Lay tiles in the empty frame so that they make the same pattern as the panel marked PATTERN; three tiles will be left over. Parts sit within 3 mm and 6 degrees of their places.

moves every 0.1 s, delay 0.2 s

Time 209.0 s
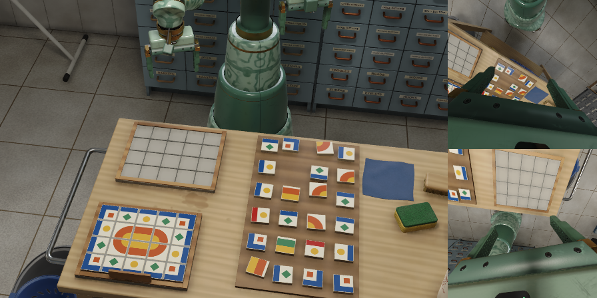C547 R467778579500600500402500480110e483751645 L556764606500600500598500521110e618723640

hold
B500500498
B501501492
B502503483
R500500500 L500500500 B503504474
B504506466
B506507459
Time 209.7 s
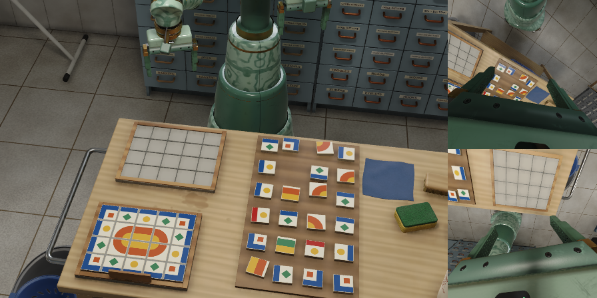C547 R464778581500600500401500483110e482751646 L554764605500600500598500518110e617723635

B507508451
B508508444
B508510438
B509511432
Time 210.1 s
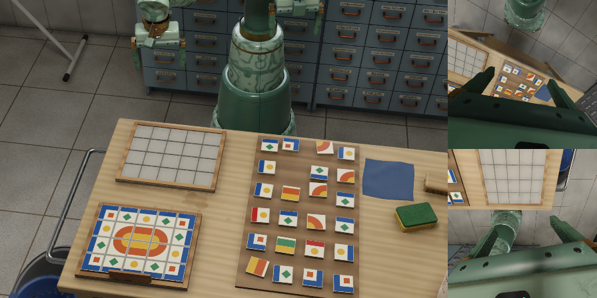C547 R454778587500600500400500496110e480751651 L547764600500600500600500505110e612723621

B509511427
B510512423
B511513419
B512513416
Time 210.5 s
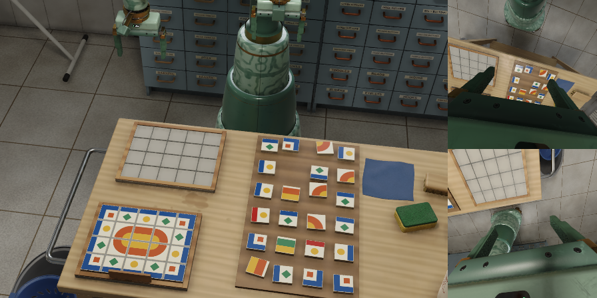C547 R441778601500600500401500516110e478751658 L534764595500600500599500485110e601723602

B512513415
B512513414
B511513414
B511513415
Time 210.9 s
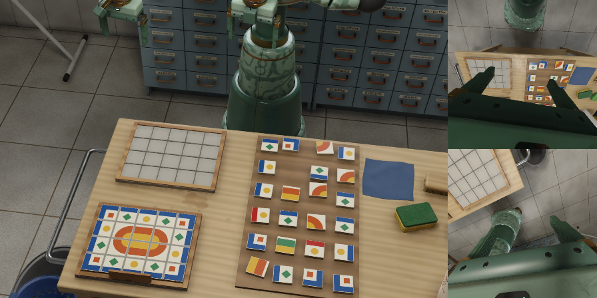C547 R428778621500600500408500540110e479751667 L517764592501600500592500461110e584723582

B511513417
B511512420
B511512423
B510511427
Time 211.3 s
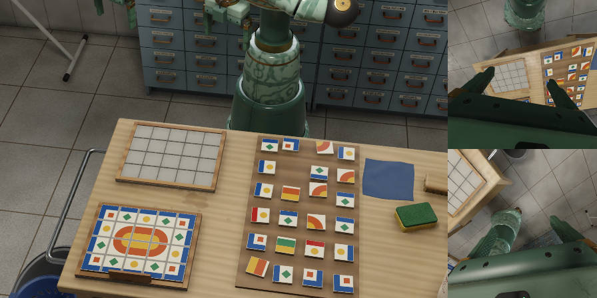C547 R421778644500600500421500561110e481751676 L500764594501600500580500440110e563723568

B509511432
B508510439
B507509445
B506507452
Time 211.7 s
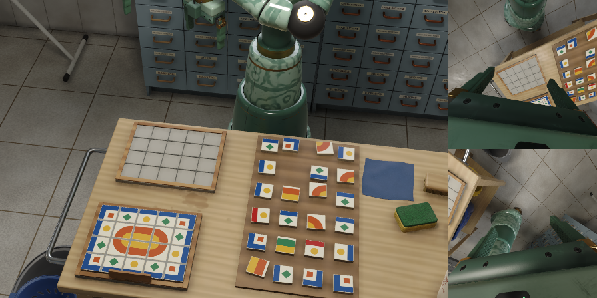C547 R419778664500600500435500576110e484751682 L486764599501600500566500425110e543723560

B505506459
B505505467
B503504475
B502503484
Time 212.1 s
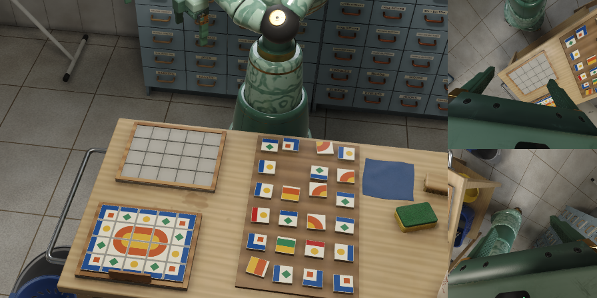C547 R420778677500600500446500584110e487751686 L478764604501600500555500417110e530723558

B501501493
hold
hold
hold
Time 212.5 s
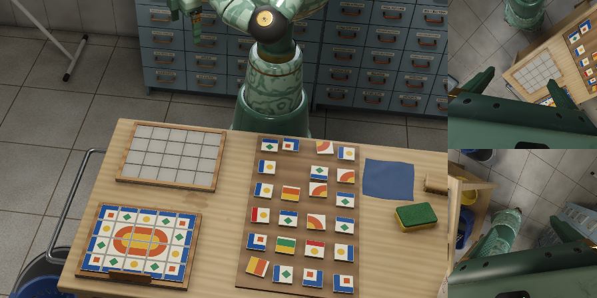C547 R420778680500600500449500586110e488751687 L475764605500600500552500414110e527723557

R500502500e501501494 L501502500e497494494
R501508500e501506492 L501508500e493488488
R501515500e501515495 L500515499e491489486
R500521500e500521500 L500521499e491495487
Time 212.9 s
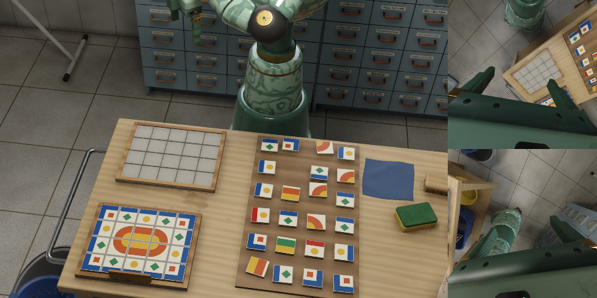C547 R420779680500600500449500586110e488752685 L475765605500600500552500414110e526721555

R500527500e500524504 L500526500e492501490
R500528500e501524505 L500527501e494505493
R500524500e500523503 L501524500e495508495
R500521500e499523503 L501521500e495509496
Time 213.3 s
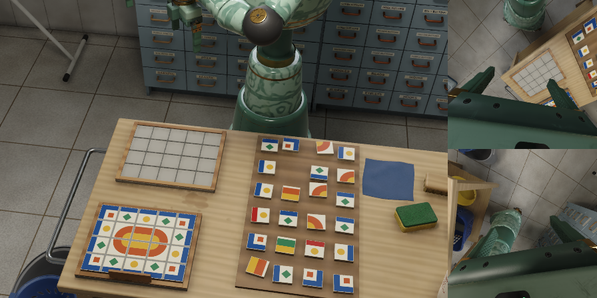C547 R420789680500600500449500586110e488761686 L475775605500600500552500414110e522721551

R500520500e498523505 L501520500e495510496
R501521500e499523504 L500520500e495510497
R501522501e500523502 L500521500e495511497
R501522500e500523500 L501522500e495511497
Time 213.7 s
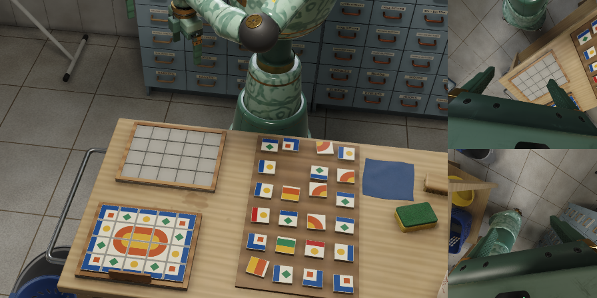C547 R420798680500600500449500586110e488771688 L475784605500600500552500414110e520725549

R500521500e499522498 L501521500e494511497
R500520500e499522497 L500521500e494510498
R500520500e499521495 L500520500e493508498
R500517500e499520491 L500516500e492504497
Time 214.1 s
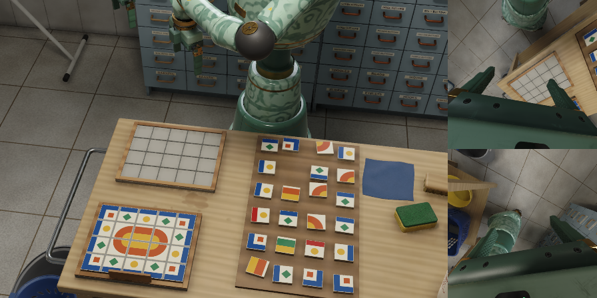C547 R420807680500600500449500586110e488780687 L475793605500600500552500414110e518730548

R500511500e499514490 L501509500e493498498
Re499506495 Le495494499
hold
hold
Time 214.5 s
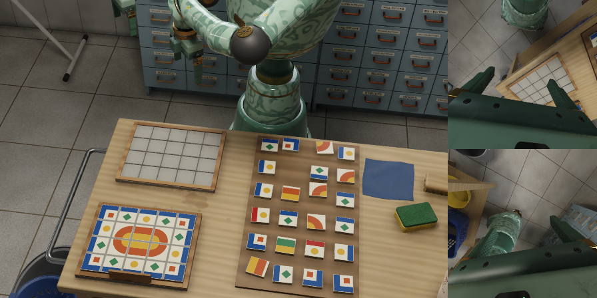C547 R420814680500600500449500586110e488786684 L475799605500600500552500414110e515730547

hold
hold
L507500497500502500460
L516500493500505500460
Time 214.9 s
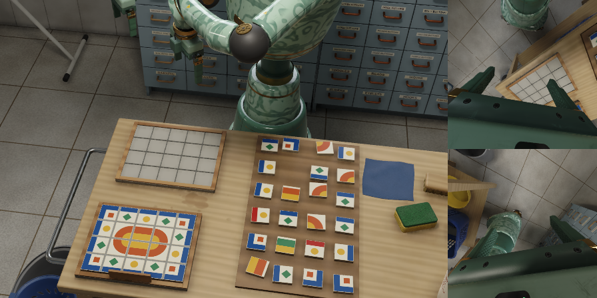C547 R420813680500600500449500586110e488786684 L475799605500600500552500414110e515729547

L526504488500508500460
L534509484500509500486
L541514481500510500500
L546518479500510499500
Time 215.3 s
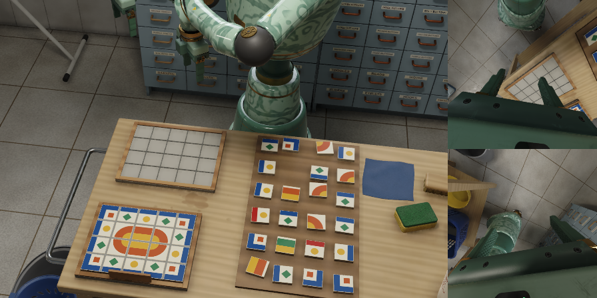C547 R420814680500600500449500586110e488786684 L483800601500600500544500410058e523730541

L548520479500510499500
L548520479500510499500
L547521479500510500500
L547522478500510500500
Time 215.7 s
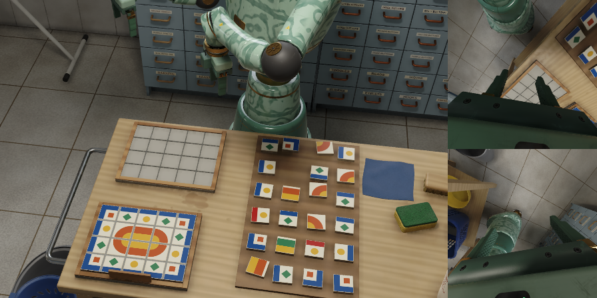C547 R420814680500600500449500586110e488786684 L502807593500600500531500405058e541735533

L547523478500509500500
L547523479500509500500
L547524479500510499500
L546524479500510499500
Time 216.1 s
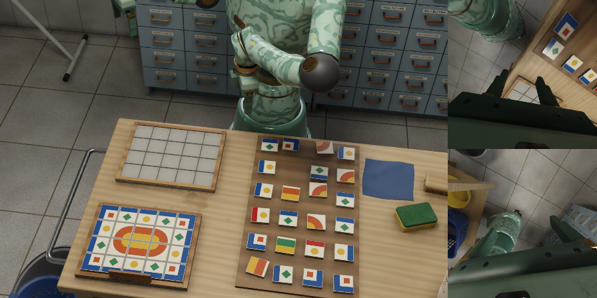C547 R420814680500600500449500586110e488786684 L519816584500600500519500402058e559737529

L543524480500510500500
L539523482500510500500
L533520485500510500500
L526517488499509500500
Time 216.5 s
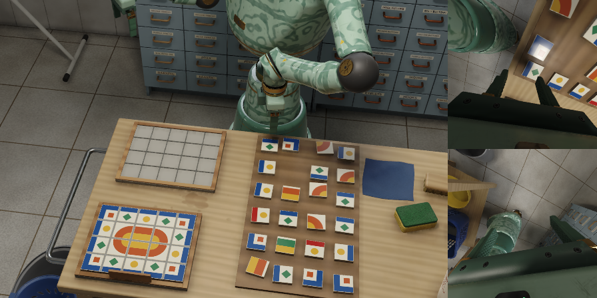C547 R420814680500600500449500586110e488786684 L540827574501600501502501400058e583734529

L517513492499509500500
L511510495500508500500
L505506498500505500500
L502503499500502500500
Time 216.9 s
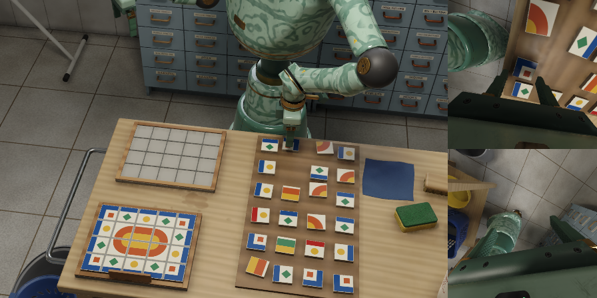C547 R420814680500600500449500586110e488786684 L550834570501600500488500401058e589733530

L500501500
hold
hold
L500505500500501500500
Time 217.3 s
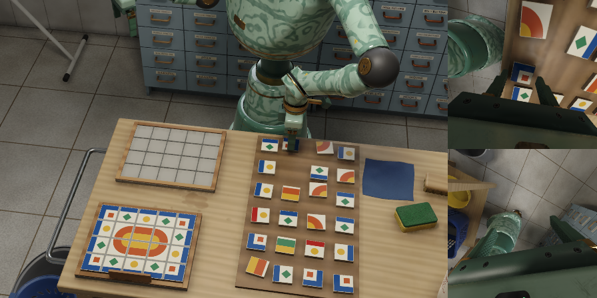C547 R420814680500600500449500586110e488786684 L551835569501600500485500401058e589733530

L500511501500502500500
L500512501
L500509500
L501506500
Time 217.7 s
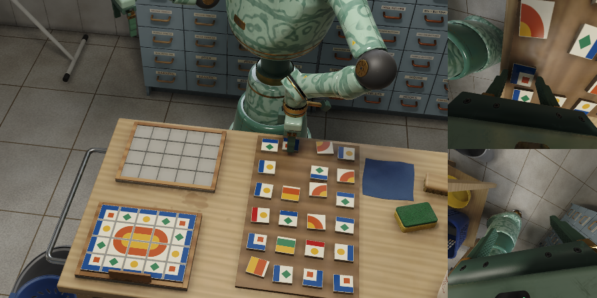C547 R420814680500600500449500586110e488786684 L551839569501600500484500401058e587735530

L501503500
L500501500
hold
hold
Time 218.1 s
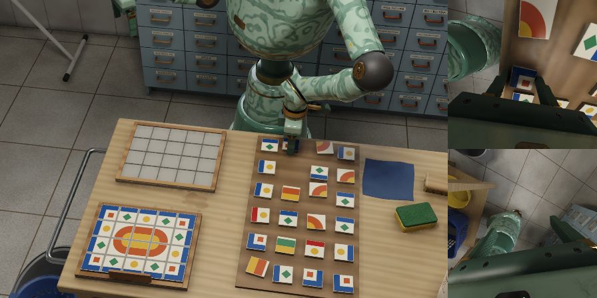C547 R420814680500600500449500586110e488786684 L551841569501600500484500401058e586736530

hold
L500499500500500500460
L500499500500500500460
L500500500500500500460
L500500500500500500490
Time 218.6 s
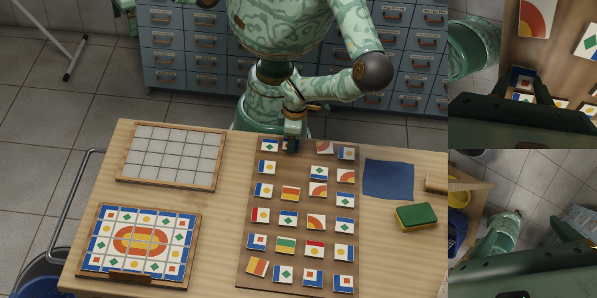C547 R420814680500600500449500586110e488786684 L551840569501600500484500401047e586736530

L501496500500500500490
L501488500499500501490
L496483501
L489484502500500500500
L479487502
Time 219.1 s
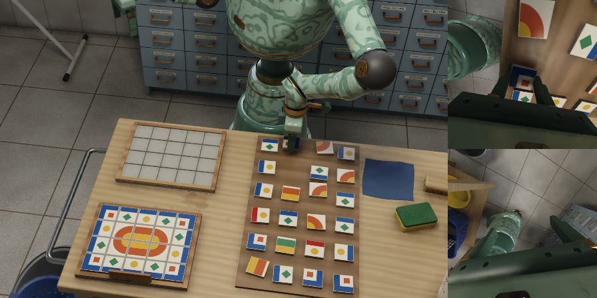C547 R420813680500600500449500586110e488786684 L550836569500600499484499401047e588734530

L469489503e476502495
L461491504
L455493505
L452494506
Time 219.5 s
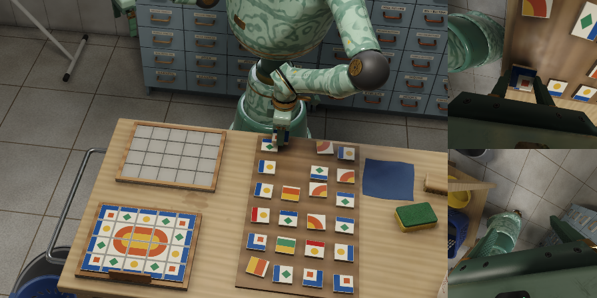C547 R420813680500600500449500586110e488786685 L538832571500600500484500401047e579735529

L452496505
L452498505
L451500505
L453501505499500501500
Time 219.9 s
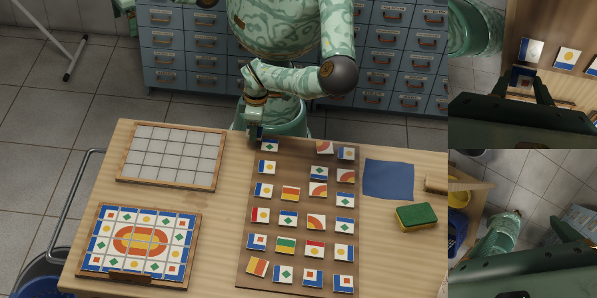C547 R420814680500600500449500586110e488786685 L518830573501600500484500401047e562739529

L457503505
L464504504
L470505503
L478505502
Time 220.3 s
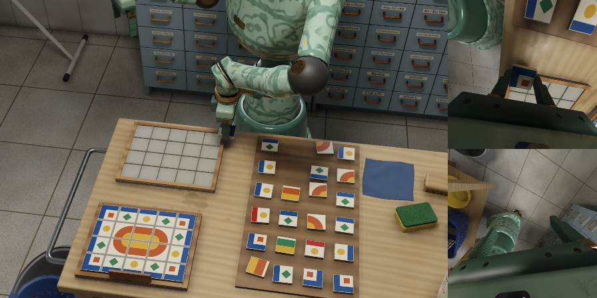C547 R420814680500600500449500586110e488786685 L500832575500600499484499401047e547742533

L486505501
L492504501
L497503501
hold
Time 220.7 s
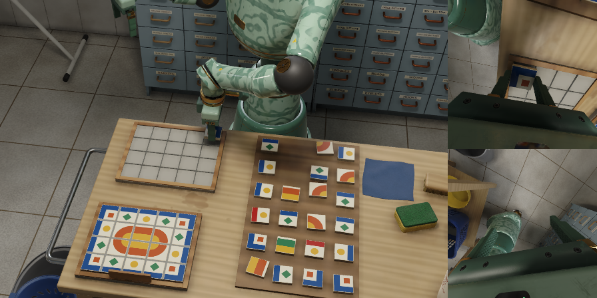C547 R420814680500600500449500586110e488786685 L493834576500600499484499401047e541744536

L500500500500499500500
L500500500
hold
hold
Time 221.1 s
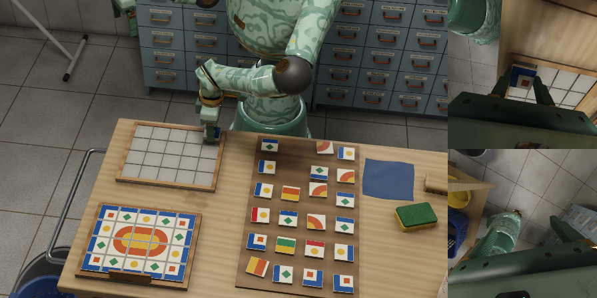C547 R420814680500600500449500586110e488786685 L493835576500600499485499401047e541744536

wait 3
L501503499
L502507498501500499500
L502509498
L501508499
L500506500
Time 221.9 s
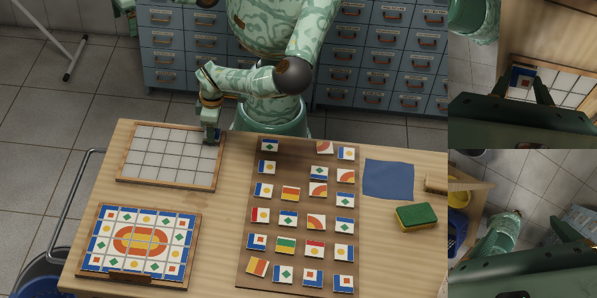C547 R420814680500600500449500586110e488786685 L493836575501600500485500401047e541745536

L500504501
L500504501
hold
hold
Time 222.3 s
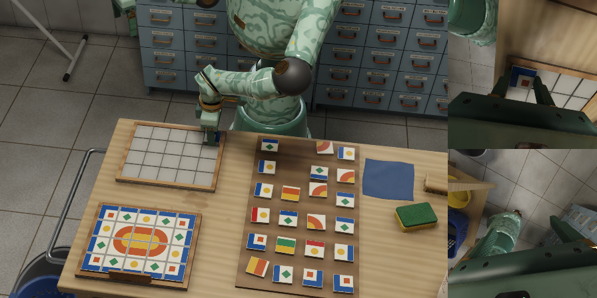C547 R420813680500600500449500586110e488786685 L493838575502600500485500401047e541746537

hold
L500500501
L500497501
hold
L499498501
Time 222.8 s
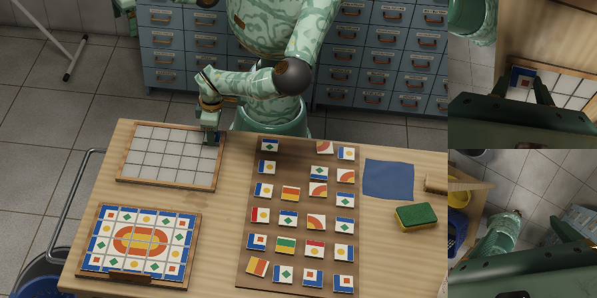C547 R420814680500600500449500586110e488786685 L493838575501600500485500401047e541746537

L499501500
L500503500
L500503500
L500503501
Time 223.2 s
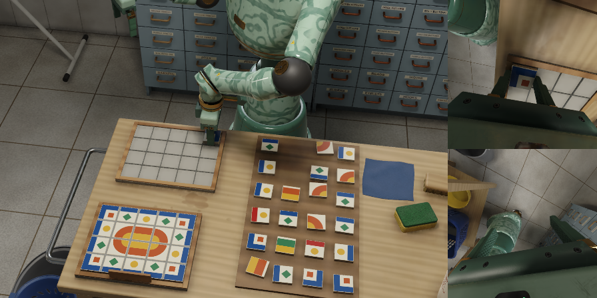C547 R420814680500600500449500586110e488786685 L493838575501600500485500401047e541746537

hold
hold
hold
L500500500
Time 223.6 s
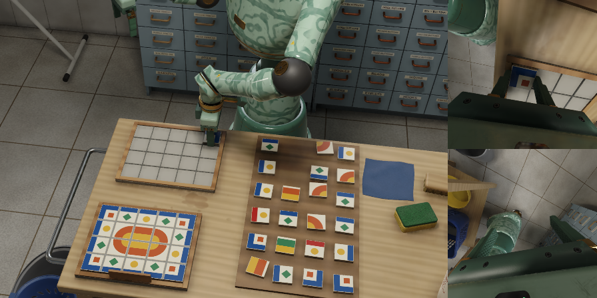C547 R420814680500600500449500586110e488786685 L493839575501600500485500401047e541746537

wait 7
L500500500500500500511
hold
hold
hold
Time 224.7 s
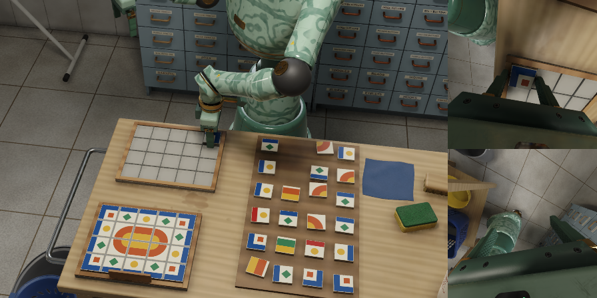C547 R420814680500600500449500586110e488786685 L493839575501600500485500401058e541746537

L500498500
L500493501
L502488500
L509487499
L519489497
L531492496
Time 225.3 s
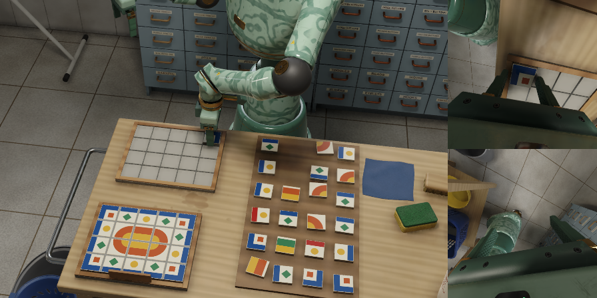C547 R420814680500600500449500586110e488786685 L493836575501600500485500401058e543744536

L540494494
L547495494
L551495493
L553496492
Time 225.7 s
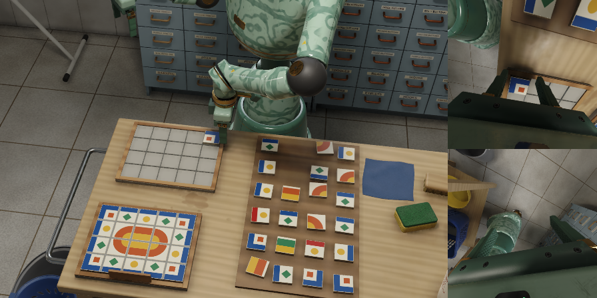C547 R420814680500600500449500586110e488786685 L507832573501600500485500401058e556741531

L553498492
L553499493
L554499493
L553499492
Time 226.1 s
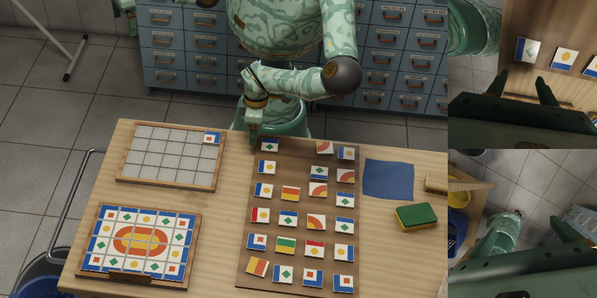C547 R420814680500600500449500586110e488786685 L526831570501600500485500401058e571738529

L553500492
L553501492
L553502493
L552502493500499500500
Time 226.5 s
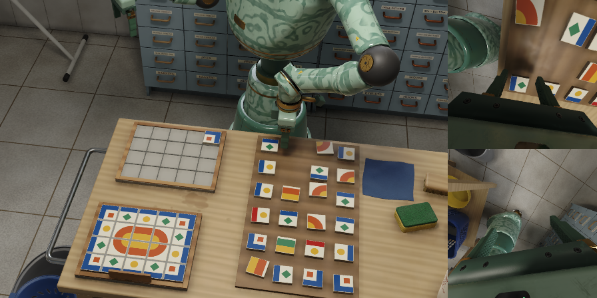C547 R420814680500600500449500586110e488786685 L551831566501600500485500401058e595728531

L552503492
L549503492
L544504494
L536505495
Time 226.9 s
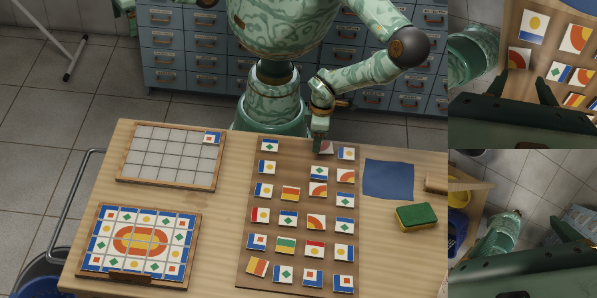C547 R420814680500600500449500586110e488786685 L573832563501600500485500401058e608719536

L528505496
L519504497
L511504498
L506503499
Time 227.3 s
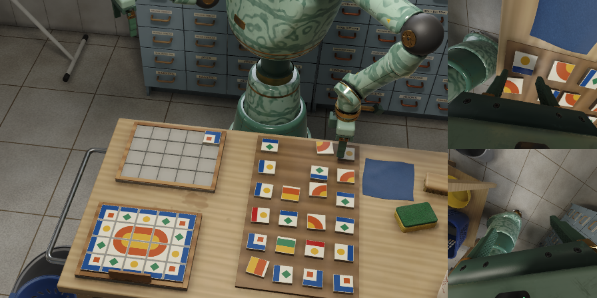C547 R420814680500600500449500586110e488786685 L587834561501600500485500401058e612715538

L502502500
L501501500
hold
hold
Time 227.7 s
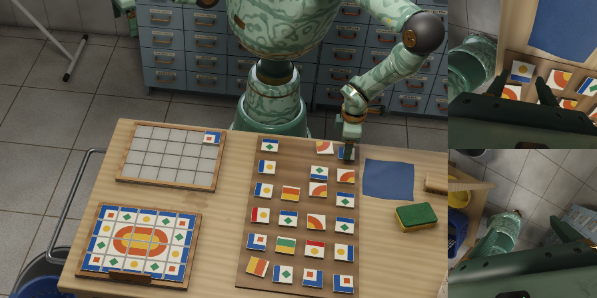C547 R420814680500600500449500586110e488786685 L589835560501600500485500401058e611715538

L500500500
L501505501500501500500
L502509501
L502510501
L501508500
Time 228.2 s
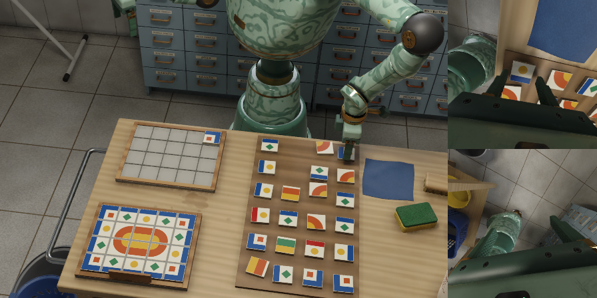C547 R420814680500600500449500586110e488786685 L590837560501600500485500401058e610717537

L500506500
L500503501
hold
L500500500
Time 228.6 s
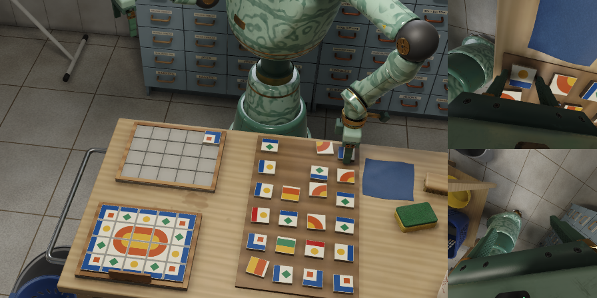C547 R420814680500600500449500586110e488786685 L590840560501600500484500401058e608720536

hold
hold
L500500500500500501460
L500500500500500501460
L501499500500500500460
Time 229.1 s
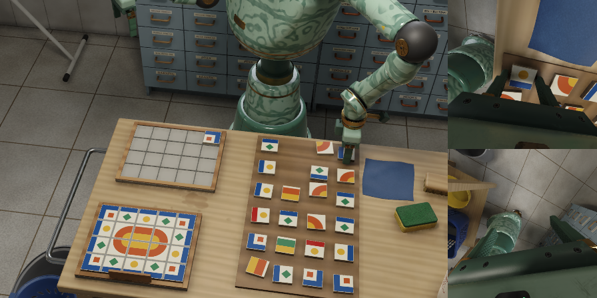C547 R420814680500600500449500586110e488786685 L590840560500600500484500401047e608720536

L501499500500500500490
L500498500500500500490
L500492501500500500490
L498486501500501500500
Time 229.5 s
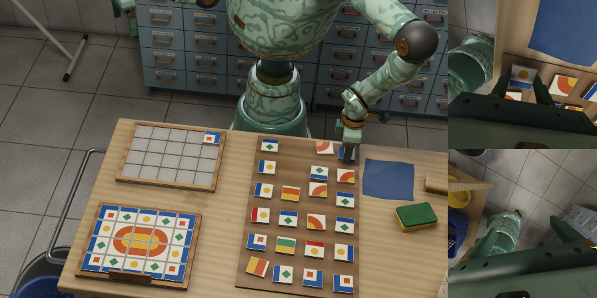C547 R420814680500600500449500586110e488786685 L590840560500600500484500401047e609719536

L491485502500506500500
L482488503500510500500
L471491504500514500500
L460493505500516500500
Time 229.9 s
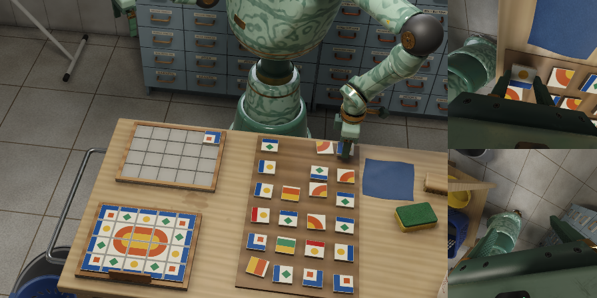C547 R420813680500600500449500586110e488786685 L587834561500600500477500403047e611716537

L452494507500517500500
L448494509499517500500
L446494509499517500500
L445495509500517500500
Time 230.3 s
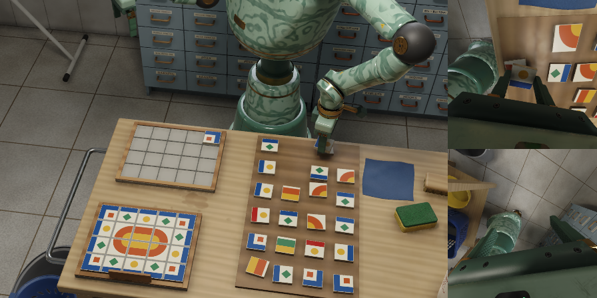C547 R420814680500600500449500586110e488786685 L568832564501600500455500411047e604722534

L445497508500517501500
L445497508500516501500
L445498508500516500500
L445498508500517500500
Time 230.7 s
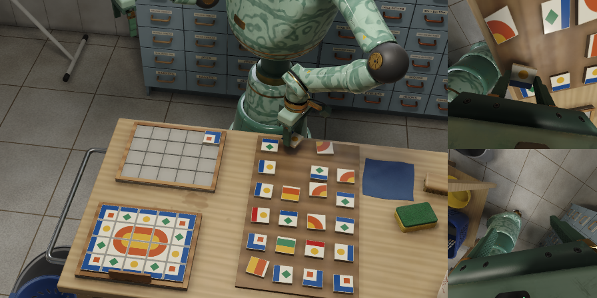C547 R420814680500600500449500586110e488786685 L545830568500600499434500425047e590733530

L446498508500517501500
L446498508500517501500
L446500509500517500500
L445500509499517500500
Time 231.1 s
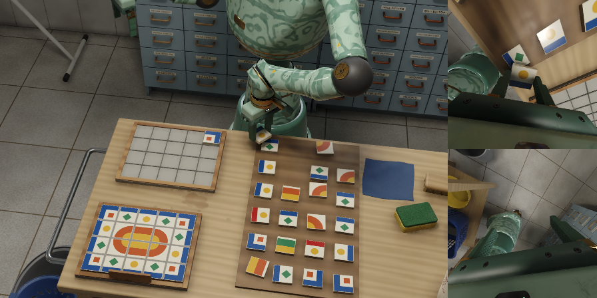C547 R420814680500600500449500586110e488786685 L522830571500600500418500443047e570741530

L445500508499516501500
L446501508500516501500
L446501508500517501500
L446502509500517500500
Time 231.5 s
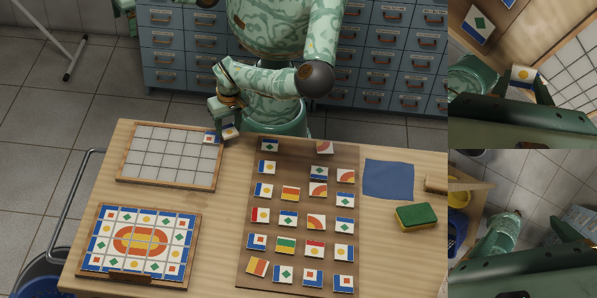C547 R420814680500600500449500586110e488786685 L499831575500600499406500465047e549745534

L449502508500517500500
L454503507500517501500
L463503506500516501500
L471504505500516501500
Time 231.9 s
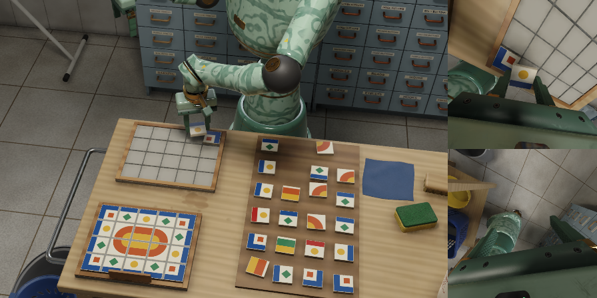C547 R420814680500600500449500586110e488786685 L477832578501600500401501489047e532747542

L480504503500515501500
L488503501500513501500
L494502500499509501500
L498502500499505500500
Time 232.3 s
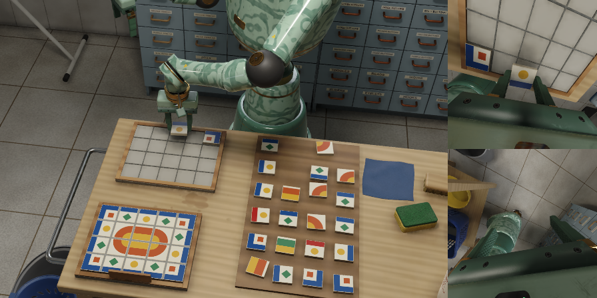C547 R420814680500600500449500586110e488786685 L468834580500600500401500511047e525749548

hold
hold
hold
hold
hold
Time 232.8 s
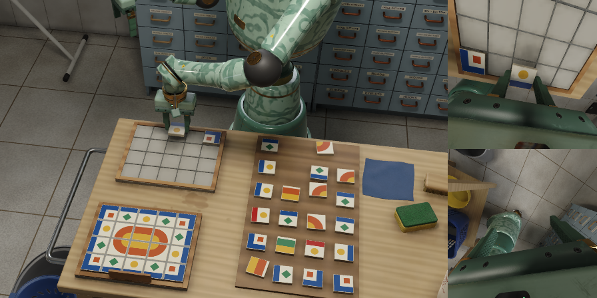C547 R420814680500600500449500586110e488786685 L467834580500600499401500515047e525749548

hold
L500503498
L500507496
L501509497
L501509500
L500507501499500500500
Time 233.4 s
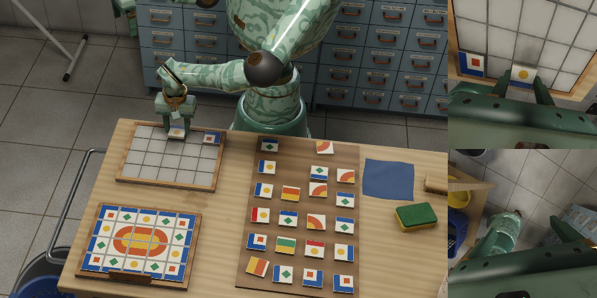C547 R420814680500600500449500586110e488786685 L467837579500600499401500515047e525750549

L500505500
Le497498501
hold
L501501499500500500500
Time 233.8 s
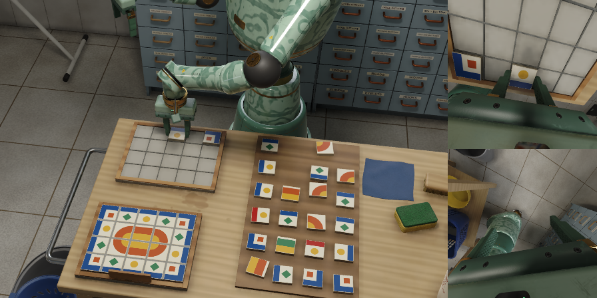C547 R420814680500600500449500586110e488786685 L467839579500600499401500515047e524751550

hold
L501501499500500500511
hold
hold
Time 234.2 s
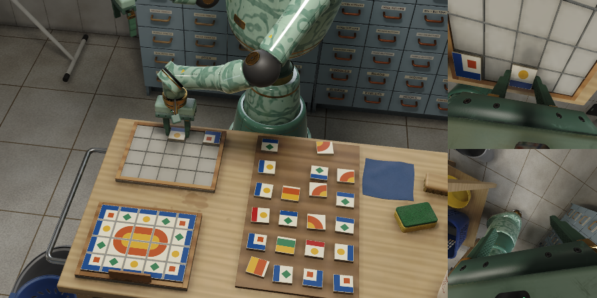C547 R420814680500600500449500586110e488786685 L467839579500600499401500515048e524750550

hold
L500498501
L500492501
L501487500
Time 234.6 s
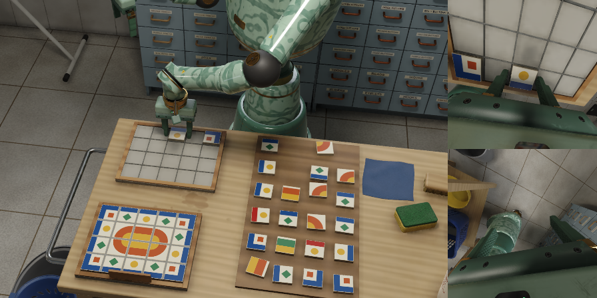C547 R420814680500600500449500586110e488786685 L468839579500600499401501515058e524751550

L509487497
L518489493
L530491489
L541493486
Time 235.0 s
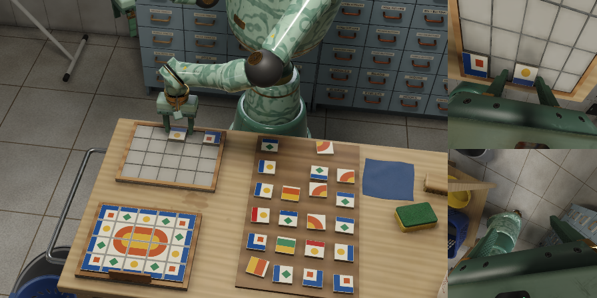C547 R420814680500600500449500586110e488786685 L471834577500600499401500515058e527748546

L549495483
L554496481500501499500
L556497480
L556497480
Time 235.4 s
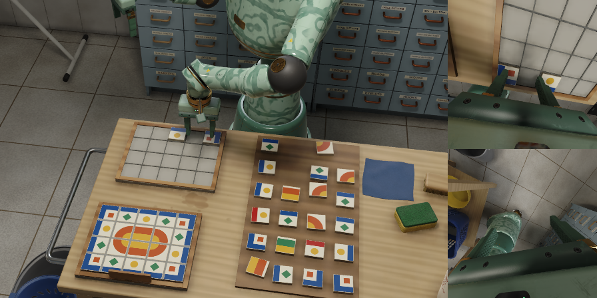C547 R420814680500600500449500586110e488786685 L490832570500600499401500516058e543744535

L555498480
L556499481501501500500
L556500480
L556501480
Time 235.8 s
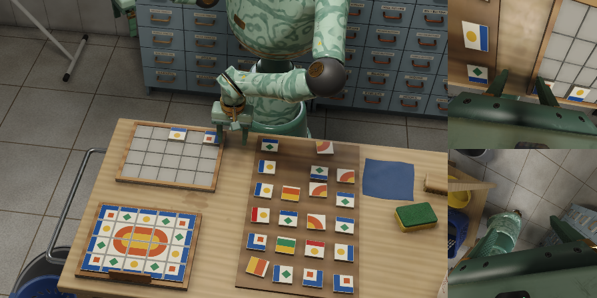C547 R420814680500600500449500586110e488786685 L513831562500600499401500517058e566739529

L555501480
L555501481
L555502481500501499500
L555503480
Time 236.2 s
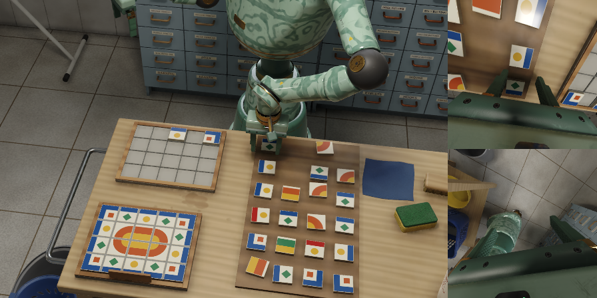C547 R420814680500600500449500586110e488786685 L537831553500600499401500517058e587731529

L551504481
L547504483
L539504486
L530504489
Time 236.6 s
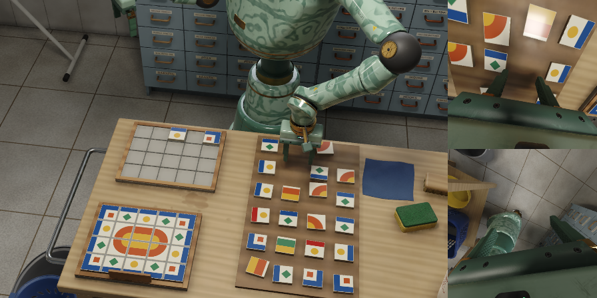C547 R420814680500600500449500586110e488786685 L558833545501600499402501518058e602722533

L521505493
L513504496500501500500
L507503498
L503502499
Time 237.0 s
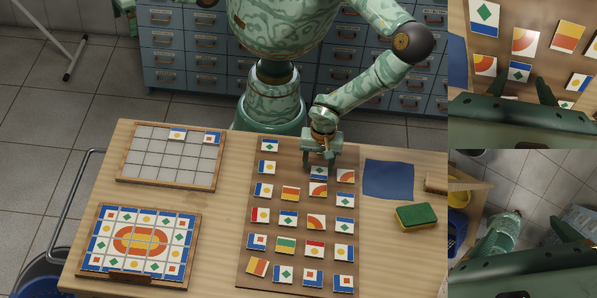C547 R420814680500600500449500586110e488786685 L568834542501600499402501519058e606719535

hold
hold
hold
L500505500
L500510501
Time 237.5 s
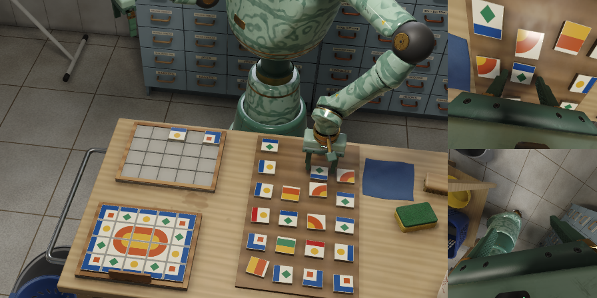C547 R420814680500600500449500586110e488786685 L569835541501600499402501519058e606719535

L501512501500499500500
L501509500
L500506500
L500503500
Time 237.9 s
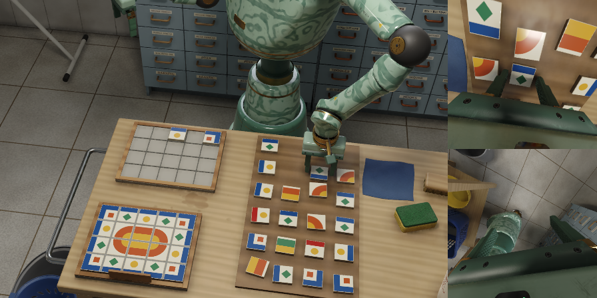C547 R420814680500600500449500586110e488786685 L569839542501600499402501518058e604722534

hold
hold
hold
L500500501500500500460
L500500501500500500460
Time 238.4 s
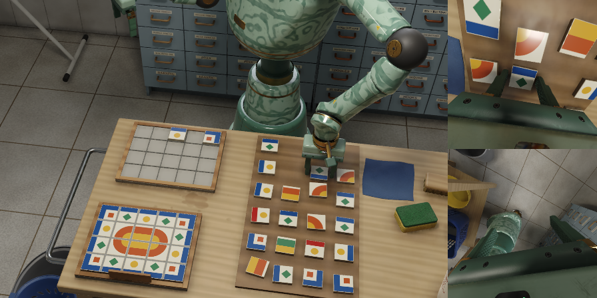C547 R420814680500600500449500586110e488786685 L569840541501600499402501518058e603723534

L500500500500500500460
L500499500500500500490
L500495500500500500490
L500488500500500500490
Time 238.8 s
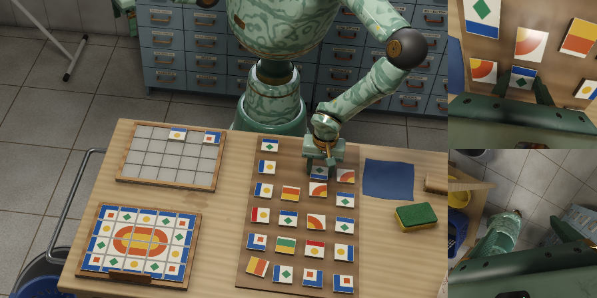C547 R420814680500600500449500586110e488786685 L569840542501600499402501518047e603723534

L496484500
L487486500
L474489499
L462491499
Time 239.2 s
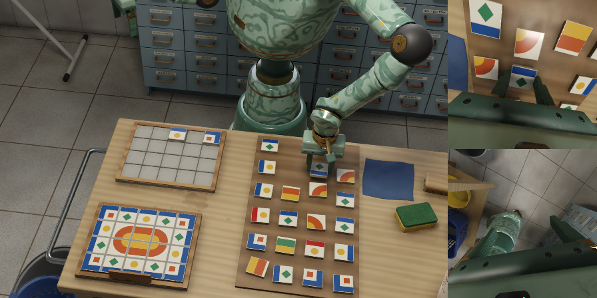C547 R420813680500600500449500586110e488786685 L567835541501600499402501518047e605720534

L453491498
L446492498
L443494498500499500500e463516488
L442496499
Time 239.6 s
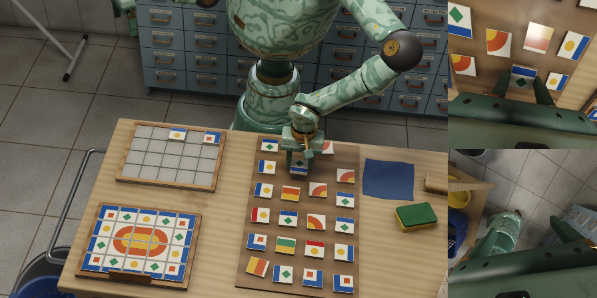C547 R420814680500600500449500586110e488786685 L548831541501600499402501518047e597725531

L441497498
L442498498
L442498498500499501500
L442499498
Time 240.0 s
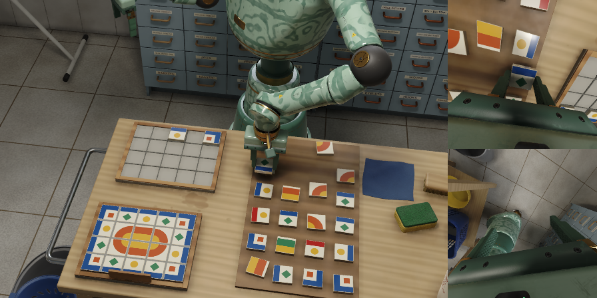C547 R420814680500600500449500586110e488786685 L523831540501600500401501517047e579732528

L442500499
L442501498
L444502498
L448503498e453508512
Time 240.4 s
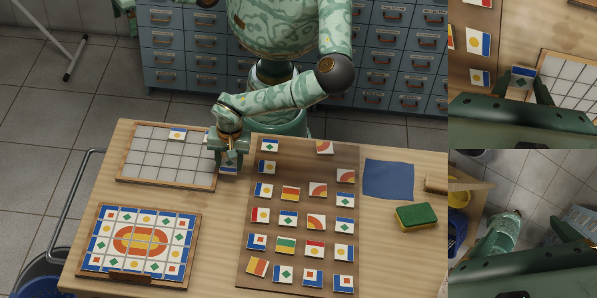C547 R420814680500600500449500586110e488786685 L499831540501600500401501516047e559737529

L456504499
L464504499499499501500
L474504499
L483504499
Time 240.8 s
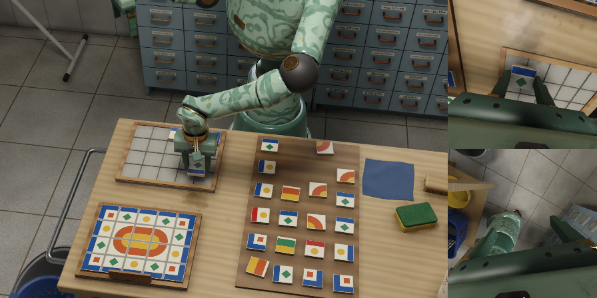C547 R420814680500600500449500586110e488786685 L480833539501600500401501516047e541741535

L491504499
L496503500
L499502500
hold
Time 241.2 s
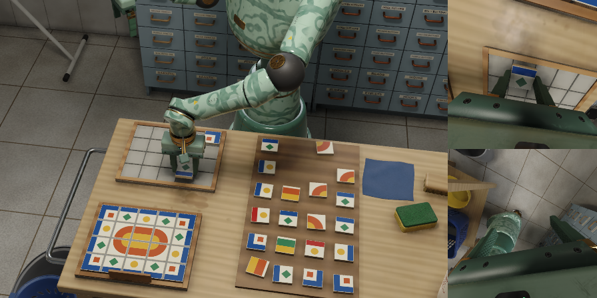C547 R420814680500600500449500586110e488786685 L474834539500600500401500515047e537743538

hold
hold
L501503499500499499500
L501506499
L501508499
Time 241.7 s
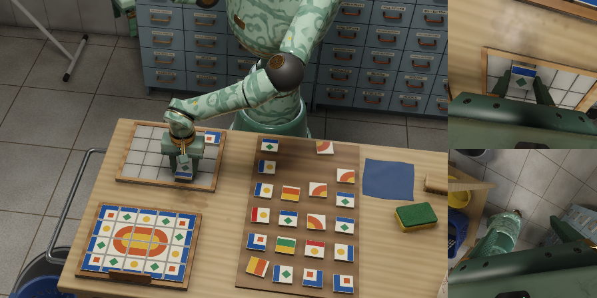C547 R420814680500600500449500586110e488786685 L474835539500600499401500515047e536743538

L501508499
L501506500
L500504501
hold
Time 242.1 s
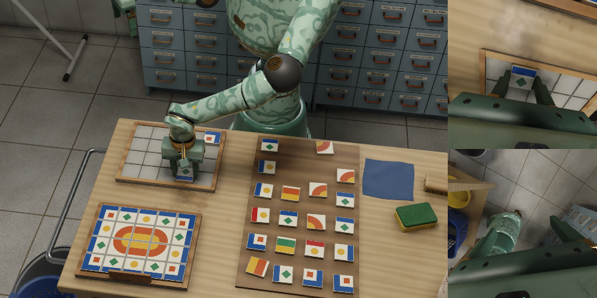C547 R420814680500600500449500586110e488786685 L475839538501600500401501514047e535745539

hold
hold
L500500500500500500511
hold
hold
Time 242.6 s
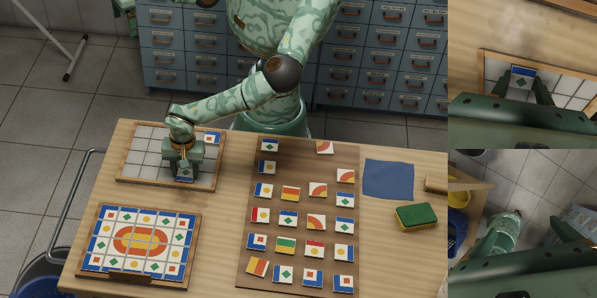C547 R420814680500600500449500586110e488786685 L475839539501600500401501514048e535746540

hold
L501498500
L501493500
L502487500
L508486499
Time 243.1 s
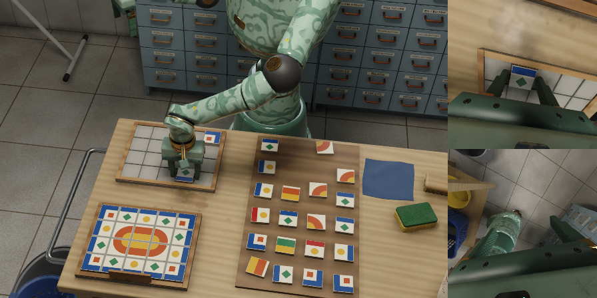C547 R420814680500600500449500586110e488786685 L475838538501600499401501514058e536745539

L517488496
L529491494
L538492492500501500500
L546494491
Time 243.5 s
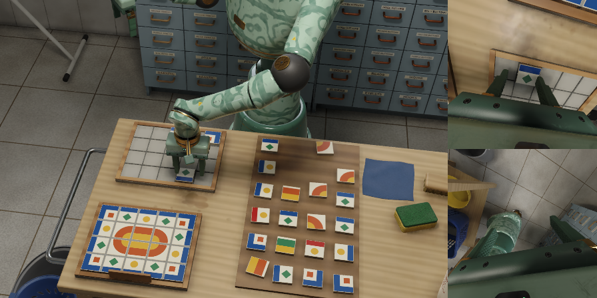C547 R420814680500600500449500586110e488786685 L481833537501600499401501514058e543741534

L550496490
L552497490
L552498490501501500500e545487493
L552499490e543487496
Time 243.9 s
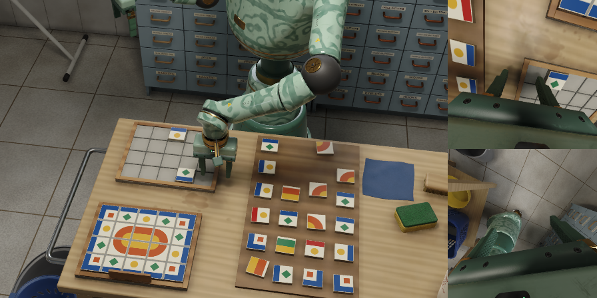C547 R420814680500600500449500586110e488786685 L501831533500600499401500515058e561737529

L552501490500501500500e541486498
L552502490
L551502489
L548503490
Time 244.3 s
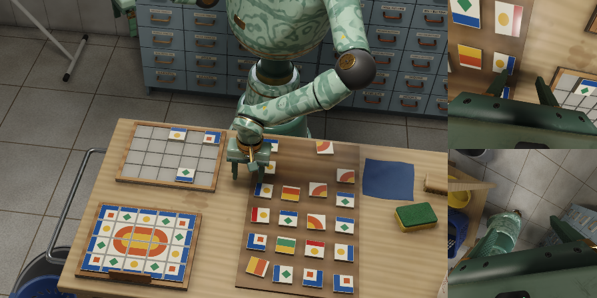C547 R420814680500600500449500586110e488787685 L523831528500600499401500517058e579731527

L543505491500501500500
L536505493
L528505494
L519505496
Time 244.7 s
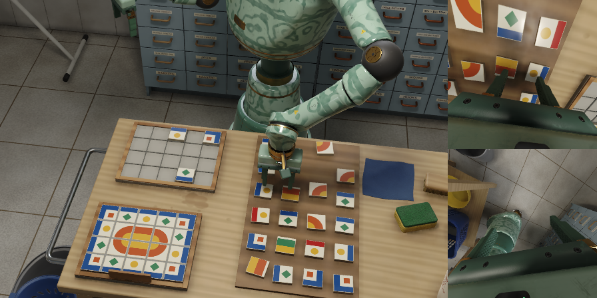C547 R420814680500600500449500586110e488786685 L541833524500600499402500518058e592727530

L512505497500501499500
L506504499
L503503500
hold
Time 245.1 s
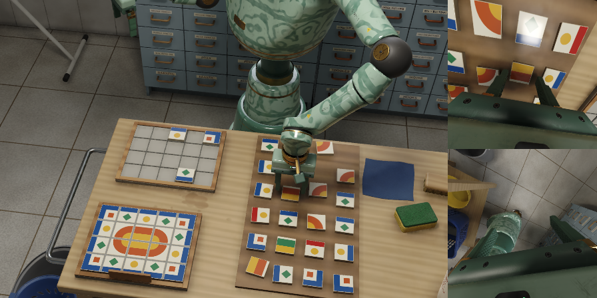C547 R420814680500600500449500586110e488786685 L547835523500600499402501519058e594726530

hold
hold
L499505501
L500509501501500501500
L500510501
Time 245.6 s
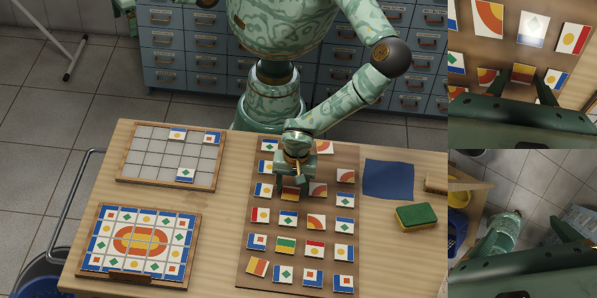C547 R420814680500600500449500586110e488786685 L547836523500600499402501519058e594727530

L500508501
L500506501
hold
hold
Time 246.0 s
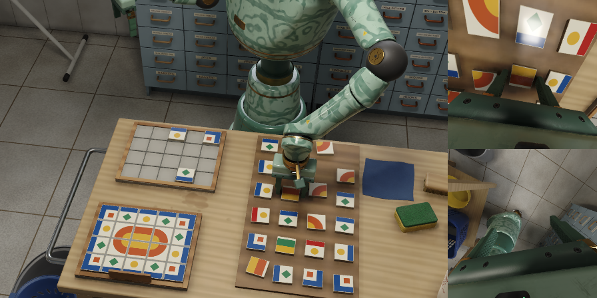C547 R420814680500600500449500586110e488786685 L547840523500600500402500519058e592729530

hold
L500500500500500500460
L500500500500500500460
L500500500500500500460
L501500500500500500490
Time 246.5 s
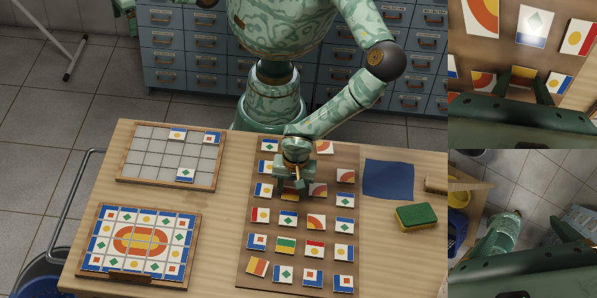C547 R420814680500600500449500586110e488786685 L547840523500600500402500519047e592729530

L501496500500500500490
L501488500500500500490
L495484502
L488485507
L478488512
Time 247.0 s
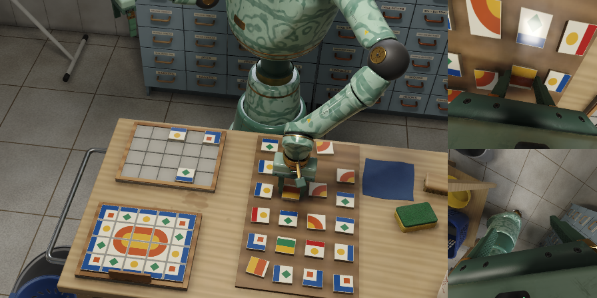C547 R420813680500600500449500586110e488786685 L547836523500600500402500519047e594727530

L467490517
L459492522500499499500
L453493525
L450495526e461512495
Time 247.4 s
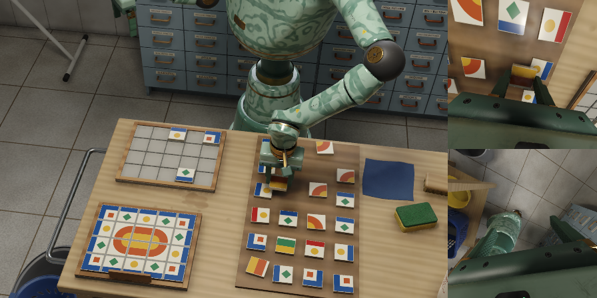C547 R420814680500600500449500586110e488786685 L534832530500600500402500518047e588729529

L450496527
L450497526
R501500501 L450498527499499501500
L450499527
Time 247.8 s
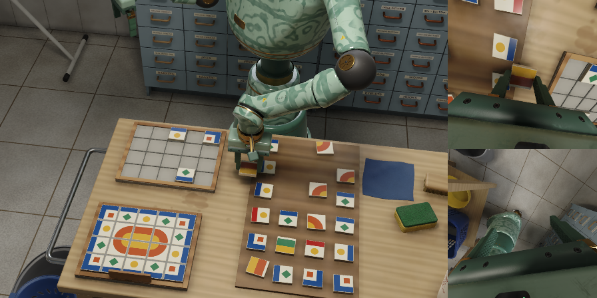C547 R420814680500600500449500586110e488786685 L513831541501600500402501518047e571735528

L449499526
L449500526
L450502527500499500500
L452503526
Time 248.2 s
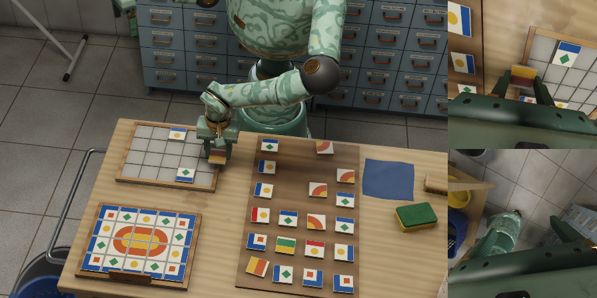C547 R420814680500600500449500586110e488786685 L492831552500600499401500517047e551740532

L455503524e456507520
L461503520
L469504516
L478505512
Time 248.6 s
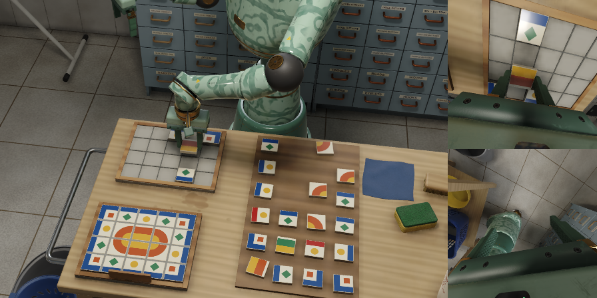C547 R420814680500600500449500586110e488787685 L473832562501600499401501516047e533744540

L486505509500499500500
L492503505
L496502502
L499501500
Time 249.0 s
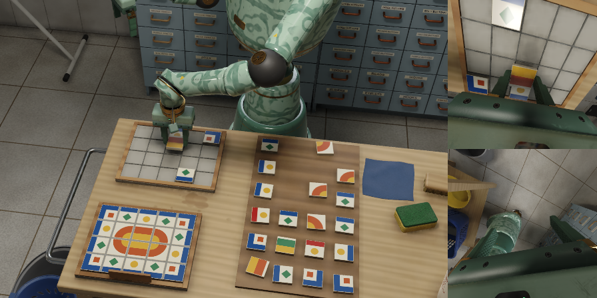C547 R420814680500600500449500586110e488786685 L466835566501600500401501515047e526746546

hold
hold
hold
L500503499
L499506498
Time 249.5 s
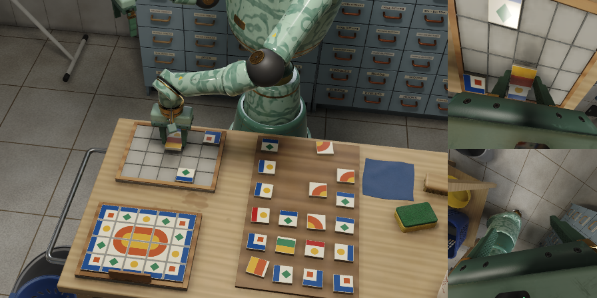C547 R420814680500600500449500586110e488786685 L466835566501600499401501515047e526746546

L499507499
L500507500
L500506500
L500504500
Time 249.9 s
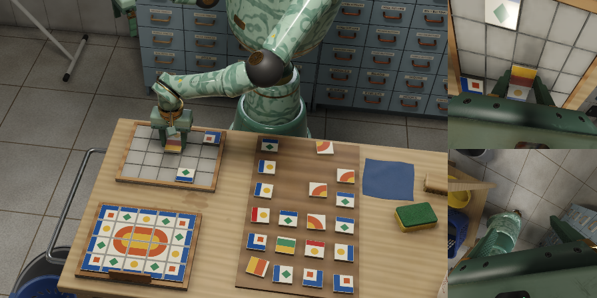C547 R420814680500600500449500586110e488786685 L465838566501600500401501515047e525748547

hold
hold
L501500500499500500511
hold
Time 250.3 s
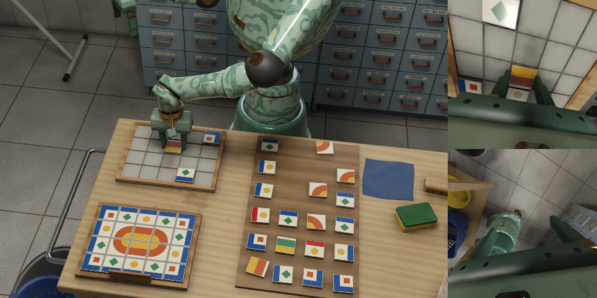C547 R420814680500600500449500586110e488786685 L465839566500600500401500515047e525749548

L500500500
hold
L500496500
L501489500
L505486499
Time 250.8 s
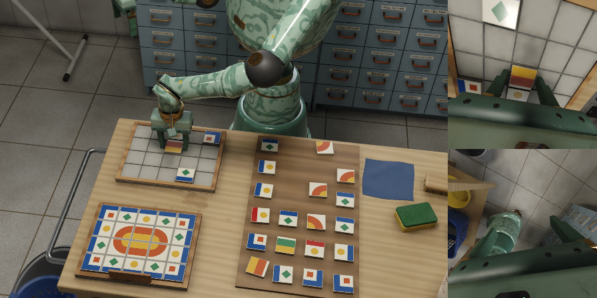C547 R420814680500600500449500586110e488786685 L465839566501600499401501515058e525749548

L513487497
L525490494
L536491490
L546494487501499500500
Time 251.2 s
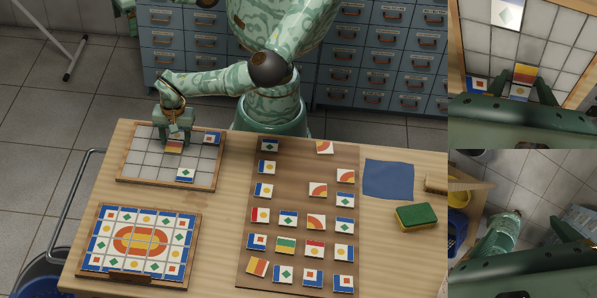C547 R420814680500600500449500586110e488786685 L469834565500600499401500515058e530745542

L553496486
L556498486
L556498485
L556500485
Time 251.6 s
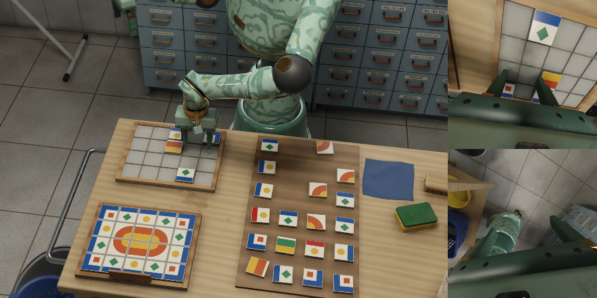C547 R420814680500600500449500586110e488786685 L488831559500600499401500514058e549741532

L557502485
L554503486500499500500
L550504487
L543505488
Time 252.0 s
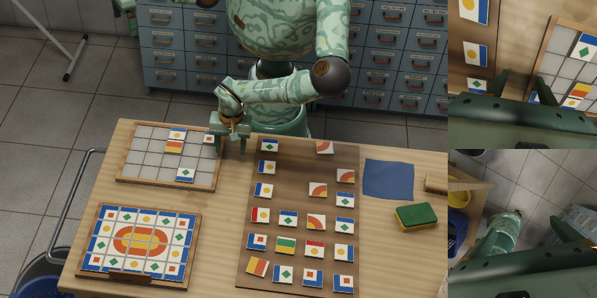C547 R420814680500600500449500586110e488786685 L512832553500600499401500514058e570737528

L535506490
L525506494
L517506496
L510505497
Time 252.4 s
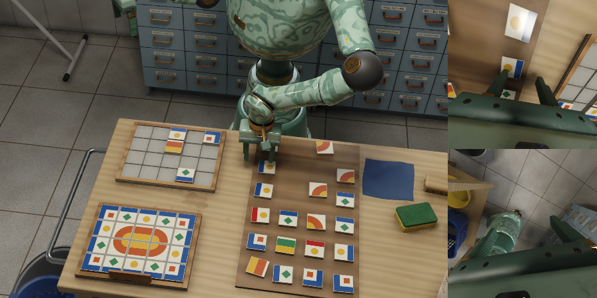C547 R420814680500600500449500586110e488786685 L529834548499600499401500513058e582734529

L504503498
L501502500
hold
hold
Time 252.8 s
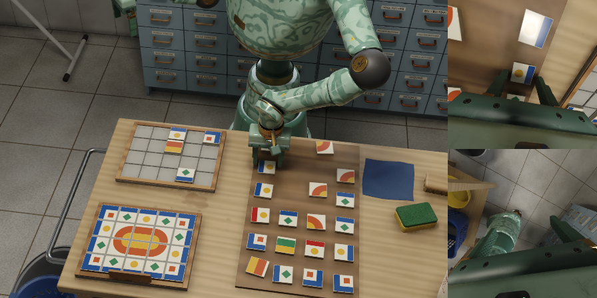C547 R420814680500600500449500586110e488786685 L532836547500600499401500513058e584734529

hold
L500504500
L500509500e492502499
L500510500501500499500e492502499
L499507500
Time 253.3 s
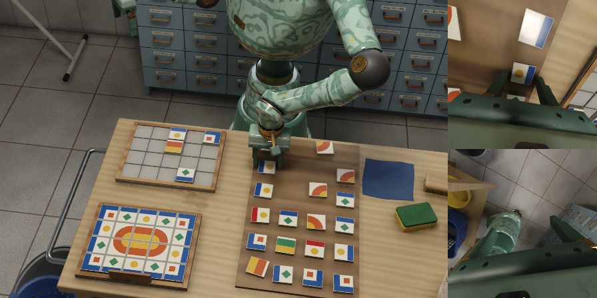C547 R420814680500600500449500586110e488786685 L532837547500600499401500513058e582734529

L500505501500500500500
hold
L501501500
hold
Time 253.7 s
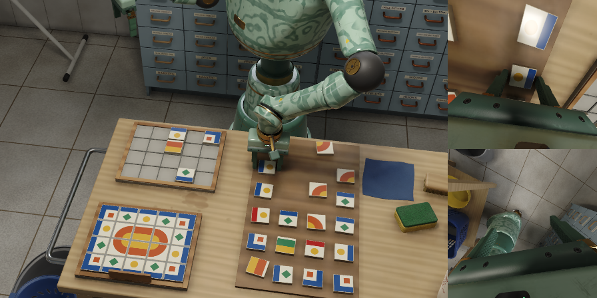C547 R420814680500600500449500586110e488786685 L532840547500600500401500513058e581735529

hold
hold
L500499500500500500460
L500499500500500500460
L500500500500500500460
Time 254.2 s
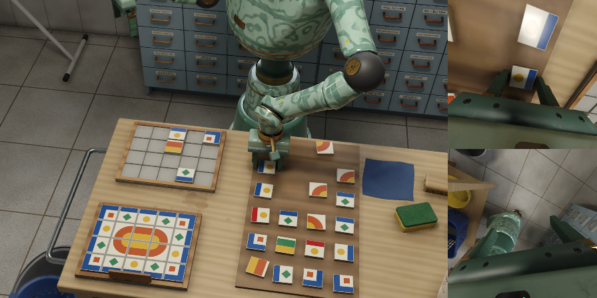C547 R420814680500600500449500586110e488786685 L532840547500600500401500513056e581735529

L500500501500500500490
L500495501500500500490
L500488501500500500490
L497484499500497500500
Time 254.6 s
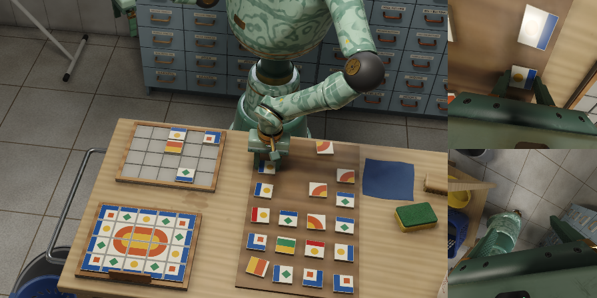C547 R420814680500600500449500586110e488786685 L532840547500600500401500513047e581735529

L491486499500491500500
L483489498500486500500
L475491498500482500500
L469492497500480500500
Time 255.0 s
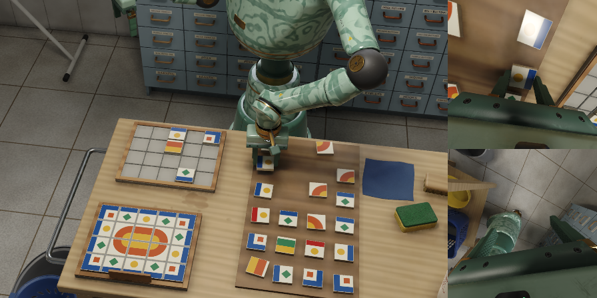C547 R421813680500600500449500586110e488786685 L529834547500600500400500502047e581733528

L464493497500480500500
L462494497500481500500
L461495497500480500500
L462496496500480500500
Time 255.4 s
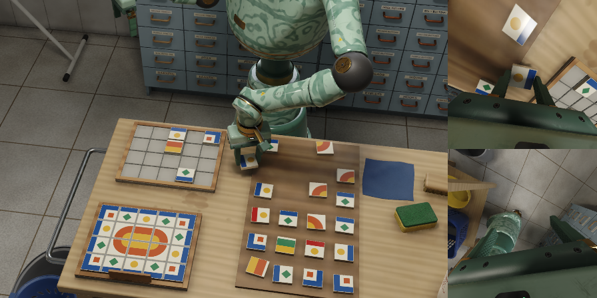C547 R420814680500600500449500586110e488786685 L514831546501600500404500474047e571736528

L462497496499480501500
L462498497499481501500
L461498497500480500500
L461499496500480500500
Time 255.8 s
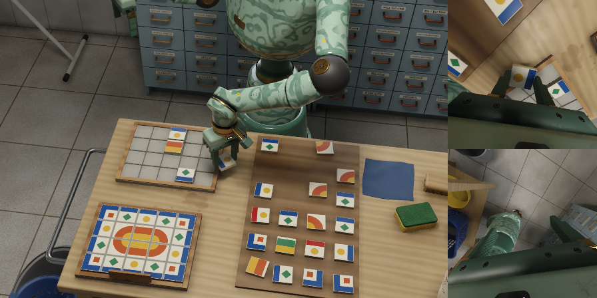C547 R420814680500600500449500586110e488786685 L498830544500600500415500447047e558739530

L462500496500480500500
L462501497499481501500e466503511
L462501497499481501500
L463502497499480501500
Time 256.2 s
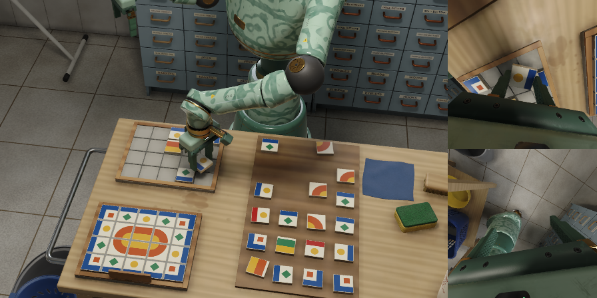C547 R420814680500600500449500586110e488786685 L482831543501600500434500425047e544741534

L466503497500480500500
L470504497500480500500
L476504498500480501500
L483505498499481501500
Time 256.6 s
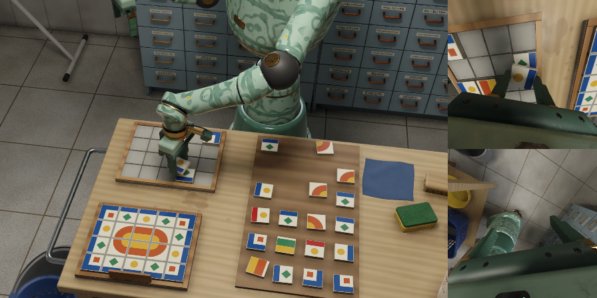C547 R420814680500600500449500586110e488786685 L467832541501600500459500409047e531743541

L489504499499483500500
L494503499500487500500
L498502500500493500500
L500502500500497500500
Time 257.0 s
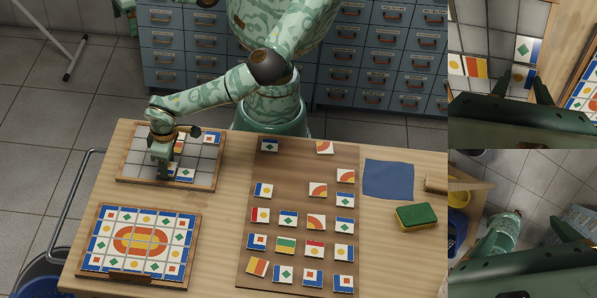C547 R420814680500600500449500586110e488786685 L462834541501600500482500402047e525745546

hold
L500499500
hold
hold
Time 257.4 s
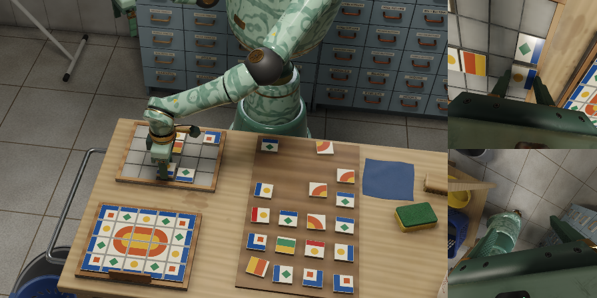C547 R420814680500600500449500586110e488786685 L462835541501600500485500401047e525746546

hold
L501503500
L502507499
L501508500
L500508500
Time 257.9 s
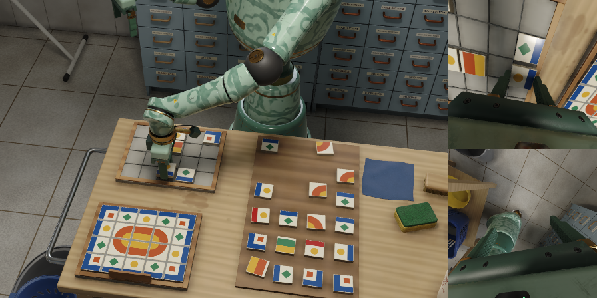C547 R420814680500600500449500586110e488786685 L462836541501600500485500401047e525746547

L500506500
L501504500
hold
hold
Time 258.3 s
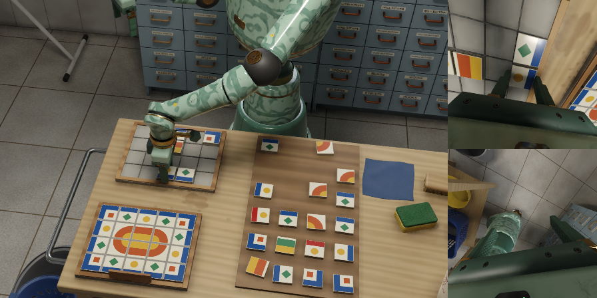C547 R420814680500600500449500586110e488786685 L462839541501600500485500401047e524748548

L500500500
hold
hold
L500500500500500500511
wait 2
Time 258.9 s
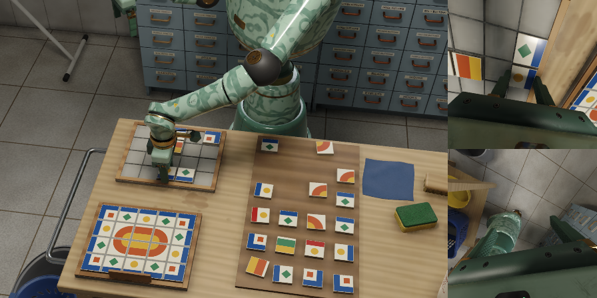C547 R420814680500600500449500586110e488786685 L462839541501600500485500401047e524748549

hold
L501498500
L501493500
L502487499
L508487498
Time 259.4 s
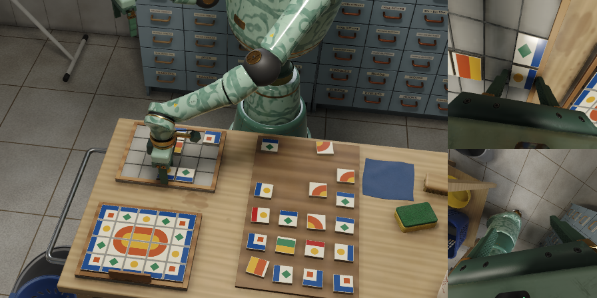C547 R420814680500600500449500586110e488786685 L462839541501600500485500401058e524748548

L518490494
L530492489e528489477
L539493486e536488475
L546494483e543488475
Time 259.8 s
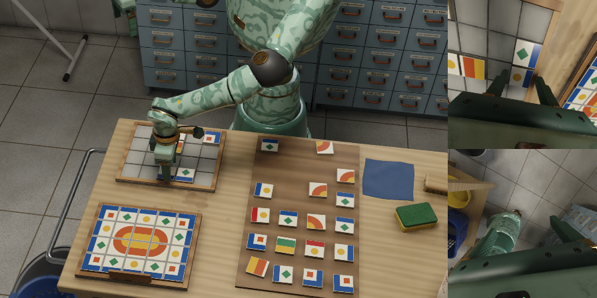C547 R420814680500600500449500586110e488786685 L467834539500600499485500401058e532744541

L551496482501501500500e547489478
L554497481e548488481
L554497481
L554498481
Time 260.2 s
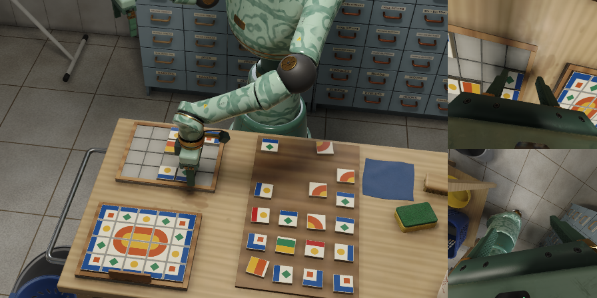C547 R420814680500600500449500586110e488786685 L486832531500600500484500401058e551739531

L553498481
L553499481
L553500481
L553500480500501500500
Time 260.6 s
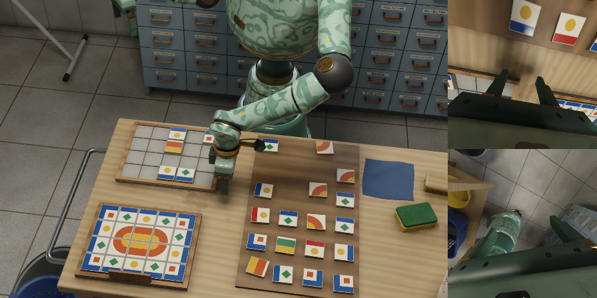C547 R420814680500600500449500586110e488787685 L509831523500600500484500401058e570734528

L553500480
L553501481
L553501481
L553501481
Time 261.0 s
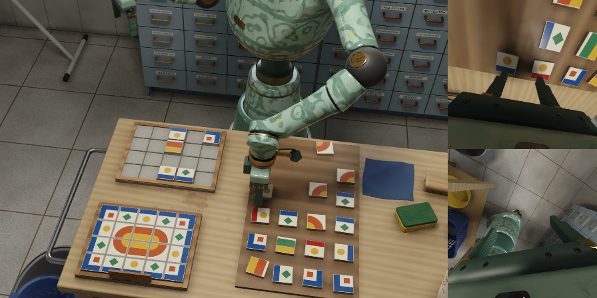C547 R420814680500600500449500586110e488787685 L531831515500600500483500401058e586729529

L553502481
L553503481
L552503481500501500500
L549504482
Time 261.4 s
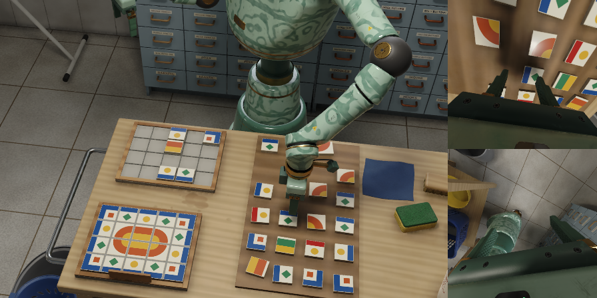C547 R420814680500600500449500586110e488787685 L550831508500600500483500401058e595725531

L544504484
L537504486
L529504489
L520505493
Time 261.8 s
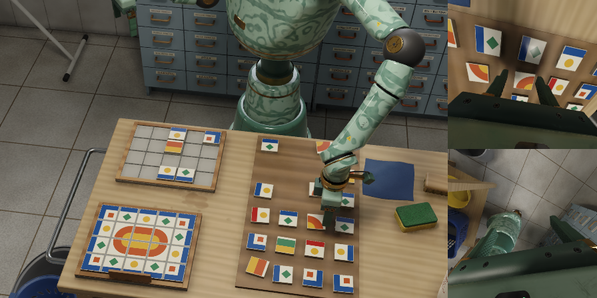C547 R420814680500600500449500586110e488787685 L573833499500600500482500402058e602721533

L512504496
L506503498
L503502499
hold
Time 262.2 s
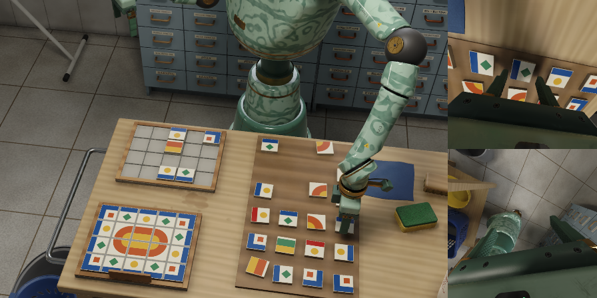C547 R420814680500600500449500586110e488787685 L580835496500600500482500402058e602722533

hold
hold
L500504501500501499500
L500509502
L500510502
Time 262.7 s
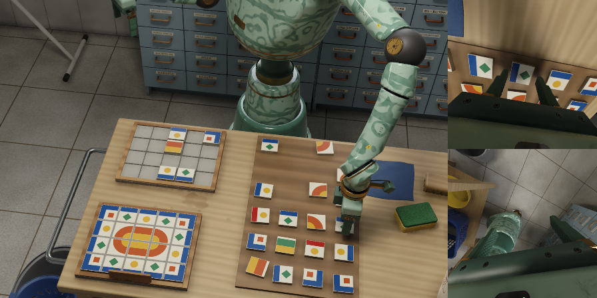C547 R420814680500600500449500586110e488787685 L581836496500600500482500402058e602723533

L500508501499501500500
L501505500
L500502500500500500500
hold
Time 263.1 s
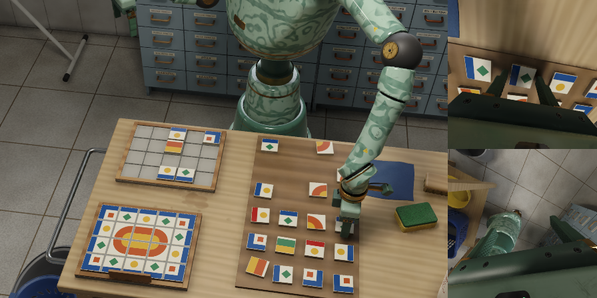C547 R420814680500600500449500586110e488787685 L581840496501600499480499402058e600725533

L500500500
hold
L500500501
hold
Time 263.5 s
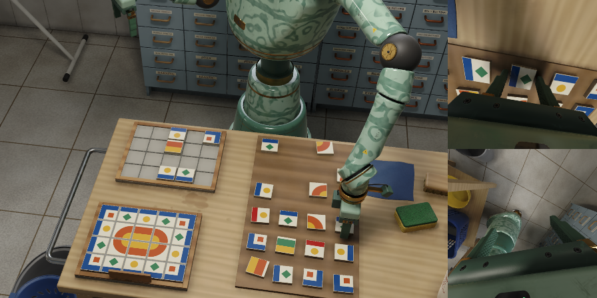C547 R420814680500600500449500586110e488787685 L581840496501600500481500402058e600725532

hold
L500499500500500500460
L500499500500500500460
L500500500500500500460
L500500500500500500490
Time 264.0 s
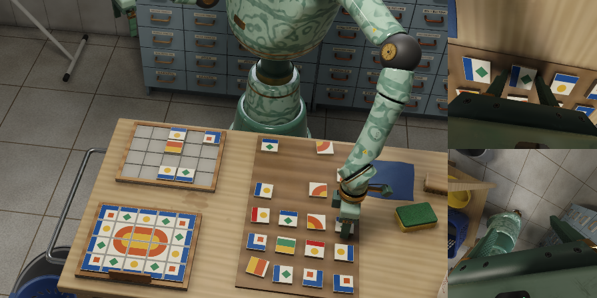C547 R420814680500600500449500586110e488787685 L581840496501600500481500402047e600725532

L500498500500500500490
L500492500500500500490
L499485501500501500500
L493485506500506500500
L486488511500511500500
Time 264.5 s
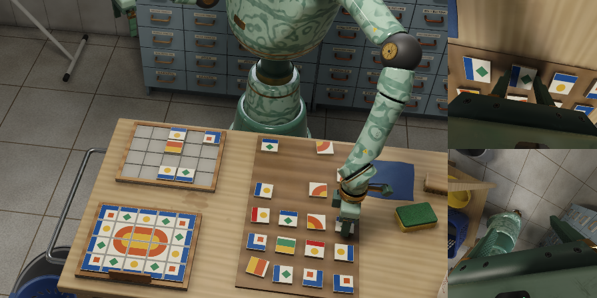C547 R420814680500600500449500586110e488787685 L581838496501600500480500402047e601723533

L476491517500515500500
L469491523500517500500
L462493529500517500500
L458494532500518500500
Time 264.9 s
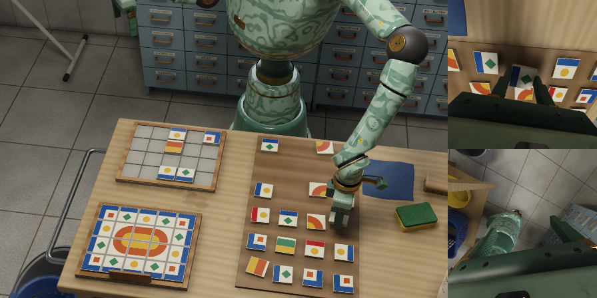C547 R420814680500600500449500586110e488787685 L573833502501600499464500407047e603720533

L455495533501518501500
L456496533501518500500
L456496532500518500500e482509493
Re500498497 L456497532500518500500
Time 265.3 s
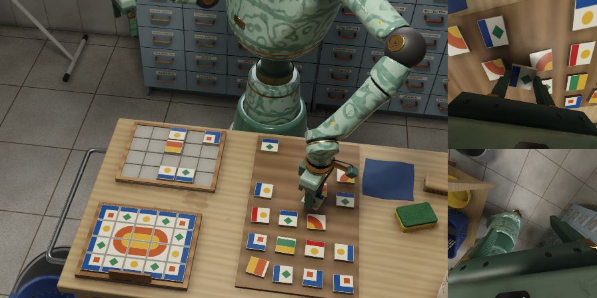C547 R420814680500600500449500586110e488787685 L556831515500600499441500419047e600723532

L455498532500518501500
L457500533501517500500
L457499533501517500500
L456499533500518500500
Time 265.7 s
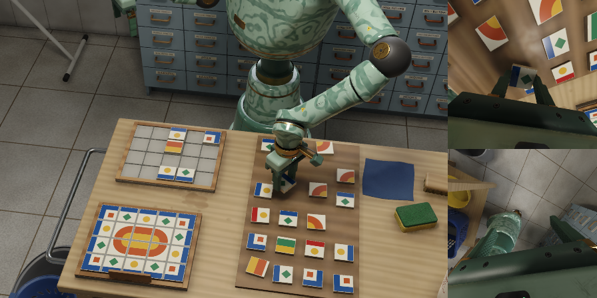C547 R420814680500600500449500586110e488786685 L537830528500600499422500437047e589728529

L456500533500518501500
L456501533500518501500
L456502532500518500500
L457502532500518500500
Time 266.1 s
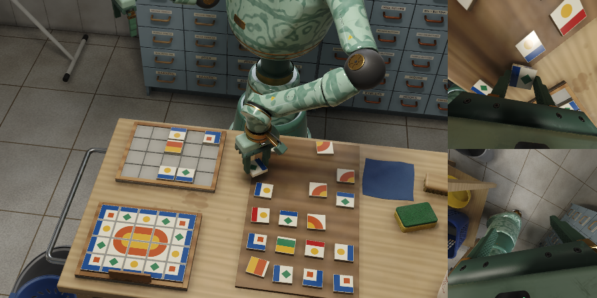C547 R420814680500600500449500586110e488786685 L519830542500600500409500459047e574736528

L460503530500517500500e456512506
L464504527500517500500
L469504522500518501500
L476504518500518501500
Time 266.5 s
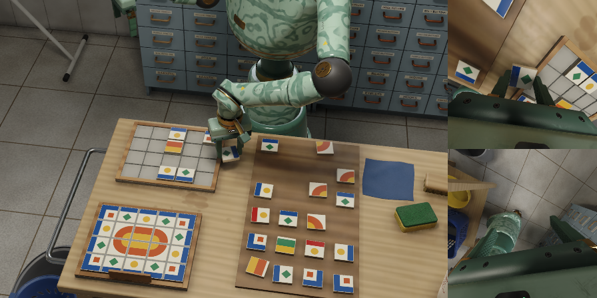C547 R420814680500600500449500586110e488786685 L501832555500600500401500484047e556741531

L484503512500516500500
L490503508500514500500
L495503504500509500500
L499502502500505500500
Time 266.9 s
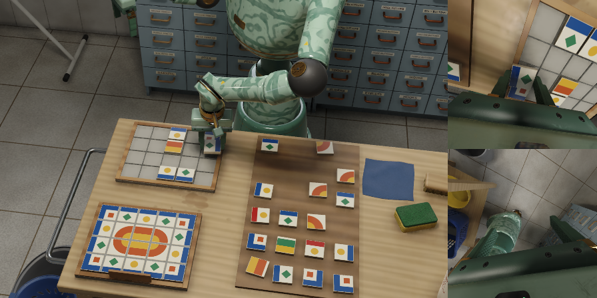C547 R420814680500600500449500586110e488786685 L492834562501600500400501508047e548744534

hold
L500500500
hold
hold
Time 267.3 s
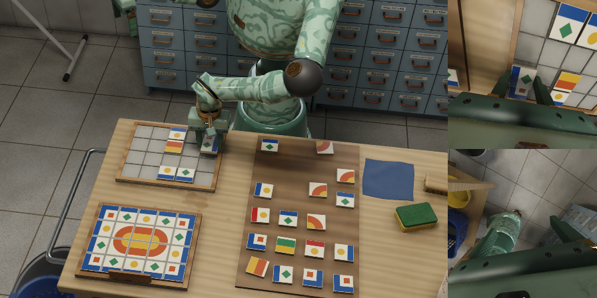C547 R420814680500600500449500586110e488786685 L491835563500600500401500515047e547745534

L500503499
L499506498
L499508499499499501500
L500508500
L501506500
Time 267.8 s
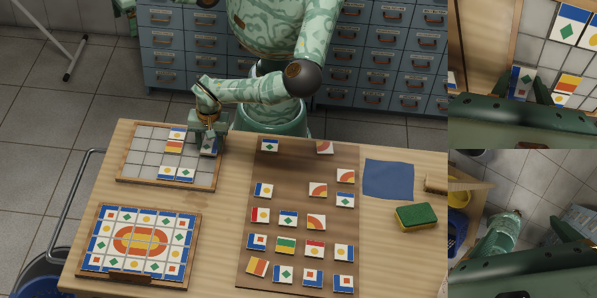C547 R420814680500600500449500586110e488786685 L491837562500600499401500515047e547746535

L500504500
hold
hold
L500500500500500500511
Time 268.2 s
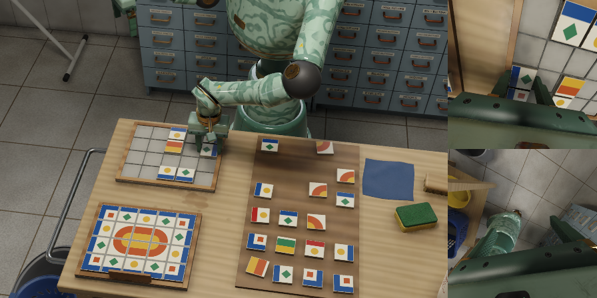C547 R420814680500600500449500586110e488786685 L491839562500600499401500514047e547747536

hold
hold
hold
L500499500
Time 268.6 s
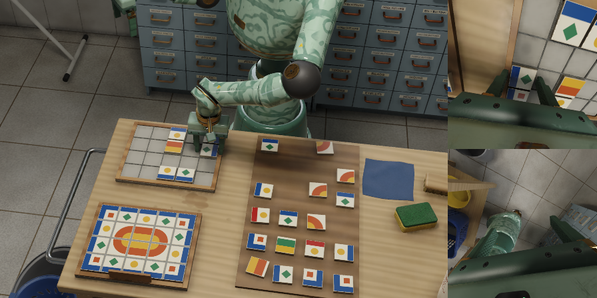C547 R420814680500600500449500586110e488786685 L491839562500600499401500514058e547747536

L500493500
L502487500
L508486497
L516489493
L525492488
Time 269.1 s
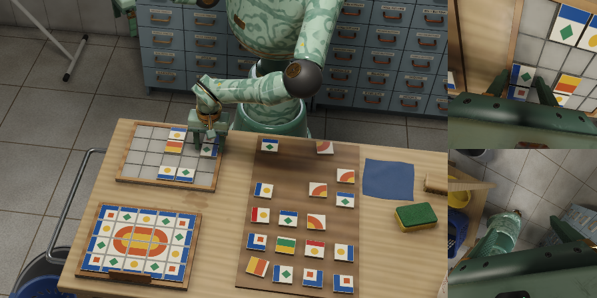C547 R420814680500600500449500586110e488786685 L492835562500600499401500514058e548745534

L534493484
L541494481
L545495479
L547497479501499499500
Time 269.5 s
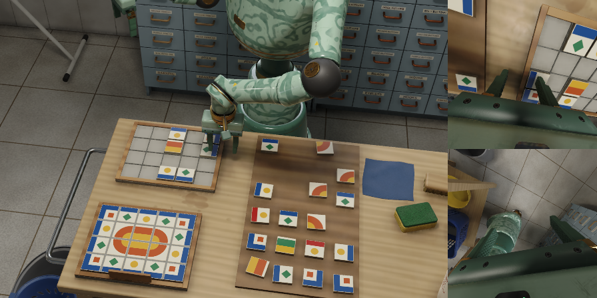C547 R420814680500600500449500586110e488786685 L505832555500600499401500514058e562740530

L547498479
L546499479
L546500479
L546500478
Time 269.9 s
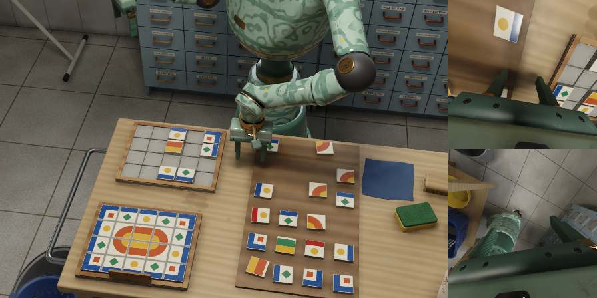C547 R420814680500600500449500586110e488786685 L525831546500600500401500514058e580733528

L547501478
L547502478500499500500
L546503479
L543503480
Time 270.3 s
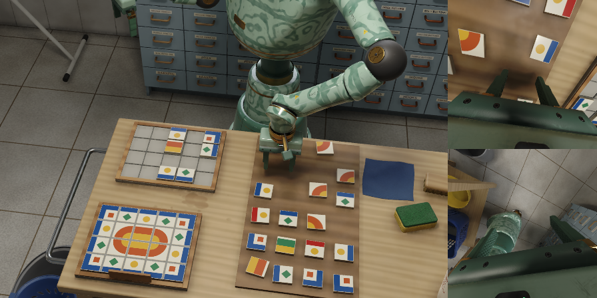C547 R420814680500600500449500586110e488786685 L544831537500600500401500513058e595726531

L539504482
L533505485
L525505488
L517505492
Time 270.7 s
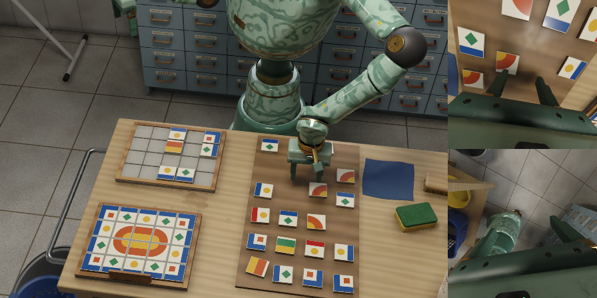C547 R420814680500600500449500586110e488786685 L560833529500600500401500513058e603720534

L511504495500499500500
L506503498
L502502499
L500501500
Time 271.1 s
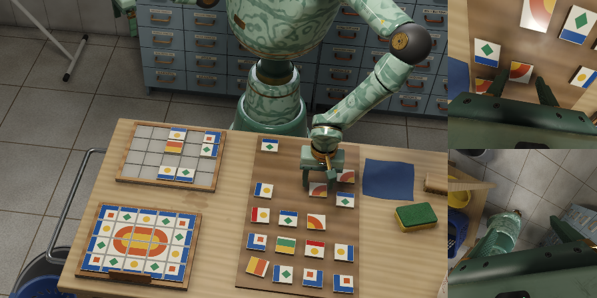C547 R420814680500600500449500586110e488786685 L566835526500600500401500512058e605720534

hold
hold
L501505501
L502510501
L502511501
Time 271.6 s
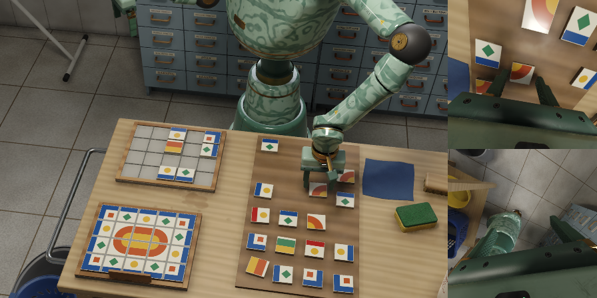C547 R420814680500600500449500586110e488786685 L566835526500600500401500512058e604720534

L500509500
L500506500
L501503500500499499500
hold
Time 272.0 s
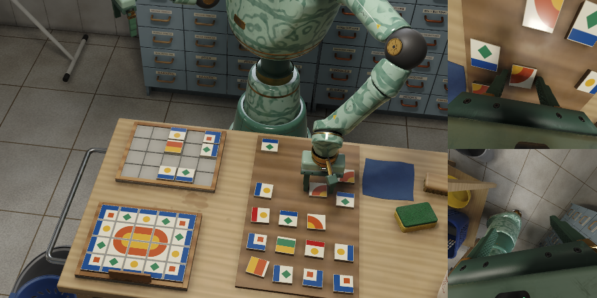C547 R420814680500600500449500586110e488786685 L566840526500600500401500512058e602723533

L500500501500500500500
hold
hold
L500499500500500500460
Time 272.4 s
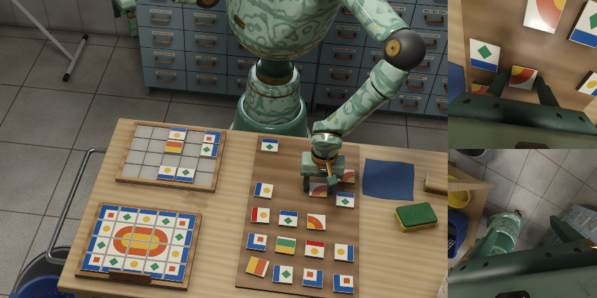C547 R420814680500600500449500586110e488786685 L567840527501600500401501511058e602723533

L500499500500500500460
L500499500500500500460
L500500500500500500490
L500499500500500500490
L500492500500500500490
L498485501500499500500
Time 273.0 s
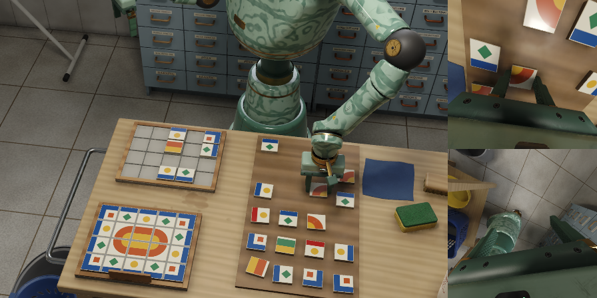C547 R420814680500600500449500586110e488786685 L567840526501600500401501511047e602723533

L492484502500495500500
L482488505500489500500
L469491508500485500500
L458492510500483500500
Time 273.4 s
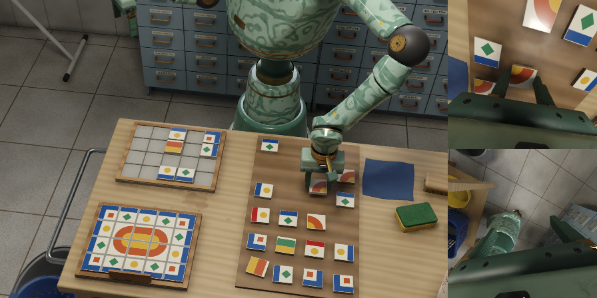C547 R421813680500600500449500586110e488786685 L564835527501600500400501506047e603721534

L450493512500482500500
L445493513500482500500e469516490
L443495514500482500500e463517490
L443495514500482500500e460516491
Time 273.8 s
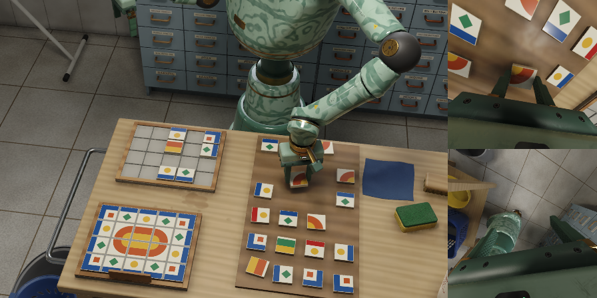C547 R420814680500600500449500586110e488786685 L546832532501600500402501481047e594726530

L444497515500482500500
L444497514500482501500
L443498514499482501500
L443498514499482501500
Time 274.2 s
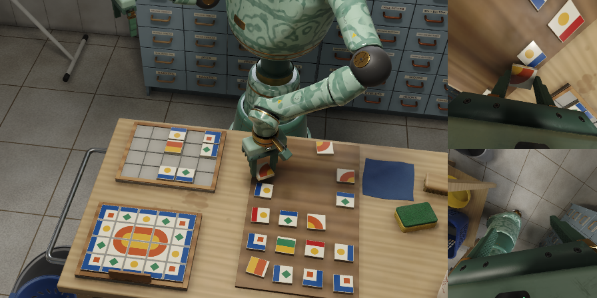C547 R420814680500600500449500586110e488786684 L522831538501600500410501457047e576733528

L443499515500482500500
L443500515500482500500
L443500514500482501500
L444500514500482501500
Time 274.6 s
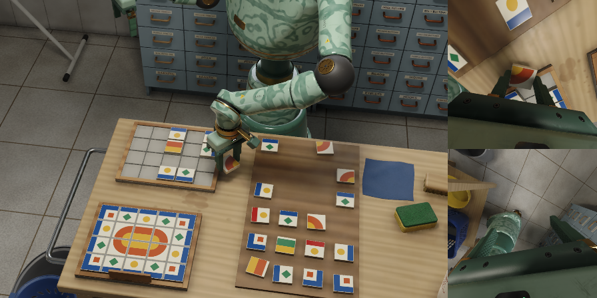C547 R420813680500600500449500586110e488786684 L498830544501600500424501435047e556740530

L444501514500482500500
L444502514499483500500
L447503513499483501500
L452503512499482501500
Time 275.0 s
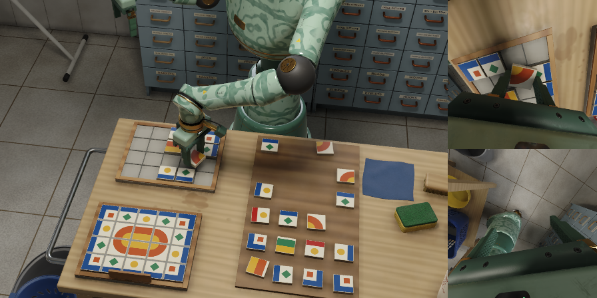C547 R420813680500600500449500586110e488786684 L475831550501600500444501417047e534744539

L461504509500482501500
L470504507499482501500
L480504505499484501500
L487503503499486501500
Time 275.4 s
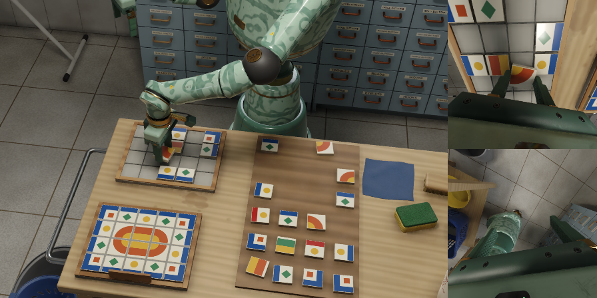C547 R420814680500600500449500586110e488786684 L456833554501600500467501406047e519747552

L494503501500491501500
L498502500500495500500
L500501499
hold
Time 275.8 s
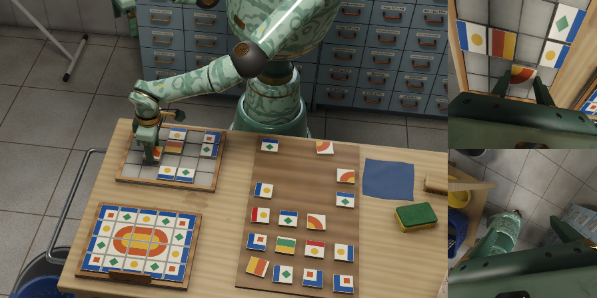C547 R420814680500600500449500586110e488786684 L451835556500600500484500401047e516748556

hold
L501503499
L501506498
L501508499
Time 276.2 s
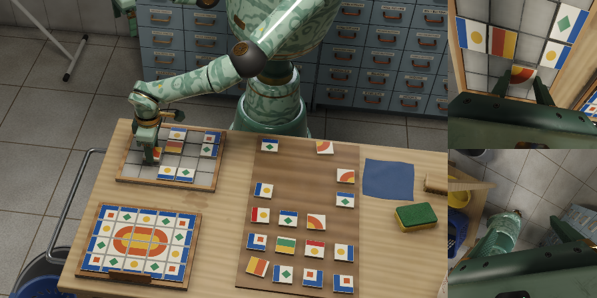C547 R420814680500600500449500586110e488786684 L451835555500600500485500401047e515748557

L500508500
L500506500500500500500
L500504500
hold
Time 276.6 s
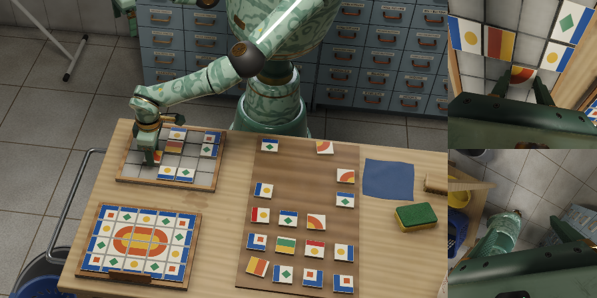C547 R420814680500600500449500586110e488786684 L451839555501600500485500401047e515750559

hold
hold
L500500500500500500511
hold
hold
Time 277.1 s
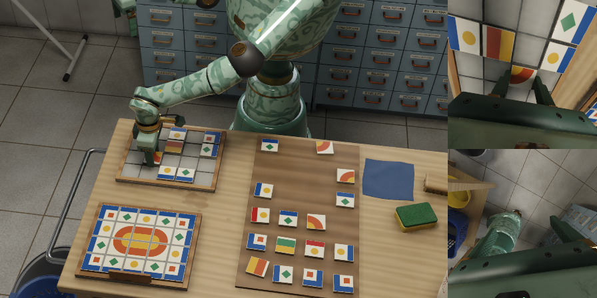C547 R420814680500600500449500586110e488786684 L451839555500600500485500401048e515751559

hold
L501496500
L501490500e501491493
L505486499e505489486
L513488496
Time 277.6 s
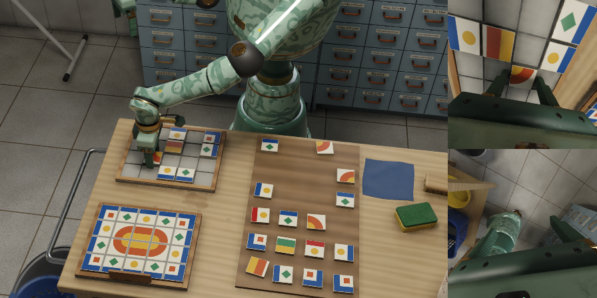C547 R420814680500600500449500586110e488786685 L451838555500600500485500401058e515749558

L525492494
L535493490
L544493487
L551494486
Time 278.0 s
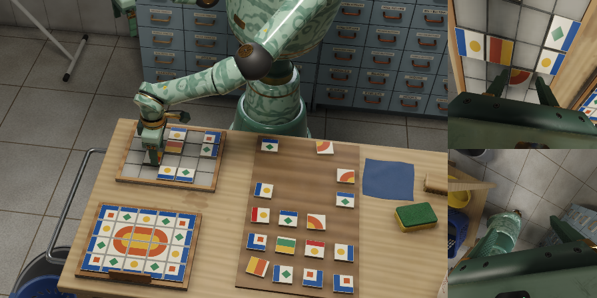C547 R420814680500600500449500586110e488786685 L458834553500600500485500401058e524746547

L554496485
L555497485501501499500
L555498485
L555498485
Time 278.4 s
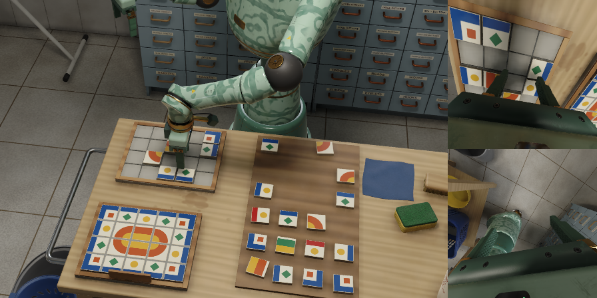C547 R420814680500600500449500586110e488786685 L479832547500600500485500401058e543742534

L556499485
L555499485
L555499485
L555499485
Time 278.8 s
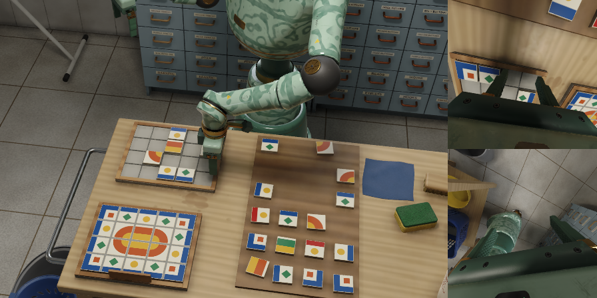C547 R420814680500600500449500586110e488786685 L501831541500600500484500401058e564737529

L554500485
L554500486
L554501485
L554501485500501500500
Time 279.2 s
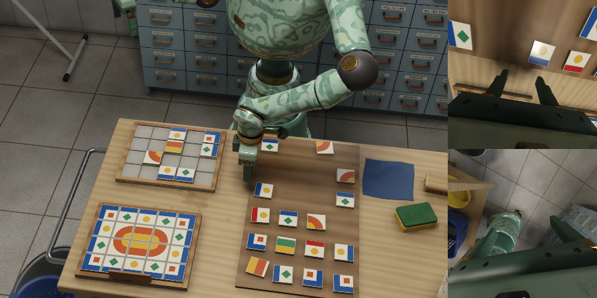C547 R420814680500600500449500586110e488786685 L524831534500600500484500401058e583731528

L554501485
L554501486
L554502485
L554503485
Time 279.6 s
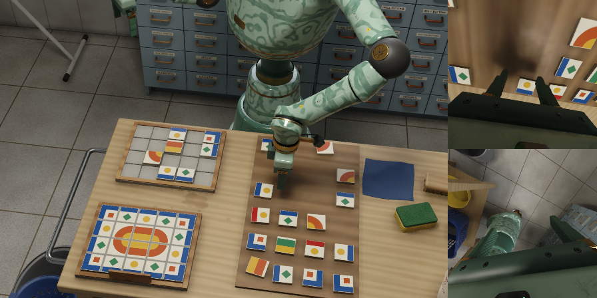C547 R420814680500600500449500586110e488786685 L547831528500600500483500401058e598723532

L552503486
L549503487
L542504488
L534504490
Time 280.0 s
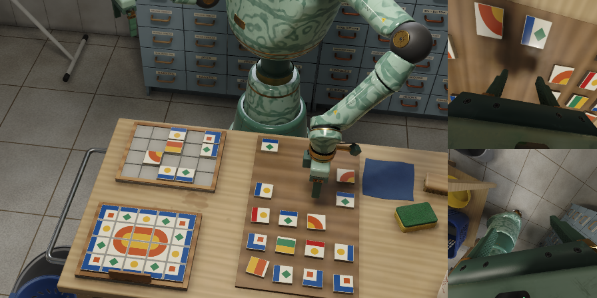C547 R420814680500600500449500586110e488786685 L569832522500600500483500401058e607717535

L525504494
L516504496
L509503498
L504502499
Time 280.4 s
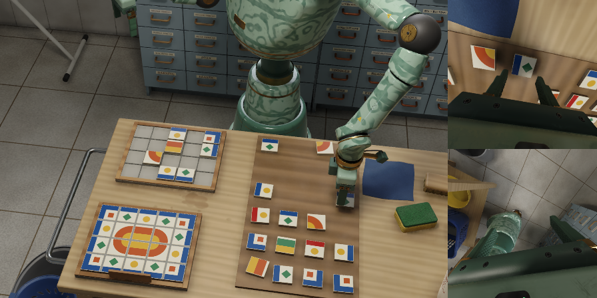C547 R420814680500600500449500586110e488786685 L582834518500600500483500401058e609715536

hold
L500501500500501500500
hold
hold
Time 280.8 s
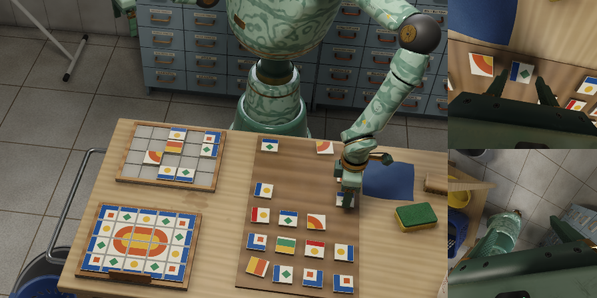C547 R420814680500600500449500586110e488786685 L584835517501600500483500401058e609715536

hold
L501504502
L501509503
L501511502
L500509500
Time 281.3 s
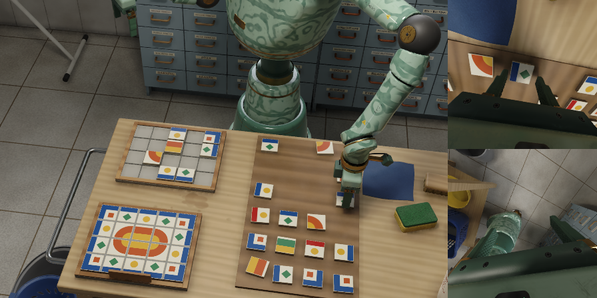C547 R420814680500600500449500586110e488786685 L584836518501600500482500402058e608716536

L500506500
L500503501
hold
hold
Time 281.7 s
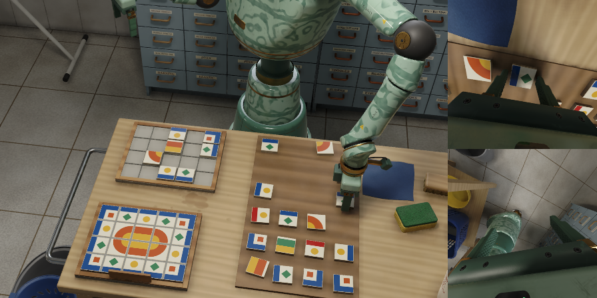C547 R420814680500600500449500586110e488786685 L584840518500600500482500402058e607719535

L500500500500499500460
L500500500500499500460
L500500500500500500460
L500500500499500500490
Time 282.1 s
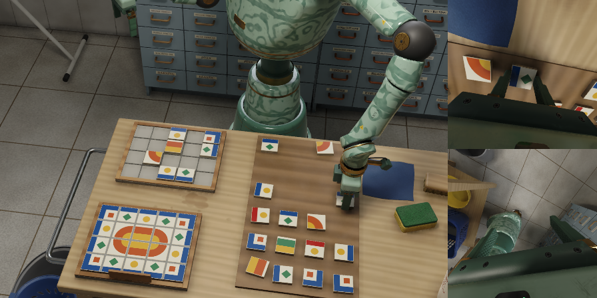C547 R420814680500600500449500586110e488786685 L584840518501600500483500401047e607719535

L500498500499500500490
L500492500500500500490
L499486501
L492485505
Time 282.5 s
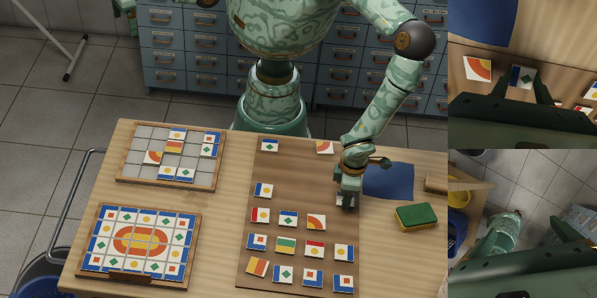C547 R420814680500600500449500586110e488786685 L584839518501600499483500401047e607718535

L484488509
L472491516
L463492521
L455493525
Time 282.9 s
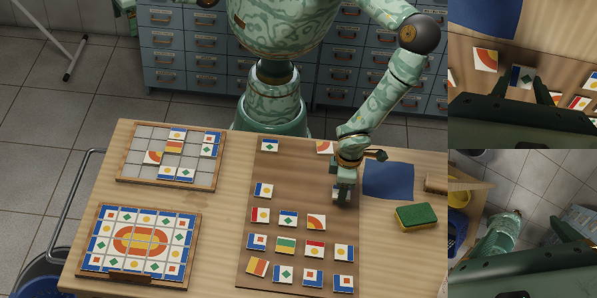C547 R421813680500600500449500586110e488786685 L578833522501600500483500401047e609715536

L450494527
L449495529500499500500
L449496529
L449497529e470520489
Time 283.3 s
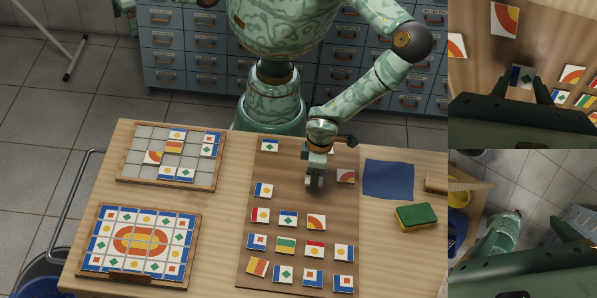C547 R420814680500600500449500586110e488786685 L558831533501600499483500401047e603721533

L449498529e463521489
L448498528e460520490
L449499529
L449499529
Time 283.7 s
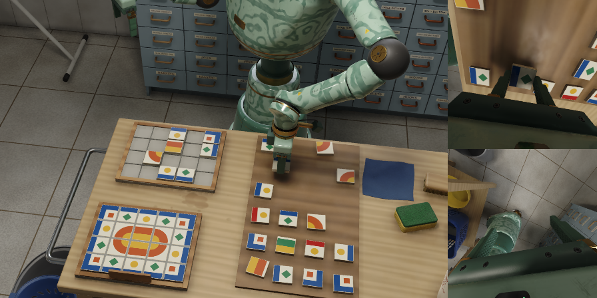C547 R420814680500600500449500586110e488786685 L536830545501600499484500401047e589729529

L450500529
L449500529500499501500
L449501529
L449502528
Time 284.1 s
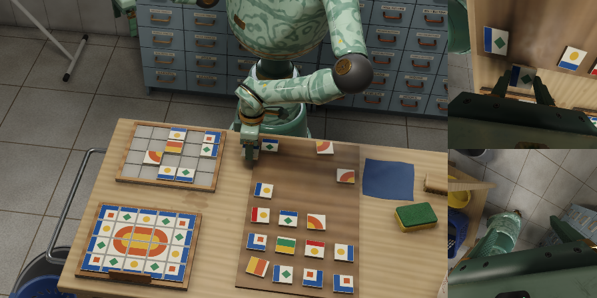C547 R420813680500600500449500586110e488786685 L515831557501600500484500401047e569738529

L449502528e446513513
L453503526
L458504524500499500500
L465504520
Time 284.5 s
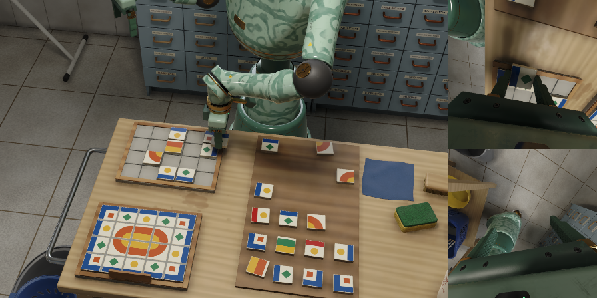C547 R420814680500600500449500586110e488786685 L494832569501600500485500401047e547744534

L472503516
L481504511
L489504507
L495503503
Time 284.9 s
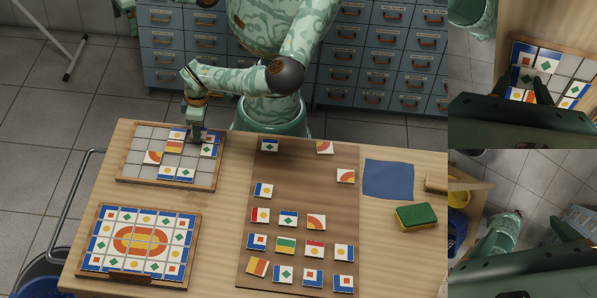C547 R420814680500600500449500586110e488786685 L481834576501600500486500401047e536748541

L498501501
hold
hold
L501503501
L501506502500501500500
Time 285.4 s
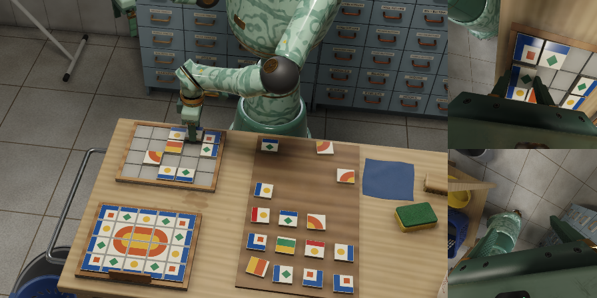C547 R420814680500600500449500586110e488786685 L480835577501600500486500401047e534749542

L501507501
L501507500
L501506500
L500504501
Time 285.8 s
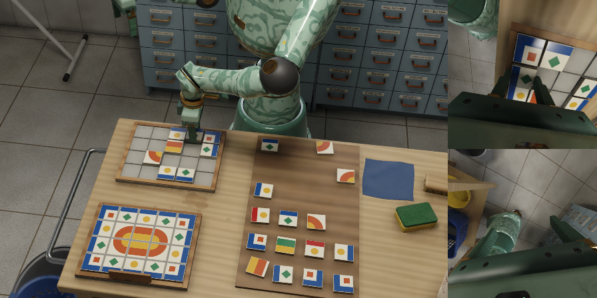C547 R420814680500600500449500586110e488786685 L480837577501600500485500401047e534750542

L500501500
hold
hold
L500500500500500500511
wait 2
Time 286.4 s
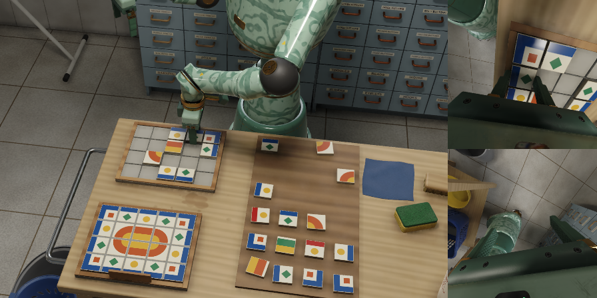C547 R420814680500600500449500586110e488786685 L480839577501600500485500401047e534751543

hold
L501496501
L501490501
L505486499
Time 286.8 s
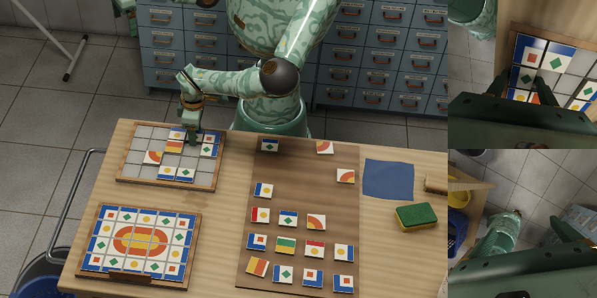C547 R420814680500600500449500586110e488786685 L480838577501600500485500401058e534751543

L513486498
L525488496
L536491494500499500500
L545493493
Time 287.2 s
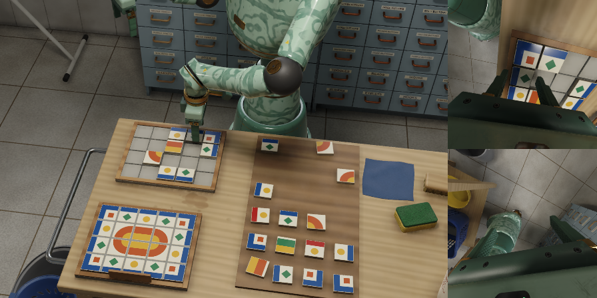C547 R420814680500600500449500586110e488786685 L484833577500600500485500401058e536748540

L552496493
L555498493
L557500492
L554502492500499500500
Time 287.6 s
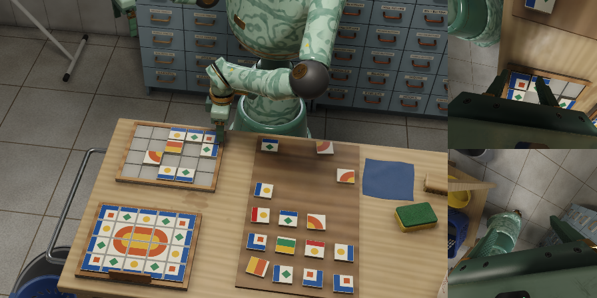C547 R420814680500600500449500586110e488786685 L506831573500600500486500401058e556744532

L550504493
L543505495
L535506496
L525506496
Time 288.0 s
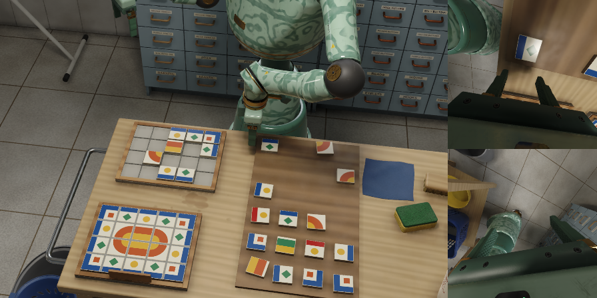C547 R421814680500600500449500586110e488786685 L527832570500600500486500401058e574740530

L517506497500499499500
L510505499
L504504499
L501502500
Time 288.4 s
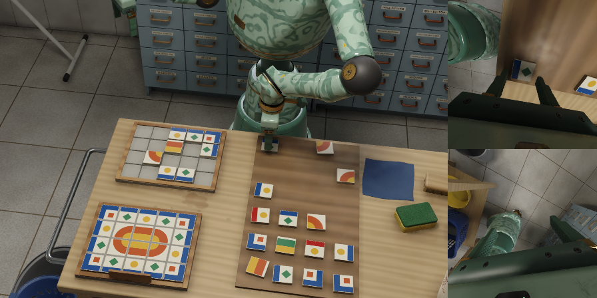C547 R420814680500600500449500586110e488786685 L535835569500600500487500401058e580739530

L500501500
hold
hold
hold
L501505501
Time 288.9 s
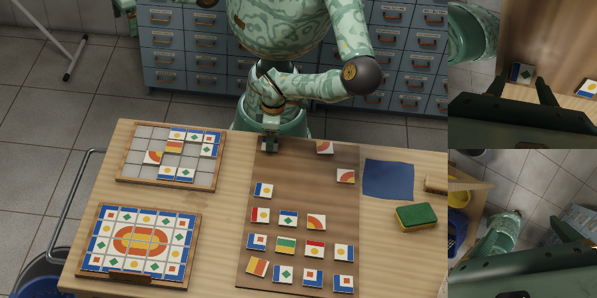C547 R420814680500600500449500586110e488786685 L535835568501600500487500401058e580739530

L501509501
L500510501
L500508500499500501500
L500505500
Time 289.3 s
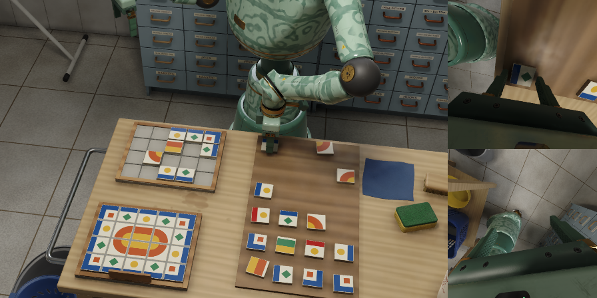C547 R420814680500600500449500586110e488786685 L535838569501600500487500401058e579741531

L500503500
Le496499499
hold
hold
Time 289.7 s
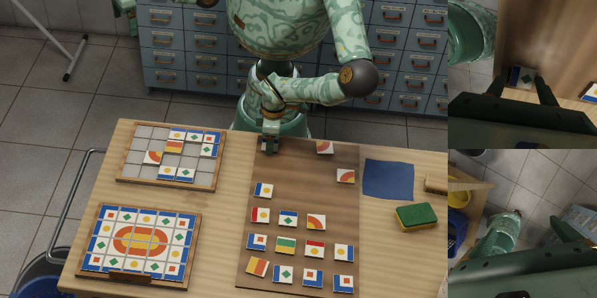C547 R420814680500600500449500586110e488786685 L535840569500600499487499401058e578742531

hold
L501500500500500500460
L501500500500500500460
L500500500500500500460
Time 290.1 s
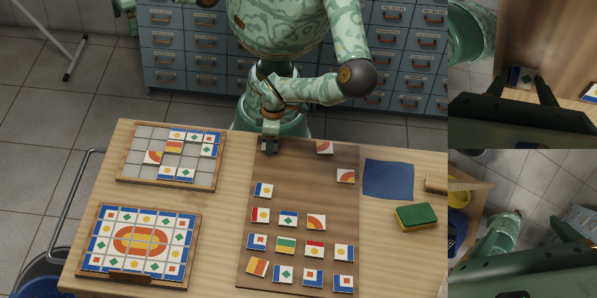C547 R420814680500600500449500586110e488786685 L535840569500600499487499401047e578742531

L500500500500500500490
L500498500500500500490
L500492500500500500490
L499485500
L492484502
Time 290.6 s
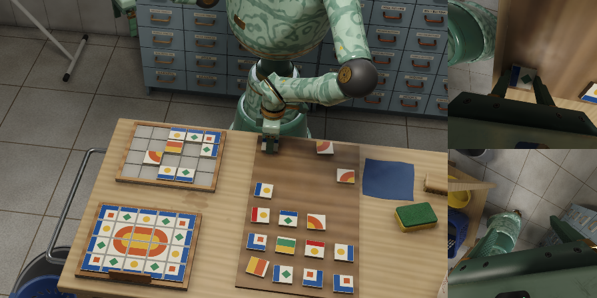C547 R420814680500600500449500586110e488786685 L535839568500600499487499401047e579741530

L482487503500501500500
L468489505
L458491506
L450492508
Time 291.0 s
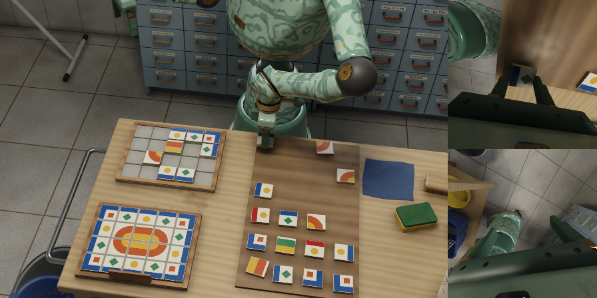C547 R421813680500600500449500586110e488786685 L528833570500600499486499401047e574740530

L445493509
L442495509
L442497509500501500500
L443498509e451503514
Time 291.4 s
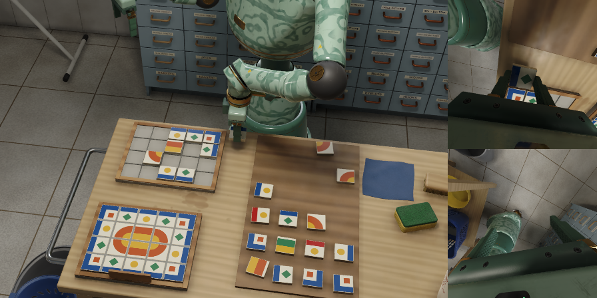C547 R420813680500600500449500586110e488786685 L506831573500600499486499401047e556744532

L443498509
L443500508
L444501508
L447503508
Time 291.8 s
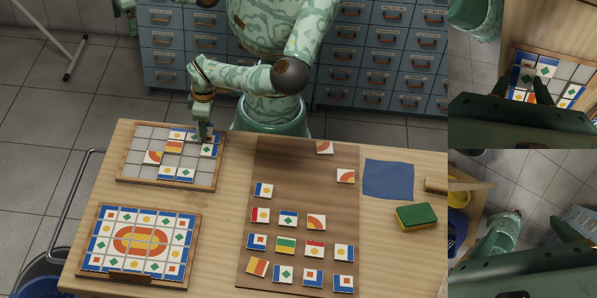C547 R420814680500600500449500586110e488786685 L482831577501600500486500401047e535746540

L452504508
L461505506500501500500
L469505504
L480505503500500501500
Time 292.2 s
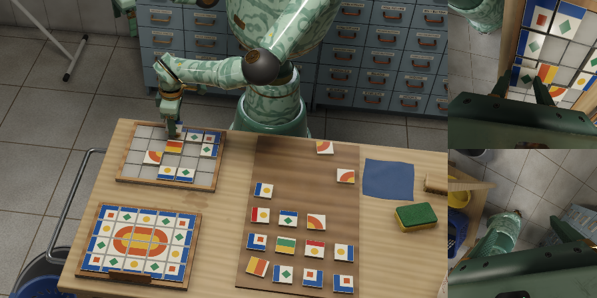C547 R420814680500600500449500586110e488786685 L461832580501600500485500401047e520749552

L488505502
L494504500
hold
L500501500
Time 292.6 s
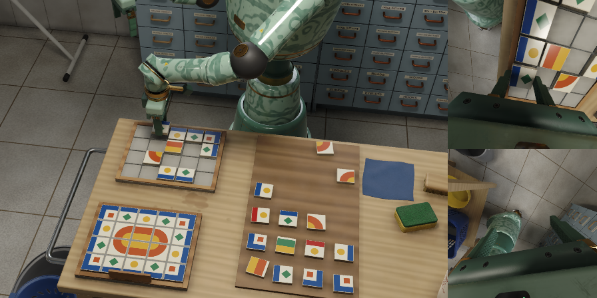C547 R420814680500600500449500586110e488786685 L455834581501600500485500401047e516750557

hold
L500500500
hold
L500500500
L501503499
L501506499
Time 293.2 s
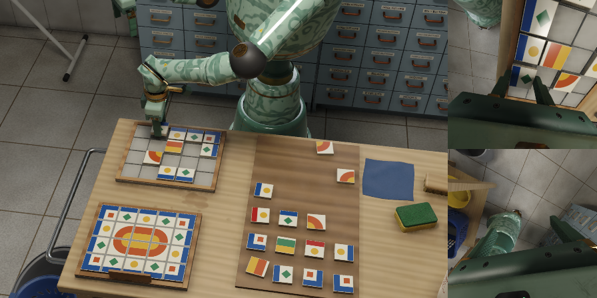C547 R420814680500600500449500586110e488786685 L454835581500600500485500401047e516750558

L501507499
L500507499
L500506500500501500500
L500504500
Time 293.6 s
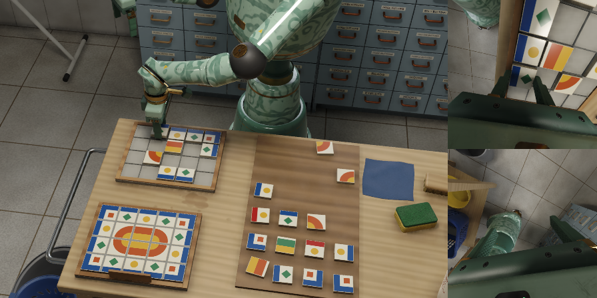C547 R420814680500600500449500586110e488786685 L455837581501600500485500401047e516752559

hold
hold
L500500500500500500511
hold
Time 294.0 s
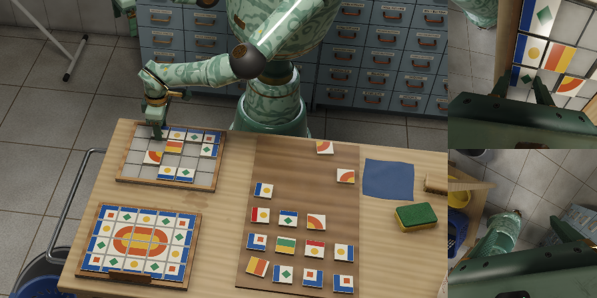C547 R420814680500600500449500586110e488786685 L455839581501600500484500401047e516752560

hold
L501500500
L501499500
L501493500
L501487500
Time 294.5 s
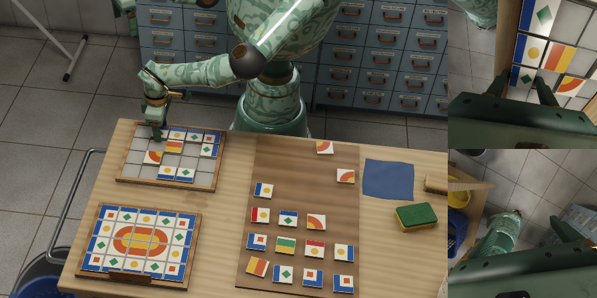C547 R420814680500600500449500586110e488786685 L455839581501600500485500401058e516752560

L508487499500504500500
L518490498500510500500
L530492497500513500500
L540493495500515499500
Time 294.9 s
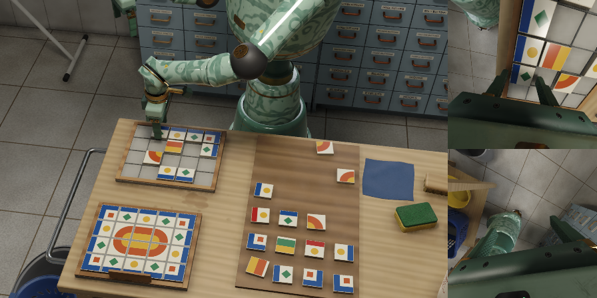C547 R420814680500600500449500586110e488786685 L457835580500600500481500402058e519750554

L548495494500515499500
L552496494500516499500e535492472
L554497494501516499500e537491474
L555497494500516499500
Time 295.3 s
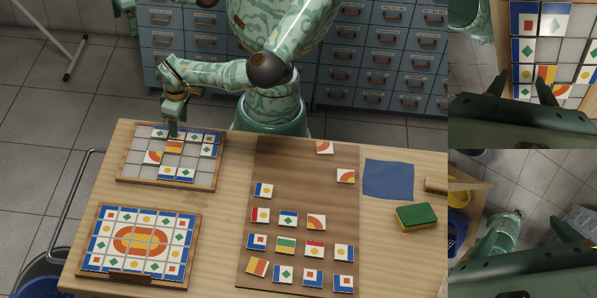C547 R420814680500600500449500586110e488786685 L474832578500600500460500408058e532748543

L555498494500515500500
L555499494500515500500
L555500494501516499500
L554499494500516499500
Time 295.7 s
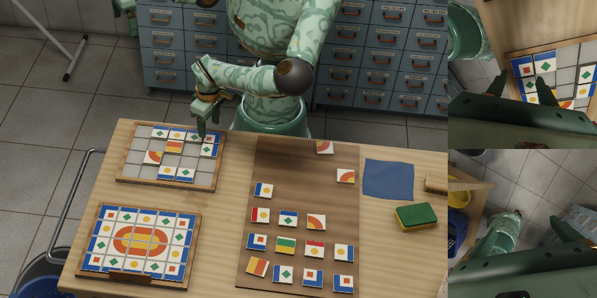C547 R420814680500600500449500586110e488786685 L496831575500600499440499420058e549745534

L554500494500515499500
L554500494500515499500
L555501494500516500500
L554501494500516500500
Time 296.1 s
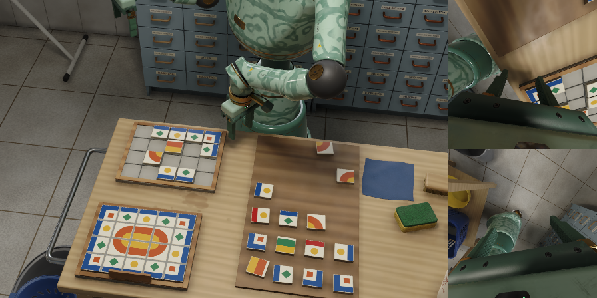C547 R420814680500600500449500586110e488786685 L519831573500600500424500435058e568741530

L554501494500515500500
L554502494500515499500
L554502494500515499500
L553503494500515500500
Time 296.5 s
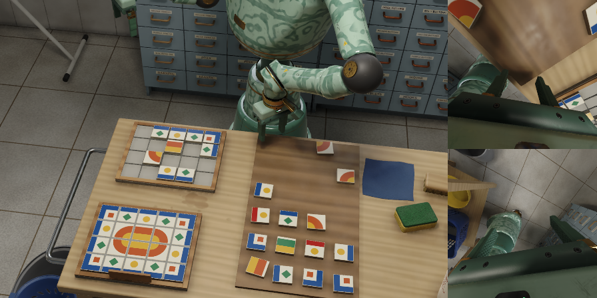C547 R420814680500600500449500586110e488786685 L542831570500600499411500454058e587734530

L550504494500515500500
L545504495500516500500
L537504496500516500500
L530504497500515499500
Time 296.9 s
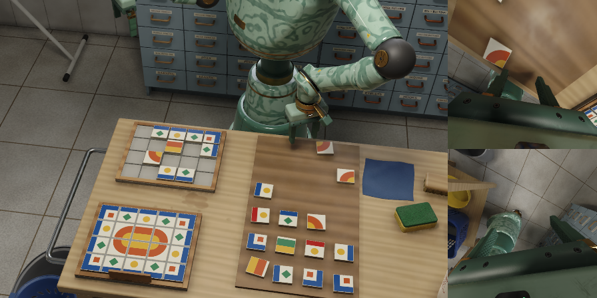C547 R421813680500600500449500586110e488786685 L563832567500600499403500476058e601725533

L520504497500514499500
L512504498500512500500
L506503499500508500500
L503502500500504500500
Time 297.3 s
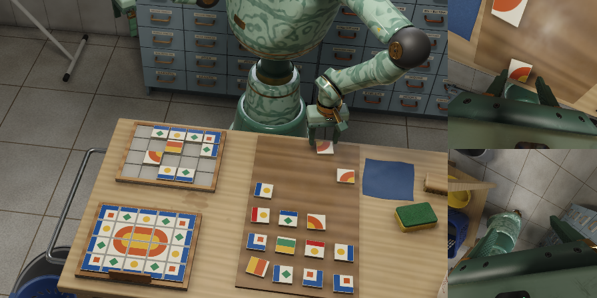C547 R420814680500600500449500586110e488786685 L574834566501600499400501497058e605722535

hold
hold
hold
L500505501
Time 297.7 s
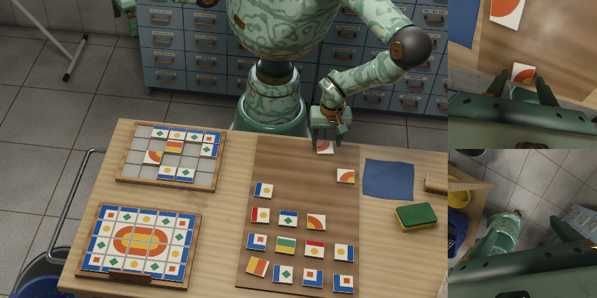C547 R420814680500600500449500586110e488786685 L575835566501600499400501503058e605722535

L500511502
L500512501
L500509500
L501505500
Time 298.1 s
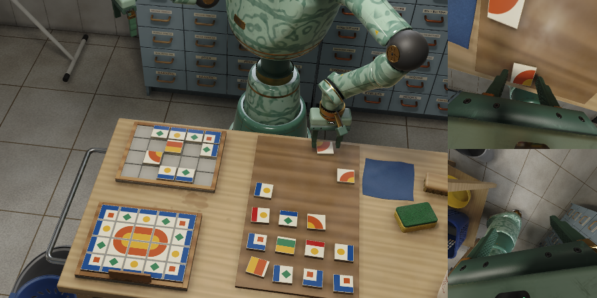C547 R420814680500600500449500586110e488786685 L575838566500600499400500503058e603725534

L501503500
hold
hold
hold
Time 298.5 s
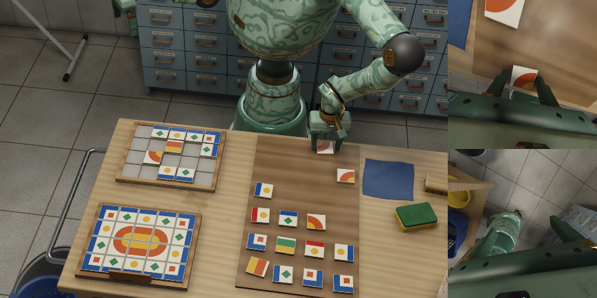C547 R420814680500600500449500586110e488786685 L576840566501600499400501503058e602727534

L500500501500500500460
L500500500500500500460
L500500500500500500460
L500500500500500500490
L500496500500500500490
L500488500500500500490
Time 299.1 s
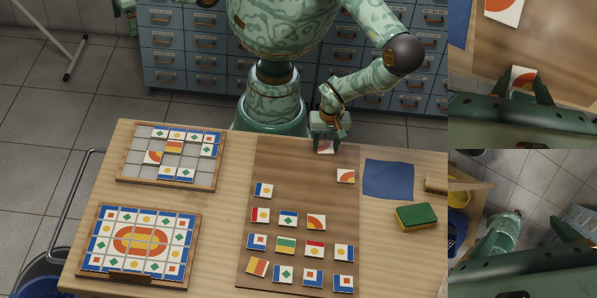C547 R420814680500600500449500586110e488786685 L576840566501600499400501503047e602727534

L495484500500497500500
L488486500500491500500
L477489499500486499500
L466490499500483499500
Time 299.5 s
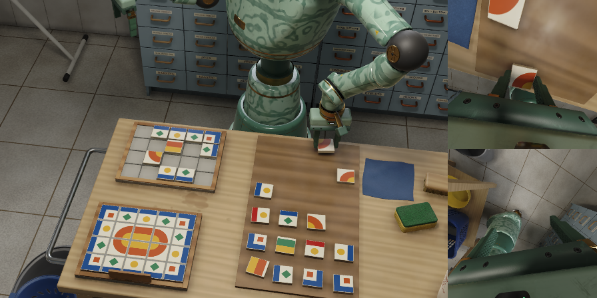C547 R421813680500600500449500586110e488786685 L574836566501600499400501499047e604723534

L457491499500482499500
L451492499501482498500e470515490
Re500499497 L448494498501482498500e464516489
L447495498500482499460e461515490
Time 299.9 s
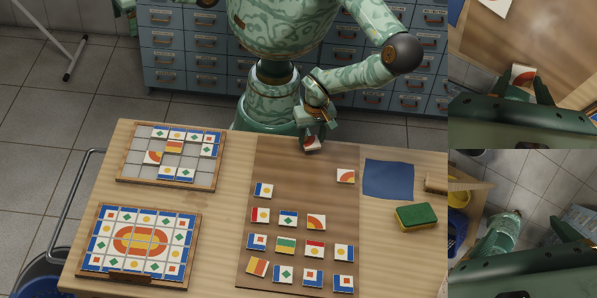C547 R420813680500600500449500586110e488786685 L559832566502600500403502475048e596728532

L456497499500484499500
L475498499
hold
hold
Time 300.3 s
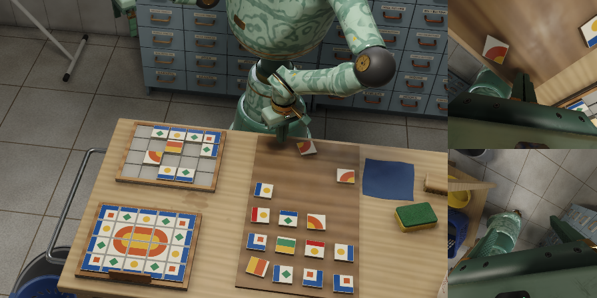C547 R420814680500600500449500586110e488786684 L539830565504600501412504453000e583733529

L504499500500501500540
L518499502500505501540
L534499504499511502540
L546505505499515503531
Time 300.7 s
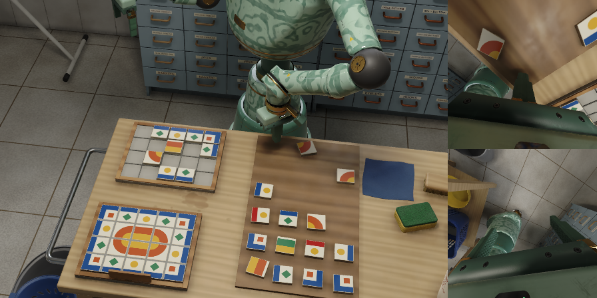C547 R420814680500600500449500586110e488786684 L540830565504600501412504454012e586732529

L547512505499517503500
L533514503500512502500
L517511502500506501500
L506505501500502500500
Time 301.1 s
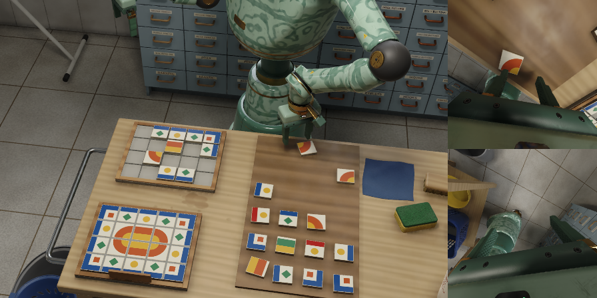C547 R421813680500600500449500586110e488786684 L558833567500600500404500473058e597729532

hold
L501500500
hold
hold
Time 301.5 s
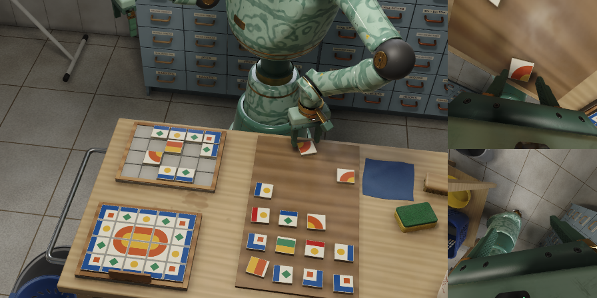C547 R420814680500600500449500586110e488786684 L560835567500600500403500476058e597729532

L501500499
L502500498500501500500
L504500497499502499500
L504500498499502499500
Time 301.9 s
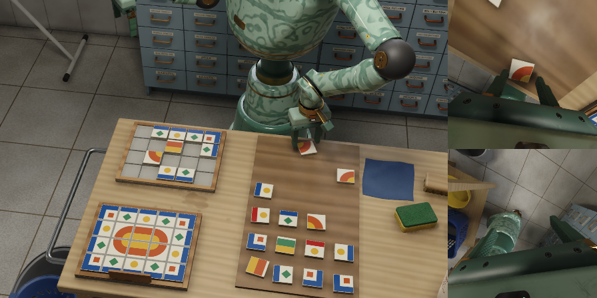C547 R420814680500600500449500586110e488786684 L561835566500600500403500477058e598729532

L503500499500501500500
hold
hold
hold
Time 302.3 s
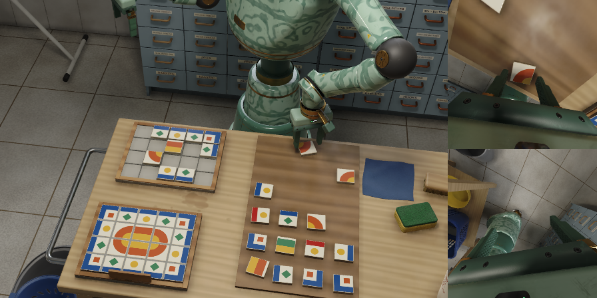C547 R420814680500600500449500586110e488786684 L562835566501600499402500478058e598728532

L501505500500501500500
L501510500500502500500
L501510500
L500508499
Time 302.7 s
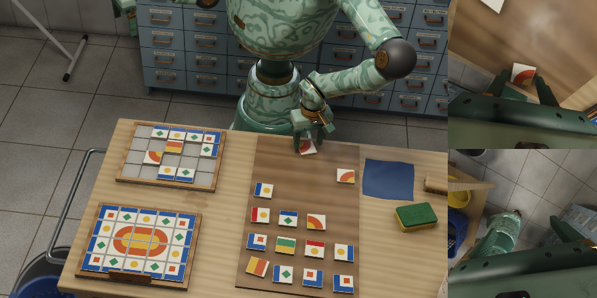C547 R420814680500600500449500586110e488786684 L562837566501600499402500480058e597729532

L500505500
L500503500
hold
hold
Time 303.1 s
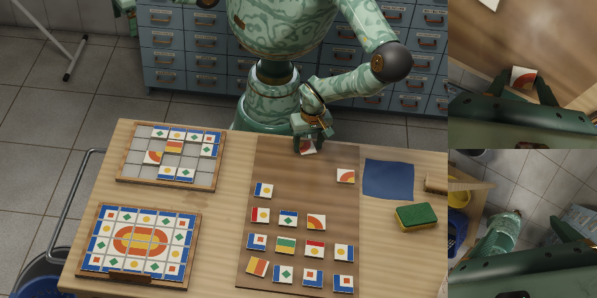C547 R420814680500600500449500586110e488786684 L562840565501600499402500480058e596731532

hold
L500500500500500500460
L500500500500500500460
L500500501500500500460
L500500501500500500490
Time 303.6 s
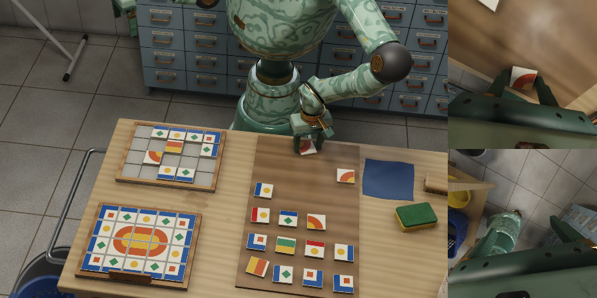C547 R420814680500600500449500586110e488786684 L562840565500600499402500480047e596731532

L500495501500500500490
L501488500500500500490
L496484500500497500500
L488485500500492500500
L477488499500488499500
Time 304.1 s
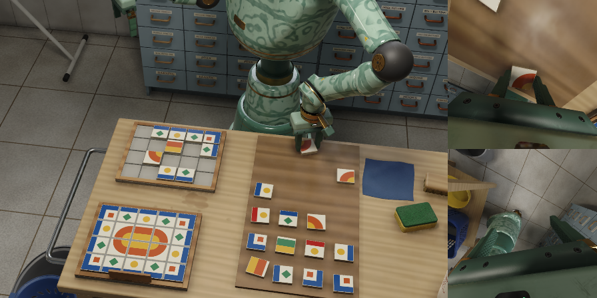C547 R420814680500600500449500586110e488786684 L563837566501600499402500480047e598729532

L467490499501485499500
L458491499501483499500
L453492499501483498500e465511492
L450494499501483498500
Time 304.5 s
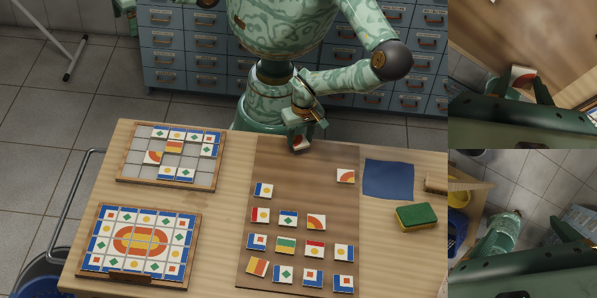C547 R420814680500600500449500586110e488786684 L552832565502600500408502462047e592731530

L448495498500483499500
L448496499501483499500
L448497499501483499500
L449499499501483499500
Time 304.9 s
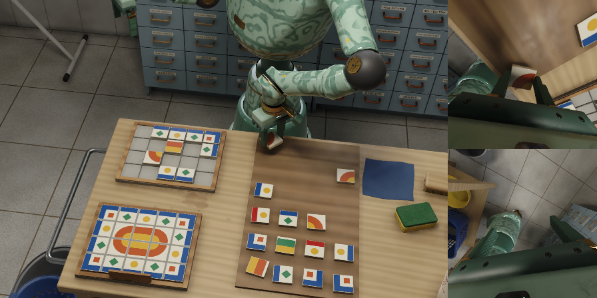C547 R420814680500600500449500586110e488786685 L530830565504600502420504440047e575736528

L449500500501483500500
L448500499501483500500
L448501499501483500500
L450502499501483500500e460505510
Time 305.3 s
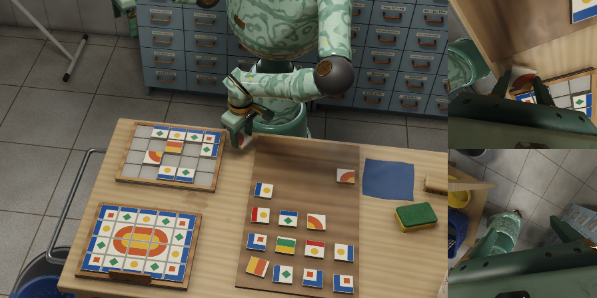C547 R420814680500600500449500586110e488786685 L509830565504600505438507422047e558740530

L454503500501483500500
L461504500501483500500
L468504499501483500500
L476504499501483500500
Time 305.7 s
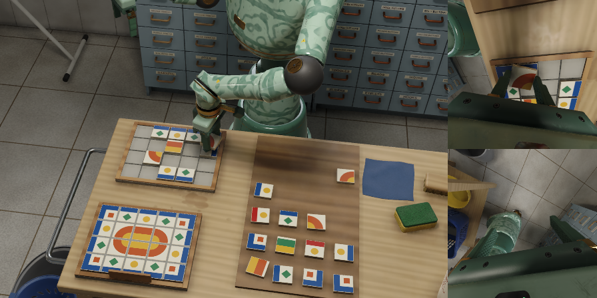C547 R420814680500600500449500586110e488786685 L488831565504600508459509409047e543742535

L484504500500485500500
L491504500500489501500
L496502500500493501500
L499501500
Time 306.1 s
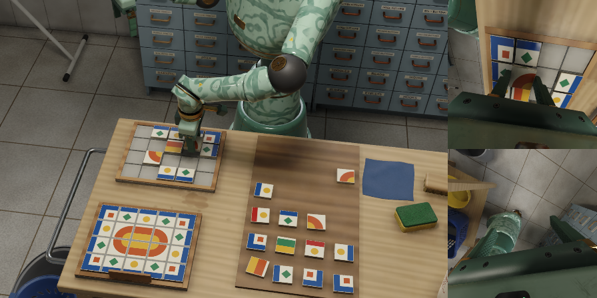C547 R420814680500600500449500586110e488786685 L479833564502600509481510402047e537744538

hold
L501500500
hold
hold
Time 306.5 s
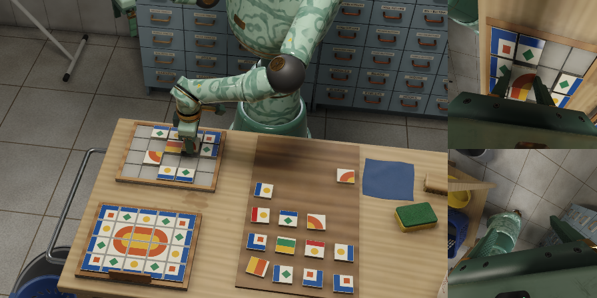C547 R420814680500600500449500586110e488786685 L478834564501600510485510402047e537744538

hold
L501503500501500499500
L501507499
L501508500501500499500
L501508500
L500506500
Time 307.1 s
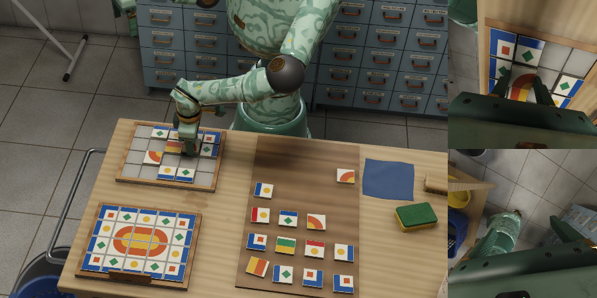C547 R420814680500600500449500586110e488786685 L479836564503599511485511402047e537746539

L500504500
hold
hold
L501500500500500500511
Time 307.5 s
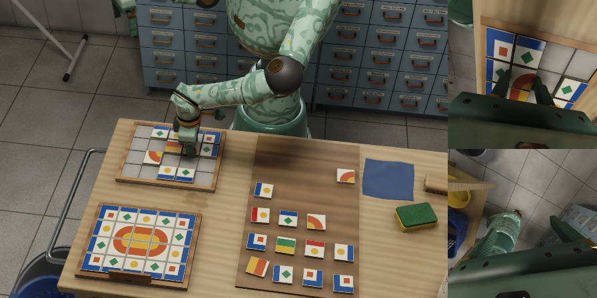C547 R420814680500600500449500586110e488786685 L479838564503599511485511402047e537747540

hold
hold
hold
L500499500
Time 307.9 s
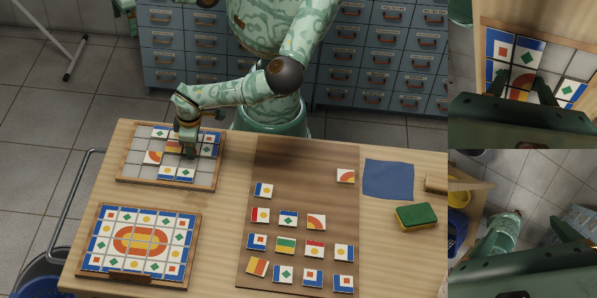C547 R420814680500600500449500586110e488786685 L479838564503599511485511402058e537747540

L500493501
L501487500500501500500
L509487498500506500500
L518490496500511500500
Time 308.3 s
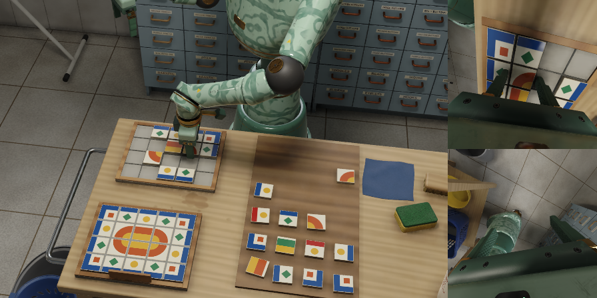C547 R420814680500600500449500586110e488786685 L479836564503599511485511402058e537746539

L530492494499515500500
L539494491499517500500
L547495489499518501500
L552496488499519501500
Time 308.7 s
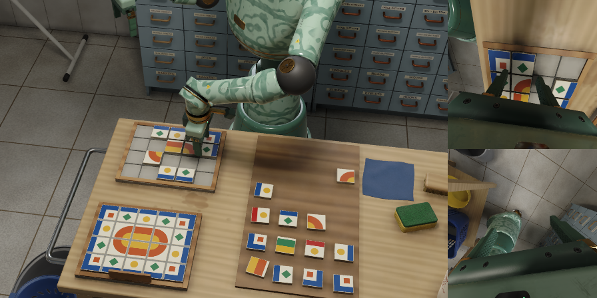C547 R420814680500600500449500586110e488786685 L490832561504600509466510407058e547742534

L554497488499518500500
L553498488499518500500
L553499488499518501500
L553499488499518501500
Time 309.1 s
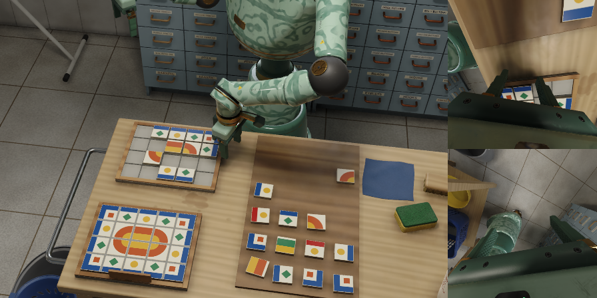C547 R420814680500600500449500586110e488786685 L512831556505600506442508419058e566738529

L553500488499518501500
L553500488499518501500
L553500488499518501500
L553501488499518501500
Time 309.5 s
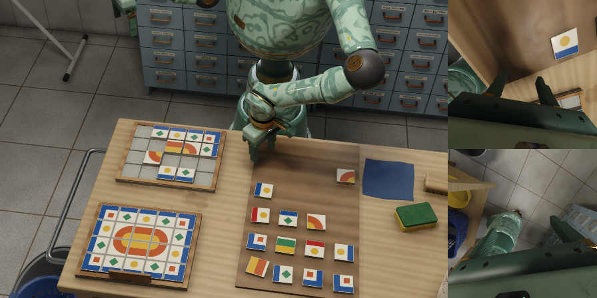C547 R420814680500600500449500586110e488786685 L534831551504600503422505437058e585731529

L553502488499518501500
L553502489499518501500
L553502489500518501500
L552503488500519501500
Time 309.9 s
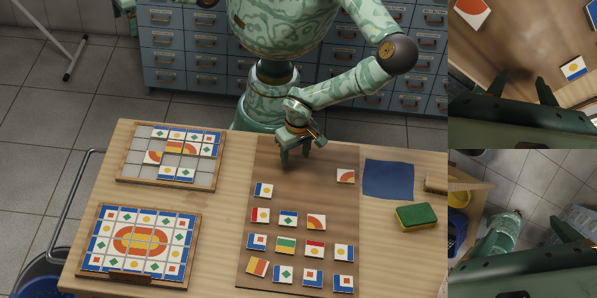C547 R420814680500600500449500586110e488786685 L556831545503600501409503460058e601722533

L549504488500519501500
L544504490500518501500
L536504492500518501500e514490508
L529505494499518501500
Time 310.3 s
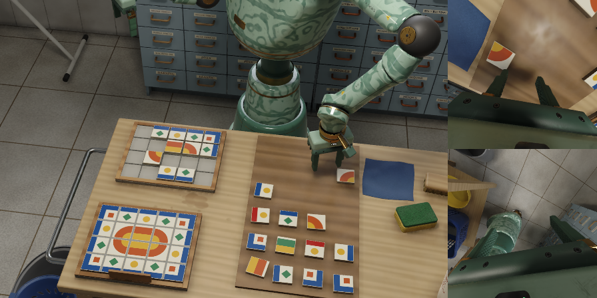C547 R421814680500600500449500586110e488786685 L577833541501600501401501485058e611714537

L520505496499517501500
L513504497500515500500
L506503498500509500500
L503502500500504500500
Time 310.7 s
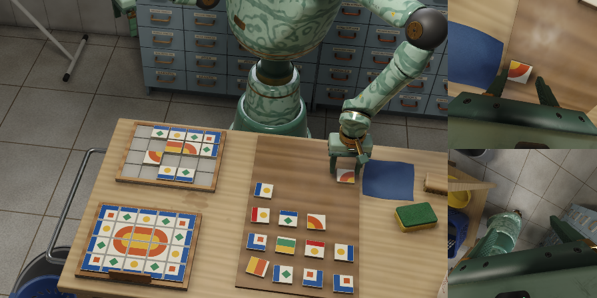C547 R421813680500600500449500586110e488787684 L586835539500600500401500510058e613713539

hold
hold
L499499500500500500500
hold
hold
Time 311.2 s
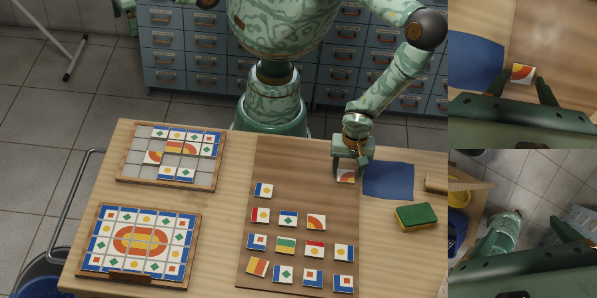C547 R420814680500600500449500586110e488787684 L587835538500600500401500514058e613713539

L501505501
L501510502
L500511502
L500508501
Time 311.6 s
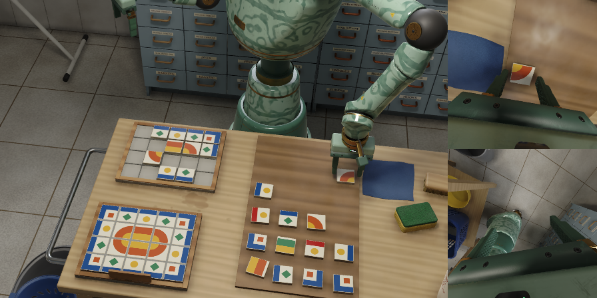C547 R420814680500600500449500586110e488787684 L587837539500600500401500514058e612715538

L500505501
L501503500
hold
hold
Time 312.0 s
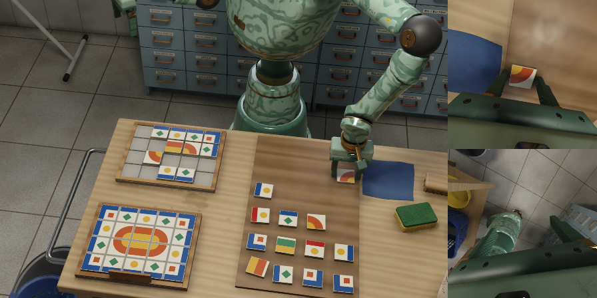C547 R420814680500600500449500586110e488787684 L587840539500600500401500514058e610717537

hold
L500500501500499500460
L500500500500499500460
L500500500500500500460
L500499500499500500490
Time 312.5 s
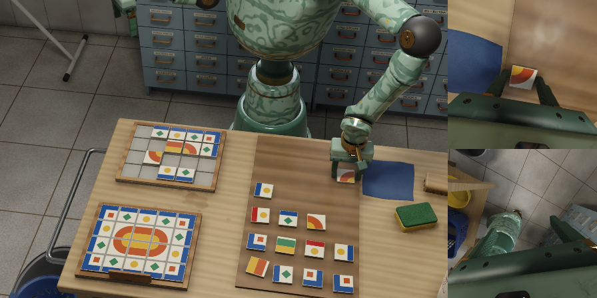C547 R420814680500600500449500586110e488787684 L587840539500600500401500513047e610717537

L500495500500500500490
L500488500500500500490
L496485501
L487487504
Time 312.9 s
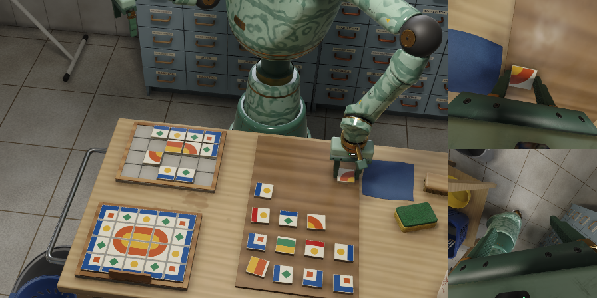C547 R420814680500600500449500586110e488787684 L587838539500600500401500513047e611715538

L476490505500500499500
L465492507
L455493509500501499500
L449493511500501499500
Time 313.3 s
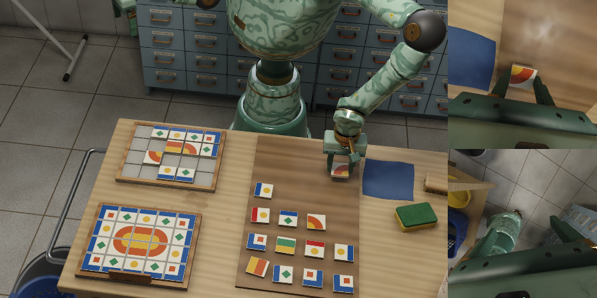C547 R421813680500600500449500586110e488787684 L578833541501600499401501513047e611715537

L446494512500500499500
L445495512500500499500
L445496511500500499500e463521486
L445497511500500499500e458521487
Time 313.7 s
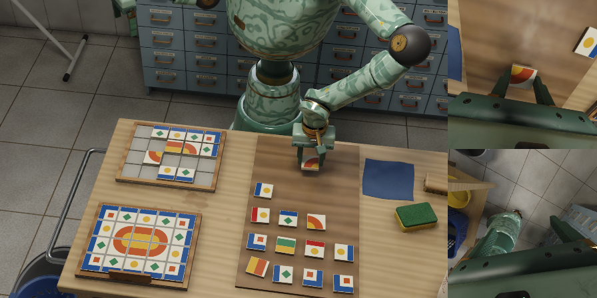C547 R420814680500600500449500586110e488787684 L559831545503600499401503513047e604721534

L445497511499500499500
L446498512
L446498511500500499500
L446499512500501499500
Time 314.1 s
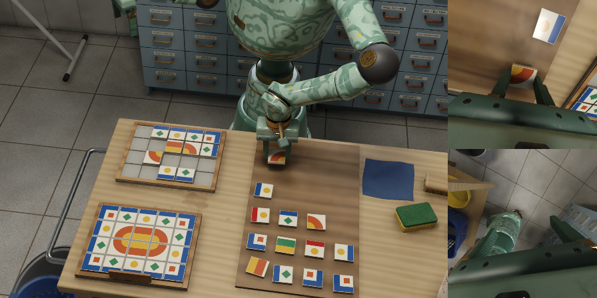C547 R420814680500600500449500586110e488787685 L533830551505600499401505513047e583732528

L445499512499501499500
L445499512499500499500
L445500512
L445500511500500499500
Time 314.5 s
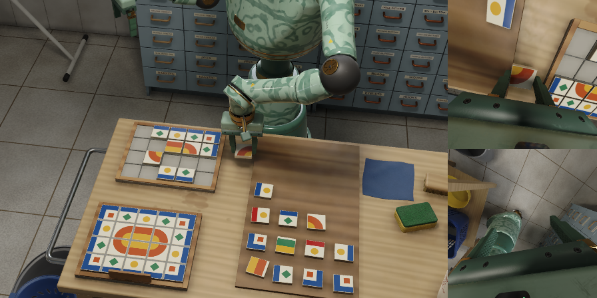C547 R420814680500600500449500586110e488787685 L510830556507600498401507514047e561738529

L446501511
L445501512500500499500
L446501512
L445501511499500499500
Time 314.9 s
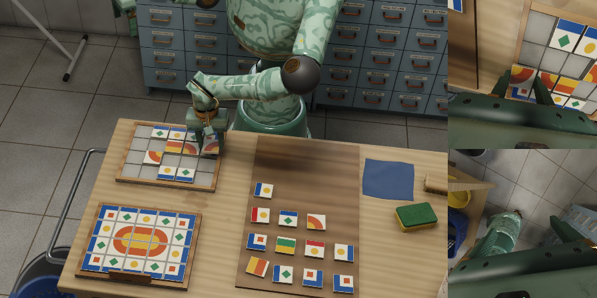C547 R420814680500600500449500586110e488787685 L487831560509600499401509514047e540742536

L448503511
L451504510
L458504508
L466504506499501500500
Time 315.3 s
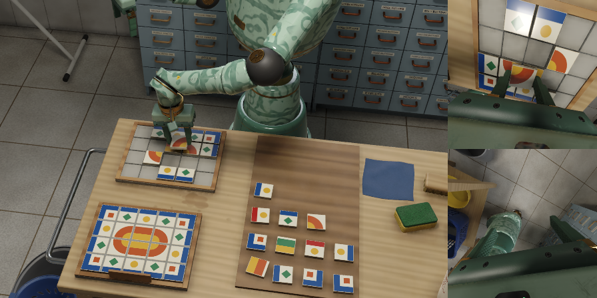C547 R420814680500600500449500586110e488787685 L465832565511599499402511514047e521746549

L476504505
L485504503
L492503501
L496502500500500500500
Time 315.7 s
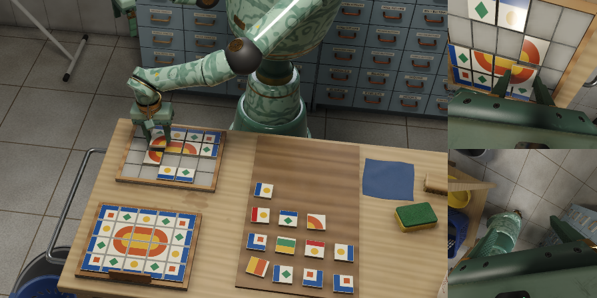C547 R420814680500600500449500586110e488787685 L454834568511599498402511514047e512748560

hold
L500501499
hold
hold
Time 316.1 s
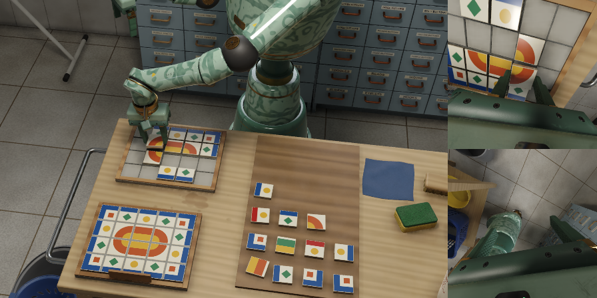C547 R420814680500600500449500586110e488787685 L452835568511599498402512514047e511749562

hold
L501502501
L501505501
L501506501
L500506501
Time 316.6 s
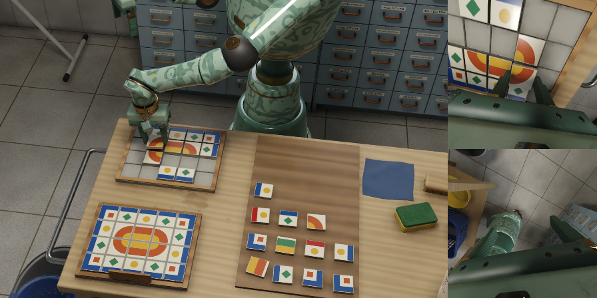C547 R420814680500600500449500586110e488787685 L453836568511599498402512514047e511749563

L500505500
L500504500
hold
hold
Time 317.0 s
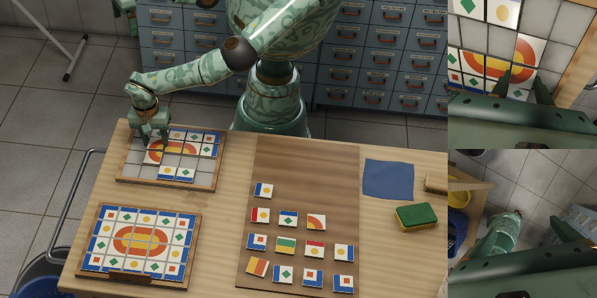C547 R420814680500600500449500586110e488787685 L452838568511599498402512514047e510751565

hold
L501500500500500500511
hold
L501499500
L500493500
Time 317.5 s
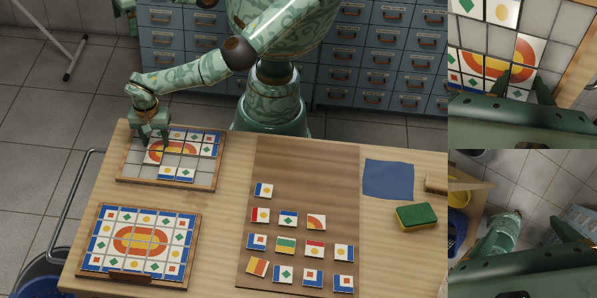C547 R420814680500600500449500586110e488787685 L453838568511599498402511514058e510751565

L501487499
L507486495e507489483
Re501499498 L516490490e513490476
L525492482e523491469
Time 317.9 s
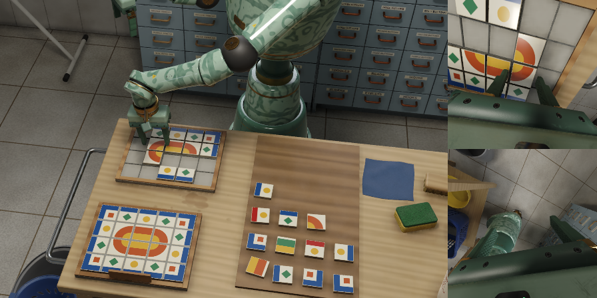C547 R420814680500600500449500586110e488787685 L453835568511599498402511514058e512748561

L533494476501500501500e531493464
L540495471
L544496469501500501500
L546497468500500501500
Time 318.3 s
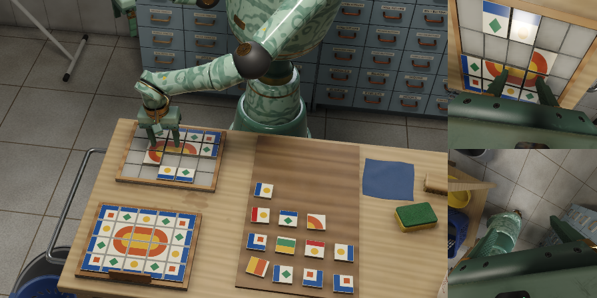C547 R420814680500600500449500586110e488786684 L462832561510599498402510514058e520745550

L545497468500500501500
L546498468501500501500
L545499468501500501500
L545499468500500501500
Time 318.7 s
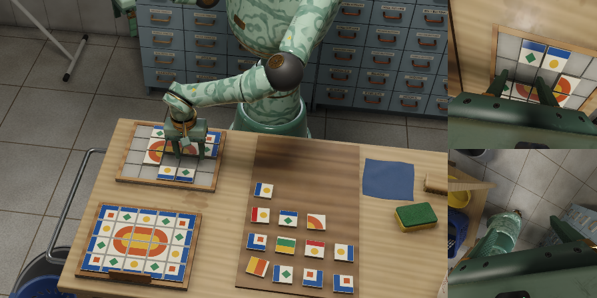C547 R420814680500600500449500586110e488786685 L483831546508600498401508515058e543741534

L545499468500500501500
L546500468500500501500
L545501468500500501500e539486493
L545502468501500502500
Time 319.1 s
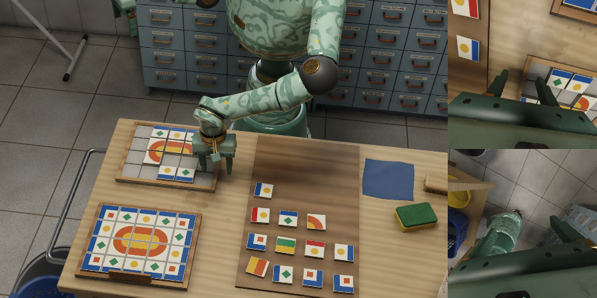C547 R420814680500600500449500586110e488786685 L502830532506600499401506514058e562738529

L545502468
L546502467500500501500
L545502468500500501500
L542503471500500502500
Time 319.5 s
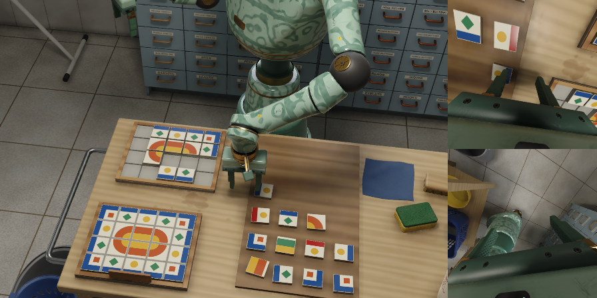C547 R420814680500600500449500586110e488786684 L520831519504600500401504515058e578733528

L537504473
L531505478
L525505482500500501500
L517504488
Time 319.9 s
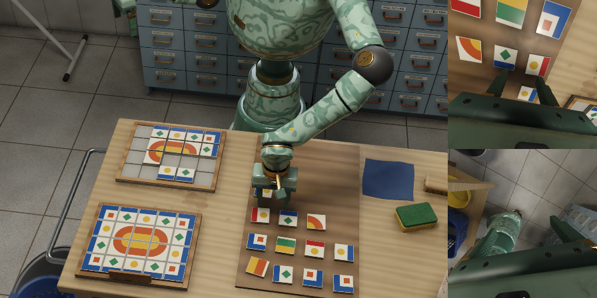C547 R421813680500600500449500586110e488786684 L537833506501600500401501515058e587730529

L511503493
L505503497
L502502498
L500501500
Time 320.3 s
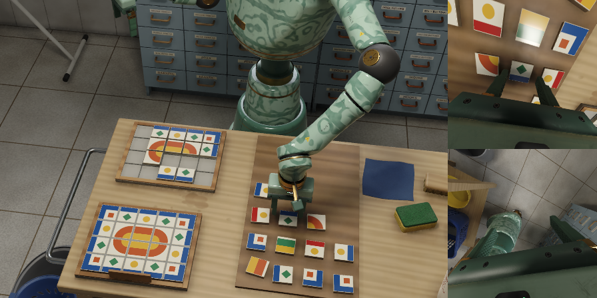C547 R420814680500600500449500586110e488786684 L544834502500600500401500515058e588730529

hold
hold
hold
hold
R500501500
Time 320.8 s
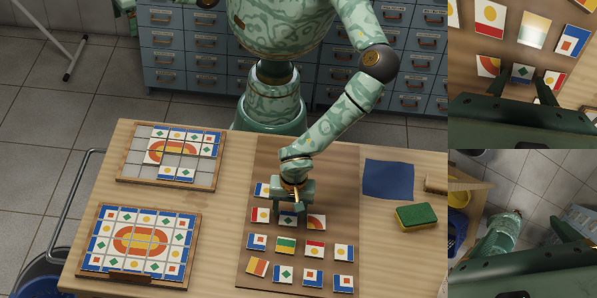C547 R420814680500600500449500586110e488786684 L544835501501600500401501515058e588730529

R500503500e500503499 L500499500
R500505500e500506498
R500507500e500508498 Le503502499
R500510500e500510499 Le504503499
R501513501e500512499 Le506504500
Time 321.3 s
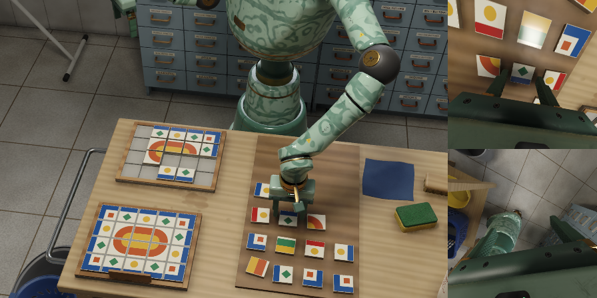C547 R420815680500600500449500586110e488789684 L544835502501600500401501515058e589731529

R501516501e500515499 Le507506500
R500517500501500499500e499516499 L500498500e507507500
R500520500e498518499 Le508508501
R500521500e499520499 Le509509501
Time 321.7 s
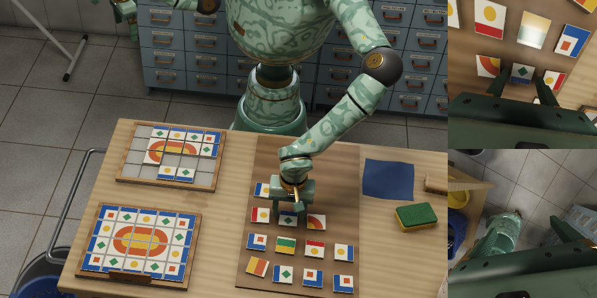C547 R421821680500600500449500586110e488795684 L544835501501600500401501515058e592733529

R501523501500500499500e500522499 Le509511501
R501525501e499522499 Le509511502
R500526501501500499500e499523500 Le508512502
R501527501501500499500e499523501 Le508512502
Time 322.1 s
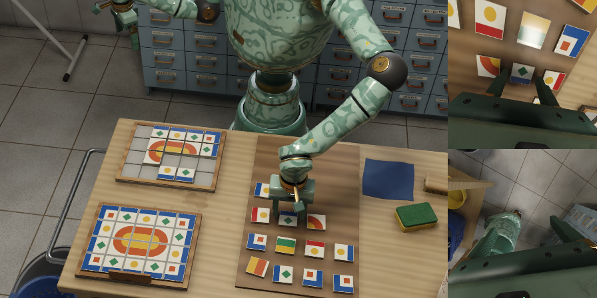C547 R421831680502600501449500586110e488803684 L544835501501600500401501515058e595738530

R501528501501500498500e499524503 Le508512502
R501528501e499524503 Le508513503
R501528500501500499500e499524502 Le507514503
R501528500501500499500e499524502 L501500500e507513503
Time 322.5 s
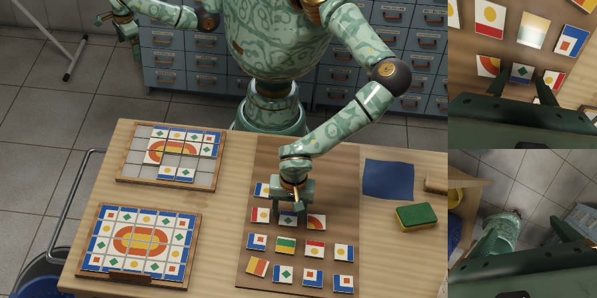C547 R421842681504600502449500586110e487813685 L544834501500600500401500515058e599743530

R501528501501500498500e499524501 Le506513503
R501527501501500498500e499523500 Le506514503
R501526501501500498500e499522499 Le505514503
R501525501e499522498 Le505514503
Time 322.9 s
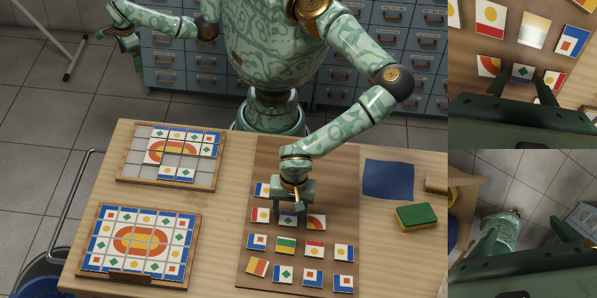C547 R421854681506600504449500586110e487823685 L544835501501600499401501515058e601749532

R501523501501500499500e499522495 Le504515503
R501521500501500499500e499521493 L500500500e504515503
R501519500501500499500e499518495 Le503512503
R501517501501500499500e499515499 Le502510502
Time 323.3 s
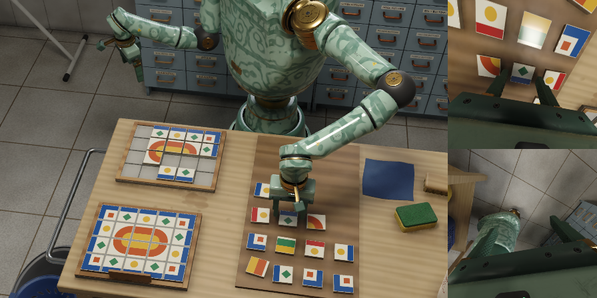C547 R422865681508600505449500586110e487833683 L544835502500600500401501515058e603755533

R501514501500500499500e499512500 L501501500e501508501
R501512501500500499500e499510500 Le501507501
R501509501e499508500
R501506501e500505501
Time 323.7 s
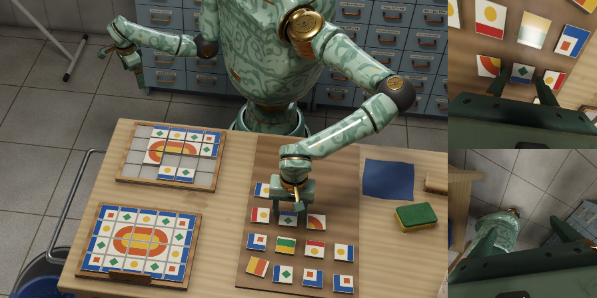C547 R422872681510599506449500586110e486838683 L544835501501600500401501515058e604758534

R501503500e500502501
R500501500e499501500
Re499500500
hold
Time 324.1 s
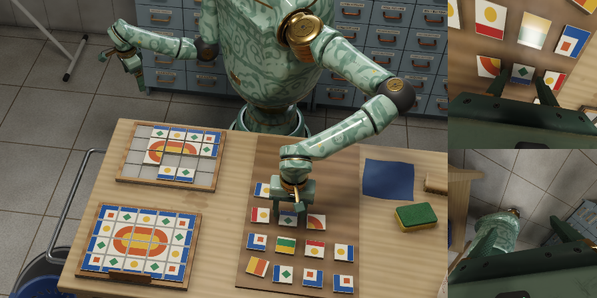C547 R422874681510599506449500586110e487840683 L544835501500600500401500515058e605759534

hold
L500501501
L500505502
L500510503500501500500
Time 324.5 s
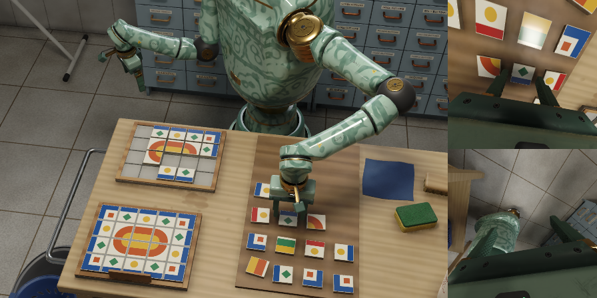C547 R422874681510599506449500586110e486839683 L544835501500600500401501515058e604759534

L500511503
L500509501
L500506500
L500504500
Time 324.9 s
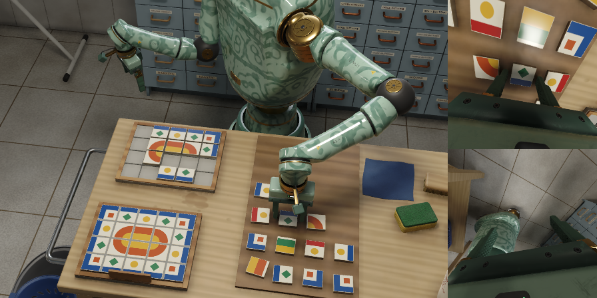C547 R422874681510599506449500586110e487840683 L544839502501600500401501516058e604759534

hold
hold
hold
L500499501500500500460
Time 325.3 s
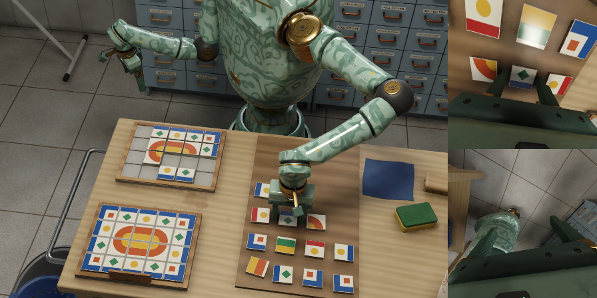C547 R422874681510599506449500586110e487840683 L544840502501600500401501516058e603760533

L501499501500500500460
L501500500500500500460
L500500500500500500490
L500496500500500500490
L500488500500500500490
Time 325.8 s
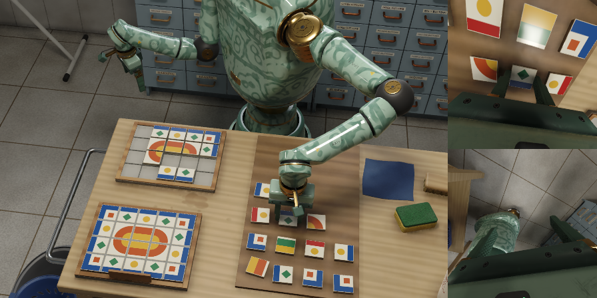C547 R422874681510599506449500586110e486840683 L544840502501600500401501516047e604760534

L496484503500497500500
L488486507500491500500
L477490512500486500500
L467492517500484500500
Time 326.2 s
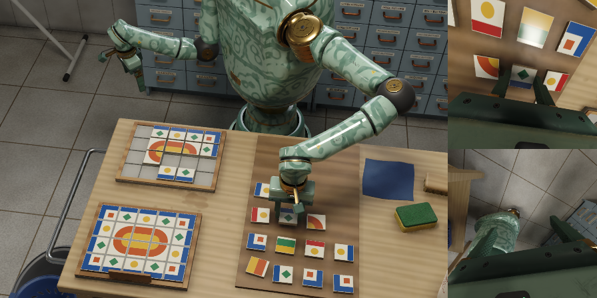C547 R422874681510599506449500586110e487839683 L543835503500600500401500512047e604759534

L458492522500482500500
R500500500500500499500 L452493525500481500500
L449494526500481500500
L448496527500482500500
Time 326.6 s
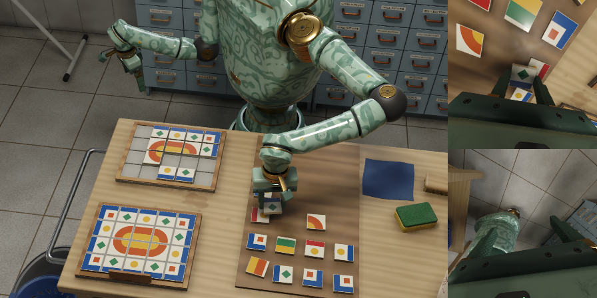C547 R422874681510599506449500586110e486839683 L528832511501600500401500488047e594764528

L448496527500481501500
L448497527500481501500
L448498527500481500500e446513490
L448499527500481500500e445508493
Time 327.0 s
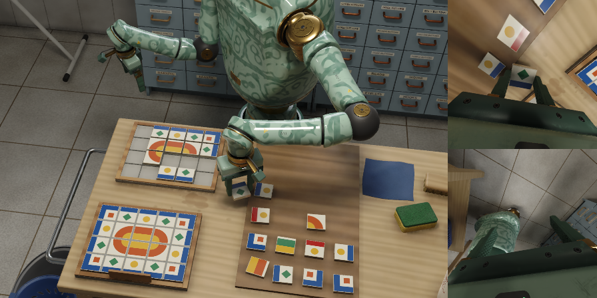C547 R422874681511599506449500586110e486839682 L506830522500600500408500462047e575772521

L448498527500481501500
L448499527500482501500
L448500527500482501500
L448501527500481501500
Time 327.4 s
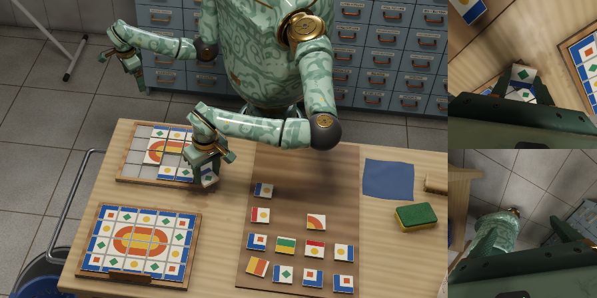C547 R422874681511599506449500586110e486839682 L484830533500600500421500439047e552775520

L448501527500481501500
L449502527500481500500
L450502526500481501500
L454503524500481501500
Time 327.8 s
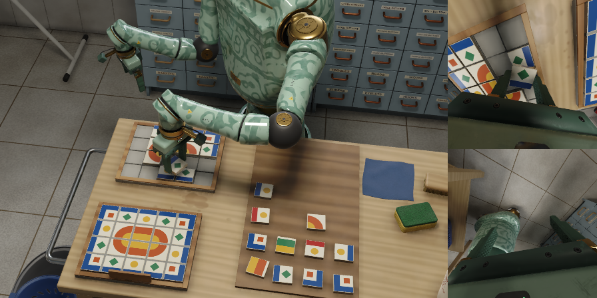C547 R422874681511599506449500586110e486839682 L465831543501600500438500422047e534776524

L461504520500482501500
L468505517500482501500
L476504512500482501500
L485504507500483501500
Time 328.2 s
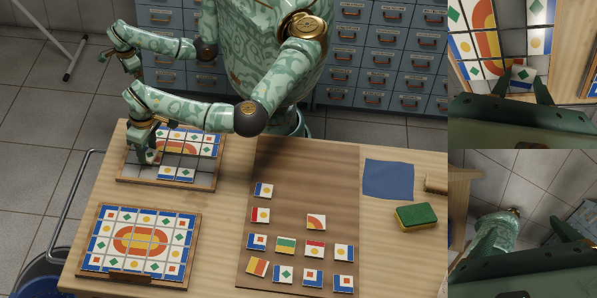C547 R422874681511599506449500586110e486839682 L444833554501600500464500407047e511776535

L492503504500487501500
L496502502500493501500
L499501501500497500500
hold
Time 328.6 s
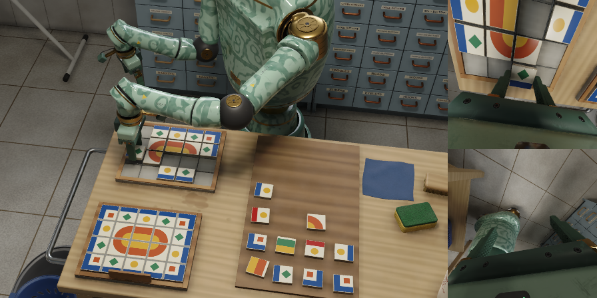C547 R422874681511599506449500586110e486839682 L438834557500600500484500401047e507776539

L501500500500500500500
hold
hold
L500499500
L500500500
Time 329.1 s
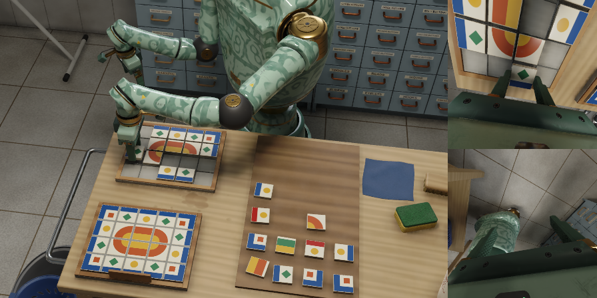C547 R422874681511599506449500586110e486839682 L438835557500600500486500401047e507776539

L500502500
L500506500500501499500
L500508500
L501508500
L501506500
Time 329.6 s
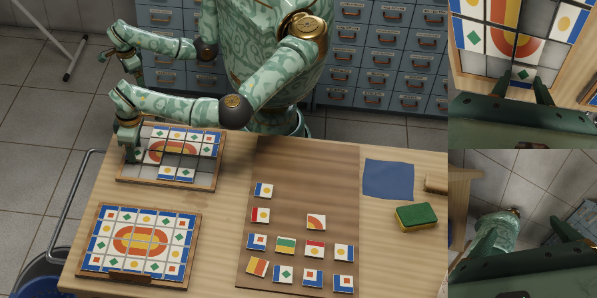C547 R422874681511599506449500586110e486839682 L438837557501600500485500401047e507777539

L501504500
hold
hold
L500500500500500500511
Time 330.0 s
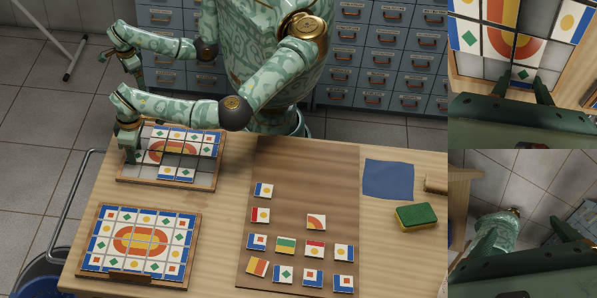C547 R422874681511599506449500586110e486839682 L438839557501600500485500401047e507778540

hold
hold
hold
L501496500
L501490500
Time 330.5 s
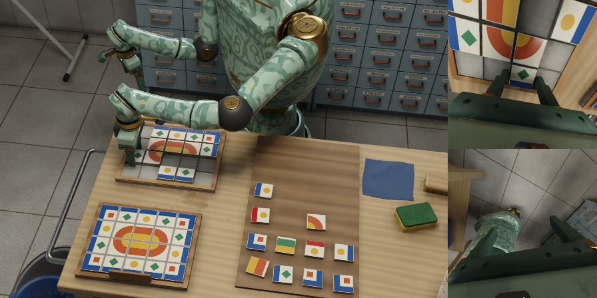C547 R422874681511599506449500586110e486839683 L438839557501600500485500401058e507778540

L504486497
L509488491500501500500
L516491482500502500500
L524493474500502500500
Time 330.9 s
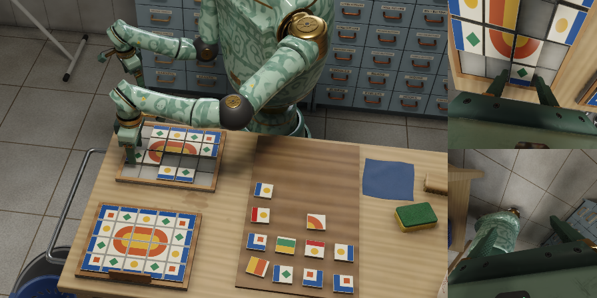C547 R422874681511599506449500586110e486839682 L439835555501600500484500401058e509776537

L531494467500502500500
L536495462500502500500
L538495460500502499500
L538496460500502499500
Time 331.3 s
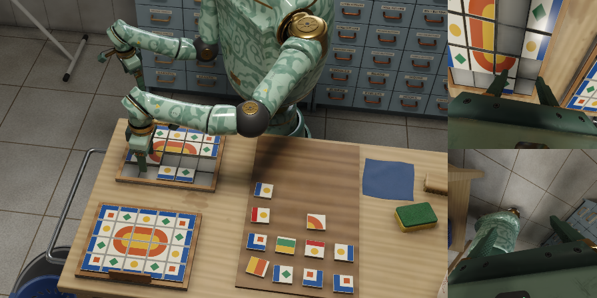C547 R422874681511599506449500586110e486839682 L451832542500600500481500402058e522775529

L538497460500502500500
L538498459500502500500
L538499459500502499500
L538499459500502499500
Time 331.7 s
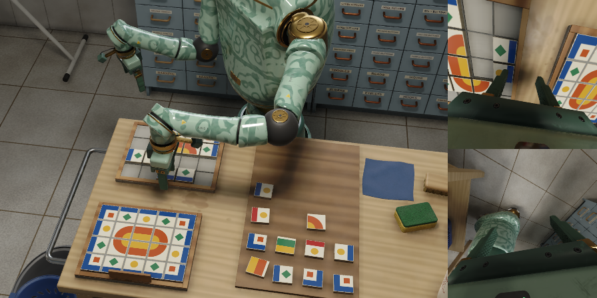C547 R422874681511599506449500586110e486839682 L467831525500600500478500402058e539774522

L538499459500502500500
L538499460500502500500
L538500460500502500500
L537500460499502500500
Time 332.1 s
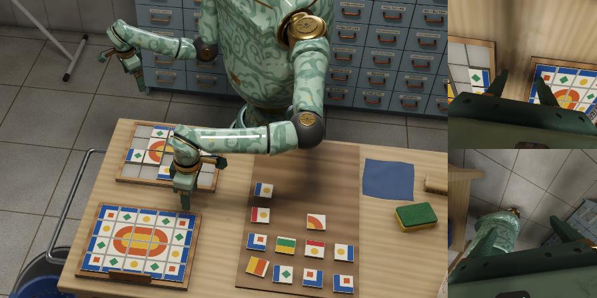C547 R422874681511599506449500586110e486839682 L483831508500600500475500403058e554773519

L538501459499502500500
L538501459500502500500
L538502459500502500500
L538502459499502500500
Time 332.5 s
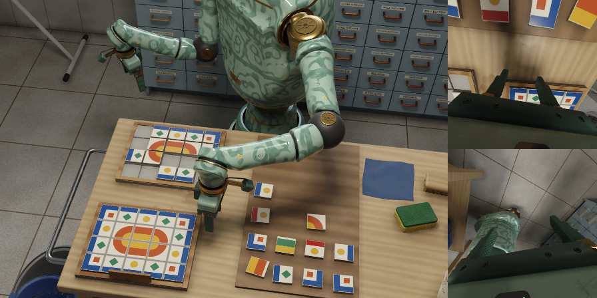C547 R422874681511599506449500586110e486839682 L499831490500600500472500404058e564773520

L536503461499502500500
L533503464500502500500
L529503469500502499500
L524504475499502499500
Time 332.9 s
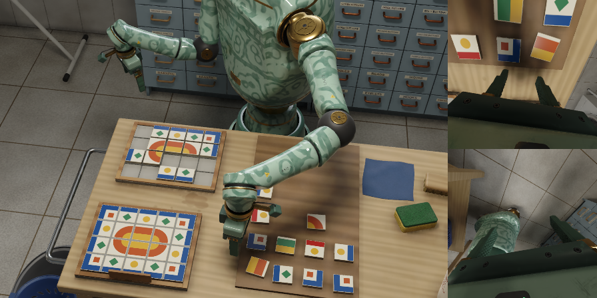C547 R422874681511599506449500586110e486839683 L514832474500600500469500405058e569773520

L517504482499502500500
L511504488499502500500
L506503493
L503502497500501500500
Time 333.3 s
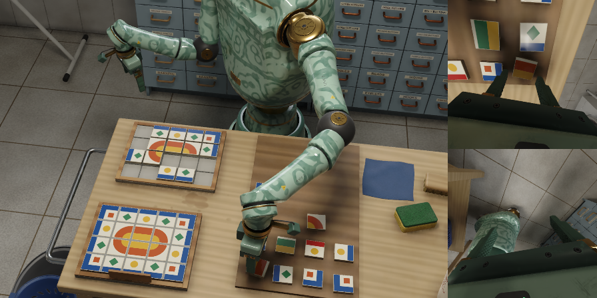C547 R422874681511599506449500586110e486839683 L522834465500600500466500406058e568773520

L501501500
hold
hold
hold
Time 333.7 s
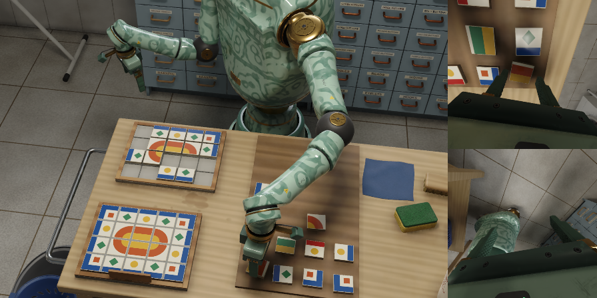C547 R422874681511599506449500586110e486839682 L522835465500600500465500406058e568774520

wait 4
L501504501
L502510502499500500500
L502511502
L501509501
L500505500
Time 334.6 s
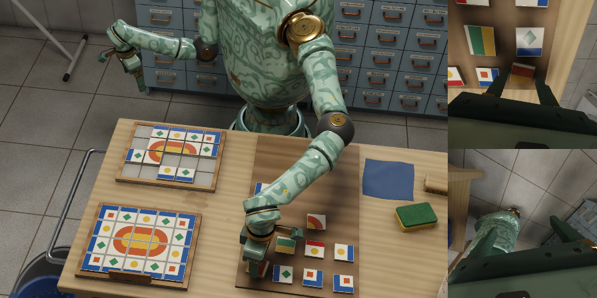C547 R422874681511599506449500586110e486839682 L523838465500600499465500406058e569775520

L500503500
hold
hold
hold
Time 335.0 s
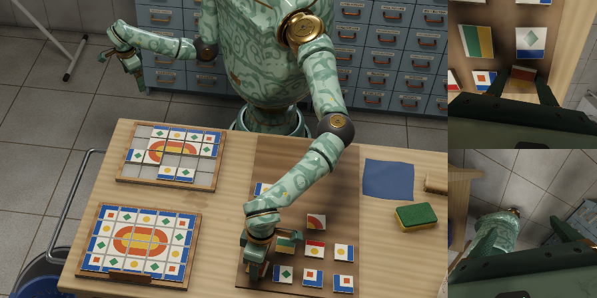C547 R422874681511599506449500586110e486839682 L523840465500600499465499406058e568775520

L500499500500500500460
L500499500500500500460
L500500500500500500460
L500500501500500500490
L500496501500500500490
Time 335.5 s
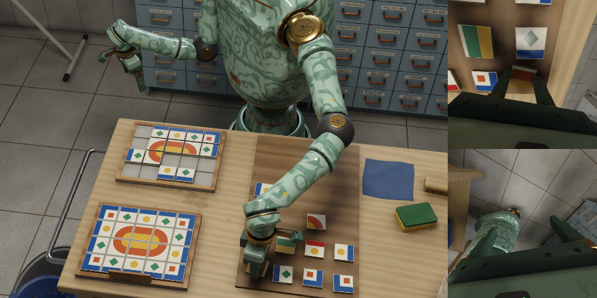C547 R422874681511599506449500586110e486839682 L523840465500600499466500406047e568775520

L500488500500500500490
L498483504500503500500
L493485512500508500500
L487488521500513500500
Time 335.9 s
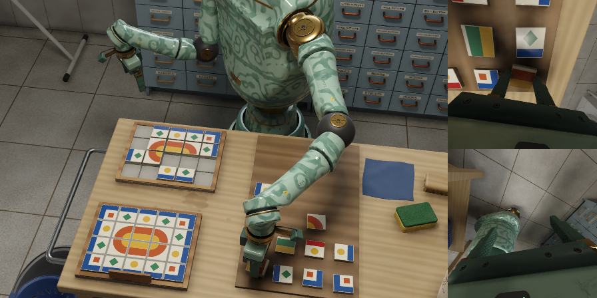C547 R422874681511599506449500586110e486839682 L522836466500600499464499407047e569774520

L480490530499516501500
L474491539499517501500e507493500
L471492545500517501500
L468493548500517501500
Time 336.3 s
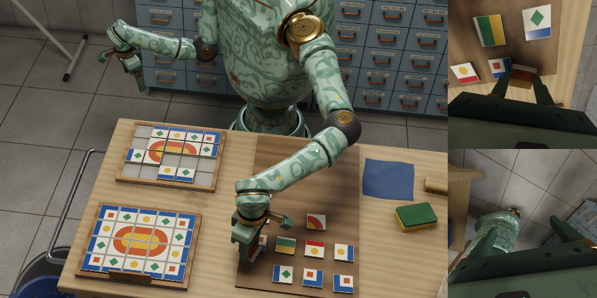C547 R422874681511599506449500586110e486839682 L516832475500600498448498415047e572773521

L468495549500518501500
L468496549500518501500
L467497549500517501500
L467498549500517501500
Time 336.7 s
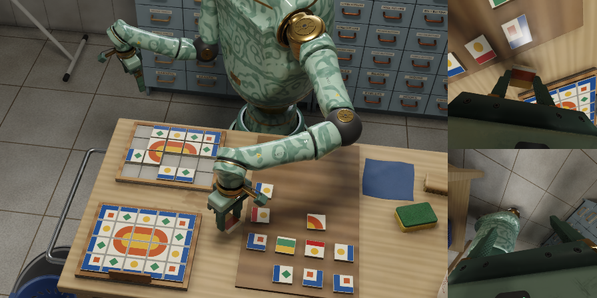C547 R422874681511599506449500586110e486839682 L501830497498600497426496433047e571772520

L467499549500518501500
L468500548500518502500
L468500548500518502500
L468501549500517502500
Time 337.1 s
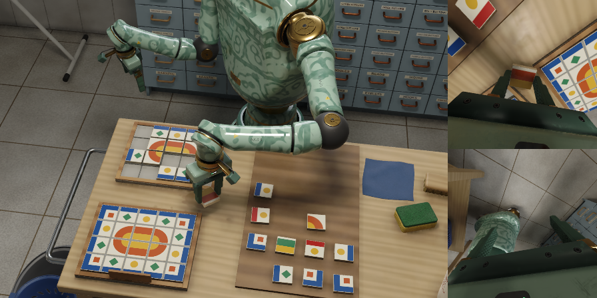C547 R422874681511599506449500586110e486839682 L487829518495600497411495454047e562774520

L467501549500517502500
L469502547500518501500
L472503543500518501500
L476504537500517502500
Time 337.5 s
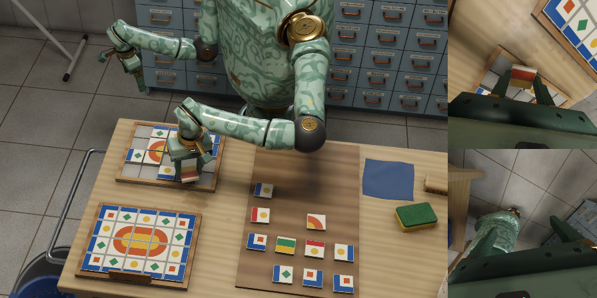C547 R422874681511599506449500586110e486839682 L474830538493600499403493478047e548778521

L480504531500517502500
L485504523500517501500
L490504515500515501500
L495504508500511501500
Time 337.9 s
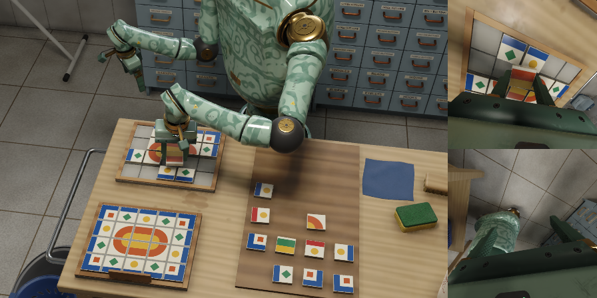C547 R422874681511599506449500586110e486839682 L465832551491600500400491503047e537782524

L498503504500507500500
hold
hold
hold
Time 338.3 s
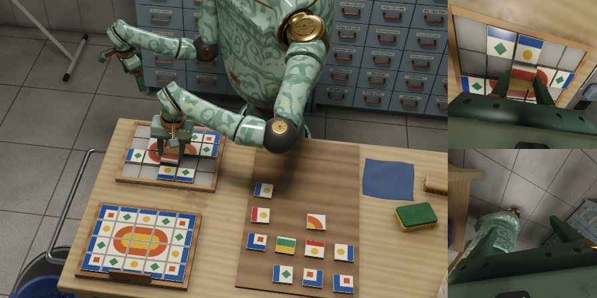C547 R422874681511599506449500586110e486839682 L464834553491600501402491515047e535783525

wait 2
L501503500
L501506499
L500508499
L500508500500501501500
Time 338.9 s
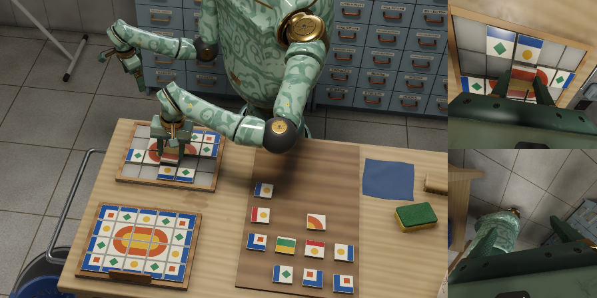C547 R422874681511599506449500586110e486839683 L464835553491600501401491515047e535784525

L500506501
L500503500
L500501500
hold
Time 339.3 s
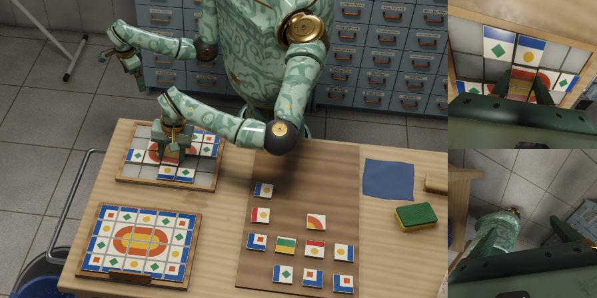C547 R422874681511599506449500586110e486839682 L464838553490600501402490515047e536786525

L501500501
hold
hold
hold
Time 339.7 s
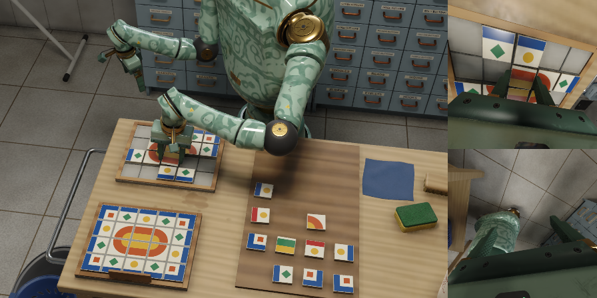C547 R422874681511599506449500586110e486839682 L464838553490600501402490515047e536786525

L500500500500500500511
hold
hold
hold
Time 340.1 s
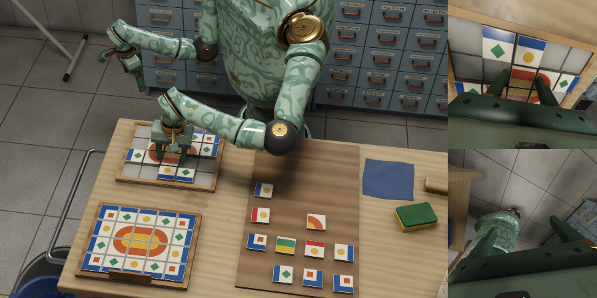C547 R422874681511599506449500586110e486839683 L464838553490600501402490515058e536786525

L501496500
L501489500
L503486497
L508487491500500499500
L516490481
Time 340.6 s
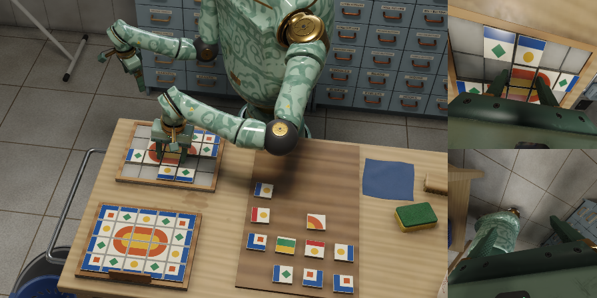C547 R422874681511599506449500586110e486839682 L464835553490600501402490516058e536784525

L524492472500500499500
L530494466500500499500
L535495461500500498500
L537497458
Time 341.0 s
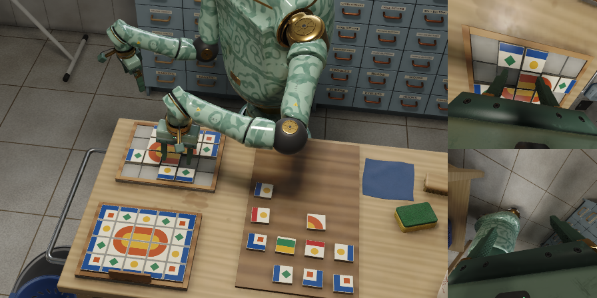C547 R422874681511599506449500586110e486839682 L471832544492600501402491516058e547780521

L537498457499500498500
L537498457499500498500
L536499458500500498500
L537500458500500498500
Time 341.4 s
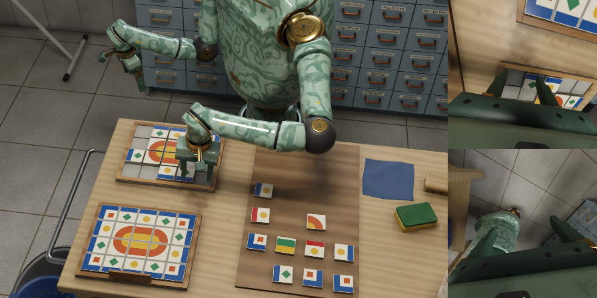C547 R422874681511599506449500586110e486839683 L486830526494600501401494516058e563777520

L537501457499500497500
L537501457
L536502458499501498500
L535503459
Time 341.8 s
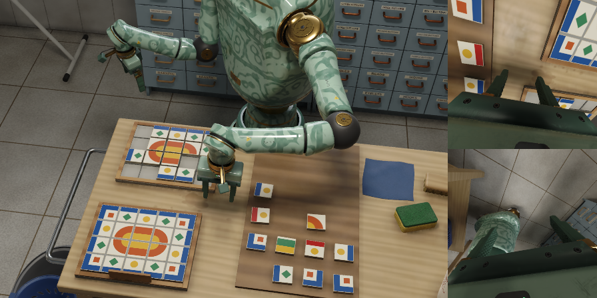C547 R422874681511599506449500586110e486839683 L502830508497600501401497516058e575773521

L533504462500500498500
L529505468
L523505474499500499500
L517505481499500499500
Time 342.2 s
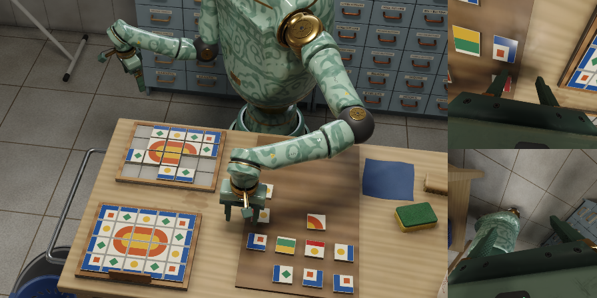C547 R422874681511599506449500586110e486839683 L516832492499600501401499516058e581771523

L511504487
L506504493
L503503497
hold
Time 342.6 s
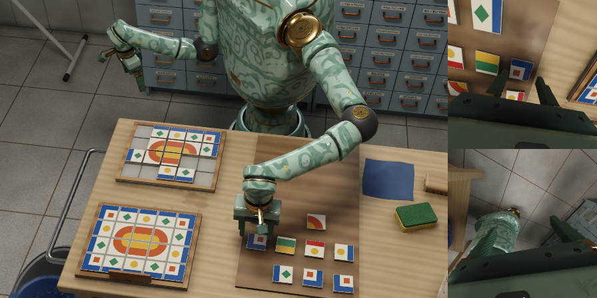C547 R422874681511599506449500586110e486839683 L522834484500600500401500517058e582771523

hold
hold
L500505500499501500500
L500510500
L500511500
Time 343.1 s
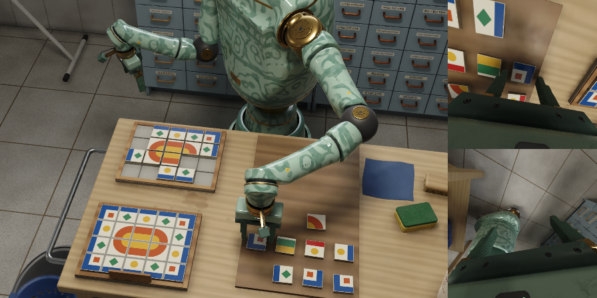C547 R422874681511599506449500586110e486839682 L523835484500600500401500517058e582771523

L500509500
L501506501
L500503501
hold
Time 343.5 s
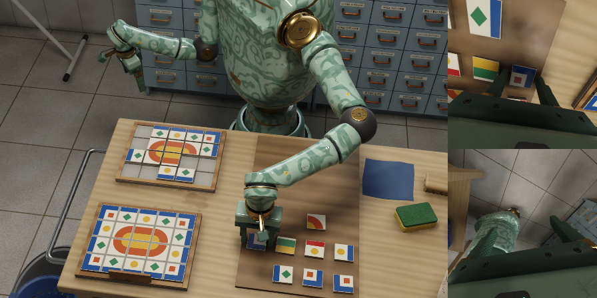C547 R422874681511599506449500586110e486839682 L523839483500600499402501517058e582772523

L500500500
hold
hold
L500499500500500500460
L500499500500500500460
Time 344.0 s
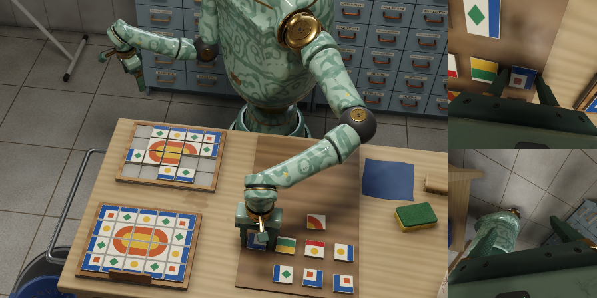C547 R422874681511599506449500586110e486839682 L523840483500600499402500517058e582773523

L500499500500500500460
L501499501500500500490
L501498501500500500490
L500492500500500500490
L499485501
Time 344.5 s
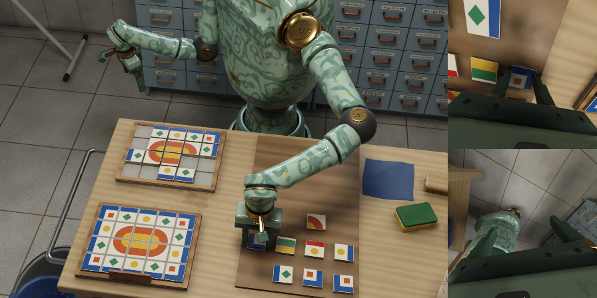C547 R422874681511599506449500586110e486839682 L523840484500600499402501517047e582772523

L493484505
L485487511
L474490519e487500496
L466492525
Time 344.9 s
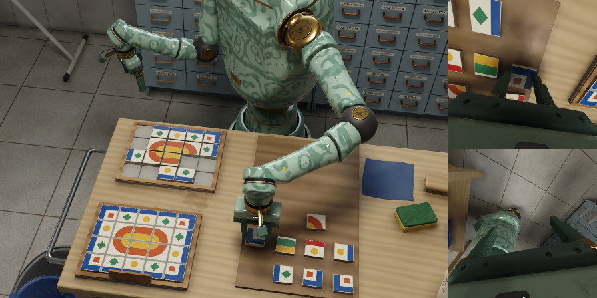C547 R422874681511599506449500586110e486839683 L520834486500600499402500517047e581772523

L458493530
R501500501 L455494532
L453495533500499500500
L453496534
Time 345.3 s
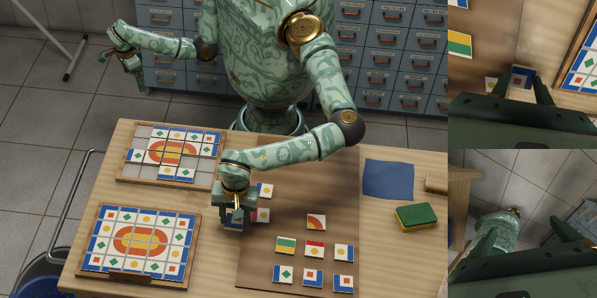C547 R422874681511599506449500586110e486839683 L503832497501600499402501517047e571774521

L453497534
L453498534
L453499534
L453499534
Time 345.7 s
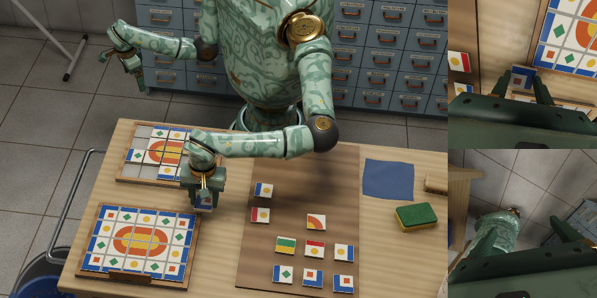C547 R422874681511599506449500586110e486839683 L483831511501600499401501516047e555777520

L453500533
L453500533
L453501533500499500500
L454502533
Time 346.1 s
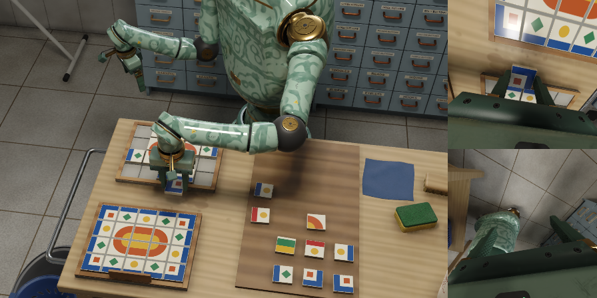C547 R422874681511599506449500586110e486839683 L464831525501600500401501516047e535779524

L457503531
L461504528500500501500
L468504523
L475504518
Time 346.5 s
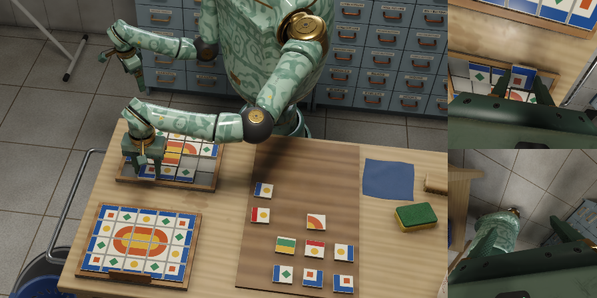C547 R422874681511599506449500586110e486839683 L445832539502600500401502515047e516780533

L483504513
L489504508
L495503504500499501500
L498502502
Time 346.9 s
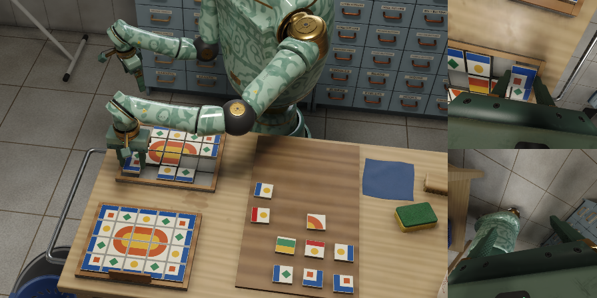C547 R422874681511599506449500586110e486839683 L437834544501600500401501515047e508781539

hold
hold
hold
L500502498
L499506497
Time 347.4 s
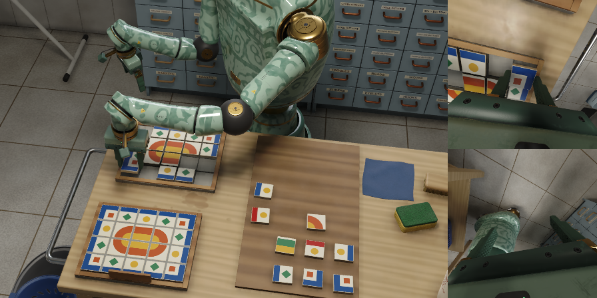C547 R422874681511599506449500586110e486839683 L436835545500600500401500515047e508781539

L499508498
L500507500499501500500
L500505501
L500504501
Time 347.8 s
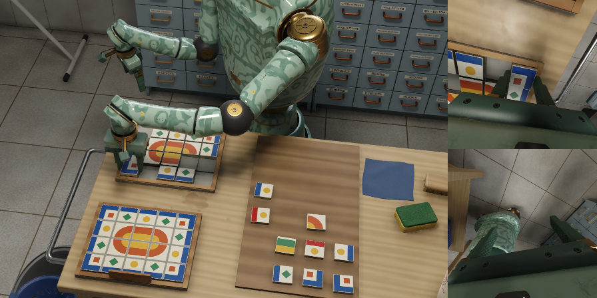C547 R422874681511599506449500586110e486839683 L436838544500600500401500515047e508783540

L500504501501500500500
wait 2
L501500500
L501497501
L500497501
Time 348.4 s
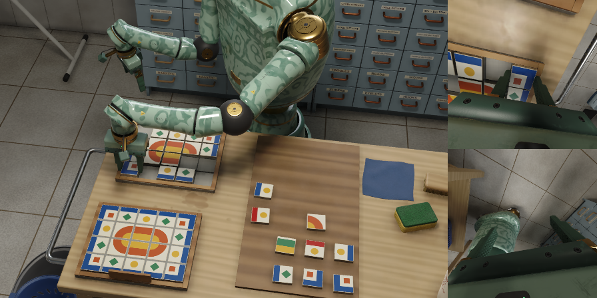C547 R422874681511599506449500586110e486839683 L436838544500600499401501515047e508783540

L499498502
L500501501
L500504500
L501504500
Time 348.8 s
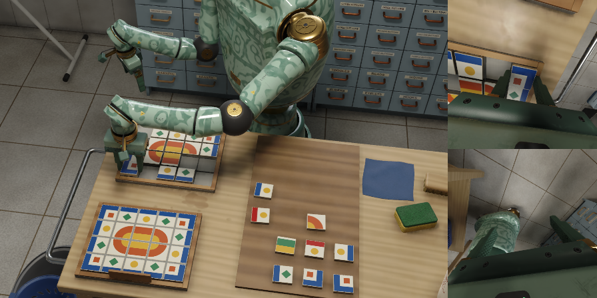C547 R422874681511599506449500586110e486839683 L436838545500600500401500515047e507783540

L500502501
hold
hold
L500500500500500500511
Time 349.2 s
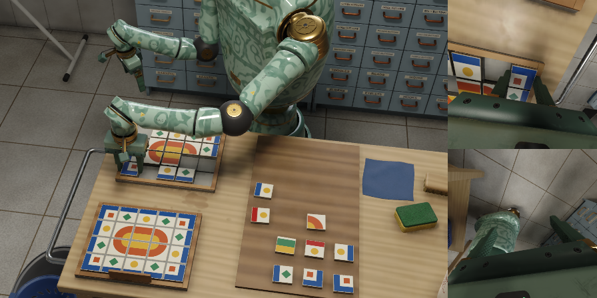C547 R422874681511599506449500586110e486839683 L436839544500600500401501515047e507783541

hold
hold
hold
L501496501
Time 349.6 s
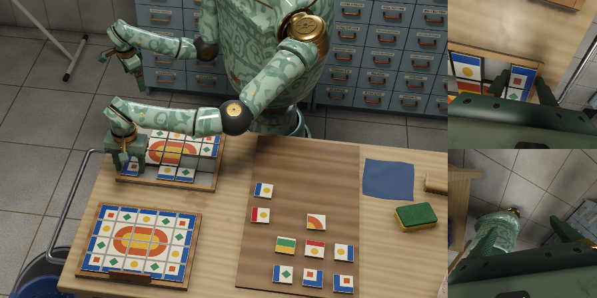C547 R422874681511599506449500586110e486839683 L436839544501600500401501515058e507783541

L501490501
L504486497
L510488492
L519491485
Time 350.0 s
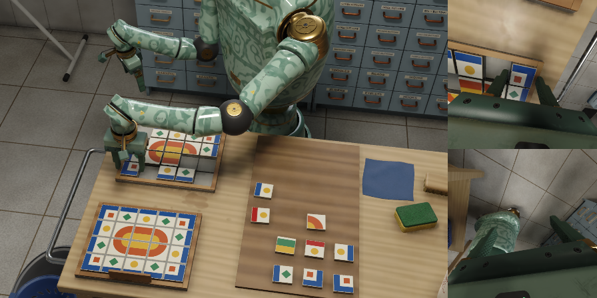C547 R422874681511599506449500586110e486839683 L436836544501600499401501515058e508782540

L527493478
L534494472500499500500e534495476
L539495468e539495476
L542496466e541496479
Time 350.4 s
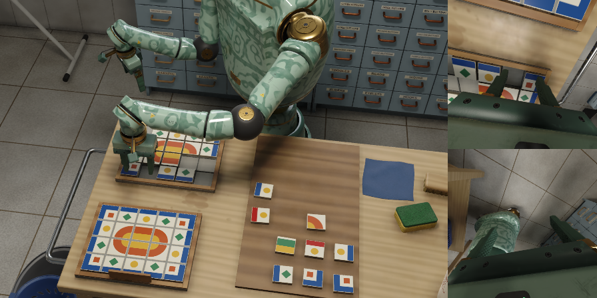C547 R422874681511599506449500586110e486839683 L446833536500600499401500515058e518780532

L542497466
L542497466
L542498466
L542498466
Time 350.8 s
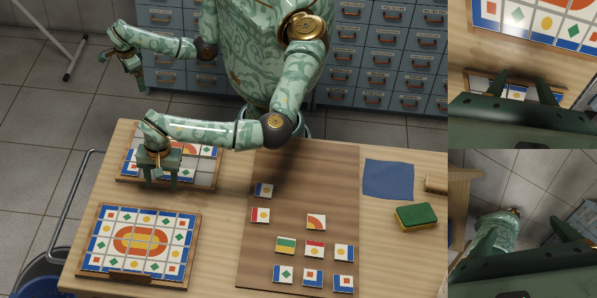C547 R422874681511599506449500586110e486839683 L464831521500600499401500515058e536779524

L542499467500499500500
L541499466
L542500466
L542500466
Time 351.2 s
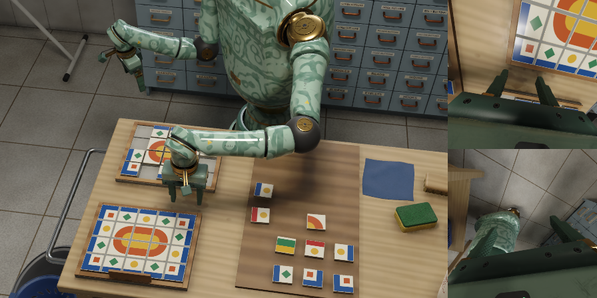C547 R422874681511599506449500586110e486839683 L481831507500600499401500514058e552778520

L542500466
L541500466
L542501466
L542501466500499500500
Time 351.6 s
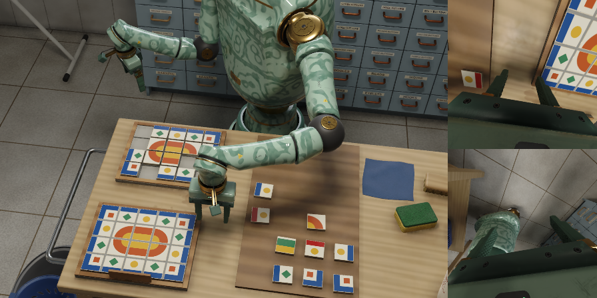C547 R422874681511599506449500586110e486839683 L499831492500600499401500514058e565776520

L542501466
L541501466
L541502466
L540503467
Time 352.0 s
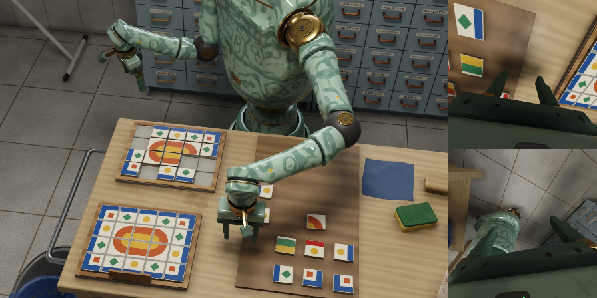C547 R422874681511599506449500586110e486839683 L516832478500600500401500513058e574774521

L538504470500499500500
L532504475
L526504479
L518504485
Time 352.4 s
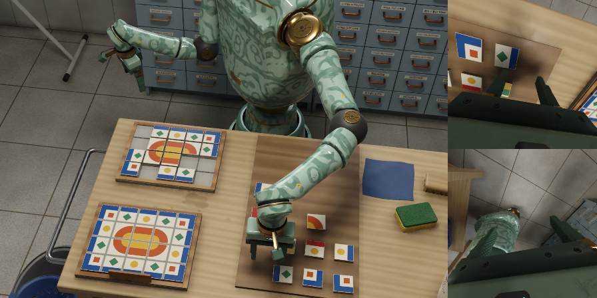C547 R422874681511599506449500586110e486839683 L532833465499600500401499512058e576773522

L512504490
L507503494
L504502497
hold
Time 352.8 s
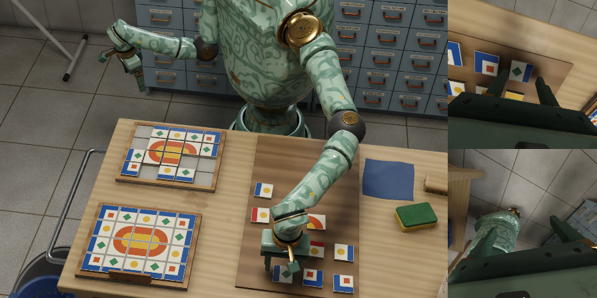C547 R422874681511599506449500586110e486839683 L537835460500600500401500512058e575774521

hold
hold
L500504500
L501509500499499499500
L501510501
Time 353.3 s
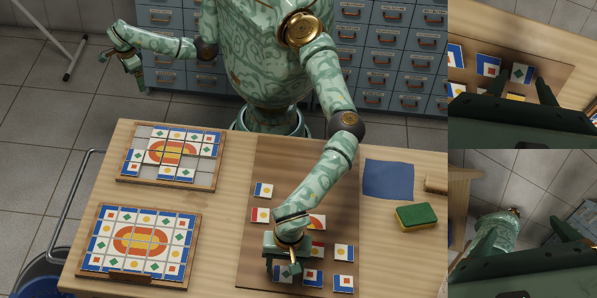C547 R422874681511599506449500586110e486839683 L538835459500600500401500512058e575775521

L500508501500500500500
L500505500
L500503500
hold
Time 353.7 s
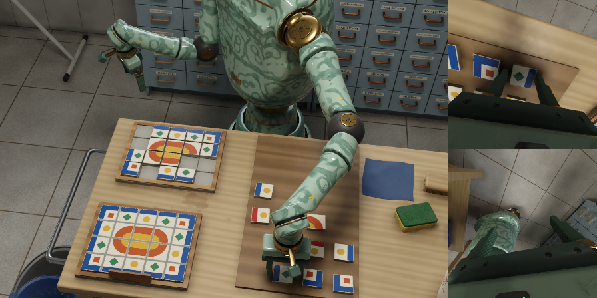C547 R422874681511599506449500586110e486839683 L538839460500600499401500512058e574776521

hold
hold
L500499500500500500460
L500499500500500500460
L500500501500500500460
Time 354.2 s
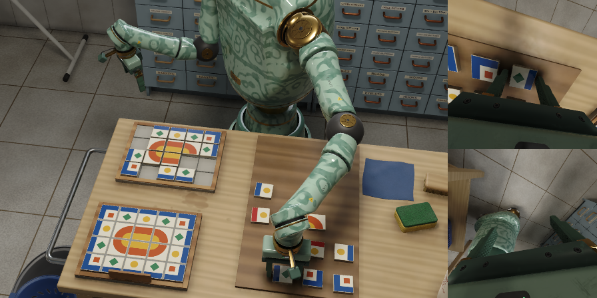C547 R422874681511599506449500586110e486839683 L538840459500600499401500512058e574776521

L500500501500500500490
L500496501500500500490
L500488500500500500490
L497484503500497500500
L491486509500493500500
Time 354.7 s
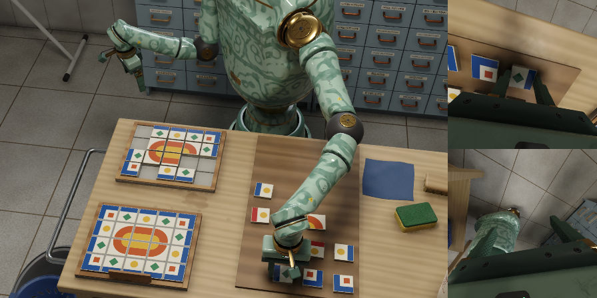C547 R422874681511599506449500586110e486839683 L538839460501600499401501512047e575775521

L484489517500488499500
L476491524500485499500
L468492530500484499500e500494499
L464493534501483499500
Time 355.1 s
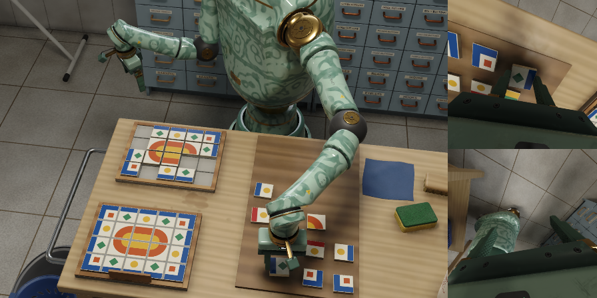C547 R422874681511599506449500586110e486839683 L533834464501600499400501499047e577773522

L462493536501483499500
L461495537501483499500
L460496537501484499500
L461497538501483499500
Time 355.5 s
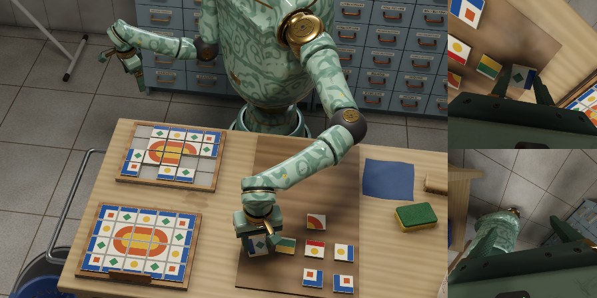C547 R422874681511599506449500586110e486839683 L518831478503600500403503475047e574773521

L460497538501483499500
L460497537501483499500
L461498537501483499500
L461499537501483499500
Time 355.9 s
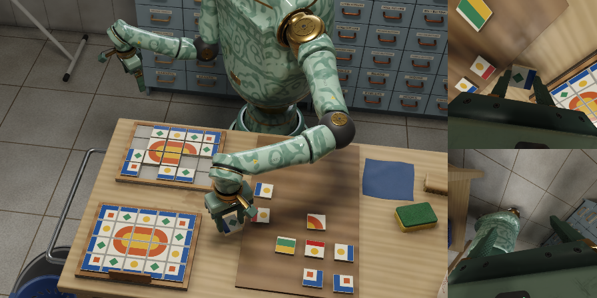C547 R422874681511599506449500586110e486839683 L501830494505600501412505453047e564774520

L461499537501483499500
L461500537501483499500
L461501537501484500500
L461501537501484500500
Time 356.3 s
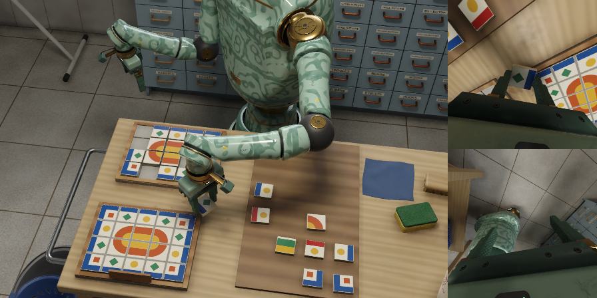C547 R422874681511599506449500586110e486839683 L485830510506600504426507433047e551776520

L461501537501483500500
L461501537501483500500
L462502536502483500500
L465503534502483500500
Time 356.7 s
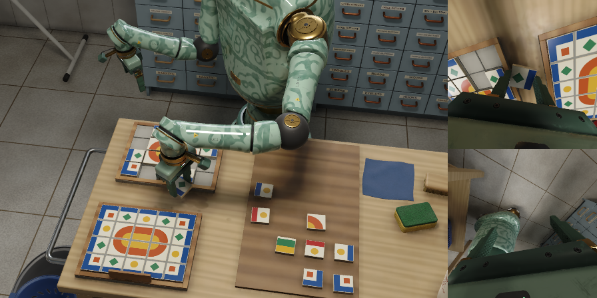C547 R422874681511599506449500586110e486839683 L468831525505600506444508417047e535776523

L470504529501483500500
L475504523500484500500
L482504517500485500500
L488504511500486501500
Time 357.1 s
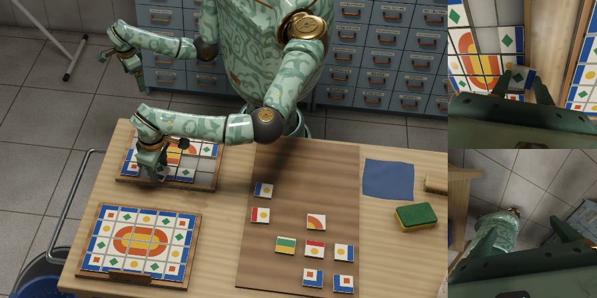C547 R422874681511599506449500586110e486839683 L454832538504599509466510406047e523776529

L494503506500489501500
L497501503501493500500
L499500502
L500500501
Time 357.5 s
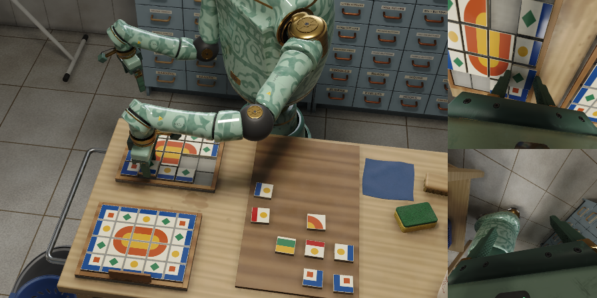C547 R422874681511599506449500586110e486839683 L449834543502599510484510402047e520777530

hold
hold
hold
L500502499500500501500
L500505498
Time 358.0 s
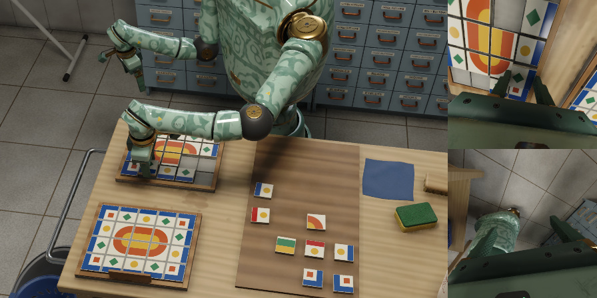C547 R422874681511599506449500586110e486839683 L449834543502599511485511402047e520777530

L500507499
L500507500
L500506500
L500503500
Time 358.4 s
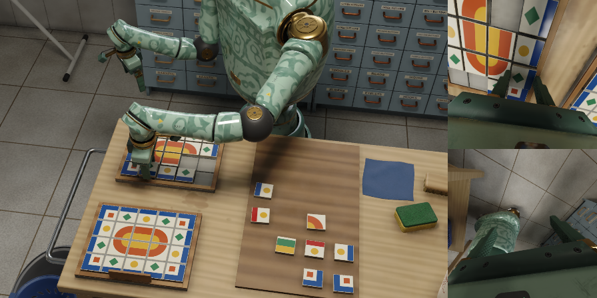C547 R422874681511599506449500586110e486839683 L449836542502599511485511402047e520778530

L501501501
hold
L501500500
hold
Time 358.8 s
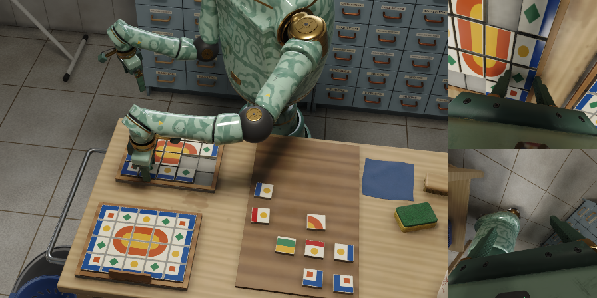C547 R422874681511599506449500586110e486839683 L449838542502599510485510402047e520779530

L500500500500499500511
hold
L500501499500500500500
L500500500
L500499500
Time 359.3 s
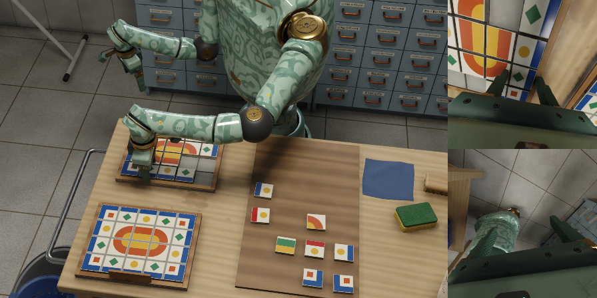C547 R422874681511599506449500586110e486839683 L449838542502599510486511402058e520779531

L500494500
L501487499
L507486495
L515490489
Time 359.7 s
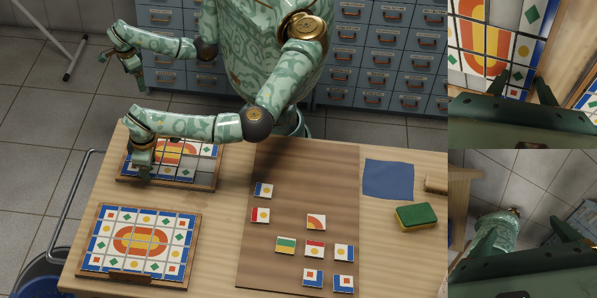C547 R422874681511599506449500586110e486839683 L449836542502599511486511402058e520778530

L525493482
L532494475499500500500
L539495470
L543496467499500500500
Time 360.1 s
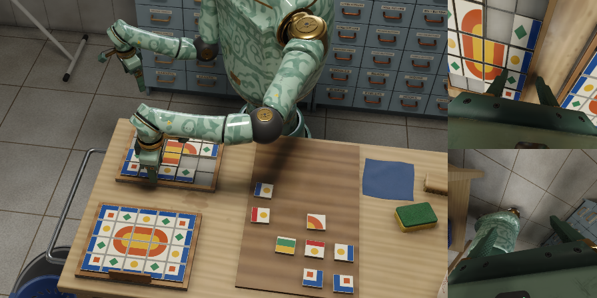C547 R422874681511599506449500586110e486839683 L458832535501599510486510402058e530776525

L544497466499500500500
L544498466499500500500
L544498466499500500500
L544498466498500499500
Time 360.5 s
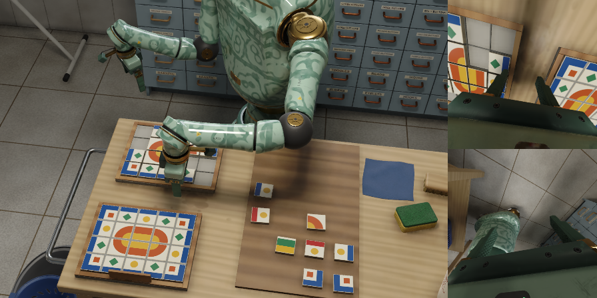C547 R422874681511599506449500586110e486839683 L476831521500600508486508401058e548774520

L544499466
L544499466499500500500
L544499466499500500500
L544500466
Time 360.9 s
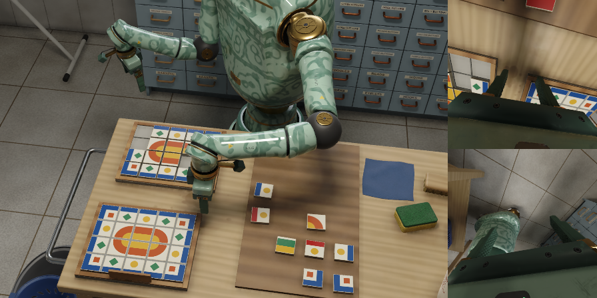C547 R422874681511599506449500586110e486839683 L495831506501600507485507401058e564772520

L543500466498500500500
L543501466
L544500466498500500500
L544501466
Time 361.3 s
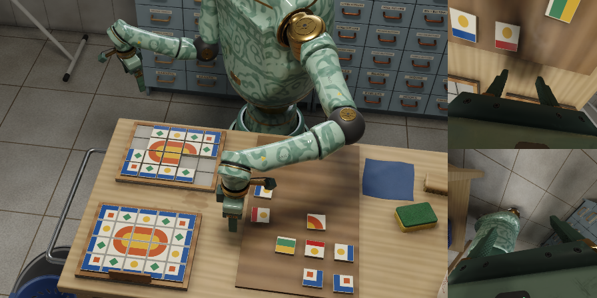C547 R422874681511599506449500586110e486839683 L513831492500600505485505401058e577770521

L544501465
L544502465498500500500
L544502466
L543503467498500500500
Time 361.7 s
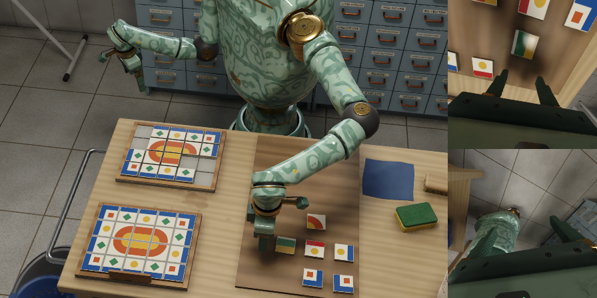C547 R422874681511599506449500586110e486839683 L531831477500600503485503401058e584768523

L540503468
L536504471
L530504477498500500500
L524504482
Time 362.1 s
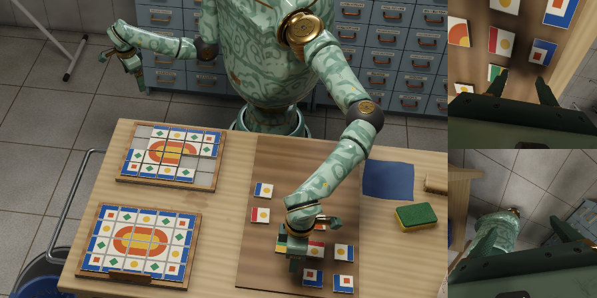C547 R422874681511599506449500586110e486839683 L548833463500600502485502401058e585768524

L516504488
L509504492
L504503496
L502501498
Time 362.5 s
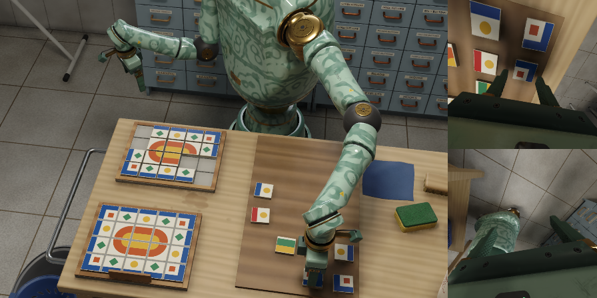C547 R422874681511599506449500586110e486839683 L556835458500600501485501401058e583770523

L501500500
hold
hold
L500505500500501500500
L500509500499501499500
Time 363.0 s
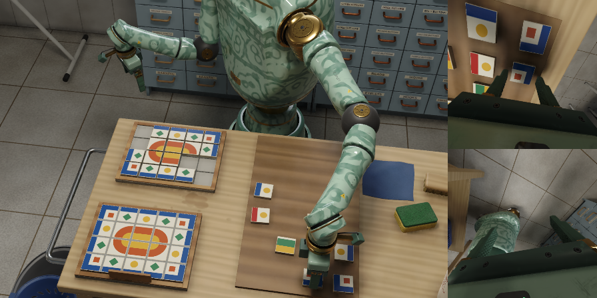C547 R422874681511599506449500586110e486839683 L556835457500600500485500401058e583770523

L500510500
L501508500
L500505500
L500503501
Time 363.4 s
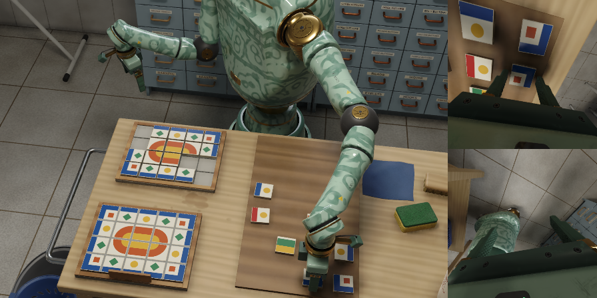C547 R422874681511599506449500586110e486839683 L556839457501600499484500401058e582771523

hold
hold
hold
L500500500500500500460
L500500500500500500460
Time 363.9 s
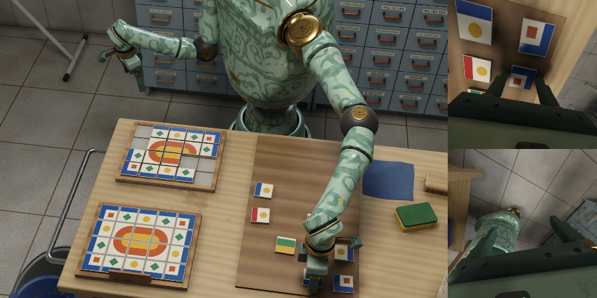C547 R422874681511599506449500586110e486839683 L556840457501600499484500401058e582771523

L500499500500500500460
L500500500500500501490
L500495500500500501490
L501488500500501500490
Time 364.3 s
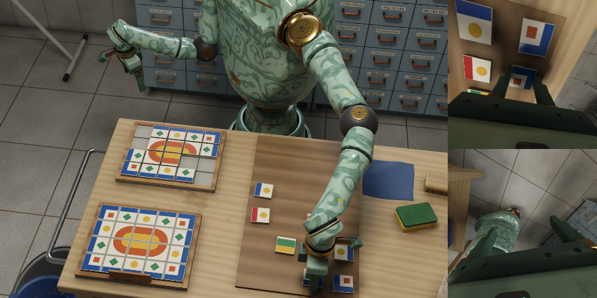C547 R422874681511599506449500586110e486839683 L556840457501600499484500401047e582771523

L498484504
L492485511
L484488520
L476491528
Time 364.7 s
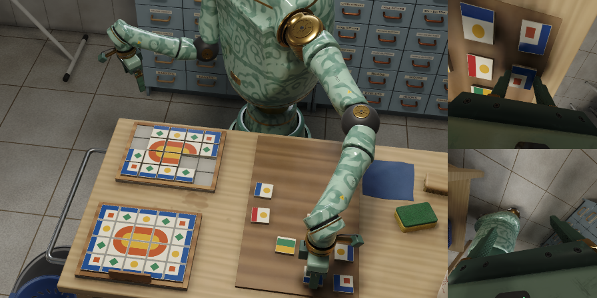C547 R422874681511599506449500586110e486839683 L556835458501600499483499401047e585769524

L470492536
L465493541501499501500
L463494544
L462495545
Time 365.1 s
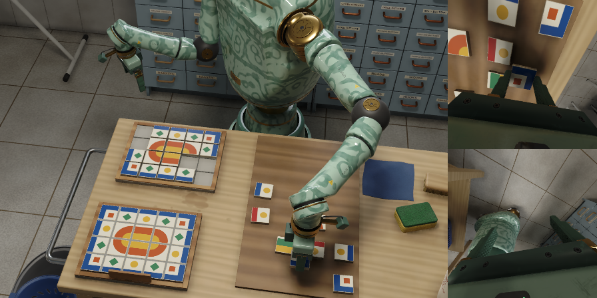C547 R422874681511599506449500586110e486839683 L545832470501600499483499401047e591766526

L462496545
L462497545
L462498545
L462499545
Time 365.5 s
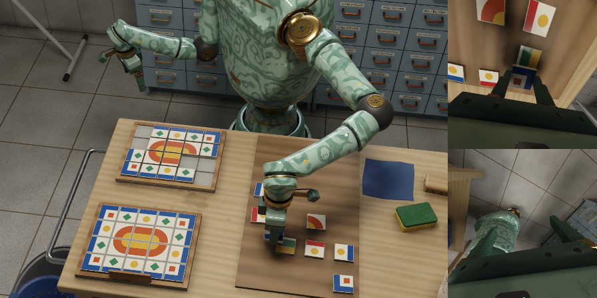C547 R422874681511599506449500586110e486839683 L529830489500600499484499401047e590766526

L462500544
L462500544
L462501544e472511492
L462502545e467509492
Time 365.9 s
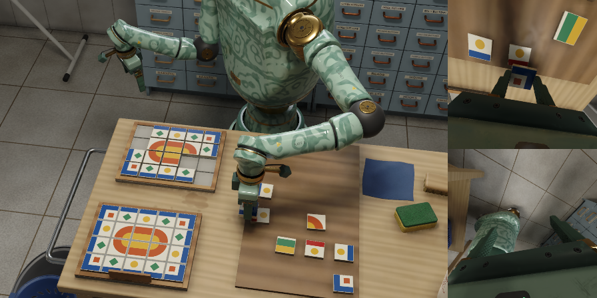C547 R422874681511599506449500586110e486839683 L514830507500600499484499401047e582770523

L463502543
L466503539
L472504534
L478505528
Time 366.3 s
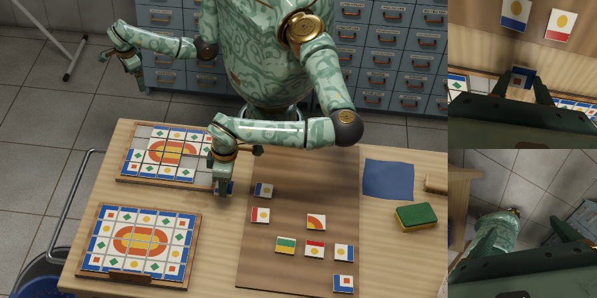C547 R422874681511599506449500586110e486839684 L498831525500600499484499401047e568774520

L483504520
L488503513
L494503508
L498503504
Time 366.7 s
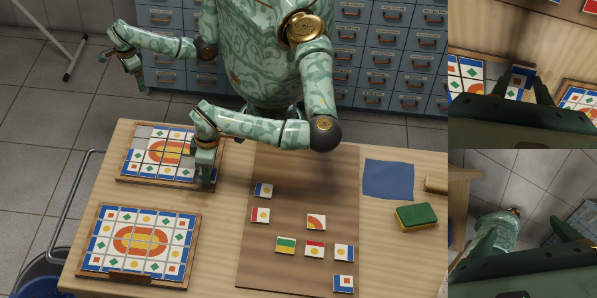C547 R422874681511599506449500586110e486839684 L489833536500600500484500401047e559777520

hold
L500500500
hold
hold
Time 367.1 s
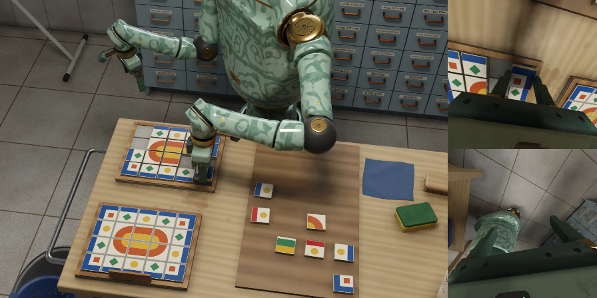C547 R422874681511599506449500586110e486839684 L488834537500600500484500401047e558778520

L499503500500499500500
L499507499
L499509499500499499500
L500508500
L500506500500500500500
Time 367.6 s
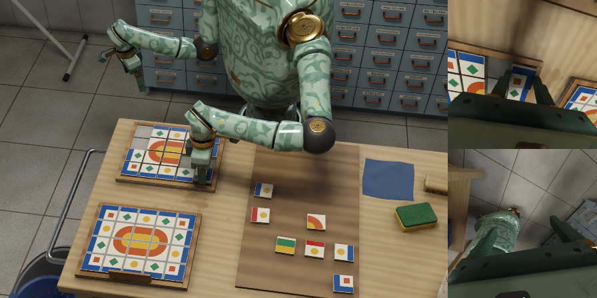C547 R422874681511599506449500586110e486839684 L488836537500600500485500401047e557779520

L500504500
hold
hold
L500500501500500500511
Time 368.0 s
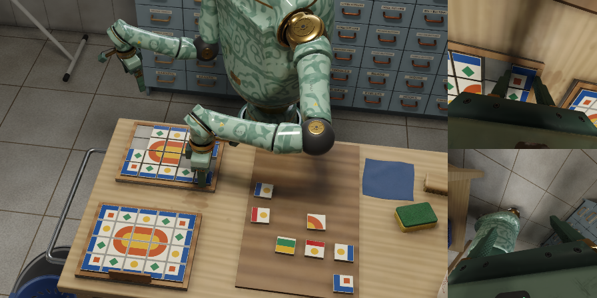C547 R422874681511599506449500586110e486839684 L487839537501600500486500401047e557780521

hold
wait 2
L501499500
L501493500
L501487499500499500500
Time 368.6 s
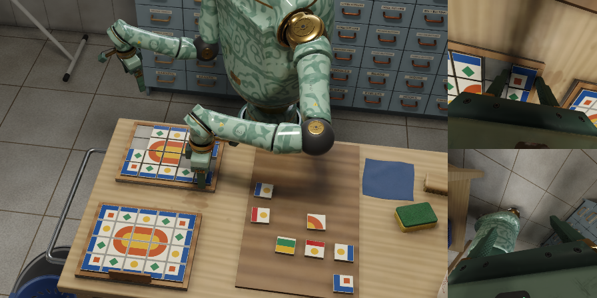C547 R422874681511599506449500586110e486839684 L487839537501600500486500401058e557780521

L506486495500495500500
L513490488500490500500
L522492480500486500500
L528493473500483500500
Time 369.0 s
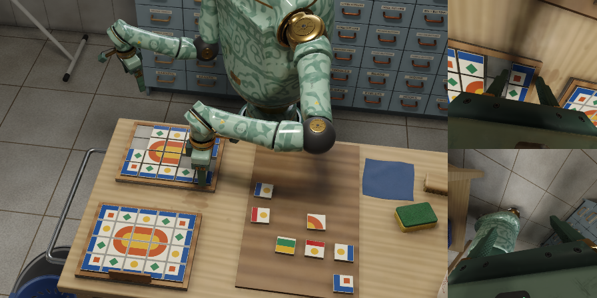C547 R422874681511599506449500586110e486839684 L489834535501600500490500400058e560777520

L534494468500482500500
L538496465500482500500
L539497463500483500500
L539497463500483500500
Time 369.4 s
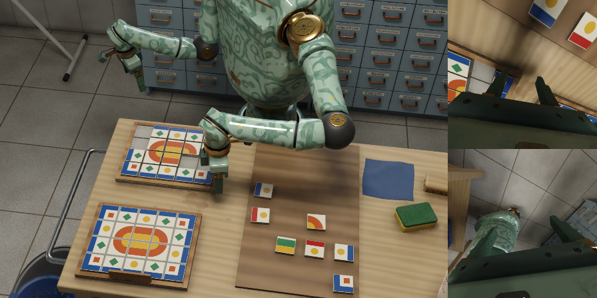C547 R422874681511599506449500586110e486839684 L501832524500600500515500401058e575772521

L539497463500483500500
L539498463500483500500
L539499463500483500500
L539499463500483500500
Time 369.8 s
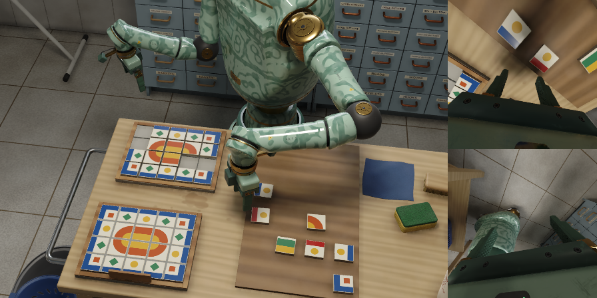C547 R422874681511599506449500586110e486839684 L518831508500600500539500408058e588767525

L538499463500483499500
L538499463499483499500
L539501464499482500500
L539501464499482500500
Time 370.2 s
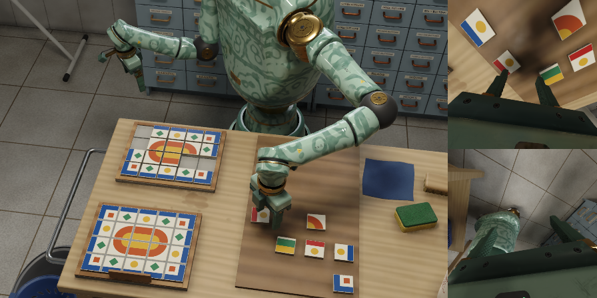C547 R422874681511599506449500586110e486839684 L534830492500600501560501420058e595763528

L539501463500483500500
L539501463500483500500
L539502463499483499500
L538503464499483499500
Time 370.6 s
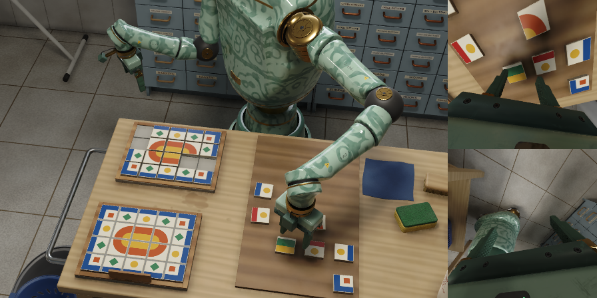C547 R422874681511599506449500586110e486839684 L550831476500600501579501438058e597762529

L535504466499483499500
L531504469499483500500
L526504474499483500500
L521505480500483499500
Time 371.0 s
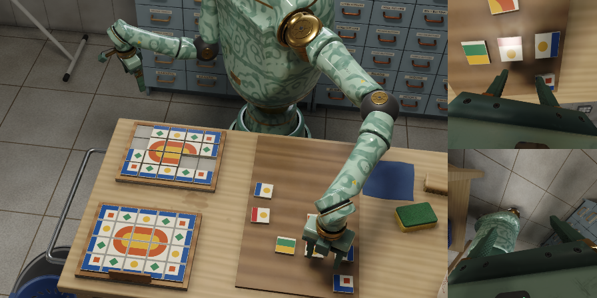C547 R422874681511599506449500586110e486839684 L565832462500600501592500460058e592765526

L514505486500484499500
L507504491499486499500
L503503496499491500500
L501501499500496500500
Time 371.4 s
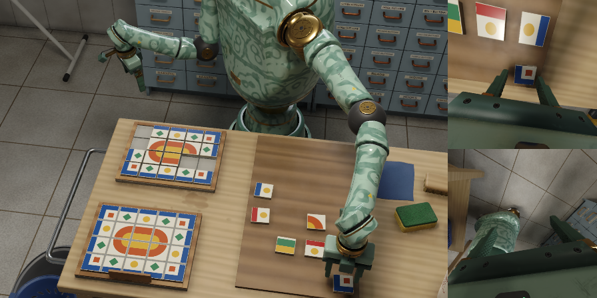C547 R422874681511599506449500586110e486839684 L574834454500600501598500483058e585769524

L501501500
hold
L500500500
hold
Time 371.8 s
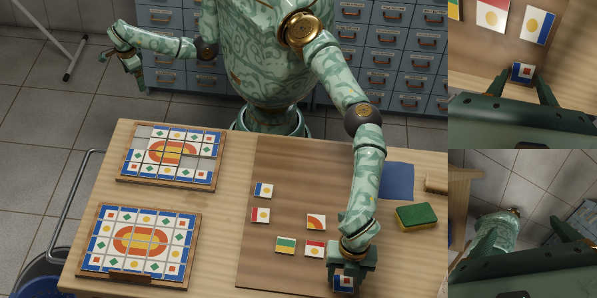C547 R422874681511599506449500586110e486839684 L574835453500600501599500489058e584770524

hold
L500504501499499500500
L500509501
L500510501
L500508500
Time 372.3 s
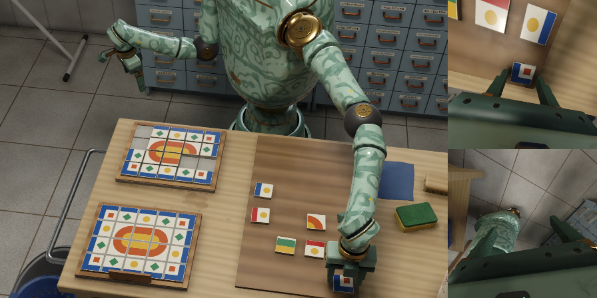C547 R422874681511599506449500586110e486839684 L574837453500600500599500489058e585770524

L500505500
hold
hold
L501500500
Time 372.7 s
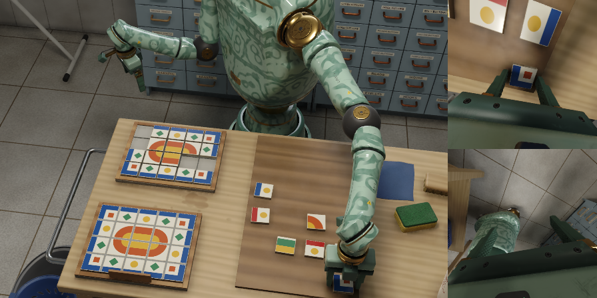C547 R422874681511599506449500586110e486839684 L574840453500600500599500489058e584771524

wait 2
L500499501500500500460
L500499501500500500460
L500499500500500500460
L500500500500500500490
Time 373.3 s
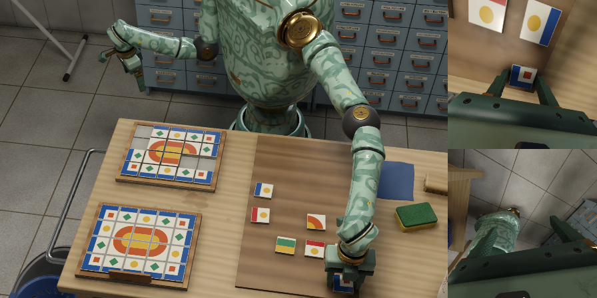C547 R422874681511599506449500586110e486839684 L574840453500600500599500489047e584771524

L500498500500500500490
L500492501500500500490
L499485501
L494485506500504500500
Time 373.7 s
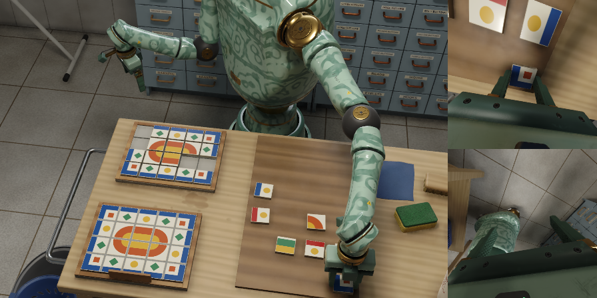C547 R422874681511599506449500586110e486839684 L574839453500600500599500489047e584771524

L487489513500508500500
L479493522500510500500
L471494530500511500500
L465494536501512500500
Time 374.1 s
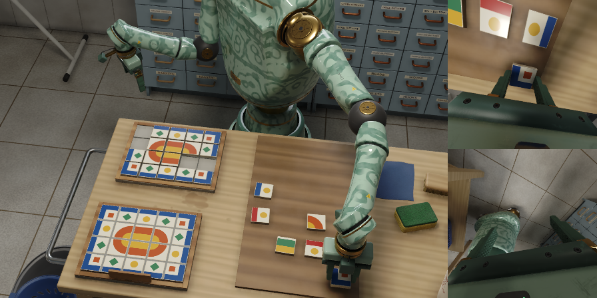C547 R422874681511599506449500586110e486839684 L570834456501600499598499482047e591766526

L461494539501513501500
L460496540501513501500
L459497540501513501500
L459497540501512500500
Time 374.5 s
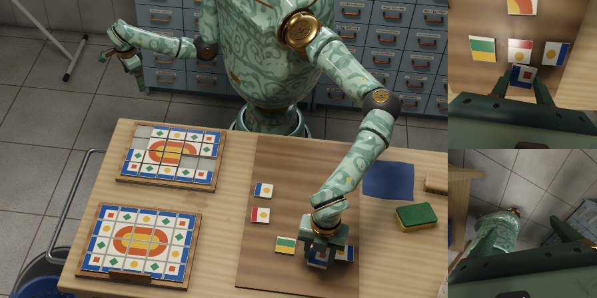C547 R422874681511599506449500586110e486839684 L556832471501600499594499465047e597761529

L459497540501512500500
L458497540501513500500
L459497540500513501500
L459498540500513501500
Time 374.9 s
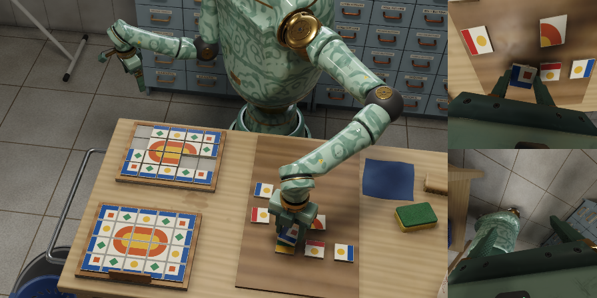C547 R422874681511599506449500586110e486839684 L539831488501600499586499449047e596762528

L459498540501512500500
L459499539501512500500
L459499539500513500500
L460499540500513500500e470515490
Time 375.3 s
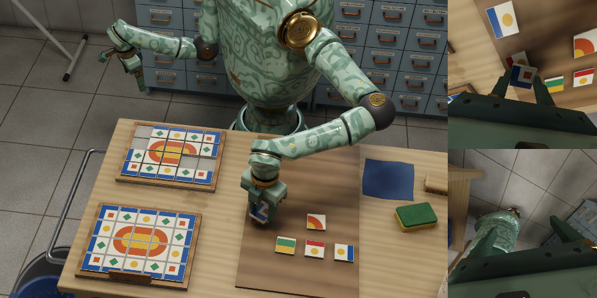C547 R422874681511599506449500586110e486839684 L521830505500600499575499434047e588767525

L460499540500512500500e465513490
L460499539501512500500e462516492
L460500539501513500500e459517494
L460500539500513501500
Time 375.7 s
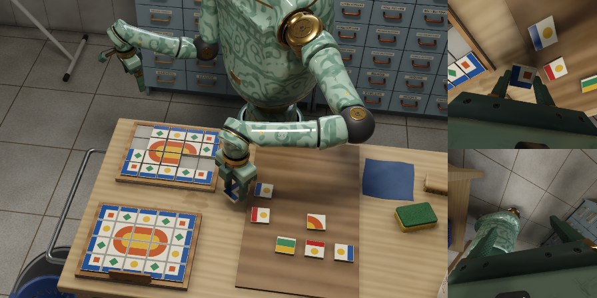C547 R422874681511599506449500586110e486839684 L505830521501600499562499422047e574774521

L460500540500512501500
L460500540500512500500
L460500539500513500500
L460501539500513500500
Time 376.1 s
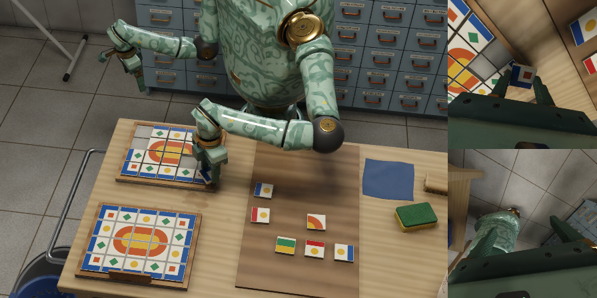C547 R422874681511599506449500586110e486839684 L488831538500600500547499412047e555780521

L460501540501512501500
L460501540501512501500
L460501539500513500500
L460501539500513500500
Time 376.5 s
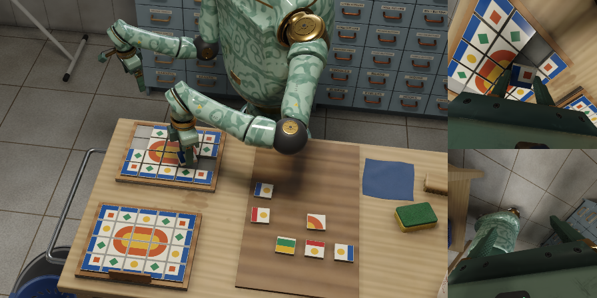C547 R422874681511599506449500586110e486839684 L471831554501600500530500405047e533783526

L460502539500512501500e454509527
L463503537500512501500
L467503533500512501500
L472503527500512501500
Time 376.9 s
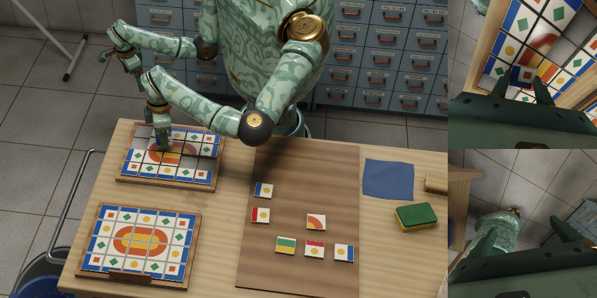C547 R422874681511599506449500586110e486839684 L454832571501600500512500401047e513786537

L478503521500512501500
L485503514501512501500
L491503508501510501500
L496503504500507500500
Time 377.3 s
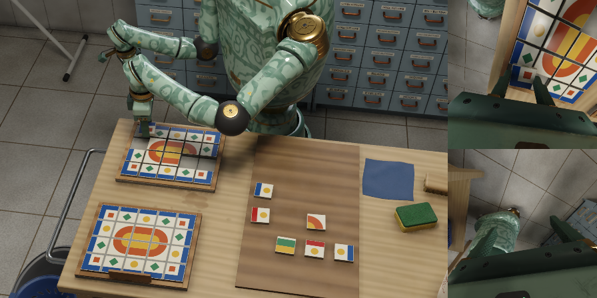C547 R422874681511599506449500586110e486839684 L443834581501600499494500400047e504787546

L499502502
hold
hold
hold
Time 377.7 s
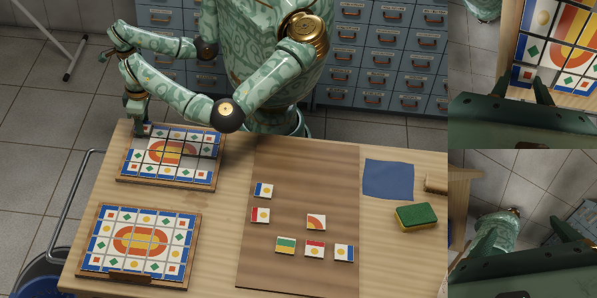C547 R422874681511599506449500586110e486839684 L441835583501600500486500401047e503788547

hold
L501502500
L501505499501501500500
L501507499
L501507500
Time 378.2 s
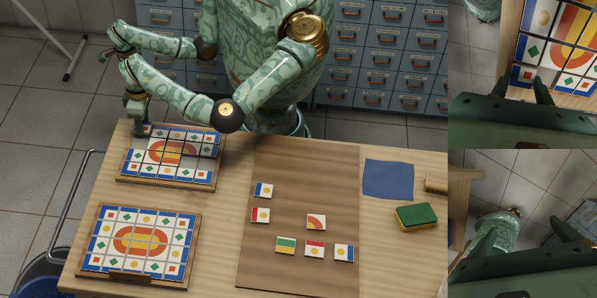C547 R422874681511599506449500586110e486839684 L441836583501600500485500401047e503789547

L501505501
L500503501
L500502500
hold
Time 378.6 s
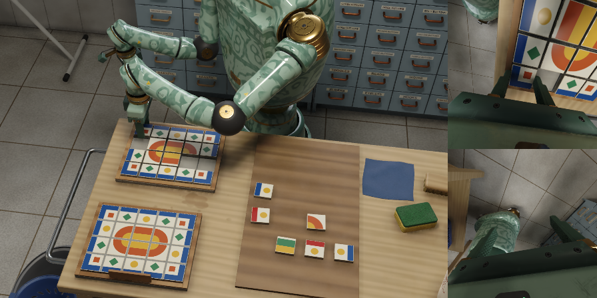C547 R422874681511599506449500586110e486839684 L442839583501600501485501401047e504790548

hold
L501500500500500499511
hold
L500500500500500500500
hold
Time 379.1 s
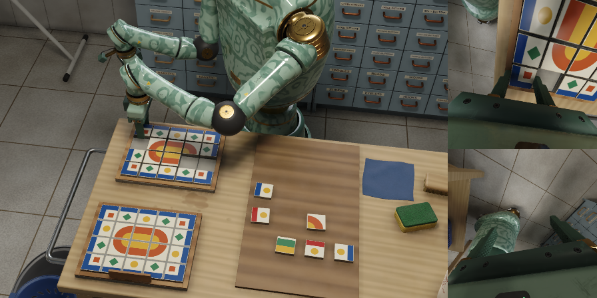C547 R422874681511599506449500586110e486839684 L442839583501600501485501401058e504790548

L501496500
L501489500
L504486498e501494496
L511488493e507496491
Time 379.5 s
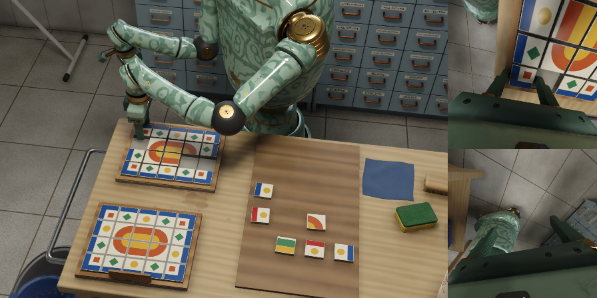C547 R422874681511599506449500586110e486839684 L442837583501600501485501401058e504789547

L520492487
L529493480500499500500
L537494475
L542494471
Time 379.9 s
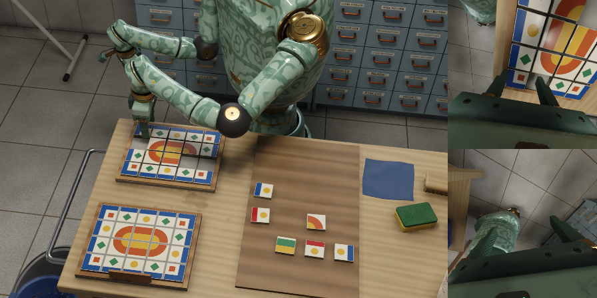C547 R422874681511599506449500586110e486839684 L449833578501600500485500401058e510788540

L545496469e544498472
L546497469e547498475
L547497469e550496478
L546497469500499499500e552494482
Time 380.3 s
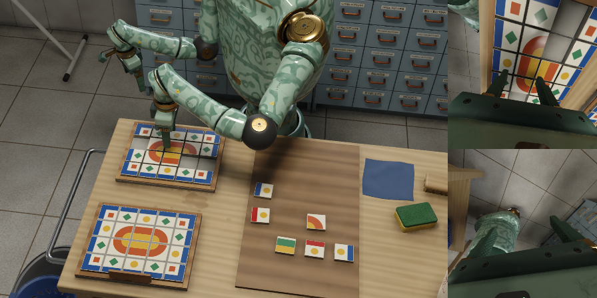C547 R422874681511599506449500586110e486840684 L467831565500600500486500401058e528787528

L547498469e554493486
L546498469e555491489
L546499469e556489493
L546500468e557487497
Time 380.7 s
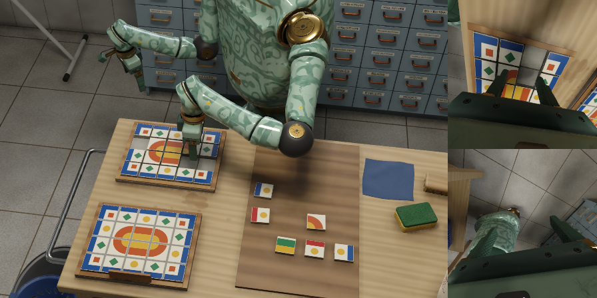C547 R422874681511599506449500586110e486839684 L486830552500600500486500401058e551784522

L546499469
L546499469499499500500
L546500469
L546500469
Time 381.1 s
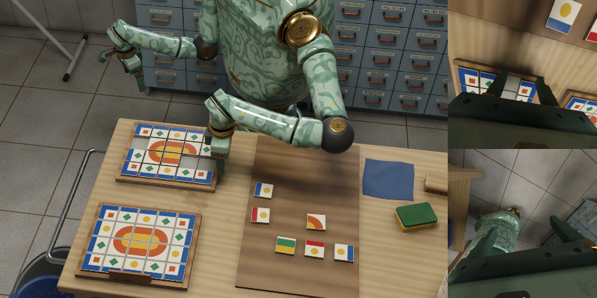C547 R422874681511599506449500586110e486839684 L505830539500600500487500401058e575776522

L546500469
L545501469
L545501469500499499500
L545501469
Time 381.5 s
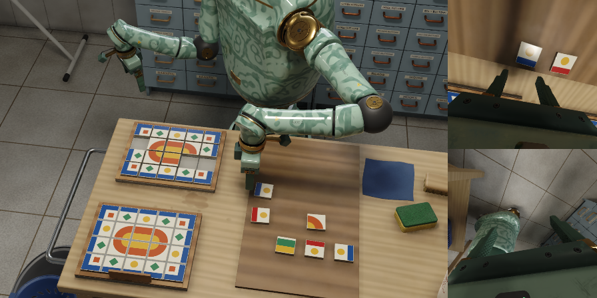C547 R422874681511599506449500586110e486839684 L524830525500600499487499401058e595762528

L546502469e527477521
L546502469e523481520
L544502470e517485517
L540503473
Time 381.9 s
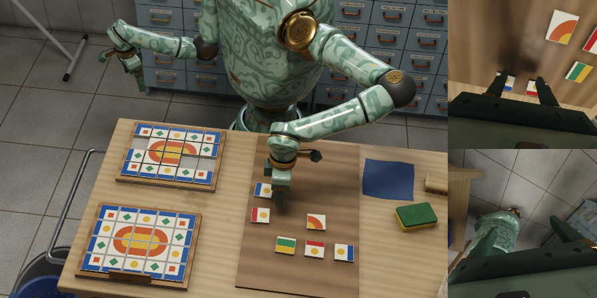C547 R422874681511599506449500586110e486839684 L543831512501600500488500401058e606752536

L534504477
L528504481500499500500
L522503485
L514503490
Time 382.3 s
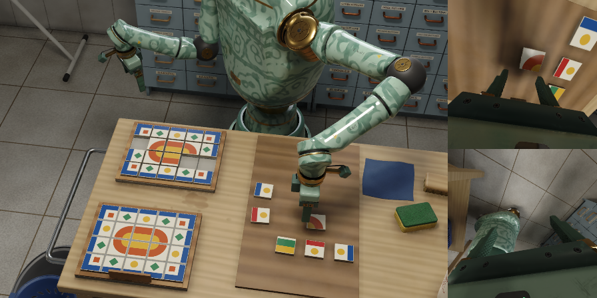C547 R422874681511599506449500586110e486840684 L558833502501600500489500401058e610748541

L507503495
L503502498
hold
L501500500
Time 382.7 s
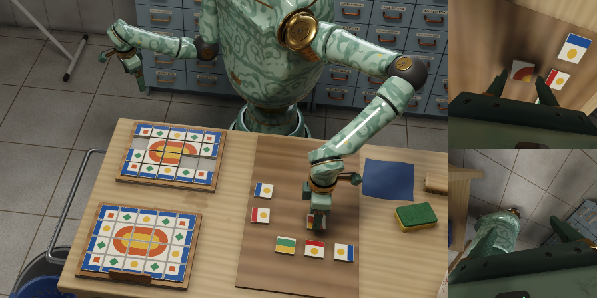C547 R422874681511599506449500586110e486840684 L562834499501600500489500401058e611748541

hold
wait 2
L501506502
L501511503499499501500
L501512502
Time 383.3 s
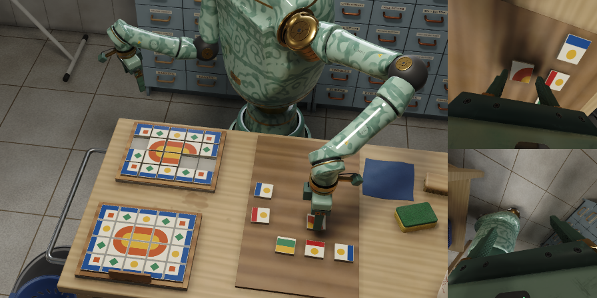C547 R422874681511599506449500586110e486840684 L562834499501600500489500401058e611748541

L501510501
L500507500
L500504500
hold
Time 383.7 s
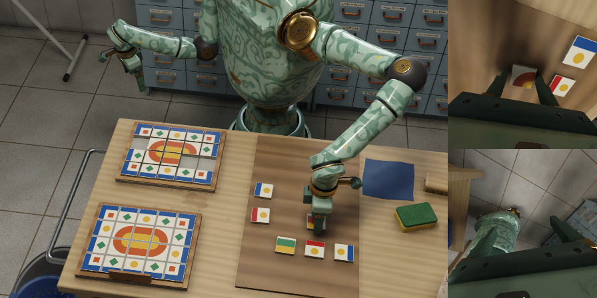C547 R422874681511599506449500586110e486840684 L562839500500600499490499401058e610749540

hold
hold
L500499500500500500460
L500499500500500500460
L500499500500500500460
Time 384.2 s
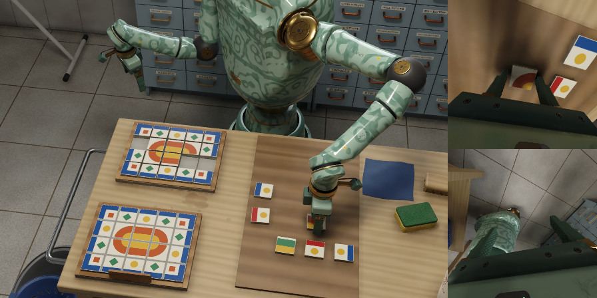C547 R422874681511599506449500586110e486840684 L562840499500600499490499401057e610749540

L500500501500500500490
L500496501500500500490
L500488501500500500490
L497484502500503500500
L490486506500509500500e502501502
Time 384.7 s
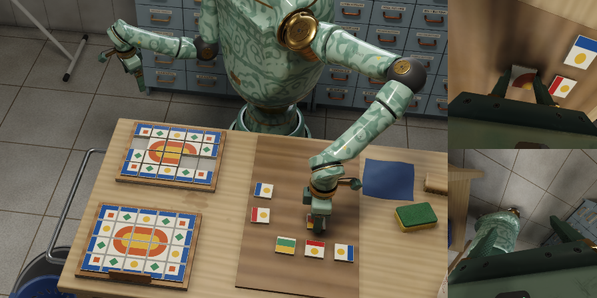C547 R422874681511599506449500586110e486840684 L562839500500600499490499401047e610748541

L482489511500514500500
L473490516499517500500
L466492520499518500500
L461493523499519501500
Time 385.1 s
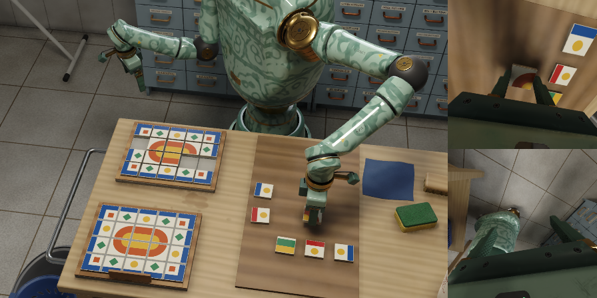C547 R422874681511599506449500586110e486840684 L557833503500600499476499403047e610748541

L459494525499519501500
L458495526499519501500
L458496525499519501500
L458497525499519502500
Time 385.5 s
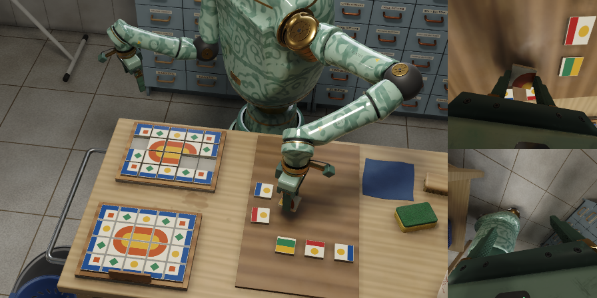C547 R422874681511599506449500586110e486840684 L541831513499600497450497413047e605753535

L458498526499519502500
L458498526499519501500
L458499526499519501500
L458500525499519502500
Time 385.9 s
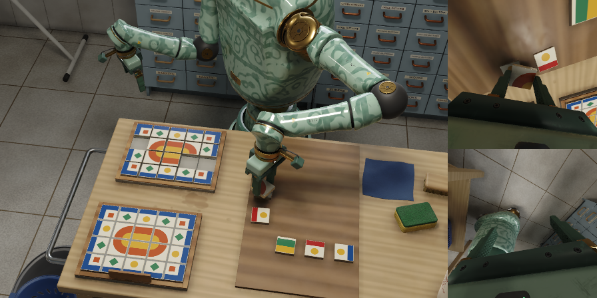C547 R422874681511599506449500586110e486840684 L523830523496600496428495431047e594763528

L458500525499519502500e460526487
L458500526500519502500e458522489
L458501526500519502500e456521492
L458502526499518502500e453523496
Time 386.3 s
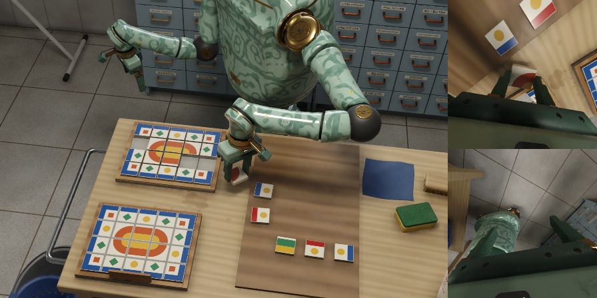C547 R422874681511599506449500586110e486840684 L505830534494600496412493453047e577774522

L459502525499518502500
L463503524500519501500
L468504520500519501500
L474504516500519502500
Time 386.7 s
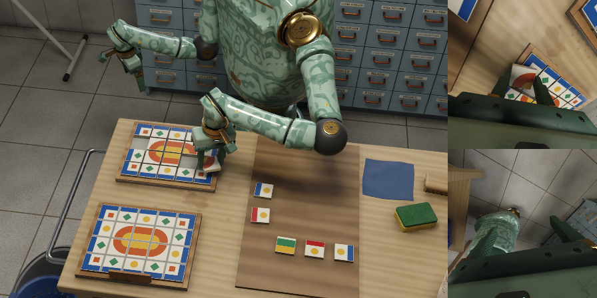C547 R422874681511599506449500586110e486840684 L488831545491600498403491479047e558783521

L481504512500518502500
L488504508500516501500
L494503505500512501500
L497502503500507500500
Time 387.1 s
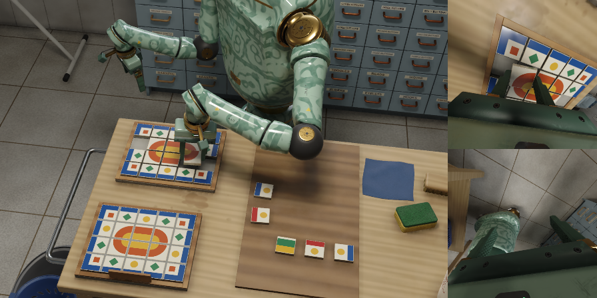C547 R422874681511599506449500586110e486840684 L478833551489599501401489505047e549788523

L499501501500503500500
hold
hold
hold
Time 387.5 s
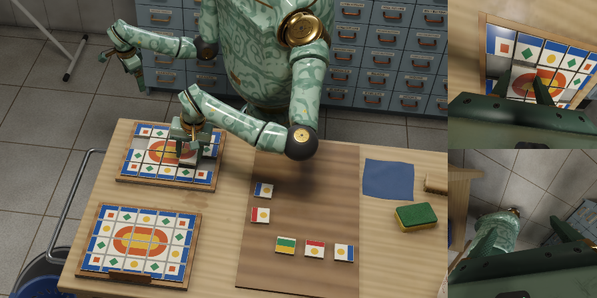C547 R422874681511599506449500586110e486840684 L476834552489599502402489515047e548788524

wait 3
L501503499
L501506498
L501508499
L500507500
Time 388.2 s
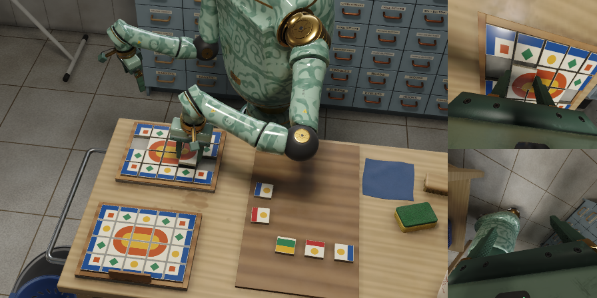C547 R422874681511599506449500586110e486840684 L477835551489599502402489514047e549789524

L500506500
L500504500
hold
hold
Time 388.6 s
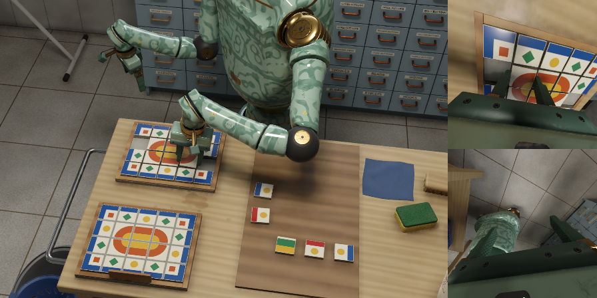C547 R422874681511599506449500586110e486840684 L477838551489599502402489515047e549791524

L500500501500500500511
hold
L501500500
hold
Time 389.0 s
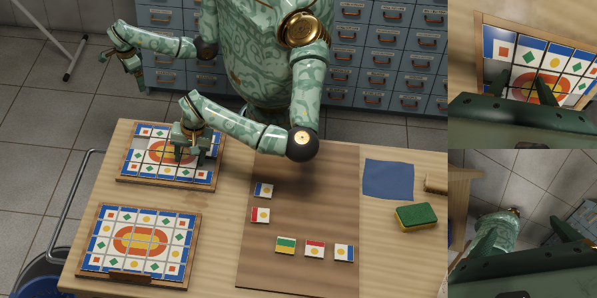C547 R422874681511599506449500586110e486840684 L476838551489599502402489515058e549791524

L500499500
L500493500
L501487500
L508486495
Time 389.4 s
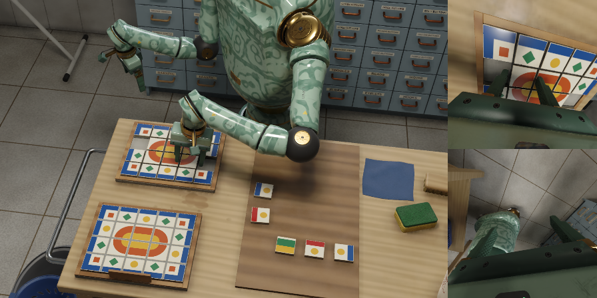C547 R422874681511599506449500586110e486840684 L477837551489599502402489515058e549790524

L515490489
L525493482499500499500
L533494476
L540495471500500499500
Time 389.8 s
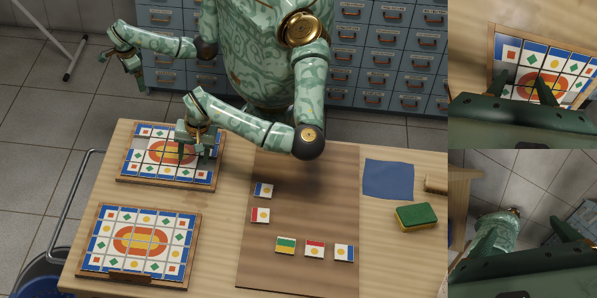C547 R422874681511599506449500586110e486840684 L482833547490599501402490515058e555786522

L543496468500500499500
L545496467500500498500
L545497467
L545498466500500498500
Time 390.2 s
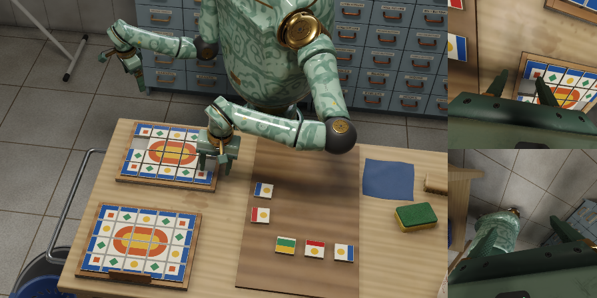C547 R422874681511599506449500586110e486840684 L500831534491600501401491515058e576777522

L545499466
L545499467499500498500
L545499467
L545499467500501498500
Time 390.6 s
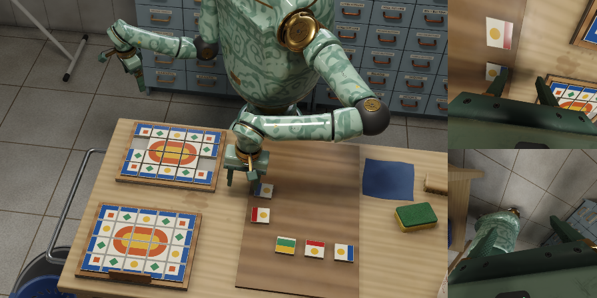C547 R422874681511599506449500586110e486840684 L516831521493600501401493515058e589767525

L545500466
L545501466500500498500
L546501467499500498500
L545501467499500498500e512489511
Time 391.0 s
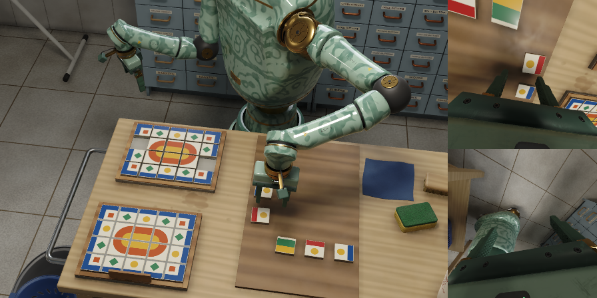C547 R422874681511599506449500586110e486840684 L537831505495600501401495515058e602753533

L545501466e510495509
L545502466499500498500
L544503467
L541503470
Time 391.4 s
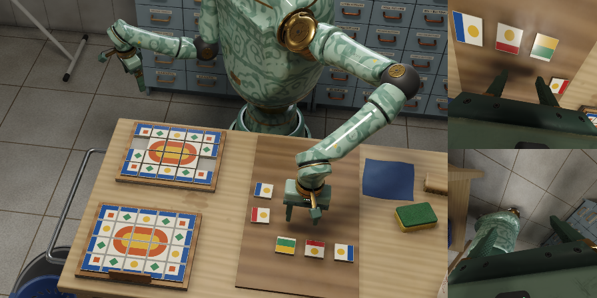C547 R422874681511599506449500586110e486840684 L556831491497600500401497515058e606750537

L538504472500500499500
L531504477500500498500
L524504482
L517504488
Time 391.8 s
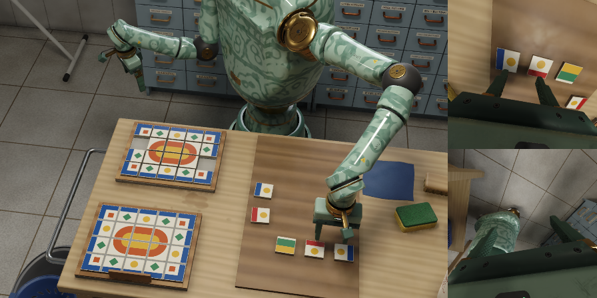C547 R422874681511599506449500586110e486840684 L572833479499600500401499515058e606751537

L511504492
L505503496499501499500
hold
L500500500
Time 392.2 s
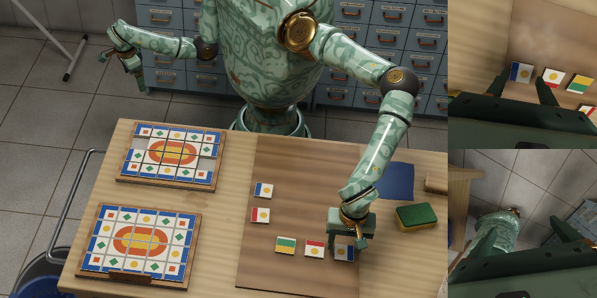C547 R422874681511599506449500586110e486840684 L577835475500600500401500516058e605752536

hold
hold
L501505501500499500500
L502510502
L502511502500499500500
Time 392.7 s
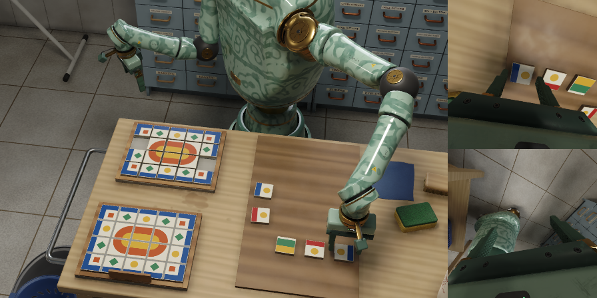C547 R422874681511599506449500586110e486840684 L577835475500600499401500516058e605753536

L501509501
L500506501
L500503500
hold
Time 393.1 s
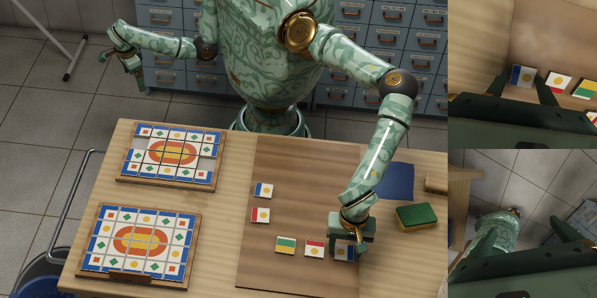C547 R422874681511599506449500586110e486840684 L578839475500600499401501515058e605754535

hold
hold
L500500501500500500460
L500500501500500500460
L500500500500500500460
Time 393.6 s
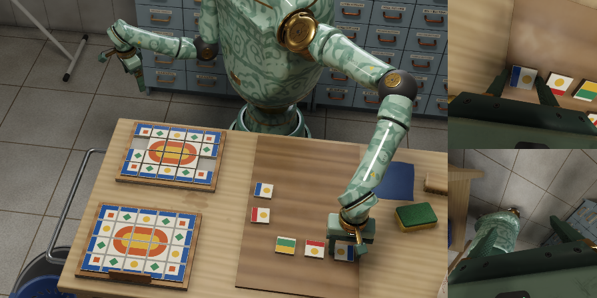C547 R422874681511599506449500586110e486840684 L578840475500600499401500515058e605754535

L500500500500500500490
L500495500500500500490
L500488500500500500490
L497484503
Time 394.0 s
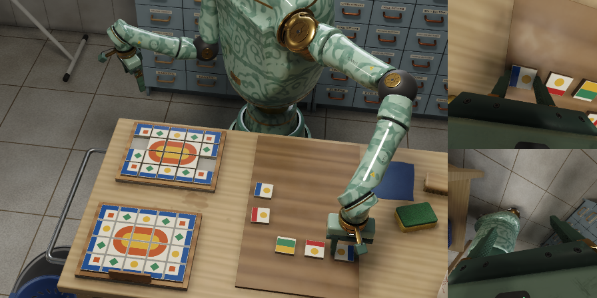C547 R422874681511599506449500586110e486840684 L578839475500600499401501515047e605754535

L491486509500500501500
L482489516
L472490523
L465491530501500501500
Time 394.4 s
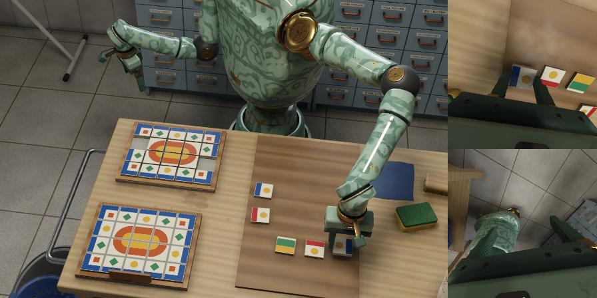C547 R422874681511599506449500586110e486840684 L574834479500600499401500515047e606750537

L460493535501500502500e503497503
L458494536
L457495536501500502500
L456496537501500502500
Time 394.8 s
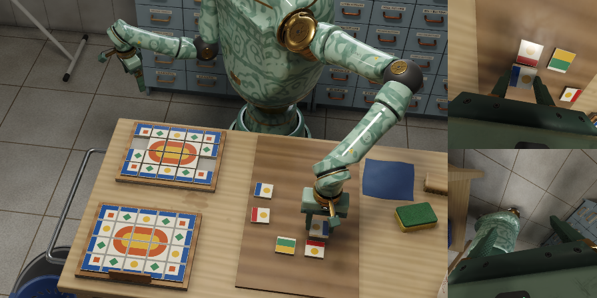C547 R422874681511599506449500586110e486840684 L558831492498600499401498515047e607748538

L456496537501500502500
L456497537501500502500
L457498536501500502500
L457499537501500502500
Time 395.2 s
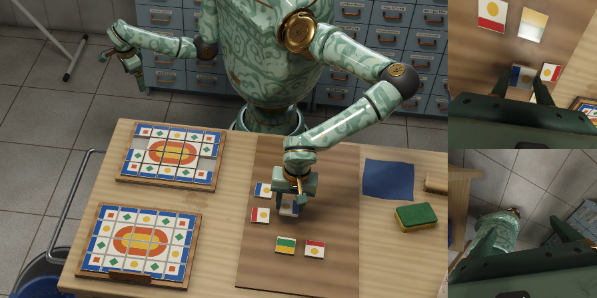C547 R422874681511599506449500586110e486840684 L539829508496600500401496515047e604750535

L457500536500500502500
L457500536500500502500
L456500537501500502500
L456501537501500502500
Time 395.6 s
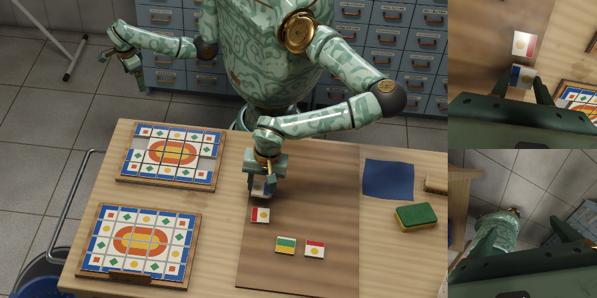C547 R422874681511599506449500586110e486840684 L521830523494600500401494515047e595761528

L456502536500500502500
L458503535500500502500e455535490
Re501499498 L462503533
L467503528500500502500
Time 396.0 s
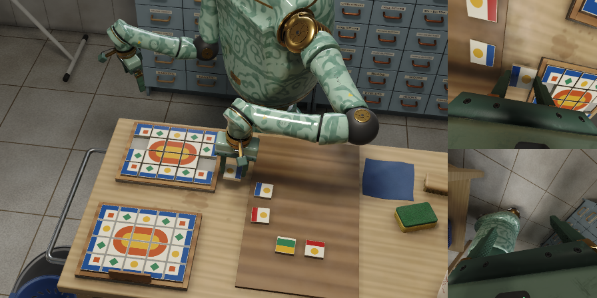C547 R422874681511599506449500586110e486840684 L503831538491600501402491515047e579777523

L473504523
L480504517
L487504511
L493503506
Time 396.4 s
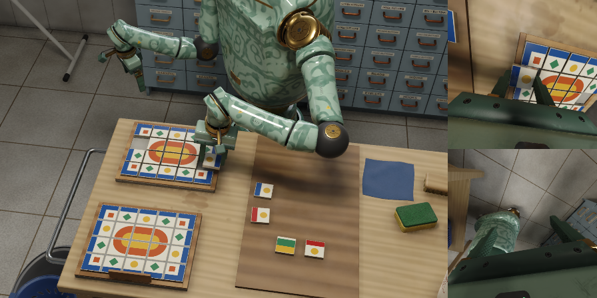C547 R422874681511599506449500586110e486839684 L491833548490599501402490515047e564785522

L498502503
L500501501
hold
hold
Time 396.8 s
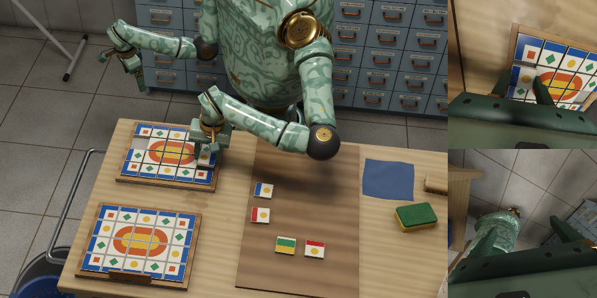C547 R422874681511599506449500586110e486839684 L489834550489599501402489515047e562787522

L500503500500500501500
L500507499
L500509500500500501500
L500508500
L500506501
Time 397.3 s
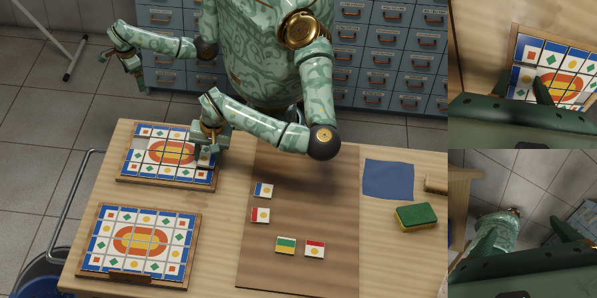C547 R422874681511599506449500586110e486839684 L489836549489599501402489515047e562788523

L500504500
hold
hold
hold
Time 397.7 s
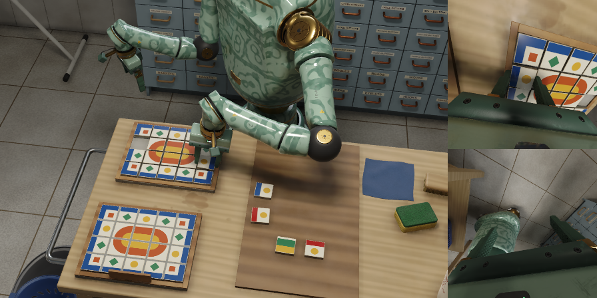C547 R422874681511599506449500586110e486839684 L489838550488599501402488515047e563789523

L500500500
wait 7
L500500500500500500511
hold
hold
hold
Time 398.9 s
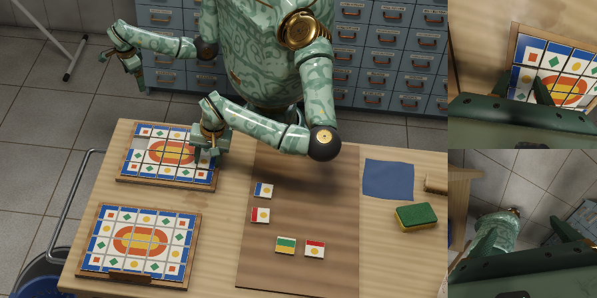C547 R422874681511599506449500586110e486839684 L489838550489599501402489515058e562789523

L501499500
L501494500
L502488499
L509486496
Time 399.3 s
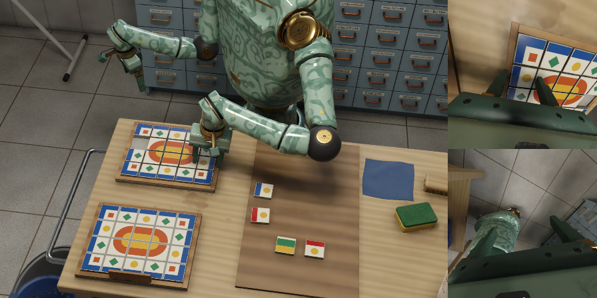C547 R422874681511599506449500586110e486839684 L489837549489599501402489515058e563788523

L518487490500501499500
L529489483500501497500
L538493478500501496500
L545496474499502496500
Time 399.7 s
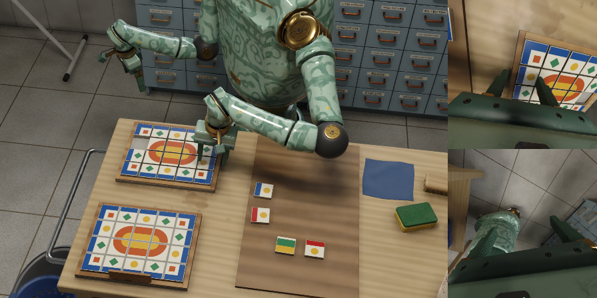C547 R422874681511599506449500586110e486839684 L496832545490600501402490516058e570782522

L549499472499502496500
L547502474499501496500
L542505476500501496500
L535506480500501496500
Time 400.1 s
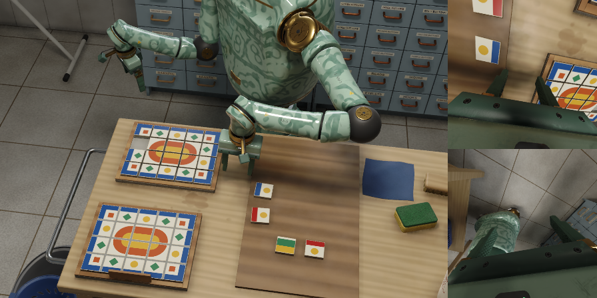C547 R422874681511599506449500586110e486839684 L515831534495600500402496518058e589768525

L528506484500501497500
L519506489499501498500
L512507493499501499500
L505505497
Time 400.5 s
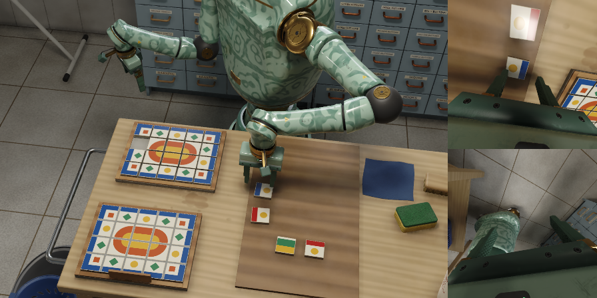C547 R422874681511599506449500586110e486839684 L527834527500600500402500520058e597759529

L502503499
hold
hold
L500501500
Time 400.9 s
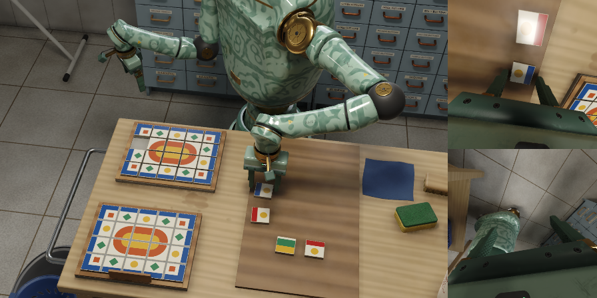C547 R422874681511599506449500586110e486839684 L529836526500600499402500520058e597758530

L501505500500501500500
L501509500501501499500
L501509500
L501507501500500500500
L500505501
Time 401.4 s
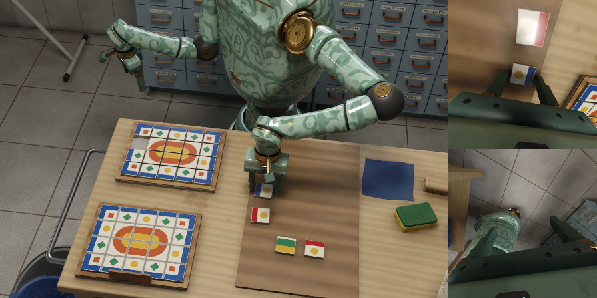C547 R422874681511599506449500586110e486839684 L529838526501600500402501521058e596760529

hold
L500501500
hold
hold
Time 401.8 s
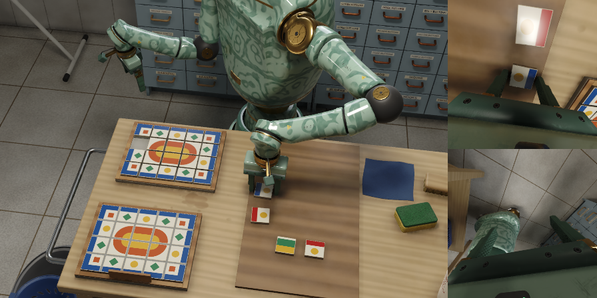C547 R422874681511599506449500586110e486839684 L529840526500600500402500521058e596760529

hold
L500499500500500500460
L500500500500500500460
L500500500500500500460
L500500500500500500490
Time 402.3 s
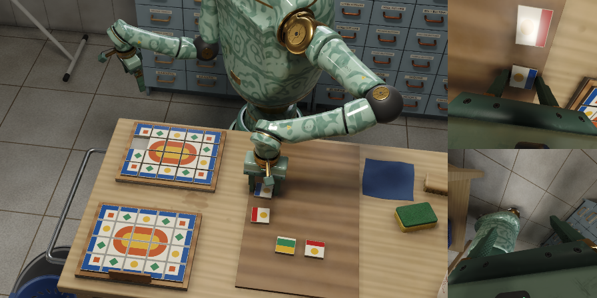C547 R422874681511599506449500586110e486839684 L529840526500600500402501521047e596760529

L500496500500500500490
L501488500500500500490
L497484502
L489485506
L478489511500499499500
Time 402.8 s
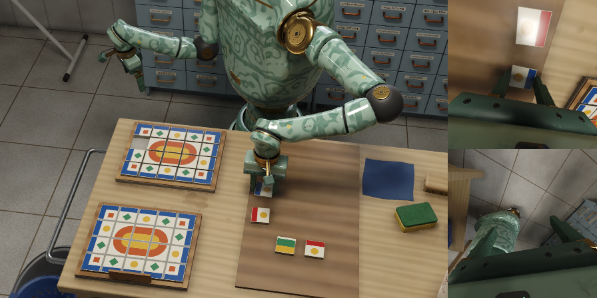C547 R422874681511599506449500586110e486839684 L529837526501600500402501521047e597759529

L468491516
L460491520500499498500
L455492522
L452494523499500498500e443536489
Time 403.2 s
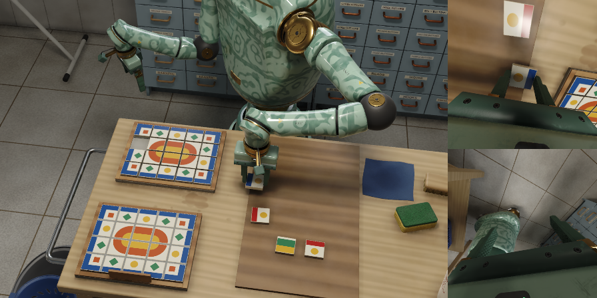C547 R422874681511599506449500586110e486839684 L519833531502600500402502520047e587771525

L451495524
L451495525499499499500
L451497525499499499500
L451498524499499498500
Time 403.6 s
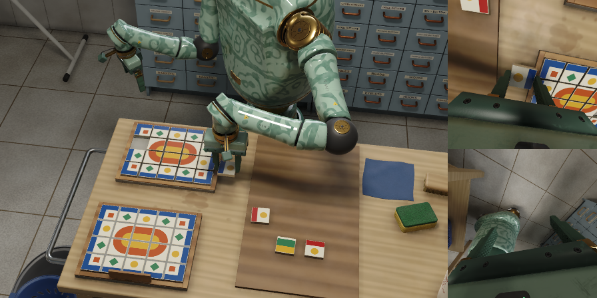C547 R422874681511599506449500586110e486839684 L499830541505600499402505519047e562784522

L452499524
L452499524500499499500
L452500525500499499500
L451501525500499499500
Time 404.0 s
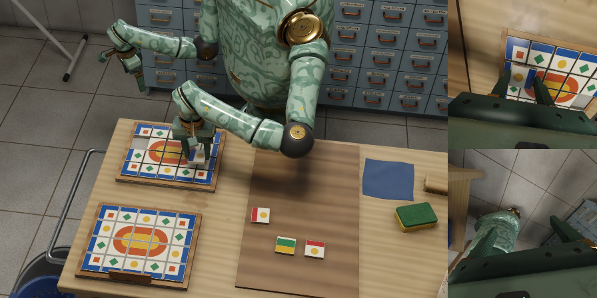C547 R422874681511599506449500586110e486839684 L478830551508600498402508518047e537786525

L451502524500499499500e450504526
L453503523
L457504521500499500500
L464504518499499500500
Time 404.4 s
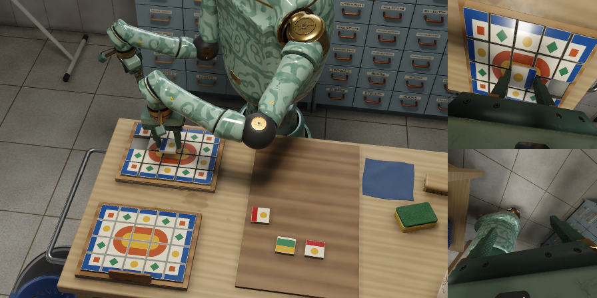C547 R422874681511599506449500586110e486839684 L457831562511599499402511516047e515786536

L471505515499499500500
L478506511500499500500
L485505507
L492504503
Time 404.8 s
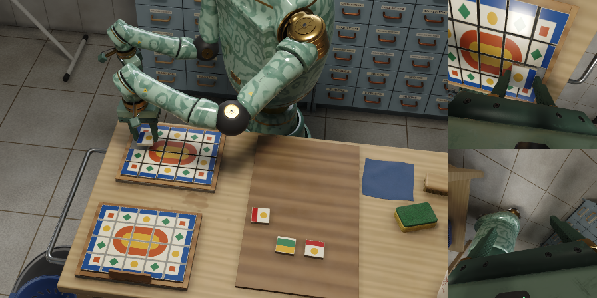C547 R422874681511599506449500586110e486839684 L443832569512599497402512515047e503786547

L497503501
hold
hold
L501500500
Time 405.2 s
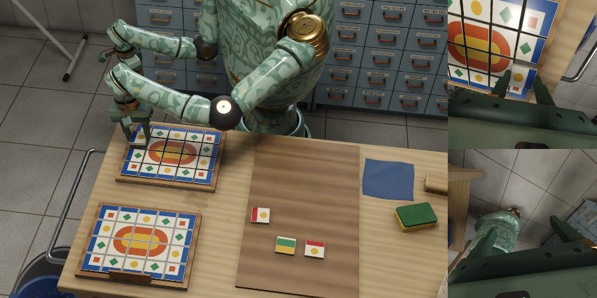C547 R422874681511599506449500586110e486839684 L440834570512599498402512515047e501787549

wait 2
L500503500
L500506499
L500508500
L500507500
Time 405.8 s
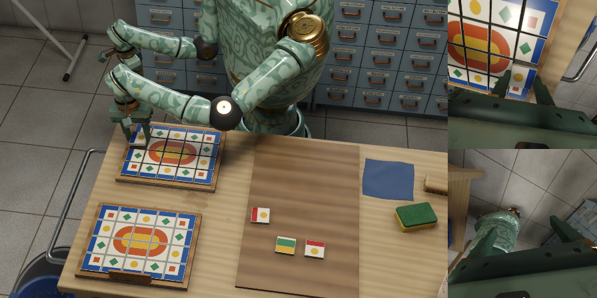C547 R422874681511599506449500586110e486839684 L440835570512599498402512515047e501788549

L501506500
L501504500
hold
L500501500500500499500
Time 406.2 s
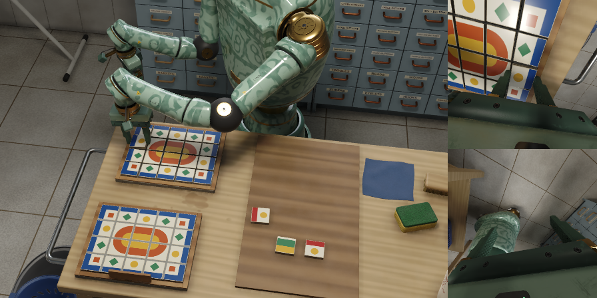C547 R422874681511599506449500586110e486839684 L440838570512599498402512515047e502790550

hold
hold
L500500500500500500500
hold
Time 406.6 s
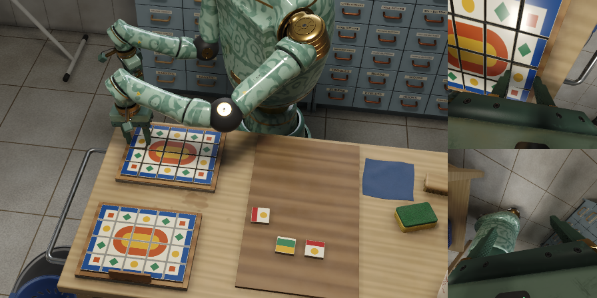C547 R422874681511599506449500586110e486839684 L440838570512599498402512515047e502790550

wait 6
L500499500500500500511
L500500500
hold
L501496501
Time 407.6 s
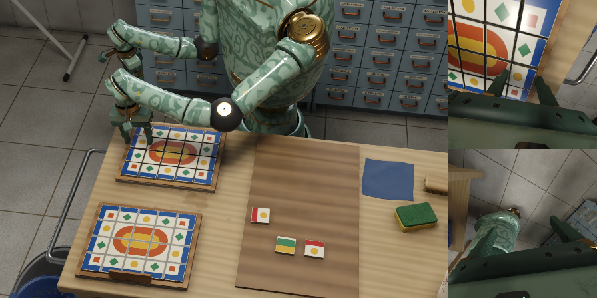C547 R422874681511599506449500586110e486839684 L440838570512599498402512515058e502789550

L501490501
L500476500
L500461500
L501451500
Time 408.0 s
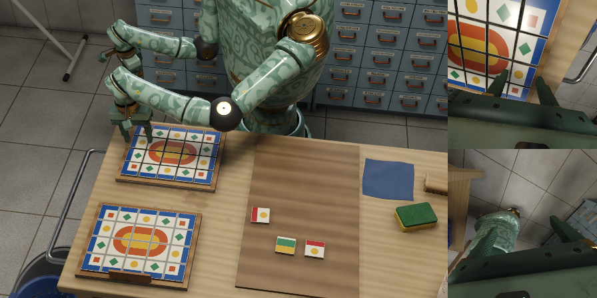C547 R422874681511599506449500586110e486839684 L440834570512599498402512515058e501787549

L501448500
L501455500
L500467500
L500481500
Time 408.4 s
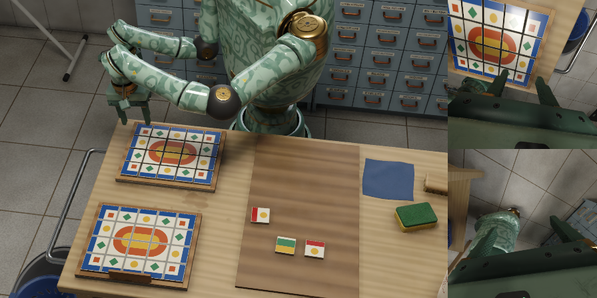C547 R422874681511599506449500586110e486839684 L440813570511599498402512515058e500772546

hold
L501498501
hold
hold
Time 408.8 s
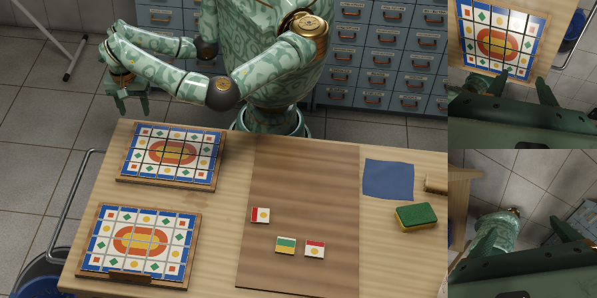C547 R422874681511599506449500586110e486839684 L440809570512599498402512515058e499768546

hold
hold
hold
hold
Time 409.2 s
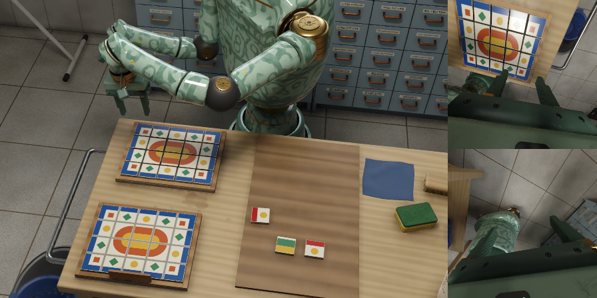C547 R422874681511599506449500586110e486839684 L440809570512599498402512515058e499768546

hold
hold
hold
hold
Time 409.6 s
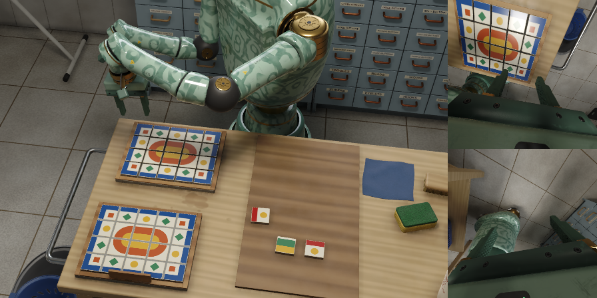C547 R422874681511599506449500586110e486839684 L440809570512599498402512515058e499768546

done
